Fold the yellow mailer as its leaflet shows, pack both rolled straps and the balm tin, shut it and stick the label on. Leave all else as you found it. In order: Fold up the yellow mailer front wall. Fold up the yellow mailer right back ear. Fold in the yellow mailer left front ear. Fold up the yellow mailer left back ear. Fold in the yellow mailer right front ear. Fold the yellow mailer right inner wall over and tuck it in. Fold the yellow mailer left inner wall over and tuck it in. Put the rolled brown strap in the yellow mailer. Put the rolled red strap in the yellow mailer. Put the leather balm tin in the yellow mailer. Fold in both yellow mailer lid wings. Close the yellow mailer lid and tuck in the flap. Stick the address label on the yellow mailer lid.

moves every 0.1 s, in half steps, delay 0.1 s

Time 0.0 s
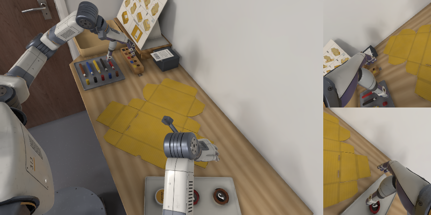C550 R544662329500600500588500547096t515488623i521606624m504606625r487607622l472604602e514644240 L466639438500600500412500453096t515512623i521394624m504394625r487393622l472396602e379638444

hold
R500494500 L500494500
R500480500e500482500 L500480500e500482500
R500462500e500462500 L500462500e500462500
R500450500e500450500 L500450500e500450500
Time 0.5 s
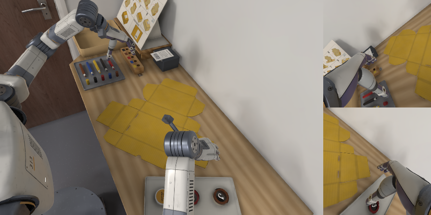C550 R544660329500600500588500547096t515488623i521606624m504606625r487607622l472604602e514642240 L467636438500600500412500453096t515512623i521394624m504394625r487393622l472396602e380637444

R498448499e500448500 L498446499e502450501
R500450500e500452500 L500450500e502452501
R500460500e500458500 L500460500e496456500
R500478500e498474499 L500480500e495470502
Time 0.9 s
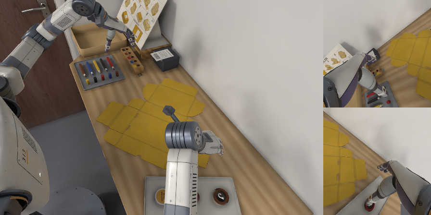C550 R544650329500600500588500547096t515488623i521606624m504606625r487607622l472604602e514632240 L466627438500600500412500452096t515512623i521394624m504394625r487393622l472396602e380627444

R500494500 L500494500e496490500
hold
hold
hold
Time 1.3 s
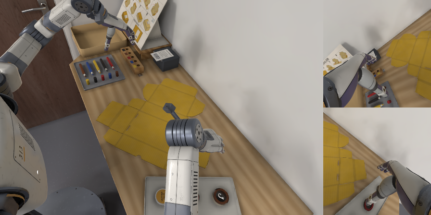C550 R544648329500600500588500547096t515488623i521606624m504606625r487607622l472604602e514629240 L466624438500600500412500453096t515512623i521394624m504394625r487393622l472396602e379623444

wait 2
R499502502501500503500
R497504507502500505500
R492506512506502510500
R488510516508502515500e501500503
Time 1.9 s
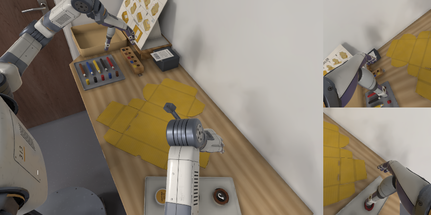C550 R544648329499600500588501547096t515488623i521606624m504606625r487607622l472604602e514629240 L466624438500600500412500453096t515512623i521394624m504394625r487393622l472396602e379623444

R485512522510504520500e502498505
R480512528514504527500e502496505
R475512533517506530500e502500510
R471512537518508536500e502502510
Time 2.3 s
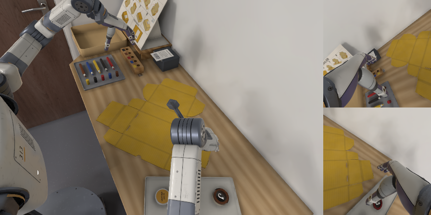C550 R540650334485598508588510546096t515488623i521606624m504606625r487607622l472604602e515629241 L466624438500600500412500453096t515512623i521394624m504394625r487393622l472396602e379623444

R468510543520510541500e503502512
R466504548523512549500e503506517
R467498551523514553500e503504517
R465490554525518559500e503500517
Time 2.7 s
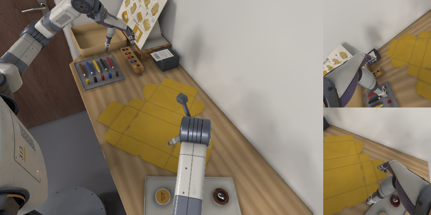C550 R533652343459588523586529543096t515488623i521606624m504606625r487607622l472604602e515630244 L466624438500600500412500453096t515512623i521394624m504394625r487393622l472396602e379623444

R467482555526522561500e503502517
R472472558525524568500e502504519
R478466560525526572500e502508523
R488454563526530579500e503504526
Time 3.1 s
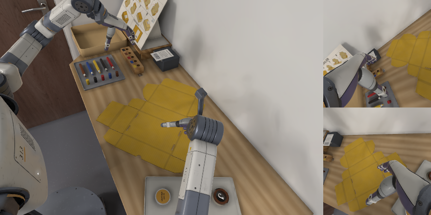C550 R526648354434563541575553539096t515488623i521606624m504606625r487607622l472604602e516630248 L466624438500600500412500453096t515512623i521394624m504394625r487393622l472396602e379623444

R500446560524534583500e502506523
R515438556523536586500e502504523
R529436554520536592500e501504525
R546432551521536595500e502502528
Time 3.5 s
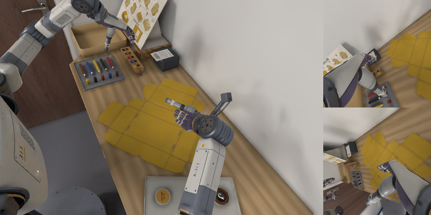C550 R524635369425506566540584537096t515488623i521606624m504606625r487607622l472604602e516631253 L466624438500600500412500453096t515512623i521394624m504394625r487393622l472396602e379623444

R561432549522538597500e500508527
R573434546522538597500e500510529
R582438542523536600500e501506534
R586444542526534599500e499506535
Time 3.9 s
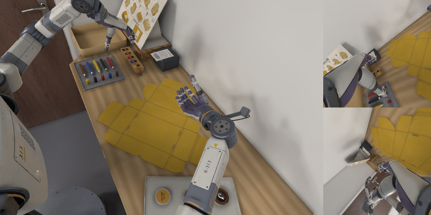C550 R534621378453459578496590544096t515488623i521606624m504606625r487607622l472604602e516632259 L467624438500600500412500453096t515512623i521394624m504394625r487393622l472396602e379623444

R585454545526532597500e498506541
R578468551525532596500e495512547
R569484555522532597500e494516550
R555504560516530596500e490518553
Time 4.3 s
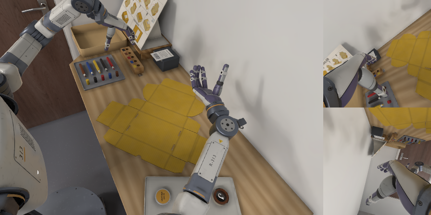C550 R556608389519433572451557566096t515488623i521606624m504606625r487607622l472604602e516633267 L467624438500600500412500453096t515512623i521394624m504394625r487393622l472396602e379623444

R542528560509528597500e490512553
R532548558502526597500e487510549
R523570549495524598500
R518582536491522598500
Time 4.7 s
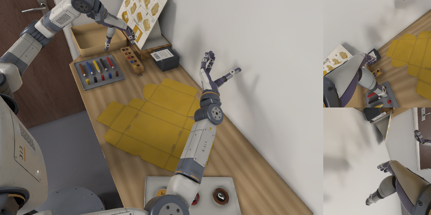C550 R568614400571460558441513580096t515488623i521606624m504606625r487607622l472604602e514635278 L467624438500600500412500453096t515512623i521394624m504394625r487393622l472396602e379623444

R516588521488522599500e492490534
R512588508489522597500e492492530
R506588496490520595500
R502576486492522590500
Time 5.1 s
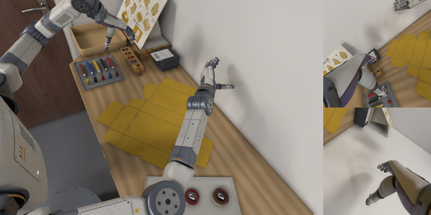C550 R573634404586520546457483589096t515488623i521606624m504606625r487607622l472604602e512634285 L466624438500600500412500453096t515512623i521394624m504394625r487393622l472396602e379623444

R499566479492522585500e498480514
R492554476494522581500e500474513
R490540475496522573500e500474509
R484532477497522567500e498480508
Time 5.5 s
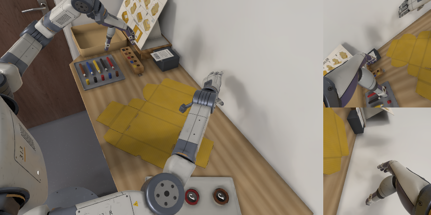C550 R572650400564570532486470594096t515488623i521606624m504606625r487607622l472604602e512630289 L467624438500600500412500453096t515512623i521394624m504394625r487393622l472396602e379623444

R482524478497520561500e499484506
R481516480498518555500e500484504
R481510484497514547500e498484508
R482506487499512539500e501486507
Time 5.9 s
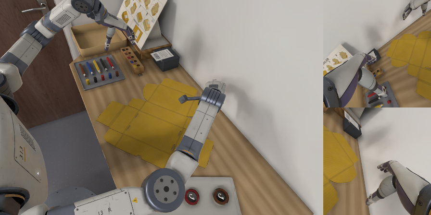C550 R567656395532592523513472595096t515488623i521606624m504606625r487607622l472604602e511627290 L466624438500600500412500453096t515512623i521394624m504394625r487393622l472396602e379624444

R483504490498510532500
R486500491499508526500
R491498496498504517500
R495500496500502509500
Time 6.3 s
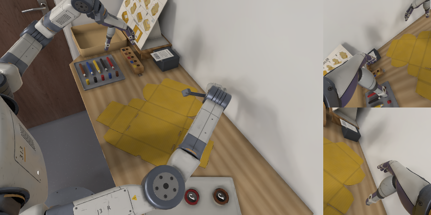C550 R563657393510597520526478594096t515488623i521606624m504606625r487607622l472604602e511625291 L467624438500600500412500453096t515512623i521394624m504394625r487393622l472396602e379624444

hold
hold
hold
hold
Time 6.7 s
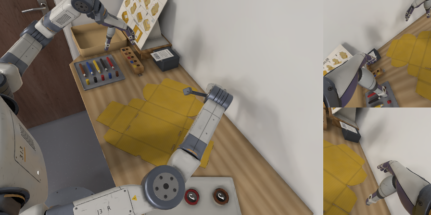C550 R562657392506598520528479594096t515488623i521606624m504606625r487607622l472604602e511625291 L467624438500600500412500453096t515512623i521394624m504394625r487393622l472396602e379624444

R491532518499500502500t500510501i500490501m500489500r500489500l500492504 L514522494499514497500t500490501i500510501m500511500r500511500l500508504
R483566536t500512501i500488501m500488500r500488500l500491505 L527546486501528494500t500489501i500512501m500512500r500512500l500509505
R477588544t500513501i500487500m500488500r500489500 L535560483499536493500t500487501i500513500m500512500r500512500
R480588541t500512500i500489500m500488500r500488500l501493503e478532536 L535560483500538491500t500488500i500511500m500512500r500512500l501507503
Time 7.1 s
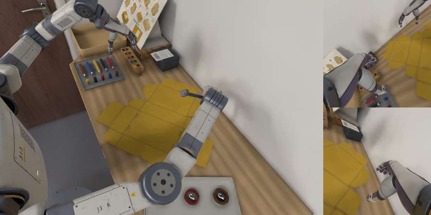C550 R560665397505598520528479594081t515498624i521594625m504596625r488596622l472597606e510628294 L470630436502600500407502464082t515502624i521406625m504404625r488404622l472403606e378626444

R481588535t500512500i500488500m500488500r500488500l501491503 L536558482500538491500t500488500i500512500m500512500r500512500l501509503
R485582526t500511500i500495500m500489500r500489500l500489502 L536558482500536491500t500493500i500501500m500507500r500507500l500508502
R490556517t500504500i500495500m500495500r500495500l500494501 L536560482497536492500t500489500i500506500r500506500l500509501
Rt500503500i500496500m500497500r500497500l500496500 L535558483499536493500t500497500m500504500r500504500l500503500
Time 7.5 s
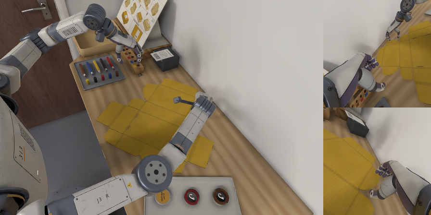C550 R556683403505598520528480594055t515512625i521583625m504582625r488582622l472585610e505635302 L477642432508600499401507489059t515490625i521415625m504416625r488416622l473414609e377631443

Rt500508499i500494499m500498499l500498500 L535558483500536491500t500498500i500505500l500503500
R501500498t500502500i500499500m500499500 L536556482500536491500t500489498i500506499m500505499
Rt501512499i500494500m500496500 L536558482500536491500t502473494i500513498m500507498
Rt500497500i500501500m500500501 L535558483500536491500t500502500i500499500m500500501
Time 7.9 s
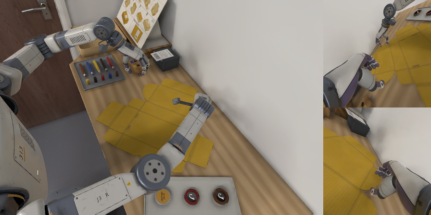C550 R556684404506598520528479594047t515517624i521578625m504580625r488580622l472582610e504636303 L485654428512599496402513515041t515479624i521424625m504422625r488420622l473418610e379637442

Ri500502500m500501500 L535560483499536493500m500498501
L535560483499536493500
L536566482500536491500e535532488
L535572479500532491500t500502500
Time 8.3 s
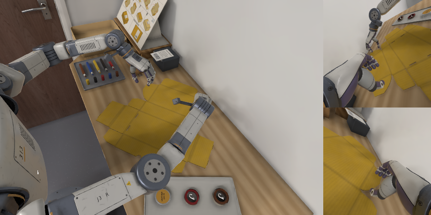C550 R556684404506598520528479594049t515515624i521579625m504580625r488580622l472582610e504636303 L492666425516598491410518539048t515484624i521421625m504421625r488420622l473418610e385644440

L529586476500522496500
L522588473501512498500
L511560481
L503524493
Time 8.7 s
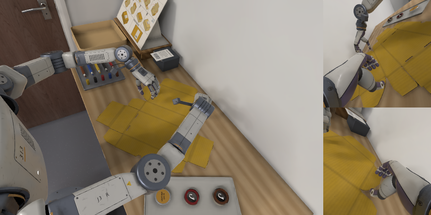C550 R556684404506598520528479594050t515515624i521579625m504580625r488580622l472582610e504636303 L498682420517598489417520551049t515485624i521421625m504421625r488420622l473418610e390652437

hold
hold
hold
R500512500 L500512500
R500524500 L500524500
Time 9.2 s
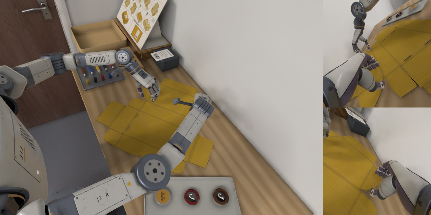C550 R556684404506598520528479594050t515515624i521579625m504580625r488580622l472582610e504636303 L498684420518598489417520551049t515485624i521421625m504421625r488420622l473418610e391653436

R500530500 L500530500
R499526502 L500524500
R500518500 L500518500
hold
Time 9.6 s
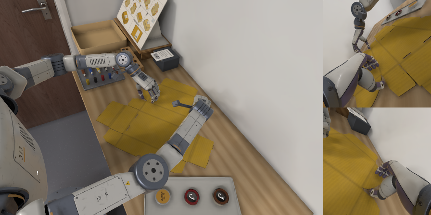C550 R556687404506598520528479594049t515515624i521579625m504580625r488580622l472582610e502638304 L498687420518598490417521551049t515485624i521421625m504421625r488420622l473418610e390655436

Rt501498501 Lt501502501
hold
Rt502497501
R496514503 L508514497t501503501
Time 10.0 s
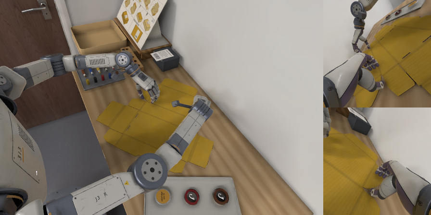C550 R556687403506598520528480594048t514516624i521579625m504580625r488580622l472582610e502638305 L498687420518598490417520551048t514484624i521421625m504421625r488420622l473418610e391655436

R486508506 L518508491
R475504506t503496501 L516504490
R472504502t504496501 L504506500
R475504497 L489506510t501497500
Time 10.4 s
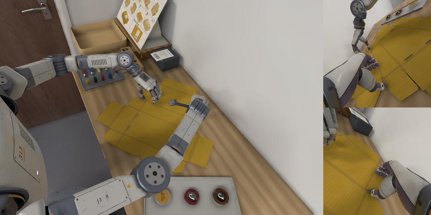C550 R553687404506598519528480594049t513515624i521579625m504580625r488580622l472582610e504639302 L500687418517598490416520551054t515490625i521421625m504421625r488420622l473418610e392655435

R472504498 L482506514t500496500
R466506501t503496500 L473506514
R457506506e510494478 L462504515498500499500
R445506509e510494483 L448504515t499503500
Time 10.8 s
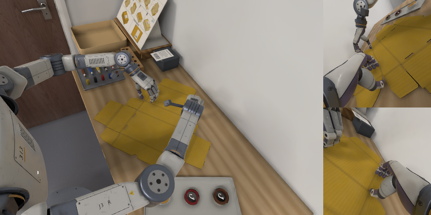C550 R547687404506598520528479594050t515514625i521579625m504580625r488580622l472582610e506639296 L496687421517598490417520551047t516483625i521421625m504421625r488420622l473418610e389655436

R434506513 L439504517
R430506506 L439504517t500504499
R430506493t503498500 L446504516t500505499
R438506477 L459504516t500505500
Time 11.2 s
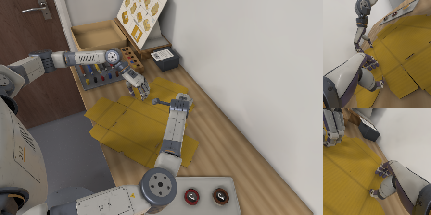C550 R536687405506598520528479594051t515513624i521579625m504580625r488580622l472582610e508638293 L486687423518598489417521551047t515483624i521421625m504421625r488420622l473418610e378652438

R448504466t503498500 L475502515t500505500
R458504462 L491502514
R467504462 L506504510
R475504468 L513504504t499503501
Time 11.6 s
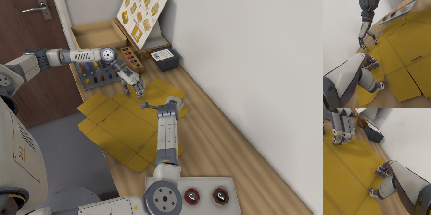C550 R525687399506598520528479594050t516514624i521579625m504580625r488580622l472582610e511639285 L480687426518598489417521551050t516486624i521421625m504421625r488420622l473418610e372650438

R481504475e508498475 L514504498
R491498482t500497500 L509498500t498500501e507492503
R501486489t500497501 L503488504t497498500e502486505
R507482495t499497501 L499482506t497496500e498490504
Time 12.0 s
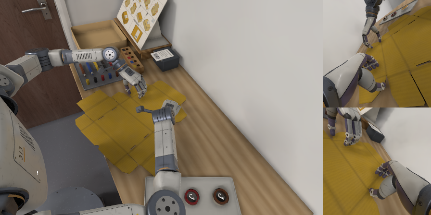C550 R521687394506598520528479594049t517515624i521579625m504580625r488580622l472582610e513639279 L482687426517598489417520551055t516491625i521421625m504421625r488420622l473418610e374651438

R505486498 L498486504t499496500
Rt499502499
Rt499502499 Lt501499500
hold
R503502499 L498502499
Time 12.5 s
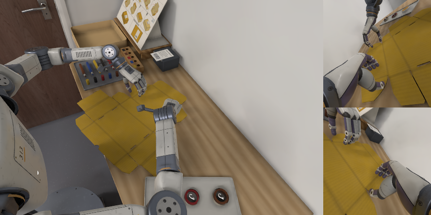C550 R522684393506598520528479594051t516513625i521579625m504580625r488580622l472582610e513638278 L482684427518598489417521551050t514486625i521421625m504421625r488420622l473418610e374649439

R512512494 L491512496
R521522493 L486522491
R510520498 L494520484
R489508508 L505508480
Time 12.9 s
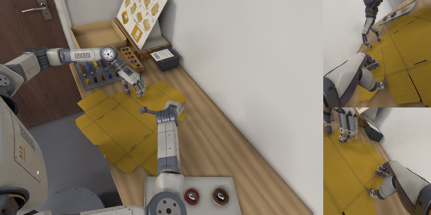C550 R524686393505598520528479594050t516514624i521579625m504580625r488580622l472582610e513638277 L480686426518598489417521551050t515486625i521421625m504421625r488420622l473418610e372649438

R480504519 L503506495t501499500
R483504527 L495506515t502499500
R487504527 L490506526
R491502522t501501501 L491502524
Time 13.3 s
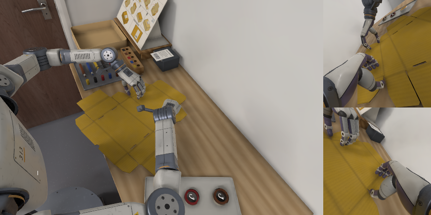C550 R521687396505598520528480594051t514513624i521579625m504580625r488580622l472582610e512639280 L480687426518598489417521551048t516484624i521421625m504421625r488420622l473418610e372650438

R498492513 L491492518
R505480503t502501501 L494480513t499503500
R507482499 L497480507
Lt499500500
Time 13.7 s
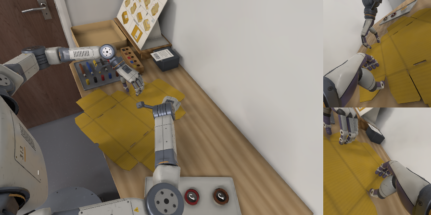C550 R521685398505598520528480594050t515514625i521579625m504580625r488580622l472582610e512639283 L478685429518598489417521551049t516485624i521421625m504421625r488420622l473418610e371649439

Rt500500499
hold
R500500500
R503500499 L503500499
R506500496500502500500 L507500499 B498500502
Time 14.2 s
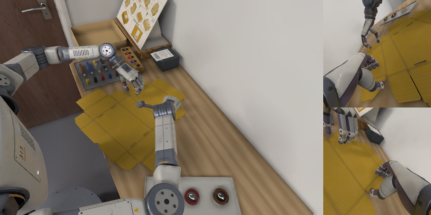C550 R521684398506598520528479594050t515515624i521579625m504580625r488580622l472582610e512638283 L478684430518598489417521551049t515485624i521421625m504421625r488420622l473418610e371648439

R513500495 L514500498500502500500 B497500504
R517500493500504500500 L521500497500504500500 B495500506
R524498492 L529500496500504500500 B493500508
R530500488500504500500 L537502493500504500500 B491500511
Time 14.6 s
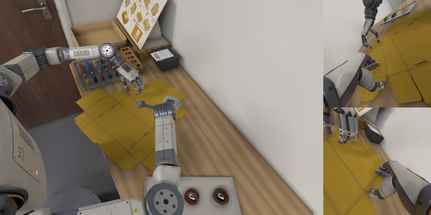C550 R522684398506598520529479594050t515514624i521579625m504580625r488580622l472582610e511638283 L478684430518598489417521551049t515485624i521421625m504421625r488420622l473418610e372649438

R536498486500504500500 L541498493500504500500 B490500513
R539498483500506500500e505490489 L544500492500506500500 B489500514
R544500481500508500500 L551500491500506500500 B487501515
R549500477500508500500 L559500488500508500500 B486501516
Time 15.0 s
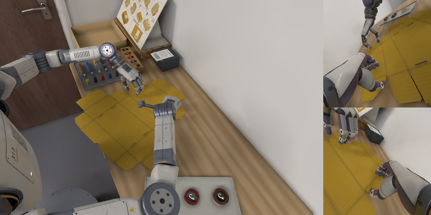C550 R522684398505598520528480594050t515514624i521579625m504580625r488580622l472582610e509637283 L478684430518598489417521551049t515485624i521421625m504421625r488420622l473418610e372652435

R552500476500508500500 L562500487501508498500 B485501518
R557500474501508498500 L565500485501508498500 B484501519
R560502473500508500500 L567500486500508500500 B484501520
R558500472500508500500 L569498486502508501500 B484501520
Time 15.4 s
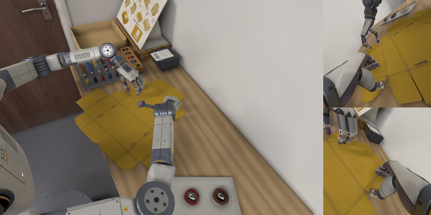C550 R522684398506598520529479594050t515514624i521579625m504580625r488580622l472582610e506637283 L479684429518598489417521552049t515485624i521421625m504421625r488420622l473418610e374654429

R560500471500508500500 L571500486502508501500 B483502521
R562500472500508500500 L572502484500508500500 B483503521
R560500471500508500500e507492486 L570500483500508500500 B483502521
R560500471500510500500 L570498483501508498500 B484502520
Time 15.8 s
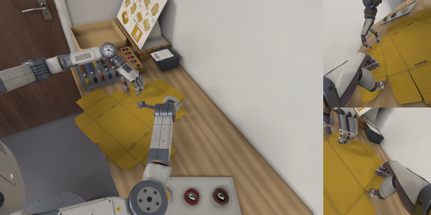C550 R522684398505598520528480594050t515514624i521579625m504580625r488580622l472582610e501637284 L479684429517598489417520552049t515485624i521421625m504421625r488420622l473418610e376653423

R559500469501510498500 L569500482501508498500 B485503519
R555500473501508498500 L565500485500508500500 B485503519
R552500474500506500500 L561502485500506500500 B486503518
R550500475500506500500 L557498483502506501500 B487503516
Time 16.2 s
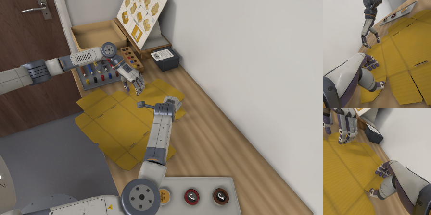C550 R522684398506598520529479594050t515514624i521579625m504580625r488580622l472582610e497636285 L479684430518598488417521552049t515485624i521421625m504421625r488420622l473418610e380650415

R544500477500506500500 L553500486502506501500 B488502515
R541502480500506500500 L548500488500506500500 B489502514
R536500480500506500500 L541500489501504498500 B491503512
R529500485 L533500491501504498500 B493502510
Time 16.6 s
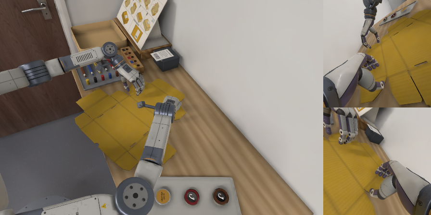C550 R522684397506598520528479594050t515514624i521579625m504580625r488580622l472582610e493636286 L479684429517598489417521552049t515485624i521421625m504421625r488420622l473418610e384644407

R523500489500504500500 L527500495 B494501508
R518500491 L522500495 B496501506
R512500494 L515500496502502501500 B497501503
R504500500
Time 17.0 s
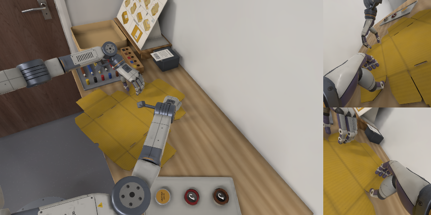C550 R522684397506598520529479594050t515514624i521579625m504580625r488580622l472582610e491636286 L479684429518598489417521551049t515485624i521421625m504421625r488420622l473418610e388638401

hold
hold
hold
Rt500488500i500512500m500512500r500512500l500510498 L496498498500490500500t500512500i500488500m500488500r500489500l500492499
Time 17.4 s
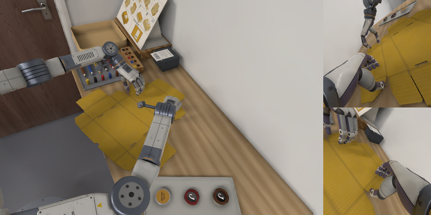C550 R522684397506598520529479594050t515514624i521579625m504580625r488580622l472582610e491636286 L479684429518598489417521552049t515485624i521421625m504421625r488420622l473418610e389636400

Rt500481500i500518500m500518500r500517500l500516496 L489494490499482502500t500515500i500485500m500485500r500485500l500488498
Ri500515500r500515500 L483496485499476502500
L483492481499472502500
L480492477501466503500l500498499
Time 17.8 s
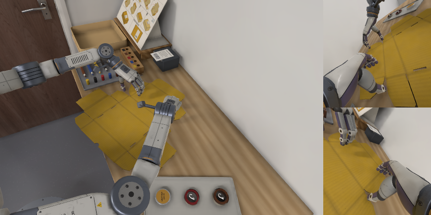C550 R522684398506598520528479594085t515497624i521597625m504597625r488597622l472598606e491636286 L477683427518598492411520541078t515499625i521407625m504407625r488406622l472406608e379645405

L477490474501462503500l500498499
L475490474499462502500
R485498495498488499500 L476490475499462502500
R468496489494474499500 L477490474499462502500
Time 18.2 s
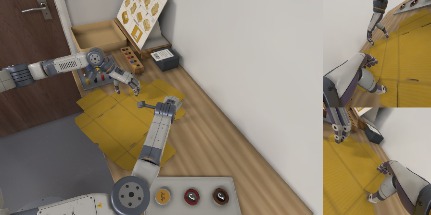C550 R522684397506598520528479594087t515495624i521598625m504598625r487598622l472598606e491636286 L473682423517598496404518520079t515501624i521406625m504406625r488405622l473407608e364651411

R455496483490464497500 L480490473499460502500e460498514
R451494483490460497500 L477490474499460502500
R449496482490458497500 L477490474499462502500
R449496482489458499500 L476490471499462502500
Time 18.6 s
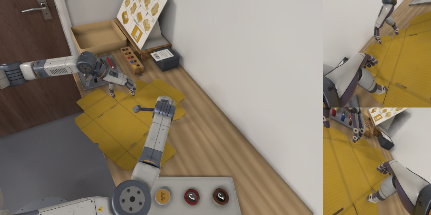C550 R513683394503599515503485599087t515495624i521598625m504598625r488598622l472598606e492636284 L468679418517599502402517490079t515501624i521406625m504406625r488405622l473407608e356651413

R449496482489460499500 L474492465499460502500
R450494485491460500500 L474490463500460500500
R450494485491460500500 L470490452504462497500
R451496483489460499500 L468490442505462494500
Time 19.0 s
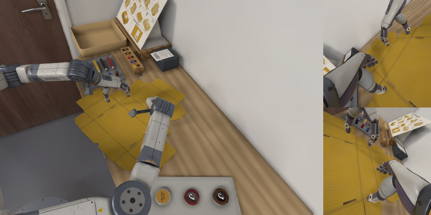C550 R504682391501600509478491597087t515495624i521598625m504598625r488598622l472598606e492637284 L463678412515599506407516466079t515501624i521406625m504406625r488405622l473407608e353653413

R449496482490460497500 L464492423507466490500
R449494482490460497500 L459492405510468485500e511532481
R452504484489464499500e495496515 L457492395513470482500
R456518485491466500500e494500517 L456492392515472483500
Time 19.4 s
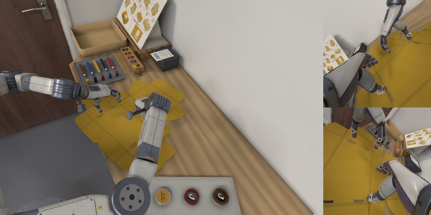C550 R492681386501600502449499586087t515495624i521598625m504598625r488598622l472598606e491637286 L455675395522596517422528444079t515501624i521406625m504406625r488405622l473407608e353659410

R471520491494476499500 L460498399516476481500
R488512497 L465506407519480478500
R498502499 L469516416523484476500
L475520428527490475500
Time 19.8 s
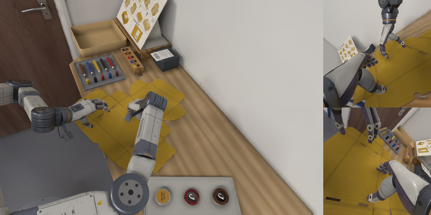C550 R487684385502600499438502578087t515495624i521598625m504598625r488598622l472598606e490637288 L448675378531590530436543437079t515501624i521406625m504406625r488405622l473407608e360667403

L479524437527492475500
L481526442527494475500e510542456
L487518458519496483500e502536463
L494508480511498492500e499520479
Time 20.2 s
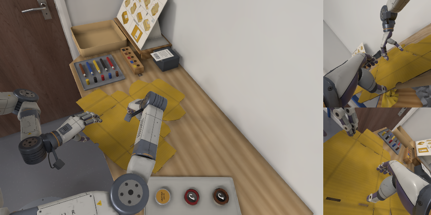C550 R487684384501600499438502578087t515495624i521598625m504598625r488598622l472598606e490637288 L443679364545574550451567445079t515501624i521406625m504406625r488405622l473407608e364675395

Le500504496
hold
hold
R498518499 L500522500e482518491
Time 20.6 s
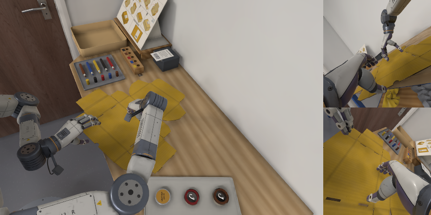C550 R487684384501600499438502578087t515495624i521598625m504598625r488598622l472598606e490637288 L443679363546572552453570446079t515501624i521406625m504406625r488405622l473407608e364678392

R498534499 L503542504503500499500e467532482
R500544500 L511542514504500497500e462534482
R502536501 L522520524e472522489
R501534498 L524486525496500503500e495506497
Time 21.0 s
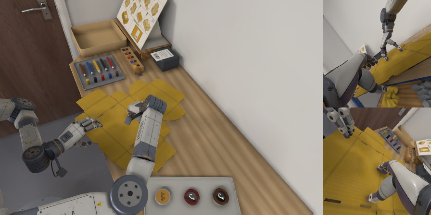C550 R487688385501600500438500578086t515495624i521597625m505596624r488598622l472598606e490639288 L444685364547570553454571447079t515501624i521406625m504406625r488405622l473407608e359683389

Rm499502502 L523462526489500508500e515490505
Rm499503502 L525450530481500515500
R504532497t500501501 L528458534476500522500
Ri501501500m500504502 L531468537473500525500t501492501
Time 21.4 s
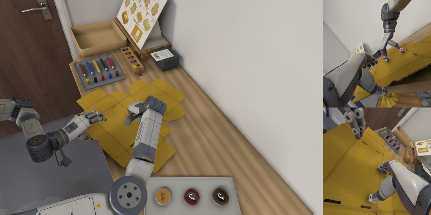C550 R487688385501600501438500578086t515495624i520597625m504595625r488598622l472598606e490640288 L448679369541578547448562441086t514507623i521406625m504406625r488405622l473407608e360682389

Rm500505502 L532478540470500525500t502490502
Rt500501500 L532490540472502526500t502488502
Rm501505502 L530498539472504526500t502487502e523476511
Rm501505502 L526504539472506526500t502486502e521468521
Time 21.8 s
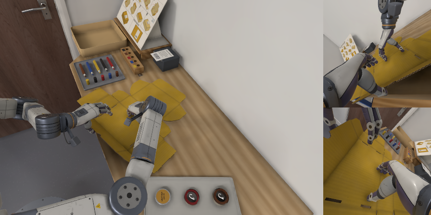C550 R487688385501600502438499579086t515496625i521598625m503597625r488598622l472598606e490640288 L452675374526592529438539432086t515507623i521406625m504406625r488405622l473407608e366679390

L525504541472506526500t501487501e521468521
Rm502506502 L525510541474506527500t500488501e519474516
L524512543474508527500e515468519
L521514544474510527500e512460526
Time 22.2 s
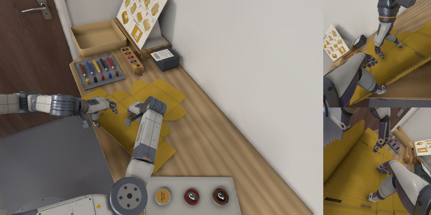C550 R487688385501600502438499579086t515497625i521598625m504597625r488598622l472598606e490640288 L456676380509599510430513430078t517499624i521406625m504406625r488405622l473406607e370673393

Rt500499500 L520518550474510527500t498493501e513462524
Rt499499499m501506501 L520526552475512528500t496494501
Rt499498499 L521532552476514526500
L524538547480516524500t495493500e514470513
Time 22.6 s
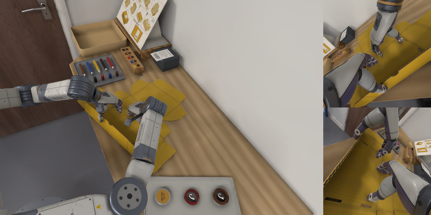C550 R487688385501600502438499579086t515497624i521598625m504597625r488598622l472598606e490640288 L458680387490599492425487435079t518500625i521406625m504406625r488405622l473406607e373666397

L523540540484512519500e512464517
Rt499498500m502507501 L515536529492506512500t494493500e504474515
L507530517e495488511
L502530510t493492501m500499500
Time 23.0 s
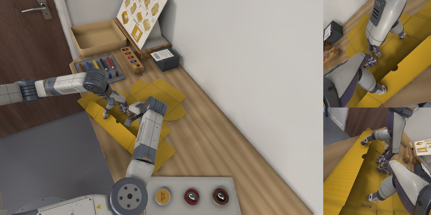C550 R487688385501600502438499579086t515497624i521598625m504597625r488598622l472598606e490640287 L462685392479596484423473442080t518502624i521407625m504407625r488405622l473406607e376660399

L500536509499502502500
L498538508t492490501i500498500m500497500
Li501496500
Lt492487500m500496500
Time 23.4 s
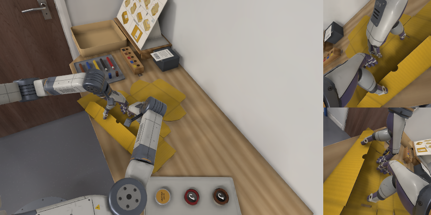C550 R487688384501600502439499579087t514496624i521598625m503598625r488598622l472598606e490640288 L462685392480597484422475442081t517504624i520408625m504408625r488405622l473406607e375660400

Lt492487501i501495500m500495501
Lt492486501
R506514501t501489498i500507499m503516500r500508500l500506497 Li502495500
R516478499493498501500t501488497m503518500 Lt492486501i502494500m501495501
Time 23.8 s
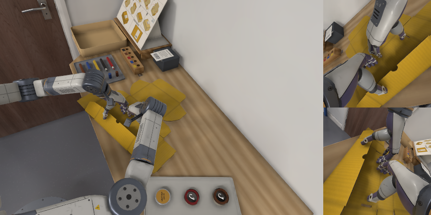C550 R487688384501600502439499579088t514495624i521599625m503598625r487599622l472598605e490640288 L462685392481597484422475442080t516503624i520408626m504407625r488405622l473406607e375660400

R540452499496502503500t501492498m503517499r500506499 Lt492485500
R575444496501508503500t500499500m500500499 Li502492499m501494500
R596462489505508504500t500502501m498492500 Lt492484500m500493500
R606476487505508507500m498492500 Li502492498
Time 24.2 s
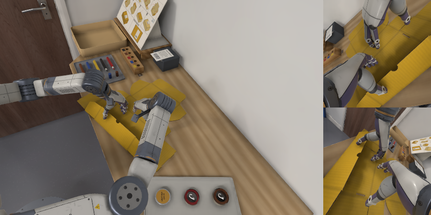C550 R496679382500600502441498581096t515485622i522605624m506613625r487606621l472604603e491636288 L462685392481597484422476442080t516502624i521408626m504407625r488405622l473406607e375660400

R604496481505502507500 Lt491484500i502492498
R598518472505494504500m499498500 Li503491498m500493500
R576528472503490504500t500501500 Lt491483501
R542520487
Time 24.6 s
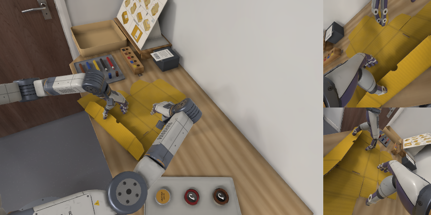C550 R516678377495600507441492580096t515487623i522605624m504607625r487607621l472604603e490634291 L462685392481597485422475442080t515502624i521407625m504406625r488405622l473406607e375660400

R514510502500498500500 Li502492499
hold
Lm500494501
Lt492484500
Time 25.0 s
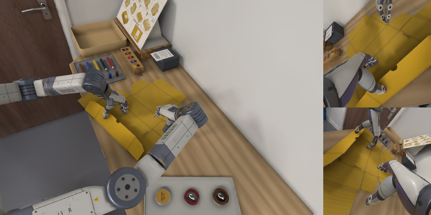C550 R518679376495600507439491579096t515488623i522605624m504607625r487607621l472604603e489634293 L462685392481597484422475442080t515501624i521406625m504405625r488405622l473406607e375660400

R506508505
hold
Ri499500500m500493501r500499501
Ri497500499m500467495r500478501l500493504
Ri495500499m501445473r501447486l503464505
Ri495501499m502450456r502441460l507440486 Lm501494502
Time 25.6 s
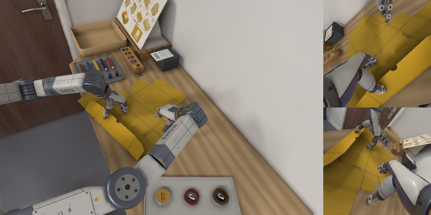C550 R518679375495600507439491579089t515488623i519604625m503582623r487591623l472598605e489634293 L462685392481597484422475442080t515501624i521405625m504405625r488405622l473406607e375660400

Rm503474462r502462448l506447457 Li502493499
Rm501493480r502487465l506477454
Rm500498493r501498487l501497476
Rm500500495r500500498 Li500497499
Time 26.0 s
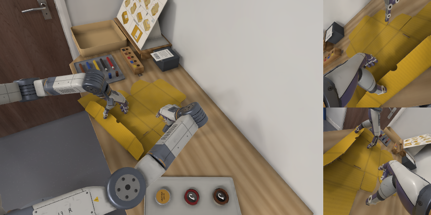C550 R518679376495600507439491579070t515488623i515603625m506544579r490540571l479538564e489634293 L462685392481597485422475442082t515501624i522403625m504406625r488405622l473406607e375660400

Rr500500498l500500498
R505512504t500515502i500489501r500501496l499500497 Lt493483500i499498500
R505522503499502502500t500517499i500488501 Li499500500
R509532500499504502500t500515496i500489499e502506487 Li499502500
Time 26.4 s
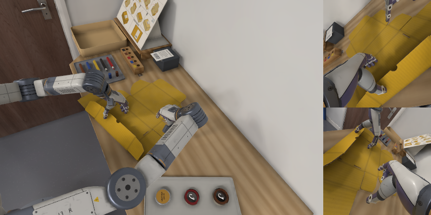C550 R518680375495600507439491579058t515496624i515596626m506544575r490540567l479539561e489634293 L462685392481597485422476442083t515501624i522401625m504406625r488405622l473406607e375660400

R512534499500506500500t500511489i500491490 Li499503501m501492501
R512534499500506500500t500510485i500488483 Li499503501
R507534499t501512495i500491496m500500499r500500499l501501499 Li499504501
R506530501499504502500t500500499i500500497r500499500l501500500
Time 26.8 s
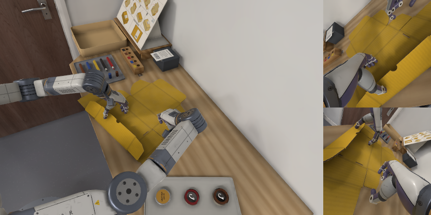C550 R519685374495600508442491581033t516514611i515579613m506544575r490540566l478539560e489636291 L462685392481597485422476442082t515502624i522402625m504407625r488405622l473406607e375660400

Rt499500499i500499498 Lt493482501i499505501m502491501
Rt500511495i502487494m500500498r500500498l500500498 Li499506501
Rt502523492i504478492m500500497r500500497
Rt500498500i500503500m500500501r500501500l500501500 Lt494481500i498507500m502490500
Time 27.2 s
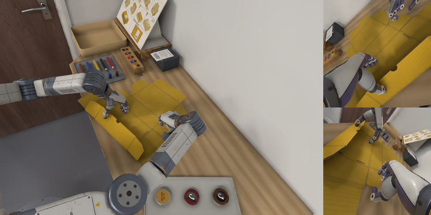C550 R520687374495600508444491582026t515518610i516575612m506544573r490540566l479539559e489637290 L462685392481597485422476442082t515502624i522402625m504407626r488405622l473406607e375660400

Rt500491498i499510498r500500502l500500502 Lt498490501i499504501m501498500r500505500l500503501
Rt500486500i498514499 Lt500490501i500504501m500501500
Rt500494499 Lt500492501m500502500r500504500
hold
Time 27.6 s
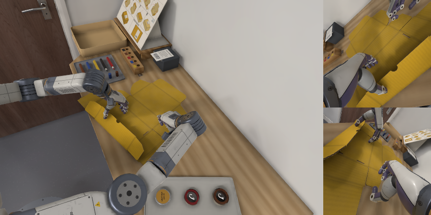C550 R520687374495600508444491582028t516517607i516577608m506544574r490540566l479539560e489637290 L462685393481597485422476442080t516503624i520408626m504408625r488409622l473411609e375660400

hold
Lt499491501i500499500
Lt499492501i500498500
R505506504 Lt498494501m500499500
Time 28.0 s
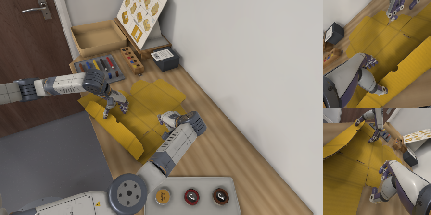C550 R520687374495600508444491582030t516516607i516579608m506544574r490540566l479539560e489637290 L462685393482597485422476443081t517504624i521408626m504408625r488410622l473411609e375660400

Li500497500
Lt498495501
hold
Lt498492501
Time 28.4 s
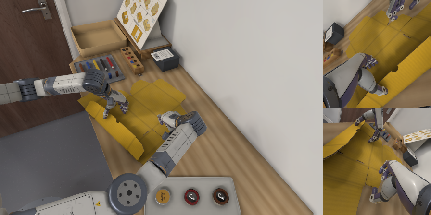C550 R520688374495600508444491582030t516516607i516579608m506544574r490540566l479539560e489637290 L462685393482597485422476443082t517505624i521408626m504408625r488410622l473411609e375660400

R505506504 Lt499490501i500498500
R505510507 Lt499489501m500501500
R507510508
L496536505t498492501m500500501
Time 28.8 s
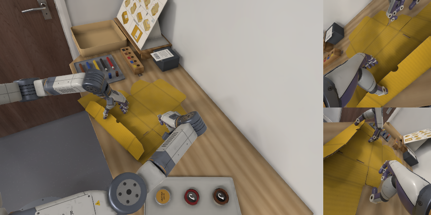C550 R520688374495600508444491582030t516516607i516579608m506544574r490540566l479539560e489637291 L462685393482597485422476443082t517505624i520408626m504408625r488410622l473411609e375660400

Lt498493501i500497500m500499500
Lt498494501
hold
R503510504 Lt498495501m500499500
R503528504
R502544505498502499500 Li500496499
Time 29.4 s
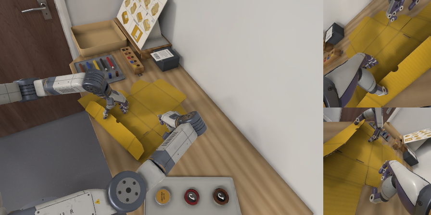C550 R520688374495600508444491582030t516516607i516579608m506544574r490540566l479539560e489637291 L462685393482597485422476443083t517506624i520409626m504408625r488410622l473411609e375660400

R497540510 Lt498493501
R494520513 Li500497500
R490516515 Li500496500
R490516515501500503500
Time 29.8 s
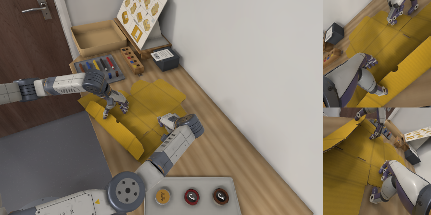C550 R520693375496600507444492583030t515516607i516579608m506544574r490540566l479539560e488640292 L462685393482597485422476443083t517506624i520408625m504408625r488410622l473410609e375660400

R497512512511502510500 Lt498494501
R501506507521506517500t501500500 Lt498495501
R502504505528508520500
R502502505531508519500
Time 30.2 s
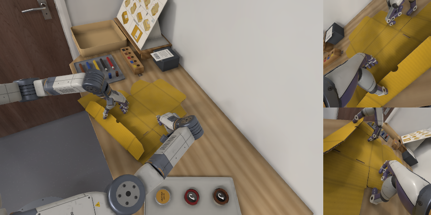C550 R519692376492599514447484583032t515514607i516579608m506544574r490540566l479539560e488642290 L462685393482597485422476443083t517506624i520408626m504408625r488410622l473410609e375660400

R504500506531508519500
R504498506531508519500t502502499
R504496506531508519500
R502494505529508518500
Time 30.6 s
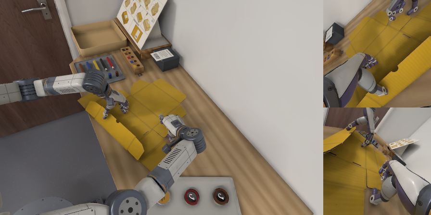C550 R519690376482592534454461580032t515514608i516579608m506544574r490540566l479539560e489648283 L462685393482597485422476443083t516506624i520408626m504408625r488410622l473410609e375660400

R499492506526506515500t501503499
R498490508523502513500
R495488511519500511500
R494484513519500511500e496508498
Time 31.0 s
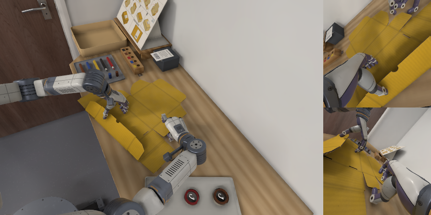C550 R520686376475583551462444573031t516515607i516579608m506544574r490540566l479539560e488653279 L462685393482597485422476443083t516506624i520409626m504408625r488410622l473410609e375660400

R490476515521500512500t502502499e496508494
R487468518521500512500t502502499
R480466524519500511500
R475470530514498509500
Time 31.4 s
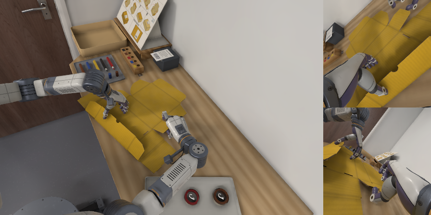C550 R519680377470573561467432565029t516517606i516579608m506544574r490540566l479539560e488654278 L462685393482597485422476442083t516506624i520409626m504408625r488410622l473410609e375660400

R469480536t502499500
R464490543498500499500t502498501
R455504552487500494500t501497501
R448518557478500490500t501495501 Li501496500
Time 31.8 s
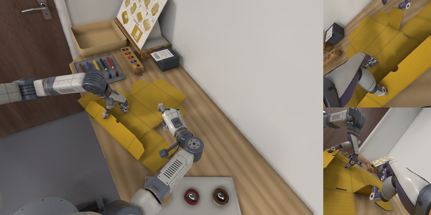C550 R513673382467569565468428561026t517520606i516579608m506544574r490540566l479539560e487655278 L462685393482597485422476442083t516506624i520408626m504408625r488410622l473410609e375660400

R445526563473500487500t500496501e503482521 Lt499493501
R451530556471500486500e504474529
R460540547473498487500t499498500
R467548540475496488500
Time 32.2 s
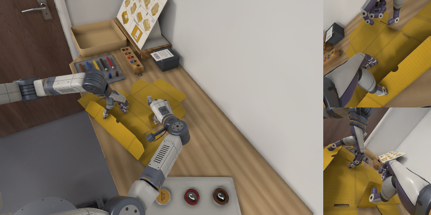C550 R502677393474582551462442572031t517515607i516579608m506544574r490540566l479539560e488652282 L462685393482597485422476443083t517506624i520408626m504408625r488410622l473410609e375660400

R478550532477496489500t499500500
R487546523482496491500
R496530513489498495500 Lt498494501
hold
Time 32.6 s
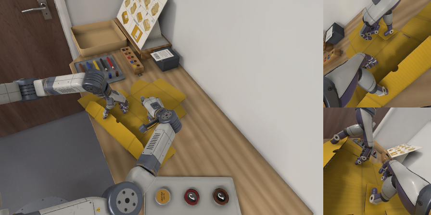C550 R496686398479590537456457579032t516514607i516579608m506544574r490540566l479539560e485650290 L462685393482597485422476443083t517506624i520408626m504408625r488410622l473410609e375660400

Rt500501500
hold
hold
R519476489512504508500
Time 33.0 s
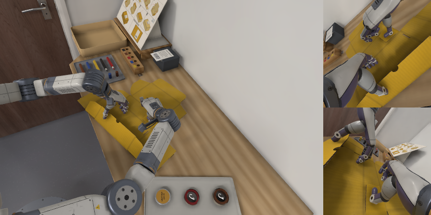C550 R496687398480591536455459580031t516515607i516579608m506544574r490540566l479539560e485649291 L462685393482597485422476443083t517506624i520408626m504408625r488410622l473410609e375660400

R535450474526506515500t500501499 Lt498495501m500498500r500498500l499497499
R551444458533506518500 Lt498497501i500494499m500496500r500495500l499494498
R554458453532502517500e509518453 Lt498498501m500494501r500492500l499492497
R550480460511500505500t500499500 Lt498497501i501493500
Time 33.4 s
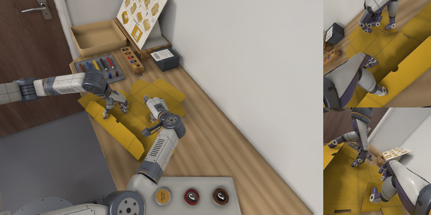C550 R500680395476585546460448576030t516516607i516579608m506544574r490540566l479539560e487652283 L462685393482597485422477443084t517507624i520408626m504408625r488409622l473409608e375660400

R538500472489498495500 Li501492500m500493501
R518510480473498487500 Lt498494501i501491499m500492500
R499518479465498485500 Li501490498m500492500
R473514474464500483500 Lt497494501i501489498m500491500
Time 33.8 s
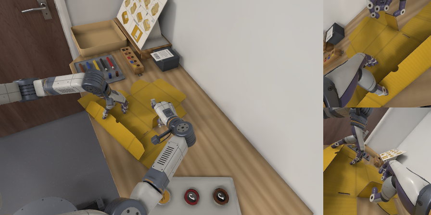C550 R508676387475583549461444573030t516516607i516579608m506544574r490540566l479539560e490649279 L462685393482597485422477443085t516508624i520408627m504407625r488402622l472402606e375660400

R449514469464500483500 Lt497493501i501489498m500491500
R437518483467498482500e517464475 Li502488497m500490500
R435520506468492483500 Lt497493501i502487497m500490500
R437524530468486483500 Lt497493501i502487497m500490500
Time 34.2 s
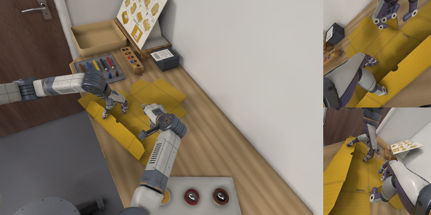C550 R500678379486595528455469584030t516516607i516579608m506544574r490540566l479539560e493643272 L462685393482597485422477442085t516506624i520407627m504405625r488402622l472402606e374660400

R439530539469484485500 Li502487497m500489500
R450550538475486488500 Lt496493501i502486496
R466572530480490490500 Lm499489500
R485568517 Li502487496m499488500
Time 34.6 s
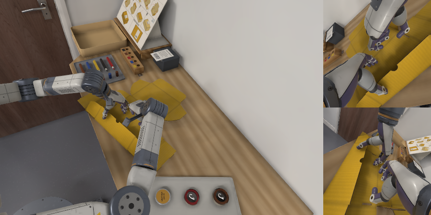C550 R487682383497600506446493584030t516516607i516579608m506544574r490540566l479539560e492638283 L462685393482597485422477442085t516505624i521405626m504404625r488402622l472402606e375660400

R498550508496498498500e493512510 L499530506i501493498
R502542505e496510503 L493502501496508509500t496492501i501494499m499487500
R504536506 L484466492496516509500i500500501m499486500
R503540504 L470436479497526505500i500506502
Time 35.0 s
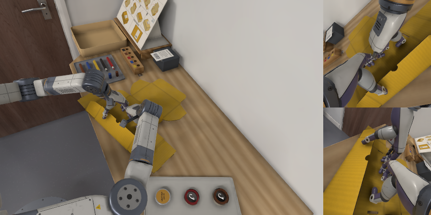C550 R484693385500600501443499582030t516516607i516578608m506544574r490540566l479539560e490641287 L461685392480597485422475443093t515504624i522390622m504401625r488402622l472402606e375660401

L458424467501534498500i501508503m500504501
Ri499501500 L456440472502538496500t500499501i500507502m501509501
Rt498499501 L459462485500540496500t502503500i500506501m501509500
L466476492500540496500t503505500
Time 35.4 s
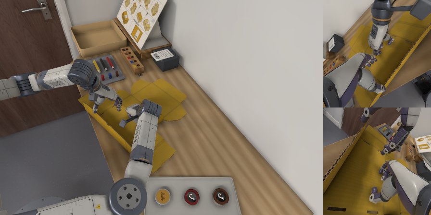C550 R484693385502600501443500582029t517516607i516578607m506544574r490540566l479539560e490640287 L453671387478597490412476460086t512498625i521398625m503397626r488402622l472402606e372656404

Ri499501501 L471488500499538497500t503505499i500502500
L474492503499538497500
Rt497498501 L475496506499538497500
L475496506499538497500
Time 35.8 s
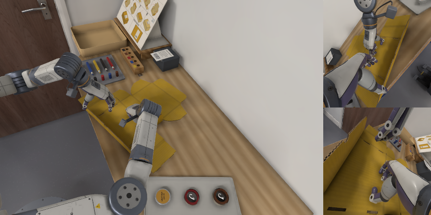C550 R484693385502600500443501582030t517516607i516578607m506544574r490540566l479539560e490640287 L446667385479598497403479486087t515504625i521402625m504402625r488402622l472402606e366656408

L475496506499540497500
Ri499502502 L477498507498538495500
L475500506497536492500
L474502508495534487500
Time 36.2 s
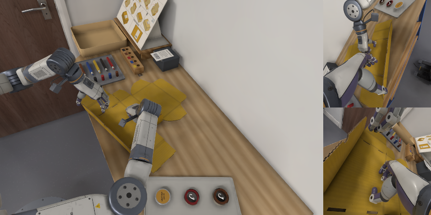C550 R484693385502600500443501582030t517515607i516578607m506544574r490540566l479539560e490640287 L440665385483598503402482512087t515504624i521402625m504402625r488402622l472402606e359656410

Rt496499501 L474504508493532481500
Ri499503502 L476510508489528477500
R504540502 L478512509488526474500
L480514510486522473500
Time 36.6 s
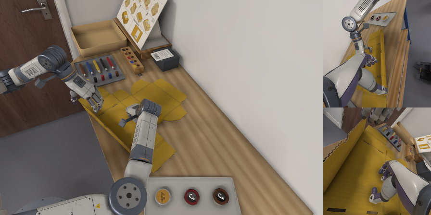C550 R484693385502600500443501582030t517515607i516577607m506544574r490540566l479539560e490640287 L434665385496600502406496535087t515504624i521402625m504402625r488402622l472402606e349660411

Ri499504502 L482516509484518473500
L487518509483512470500
L493518510483508467500
Rt495500500 L497520512481504466500
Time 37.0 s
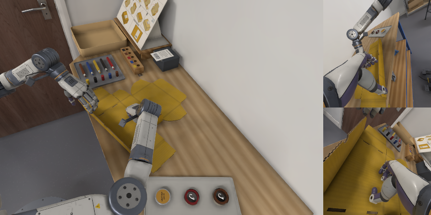C550 R484693385502600500443500582030t517515607i516577607m506544574r490540566l479539560e490640287 L431667385513599493412515546087t515504624i521402625m504402625r488402622l472402606e335668408

Ri499505501 L497520510480502468500
L499522511480500468500
L502520510482500469500
L503516508487500481500
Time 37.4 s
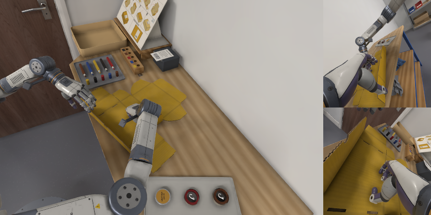C550 R484693385502600500443500582030t516515607i516578607m506544574r490540566l479539560e490640287 L430669386539590479422544544087t515504624i521402625m504402625r488402622l472402606e323676401

Ri499504502
Rt495499501
hold
hold
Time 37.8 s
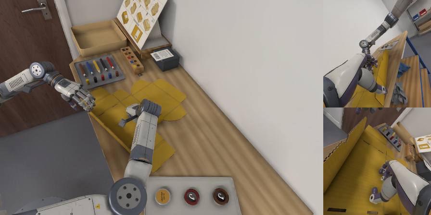C550 R484693385502600500443501582031t516515607i516579607m506544574r490540566l479539560e490640287 L430670386547585474426553541087t515504624i521402625m504402625r488402622l472402606e320679397

hold
L505506507
L509508509
L510510511
hold
L507506508
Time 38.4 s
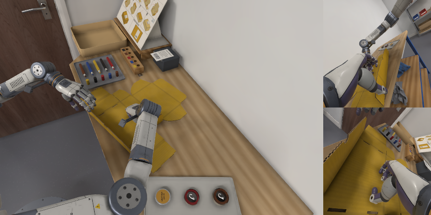C550 R484693385502600500443501582031t516515607i516579607m506544574r490540566l479539560e490640287 L430671386546585474426553541087t515504624i521402625m504402625r488402622l472402606e321679397

hold
Ri499504503 L505506507
hold
Rt495500501
Lt500501500i499499500m500508500r500502500
Lt500503500i497496500m500531491r500523497l501510503
Lt500506499i495494499m501545473r501550479l504538501
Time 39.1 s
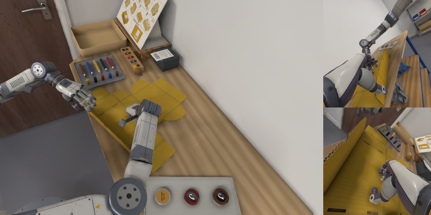C550 R484693385501600501443500582031t516515607i516578608m506544574r490540566l479539560e490640287 L430671387546585474426553541086t515505624i521401625m504408625r488404622l472402606e321679397

Lt500506499i495495499m502541459r502551454l507556479
Ri499504502 Lt500504499i498497499m500522462r502530451l506544454
Li498499499m500507482l502518459
Lm501502493l500500478
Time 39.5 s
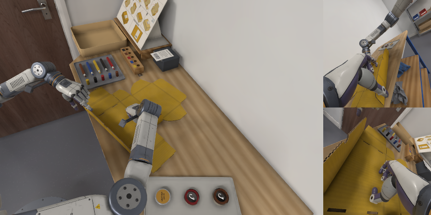C550 R484693385501600501443500582030t516515607i516578608m506544574r490540566l479539560e490641287 L430671387546585474426553541071t515512623i516395624m505456580r490460572l479463574e321679397

Lm501500496r500499497
Li500499500m501500496l500499497
Ll501500498
hold
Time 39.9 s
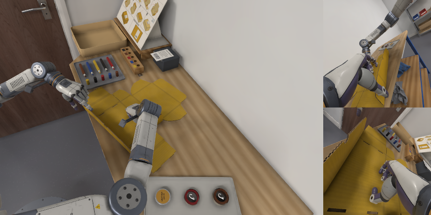C550 R484693385501600501443500582030t516515607i516579608m506544574r490540566l479539560e490641287 L430671387546585474426553541072t515512623i515394623m506456575r490460566l478461561e321679397

L507506508498498499500l501500499
L516518512494494488500l500500499
L527532517488488479500
L542534533486488478500
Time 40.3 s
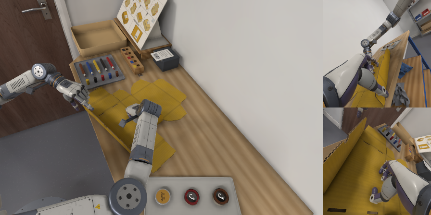C550 R484693385501600501443500582030t516515607i516579608m506544574r490540566l479539560e490641287 L432672387551582474428558538072t515512623i515394624m506456574r490459566l479461560e321681396

L554524550490494484500
L566510552495498491500
L575500538
L579498516500502500500
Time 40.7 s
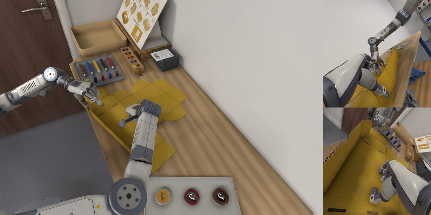C550 R484693385501600501443500582030t516515607i516579608m506544574r490540566l479539560e490641287 L442675395561574472433567532073t516513623i515394624m506456574r490459566l478461560e327686391

L579498493500506500500t498499500
L566502470500514500500
L552506452500524500500
L534510443500532500500
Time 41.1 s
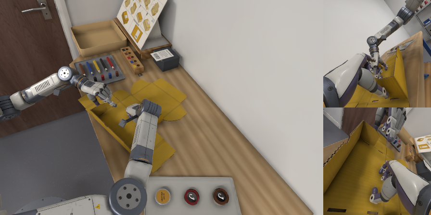C550 R484693385501600501443500582030t516515607i516579608m506544574r490540566l479539560e490641287 L456674391559574468435567537074t515514622i515394624m506456574r490459566l478461560e342684393

L520510445499534502500t499497501
L506510452497532501500
L497510461497528501500
L498508477t501498501
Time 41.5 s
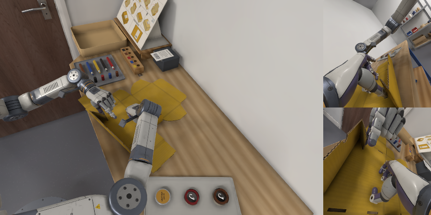C550 R484693385501600501443500582030t516515607i516579608m506544574r490540566l479539560e490640287 L458675379550574455445567550072t513512623i515394624m506456574r490459566l478461560e351683392

L503506495500506500500
Lt502498501
hold
Lt502499500
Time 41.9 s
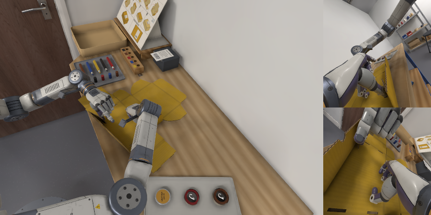C550 R484693385501600501443500582030t516515607i516579608m506544574r490540566l479539560e490641287 L457675376548574453448567553071t514511623i515394624m506456574r490459566l478461560e352683392

L507504519497492501500t501489502i500510502
L509498542497478501500t501487501i500511502
L505496564499464502500t501487499i500513500
L495496575499458502500t501490493i500511493
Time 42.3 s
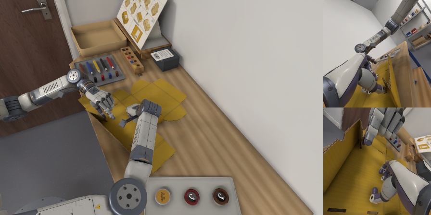C550 R484693385501600501443500582030t516516607i516579608m506544574r490540566l479539560e490641287 L458674381552574457443567548054t515500625i515405626m506456574r490459566l478461560e351683392

L485502582501464503500t500489486i500511487
L475508590505476509500t501488488i500510490e457482528
Rt496499501 L478518601509488518500t500487498i501512497m500500498r500500498l500500498
L494524610514500527500t501480495i503521492m500500497r500500497l501500497
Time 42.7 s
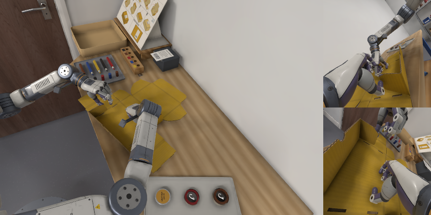C550 R484693385501600501443500582030t516516607i516579608m506544574r490540566l479539560e490641287 L454673395557576470433565536034t516487613i515419614m506456574r490459566l478461560e342683395

L513530606517508533500t499502495i500499493m500500501r500501500l501500500
L526534594520508536500t500508496m500500502r500500502
L531538579519504538500t500511498l500500502
L535540570519502538500
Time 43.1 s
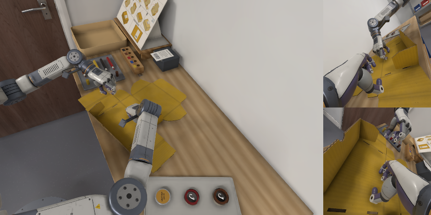C550 R484693385501600501443500582030t516515607i516578608m506544574r490540566l479539560e490641287 L454679417537591480421542545028t515482609i516423608m506456574r490460566l479461559e349670404

Rt497500501 L538542565522502537500
L539542563522502537500t500500499
L531536551518500531500
L518522531
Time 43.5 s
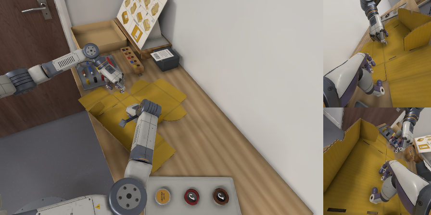C550 R484693385501600501443500582030t516515607i516579607m506544574r490540566l479539560e490641287 L459687430512599493415514550031t516485607i516422607m506456575r490460566l479461560e365657408

hold
hold
Rt497499501
L506508505
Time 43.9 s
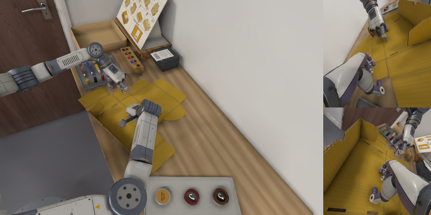C550 R484693385501600501443500582030t516516607i516579607m506544574r490540566l479539560e490641287 L460688432508600496414509550030t516484607i516422607m506456574r490460566l479461560e369653407

hold
Ri499503502
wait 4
L504510506
hold
hold
hold
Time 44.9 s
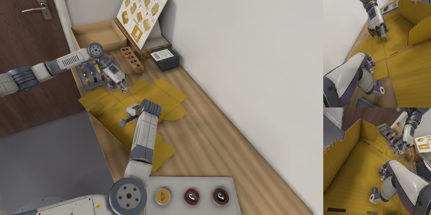C550 R484693385501600501443500582030t516515607i516578607m506544574r490540566l479539560e490641287 L460688432508600496414509550030t516484607i516422607m506456575r490460566l479461560e369653407

L505530504
L507548503
L512544499499500502500
L515520496
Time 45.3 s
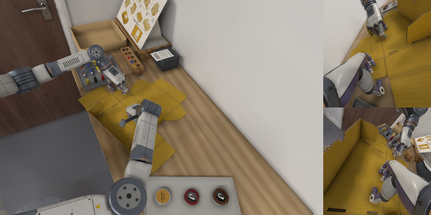C550 R484693385501600501443500582030t516515607i516578607m506544574r490540566l479539560e490641287 L460692431508600496414509550030t516484607i516422607m506456575r490460566l479461560e369654407

Rt497499501 L517520493
L520518492498500499500
L515514496492498489500
L508510502486494478500
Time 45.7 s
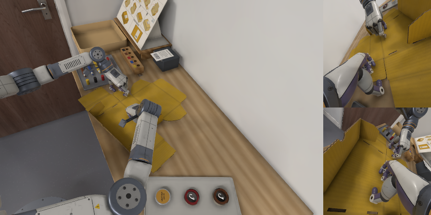C550 R484693385501600501443500582030t516515607i516578607m506544574r490540566l479539560e490641287 L461693430508600496414509550030t515484607i516422607m506456575r490460566l479461560e371654406

L506506505481492471500
L506504505481492471500t501499500
L506502505482492469500t502499500
L507500503483492467500
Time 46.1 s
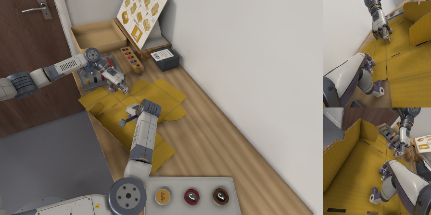C550 R484693385501600501443500582031t516515607i516578607m506544574r490540566l479539560e490641287 L462691430523597489414525545031t515485607i516422607m506456575r490460566l479461560e365660405

Ri499504502 L506498505482492469500
L506496505483492470500
L508496502486494473500t502498499
L509494500489498477500t502497499
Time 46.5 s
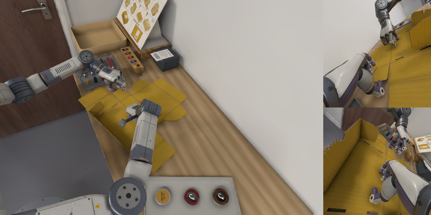C550 R484693385501600501443500582031t516515607i516578608m506544574r490540566l479539560e490641287 L462688431545587481421549536032t516486608i516422607m506456575r490460566l479461560e360667403

L510490498490500480500
L512488497490500480500
L517478493488500479500t501497499e498512490
L521470488488500479500
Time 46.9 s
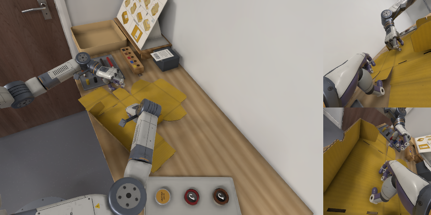C550 R484692385502600501443500582031t516515607i516578607m506544574r490540566l479539560e490640287 L462684431557578476428562532031t516485607i516422607m506456575r490460566l479461560e358671401

L527468482489500481500
L531472477492500485500
L538482472496500494500
L547492467500500504500t501501500
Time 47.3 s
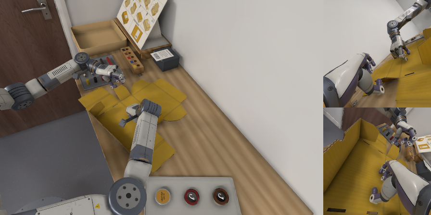C550 R484693385501600501443500582031t516515607i516578608m506544574r490540566l479539560e490641287 L465676428567569472437573527028t516482606i516422607m506456575r490460566l479461560e359672400

L558506459504500515500t501503501
L565520452507500521500t500505501
Rt497500502i499505502 L565528452510500525500t500505501
L559530455513500528500
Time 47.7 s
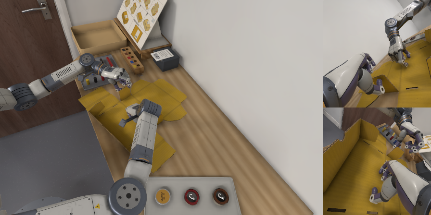C550 R484693385501600501443500582031t516515607i516578608m506544574r490540566l479539560e490641287 L474675419561575474431566530030t517483607i516422607m506456575r490460566l479461560e364671399

L551542463512502530500
L543550472511504528500
Ri499504502 L531550482509504522500
L523546489507504517500
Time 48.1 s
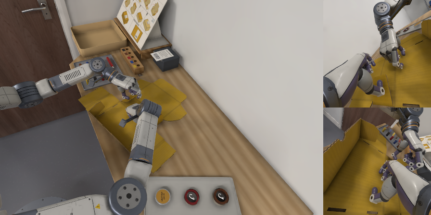C550 R484693385501600501443500582030t516516607i516579607m506544574r490540566l479539560e490641287 L482681412547586479421551535032t516486607i516422607m506456575r490460566l479461560e372666398

L514532498504502511500
L508516502502502505500t499500500
Rt497499502 Lt499499500
hold
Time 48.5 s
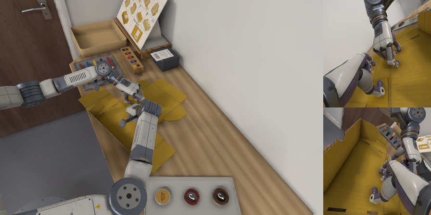C550 R484693385501600501443500582030t516516607i516579607m506544574r490540566l479539560e490641287 L485687409537591483417541539032t516486607i516422607m506456575r490460566l479461560e376664397

hold
R495500497t497492510i499515515 L493480519493496488500
R482468491497496501500t496483516i499525517 L477454533486494473500
R451466477494490499500t497479514i500520515 L460444547483494465500
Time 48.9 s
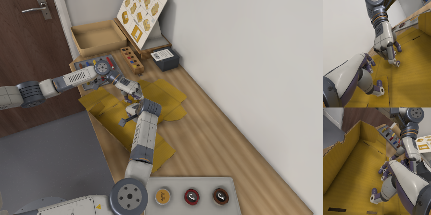C550 R484691385501600501443500582032t515514610i515579611m506544574r490540566l479539560e490640287 L485686409539590482418543538031t516485607i516422607m506456575r490460566l479461560e375664397

R426488464491486496500t500487507i503505504e510482480 L449454546486498469500e450522511
R443502470493490497500t503496501i501497501 L452470539495504487500
R477518484t503500500i499500500 L466486528508512506500
R499530497i499502499 L482500518515516520500
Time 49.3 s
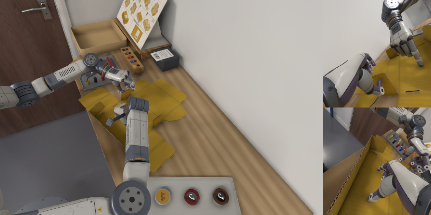C550 R472688379504600496437505578060t514495625i516597626m506544574r490540566l479539560e492637283 L475676419554580476427559534031t515485607i516422607m506456575r490460566l479461560e366668400

R503536499i500502499 L490506511518518527500
R502538501i500502499 L494510508517516528500
L496512509517516528500
L497512510517516528500
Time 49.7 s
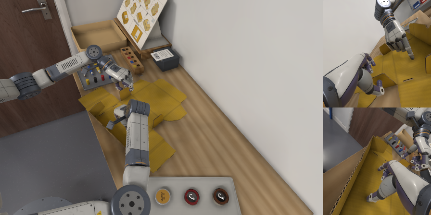C550 R472688379501600499437501578061t515495624i515598625m506544574r490540566l479539560e492638282 L473676420539590481424543548031t515485607i516422607m506456575r490460566l479461560e369659404

Ri500502500 L498512508519516529500
L497512505519514529500
Ri500503499 L497512507519514529500
L498512508517516528500
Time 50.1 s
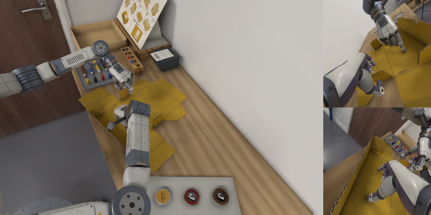C550 R472689379500600500437500578061t515494624i515598626m506544574r490540566l479539560e492639282 L470678421516598491423518561031t515485607i516422607m506456575r490460566l479461560e376650405

L498512508516514527500
Ri500504499 L499510506511510519500
hold
hold
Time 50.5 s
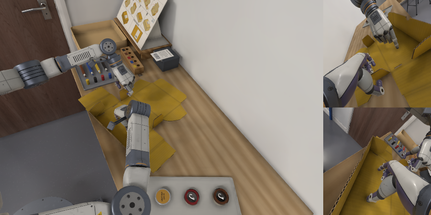C550 R472689379500600500437500578062t515494624i515599625m506544574r490540566l479539560e492639282 L469680422500600500427500569031t515485607i516422607m506456575r490460566l479461560e384641403

Rt499500500
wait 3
L502504505
Ri499504499
L502504505
hold
Ri500505499
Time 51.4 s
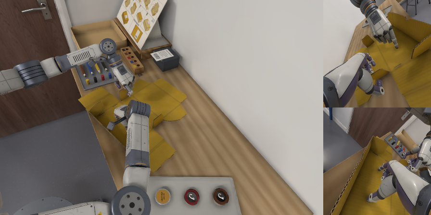C550 R472689379500600500437500578061t515494624i515598626m506544574r490540566l479539560e492639282 L469679422500600500427500569031t515485607i516422607m506456575r490460566l479461560e384641403

hold
Lt501496499i501505500
hold
Rt500506501i500497501m500500499r500500499l500500499 L504504506t501496499i501505500
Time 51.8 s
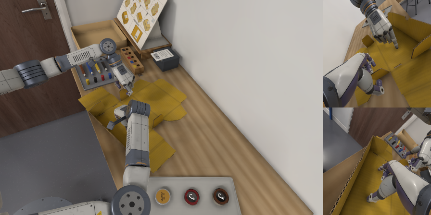C550 R472689379501600500437501578062t515494624i515600626m506544574r490540566l479539560e492639282 L469679422500600500427500569027t516483607i516424607m506456575r490460566l479461560e384641403

Rt501514502i501488502m500500497r500500497l500500497 Lt500496500i500505500
Rt501522502i501479503l501500497 Lt500496500i500505500
Rt501523502i501478503m500500497r500500497l501501497 Li500505500
Rt501516501i501483502m500500497r500500497l501501497 Lt501498500i501505500
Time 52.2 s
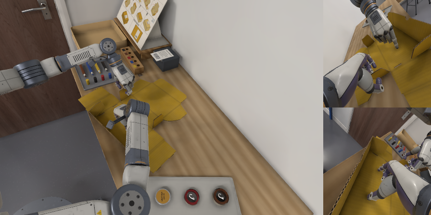C550 R472688380501600500437501578056t515499625i515597626m506544572r490540564l479539557e492639282 L468679422500600500427500569020t516478606i517430607m506456575r490460566l479461560e384641403

Rt500508501i501489502m501500497r500500497 Lt501497500i501505500
Rt500505500i501490501m501500497r500500497l500500498 Lt501497500i501505500
Rt500502500i501493501m500500497r500500497l500500498 Lt500496500i500505500
Rt500503500i501491501m500500497l500500498 Lt500496500i500505500
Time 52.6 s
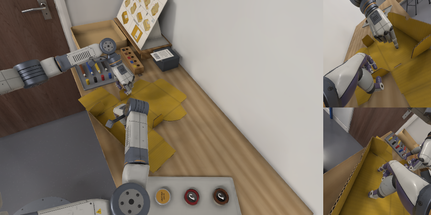C550 R472688380502600499437502578049t515505626i514596626m507544568r490540560l479540554e492638283 L468679422500600500427500569013t517474606i518437608m506456575r490460566l479461560e384641403

Rt501500500i501493501m500500497r500501498l500501498 Lt500496500i500505500
Rt500497500i500495501m500500497 Lt500496500i500505500
Rt500496500i500497501m500501499r499502500 Lt500496500i500505500
Rt500494499i500499500m500500501l500500501 Lt500496500i500505500
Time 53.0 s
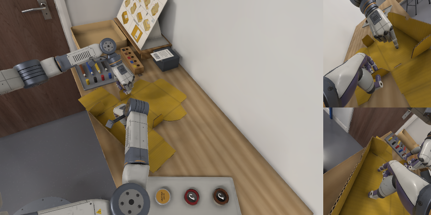C550 R472688380502600499437502578050t515505626i514596626m506544564r491541557l479541552e492638283 L468679422500600500427500569004t517469607i518443608m506456574r490460566l479461560e384641403

Rt500493499i501500500m500500503r500501502l500499502 Lt501496500i501505500
Rt500496499i501498500m500499504r500500502l500499503 Lt501496500
Rt501498500i501497501r500499502 Lt500496500i500503500
Rt500497499i500498500m500500502r500499502 Lt500496500
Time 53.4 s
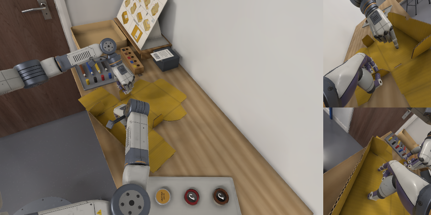C550 R472688380501600499437501578055t515501626i514598626m506544567r490542559l478540554e492639283 L469679422500600500427500569000t518465607i519448608m506456574r490460566l479461560e384641403

Rt500496499i500499500m500500502l501500501 Lt501493496i502508495m500500498r500500498l500500499
Rm500500502r500500502l501500502 Lt502485489i504515488m500500497r500500497l501500497
Ri501500500m500500502r500500502 Lt503482486i504518484m499505501r500504503l503502502
Rt500497500m500500502 Lt502483487i503518485m499500507r500499509l501499507
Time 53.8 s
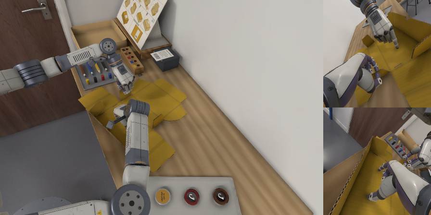C550 R472688380501600500437501578057t515499625i514598625m506544570r490541562l479540556e492639282 L469679422500600500427500569000t518462606i520448608m506456572r490460564l479461558e384641403

Rr500500501l500500501 Lm499497510r499498509l500499508
Rr500500501 Lm499496510r499497510l499499508
Rm500500501l500499501 Lm500495510r499496510l499498508
Rr500499501 Lm500494510r499495510l499497508
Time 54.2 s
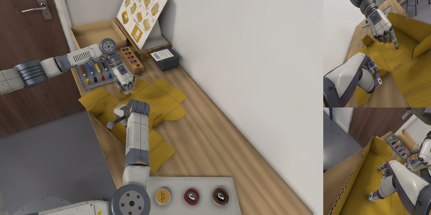C550 R472688380501600500437501578058t515497625i515599625m506544571r490541563l479540557e492639282 L469680422500600500427500569000t518462606i519449608m505456583r489459575l479461567e384641403

Lm500493510r499494510l499496508
Rr500500501 Lm499492509r500493509l499495508
Lm500491509r500492509l499494508
Lm500490509r500491509l499493508
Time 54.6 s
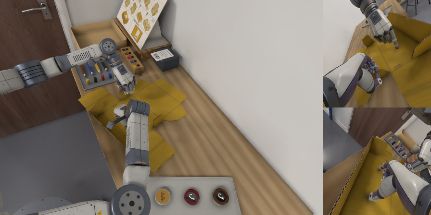C550 R472688380501600500437501578058t515497625i515599625m506543572r490540565l478539558e492639282 L469680422500600500427500569000t518462606i520449608m505446597r488451590l478455579e384641403

Rm500500501 Lt503483488m500489508r500490508l500492507
Lm500488507r500489507l501491506
hold
hold
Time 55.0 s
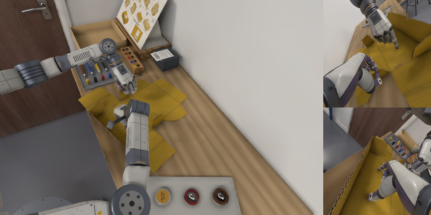C550 R472688380501600500437501578058t515497625i515599625m506543573r490540565l478539558e492639282 L469679422500600500427500569006t518462606i519449608m505434607r488440600l477447588e384641403

L497502501502500501500
L492498494504502502500
L487498489504502500500
L486500487506502501500
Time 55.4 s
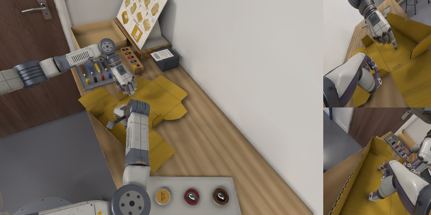C550 R472688380501600500437501578058t515497625i515599625m506543573r490540565l478539558e492639282 L468679421500600501428499569008t518462606i519449608m505429609r488436602l477443589e382642404

L481502484506502501500
L476504480505504503500
R504534497 L473508478505504503500
L474512476507504503500e464518514
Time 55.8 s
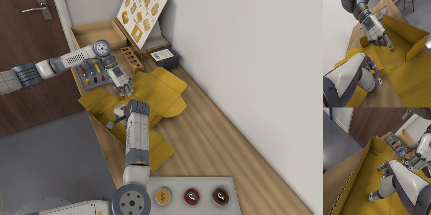C550 R472688380501600500437501578058t515497625i516599625m506543573r490540565l478539558e492639282 L465678418501600506429497570008t518462606i519449608m505429609r488436602l477443589e377647406

L475516474507504503500e465518512
L476522477505504503500
L477526478505504503500
L477530482507504503500
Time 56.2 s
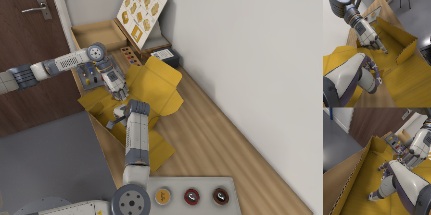C550 R472688380501600499437501578058t514498625i515599625m506543573r490540565l478539558e492639282 L459679412502599512431493572008t519462606i519448608m505429609r488436602l477443589e370650408

L477534482507504503500
L480536486507502503500
L488530492
L496520500501500503500
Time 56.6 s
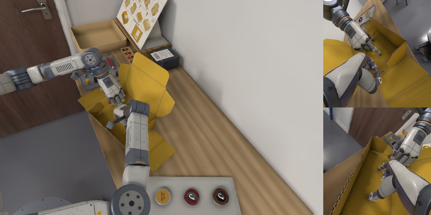C550 R472688379501600500437501578059t514498625i515599625m506543573r490540565l479539558e492639282 L456683408502598517433489573008t520462607i519448607m505429609r488436602l477443589e365654409

hold
hold
Lm500508503r500507502l499495504
Lm500496505r500498504
Lm500486505r500489505l500496504
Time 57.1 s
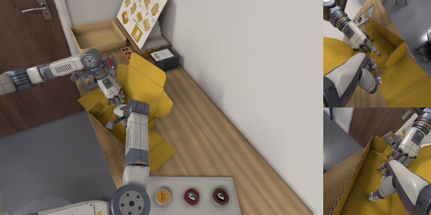C550 R472688379501600500437501578059t514498625i515599625m506543573r490540565l478539558e492639282 L456683408502598517433489574007t520462607i519448607m505431610r488437603l477442591e364655409

Lm500485505r500487505l500497503
Lm500488504r500490504l500497503
Lm499493503r500494504l500497503
Lm499494503r500495504l500497503
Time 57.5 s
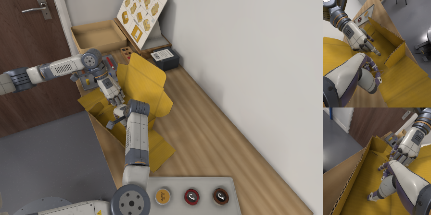C550 R472688379501600499437501578059t514498625i515599625m506543573r490540565l479539558e492639282 L455683408502598517433489574014t520461607i519448607m505417617r488426609l477437596e364655409

Lm500495503r500496503l500497503
Lm500495503r500496503l500497503
hold
hold
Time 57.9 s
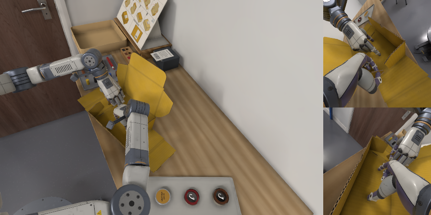C550 R472688379501600500437501578059t514498625i515599625m506543573r490540565l478539558e492639282 L455683408502598517433489574018t520461607i519448607m504408622r488419615l477432601e364655409

Lm500495502r500498503l500496502
Lm500495502r500495503
Lm500495502r500495502l500496502
Lm500494502r500494502l500496502
Lr500494502l500496502
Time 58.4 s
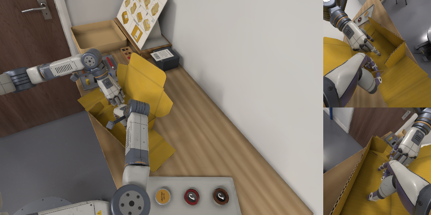C550 R472688379501600499437501578059t514498625i515599625m506543573r490540565l478539558e492639282 L456683408502598517433489574021t520461607i519448607m504402624r488414618l476428603e364655409

Lr500495502l500496502
Lr500495501l500496501
hold
hold
L496522500501500503500
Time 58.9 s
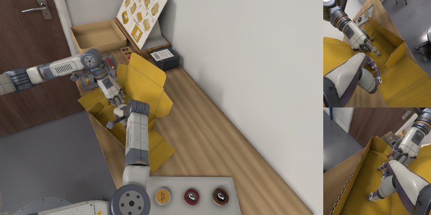C550 R472688379501600499437501578059t514498625i515599625m506543573r490540565l479539558e492639282 L456683408502598517433489574024t520461607i519448607m504397626r488405620l476421606e364655409

L492528498503502504500
L494534499
L496532503
L500534504
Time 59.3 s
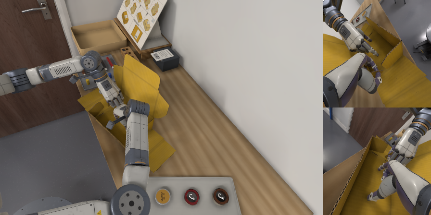C550 R472688379501600500437501578059t514498625i515599625m506543573r490540565l478539558e492639282 L455685407502598519434488574024t520461607i519448607m504397626r488405620l476421606e363656409

L501534507
Lr500495501l499496501
hold
Lm501498501r499495501l499496501
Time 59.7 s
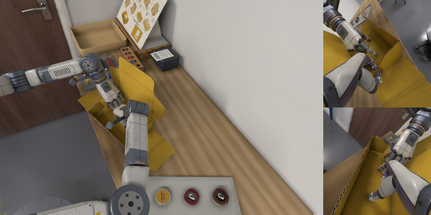C550 R472689379501600500437501578059t514498625i514600625m506543573r490540565l478539558e492639282 L454687406504598518434489574023t521462607i519448607m504398625r488403621l476419606e362657408

Lr499497500l500496500
Lm502497501l500495500
R506510501t501497500i500499501l500500501 L502530510m502496501r500499500l500495500
R505466503t501494499i500502500r500500501
R505420504t501493498i501504499m500500501
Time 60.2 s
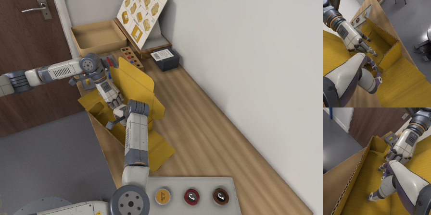C550 R472688379502600499437502578061t514496625i514601625m506543573r490540565l478539558e492639282 L454687406504598518434489574023t521461607i519448607m504398625r487397621l475411607e362658408

R505388503t501494498l501500501e510434503
R510404478500502500500i501504499e515446474
R519432442505504504500 L501530507503500508500
R525464410507504508500t500499500
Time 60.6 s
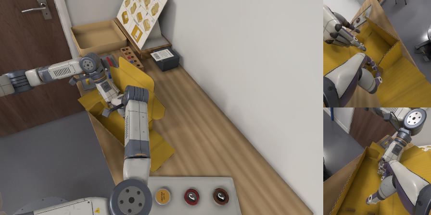C550 R472672378503600497437504578068t515489623i515603625m506543574r490540566l479539559e494629281 L454687407505598518434490574023t521461607i519448606m504398626r487397622l475410607e362658408

R530482392507504508500
R525496392511506510500
R517508400515510514500
R513520418523512518500e485518366
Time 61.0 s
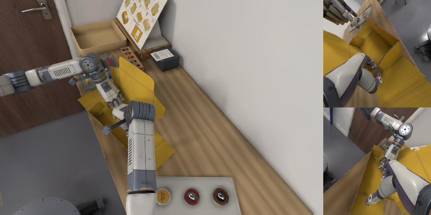C550 R477664357498600504441496580072t515488623i515605624m506543574r490540566l479539560e497629258 L454687407505598518434490575023t521461607i519448606m504398626r487397622l475410607e362658408

R510526443528510520500
R508528469532504522500
R508528484533500525500
R511526492533500525500
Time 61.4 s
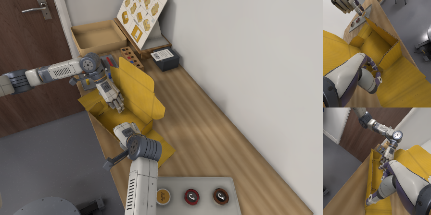C550 R477667344486596523448473581071t515488623i515606624m506543574r490540566l479539560e494634235 L454687407505598518434490575023t521461607i519448606m504398626r487397622l475410607e362658408

R512526493533500523500
R512522494527500517500
hold
hold
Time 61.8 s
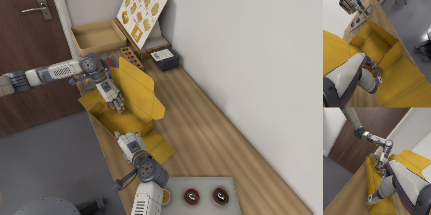C550 R478671342473587542453450573071t515488623i515606624m506543574r490540566l479539560e489641227 L454687407505598518434490575023t521461607i519448606m504398626r487397622l475410607e362658408

hold
hold
R505520518512508508500
R509534533522512515500
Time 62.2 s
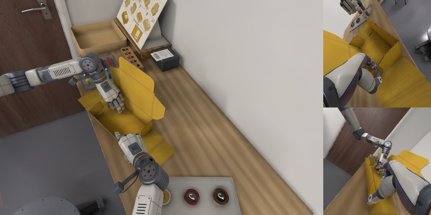C550 R478671342472585545454447571071t515488623i515606624m506543574r490540566l479539560e489641227 L454687407505598518434490575023t521461607i519448606m504398626r487397622l475410607e362658408

R525534545522512515500
R540516555515506510500
R539500566509502504500
R527492573
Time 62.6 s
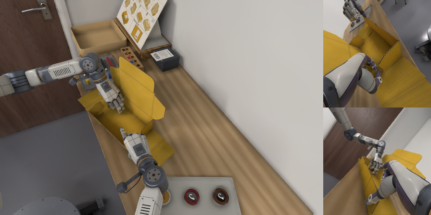C550 R482675350468575558463434566071t515488623i515606624m506543574r490540566l479539560e488650231 L454687407505598518434490574023t521461607i519448606m504398626r487397622l475410607e362658408

R505488578500498500500
R483492576500494500500
R462500561500484500500t498503501
R447504546500474500500
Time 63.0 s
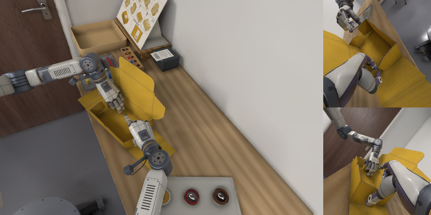C550 R483673365467574558463433564074t516486622i515606624m506543574r490540566l479539560e490654245 L454687407505598518434490575023t521461607i519448606m504398626r487397622l475410607e362658408

R442508528500468500500
R445512513500466500500t500503501
R451514501499468502500
R461514494499474502500t501503501
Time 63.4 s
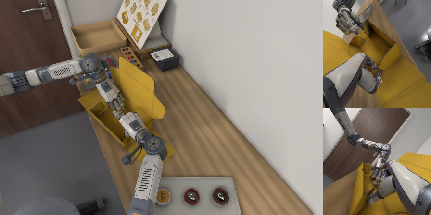C550 R471673370456574550450433555072t514487623i515606624m506543574r490540566l479539560e489657256 L454687407505598518434490575023t521461607i519448606m504398626r487397622l475410607e362658408

R478510496499484502500
R493508501
Rt502501500
Rt502500500
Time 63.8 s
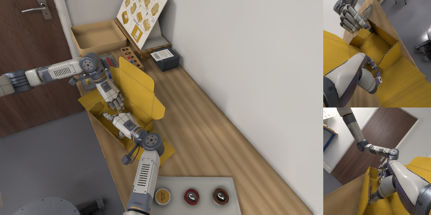C550 R465675368449574544444433548070t514489623i515606624m506543574r490540566l479539560e489658259 L454687407505598518434490575023t521461607i519448606m504398626r487397622l475410607e362658408

hold
Rt502499500
Rt502501500i500499500
R521500508498510499500t501514501i500489502
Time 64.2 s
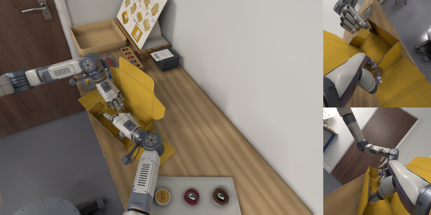C550 R465675368449574544444433548070t515489623i515606624m506543574r490540566l479539560e489658259 L454687407505598518434490575023t521461607i519448606m504398626r487397622l475410607e362658408

R547496514498526499500t500515499i500487502e507486477
R566492510500538500500t499514495i499485495e507484461
R570494498499540502500t500511488i500489491e504488451
R568500479500534500500t501511485i501488483e499492442
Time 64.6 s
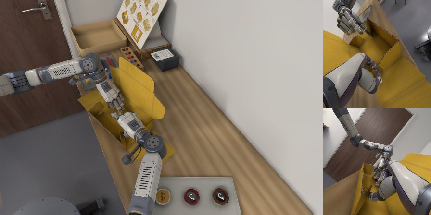C550 R472674370457575551451433556047t515505622i515590625m506543574r490540566l479539560e490656255 L454687407505598518434490575023t521461607i519448606m504398626r487397622l475410607e362658408

R562506459498526499500t501512497i501491498m500500499r500500499l500500499e498488435
R546516447496514498500t501518496i502482493m500500497r500500497l500500498e496486438
R525522448493504497500t502524492i504476489l500500497
R503526453491496496500t499497499i499504500m500500501r500500501l500500501
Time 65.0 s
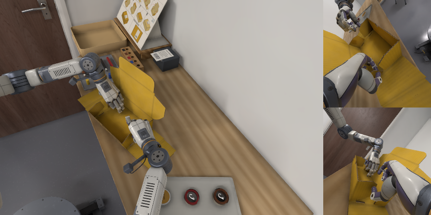C550 R484674362468575557462434565022t516521613i516573614m506544573r490540565l479539558e490654243 L454687407505598518434490575023t521461607i519448606m504398626r487397622l475410607e362658408

R488524456491494496500t500492499i499507499m500500503
R473518460493494497500t499484499i498516499
R458512467495494497500t500491498r500500501
R449506486494494499500i499506499
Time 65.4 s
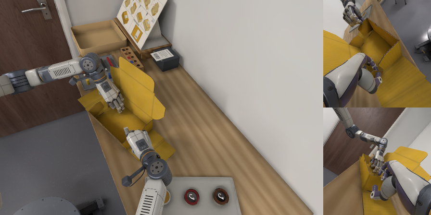C550 R482678352469579553458439567021t516521608i517572608m506543574r490540565l479539559e488651235 L454687407505598518434490575023t521461607i519448606m504398626r487397622l475410607e362658408

R446506507t500498499
R448504530t500499499e507498517
R454504545
R476502546
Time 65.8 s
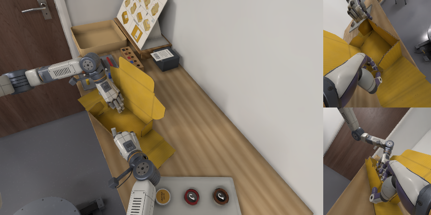C550 R470678351468581550456441568030t516516607i516578607m506544574r490540566l479539559e488650233 L454687407505598518434490575023t521461607i519448606m504398626r487397622l475410607e362658408

R502500537
R521498530
R526496528500500500500
R519500516t499500500
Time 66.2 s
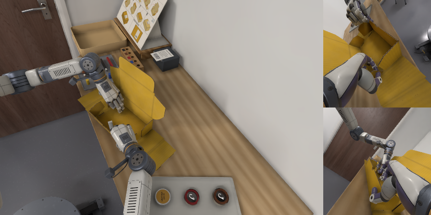C550 R468678359468581550456441568030t516515607i516578607m506544574r490540566l479539559e490652240 L454687407505598518434490574023t521461607i519448606m504398626r487397622l475410607e362658408

R505504498
R505508476
R516508461
R543506456498498499500
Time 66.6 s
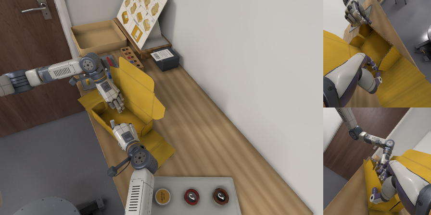C550 R470677358468581550456441568030t516515607i516578607m506544574r490540566l479539559e490652239 L454687407505598518434490575023t521461607i519448606m504398626r487397622l475410607e362658408

R569504458495496497500e501482480
R595502479490490493500e512480517
R608500510484482488500e524480569
R610502529477476484500e528480602
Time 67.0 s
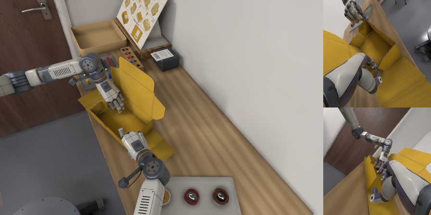C550 R482678349469583547453444568030t516515607i516578607m506544574r490540566l479539559e490649235 L454687407505598518434490574023t521461607i519448607m504398626r487397622l475410607e362658408

R606508524474478481500e525474605
R592522502471482477500e517468579
R577536477470488475500
R568548460469490472500
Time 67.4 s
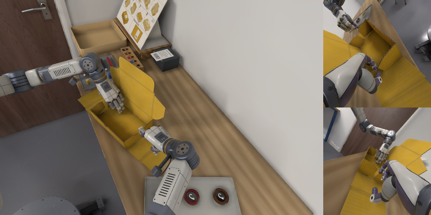C550 R500678352473591531438459567030t516515607i516578607m506544574r490540566l479539559e494644254 L454687407505598518434490575023t521461607i519448606m504398626r487397622l475410607e362658408

R562550454470492470500
R547538467477494478500
R525520485
hold
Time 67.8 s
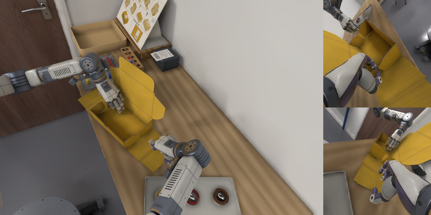C550 R515688342491599509428487568030t516515607i516578607m506544574r490540566l479539559e495640257 L454687407505598518434490575023t521461607i519448606m504398626r487397622l475410607e362658408

R505506504498500499500
hold
hold
R502526505498500499500
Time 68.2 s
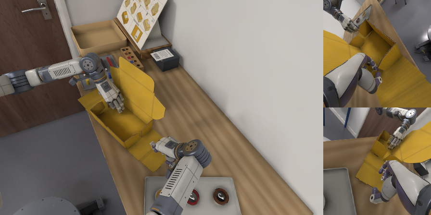C550 R515688342493599507427490568030t516515607i516578607m506544574r490540566l479539559e495640258 L454687407505598518434490575023t521461607i519448606m504398626r487397622l475410607e362658408

R501544507496500498500
R496540509
R494520513
R490516515
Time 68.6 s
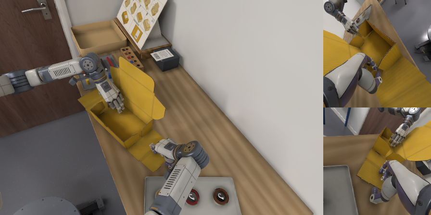C550 R515693342494600506427491568030t516516607i516578607m506544574r490540566l479539559e495642259 L454687407505598518434490575023t521461607i519448606m504398626r487397622l475410607e362658408

R490514517501498503500t501500500
R494510513508498511500
R497506507519500520500e499514497
R499504506523500526500
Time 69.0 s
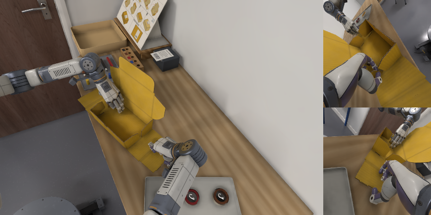C550 R514692343493599508427489568031t516514607i516578607m506544574r490540566l479539559e495642259 L454687407505598518434490575023t521461607i519448607m504398626r487397622l475410607e362658408

R499502506525500527500
R499500506524498529500
R499498506524498529500
R499494506525498527500t501502499
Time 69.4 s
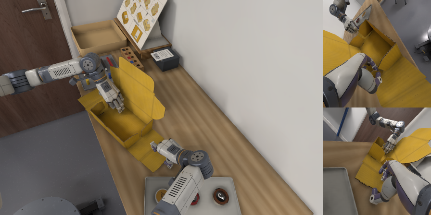C550 R514690343477594524431467565031t516514607i516578607m506544574r490540566l479539559e494646258 L454687407505598518434490574023t521461607i519448607m504399626r487397622l475410607e362658408

R499492506523498526500t500503499 Lm500498500l499495499
R499492506520498523500 Lm499497499
R498490508517500519500t500503499 Lm499496499l499496499
R499488506515500519500 L499528506m500494500l499496499
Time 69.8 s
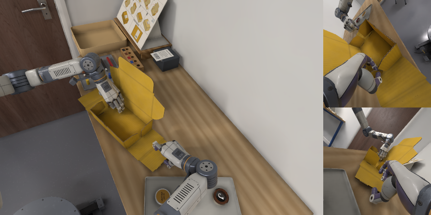C550 R514687343462585536438447558030t516515607i516578607m506544574r490540566l479539559e492649261 L455687407505598518434490575023t521461607i519448607m504399625r487397622l474406606e362658408

R498482508515500519500
R495470511515498516500 Lm501495502l499497499
R491456514515498516500
R488448516513498515500
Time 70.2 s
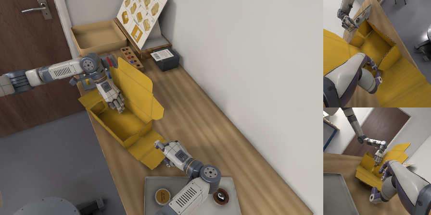C550 R513683343453576545445435552030t516516607i516578607m506544574r490540566l479539559e492651262 L455687407505598518434489575023t521461607i519448607m504399624r487397622l473402605e362658408

R486448520509500513500t499501500
R482450523506500510500
R479452525505500507500e496508494
R475454528e495512497
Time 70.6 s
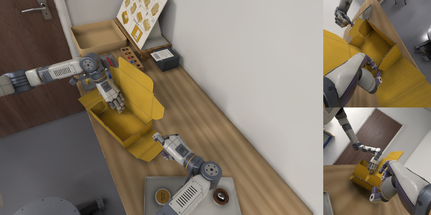C550 R510671346447569550450427547029t516517607i516578607m506544574r490540566l479539559e492651261 L454687407505598518434490575023t521461607i519448607m504399625r487397622l473401604e362658408

R474458532
R472468535500500500500t500499500
R468480538
R466492539498500499500
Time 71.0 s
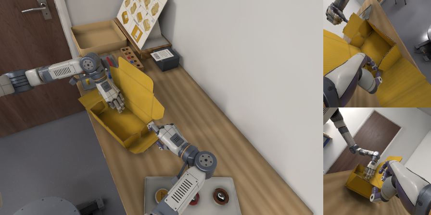C550 R505663351446568550451426546029t515517607i516578607m506544574r490540566l479539559e491652260 L454687407505598518434490575023t521461607i519448607m504399625r487397622l473401604e362657408

R467500537497500496500
R481504526
hold
hold
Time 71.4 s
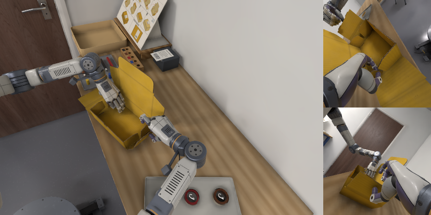C550 R498661357448569549449428547030t516516607i516578607m506544574r490540566l479539559e491653261 L454687407505598518434490575023t521461607i519448607m504399625r487397622l473401604e362657408

hold
Rt500499501i500501502
Rt503495507i500507510m499501511r500499505l500500501
Rt501488515i502517517m498509532r499501525l501498514
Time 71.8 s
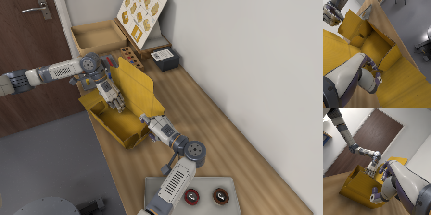C550 R498661358448569550449428547030t516516607i516578607m506544574r490540566l479539559e491653262 L455687407505598518434490575023t521461607i519448607m504399625r487397622l473401604e362657408

Rt499480514i504521513m498538546r496527550l499510538
Rt493480508i505514506m498559536r496561547l494542546
Rt499487502m500550516r498559526l492564526
Rt503494499i502504499m500524501r501533505l492551503
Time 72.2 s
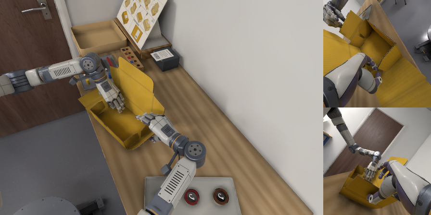C550 R498661358448569550449428547071t516497623i519600625m504567618r488553609l479542590e491653262 L455687407505598518434490575023t521461607i519448607m504399625r487397622l473401604e362657408

Rt503497499m500509499r501514498l499522494
R503504504r500507499l501508496
R500502504t499505501i500495501m500494500r500498499l502498501
R489492510498500499500t499507502i500490501m500488500r500489500l501494503
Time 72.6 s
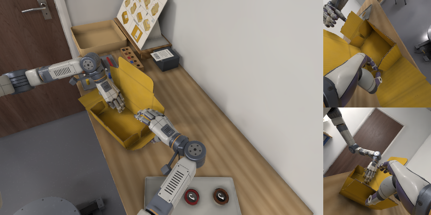C550 R498661358448569550449428547096t516486622i521606624m504606625r487605622l472601604e491653262 L454687407505598518434490575023t521461607i519448607m504399625r487397622l473401604e362657408

R472482517496500498500i500491501m500488500l500492504
R462484528496500498500i500494500m500495500r500496500l500497502e504494497
R460494536t501507502i500498501m500501500r500495500l500496502
R463502540t501516503i500495501m500499500
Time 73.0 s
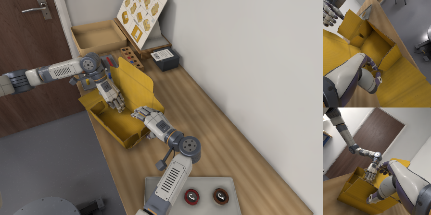C550 R493658360448571549448429548088t514491624i521595625m504593625r487595622l472595607e491653261 L455687407505598518434490575023t521461607i519448607m504399625r487397622l473401604e362658408

R466506539t501510502i500498501m500500501
R473510534m500499500
R480514528498500499500t501502500i500499500
R484520523494500495500i500499500
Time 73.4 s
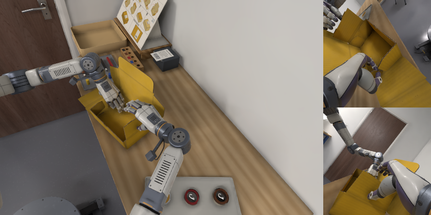C550 R486658366448571548448429548077t515501626i521592626m504594626r487591622l472592608e490654264 L455687407505598518434490575023t521461607i519448607m504399625r487397622l473401604e362658408

R482524523489500490500t500504500i500499500m500499500r500502500l500502499
R485530522485500486500t500506500i500498500m500498500
R486534520482500482500t501507501i500497500
R487538518479500479500t501508501i500496500m500497500e508476511
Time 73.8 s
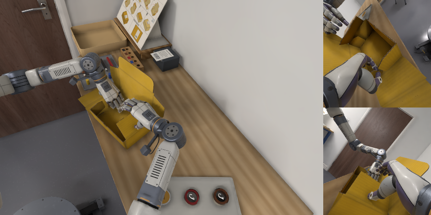C550 R483660370453576545444435552076t515501625i521591626m504593625r487591622l472593608e491653266 L455687407505598518434490575023t521461607i519448607m504399625r487397622l473401604e362658408

R488538516478500476500t501509500i500496500m500497500
R492538516476500475500t501509500i500497500
R493536514476500477500t500507499i500496500m500497500
R497530510483500485500t500487498i500506499m500503500l500499501
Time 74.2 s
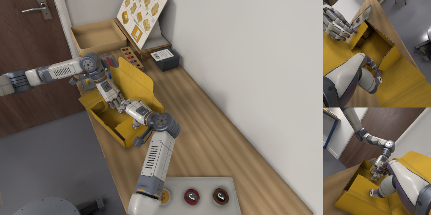C550 R480666372468590531434456561059t515513626i521586626m504589625r487592622l472594607e493647269 L454687407505598518434490575023t521461607i519448607m504399625r487397622l473401604e362657408

R502522505492500494500t500482498
Rt500479498l500500501
Rt500482498
Rt500482498
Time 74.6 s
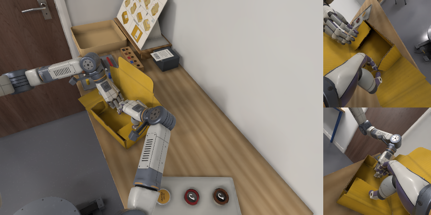C550 R479669373475594523431466564068t515508624i521591625m504592625r487592622l472593608e493645271 L454687407505598518434490575023t521461607i519448607m504398625r487397622l473401604e362657408

R510508498t500494500i500495500m500495500r500496500l500496501
R526480484508500511500t500507500i500488500m500488500r500489500l500488501
R546448464517500519500t500508500i500488500m500488500r500489500l500488500
R569440444525500527500t500509500i500494500m500490500r500489500l500492499e505502449
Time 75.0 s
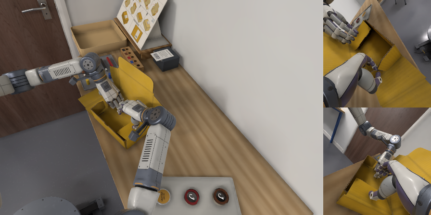C550 R479668372475594524431465564066t515507624i521588625m504589625r487590622l473589609e493645270 L454687407505598518434490575023t521461607i519448607m504398625r487397622l473401604e362657408

R579454432525500527500t500503500i500495500r500495500
R590478424522500524500t500503500m500497500r500496500
R592498420515500519500t500499500i500499500
R590524424513500515500t501509499i500496499m500497499
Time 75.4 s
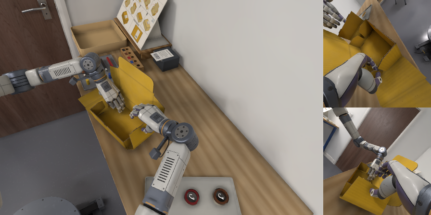C550 R494657359458582540440443556046t515515624i521577625m504576625r487577622l473578609e494646260 L454687407505598518434490575023t521461607i519448607m504399625r487397622l473401604e362658408

R580546430513500515500t500503500i500499500m500499500e498512486
R560570449509500513500t500509499i500495500m500498500
R539584470506500510500t500498501i500501501m500501501
R510586498504498506500m500501500
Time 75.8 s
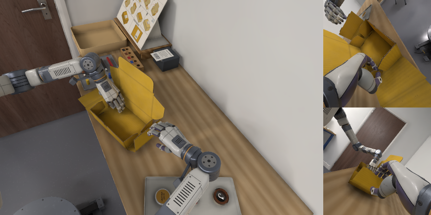C550 R509663345451573547446432550038t515521624i521574625m504575625r487576622l473578609e493649256 L454687407505598518434490575023t521461607i519448607m504399625r487397622l473401604e362658408

R492576516
R475548533t500498500
R466518539500500500500
R462498542e497506496
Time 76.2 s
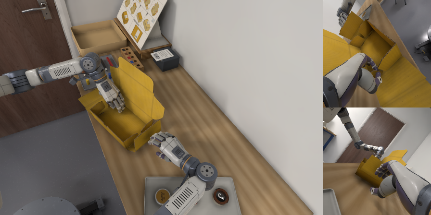C550 R508677346448571548448429548042t515518625i521575626m504575625r487576622l473578609e490655260 L454687407505598518434490575023t521461607i519448607m504399625r487397622l473401604e362658408

R462492542
R461490544
R459494544496500498500i500501499
R459500544495500496500i500500499
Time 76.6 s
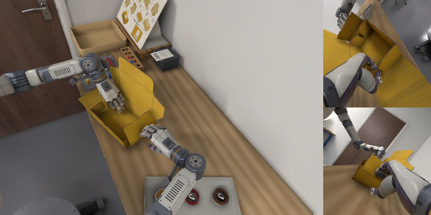C550 R499675354449571548448429548043t515518625i521576626m504576625r487576622l473578609e489657260 L454687407505598518434490575023t521461607i519448607m504399625r487397622l473401604e362658408

R461506544493500492500
R468510538485500486500
R474514532476500477500m500507503e512472508
R478520527470500470500m500508504e516464508
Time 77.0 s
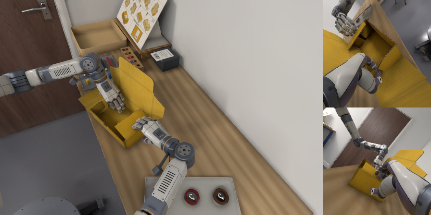C550 R492674361453576545444435552040t515518625i521576625m504570622r487576622l473578609e489656262 L455687407505598518434490575022t521461607i519448607m504399625r487397622l473401604e362658408

R489518519471502468500m500502502e516462508
R494522513470500470500i500500501
R495524511470500470500
R494526513470500470500m500498500
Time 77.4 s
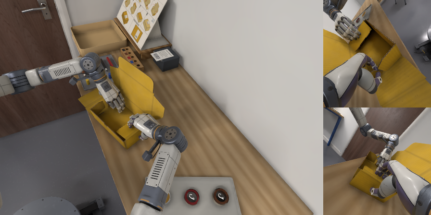C550 R488677364471591528433459562045t515518625i521577625m504579626r487576622l473578609e492649264 L454687407505598518434490575023t521461607i519448607m504399625r487397622l473401604e362658408

R497526512470500470500i500497500m500498499
R500532509470500470500m500497499
R505536504470502470500
R504528502481500480500
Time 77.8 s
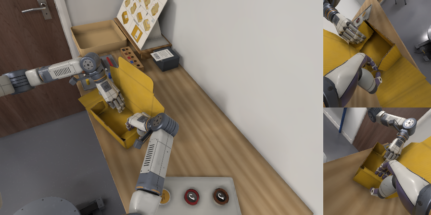C550 R488682365491599509427487567044t515518625i521577626m504577626r487576622l473578609e494644269 L454687407505598518434490575023t521461607i519448607m504399625r487397622l473401604e362658408

Ri500498500
R505506503498500499500
hold
hold
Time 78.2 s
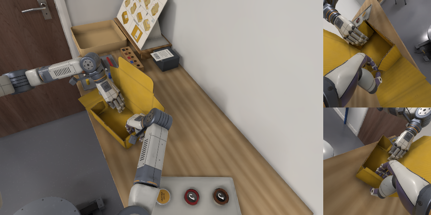C550 R488685365500600500427500568043t515518625i521576626m504576626r487576622l473578609e494642272 L454687407505598518434490575023t521461607i519448607m504399625r487397622l473401604e362658408

R504506502t500505500r500494500l500495500
R506506501
R506508501t500505500r500494499l500495500
R506508501t500505500r500499499l500495500
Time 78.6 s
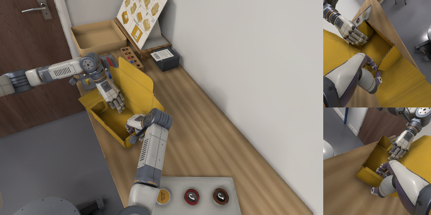C550 R488685365500600500427500568039t515521625i521575626m504576626r487573622l472574609e494642272 L454687407505598518434490575023t521461607i519448607m504399625r487397622l473401604e362658408

R506508501t500505500l500495500
R507508499t500504500l500495500
R507508499t500505500l500495500
R506508501t500505500r501500500l500495500
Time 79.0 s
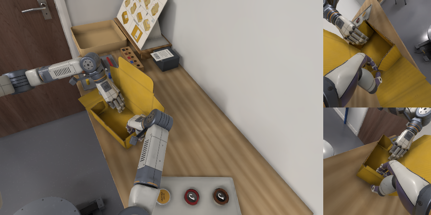C550 R489686364500600500427500568033t515527625i521575626m504576626r487573621l472568609e494642271 L454687407505598518434490575023t521461607i519448607m504399625r487397622l473401604e362658408

R506508501t500505500r501500500l500499500
R506508501t500500499i500498500m500499500l500505500
R506508501t501515495i500490498m500495499r500498500
R506508501t503530487i499482495m500491497r500496499
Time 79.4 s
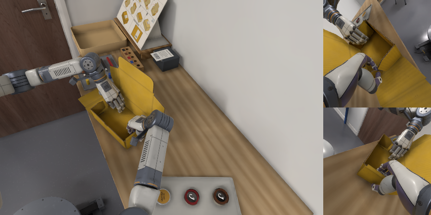C550 R489687364500600500427500568029t516531624i521575626m504575626r488573621l472569609e494642271 L454687407505598518434490575023t521461607i519448607m504399625r487397622l473401604e362658408

Rt505538480i499477493m500488496r500495499l501500500
R502504505500500500500t504533482m500492497r500495499l500498500
Rt504530484i500481494m500493498
R498502508r500497500l500498500
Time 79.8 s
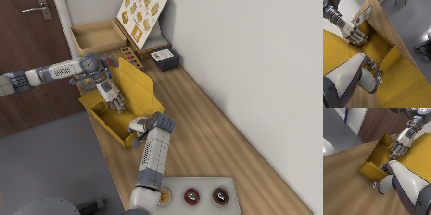C550 R490688362500600500427500569011t516541621i520567624m504568623r488568621l473569609e494643270 L455687407505598518434490575022t521461607i519448607m504399625r487397622l473401604e362658408

R499502506505498504500r500497500l500498500
R500502504510498511500r500497499l500498500e500506491
R502502505511500514500r500496499
R502500505512500512500
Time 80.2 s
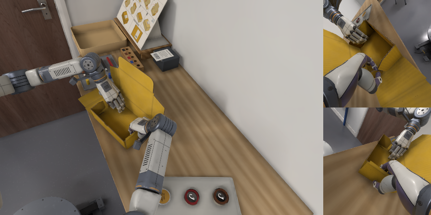C550 R490688362496600504427494568011t516541622i521567624m504567623r488567621l473567609e494643269 L455687407505598518434490575023t521461607i519448607m504399625r487397622l473401604e362658408

Rt504528484l500501500
R499500506505500504500
hold
hold
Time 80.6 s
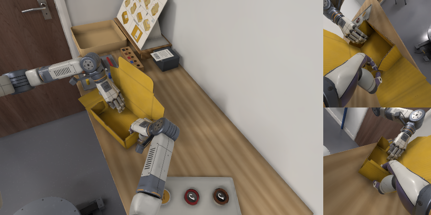C550 R491688362492599508427489568010t516542621i521567625m504568624r488567621l473568609e493645267 L455687407505598518434490575023t521461607i519448607m504399625r487397622l473401604e362658408

R497500510494500495500
R497502510488500488500t503527485m501492497r500495498l500499500
R497504510485500484500
R497506510487500485500
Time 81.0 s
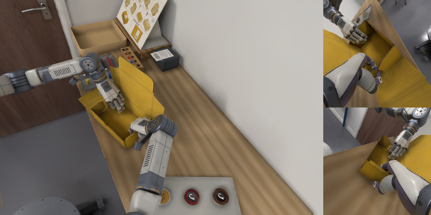C550 R491688362497600503427496568010t516542621i521567625m504567624r488567621l473568609e494643269 L455687407505598518434490575023t521461607i519448607m504399625r487397622l473401604e362658408

R498506508491500491500
hold
hold
B501500499
B508498490
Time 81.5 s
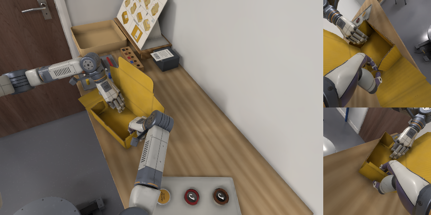C550 R490688363502600498427503568011t516541622i521566624m505567623r488566620l473567609e494641271 L455687407505598518434490575023t521461607i519448607m504399625r487397622l473401604e362658408

R502508505498500499500 B520494473
R509508504t503529485i499479493m500490497l500498500 B534490455
B545489442
B550490437
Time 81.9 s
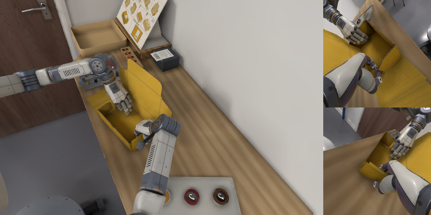C550 R497687359503600498430504572010t516541621i521567624m505567623r488567620l473567609e499642265 L464687405506598517438490578022t521461607i519448607m504400625r487397622l473401604e377658412

Ri499481493r500498500l500498500 Lm499495500l500498499 B549491439
Rt503525487i499480493m500492498l500498500 Lm499491499 B542494448
Rr500497500l500498500 Lm498487499 B529498464
Lm499487499 B513500483
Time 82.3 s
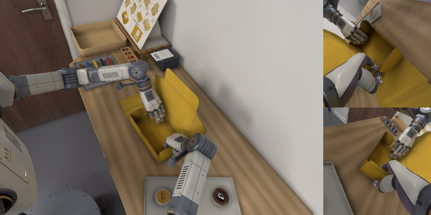C550 R529688343502600498445503584003t516546621i520564624m504565623r488565620l473564609e511641253 L505687395509598516453490588021t521461607i519448607m504402625r487397622l473400604e416657418

Ri500479492m500491497r500496499l500497499 Lm499487499
Lm499487499
hold
Rt504527485m501491497r501496499
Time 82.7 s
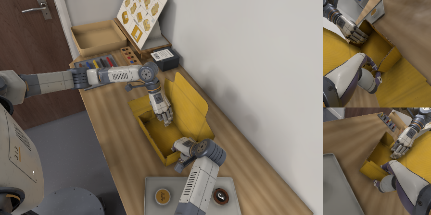C550 R534688341502600497448503585003t515545622i521563624m504564623r487564620l473563609e513641251 L511687394509598516456490589023t521461607i519448607m503398623r487397622l473399604e422657419

hold
hold
R502502501500500500500t502516493i499489496m500495498r500498499l500499500 L502502501500500500500
Rt500502500i500499500m499500500r499500500l500500501
Rt500498500i500502500m500502500r500502500l500502500 Lm501505502
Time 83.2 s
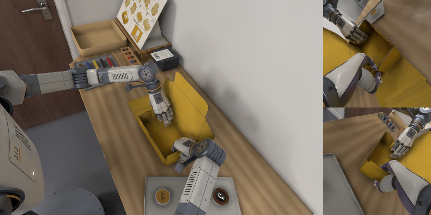C550 R534687341502600497448503585003t516544622i522563624m505563624r488563620l473563609e513641251 L511687394510598515456491589025t521461607i519448607m503393624r487397622l473399604e422658419

Rt499498500i500503500m500503500r500503500l500503500 Lm501509502
hold
hold
Rr500499500
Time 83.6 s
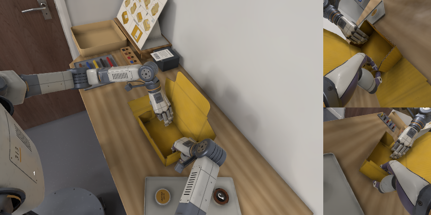C550 R534688341502600497448503585009t516542622i522566625m505566624r488566621l473565609e513641251 L511687394510598515456491589024t521461607i519448607m504397625r487397622l473399604e422658419

Rr500497500 L502506501
R502486501
R501454503502502501500
R500424504504502502500m500498500r500498499
R497414505505502503500i500498500m500495500r500498499 L500506500
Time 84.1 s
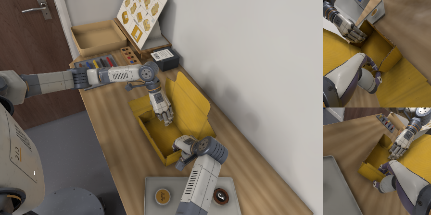C550 R534682341502600498449502586010t515541622i522567625m504567624r488565621l473566609e513640251 L512687394510598515456490589023t521461607i519448607m504398625r487397622l473399604e422657419

R504424502i500495500
R516448494501502503500t501501499
R522470491t500494500i500498500m499500500r500501501l500502500
R514490494t500490502i500501501m500502501r500502501
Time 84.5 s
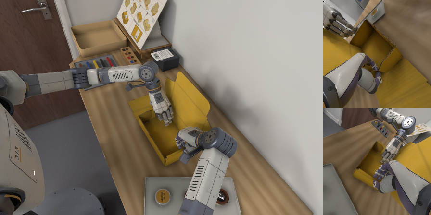C550 R536668341501600500450500586005t516541622i522562625m504562624r488563620l473566609e514635251 L512687394510598515456490589023t521461607i519448607m504398625r487397622l473399604e422657419

Rt500490502i499502501r500502501
R500502500t500493501i499502500m500502501
Rt500496501
Ri500501500
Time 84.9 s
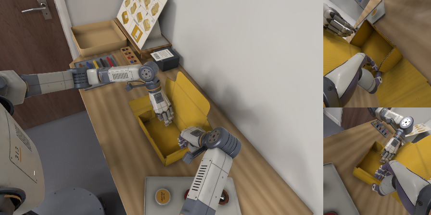C550 R537667340500600500450500586019t515530624i521564625m504564625r487565621l473567609e514634251 L512687394510598515456490589023t521461607i519448607m504398625r487397622l473399604e422657419

Rm500501500
R500500500t500499500
R496498498
hold
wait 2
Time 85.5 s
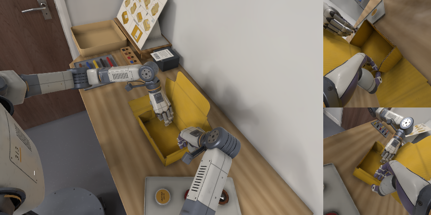C550 R536667340500600500450500586022t515528624i521565625m504565625r487565621l473568609e514634250 L512687394510598515456490589023t521461607i519448607m504398625r487397622l473399604e422657419

R500508500
R500516500e500498496
R498520499e499500493
R500518500502502501500e498508495
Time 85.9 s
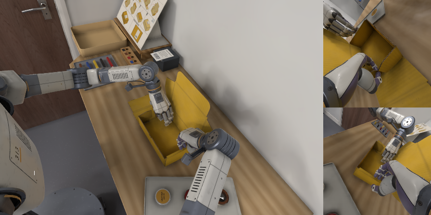C550 R536669340500600500450500586022t515528624i521565625m504565625r487565621l473568609e514634250 L512687394510598515456490589023t521461607i519448607m504398625r487397622l473399604e422657419

R500522500e497512496
R501524498
R504532495m500501501
R505538494i500502501
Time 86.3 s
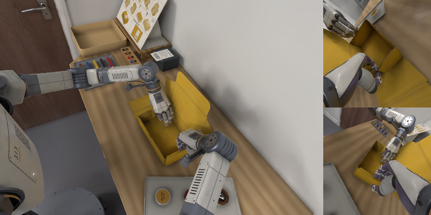C550 R536671340500600502450498587020t515528624i521564625m504564624r487565621l473568609e514635249 L511687394510598516456490589023t521461607i519448607m504398625r487397622l473399604e422657419

R505540494m500503502
Ri500504502
Rm500504503
Ri500505502m500505504
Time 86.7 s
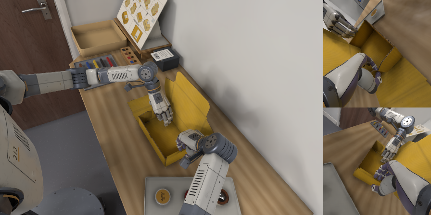C550 R536671340500600504450497587019t515528624i521563624m504563623r487565621l473568609e514636249 L511687394510598516456490589023t521461607i519448607m504398625r487397622l473399604e422657419

hold
Ri500506502m500506504
R504526495t500491500i500517501m499517504r500510500l500510500 Lt500490492i503512492
R503500499491500500500t500479500i500530500m500527503r500517501l499521500 Lt500498499i501502499
R492488512492502498500t500473500i500541497m500537501r500524501l498525498 Lt500502500i500499500
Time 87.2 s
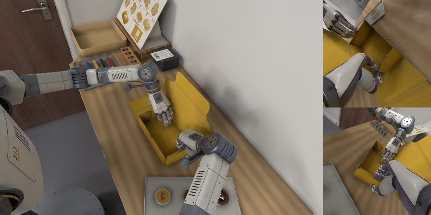C550 R536671340500600503451497587024t515526624i521566625m504565624r487568621l473570609e514636249 L511687394510598515456490589023t521461607i519448607m504398625r487397622l473399604e422657419

R476498537491504496500i500519498m500533499l500517497 Lt500504499i499497500
R468522544489506495500i500502500m500509498r500512499 Lt500509499i499493500m500516498r500515500l501511504
R477550529m500496500 Lt496518499i497479499m501549477r501555480l504547496
R493566510i500496501m500492500 L498488499t496520502i497477500m502554456r502559463l506559475
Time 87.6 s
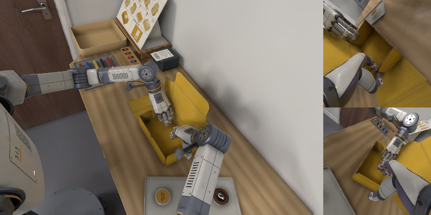C550 R532672345502600497453504588085t515500625i521599624m504602625r487592622l472595607e514635253 L511687394510598515456491589028t521466607i519444607m504402625r487401622l473402605e422657419

R500572500e495526497 L492448494t496513501i498484500m502533460r503538457l505542464
R501564498i500499500m500498500 L484410492m501509481r502511470l502515467
R500550500 L480398495m500502492l501503484
R500538500 L479402503497500501500t499500499m500501494r501500494l501501493
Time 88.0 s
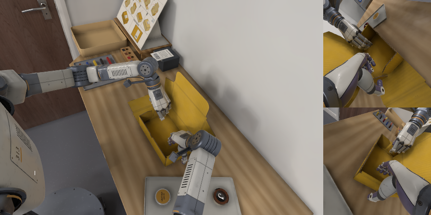C550 R531685346502600496453505588080t515499624i521595625m504595625r487595621l472596607e513640253 L510678393510598516456490589031t516485608i516422607m506455582r490461577l479461572e422654420

R500534500 L469418523494498504500t500500499m500501494r500500494l500499493
R502536496 L461446548488496506500r500500497l500498495
R501536498 L456486572483494507500r500500498l500499497
R501536498m500502502 L457518588479492507500r500500498l500500498
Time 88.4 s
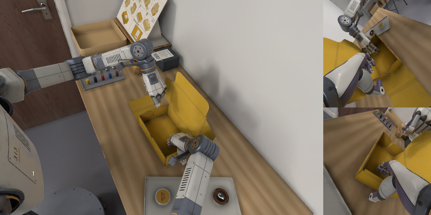C550 R531688346502600499453502588080t515499624i521594625m504593624r487595621l472596607e512642253 L503661396508599512455493589030t516484607i516422607m506456575r490461569l479461561e421648424

Ri500500501 L459538589479494507500r500499497
L467546577480496504500r500500499l500500499
Rm499504502 L478556556487498500500r500499499
Ri500501500 L488566539489498499500
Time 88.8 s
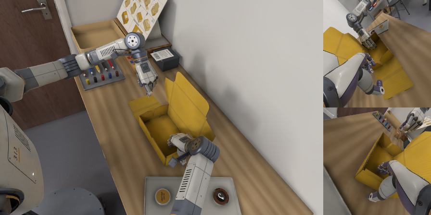C550 R531688346501600501453500588079t515499624i521593626m504592625r487595621l472596607e512643253 L494666412505600499451504587030t516484607i516422607m506456575r490460567l479461559e410651429

L493570528492500498500
Rm499504502 L497570525493500497500
Rm499505502 L495570524493500497500
Ri500502500 L496560522493500497500
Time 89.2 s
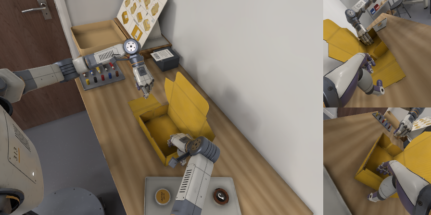C550 R531688346501600501453500588079t515499624i521594626m504593625r487595621l472596607e512643253 L491679418507599492451510587030t516484607i516422607m506456575r490460566l479461559e405657429

Rm499506502 L499536515
L504514506
hold
Rm499507502
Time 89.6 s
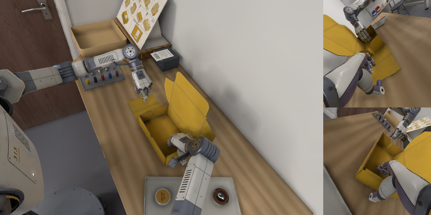C550 R531688346501600501453500588079t515499624i521594626m504593625r487595621l472596607e512643253 L490686421508599489451514586030t516484607i516422607m506456575r490460566l479461559e403660428

hold
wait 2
Ri500502499m499507502 L504502502
Rm499508502
hold
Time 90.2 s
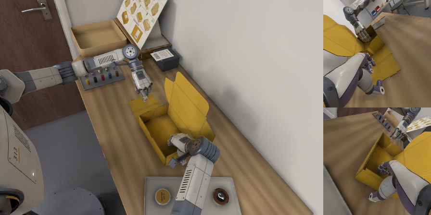C550 R531688346501600501453500588079t515499624i521594626m504593625r487595621l472596607e512643252 L490686420508599489451513586030t516484607i516422607m506456575r490460566l479461559e402660428

hold
Ri500499501m498509503 L504518502501498503500
L502534501502498505500
Rm498510503 L501544498504498506500
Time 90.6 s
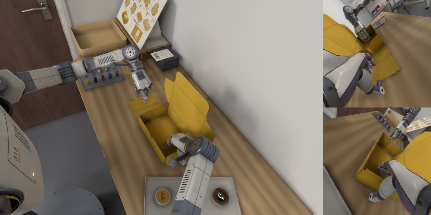C550 R531688346502600501453500588080t515499624i521596625m504593624r487595621l472596607e512643252 L490687420508599490451513586030t516484607i516422607m506456575r490460566l479461559e402660428

Ri500498500 L503540499504498506500e496504498
Rm498511503 L507528495
L511516492
L513514486
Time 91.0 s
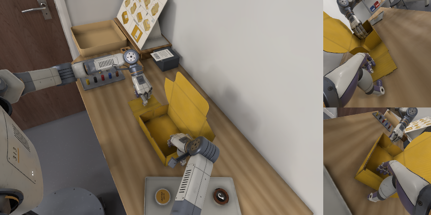C550 R531688346502600501453500588079t515499624i521594626m504593625r487595621l472596607e512643252 L490693419505600492449509586030t516484607i516422607m506456575r490460566l479461559e402661427

Ri500501500m499512502 L513514486
L510510494487500494500
L508506497475502488500
L504502500468502484500
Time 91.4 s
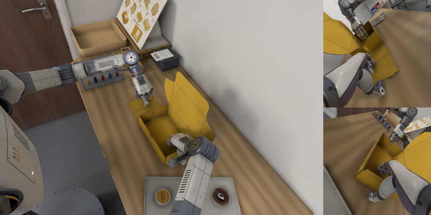C550 R531688346502600501453500588079t515499624i521594626m504593625r487595621l472596607e512643252 L490692418508599488449514585032t516486607i516422607m506456575r490460566l479461559e402662427

Rm499513501 L504500500468500484500
Rm499514501 L504500500468500483500t500498499
L506496501468500483500
L506494501468502483500t500497499
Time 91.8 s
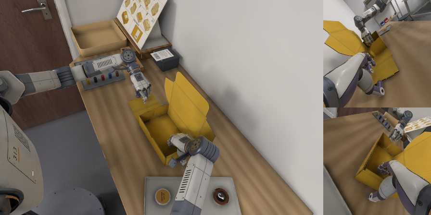C550 R531688346502600501453500588079t515499624i521594626m504593625r487595621l472596607e512643252 L490690418519593469452536580032t516486607i516422607m506456575r490460566l479461559e400665425

Rm498514501 L506492501468502483500
L505492498471500486500
Rm498515501 L506490496477500489500t499496499
L509488495480502490500
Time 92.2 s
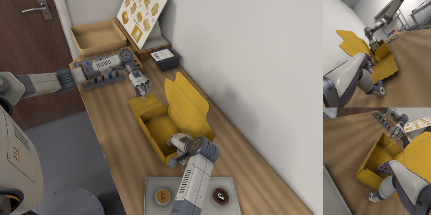C550 R531688346502600501453500588080t515499624i521594626m504593625r487595621l472596607e512643252 L490687418527584454457554573032t516486607i516422607m506456575r490460566l479461559e400668423

L508484497481502489500
Rm498515501 L510470494481500489500
L511458490480500490500
Rm498516501 L516450485482500491500
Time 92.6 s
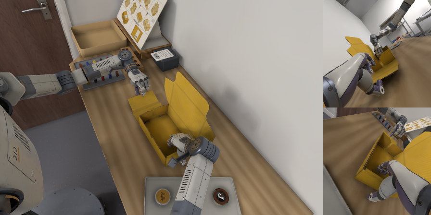C550 R531688346502600501453500588080t515499624i521595626m504594625r487595621l472596607e512643252 L490681418534575443462566564030t516484607i516422607m506456575r490460566l479461559e400670422

L518450482486502493500e506498501
L519450478489502495500
Ri500499500 L520452476493500497500t500500501
L524454474495500497500
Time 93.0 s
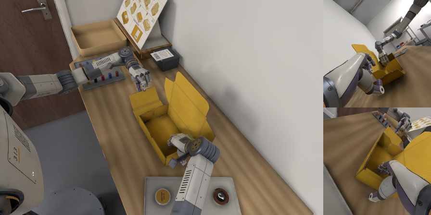C550 R531688346502600501453500589080t515499624i521595625m504594625r487595621l472596607e512643252 L493669413537568437465573559029t516483607i516422607m506456575r490460566l479461559e401669422

Rm497515501 L525458470t500501500
L528468465
L530482461502500501500
L531496459504500502500
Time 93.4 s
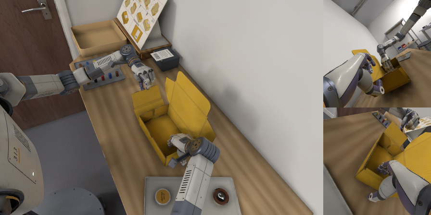C550 R531688346502600501453500588080t515499624i521594625m504594625r487595621l472596607e512643252 L497661406537567436466574558030t516484607i516422607m506456575r490460566l479461559e404669421

L530502461503500504500
L520504476501500503500t500501500
hold
Rm497514502
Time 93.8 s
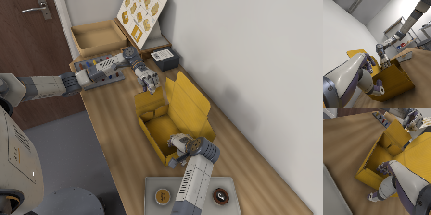C550 R531688346502600501453500588080t515499624i521594625m504594625r487595621l472596607e512643252 L501660400536569438465572560030t516484607i516422607m506456575r490460566l479461559e407669420

L505506504
Ri501499500
Ri501500500 Lt501500500
Ri500501500
hold
Rm498515501 L507508503
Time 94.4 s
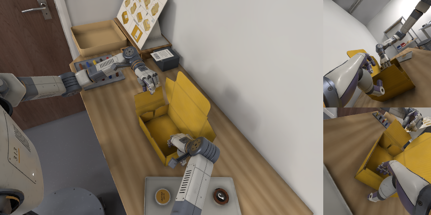C550 R531688346502600501453500588080t515499624i521594625m504594625r487595621l472596607e512643252 L501660400536569437465572560031t516485607i516422607m506456575r490460566l479461559e407669420

hold
hold
L505504504t499500500
hold
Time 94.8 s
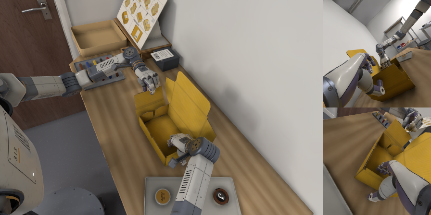C550 R531688346502600501453500588080t515499624i521595625m504594625r487595621l472596607e512643252 L501661400536569437465572560031t517485607i516422607m506456575r490460566l479461559e407670419

Lt500500501i500499502
Lt503504507i500493510m500499511r500501505l500501501
Lt500512514i502483516m499491531r499499525l501503513
Lt495520514i503479513m498462545r497474550l499491538
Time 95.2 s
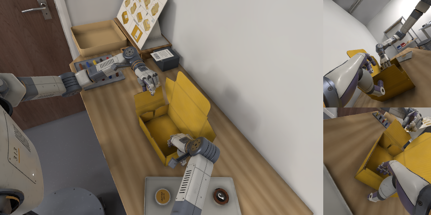C550 R531688346502600501453500588080t515499624i521595625m504594625r487595621l472596607e512643252 L501661400536569437465572560037t518488612i516416615m506457582r490461570l479462561e407670420

Rm498515501 Lt493520508i505486506m498441536r497445548l494458546
Lt497513502m500457518r498438525l491438527
Lt503505500i502496500m500477502r500466506l495451504
Lt504503499m500490499r501484498l499474493
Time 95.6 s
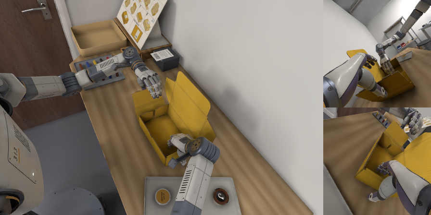C550 R531688346502600501453500588080t515499624i521595625m504594625r487595621l472596607e512643252 L501661400536569437465572560096t512512623i521397625m504402627r487403623l472413609e407670419

Rm497516501 Lt504502500r500493499l500490496
L507498495502500501500t501500500i500512501m500511500r500508499l500505503
L509486476504500502500i500512501m500511500r500510499l501507504
L516482461t499498501i500507500m500510500r500510499l501508504
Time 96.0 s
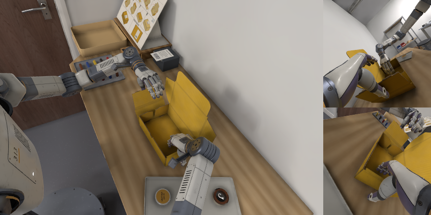C550 R531688346502600501453500588080t515499624i521595625m504594625r487595621l472596607e512643252 L501660399536570438465572560096t516513623i521403626m504403626r488402622l472402606e407670419

L524490454t499483504i500498501m500495500r500499500l500499500
L530500457t501466504i500506502m500499500e514502489
L531506459t501464503i500511502m500501500
L527510466t501481501i500506501m500502500
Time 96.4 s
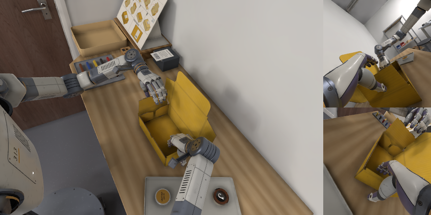C550 R531688346502600501453500588080t515499624i521595625m504594625r487595621l472596607e512643252 L505657389536571439465571561070t515492627i521409627m504404626r488404622l472405607e410670418

L525512472499498502500t500497499i500501499m500501500r500503500l500501501
L521516475503500504500m500501500r500504500
L519522478510500507500t500497499i500500499
L518528482515500510500t501492498i500503499m500504499l500501500
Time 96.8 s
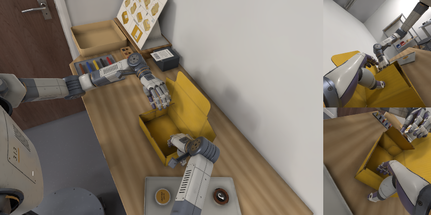C550 R531688346502600501453500588080t515499624i521595625m504594625r487595621l472596607e512643252 L509659383535572440463569562062t515487626i521413627m504406626r488407622l472406607e412670416

L516532485521500512500t501490498i500505499m500505499
L515532487523500516500t500515499i500494499m500501500
L514532489529500518500t499523499
L513534491531500519500t499526498
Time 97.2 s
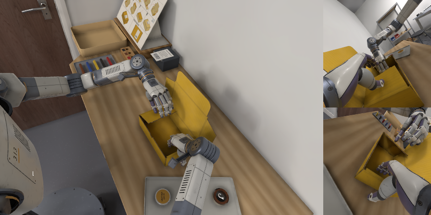C550 R531688346502600501453500588080t515499624i521595625m504595625r487595621l472596607e512643252 L511664380528583452458555572059t516485625i521412626m504409625r488407622l472407607e415667417

L512536494533500520500t499520497
L509530500524500514500
Rm498515500 L506526505512500508500t500514498
Lt500515498
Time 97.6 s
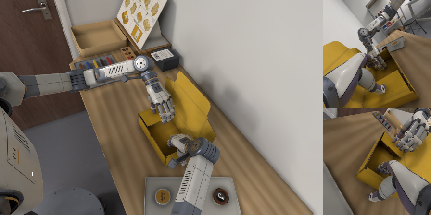C550 R531688346502600501453500588081t515499624i521595625m503595625r487595621l472596607e512643252 L512667378518593469453536581073t515496624i521408626m504408625r488407622l472407607e420661418

Rm499514501 L504520511499500502500
Ri500499500m499513501
Rm500509501 L503520508
Rm500508502 L498504517492500498500t499495500i500509500m500511500r500510500l500511502
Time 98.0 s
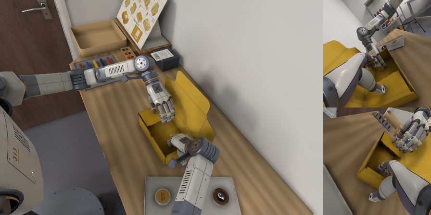C550 R531688346502600501454500589083t515499624i521595625m503600625r487595621l472596607e512643252 L512668378517594471453534581074t515498624i521408626m504408625r488407622l472407607e420660418

Ri500498500m500507502 L485470540480500490500t500491500i500511500m500512500r500511500
Rm500506502 L471446566470500483500t500491500i500510500m500512500r500511500l500509501
Rm499506502 L456444587465500481500t500490500i500504500m500505500r500505500l500506500e444510529
Rm499505502 L448466599468500483500t500496500i500505500m500504500r500505500
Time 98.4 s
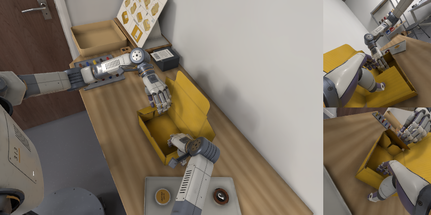C550 R531688346502600502454499589082t515499624i521594625m504599625r487595621l472596607e512643252 L508662384522590462455544577055t515490624i521419626m504420626r488418622l472417609e416661420

Rm499505502 L446488607474500485500t500497500
Ri500501500m499504502 L447512605478500490500t500501500i500501500m500501500
Rm500503502 L449536602482500491500t500491499i500504499m500503499
Rm500502503 L457558584484500492500t500497500i500501500m500501500
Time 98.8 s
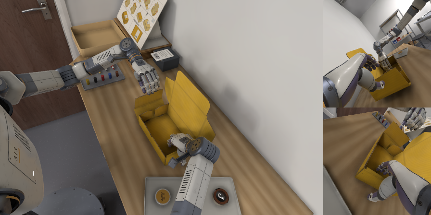C550 R531688346502600502454499589082t515499624i521594625m504598625r487595621l472596607e512643252 L496657406532577445461564566047t515485624i521423626m504424625r488423622l472421609e405664425

L472578558487500494500t500492499i500505499m500502499
Rm500501503 L491586527491500496500t500502500i500499500m500499500
L507582499
Rm500501502 L520562476497500501500e503518484
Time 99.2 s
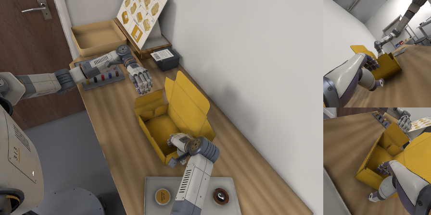C550 R531688347502600502454499589082t515499624i521594625m504597625r487595621l472596607e512643252 L490672415536571439464571561039t515480624i521426625m504425625r488423622l472421609e399669423

L527532462
Rm499500502 L533508454
L532494451
Rm500499503 L532490451
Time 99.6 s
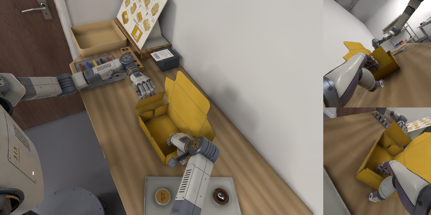C550 R531688347502600501453500589081t515499624i521594625m504597625r487595621l472596607e512643252 L494677408536570439464571560042t515482624i521425625m504425625r488423622l472421609e400672420

Rm500499503 L534492452502500501500
L534496452505500503500i501500500
Rm500498503 L535502450506500505500
L533506454514500509500
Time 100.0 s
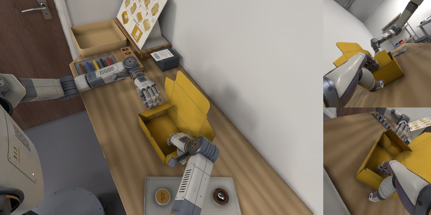C550 R531688347502600501453500588081t515499624i521594625m504596625r487595621l472596607e512643252 L501674397535572440463569562042t515482624i521424625m504426624r488423622l472421609e404674417

L527512462524500514500m500494502
L523516471533500520500m500496502
Rm500498503 L517516484536500522500
L512518488536500522500i499500500
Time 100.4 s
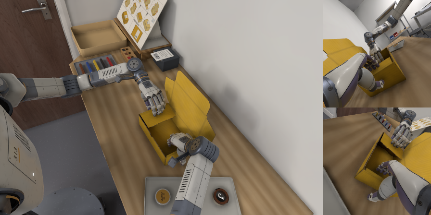C550 R531688347502600501453499588081t515499624i521594625m504596625r487595621l472596607e512643253 L505676390527585454457553573044t515482624i521424625m504423625r488423622l472421609e408671418

Rm500497503 L511518490536500522500
L511520490536500522500m500501500e527462513
Rm501497503 L511522492536500522500
L509528495536500522500m500502500
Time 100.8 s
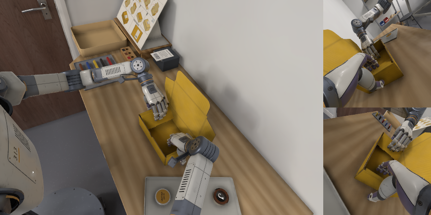C550 R531688347502600501453500588081t515499624i521594625m504596625r487595621l472596607e512643253 L506679389515595474452530582044t515482624i521424625m504422626r488423622l472421609e413664420

Rm501496503 L508534497536500522500i500501501
L506532501530500517500
L505522503515500510500
Rm500495503 L503510504i501501500m500501500
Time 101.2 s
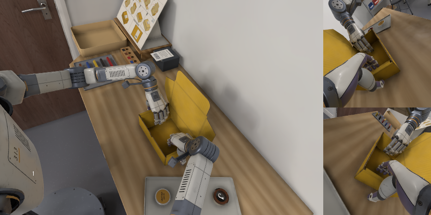C550 R531688347502600502453499589081t515499624i521594625m504596625r487595621l472596607e512643253 L506685389501600499449501586044t515482624i521424626m504424626r488423622l472421609e419658420

hold
Li501501499m500501499
Lt500496500i500503499r500506500l500506500
L503506504i500502500m500501500
Rm500495502 Li499500500m500500501r500506500l500506500
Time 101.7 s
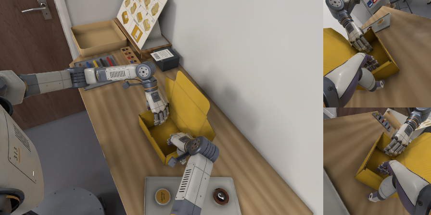C550 R531688347502600502453499588081t515499624i521594625m504595625r487595621l472596607e512643253 L506685389500600499449501586043t515482624i521424625m504424625r488425622l472423609e419658420

L502508505t500497500m500499500r500500499l500506500
Rm501494502 L502508505t500497501r500500499l500505500
L504508506l501505500
L504508506t500496500l501505500
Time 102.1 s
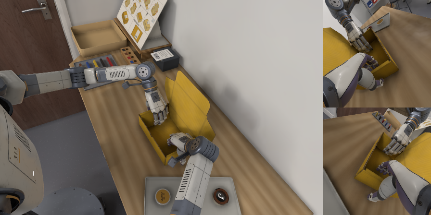C550 R531688347502600502453499588081t515499624i521594625m504595625r487595621l472596607e512643253 L506686389500600499449501586039t515478624i521424625m504423625r487426622l472431609e419658420

Lt500495500l500505500
L502508505t500495500l500499500
L502508505t501487496i500507499m500503499r500501500l500492500
L502508505t502472489i500515497m500508498r500503499l500493500
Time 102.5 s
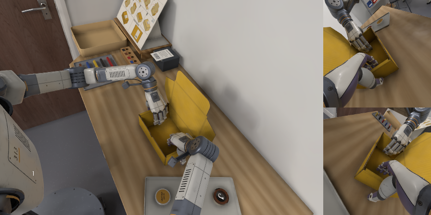C550 R531688347502600501453499589081t515499624i521594625m504595625r487595621l472596607e512643253 L505686390500600499449501586035t515474625i521424625m504423625r488427621l472434609e419658420

Lt505461481i500523494m500512497r500506499
Rm500494503 L504504500t504466483m500509498
Lt504466483i499521494m500509498r500504499l500502500
L506504496t504466483i499520494m500508498r500504499
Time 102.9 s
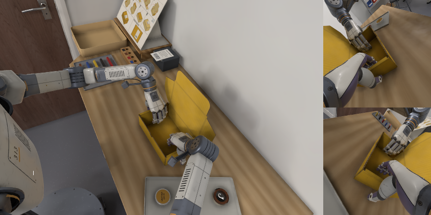C550 R531688347502600501453500589080t515499624i521594625m504594625r487595621l472596607e512643253 L505687391500600499449501586020t516465622i521431624m504430624r487430621l472427609e418659421

L507504495t504467483m500507498l500502500
Rm501497503 Lt504469484i500517494m500507498r500502500l500502500
Rm501501503 L507500495495502497500t504474486i500516494m500505499r500502500l500502500
Rm500502503 L506500496489502495500l500503500
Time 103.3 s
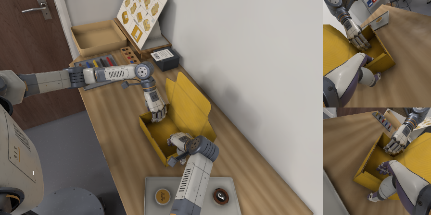C550 R531688347502600501453500589078t515499624i521595625m504589625r487595621l472596607e512643253 L504688392500600499449501586004t516456620i520438623m504437622r487434620l473429609e417659421

Rm500503503 L505500498486500491500t504473485i499517494m501506498r500502500
Rm500504504 L505500498485500490500t504473486m501507498l500503500
Rm500505504 Lr500502500
Rm500506503 L508500497495500497500i500518493m500508497r500503500l500503499
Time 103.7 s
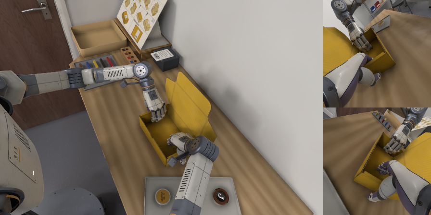C550 R531688347502600501454500589078t515499624i521595625m504590625r487595621l472596607e512643253 L504688392505600491449510586003t516456621i520438624m504437623r487436620l473433609e415661421

hold
Rm500507503
Rm500507503 Li500518493r501504499l500501500
Rm500508503 L507500495502500501500
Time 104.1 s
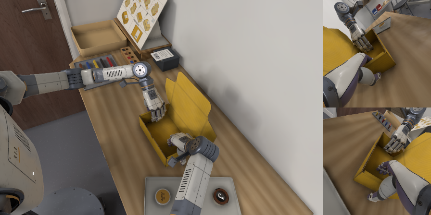C550 R531688347502600501454500589079t515499624i521595625m504591625r487595621l472596607e512643253 L504687392506599490450512585003t516456621i520438624m504437623r487436621l473435609e414662421

Rm500509502 L507502495508500506500
L507504495515500510500
Rm500510502 L510506494519500511500
Rm500510502 L507508495515500510500
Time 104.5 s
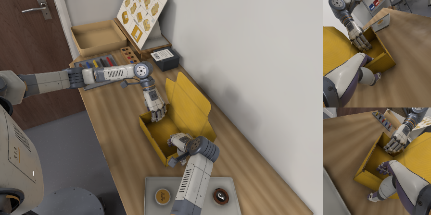C550 R531688347502600501454500589079t515499624i521595625m504592625r487595621l472596607e512643252 L504687392502600497449504586003t516456621i521438624m504437623r488437621l473436609e416660421

L506508496508500506500
Rm500510502
Rm500510502 Lt503473485m500508496l500501500
Rm500511502
Lt502478489i499514495m500507497
Lt501491496i500505498m500502499r500501500
Rm500512502 Lt500501500i500499500m500499500r500499500l500498500
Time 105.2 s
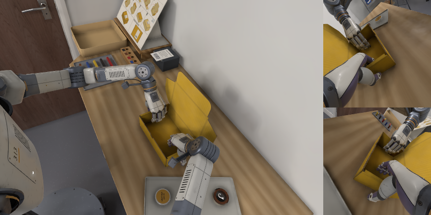C550 R531688346502600501454500589080t515499624i521595625m504593625r487595621l472596607e512643252 L504687391499600502449497586004t516457622i521439624m504438623r488438620l473437609e418658421

Lt500502500i500497500m500497500r500497500l500496500
Lr500497500l500497500
Rm499512502 Lr500499500
Li500501500m500502500r500501500
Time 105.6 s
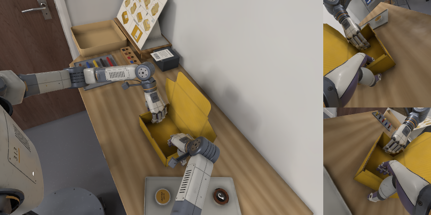C550 R531688346502600501454500589080t515499624i521595625m504593625r487595621l472596607e512643252 L504688391499600503449497586009t516460622i521436624m504436623r488436621l473434609e418658421

Rm499513502 Li500503500m500504500
L505500503r500501500
L505474503t501499499
L505440504498500499500t501498499
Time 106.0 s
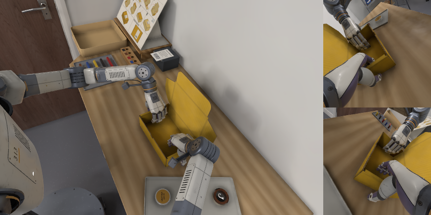C550 R531688346502600501454500589080t515499624i521595625m504594625r487595621l472596607e512643252 L504687391498600502449497586009t516461622i520438624m504438623r488436621l473433609e418658421

L505418504496500498500i500502500m501501500
L504418506496500498500i500501500m501501500
L503438517496500500500t500497499
Rm499513502 L503464530m500502499
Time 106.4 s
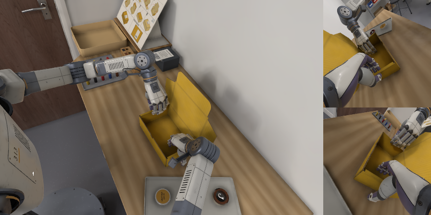C550 R531688346502600501454500589080t515499624i521595625m504594625r487595621l472596607e512643252 L504671391500600501449499586007t516460622i520439624m505438623r488436621l473433609e420653422

L504488529497500501500t499507501i501499500m500499500r500499500
L506498516t499510503i501497501m500497502r500499501l500499500
Lt499510503i500497501m500496502r500498501
hold
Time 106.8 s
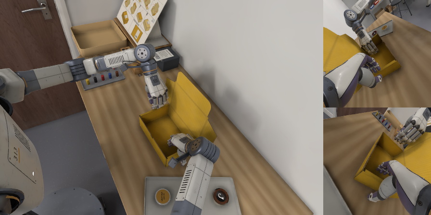C550 R531688346502600501454500589080t515499624i521595625m504594625r487595621l472596607e512643252 L504668395500600499449500586015t515467623i521437625m505437624r488435621l473433609e421650423

Rm499514502 Lt500503500i500499500
L505508504t500502500i500499500
L505514503
Rm499514501 L506518501
L506520501
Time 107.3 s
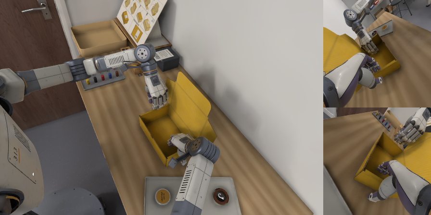C550 R531688346502600501454500589080t515499624i521595625m504594625r487595621l472596607e512643252 L504668395500600500449500586021t515471624i521435625m504435625r488434621l473432609e421650423

L505520503
Rm499514501 L505524504
L502532505m499499501
L501540507m499498501
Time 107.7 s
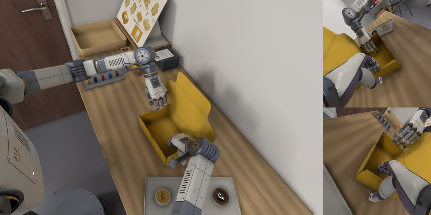C550 R531688346502600501454500589080t515499624i521595625m504595625r487595621l472596607e512643252 L505670394501600499449501586020t515471624i521436625m505436624r488434621l473432609e421651423

L502544510i500498501m499497502e490510502
L501542512i501497502m500496503
Li501496502m500494504
Rm501512501 Li501495502
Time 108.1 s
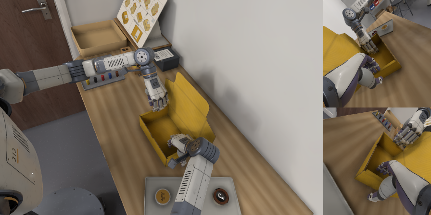C550 R531688346502600501454500589081t515499624i521595625m503595625r487595621l472596607e512643252 L505671394502600498449503586019t515471624i520437624m504438623r488434621l473432609e420652423

Li501495502m499493504
R501532503t500495500i500505500m501518500r500505500l500504498 L501536512504498506500t500505500i501489502m499488504r500495500l500495500
R505496498490500502500t500493500i500505501m501521500r500508500l500506497 L499502511504488506500t500517500i501475501m499473503r500484500l500483500
R510454494492502503500i500505500m502522499 L495462511502478505500t500528500i501462499m499462502r500475501l499474498
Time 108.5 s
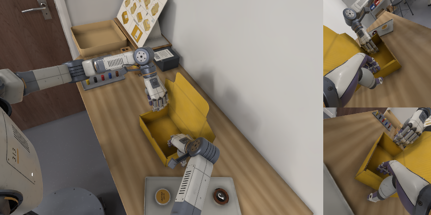C550 R531688345502600501454500589086t515496625i521598625m503597625r487598622l473597606e512643252 L505671395502600499448502586025t515474624i521434625m504434624r488431622l473429609e419652424

R515412492497504501500i500502500m501510498e511452492 L485436517497468501500t500530500i500463496m500453497r500478501l499474495
R513386482500508500500m500492500 L467426526495464496500i499486499m501480497r500482499
R514396467502514501500m499487501 L454442536495462493500i499498501m501499500r500488499
R520418454502522501500m499489501 L452458544495462493500i500504502m500508502l500498499
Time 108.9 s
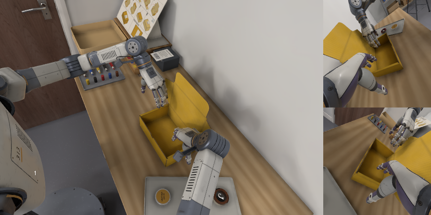C550 R534671343501600500458501591096t515492624i521602625m504610625r487602621l473601604e514636250 L500659399503600497431504572096t515507625i521395624m504390624r488403622l472400605e414649428

R529452441501530503500 L457470548493462492500t500501500m500506501
R531478431501536503500m500498500 L460470545493462492500
R529496425499538502500 L468472538489464495500
R527498426500540500500e476488422 L481474531484466497500
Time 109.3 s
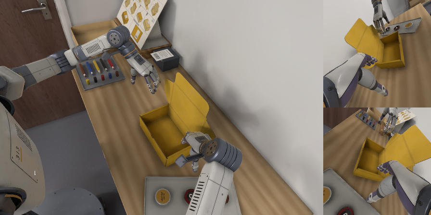C550 R539662330500600501479499598095t515492624i521602626m504602625r487602621l473601604e512631239 L492652408510599494414512550095t515508624i521398625m504398625r488398622l472399604e400649434

R528498427500538500500 L497484525479468499500
R530500428500538500500 L505488522476468499500
R529502432500538500500 L511492519474470499500
R528502438500540500500 L514492518472472498500
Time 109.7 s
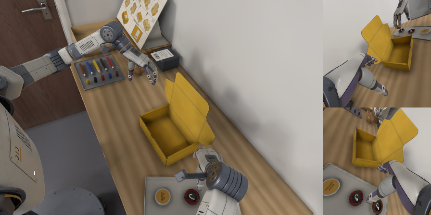C550 R545662316500600501506499600095t515492624i521602626m504602625r487602621l473601604e507629224 L491648412514597482406519527095t515508624i521398625m504398625r488398622l472399604e394649435

R531504450500540500500 L517494515471472500500
R532506466500538500500 L520494514471472500500
R534510481500538500500 L523494513471474500500
R534512490499538502500 L523496513471474500500
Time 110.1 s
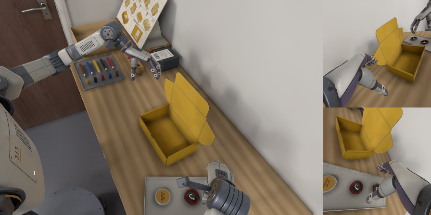C550 R552662307500600501533499594095t515492624i521602626m504602625r487602621l473601604e503628215 L495646415520592466403523504095t515508624i521398625m504398625r488398622l472399604e393651435

R536512495500538500500 L521496512471472500500
R536512499500538500500 L521496512471472500500e495508497
R535512501498540499500 L522496510472472498500
R535512501498540499500e509492513 L522496510472474498500
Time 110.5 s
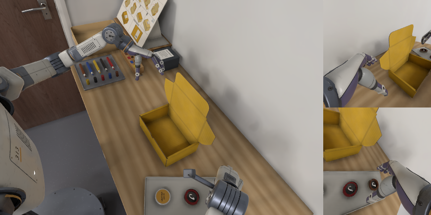C550 R558664306500600501555499584095t515492624i521602626m504602625r487602621l473601604e503629215 L499645416527584454404522483095t515508624i521398625m504398625r488398622l472399604e392654434

R535512501500538500500e510496516 L520496510471474500500
R538512500500538500500 L521496512471472500500
R537514502500540500500 L521496512471472500500
R533514500500538500500 L520496510471474500500
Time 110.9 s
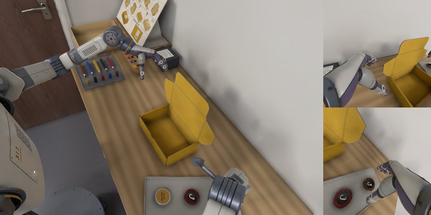C550 R566667306499600501578500563095t515492624i521602626m504602625r487602621l473601604e505628219 L504644419539572443410516459095t515508624i521398625m504398625r488398622l472399604e393656433

R522508500501526498500 L520496510471474500500
L520496510471472500500
L521496508471472500500
R500500500 L519496507474474499500
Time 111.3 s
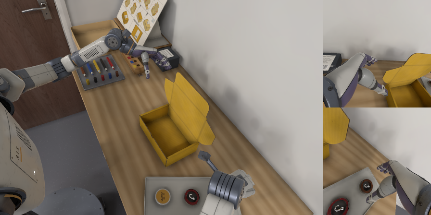C550 R570668306500600501586499550095t515492624i521602626m504602625r487602621l473601604e506629222 L509642421551560438420506440095t515508624i521398625m504398625r488398622l472399604e394659431

L513498506483482498500
hold
hold
hold
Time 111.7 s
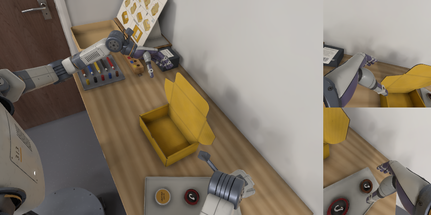C550 R570668306500600501586499551095t515492624i521602626m504602625r487602621l473601604e507629222 L511642422558553438427500432095t515508624i521398625m504398625r488398622l472399604e394661430

hold
hold
L498498499
L495496496
L495496496
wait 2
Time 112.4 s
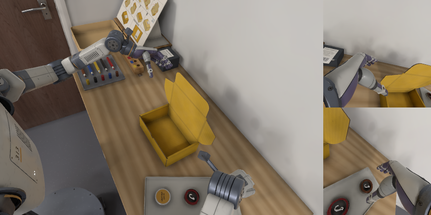C550 R570668306500600501586499551095t515492624i521602626m504602625r487602621l473601604e507629222 L511641421558553438427500432095t515508624i521398625m504398625r488398622l472399604e394660430

L500500500
hold
Rt500499500i501502500m501501500r500487501l500497501
Rt500497499i502503499m501502500r500463492l502475505
Rt500496499i502503499m502504500r502442466l505447491
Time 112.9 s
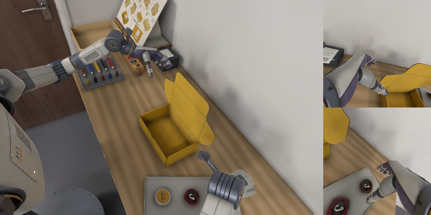C550 R570668306500600501586499551096t515491624i522603625m504603625r487593622l473597606e507629222 L511641421558553438427500432095t515508624i521398625m504398625r488398622l472399604e394660430

Rr503456449l506445462
Ri501503499r502480460l504469454
Rl500495469
Rr500500497l500501490
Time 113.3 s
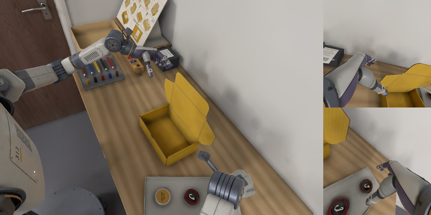C550 R570668306500600501586499551096t515488623i524604625m506606625r490540572l479538567e507629222 L511641421558553438427500432095t515508624i521398625m504398625r488398622l472399604e394660430

Rr500500498l501500498
Rr500500496l501500497
Rr500501497l500500498 Lt500501500i501499500m500499501r499510501l500503502
Rr500500498l500500498 Lt500503499i502497499m501498500r500538492l502524506
Rr500500499l500500499 Lt500504499m502496500r502559464l506554493
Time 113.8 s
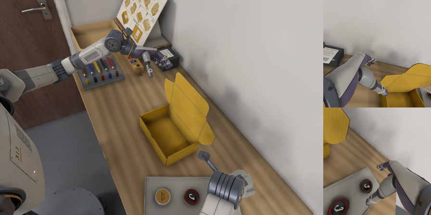C550 R570668306500600501586499551096t515488623i524605625m506606625r490540568l479539561e507629222 L511641421558553438427500432095t515508624i521398625m504398625r488398622l472399604e394660430

Li501497499r503546449l507557464
Li501497499r502519460l504532452
Ll501506466
hold
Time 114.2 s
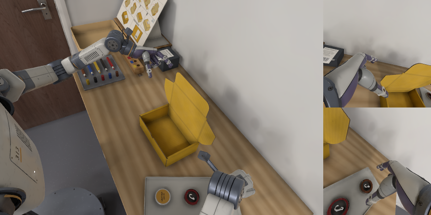C550 R570668306500600501586499551096t515488623i524605625m506606625r490540566l479539560e507629222 L511641421558553438427500432096t515512623i523396625m506394625r490460574l479463573e394660430

R500502500t500502501i500497501m500498500 Lt500495501i500503501m500502500r500500495l500499496
R499518497t500512502i500488501m500488500 Lt500484502i500512501m500512500
R498540495t500511501 Lt500485501i500512501
R496556494497500501500t500511500i500491499m500489500 Lt500488500i500509499m500512500
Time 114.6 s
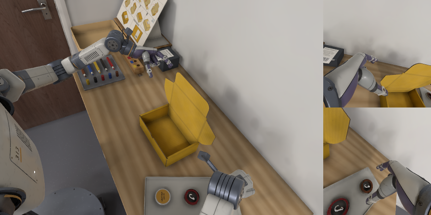C550 R570668306500600501586499551096t515489623i524603625m506604625r490540566l479539560e506629222 L511641421558553438427500432096t515509624i524397625m506395625r490460568l478461560e394660430

R498558495t500507501i500501500m500498500r500500499 Lt500491499i500509499m500512500
R499550497500500500500t500501500i500500499m500499500r500500499 Lt500488500i500510500m500512500
R499542497t500511500i500494500m500495500l500500499 Lt500487500i500512500m500512500
R499536497t501527498i499485500m500487499r500500497l500500498 Lt500489500i500512500m500512500
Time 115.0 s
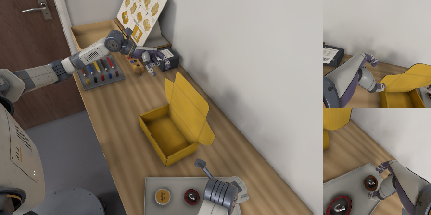C550 R569680305500600500586500551075t515503625i524593626m506593625r490540566l479539560e505633221 L511641421558553438427500432059t515490624i523415625m506415625r490460566l478461559e394660430

R501536498t500498500i500499500m500499500r500500499l501500500 Lt500491500i500512500m500512500
R500528500i500505500r500500501l500500501
Rt500485499i500507499 Lt501489498i500506499m500506498r500499499l501500499
Rt500495499i500503500l500500501 Lt500497500i500504500m500504500r500499500l501500500
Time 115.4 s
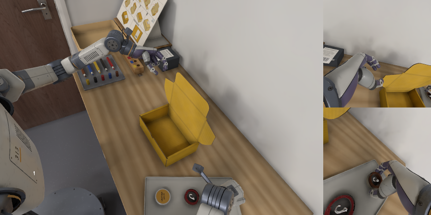C550 R569686305500600501586500551060t515511625i523586626m506587625r490540564l479539559e505636221 L510641421558553438427500432035t515478624i524428626m506428626r490460566l478461559e394660430

Lt501493498i500505499m500504499
Rt500501500i500499500 Lt500503501i500500501m500500501r500500501
Lt501493498i500504499m500504499r500500499
Lt500503501i500499500m500499501r500501500
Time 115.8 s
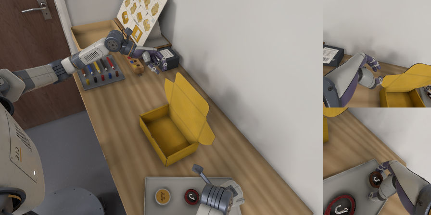C550 R569688305500600501586500551073t515503624i523591625m506590625r490540566l479539560e505636221 L511641421558553438427500432022t515471623i524434625m506434625r490460566l479461559e394660430

R500498500 Li500499500r500500501
Lr500500501
hold
hold
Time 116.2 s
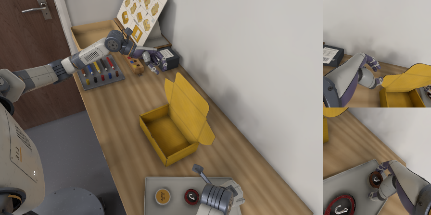C550 R569687305500600501586500551072t515503624i523590625m506590625r490540566l479539560e505636221 L511641421558553438427500432024t515473624i524434625m506433625r490460566l479461559e394660430

Rt500505500i500494500m500495500
hold
Rt500505500i500494500m500495500
Rt500505500i500495500m500495500
Rt500505500i500495500m500495500
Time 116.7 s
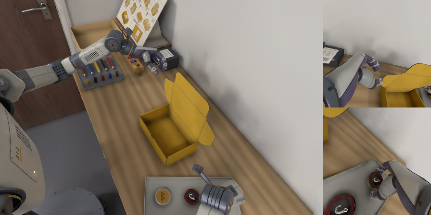C550 R569687305500600501586500551062t515508624i523584625m506586625r490540566l479539560e505636221 L511641421558553438427500432025t515473624i524433625m506433626r490460566l479461559e394660430

Rt500505500i500495500m500495500
Rt500504500i500495500m500495500
Rt500499500i500501500m500495500
Rt500504500i500499500m500498499
Rt501512499i500495500m500496499r500501498l500500498
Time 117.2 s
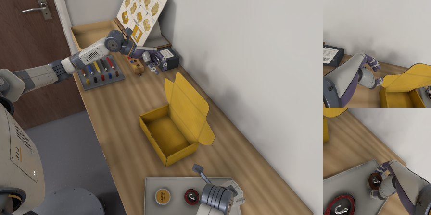C550 R569687305500600501586500551054t515510624i524580625m506579626r490540566l479539560e505636221 L511641421558553438427500432025t515473624i524433625m506433626r490460566l479461559e394660430

Rt501519498i499491499m500494498r500500497l501500497
Rt501518498m500492498r500500497
Rt501519498i499490499m500490498r500500497l501501497
Rr500500497
Rm500491498r500500497l500500498
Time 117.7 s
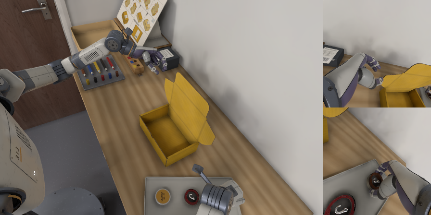C550 R569687305500600501586500551051t515513624i524579625m506579625r490540562l479539556e505636221 L511641421558553438427500432025t515473624i524433625m506433626r490460566l479461559e394660430

Rr500500497l500500498
hold
R500498500r500501497l500501498
R499468502e503484499
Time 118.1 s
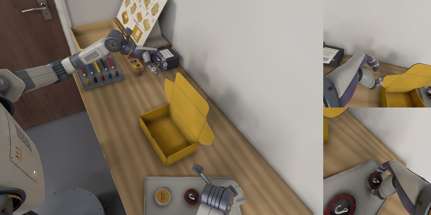C550 R569687305500600501586500551051t515513625i524579625m506579625r490540559l479540553e505636221 L511641421558553438427500432025t515473624i524433625m506433626r490460566l479461559e394660430

R496424503e505466498
R477404516r499501499l500501499
R451412532
R428436548
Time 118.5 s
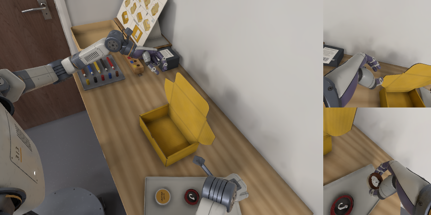C550 R568675306500600501586499551051t515513625i524579625m506579625r490541557l478541552e506631220 L511641421558553438427500432025t515473624i524433625m506433626r490460566l479461559e394660430

R418450556497500501500r500502499
R413462560
R413466565
R420476575e523490553
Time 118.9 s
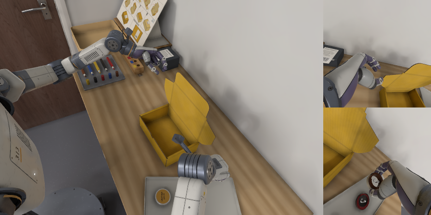C550 R550663318500600500586500551051t515513625i524579625m506579625r490543556l478542551e508628224 L511641421558553438427500432025t515473624i524433625m506433626r490460566l479461559e394660430

R432486587e528490576
R442494598
R448502604
R451504603
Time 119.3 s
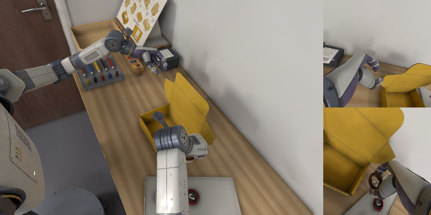C550 R536661335500600500586500551051t515513625i524579625m506579625r490543556l478542551e513627238 L511641421558553438427500432025t515473624i524433625m506433626r490460566l479461559e394660430

R451504601
R451502603e506498607
R451502605e500492611
R451504605e494492606
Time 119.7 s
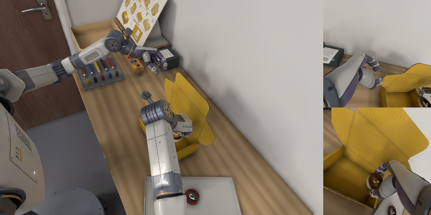C550 R526661356500600499586500551051t515513625i524579625m506579625r490543556l478542551e515628259 L511641421558553438427500432025t515473624i524433625m506433626r490460566l479461559e394660430

R451506601
R457526590
R464554576
R477584549
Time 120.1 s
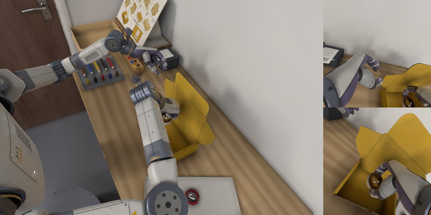C550 R517665376500600499586501551051t515513625i524579625m506579625r490543556l478542551e513628280 L511641421558553438427500432025t515473624i524433625m506433626r490460566l479461559e394660430

R490600522
R497588501e494542495
R500558496e497524492
R501534498
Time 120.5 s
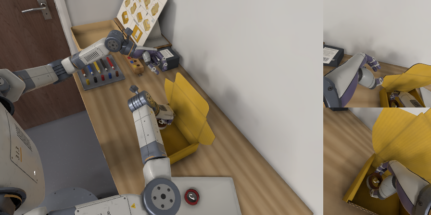C550 R514683380500600499586501551051t515513625i524579625m506579625r490543556l478542551e510637286 L511641421557553438427500432025t515473624i524433625m506433626r490460566l479461559e394660430

R500530500
R500520500
hold
hold
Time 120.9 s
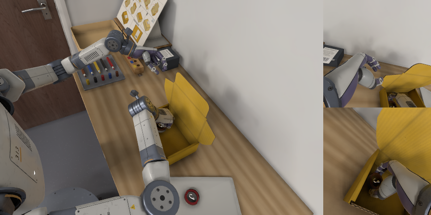C550 R514688380500600500586500551051t515513625i524579625m506579625r490543556l478542551e509640285 L511641421558553438427500432025t515473624i524433625m506433626r490460566l479461559e394660430

Rt500512498i499494499m500494499
Rt500503500i500498500m500499500
Rt500498500i500502500m500502500
Rt500497500i500504500m500504500
Rt500494500i500507500m500507500r500499501l500500501
Rt500492500i500509500m500508500r500498504
Rt500495500i500506500r500499503l501498505
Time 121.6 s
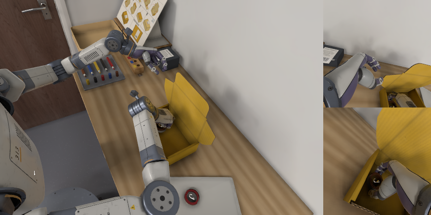C550 R514688380500600500586500551059t515509624i524584625m506583625r490543556l478542551e509640285 L511641421558553438427500432025t515473624i524433625m506433626r490460566l479461559e394660430

Ri500502500r500498506l501499503
Rr500500504
Rt500501500r500500504l500500502
R499486502r500500502
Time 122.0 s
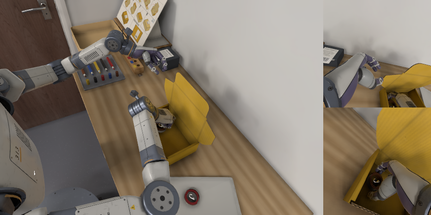C550 R514688380500600500586500551070t515504625i524589626m506589625r490541562l478540555e509640285 L511641421558553438427500432025t515473624i524433625m506433626r490460566l479461559e394660430

R499446502r500500502
R501406498r500500502l500500502
R506390487e513442491
R515400469r500499501e516444477
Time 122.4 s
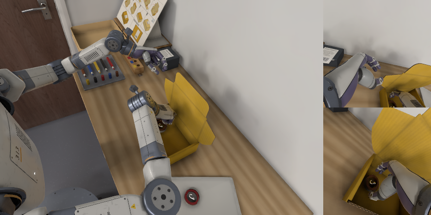C550 R514678380500600500586500551069t515505625i524589626m506589625r490541565l478540557e510635285 L511641421558553438427500432025t515473624i524433625m506433626r490460566l479461559e394660430

R529430441e519464447
R540462413l501499501e520482417
R548484396
R549490395
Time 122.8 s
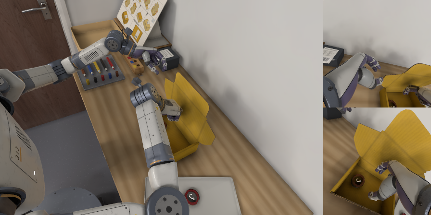C550 R518664372500600500586500551069t515505625i524589626m506589625r490540566l478540559e514628275 L510641421558553438427500432025t515473624i524433625m506433626r490460566l479461559e394660430

R547496394
R546496396
R548496396e490496391
R549496395e484488395
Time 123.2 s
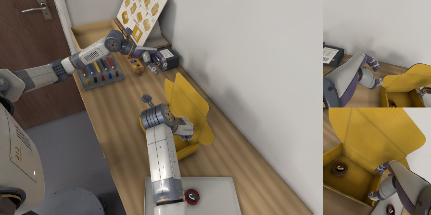C550 R529662348500600500586500551069t515505625i524589626m506589625r490540566l479539559e515628253 L511641421558553438427500432025t515473624i524433625m506433626r490460566l479461559e394660430

R547496394
R542500394
R532512393
R523524391
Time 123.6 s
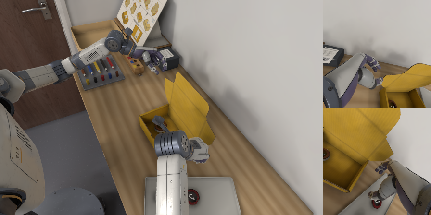C550 R539661326500600500586500551069t515505625i524589626m506589625r490540566l479539559e511627232 L511641421558553438427500432025t515473624i524433625m506433626r490460566l479461559e394661430

R514534392
R508532406
R501522443
hold
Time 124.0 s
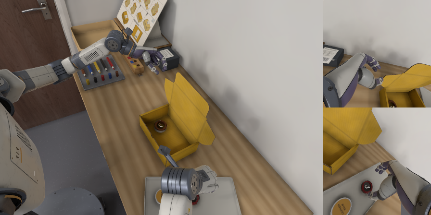C550 R542667305500600500586500551069t515505625i524589626m506589625r490540566l479539559e501628212 L511641421558553438427500432025t515473624i524433625m506433626r490460566l479461559e394661430

hold
hold
R501524503t500499500i500501500m501501500
R500548504
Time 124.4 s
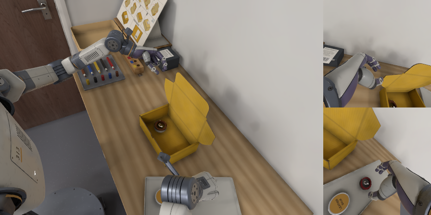C550 R542668303500600500586500551069t515505625i524589626m506589625r490540566l479539559e500628210 L511641421558553438427500432025t515473624i524433625m506433626r490460566l479461559e394661430

R500562504e500514504
R502556505m500501500e500512504
R500548504500500500500e501508503
R499542502
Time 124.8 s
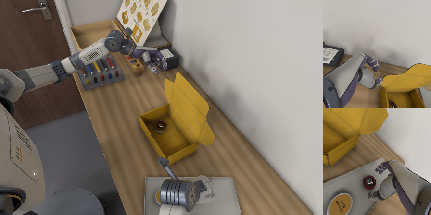C550 R542678304500600499586501551071t515504625i524590626m507590625r490540566l479539559e500630211 L511641421558553438427500432025t515473624i524433625m506433626r490460566l479461559e394660430

R500536500
R500534500
R500522500
hold
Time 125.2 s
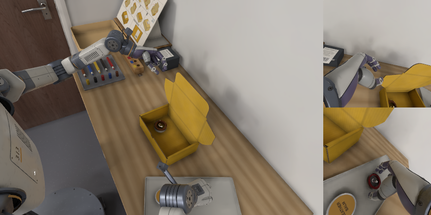C550 R542686304500600499586501551071t515504625i524590626m507590625r490540566l479539559e500633211 L511641421558553438427500432025t515473624i524433625m506433626r490460566l479461559e394661430

R500500500
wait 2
Rt500504500i500496500m500495500
hold
Rt500504500i500496500m500495500
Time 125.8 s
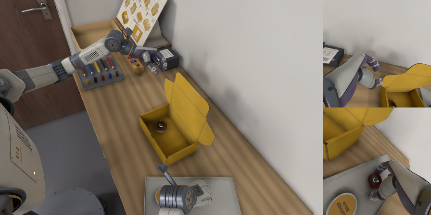C550 R542687304500600499586501551069t515505625i524589626m507589625r490540566l479539559e500633211 L511641421558553438427500432025t515473624i524433625m506433626r490460566l479461559e394660430

Rt500504500i500496500m500495500
Rt500504500i500496500m500495500
Rt500504500i500495500m500495500
Rt500504500i500495500m500495500
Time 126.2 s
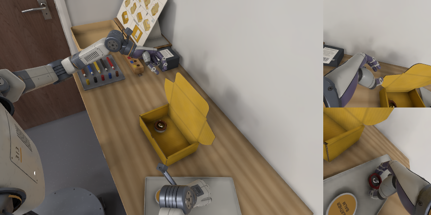C550 R542687304500600499586501551058t515510625i524583626m506582625r490540566l479539559e500633211 L511641421558553438427500432025t515473624i524433625m506433626r490460566l479461559e394661430

Rt500504500i500495500m500495500
Rt500499500i500495500m500499500
Ri500498500
Rt500507499i500498499m500496499
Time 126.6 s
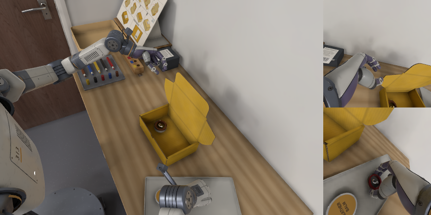C550 R542687304500600499586501551052t515512625i524578626m506579626r490540566l479539559e500633211 L511641421558553438427500432025t515473624i524433625m506433626r490460566l479461559e394661430

Rt501515498i499496499m500493498r500500497l500500498
Rt501519498i499493499m500491498l501500497
Ri499492499r500500497
Rt501518498i499490499m500490498r500500497l501501497
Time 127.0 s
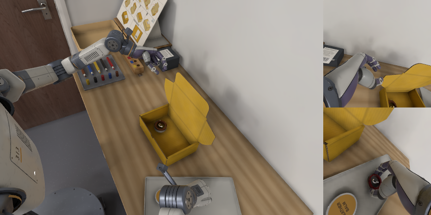C550 R542687304500600499586501551049t515513624i524578625m506578625r490540563l479539557e500633211 L511641421558553438427500432025t515473624i524433625m506433626r490460566l479461559e394661430

Rr500500497
Ri499491499r500500497l500500498
Rr500500497l500500498
hold
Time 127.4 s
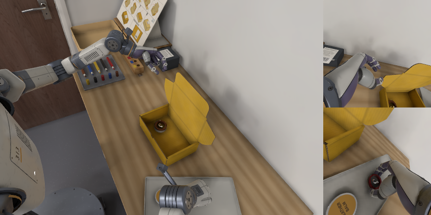C550 R542687304500600499586501551049t515513624i524577625m507578625r490540560l479540555e500633211 L511641421558553438427500432025t515473624i524433625m506433626r490460566l479461559e394661430

R499492502r500501498l500501498
R501456503500498500500
R501418507500494500500
R500408518500482500500r499501499l500501499
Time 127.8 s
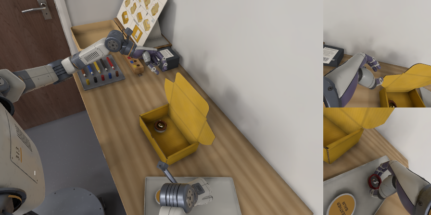C550 R542682304500600499586500551049t515513624i524577625m507578625r490541558l479541552e500632211 L511641421558553438427500432025t515473624i524433625m506433626r490460566l479461559e394661430

R500420533500470500500
R502444541500464500500
R503462544500462500500r500501499
R499472548500460500500
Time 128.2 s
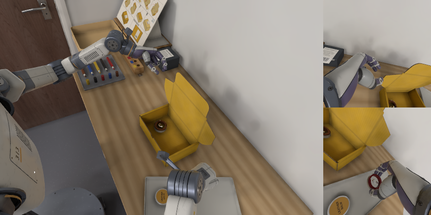C550 R542667311500600499573501568049t515513624i524577625m507578625r490541557l478542551e502628214 L511641421558553438427500432025t515473624i524433625m506433626r490460566l479461559e394661430

R497474552500460500500
R490476566500462500500e528492553
R482478583502466501500e531490564
R471488597502478501500e532498576
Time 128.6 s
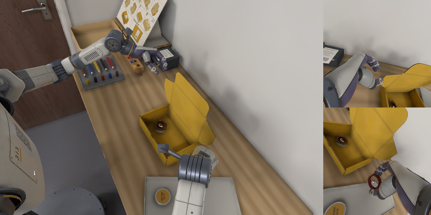C550 R542663321500600499555501584049t515513624i524577625m507578625r490542556l478542551e507627222 L511641421558553438427500432025t515473624i524433625m506433626r490460566l479461559e394660430

R464500603e531506584
R460504605500498500500e527504591
R459512600
R465536585
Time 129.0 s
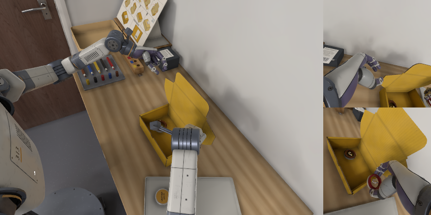C550 R535662341499600499546501589049t515513624i524577625m507578625r490542556l478542551e513627239 L511641421558553438427500432025t515473624i524433625m506433626r490460566l479461559e394660430

R472566567
R484592539
R494600513
R498578499
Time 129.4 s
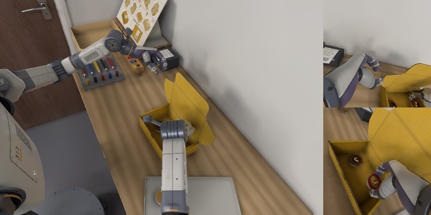C550 R529676355499600499546501589049t515513624i524577625m507578625r490542556l478542551e514633251 L511641421558553438427500432025t515473624i524433625m506433626r490460566l479461559e394660430

R499550497
R500530500e498508499
R500526500
R500516500
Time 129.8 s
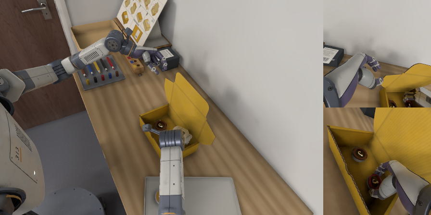C550 R529686355500600499546501589049t515513624i524577625m507578625r490542556l478542551e513639251 L511641421558553438427500432025t515473624i524433625m506433626r490460566l479461559e394660430

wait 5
Rt500509499i500496499m500495499
Rt500499500i500499500m500499500
Rt500498500i500502500m500502500
Rt500496500i500504500m500504500
Rt500492500i500511500m500510500r500499502l500499501
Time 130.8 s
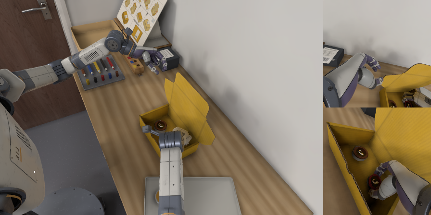C550 R529688355500600500546501589052t515511624i524578625m507579625r490542556l478542551e513639251 L511641421558553438427500432025t515473624i524433625m506433626r490460566l479461559e394660430

Rt500494500l500498504
Rt500497500i500505500r500499506l500499503
Rr500499504l501499505
Rt500501500
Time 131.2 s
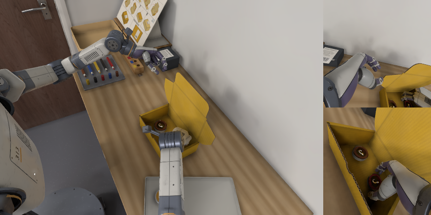C550 R529688355500600499546501589068t515505624i524588625m507588625r490541558l478540554e513640251 L511641421558553438427500432025t515473624i524433625m506433626r490460566l479461559e394660430

Rr500500502l501499504
R502478501r500500502l500500502
R502436501r500500502l500500502
R502404496r500500502
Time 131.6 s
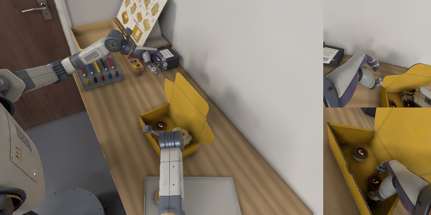C550 R529687355499600499546501589067t515505624i524588625m507588625r490540563l479539559e513639251 L511641421558553438427500432025t515473624i524433625m506433626r490460566l479461559e394660430

R503394490r500500502
R510408469
R521434442e497464447
R532462415e489472426
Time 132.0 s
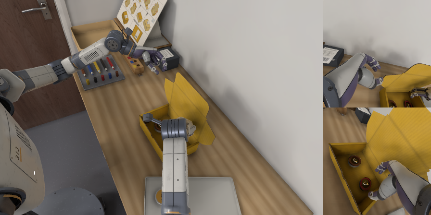C550 R530667353500600500546500589067t515505624i524588625m507588625r490540566l479539560e514631249 L511641421558553438427500432025t515473624i524433625m506433626r490460566l479461559e394660430

R536478402
R533490398500502500500
R527496398500504500500
R508502404499514502500
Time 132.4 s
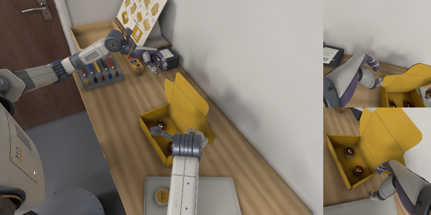C550 R536661334500600500547500588067t515505624i524588625m507588625r490540566l479539560e511627232 L511641421558553438427500432025t515473624i524433625m506433626r490460566l479461559e394660430

R484508414499526502500
R460514432498534499500
R446516445498536499500
R442516459500536500500
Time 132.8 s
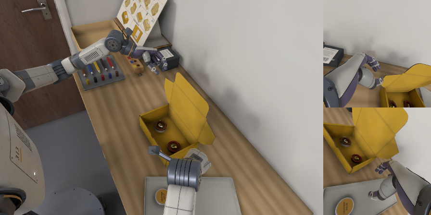C550 R536662318500600500557500582067t515505624i524588625m507588625r490540566l479539560e504627217 L511641421558553438427500432025t515473624i524433625m506433626r490460566l479461559e394660430

R441516461499538502500
R441518461499538502500
R441518461497538501500
R455514469498530499500
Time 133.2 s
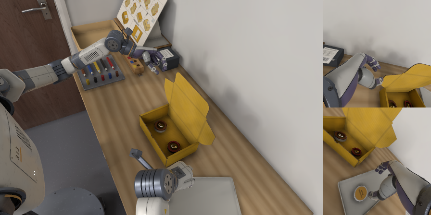C550 R522666308500600500579500562067t515505624i524588625m507588625r490540566l479539560e499627210 L511641421558553438427500432025t515473624i524433625m506433626r490460566l479461559e394660430

R477508484
hold
R502500501499500502500
hold
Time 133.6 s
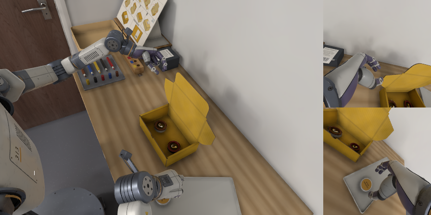C550 R516668304500600499586500551067t515505624i524588625m507588625r490540566l479539560e498627208 L511641421558553438427500432025t515473624i524433625m506433626r490460566l479461559e394660430

hold
R500524500t500498500i500502500m500502500e498498495
R500548500
R501560498
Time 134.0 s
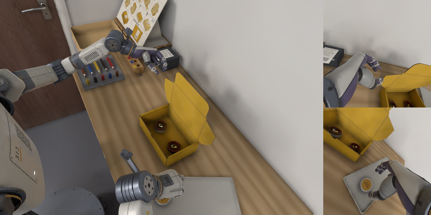C550 R516669304500600499586501551068t515505624i524588625m507589625r490540566l479539560e498627208 L511641421558553438427500432025t515473624i524433625m506433626r490460566l479461559e394660430

R499558497
R499550497
R500540500
R500536500
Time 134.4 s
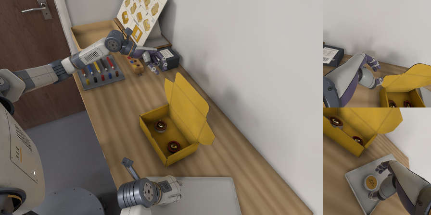C550 R516681304499600499586501551071t515504624i524590625m507590625r490540566l479539560e497630207 L511641421558553438427500432025t515473624i524433625m506433626r490460566l479461559e394660430

R500534500
R500522500
R500508500
hold
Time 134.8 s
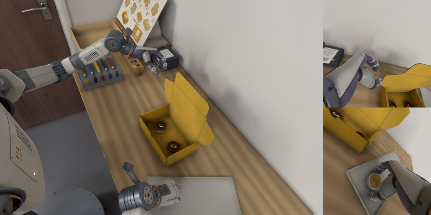C550 R517687304499600499586501551071t515504624i524590625m507590625r490540566l479539560e497633208 L511641421558553438427500432025t515473624i524433625m506433626r490460566l479461559e394660430

hold
R500500500t500505500i499495500m500495500
hold
Ri500495500m500495500
Rt500504500i500495500m500495500
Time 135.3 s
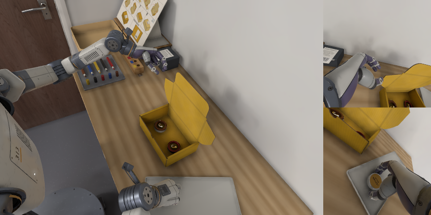C550 R516687304500600499586501551064t515507624i523586625m507586625r490540566l479539560e497633208 L511641421558553438427500432025t515473624i524433625m506433626r490460566l479461559e394660430

Rt500504500i500495500m500495500
Rt500504500i500495500m500495500
Rt500504500i500495500m500495500
Rt500504500i500495500m500495500
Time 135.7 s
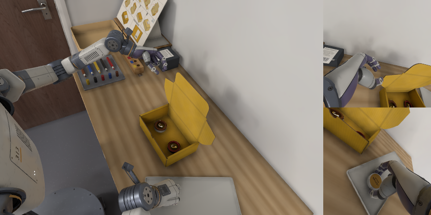C550 R516687304500600499586501551055t515511624i524581625m507581625r490540566l479539560e497633208 L511641421558553438427500432025t515473624i524433625m506433626r490460566l479461559e394660430

Rt500499500i500495500m500499500
Rt500506499i500498499m500498499l500500499
Rt501513498i499496499m500495498r500500497l500500497
Rt501520497i499494499m500492498l501500497
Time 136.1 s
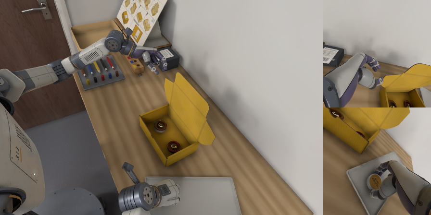C550 R516687304500600499586501551050t515513624i524577625m506578625r490540566l478539559e497633208 L511641421558553438427500432025t515473624i524433625m506433626r490460566l479461559e394660430

Rt501517498i499492499r500500497
Rt501518498i499490499m500490498r500500497l501501498
Rt501517498l501500498
Rr500500497l500500498
Rt501518497r500500497l500500498
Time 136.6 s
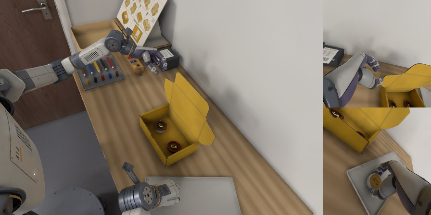C550 R516687304500600499586501551048t515514624i524577625m507577625r490540561l479540555e497633208 L511641421558553438427500432025t515473624i524433625m506433626r490460566l479461559e394660430

R500494500
R502458501r500501498l500501498
R506420505
R526408519
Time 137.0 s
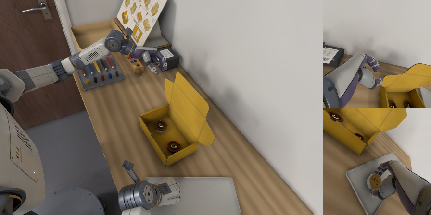C550 R517682304500600499586501551048t515514624i524577625m507577625r490540558l479540553e497632208 L511641421558553438427500432025t515473624i524433625m506433626r490460566l479461559e394660430

R546420533r500501499l500501499
R569440546e537484549
R580456556e539490561
R581464563r499501499e540490568
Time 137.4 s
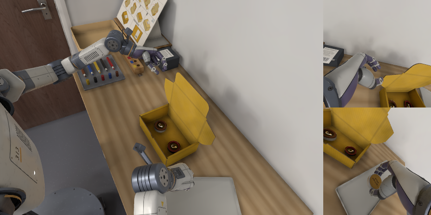C550 R527667311499600499586501551048t515514624i524577625m507577625r490541557l478541552e502628214 L511641421558553438427500432025t515473624i524433625m506433626r490460566l479461559e394660430

R571468570
R536476582
R503486595
R472496600
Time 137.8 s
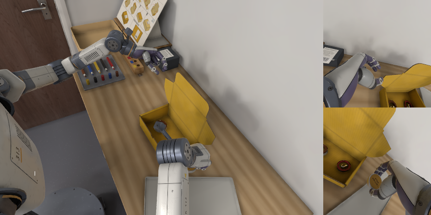C550 R538661326499600499586501551048t515514624i524577625m507577625r490542556l478542551e510627229 L511641421558553438427500432025t515473624i524433625m506433626r490460566l479461559e394661430

R458502597
R450504596e517502595
R450504594e511496596
R450506596e506496598
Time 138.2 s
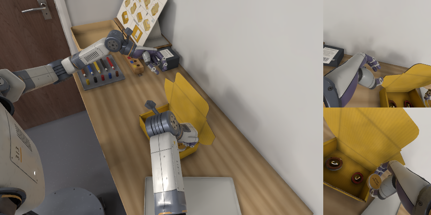C550 R530661346499600499586501551048t515514624i524577625m507577625r490542556l478542551e515627249 L511641421558553438427500432025t515473624i524433625m506433626r490460566l479461559e394660430

R449514593
R458536578
R468566558
R483590532
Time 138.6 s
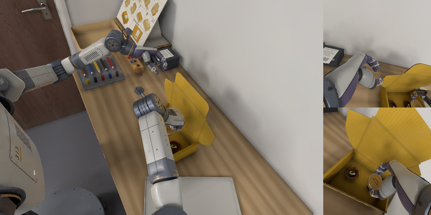C550 R520667363500600499586501551048t515514624i524577625m507577625r490542556l478542551e515628268 L511641421558553438427500432025t515473624i524433625m506433626r490460566l479461559e394660430

R493598510e492544507
R500576500
R501546498
R500530500
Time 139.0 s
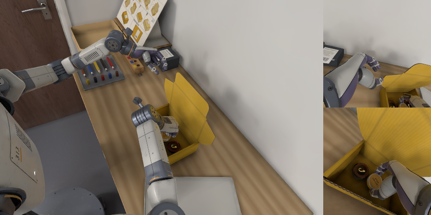C550 R519683366500600499586501551048t515514624i524577625m507577625r490542556l478542551e513637271 L511641421557553438427500432025t515473624i524433625m506433626r490460566l479461559e394660430

R498526499
R500516500
hold
hold
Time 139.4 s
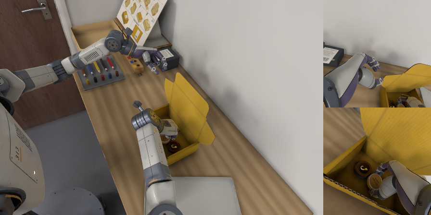C550 R519687366500600499586501551048t515514624i524577625m507577625r490542556l478542551e513640271 L511641421558553438427500432025t515473624i524433625m506433626r490460566l479461559e394660430

hold
Rt501509499i500496499m500496499
Rt501500500i500499500m500499500
Rt500498500i500502500m500502500
R500502500t500496500i500504500m500504500
Rt500492500i500511500m500510500r500499502l500499502
Rr501497503l500499504
Rt500497500i500506500r500499506l500499503
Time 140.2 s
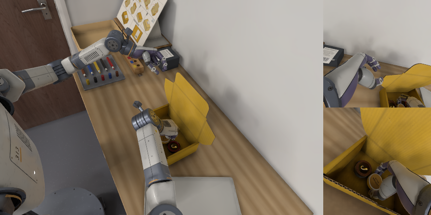C550 R519688366500600499586501551059t515509624i524582625m507583625r490542557l478541552e513640271 L511641421558553438427500432025t515473624i524433625m506433626r490460566l479461559e394660430

Ri500501500r500500504l501498503
Rr500500503l501498503
Rr500500502l501499504
R500476500r500500502
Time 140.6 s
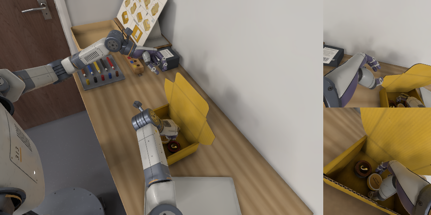C550 R519688366500600499586501551067t515505624i524588625m507588625r490540562l479539556e513640271 L511641421558553438427500432025t515473624i524433625m506433626r490460566l479461559e394660430

R500434500r500500502
R504400495r500500502
R506390487e511442492
R516408466
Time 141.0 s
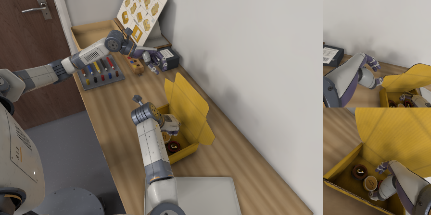C550 R519677366500600499586501551067t515505624i524588625m507588625r490540565l479539559e514635271 L511641421558553438427500432025t515473624i524433625m506433626r490460566l479461559e394660430

R533438436
R545468411
R550484400
R551492398e492496396
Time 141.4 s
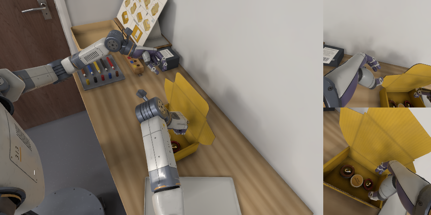C550 R525663354500600499586500551067t515505624i524588625m507588625r490540566l479539559e515628260 L511641421558553438427500432025t515473624i524433625m506433626r490460566l479461559e394660430

R550494402e487492398
R551492403504500502500e480490399
R553488408509502504500
R553484423516504508500
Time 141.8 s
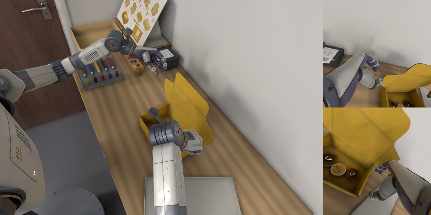C550 R535661334499600500586500551067t515505624i524588625m507588625r490540566l479539559e513627239 L511641421558553438427500432025t515473624i524433625m506433626r490460566l479461559e394661430

R548478452525506512500
R541474480532508516500
R538474496535508515500
R534476503535508515500
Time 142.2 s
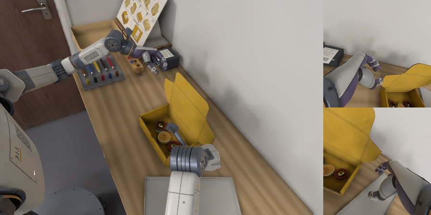C550 R544657324492598516588499547067t515505624i524588625m507588625r490540566l479539559e508627225 L511641421558553438427500432025t515473624i524433625m506433626r490460566l479461559e394660430

R531476506537508516500
R527476509536508517500
R527478509534508516500
R529478509535508515500
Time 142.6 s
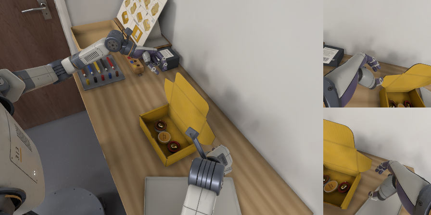C550 R550652326484591538590498543067t515505624i524588625m507588625r490540566l479539559e506630221 L511641421558553438427500432025t515473624i524433625m506433626r490460566l479461559e394660430

R529478509537508516500
R529478509537508516500e495508493
R527478509537508516500
R526478510535508515500
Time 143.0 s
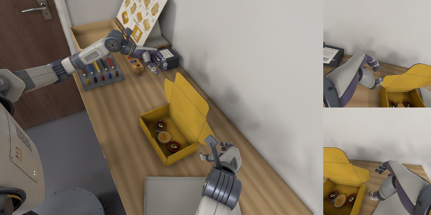C550 R556646329476574563593499537067t515505624i524588625m507588625r490540566l479539559e505632219 L511641421558553438427500432025t515473624i524433625m506433626r490460566l479461559e394660430

R526478510535508515500
R522484509528506511500
R512492503514502507500
hold
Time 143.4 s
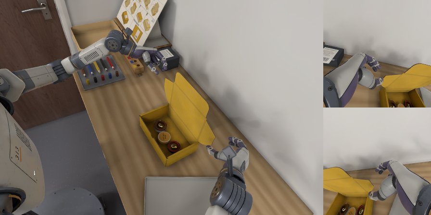C550 R561641331473555579595500532067t515505624i524588625m507588625r490540566l479539559e504635219 L511641421558553438427500432025t515473624i524433625m506433626r490460566l479461559e394660430

hold
hold
hold
R501502503 L499500502
R499500511 L492500507498498499500 B500500497
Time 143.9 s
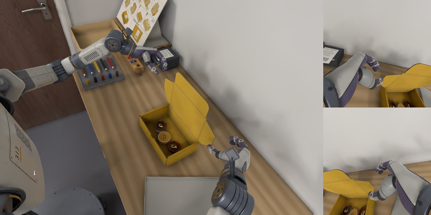C550 R561641331473554580595501532067t515505624i524588625m507588625r490540566l479539559e504636219 L511641421558553438427500432025t515473624i524433625m506433626r490460566l479461559e394660430

R496500522500498500500 L483500516498496499500 B500500492
R494500531500496500500 L479500521500496500500 B500500488
R494500531500494500500 L479500521500496500500 B500500487
R496500522 L484500515500496500500 B500500490
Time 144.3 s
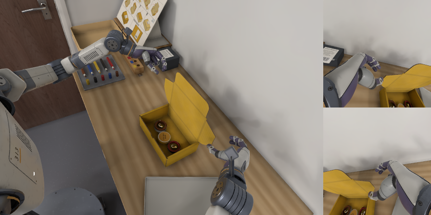C550 R561641332473554580595501532067t515505624i524588625m507588625r490540566l479539559e504636220 L510641421558553437427500432025t515473624i524433625m506433626r490460566l479461559e394660431

R499498511 L491500509
hold
hold
hold
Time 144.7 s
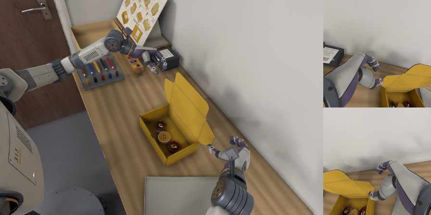C550 R561641332473554580595501532067t515505624i524588625m507588625r490540566l479539559e504637220 L510641421558552437427500432025t515473624i524433625m506433626r490460566l479461559e393660431

hold
R496510513t500506500i500494500m500494500 L509510486
R490520526t500513500i500488500m500488500 L517518473
R487526536t500512500i500488500m500488500 L523524467
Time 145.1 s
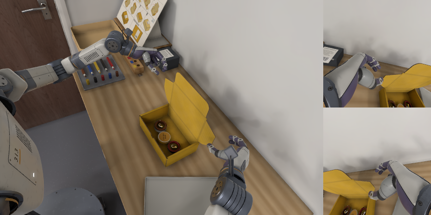C550 R561641332473554580595501531064t515507624i524586625m507587625r490540566l479539559e504637221 L511641421558553438427500432025t515473624i524433625m506433626r490460566l479461559e394661431

R488524534t500511500i500488500m500488500 L525524467
R487524536503500499500t500509500i500490500m500489500 L523524467502502501500
R489522532t500508500i500495500m500495500 L519522469
R492516521t500503500i500496500m500497500 L513514482
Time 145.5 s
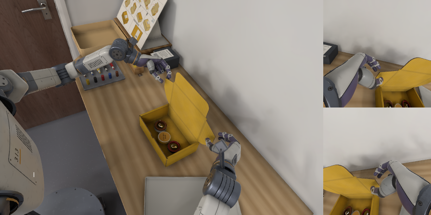C550 R559646340473553580595500532033t515522624i524570625m507570625r490540566l479539559e505639224 L516646414557553437426500432025t515473624i524433625m506433626r490460566l479461559e398664428

Rt500499500i500499500 L506506492
Rt500507498i499494499m500494499r500500499l500500499
Rt500501500i500499500m500499500r500500501l500501500
Rt501509498i499496499m500496499r500500499l500500499
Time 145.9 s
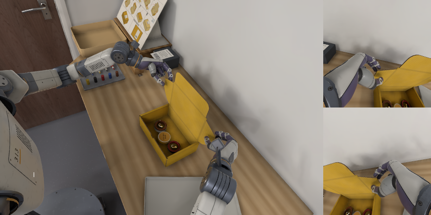C550 R558648342473553581595500532022t515528624i523565625m507565625r490540565l479539559e505640226 L517648411557553437426500433025t515473624i524433625m506433626r490460566l479461559e399665427

Rt500499501i500502501m500502501r500500501l500500501
hold
Ri501503500m500503500
L501500503
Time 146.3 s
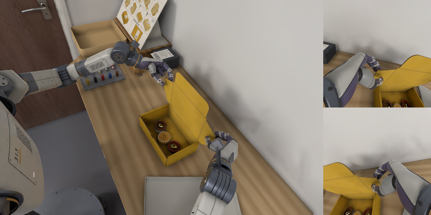C550 R558648342473553580595500532022t515529624i523566626m507566626r490540566l478539560e505640226 L517648411557553437426500433025t515473624i524433625m506433626r490460566l479461559e399665427

Rt500499500
hold
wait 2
Rt500505500i500496500m500496500 Lt500495500i500505500m500506500
hold
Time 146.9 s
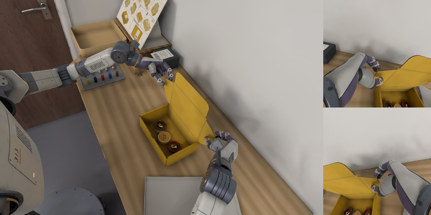C550 R558648342473553580595500532024t515527624i524567625m507567625r490540566l478539560e505640226 L517648412557553437426500433025t515473624i524433625m506433626r490460566l479461559e399665427

Rt500505500i500496500m500496500 Lt500495500i500505500m500506500
Rt500504500i500496500m500496500 Lt500496500i500505500m500506500
Rt500504500i500496500m500496500 Lt500496500i500505500m500506500
Rt500504500i500496500m500496500 Lt500496500i500505500m500506499
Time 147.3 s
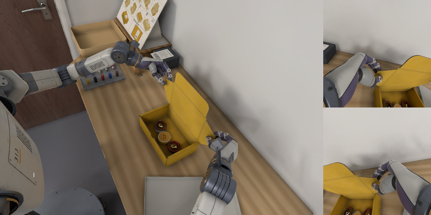C550 R558648342473553580595500532012t515534624i524561625m507561625r490540566l478539560e505640226 L517648412557553437426500433011t515467624i524440625m506442626r490460566l479461559e399665427

Rt500504500i500496500m500496500 Lt499496500i500505500m500506499
Rt500504500i500496500m500496500 Lt499496500i500505500m500505500
Rt500505500i500495500m500495500 Lt500495500i500505500m501500500
Rt500505500i499495500m500495500 Lt501495498i499502499m500502498r500500499
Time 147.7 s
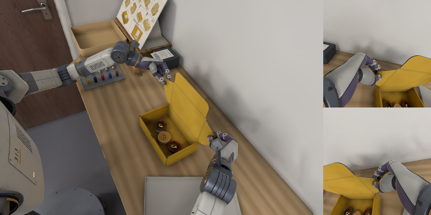C550 R558648342473553580595500532003t515538625i524556625m507556625r490540566l478539560e505640226 L517648412557553437426500433002t515463625i524447626m506447626r490460566l479461559e399665427

Rt499500500i499495500m499500500 Lt502486495i498505497m499507496r500500497l500500498
Rt500507497i499498499m499497498r500500499 Lt503478490i497509495m499512493
Rt501517493i498495497m499493496r500500497l501500498 Lt503477490i498510495m499512493r500500497l501500497
Rt503526489i498491495m499489494 Lm499513493r500500497
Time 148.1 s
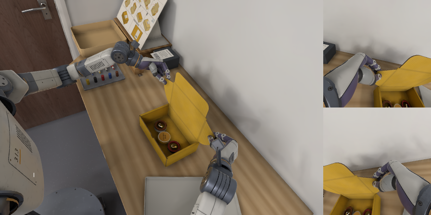C550 R558648342473553581595500532000t515540624i524554626m506555625r490540566l478539560e505640226 L517648411557553437426500433000t515460624i522448625m507447625r490460564l479461558e399665427

R500500500t503525489i498489495m499488494r500500497l501500497 Li498510496r500500497l501500498
Rr500500497 Lr500500497l500500498
Rr500500497l501500497 Lr500500497l500500498
Ri497489495r500500497
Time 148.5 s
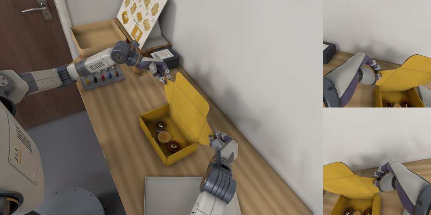C550 R558648342473553580595500532000t515542624i524554625m505555625r490540562l479539556e505640226 L517648411557553437426500433000t516460624i523448625m509448625r490460560l479461555e399665427

Rr500500497l500500498 Lr500499497l500499498
R498500499500502500500r500501497l500500498 L498498499500496500500
R491502496500516500500 L493500492500484500500
R481502493499532502500l500501498 L485500484500470500500m496513493r499499499l500499499
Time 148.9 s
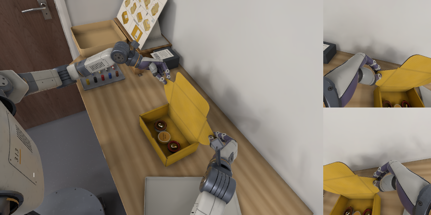C550 R558648342474553581595500530000t515542624i524553625m505555625r491540558l479539553e505640226 L517648411558553439427500431000t516461624i523448625m509448625r491459557l479460552e399665427

R472500493500540500500r499501499 L479500479500460500500
R471502495500542500500 L480500477500458500500
R472502498500542500500 L485500475500458500500i499509496m496514492r500498499l500499499
R471500501500542500500m500487493r500501499l500501499 L486500473500458500500
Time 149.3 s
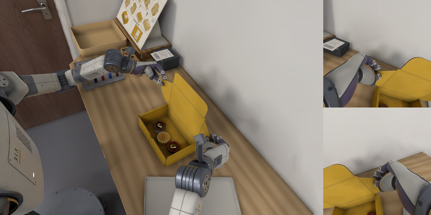C550 R554648341494553584600500507000t514542624i524553625m505555625r490541557l479540552e503642223 L514648409571553454445500416000t515460624i522449625m509447625r490459557l478459552e398669424

R467500504502542501500 L488502470498458499500
R465500508502540501500e510524545 L491502464498458499500
R463500513502540501500t504523490m501486493r500501499l500501500e513522555 L493500459499460502500i497508496m496515491
R462500519500540500500e516522572 L495500455499460502500
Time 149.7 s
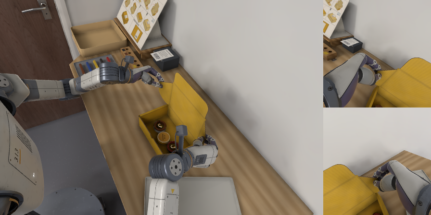C550 R549648340522553582597500475000t514542624i524554625m505555625r490542556l478541551e504647227 L511648405582553479475500403000t516460624i524448625m509447625r490457556l478458551e405675417

R457502524500542500500e517524588 L499502451500460500500
R453504528500540500500e515522598 L500504445500460500500t504478490m500512494
R440516527503536499500i496487494m498489494e506528594 L493516437501462498500i498510496m501510495
R433530519504530497500e496534578 L482532431502470496500
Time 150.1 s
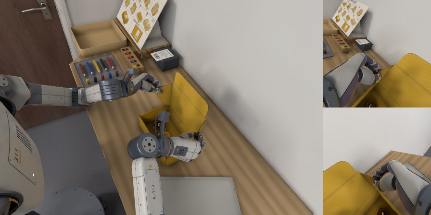C550 R541648344544552573586500448000t516541624i524555625m508553624r490543556l478542551e507652243 L511648397585553502502500400000t516460624i523447625m504449624r490457556l478458551e418677407

R514498498497492501500e501492480 L501502503500500500500
hold
Rt500524489i499487495m498491496 Lt502477490m499511494
hold
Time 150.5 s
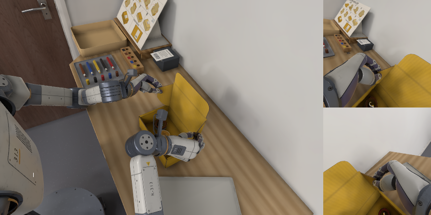C550 R542648343545552572585499447000t516541624i522555625m507553624r490543556l478542551e507652245 L510648397585552503503501400000t516460624i523447625m506449624r490457556l478458551e418677406

R497502505
Lm502509495
hold
Le500474529
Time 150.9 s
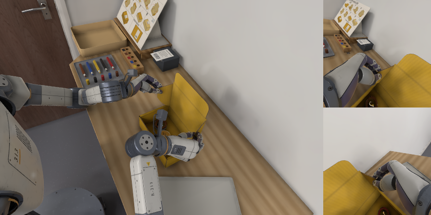C550 R541648343544553573586499448000t516541624i524555625m506553624r490543556l478542551e507652245 L510648397585553502502501400000t515461624i523447625m504449624r490457556l478458551e418677406

L501500498e499448557
Lt501478490m499511495e498430568
Le498426564
Le499422557
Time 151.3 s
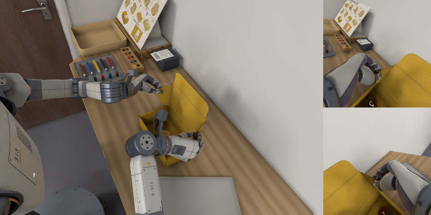C550 R542648343544553573586499448000t516541624i524555625m506553624r490543556l478542551e507652245 L511648397585553503503501400000t515461624i523447625m504449624r490457556l478458551e418669415

Rt499524489 Lm502509495e498424550
Le499422544
Le499432535
Lm498511494
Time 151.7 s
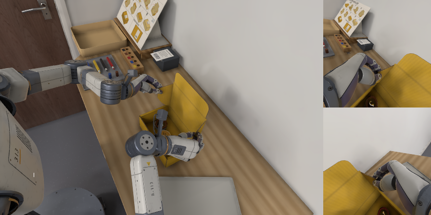C550 R542648343544553573586499448000t516542624i524555625m506553624r490543556l478542551e507652245 L511648397585553503503501400000t516461624i523447625m507449624r490457556l478458551e418654425

hold
hold
Lt501477490m503509495
hold
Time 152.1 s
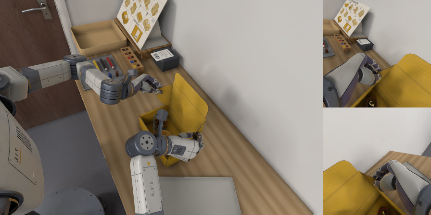C550 R542648343544553573586499448000t516542624i524555625m506553624r490543556l478542551e507652245 L511648397585553502502501400000t515461624i523447625m502449624r490457556l478458551e418649428

R496502505500502500500 L501502494501500498500
R476506517499512502500 L500506473504498491500
R462508528499520502500 L498510454507500486500e520514481
R468508525499516502500 L499508462
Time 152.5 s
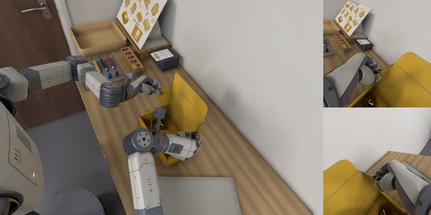C550 R539649345548553570583500444000t516541624i524555625m506553625r490543556l478542551e507652248 L510649394587550504504502400000t516461624i523447625m505449624r490457556l478458551e418650427

L501504480502502496500
hold
Lt498476490
R495502506t497524488m500492495
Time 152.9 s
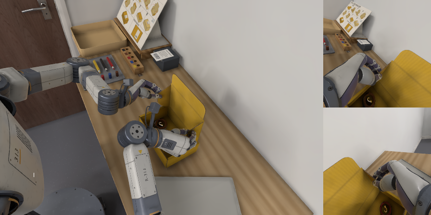C550 R537649346553553567579500438000t516541624i524556625m506553625r490543556l478542551e507654255 L510649391588547506505504400000t517462624i523446625m505448624r490457556l478458551e421651425

R481514502501494498500 L493514483501504498500
R462534491505494494500 L476534471503504495500
R451554483507494490500e481534466 L462554464t497476489i499511496e474558485
R452568484507494490500e473542465 L462566468501506498500e459578478
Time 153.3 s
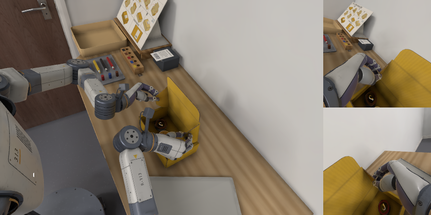C550 R534651344554550568579499438000t516541624i524556626m506554625r490543556l478542551e506656253 L507651389589545507505505400000t516462624i523445625m505448625r490457556l478458551e420653424

R463576484506496487500e460562463 L467574475500508500500e445584476
R472582484506496487500e444578460 L475578483502510501500e435580478
R482566491504496491500t498524489m499492497e451564468 L485562490502508501500e446558483
R490538497 L495536493e470530492
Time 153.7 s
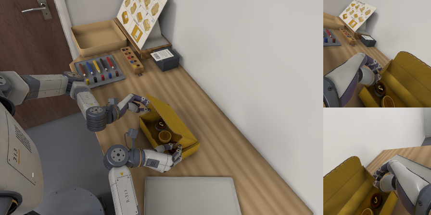C550 R526665339559539571578494438000t515541624i525556626m506554624r490543556l478542551e499667245 L499665385590542505502507400001t513462624i526444626m505447625r490457556l478458551e410668420

R498514504500496500500 Lt502476489
R499508506i496484493 Li495514494
hold
Lt502483493i497510496m500508496
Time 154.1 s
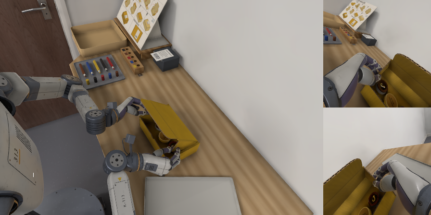C550 R526667339559537572579494439000t514541624i525556625m506554625r490543556l478542551e495671243 L498667385591542505502507400001t513462624i526444626m505448625r490457556l478458551e407672418

Ri496485494 Lt500495498i500503499m500502499
Lt500501500i501498500m500499500
Lt500503500i501496500m500496500
Lt500505500i500494500m500493500
Lt500507500i499495499m500492500r500501502l500500503
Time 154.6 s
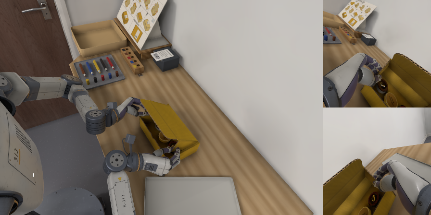C550 R526667339559538572579494439000t514541624i523556625m506554625r490543556l478542551e495671243 L499668384590543504501507400006t514464624i526440626m505446625r490457556l478458551e407672418

L500500500500502500500t501503500i498497499r500502506l501502505
Li498499499m501497500r500501504l501503506
Li498501499r500503504l500501503
L502502501r500502503l500500502
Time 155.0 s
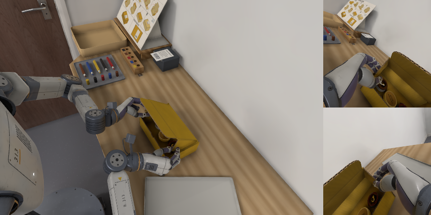C550 R526667339558538572579494439000t514541624i523555625m506554625r490543556l478542551e495671243 L499668384590543503500507400018t514469624i525435625m506438625r490459560l478459555e407672419

L498500499501500498500i499503500r500501503l500500502
L484494492506502492500i499504500r500500502e483516494
Rt501524489i497485494 L468488484510504483500r500500502e466530488
R499504502497498501500 L459486478512504479500i500504500r500499502l501500501e459536485
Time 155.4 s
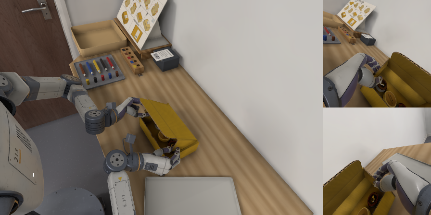C550 R526667339558538572579494439000t514541624i523555625m506553625r490543556l478542551e495671243 L498667384591541504500508400017t514469624i523435625m506438625r490461564l478460558e405673418

L463486480512502479500i500504500e463532484
L479490488508502488500t501500500l500501501e477520489
L494496495i500503499
hold
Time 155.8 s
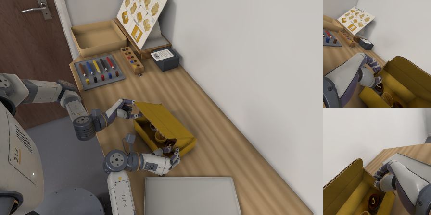C550 R525667339558538572579494439000t513541624i523555625m506553625r490543556l478542551e495671243 L491664380596529504500516401016t514469624i523438626m506438625r490460566l479461559e398679416

Li501502499
Lt500502500i501500499m500498500
R499506502 L490494522503504508500t500514501i501486500m500486501
L469480556508510520500t500525500i502476500m500475500e448448562
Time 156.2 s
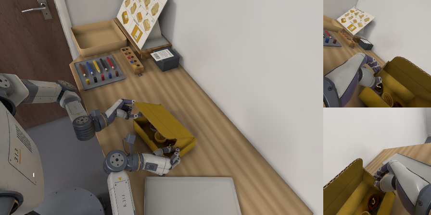C550 R526667339558538572579494439000t513541624i523555625m506553625r490543556l478542551e495671243 L491664380596529504499516401016t515469624i524438625m506437625r490460566l478461560e398679416

L463470573512516530500t500534500i500462499m500471501e437422581
L473468560512518535500t500529499i499470499m500472500e453418570
L491468542512518535500
L500468533512520535500i499496500
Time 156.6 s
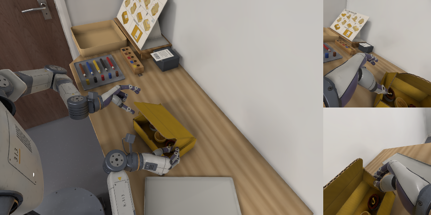C550 R525667339558538572579494440000t513541624i523555625m506553625r490543556l478542551e495671243 L485660391589546498487521403087t515504625i524400625m507404626r490460566l478461560e388667428

L504474529513520533500m500498499
L507478528514522531500
Rt503524489 L511482523515524529500
L512484521516526527500
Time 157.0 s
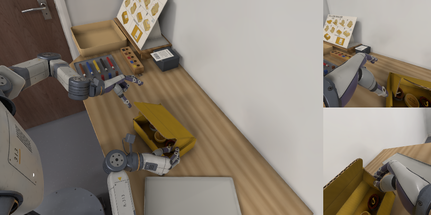C550 R525667339558538572579494440000t513541624i523555625m506553625r490543556l478542551e495671243 L485655397573567491465525410096t515511623i523396625m507396625r490460566l478461560e385654436

L511490519516528527500
L511492519516528526500
L514494518516528523500
L515494516516530523500
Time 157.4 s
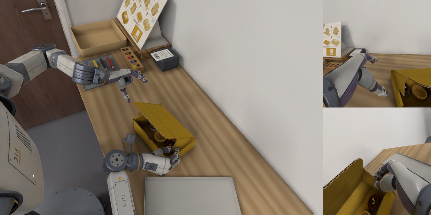C550 R525667339558538572579494440000t514541624i523555625m506553625r490543556l478542551e495671243 L486653401557581486444526421096t515511623i523396625m507396625r490460566l478461560e383645439

L515496514516530523500
L514496513516530523500
L514498511516530523500
L514498511516532521500e516474503
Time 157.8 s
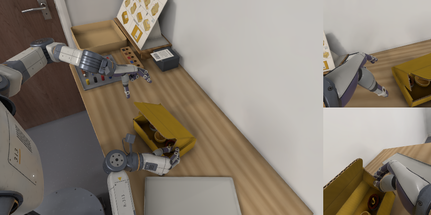C550 R525667339558538572579494440000t514541624i523555625m506553625r490543556l478542551e495671243 L488652404540590485425523438096t515511623i523396625m507396625r490460566l478461560e384640441

L517498510515532520500
L518498509515532520500
L520498505514532522500
L521500501514530522500
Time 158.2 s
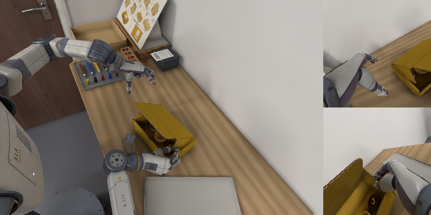C550 R525667339558538572579494440000t514541624i523555625m506553625r490543556l478542551e495671243 L491652406523597488410516459096t515511623i523396625m507396625r490460566l478461560e388635441

L526498497513532519500
L531498491513532519500
L538498485510534520500
L544498477507534521500
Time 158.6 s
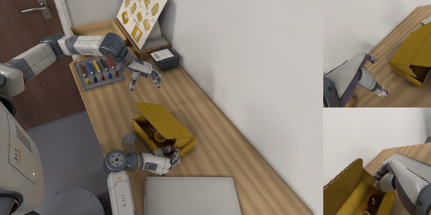C550 R525667339558538572579494439000t514541624i523555625m506553625r490543556l478542551e495671243 L496652405506600493402505481096t515511623i523396625m507396625r490460566l478461560e397633440

L547498472506534520500
L549498468507534521500
L552504465507530523500
L558512462506524529500
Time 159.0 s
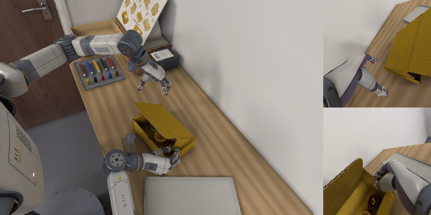C550 R525667339558538572579494439000t514541624i523555625m506553625r490543556l478542551e495671243 L505652399489599499401489505096t515511623i523396625m507396625r490460566l478461560e413630435

L560522462504514533500
L560530462505500536500
L557538465504490538500
L555542464504486538500
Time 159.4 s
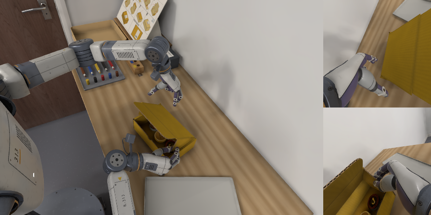C550 R525667339558538572579494439000t514541624i523555625m506553625r490543556l478542551e495671243 L516656392466594502407466511096t515511623i523396625m507396625r490460566l478461560e433626423

L549542468504488533500
L539542470506492529500
L522538473504500520500
L502532477503510508500
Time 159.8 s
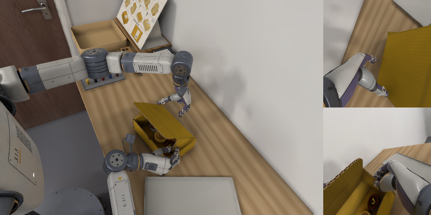C550 R525667339558538572579494439000t514541624i523555625m506553625r490543556l478542551e495671243 L524663386446584501416446504096t515511623i523396625m507396625r490460566l478461560e450623403

L494522486502512501500
hold
Rt504524489i498485493 L500502500
hold
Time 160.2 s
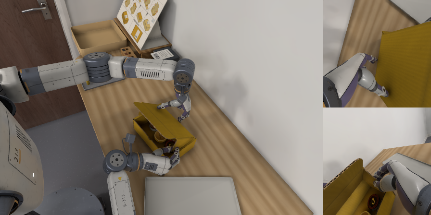C550 R525667339558538572579494440000t514541624i523555625m506553625r490543556l478542551e495671243 L523668383443582505418443508096t515511623i523396625m507396625r490460566l478461560e452625400

L500502500
Rt502517493i497490496m500495498
Rt500505498i498497499m500499499
Rt499499500i499501500m500501500
Rt500497500i500503500m500503500
Rt500495500i500505500m500505500r500500501
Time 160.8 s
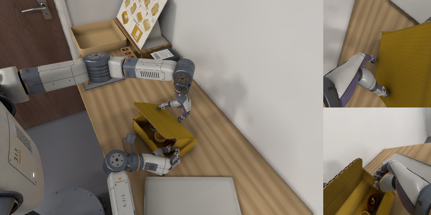C550 R525668339558539572579494440000t515540624i524555625m506554625r490543556l478542551e495671243 L523668383443582505418443508096t515511623i523396625m507396625r490460566l478461560e452625400

Rt500492500i500508500m500508500r500497503l500500503
Rt500494500i500505500r500498506l501498505
R500498500i500502500m500503500r500499504l501497504
Rr500500503l501498504 Lt500499500
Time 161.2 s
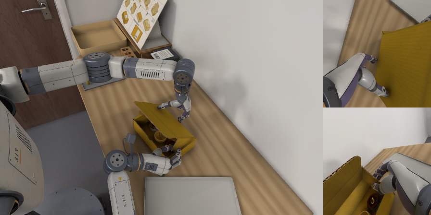C550 R525668339557539572580494440015t515532624i524563625m506562625r490540559l478541554e495671243 L523668383443582505418443508096t515511623i523396625m507396625r490460566l478461560e452625400

Rr500500502l500499504
R497498496501498498500r500500502l500500502 L500500500
R487494485507492490500r500500502l500500502e483510465
R477490474514484480500r500500502e469514436
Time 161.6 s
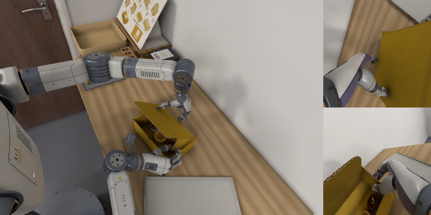C550 R525668339557539572580494440016t515531624i524563625m506562625r490540563l478539558e495671243 L523668383443582505418443508096t515511623i523396625m507396625r490460566l478461560e452625400

R470488466518480476500r500500502
R471486468518480477500r500500502
R482492482511486487500 Lt501499500
hold
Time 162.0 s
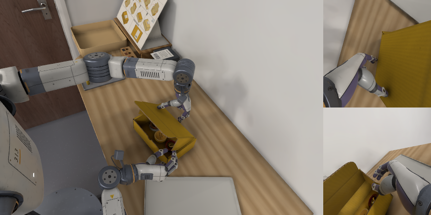C550 R520665334553523582585488449016t515531624i524563625m506562625r490540565l478539560e490672229 L523668383443582505418443508096t514510623i523396625m507396625r490460566l478461560e452625400

hold
R500500500 Lt502499500
Rt500501500i500499500 Lt502497500
R517492484492496498500t500505500i500495500m500496500 Lt502496501
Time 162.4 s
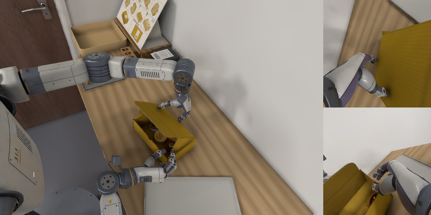C550 R519664333550520584586487451016t515531624i524563625m506562625r490540566l478539560e489671227 L523668383443582505418443508096t515510623i523396625m507396625r490460566l478461560e452625400

R546482460479486499500
R563472453469480500500t500505500i499495500m500496500 Lt502496501
R559470466464478501500t501504499e518402431
R548470488464478501500t502517494i498491497m499492497r500500498l501500498e520416459 Lt502497501
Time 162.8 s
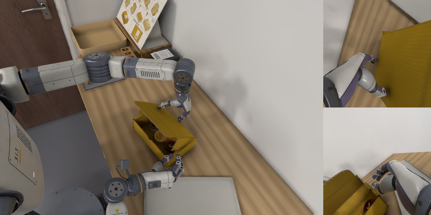C550 R526662327544530584590481460007t515536624i524558625m506558625r490540566l478539560e491661216 L523668383443582505418443508096t515509623i523396625m507396625r490460566l478461560e452625400

R546472502464478501500t501507498i499496499m500497499r500500499l500500499e519430478
R540472508467478500500t501514494i499493497m500493497r500500497l500501498e519440489 L499502502500500496500
R535474510467478500500t500496501i501500500m500501501r499500500l500501500 L499504502499500488500e484504528
R524478509467478500500r500500499l501500499 L498506499497504483500
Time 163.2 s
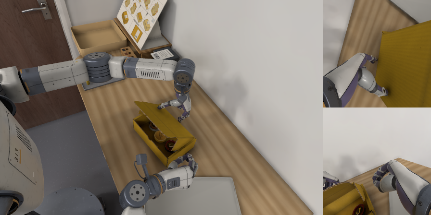C550 R535657327531551580594473480000t516545622i523554625m506553623r490540564l478539558e495646211 L524668383444582505418443508096t515509623i523396625m507396625r490460566l478461560e452625400

R514482509466476497500t499493503i500502501m500503502r500500502l500500501 L496508498496506480500
R505488507467476495500i500502501 L497510496496508480500
R497492505469474496500 L500512496498506481500
R491496505469474496500l501500501 L500510496498506481500
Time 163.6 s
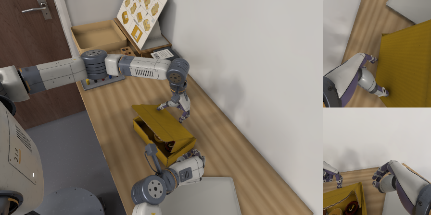C550 R538654328520568571595469502002t515538624i524555625m506556625r490540565l478540559e498637211 L524669382454589506412453513096t516510623i523396625m507396625r490460566l478461560e448627407

R485498504469474496500 L499512497496506480500
R480500504469474496500 L498512499496504480500
R478502505469474494500 L498512499496504480500t500495501
R474502503469472494500 L500512500496504480500
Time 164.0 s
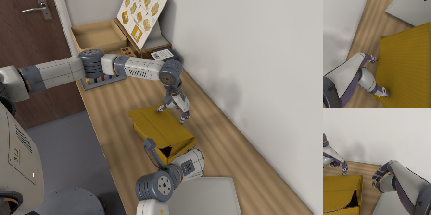C550 R535654328511581557592470526003t515537625i524556625m506556625r490540566l479540559e499632211 L524670381465594506408465517096t516511623i523396625m507396625r490460566l478461560e443630412

R471504504469472494500 L500514500495502482500
R471504506469472496500 L499512502496502485500
R467506509469474496500 L498512499498502486500t499496500
R458508513469474494500 L499510502498502490500
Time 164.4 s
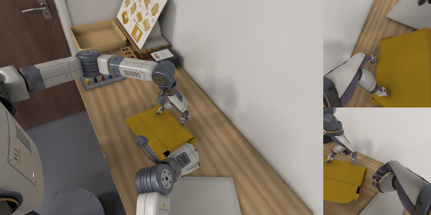C550 R529655328505592540583474549003t515538625i524556625m506556625r490540566l479540559e502628214 L524671381476597504405475520096t516510623i523396625m507396625r490460566l478461560e439634416

R447512519469474494500 Lt498496500
R438514528473478496500e527482551 L501506503499500497500t498496501
R430516535479484499500 L502508501
R425516540483488498500
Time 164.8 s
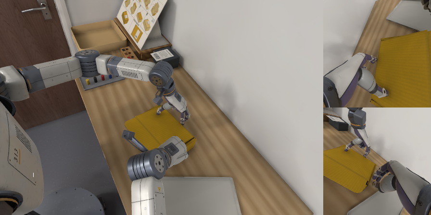C550 R518657331503598521572483567003t515538625i524556625m506556625r490540566l479540559e506624221 L524672381479598504404479521096t516510623i523396625m507396625r490460566l478461560e437635417

R425518541483488498500
R425518541483488498500
R425518540483488498500
R443512530487490498500 Lt498496501
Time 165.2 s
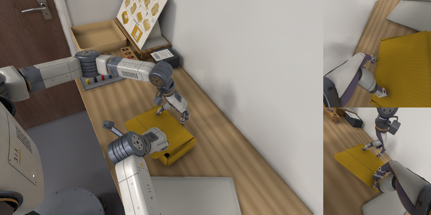C550 R505660337503599511566490574003t515538625i524556625m506556625r490540566l479540559e511624236 L524672380479598504404479520096t515510623i523396625m507396625r490460566l478461560e438635417

R473506516
R494502504
hold
hold
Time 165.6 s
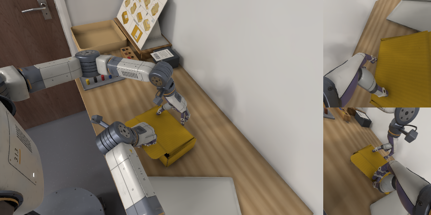C550 R495662342504600504562494578003t515538625i524556625m506556625r490540566l479540559e513623245 L524672380480598504404479520096t515510623i523396625m507396625r490460566l478461560e437635417

hold
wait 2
R503502504
hold
hold
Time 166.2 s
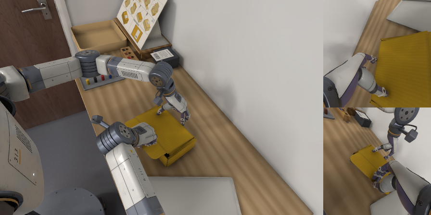C550 R495662342504600504562494578003t515538625i524556625m506556625r490540566l479540559e513623245 L524672380480598504404479520096t515510623i523396625m507396625r490460566l478461560e437635417

hold
R502500501 L500506504
R507500503t501501500 L505506507 B497500500
R512500508e501492498 L513506511 B494500500
R515500510t501501499 L516504512 B491499500
R517500510 L516504512 B490499500
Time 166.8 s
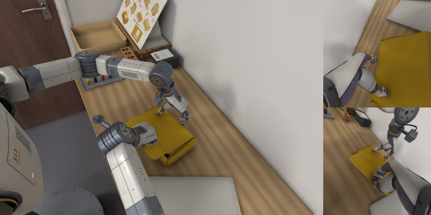C550 R496662342504600504562494578003t515538625i524556625m506556625r490540566l479540559e512623245 L525672381479598504404479520096t516510623i523396625m507396625r490460566l478461560e437635416

R517504506t500499500 L515506510 B490500500
R513500506 L512504508t500497500 B493500500
Lt501497500
hold
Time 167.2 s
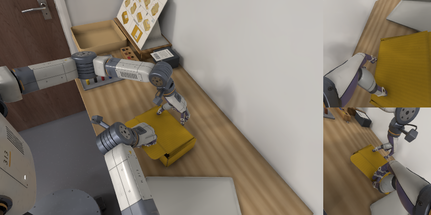C550 R495662342504600504562494578003t515538624i524556625m506556625r490540566l479540559e509623243 L524672380480598504404479521096t513508623i523396625m507396625r490460566l478461560e435634412

Lt502498501
L502506501
hold
Lt502497501
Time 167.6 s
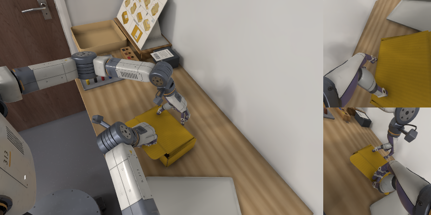C550 R496662342504600504562494578003t515537624i524556625m506556625r490540566l479540559e509623243 L525672381480598504404479520096t514510623i523396625m507396625r490460566l478461560e435633412

hold
hold
L500500500500500500500
L500500500
hold
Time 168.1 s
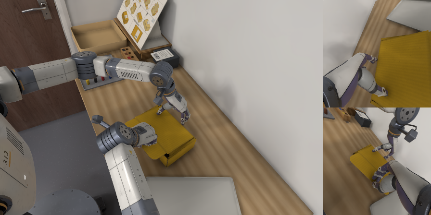C550 R495662342504600504562494578003t515537624i524556625m506556625r490540566l479540559e509623243 L525672381479598504404479521096t515509623i523396625m507396625r490460566l478461560e435633412

R500502500
R496518498504502497500 L501504498
R493540497510504494500 L501506498501502498500
R492556494517506488500
R495558493519506483500 L501502498500502500500
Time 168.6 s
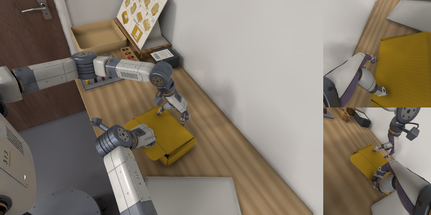C550 R495666342506600507563491577003t515537624i524556625m506556625r490540566l479540559e509625242 L525672381480598504404479521096t515509623i523396625m507396625r490460566l478461560e435634412

R495550496524508478500 Lt500501500
R498542499527510475500 Lt499503500
R505540504527510475500 Lt499503500
R513542511527510475500e482558496 Lt499502500
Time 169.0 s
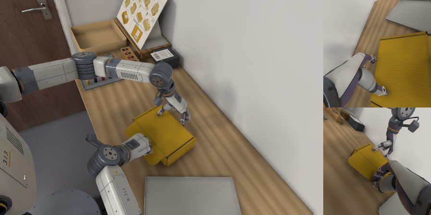C550 R494675342521595522564469570002t515537624i523554625m506554624r490540566l479540559e506637238 L524673380480598505405479522096t516509624i523396625m507396625r490460566l478461560e436634412

R519540516525508476500i500503501m501502501e484552497
R523536518521508479500m501503501e486546502
R516524512513504486500i501503501
R510514507505502494500i501504501m500503502
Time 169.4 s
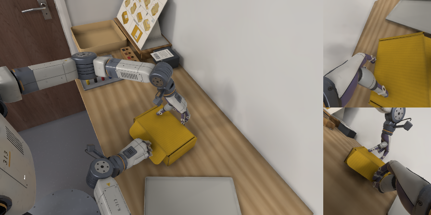C550 R497681345537585537561448559002t515537624i523554625m507555625r490540566l479540559e503647238 L525673380480598505405479522096t515511623i523395625m507396625r490460566l478461560e435634412

R507510503
Ri501505502 Li502502501
hold
Ri502506502m500504502
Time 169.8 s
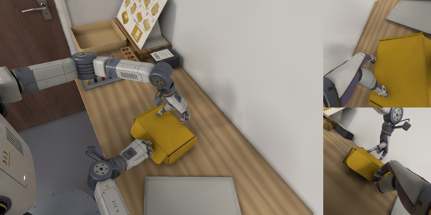C550 R498681345540583539560444557002t515537624i523554625m506555625r490540566l479540559e502649238 L525672380480598504405479521096t515511623i523395624m507396625r490460566l478461560e435634412

R506506501496500503500m500504502 Li502503501
R500494496491498509500i502507502
R494478490483496516500
R492462489479492521500 Li502503501
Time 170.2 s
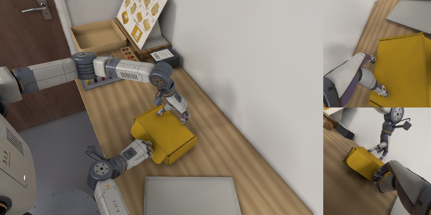C550 R498681345538585537561447559003t515537624i524556625m506556625r490540566l479540559e503648237 L525673380480598504405479521096t515511623i523395625m507396625r490460566l478461560e435634412

R489456490477492520500
R475476483485494513500e510464503 Li502503501
R462502477496498503500i499497499e500498496
R466522484511504490500i499496499m500498499e490534497
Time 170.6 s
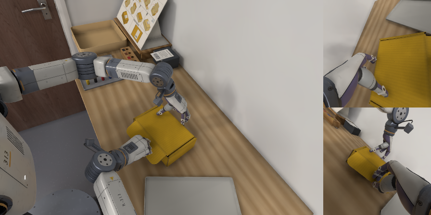C550 R494675342526593527563463568007t515537624i525561627m506558627r490540566l479540559e506639237 L525673380480598504405479522096t515511623i525397625m507396625r490460566l478461560e436634412

R475524497520506481500i499496499 Li500501500
R479524507526508475500m500498499 Li499500500
R480522508525508476500
R487516505517506484500 Li499499500
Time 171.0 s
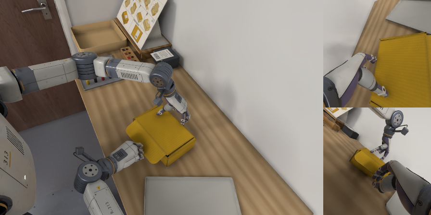C550 R489679340537586537560448561004t515537624i524556626m506556626r490540566l479540559e503648238 L525673380480598504405479522096t515511623i525398625m507396625r490460566l478461560e436634412

R495506502 Li499499500
hold
hold
hold
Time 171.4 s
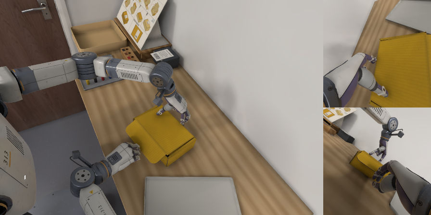C550 R487680341544580542558440555003t515537624i524556626m506556625r490540566l479540559e501654239 L525673380480598504405479522096t515511623i524397625m507396625r490460566l478461560e436634412

hold
hold
R501500498
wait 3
R504498506 L501500503
R511500514500502500500 L500500504
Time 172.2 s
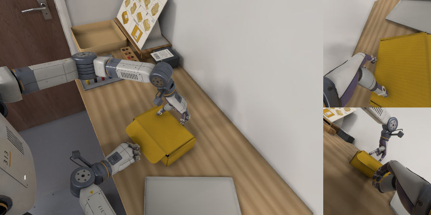C550 R487680341544580542558440555003t515537624i524556626m506556625r490540566l479540559e501653239 L525673380480598504405479522096t515511623i524397625m507396625r490460566l478461560e436634412

R517508519 L501498503501500503500
R522518519e504496511 L502498501501500507500i501499500
R525512521 L502496496503500512500
R528498520m500504502 L504494495504498515500
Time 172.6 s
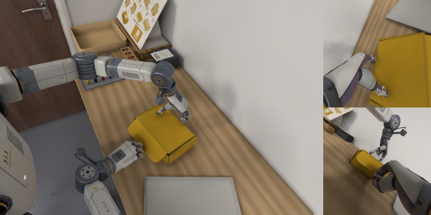C550 R491682345544580541558440554002t515537624i524556626m506553624r490540566l479540559e501654241 L525672381477597505405476521096t515511623i523395625m507396625r490460566l478461560e436633411

R528480520m500506503 L504492495505496518500
R528466520 L505492494505496522500
R524460518m501509504 L506490492504496524500i503506502
R521462517i500502500m501510504 L507490490505494527500i503507503
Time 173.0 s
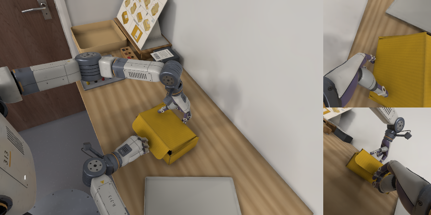C550 R496678349544580541558440554000t515537624i524555625m506551623r490540566l479540559e503651243 L526671381464593507409463517096t515511623i522391623m507396625r490460566l478461560e442629405

R523466518m501510504e512472512 L507490490505492527500i503508503
R526470519m501510504 L507492490504490529500i503509503
R526478519m501509504 L506494492503492526500i503508503
R524486518m501509503 L503494493502492519500
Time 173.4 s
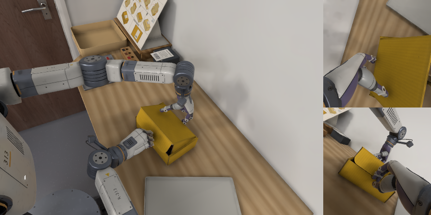C550 R499672352544580541558440554003t515537624i524556625m506555625r490540566l479540559e505646245 L527669380449586506415449510096t515511623i523394624m507396625r490460566l478461560e451623392

R516494512i500499500 L500496496502496510500i502507502
R508498506m500506502 Li502507502
Rm500504501
Rm500503501 Li502503501
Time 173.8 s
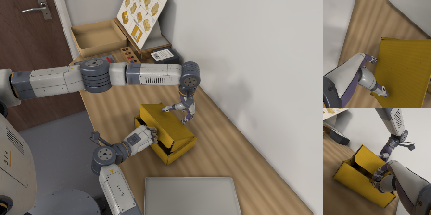C550 R502670354544580541558440554005t515537624i524556625m507559627r490540566l479540559e505645246 L527668379442581505419442506096t515511623i524399626m507396625r490460566l478461560e455620382

Rm500502501 Li502501500
Li502500500
R502502505m499501501 L499506497
R502504510500502500500e502502505 L499514497i501499500e501498498
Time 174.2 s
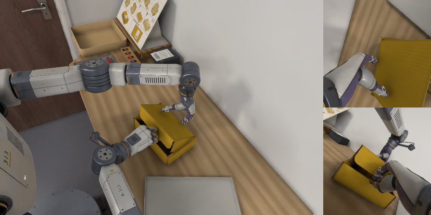C550 R502670354544580541558440554004t515537624i524555625m507558626r490540566l479540559e505645246 L527668379442581505419442506096t515511623i524399626m507396625r490460566l478461560e455620382

Rm500502500 L500520500i501499500e503500499
Rm500502500 L500522500i501499499e502502501
R499504502 L500522500i501499500
R498502499m501502501 L500522500
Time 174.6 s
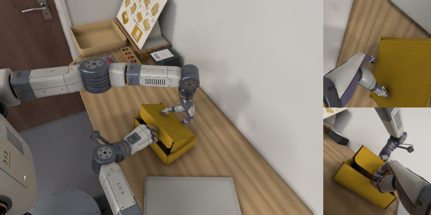C550 R502671355545580541559439554003t515537624i524555625m506556625r490540566l479540559e505645247 L527671379442581505419442506096t515512623i524398626m507396625r490460566l478461560e455620382

R495500497 L500526500t501497501i501497499
R490498493 L499526502t501495502
R486496491 L499526502t500492502
R486496489 L501528503t499490503i501498499
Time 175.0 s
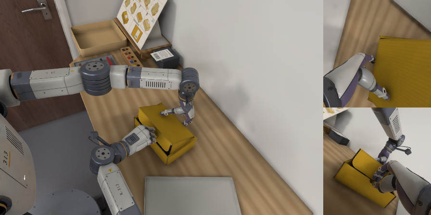C550 R501670354544580541559439554002t515537624i524555625m506554625r490540566l479540559e505645247 L527674379442581505419441506096t516517621i524397625m507396625r490460566l478461560e455621381

R489496490m500504501 Lt499489503
Rm500501500 Lt499490503
Rm500498499 L500504500t499491503
Lt500491503i500497499
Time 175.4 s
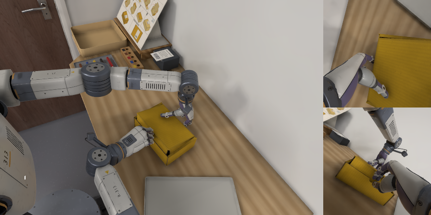C550 R499670352544580541559439554005t515537624i524555625m507559626r490540566l479540559e505646246 L527677379442581505419441506096t515513622i524397625m507396625r490460566l478461560e455622381

Lt500491503
R496494498497500501500t500496500i500505500m500503500 L503486504t500492502i500495498m500498500
R486476491496500503500 L505444509
R484460488495498506500e507472503 L498422519t500496500
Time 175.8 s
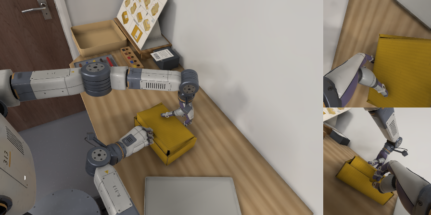C550 R499669352544580540559440554007t515535624i524558625m507558625r490540566l479540559e505646247 L527675379441581505419441507096t515507624i524396625m507395625r490460566l478461560e455622381

R488454492489496513500e512458503 L476432535t500505499i500498499
R496454498483496516500e516444508 L456460550t500507499
R502454505479494521500 L445472564
R505450507475492524500 L437472572498498499500i500497499
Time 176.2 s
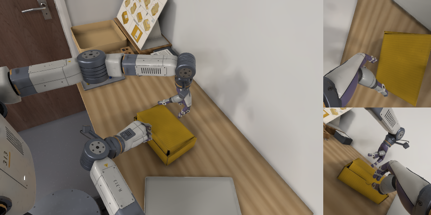C550 R496660350536587534563450560011t515533624i524560625m507560626r490540566l479540559e507638247 L522663387442581506419442507096t515510623i523398625m507394625r490460566l478461560e451617391

R514454509473488525500e508462506 L440472578502496492500e428496608
R521470517474482523500e506450505 L452482577504492478500e420500606
R531490528475478519500 L464492576507490468500
R541504535479474516500 L471498575507488463500
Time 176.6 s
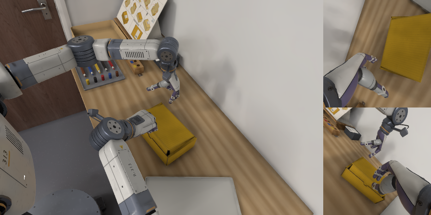C550 R498653352520596522563470572012t515533624i524560625m507560626r490540566l479540559e509628249 L512658400448585505415448504096t515512623i523396625m507394625r490460566l478461560e437617412

R543512541479472516500 L474496572507488463500
R545514540479470516500 L474498567507486463500
R539518534481472513500 L474498567508486464500
R531526528484476510500 L472498571508488464500
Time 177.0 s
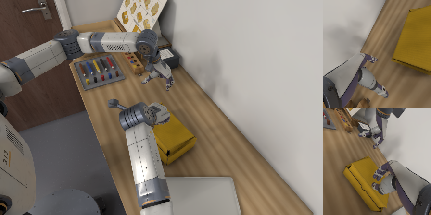C550 R507655360504600507548492587012t515533624i524560625m507560626r490540566l479540559e510623254 L507658417474596507404475492096t515512623i523396625m507394625r490460566l478461560e419621428

R518534518488484507500 L472498571507488463500e411510542
R505536504 L473500569507488463500e407512535
R494536495 L473498569507488463500
R493534492 L473498569508488464500
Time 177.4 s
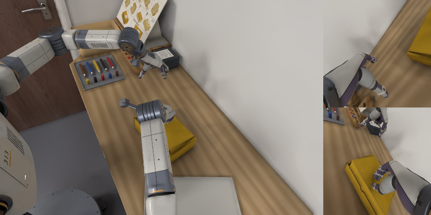C550 R510662363500600500539500592012t515533624i524560625m507560626r490540566l479540559e510625259 L502658431499599511401501483096t515512623i523396625m507394625r490460566l478461560e401624436

R494538495 L473502569508486464500
R495534496 L473502569507486461500
R497532496 L473502569507488461500
R496530498t500498500 L473500569508488464500
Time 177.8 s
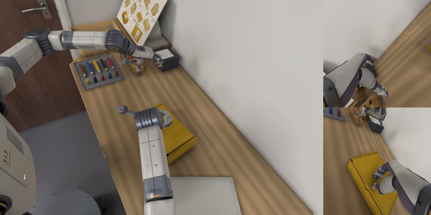C550 R509668362500600500540500592010t515535624i524560625m507560626r490540566l479540559e509628257 L498658445523596518407527475096t515512623i523396625m507394625r490460566l478461560e384628440

R496524498t500497501 L475502570508486464500
L475502570507486461500
R501508498t500500501 L475504570507488461500
Rt500500499m499501501 L475504570508488464500
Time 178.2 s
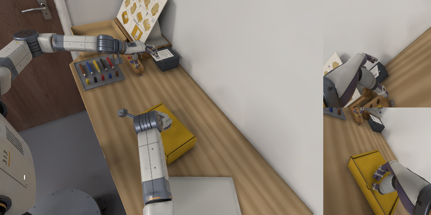C550 R508671362500600501540499592011t515533625i523560625m507560625r490540566l479540559e509630257 L493657460545585526420552469096t515512623i523396625m507394625r490460566l478461560e370631440

Rt500500499m499501500 L476504568508488464500
L479504567509488462500
R501508498m500502501 L480506555508490470500e479542488
Rt500500501e501498498 L491506529502494486500
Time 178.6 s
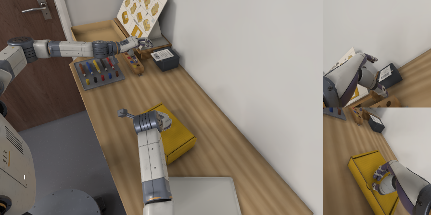C550 R508671362500600501540499592011t515533624i523560625m506560625r490540566l479540559e509630256 L489657472561572534436570467096t515512623i523396625m507394625r490460566l478461560e362638437

Ri501501501
hold
L502500501
R500506500 L502502501t500492501i500506500m500506500
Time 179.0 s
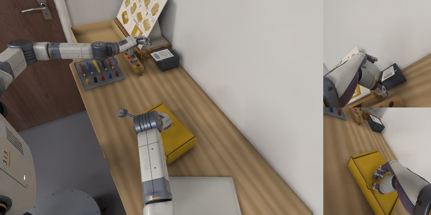C550 R508671361500600501540499592011t515534625i524560625m506560625r490540566l479540559e509630256 L488658476564567537442574467096t515512623i523396625m507394625r490460566l478461560e361641437

R503484499m501502501 L505510504t500486501i500512500m500512500
R509462495499496502500t500499500 L509518509t500486501i500512500m500512500
R535452488500484500500 L512522512i500511500m500512500
R559462475500474500500i499500500m500499500 L510522511i500513500m500512500
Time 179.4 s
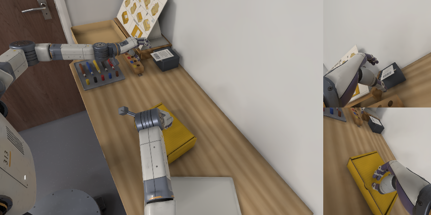C550 R509667361500600500538500593013t515533625i524561626m507562626r490540566l479540559e509628256 L489660477564567537442574466074t515497627i523409625m507406625r490460566l478461560e362642437

R577472468500468500500m499499499 L511522510500498500500t500497498i500512500m500512500
R578480467500466500500 L514522509t500491499i500512500m500512500
R580482468500464500500 L513522511t500489500i500511500m500512500
R579484469500464500500 L512522512t500488500i500505500m500511500
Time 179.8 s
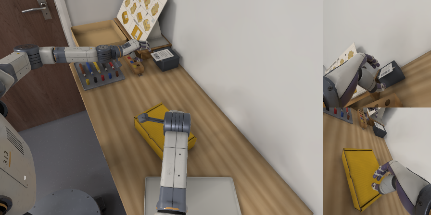C550 R524661355500600500516500599012t515533625i523561626m506561625r490540566l479540559e510626251 L491664479564567537442574466052t515490624i523425625m507422625r490460566l478461560e365645436

R580484468500464500500 L512520512t500489500i500504500m500505500
R580484468500464500500 L514518509t500498500
R580484468500464500500 L514516507t501486497i499510498m499508497r500500498l501499498
R574484471501466498500 L514514509t500496500i500501500m500501500r499500500l501500500
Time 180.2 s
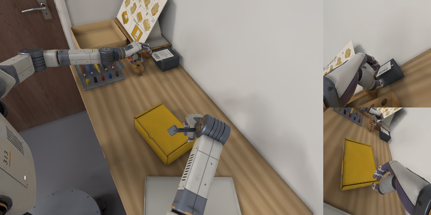C550 R540658348499600500491500600012t515533625i523561626m506561625r490540566l479540559e510626253 L494668481564567537442574466035t515480624i523431625m507430625r490460566l478461560e369649435

R547488481501478498500 L515512510i500501500m500501500r500500501
R520494492 L515512510t501487497i500505499m500506499r500500499l500500499
R503498499498498499500 L516510508t500501501i501498501m500498501r500500501l500499500
R500500500 L515508510i501496501r500500501l500500501
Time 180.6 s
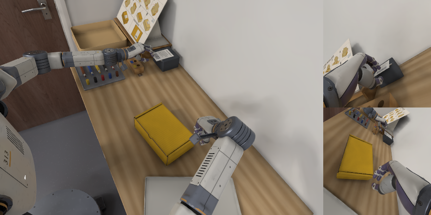C550 R549656345499600501478499598012t515533625i523561626m506561625r490540566l479540559e510625258 L497671483564567537442574466022t515472623i523435625m506434624r490460566l479461559e373651434

L517506510t499508502m500495501r500500501l500500501
L519504511
L519502511
L519502511
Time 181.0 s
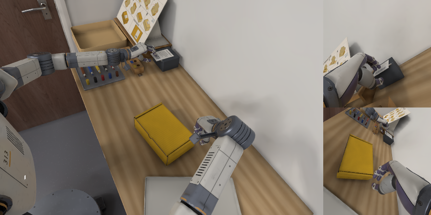C550 R549656345500600500478500598012t515533625i523561626m506561625r490540566l479540559e510624259 L501672485564567537442574466030t515475625i524431626m506431625r490460566l479461560e377652434

L517502510
L518502509
L513500506
hold
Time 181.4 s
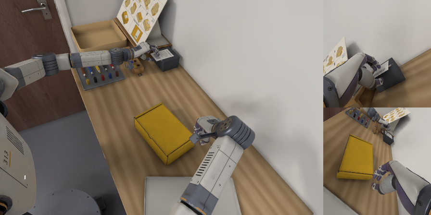C550 R549656345500600500478500598012t515533625i523561626m506561625r490540566l479540559e510624259 L504672487564567537442574466030t515476625i524431626m506431625r490460566l478461560e382652433

hold
hold
Lt500493500i500506500m500505500
hold
Lt500494500i500507500m500505500
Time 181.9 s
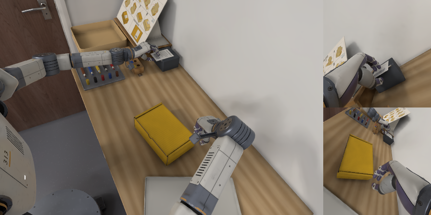C550 R549656345500600500478500598012t515533625i523561626m506561625r490540566l479540559e510624259 L504672487564567537442574466023t515472625i524434626m506433625r490460566l478461560e383653433

Lt500495500i500507500m500505500
Lt500495499i500506499m500505500
Lt500495499i500507499m500505500
Lt500495500i500506500m500505500
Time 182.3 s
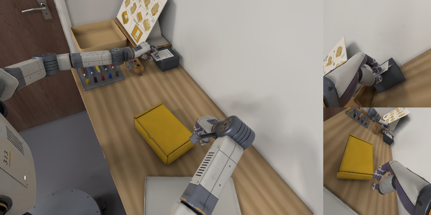C550 R549656345500600500478500598012t515533625i523561626m506561625r490540566l479540559e510624259 L504672487564567537442574466011t515466625i524442626m506439625r490460566l478461560e383653433

Li500501500m500505500
Lt500502500i499499500m500505500
Lt500498499i499503499m500501499
Lt500493498i499506499m500502498r500500499l500500499
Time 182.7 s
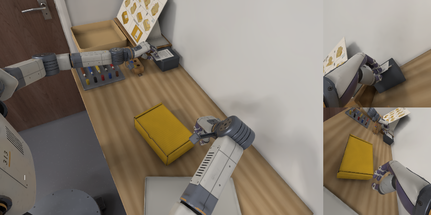C550 R549656345500600500478500598012t515533625i523561626m506561625r490540566l479540559e510624259 L504672487564567537442574466007t515465625i524444626m506444626r490460566l478461560e382652433

Lt501488496i499507498m500504497r500500497l501500497
Lt501486496i498507498m500506498
L500504500500500500500t501489497i498508497r500500497l501499497
Lt501492498i498509497m499506498r500500497
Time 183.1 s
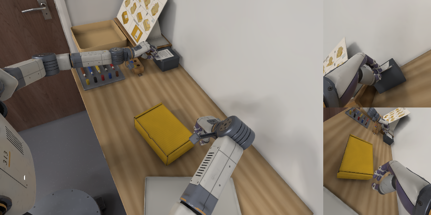C550 R549656345500600500478500598012t515533625i523561626m506561625r490540566l479540559e510624259 L504671487564567537442574466001t515460623i524445626m507444625r490460564l479461557e382653433

L502508501m499506497r500500497l500500498
Lr500500497l500500498
Lr500500497l500500498
Lr500499497l500499498
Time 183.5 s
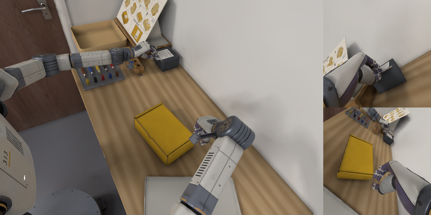C550 R549656345500600500478500598012t515533625i523561626m506561625r490540566l479540559e510624259 L504671487565567537443575466000t515460624i524445626m506445625r490460560l479460554e382653433

L500504500
L496486498r500499498l500499498
L491460496
L481426489
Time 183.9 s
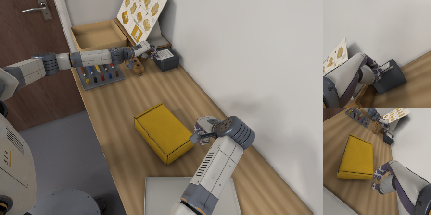C550 R549656345500600500478500598012t515533625i523561626m506561625r490540566l479540559e510624259 L504671487564567537442574466000t515459624i524446626m506446624r490459557l478459552e382652433

L471402482t501492497i499507497m500503499r499499499l500499499e457424528
L470398470e455420525
Re500492496 L474406457500498500500
L490436429i498505498r500498500
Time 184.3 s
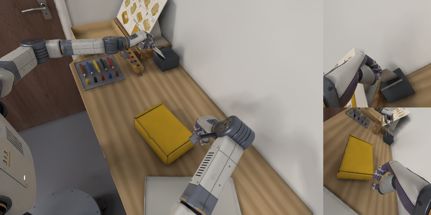C550 R548656345500600500478500598012t515533625i523561626m506561625r490540566l479540559e510624259 L499651483564567538442574466000t515459623i524449625m506446624r490458556l478458551e375639438

L505466402500498500500
L517486386500498500500
L520496385500496500500e523510498
L521502383
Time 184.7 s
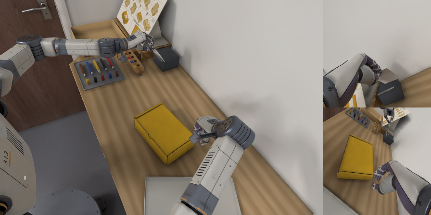C550 R549656345500600500478500598012t515533625i523561626m506561625r490540566l479540559e510623259 L499644466564567539443575465000t515459623i523449625m506446624r490457556l478458551e372636439

L520500385500496500500
L521502383
L521500382499496502500
L521502382e568524484
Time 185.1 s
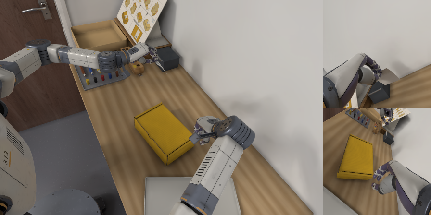C550 R549656345500600500478500598012t515533625i523561626m506561625r490540566l479540559e510623259 L504644440563567541444575464000t515459623i523449625m506446624r490457556l478458551e380640438

L521502383500496500500e574524480
L521502383e580526472
L521502383500496500500e585528466
L521502383e589526458
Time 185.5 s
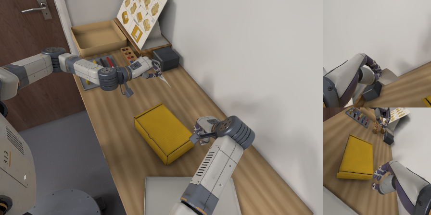C550 R549656345500600500478500598012t515533625i523561626m506561625r490540566l479540559e510623259 L508645419562567542445574462000t515459623i523449625m506446624r490457556l478458551e394645434

L521502383500496500500e593526449
L521502383e592524442
L521500383500496500500e594520434
L520502385e590514428
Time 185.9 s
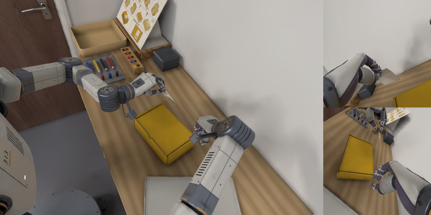C550 R549656345500600500478500598012t515533625i523561626m506561625r490540566l479540559e510623259 L512645392561567543446574461000t515459623i523449625m506446624r490457556l478458551e413651424

L521500383501496503500e587514420
L521502383e584508414
L518502389500496500500e574502416
L512500428e545502444
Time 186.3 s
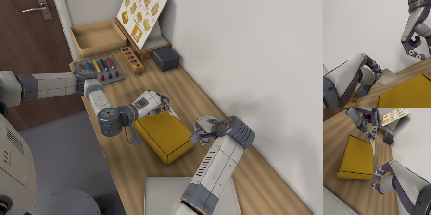C550 R549656345500600500478500598012t515533625i523561626m506561625r490540566l479540559e510623259 L517645369559567545446574460000t515459623i523449625m506446624r490457556l478458551e431653408

L505498471
hold
hold
hold
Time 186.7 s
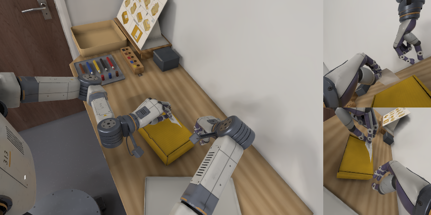C550 R549656345500600500478500598012t515533625i523561626m506561625r490540566l479540559e510623259 L518645363559567546447574459000t515459623i523449625m506446624r490457556l478458551e437653401

hold
L501502498
hold
hold
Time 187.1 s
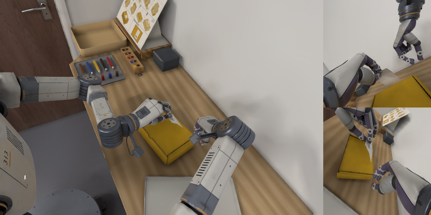C550 R549656345500600500478500598012t515533625i523561626m506561625r490540566l479540559e510623258 L518645363559567545447574459000t515459623i523449625m506446624r490457556l478458551e437653401

hold
R501500498 L503498499m500502500
R505500494 L507498495500502500500 B498500503
R514500485500504500500 L516500490500504500500 B496500507
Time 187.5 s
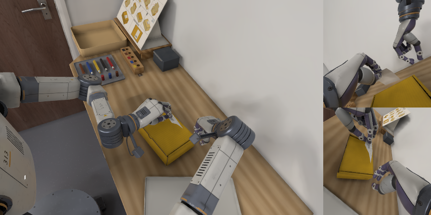C550 R549656345500600500478500598012t515533625i523561626m506561625r490540566l479540559e510623258 L518645362559567545447574459000t515459623i523449625m506446625r490457556l478458551e437654401

R522500477500506500500 L523500484500506500500 B492500512
R527498471500506500500 L530498479500506500500t501493498m500503498 B490500516
R532500466500506500500 L536498475500508500500 B488500519
R535500464500508500500 L540500473500508500500 B487500520
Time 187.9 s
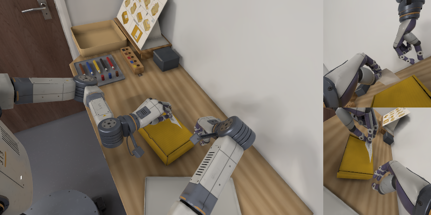C550 R549656345500600500478500598012t515533625i523561626m506561625r490540566l479540559e509623259 L518645362559567545447574459000t515459624i523449625m506446625r490457556l478458551e433653399

R535500464500508500500 L539502474500508500500e518490480 B487500519
R531500468500508500500 L535500474500508500500e518488482 B489501517
R526500475501506498500 L529500481500506500500 B491501515
R519500485 L519500487500504500500 B494500510
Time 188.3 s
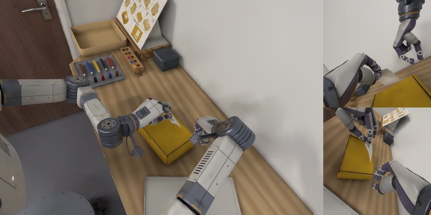C550 R548656345499600500478500598012t515533625i523561626m506561625r490540566l479540559e506623261 L518645362559567545447574459000t515459624i523449625m507446625r490457556l478458551e427651395

R511502490500502500500 B497500505
L504500495
hold
R499500502
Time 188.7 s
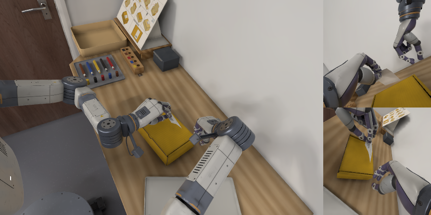C550 R549656345500600500478500598012t515533625i523561626m506561625r490540566l479540559e505623262 L518645362558567546447574459000t515459624i523449625m507446625r490457556l478458551e424651393

hold
L500500500
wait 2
L501524503500494500500
L502548505500488500500
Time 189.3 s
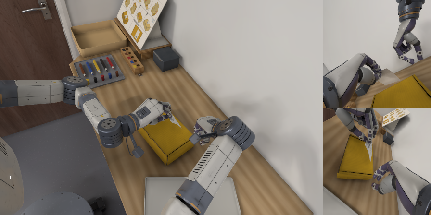C550 R549656345500600500478500598012t515533625i523561626m506561625r490540566l479540559e505623262 L518645363559567546447574459000t515459624i523449625m507446625r490457556l478458551e425651393

L498558499500490500500
R498502504 L490554493500494500500
R481506526500496500500 L484546488e492520494
R460514552500494500500 L483542485
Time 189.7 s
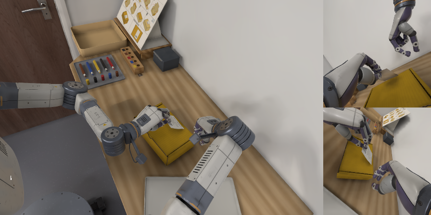C550 R549656345500600500478500598012t515533625i523561626m506561625r490540566l479540559e505623262 L517655363556567549449574456000t515459624i523449625m507446625r490457556l478458551e424656390

R450518567500492500500 L484538488
R448518571500492500500 L486538489
R449516569500492500500 L489534490
R450520567501492498500 L491530491
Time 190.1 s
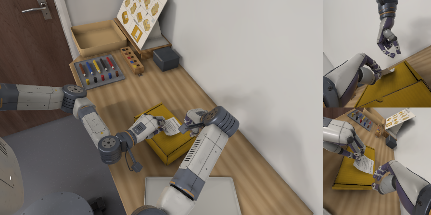C550 R540659357499600500473500596012t515533625i523561626m506561625r490540566l479540559e504625269 L514663360556567549450574456000t515459624i523449625m507446625r490457556l478458551e422660389

R451530561501494498500e492510534 L494520495
R454536553500496500500
R471526533
hold
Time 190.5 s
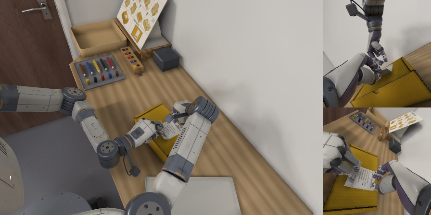C550 R530665369500600500469500595012t515533625i523561626m506561625r490540566l479540559e503627276 L512667359556567549450574456000t515459624i523449625m507446625r490457556l478458551e421663389

hold
hold
hold
R500512500
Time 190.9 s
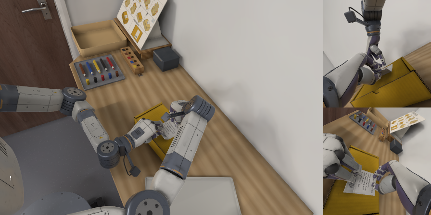C550 R528666371500600500469500595012t515533625i523561626m506561625r490540566l479540559e502628277 L512667358556567549450574456000t515459624i523449625m507446625r490457556l478458551e421663389

R500522500
R500528500
R502524501
hold
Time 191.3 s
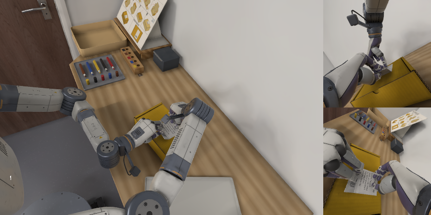C550 R528670371500600500469500595012t515533625i523561626m506561625r490540566l479540559e502630277 L513667359556567549450574456000t515459624i523449625m507446625r490457556l478458551e421663389

R500508500
hold
Rt500501500i501501500
hold
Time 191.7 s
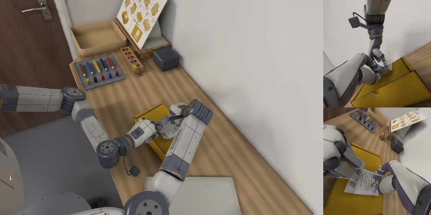C550 R528670371500600500469500595012t515533625i523560626m506561625r490540566l479540559e502630277 L512667359556567549450574456000t515459624i523449625m507447624r490457556l478458551e421663389

Lt501496499i500503499m500501500
Lt499500500i500501500m500500501
Lt500502500i500498500m500498500
Lt500504500i499496500m500496500
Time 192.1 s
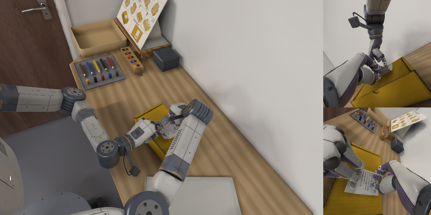C550 R528670371500600500469500595012t515533625i524560625m506561625r490540566l479540559e502630277 L512667359556567549450574456000t515460624i524448625m507446625r490457556l478458551e421663389

Rt500500499 Lt500509500i501487501m500492500r500501502l500501501
Lt500510500i500490500m500493500r500502506l501503503
Lt501510500m500495500r500501504l501502506
Ri500501500m501500501 Lt501507500r500503504l500501503
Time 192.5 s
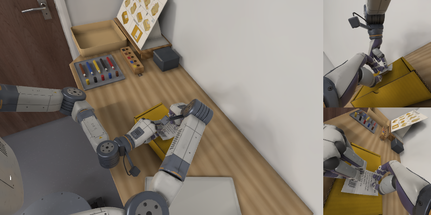C550 R528670371500600500469500595012t515533624i524560625m506560625r490540566l479540559e502630277 L512667359556567549450574456011t514466624i524440626m507440625r490457557l478459551e421663389

Rt500503500i499499500m500499500 Lr500502504l500500502
Rt501510498i499496499m500496499r500500497l500500498 Lr500501504l500500502
Rt502516495i499492498m500494497 L493500492500502500500r500500502
Rt501511496i499494498m500495498r500500497l500500497 L478500481500506500500t500500501r500499502e494500508
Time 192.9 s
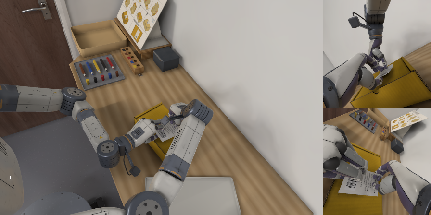C550 R528671371500600501469499595007t515537623i523559625m506558624r490540565l479540559e502631277 L512667359556567549450574456022t515474624i523437625m507437625r490460564l478460556e421663389

Rt499491503i501506502m500505502r500500502l500500502 L463496476500510500500t500499501l500500502e488502516
Ri501509503m500506503r500500502l500500502 L456488477499514502500t500498500r500500501e484502523
Ri501509503r500500502 L453476502494518508500t500496500l501500501e472494544
Rt499494501i501508502m500503501r500500501 L449454537490522515500l501500501e455478576
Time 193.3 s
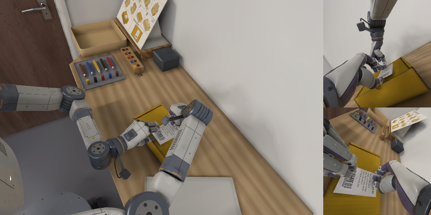C550 R528671371500600501469500595004t515539623i523557625m506558624r490540565l479540559e502631277 L506666354559567545447574459021t516473625i523437625m507437625r490460566l478460559e419663391

R502508501t499494501l500499501 L447442572488520516500e440466593
Ri501506501 L449450593490512515500e432466591
L455464603491504514500e428470581
Rt500497501i501505501 L458472606491500514500e422470575
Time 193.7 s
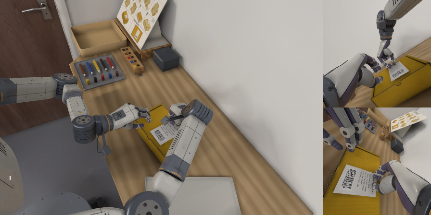C550 R528670371500600501469500595012t515534624i523561625m506561625r490540566l478539560e502630277 L495657365556576533435565462018t516470625i523437625m507437625r490460566l479460560e407658407

L460474607491498514500e421466566
L460474607493498514500e420464559
Ri501503501 L459474609493496514500e416464555
Rt500497500i501502501m500499500 L459476609494496513500e415460548
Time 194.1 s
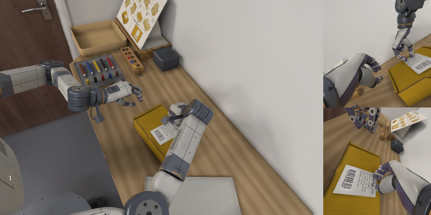C550 R528670371500600501469499595013t515533625i524562626m506561625r490540566l478539560e502630277 L486652387549582529429557458018t516470625i523437625m507437625r490460566l479460560e391651421

L468480585494498508500
Ri500501500 L485488544
L498498513499500502500
hold
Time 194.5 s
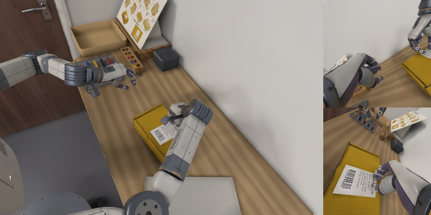C550 R528670371500600501469499595014t515531624i524562626m506560625r490540566l478539560e502631277 L479648403543586526427550455018t516470625i523437625m507437625r490460566l479460560e378645428

hold
Rt500500501i500500501
hold
hold
Rt500501500i500499500
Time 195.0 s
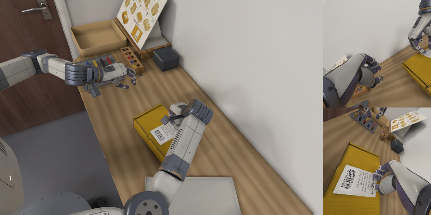C550 R528670371500600501469499595014t515532625i524562626m506560625r490540566l478539560e502630277 L479648403543586526426550455018t516470625i523437625m507437625r490460566l479460560e378645428

L502504501
Ri500499499
Rt500501499 L502502501
Ri500499499
R499506497
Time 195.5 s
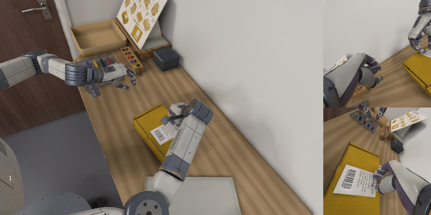C550 R528670371500600500469500595012t515533625i524561625m506560625r490540566l478539560e502630277 L479648403543586526426550455018t516470625i523437625m507437625r490460566l479460560e378645428

R489492490t500501500
R476480480
R465484472
R461502470
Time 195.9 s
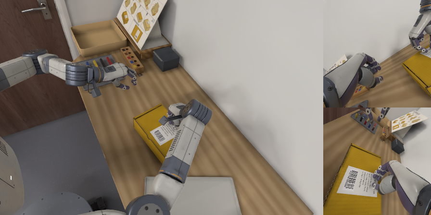C550 R526669369500600500469500595012t515533624i524560625m506560625r490540566l478539560e503630274 L480648403543586526426550455018t516470625i523437625m507437625r490460566l479460560e378645428

R474518481
R489520490
R489498490e503494484
R476478482
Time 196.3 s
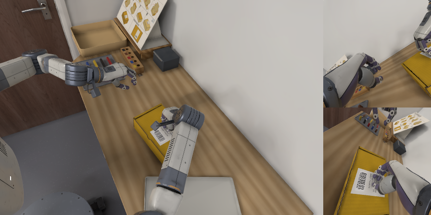C550 R520671365500600500469500595011t515534624i524560625m506560625r490540566l478539560e504633267 L480648403543586526426550455018t516470625i523437625m507437625r490460566l479460560e378645428

R465484472
R461504470
R475520479
R490516493
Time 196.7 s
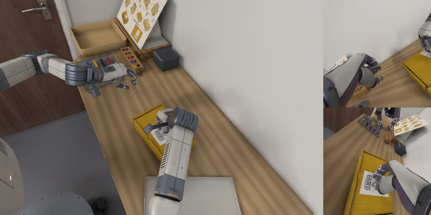C550 R514669360500600500469500595011t515534624i524560625m506560625r490540566l478539560e505632260 L479648403543586526426550455018t516470625i523437625m507437625r490460566l479460560e378645428

R500482500
R504442497
R518430480
R535444459
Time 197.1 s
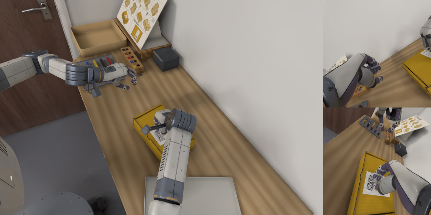C550 R513665359500600500469500595011t515534624i524560625m506560625r490540566l478539560e505631259 L480648403543586526426550455018t516470625i523437625m507437625r490460566l479460560e378645428

R547460445e502476463
R551466440
R554470439
R554470439
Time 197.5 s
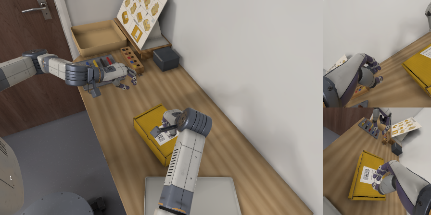C550 R522656349500600500469500595011t515534624i524560625m506560625r490540566l478539560e505626253 L480648403543586526426550455018t516470625i523437625m507437625r490460566l479460560e378645428

R552470438
R553470437
R555470437
R550472442e500478482
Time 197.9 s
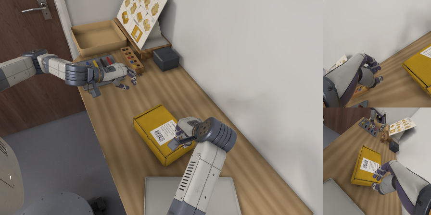C550 R533650337500600500469500595011t515534624i524560625m506560625r490540566l478539560e505624247 L480648403543586526426550455018t516470625i523437625m507437625r490460566l479460560e378645428

R531482464
R511494486
hold
hold
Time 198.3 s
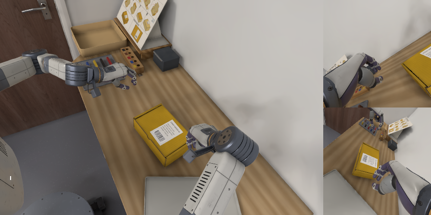C550 R539646329500600500469500595011t515534624i524560625m506560625r490540566l478539560e505621244 L480648403543586526426550455018t516470625i523437625m507437625r490460566l479460560e378645428

R483516530500502500500
R465532559500504500500
R454542578500504500500
R455542576500504500500
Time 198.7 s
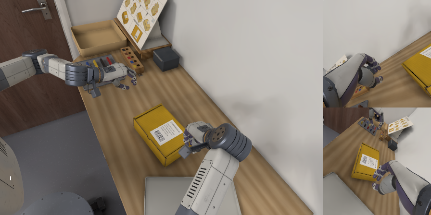C550 R536649334500600500470500595011t515534624i524560625m506560625r490540566l478539560e505623246 L480648403543586526426550455018t516470625i523437625m507437625r490460566l479460560e378645428

R455540574500506500500
R456542572e501514540
R456544572501504498500e500514542
R460548569501504498500e498516541
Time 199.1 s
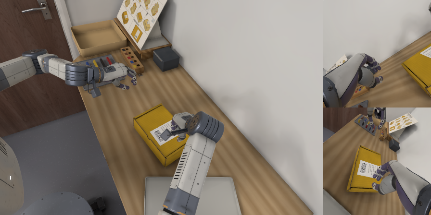C550 R527657349500600500473500596011t515534624i524560625m506560625r490540566l478539560e505626254 L480648403543586526426550455018t516470625i523437625m507437625r490460566l479460560e378645428

R467554560
R477558547
R490548526
R496532509
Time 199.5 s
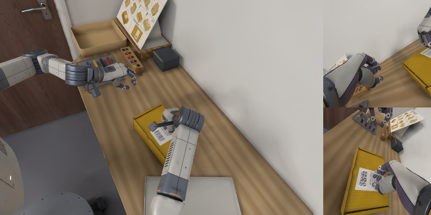C550 R520668362500600500475500597011t515534624i524560625m506560625r490540566l478539560e505630262 L480648403543586526426550455018t516470625i523437625m507437625r490460566l479460560e378645428

R500516500
R499510497
R499494497m500501500
R495480496t501499500
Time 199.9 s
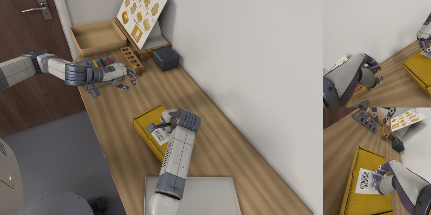C550 R520671363501600501475500597011t514534624i524560625m506559625r490540566l478539560e504632263 L479648403543586526426550455018t516470625i523437625m507437625r490460566l479460560e378645428

R480476486 L502500501
R463486476
R460504472
R470516479e500504471
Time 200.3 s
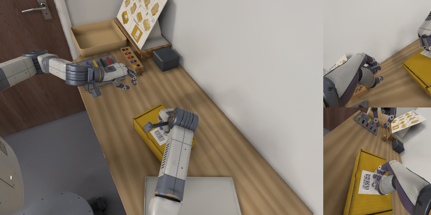C550 R516668360501600500475500597012t515533624i524560625m506560625r490540566l478539560e505631260 L480648403543586526426550455018t516470625i523437625m507437625r490460566l479460560e378645428

R486524489e500504482
R495522496
R498514499
hold
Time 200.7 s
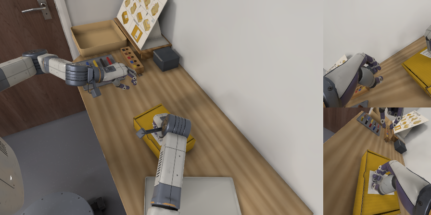C550 R512671358501600500475500597012t515533624i524560625m506560625r490540566l478539560e505632255 L480648403543586526426550455018t516470625i523437625m507437625r490460566l479460560e378645428

R500508500
Rm500500501
Ri500500501
R500490500t501486501i500515501m501515501 Lt499512500i501488500m500487500
R503458499t501470500i501529500m500527500 Lt499524500i501476500m500476500
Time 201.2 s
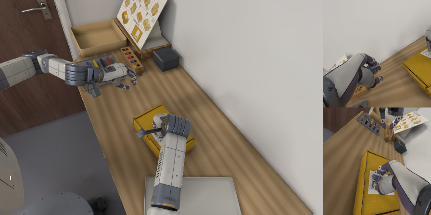C550 R512671358501600501475500597012t515533624i524560625m506560625r490540566l478539560e505632255 L480648403543586526426550455018t516470625i523437625m507437625r490460566l479460560e378645428

R511434487t500472500i499530499m500532499 Lt500523499i500477500m500477500
R524432469t500484499i499516499m500517499 Lt500514499
R535448450t500496500i499503500m500504500
R545460439 Lt500502500
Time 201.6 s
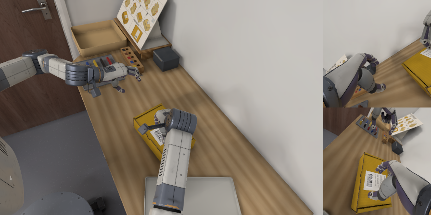C550 R514661355501600500475500597072t515504625i523591625m506592625r490540566l478539560e505628254 L480648403543586526426550455067t515494624i524412625m507412625r490460566l479460560e378645428

R548468437
R548470437e498480459
R549470435
R547470434
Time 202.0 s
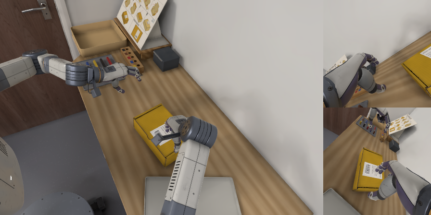C550 R524653341501600500475500597070t515504625i523589626m506590625r490540566l478539560e505625246 L480648403543586526426550455070t515496624i523411625m507411625r490460566l479460560e378645428

R549472435
R548472437
R548470437
R546470438
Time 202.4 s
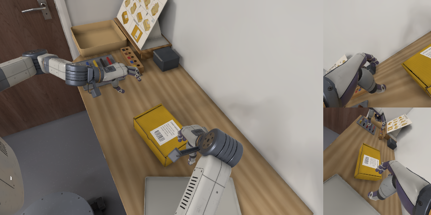C550 R534647328500600500475500597070t515504625i523589626m506590625r490540566l478539560e504623239 L480648403543586526426550455070t515496624i523411625m507411625r490460566l479460560e378645428

R538476449
R519490474
hold
R500500500
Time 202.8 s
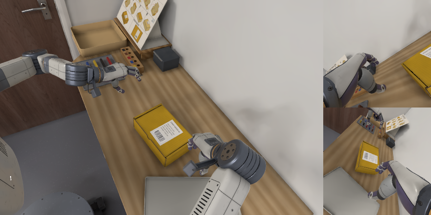C550 R540643319500600500475500597070t515504625i523589626m506590625r490540566l478539560e503621236 L480648403543586526426550455070t515496624i523411625m507411625r490460566l479460560e378645428

hold
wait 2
L498500499
L498498499
hold
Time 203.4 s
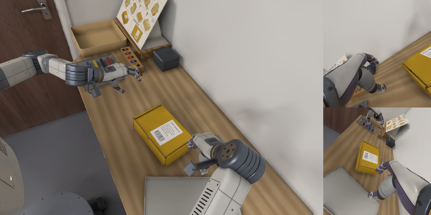C550 R540643319500600500475500597070t515504625i523589626m506590625r490540566l478539560e503621236 L480648403543586526426550455070t515496624i523411625m507411625r490460566l479460560e378645428

hold
hold
hold
hold
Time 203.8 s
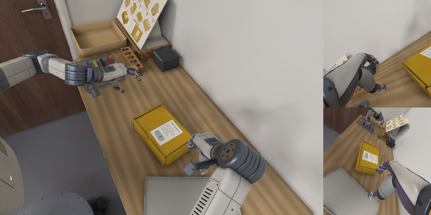C550 R540643319500600500475500597070t515504625i523589626m506590625r490540566l478539560e503621236 L479648403543586526426550455070t515496624i523411625m507411625r490460566l479460560e378645428

hold
hold
hold
hold
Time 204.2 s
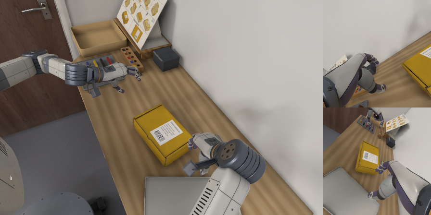C550 R540643319500600500475500597070t515504625i523589626m506590625r490540566l478539560e503621236 L479648403543586526426550455070t515496624i523411625m507411625r490460566l479460560e378645428

hold
hold
hold
hold
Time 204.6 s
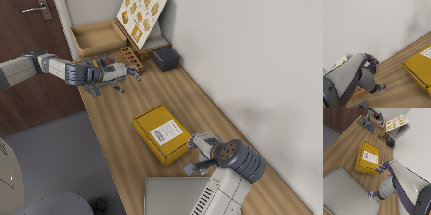C550 R540643319500600500475500597070t515504625i523589626m506590625r490540566l478539560e503621236 L479648403543586526426550455070t515496624i523411625m507411625r490460566l479460560e378645428

done
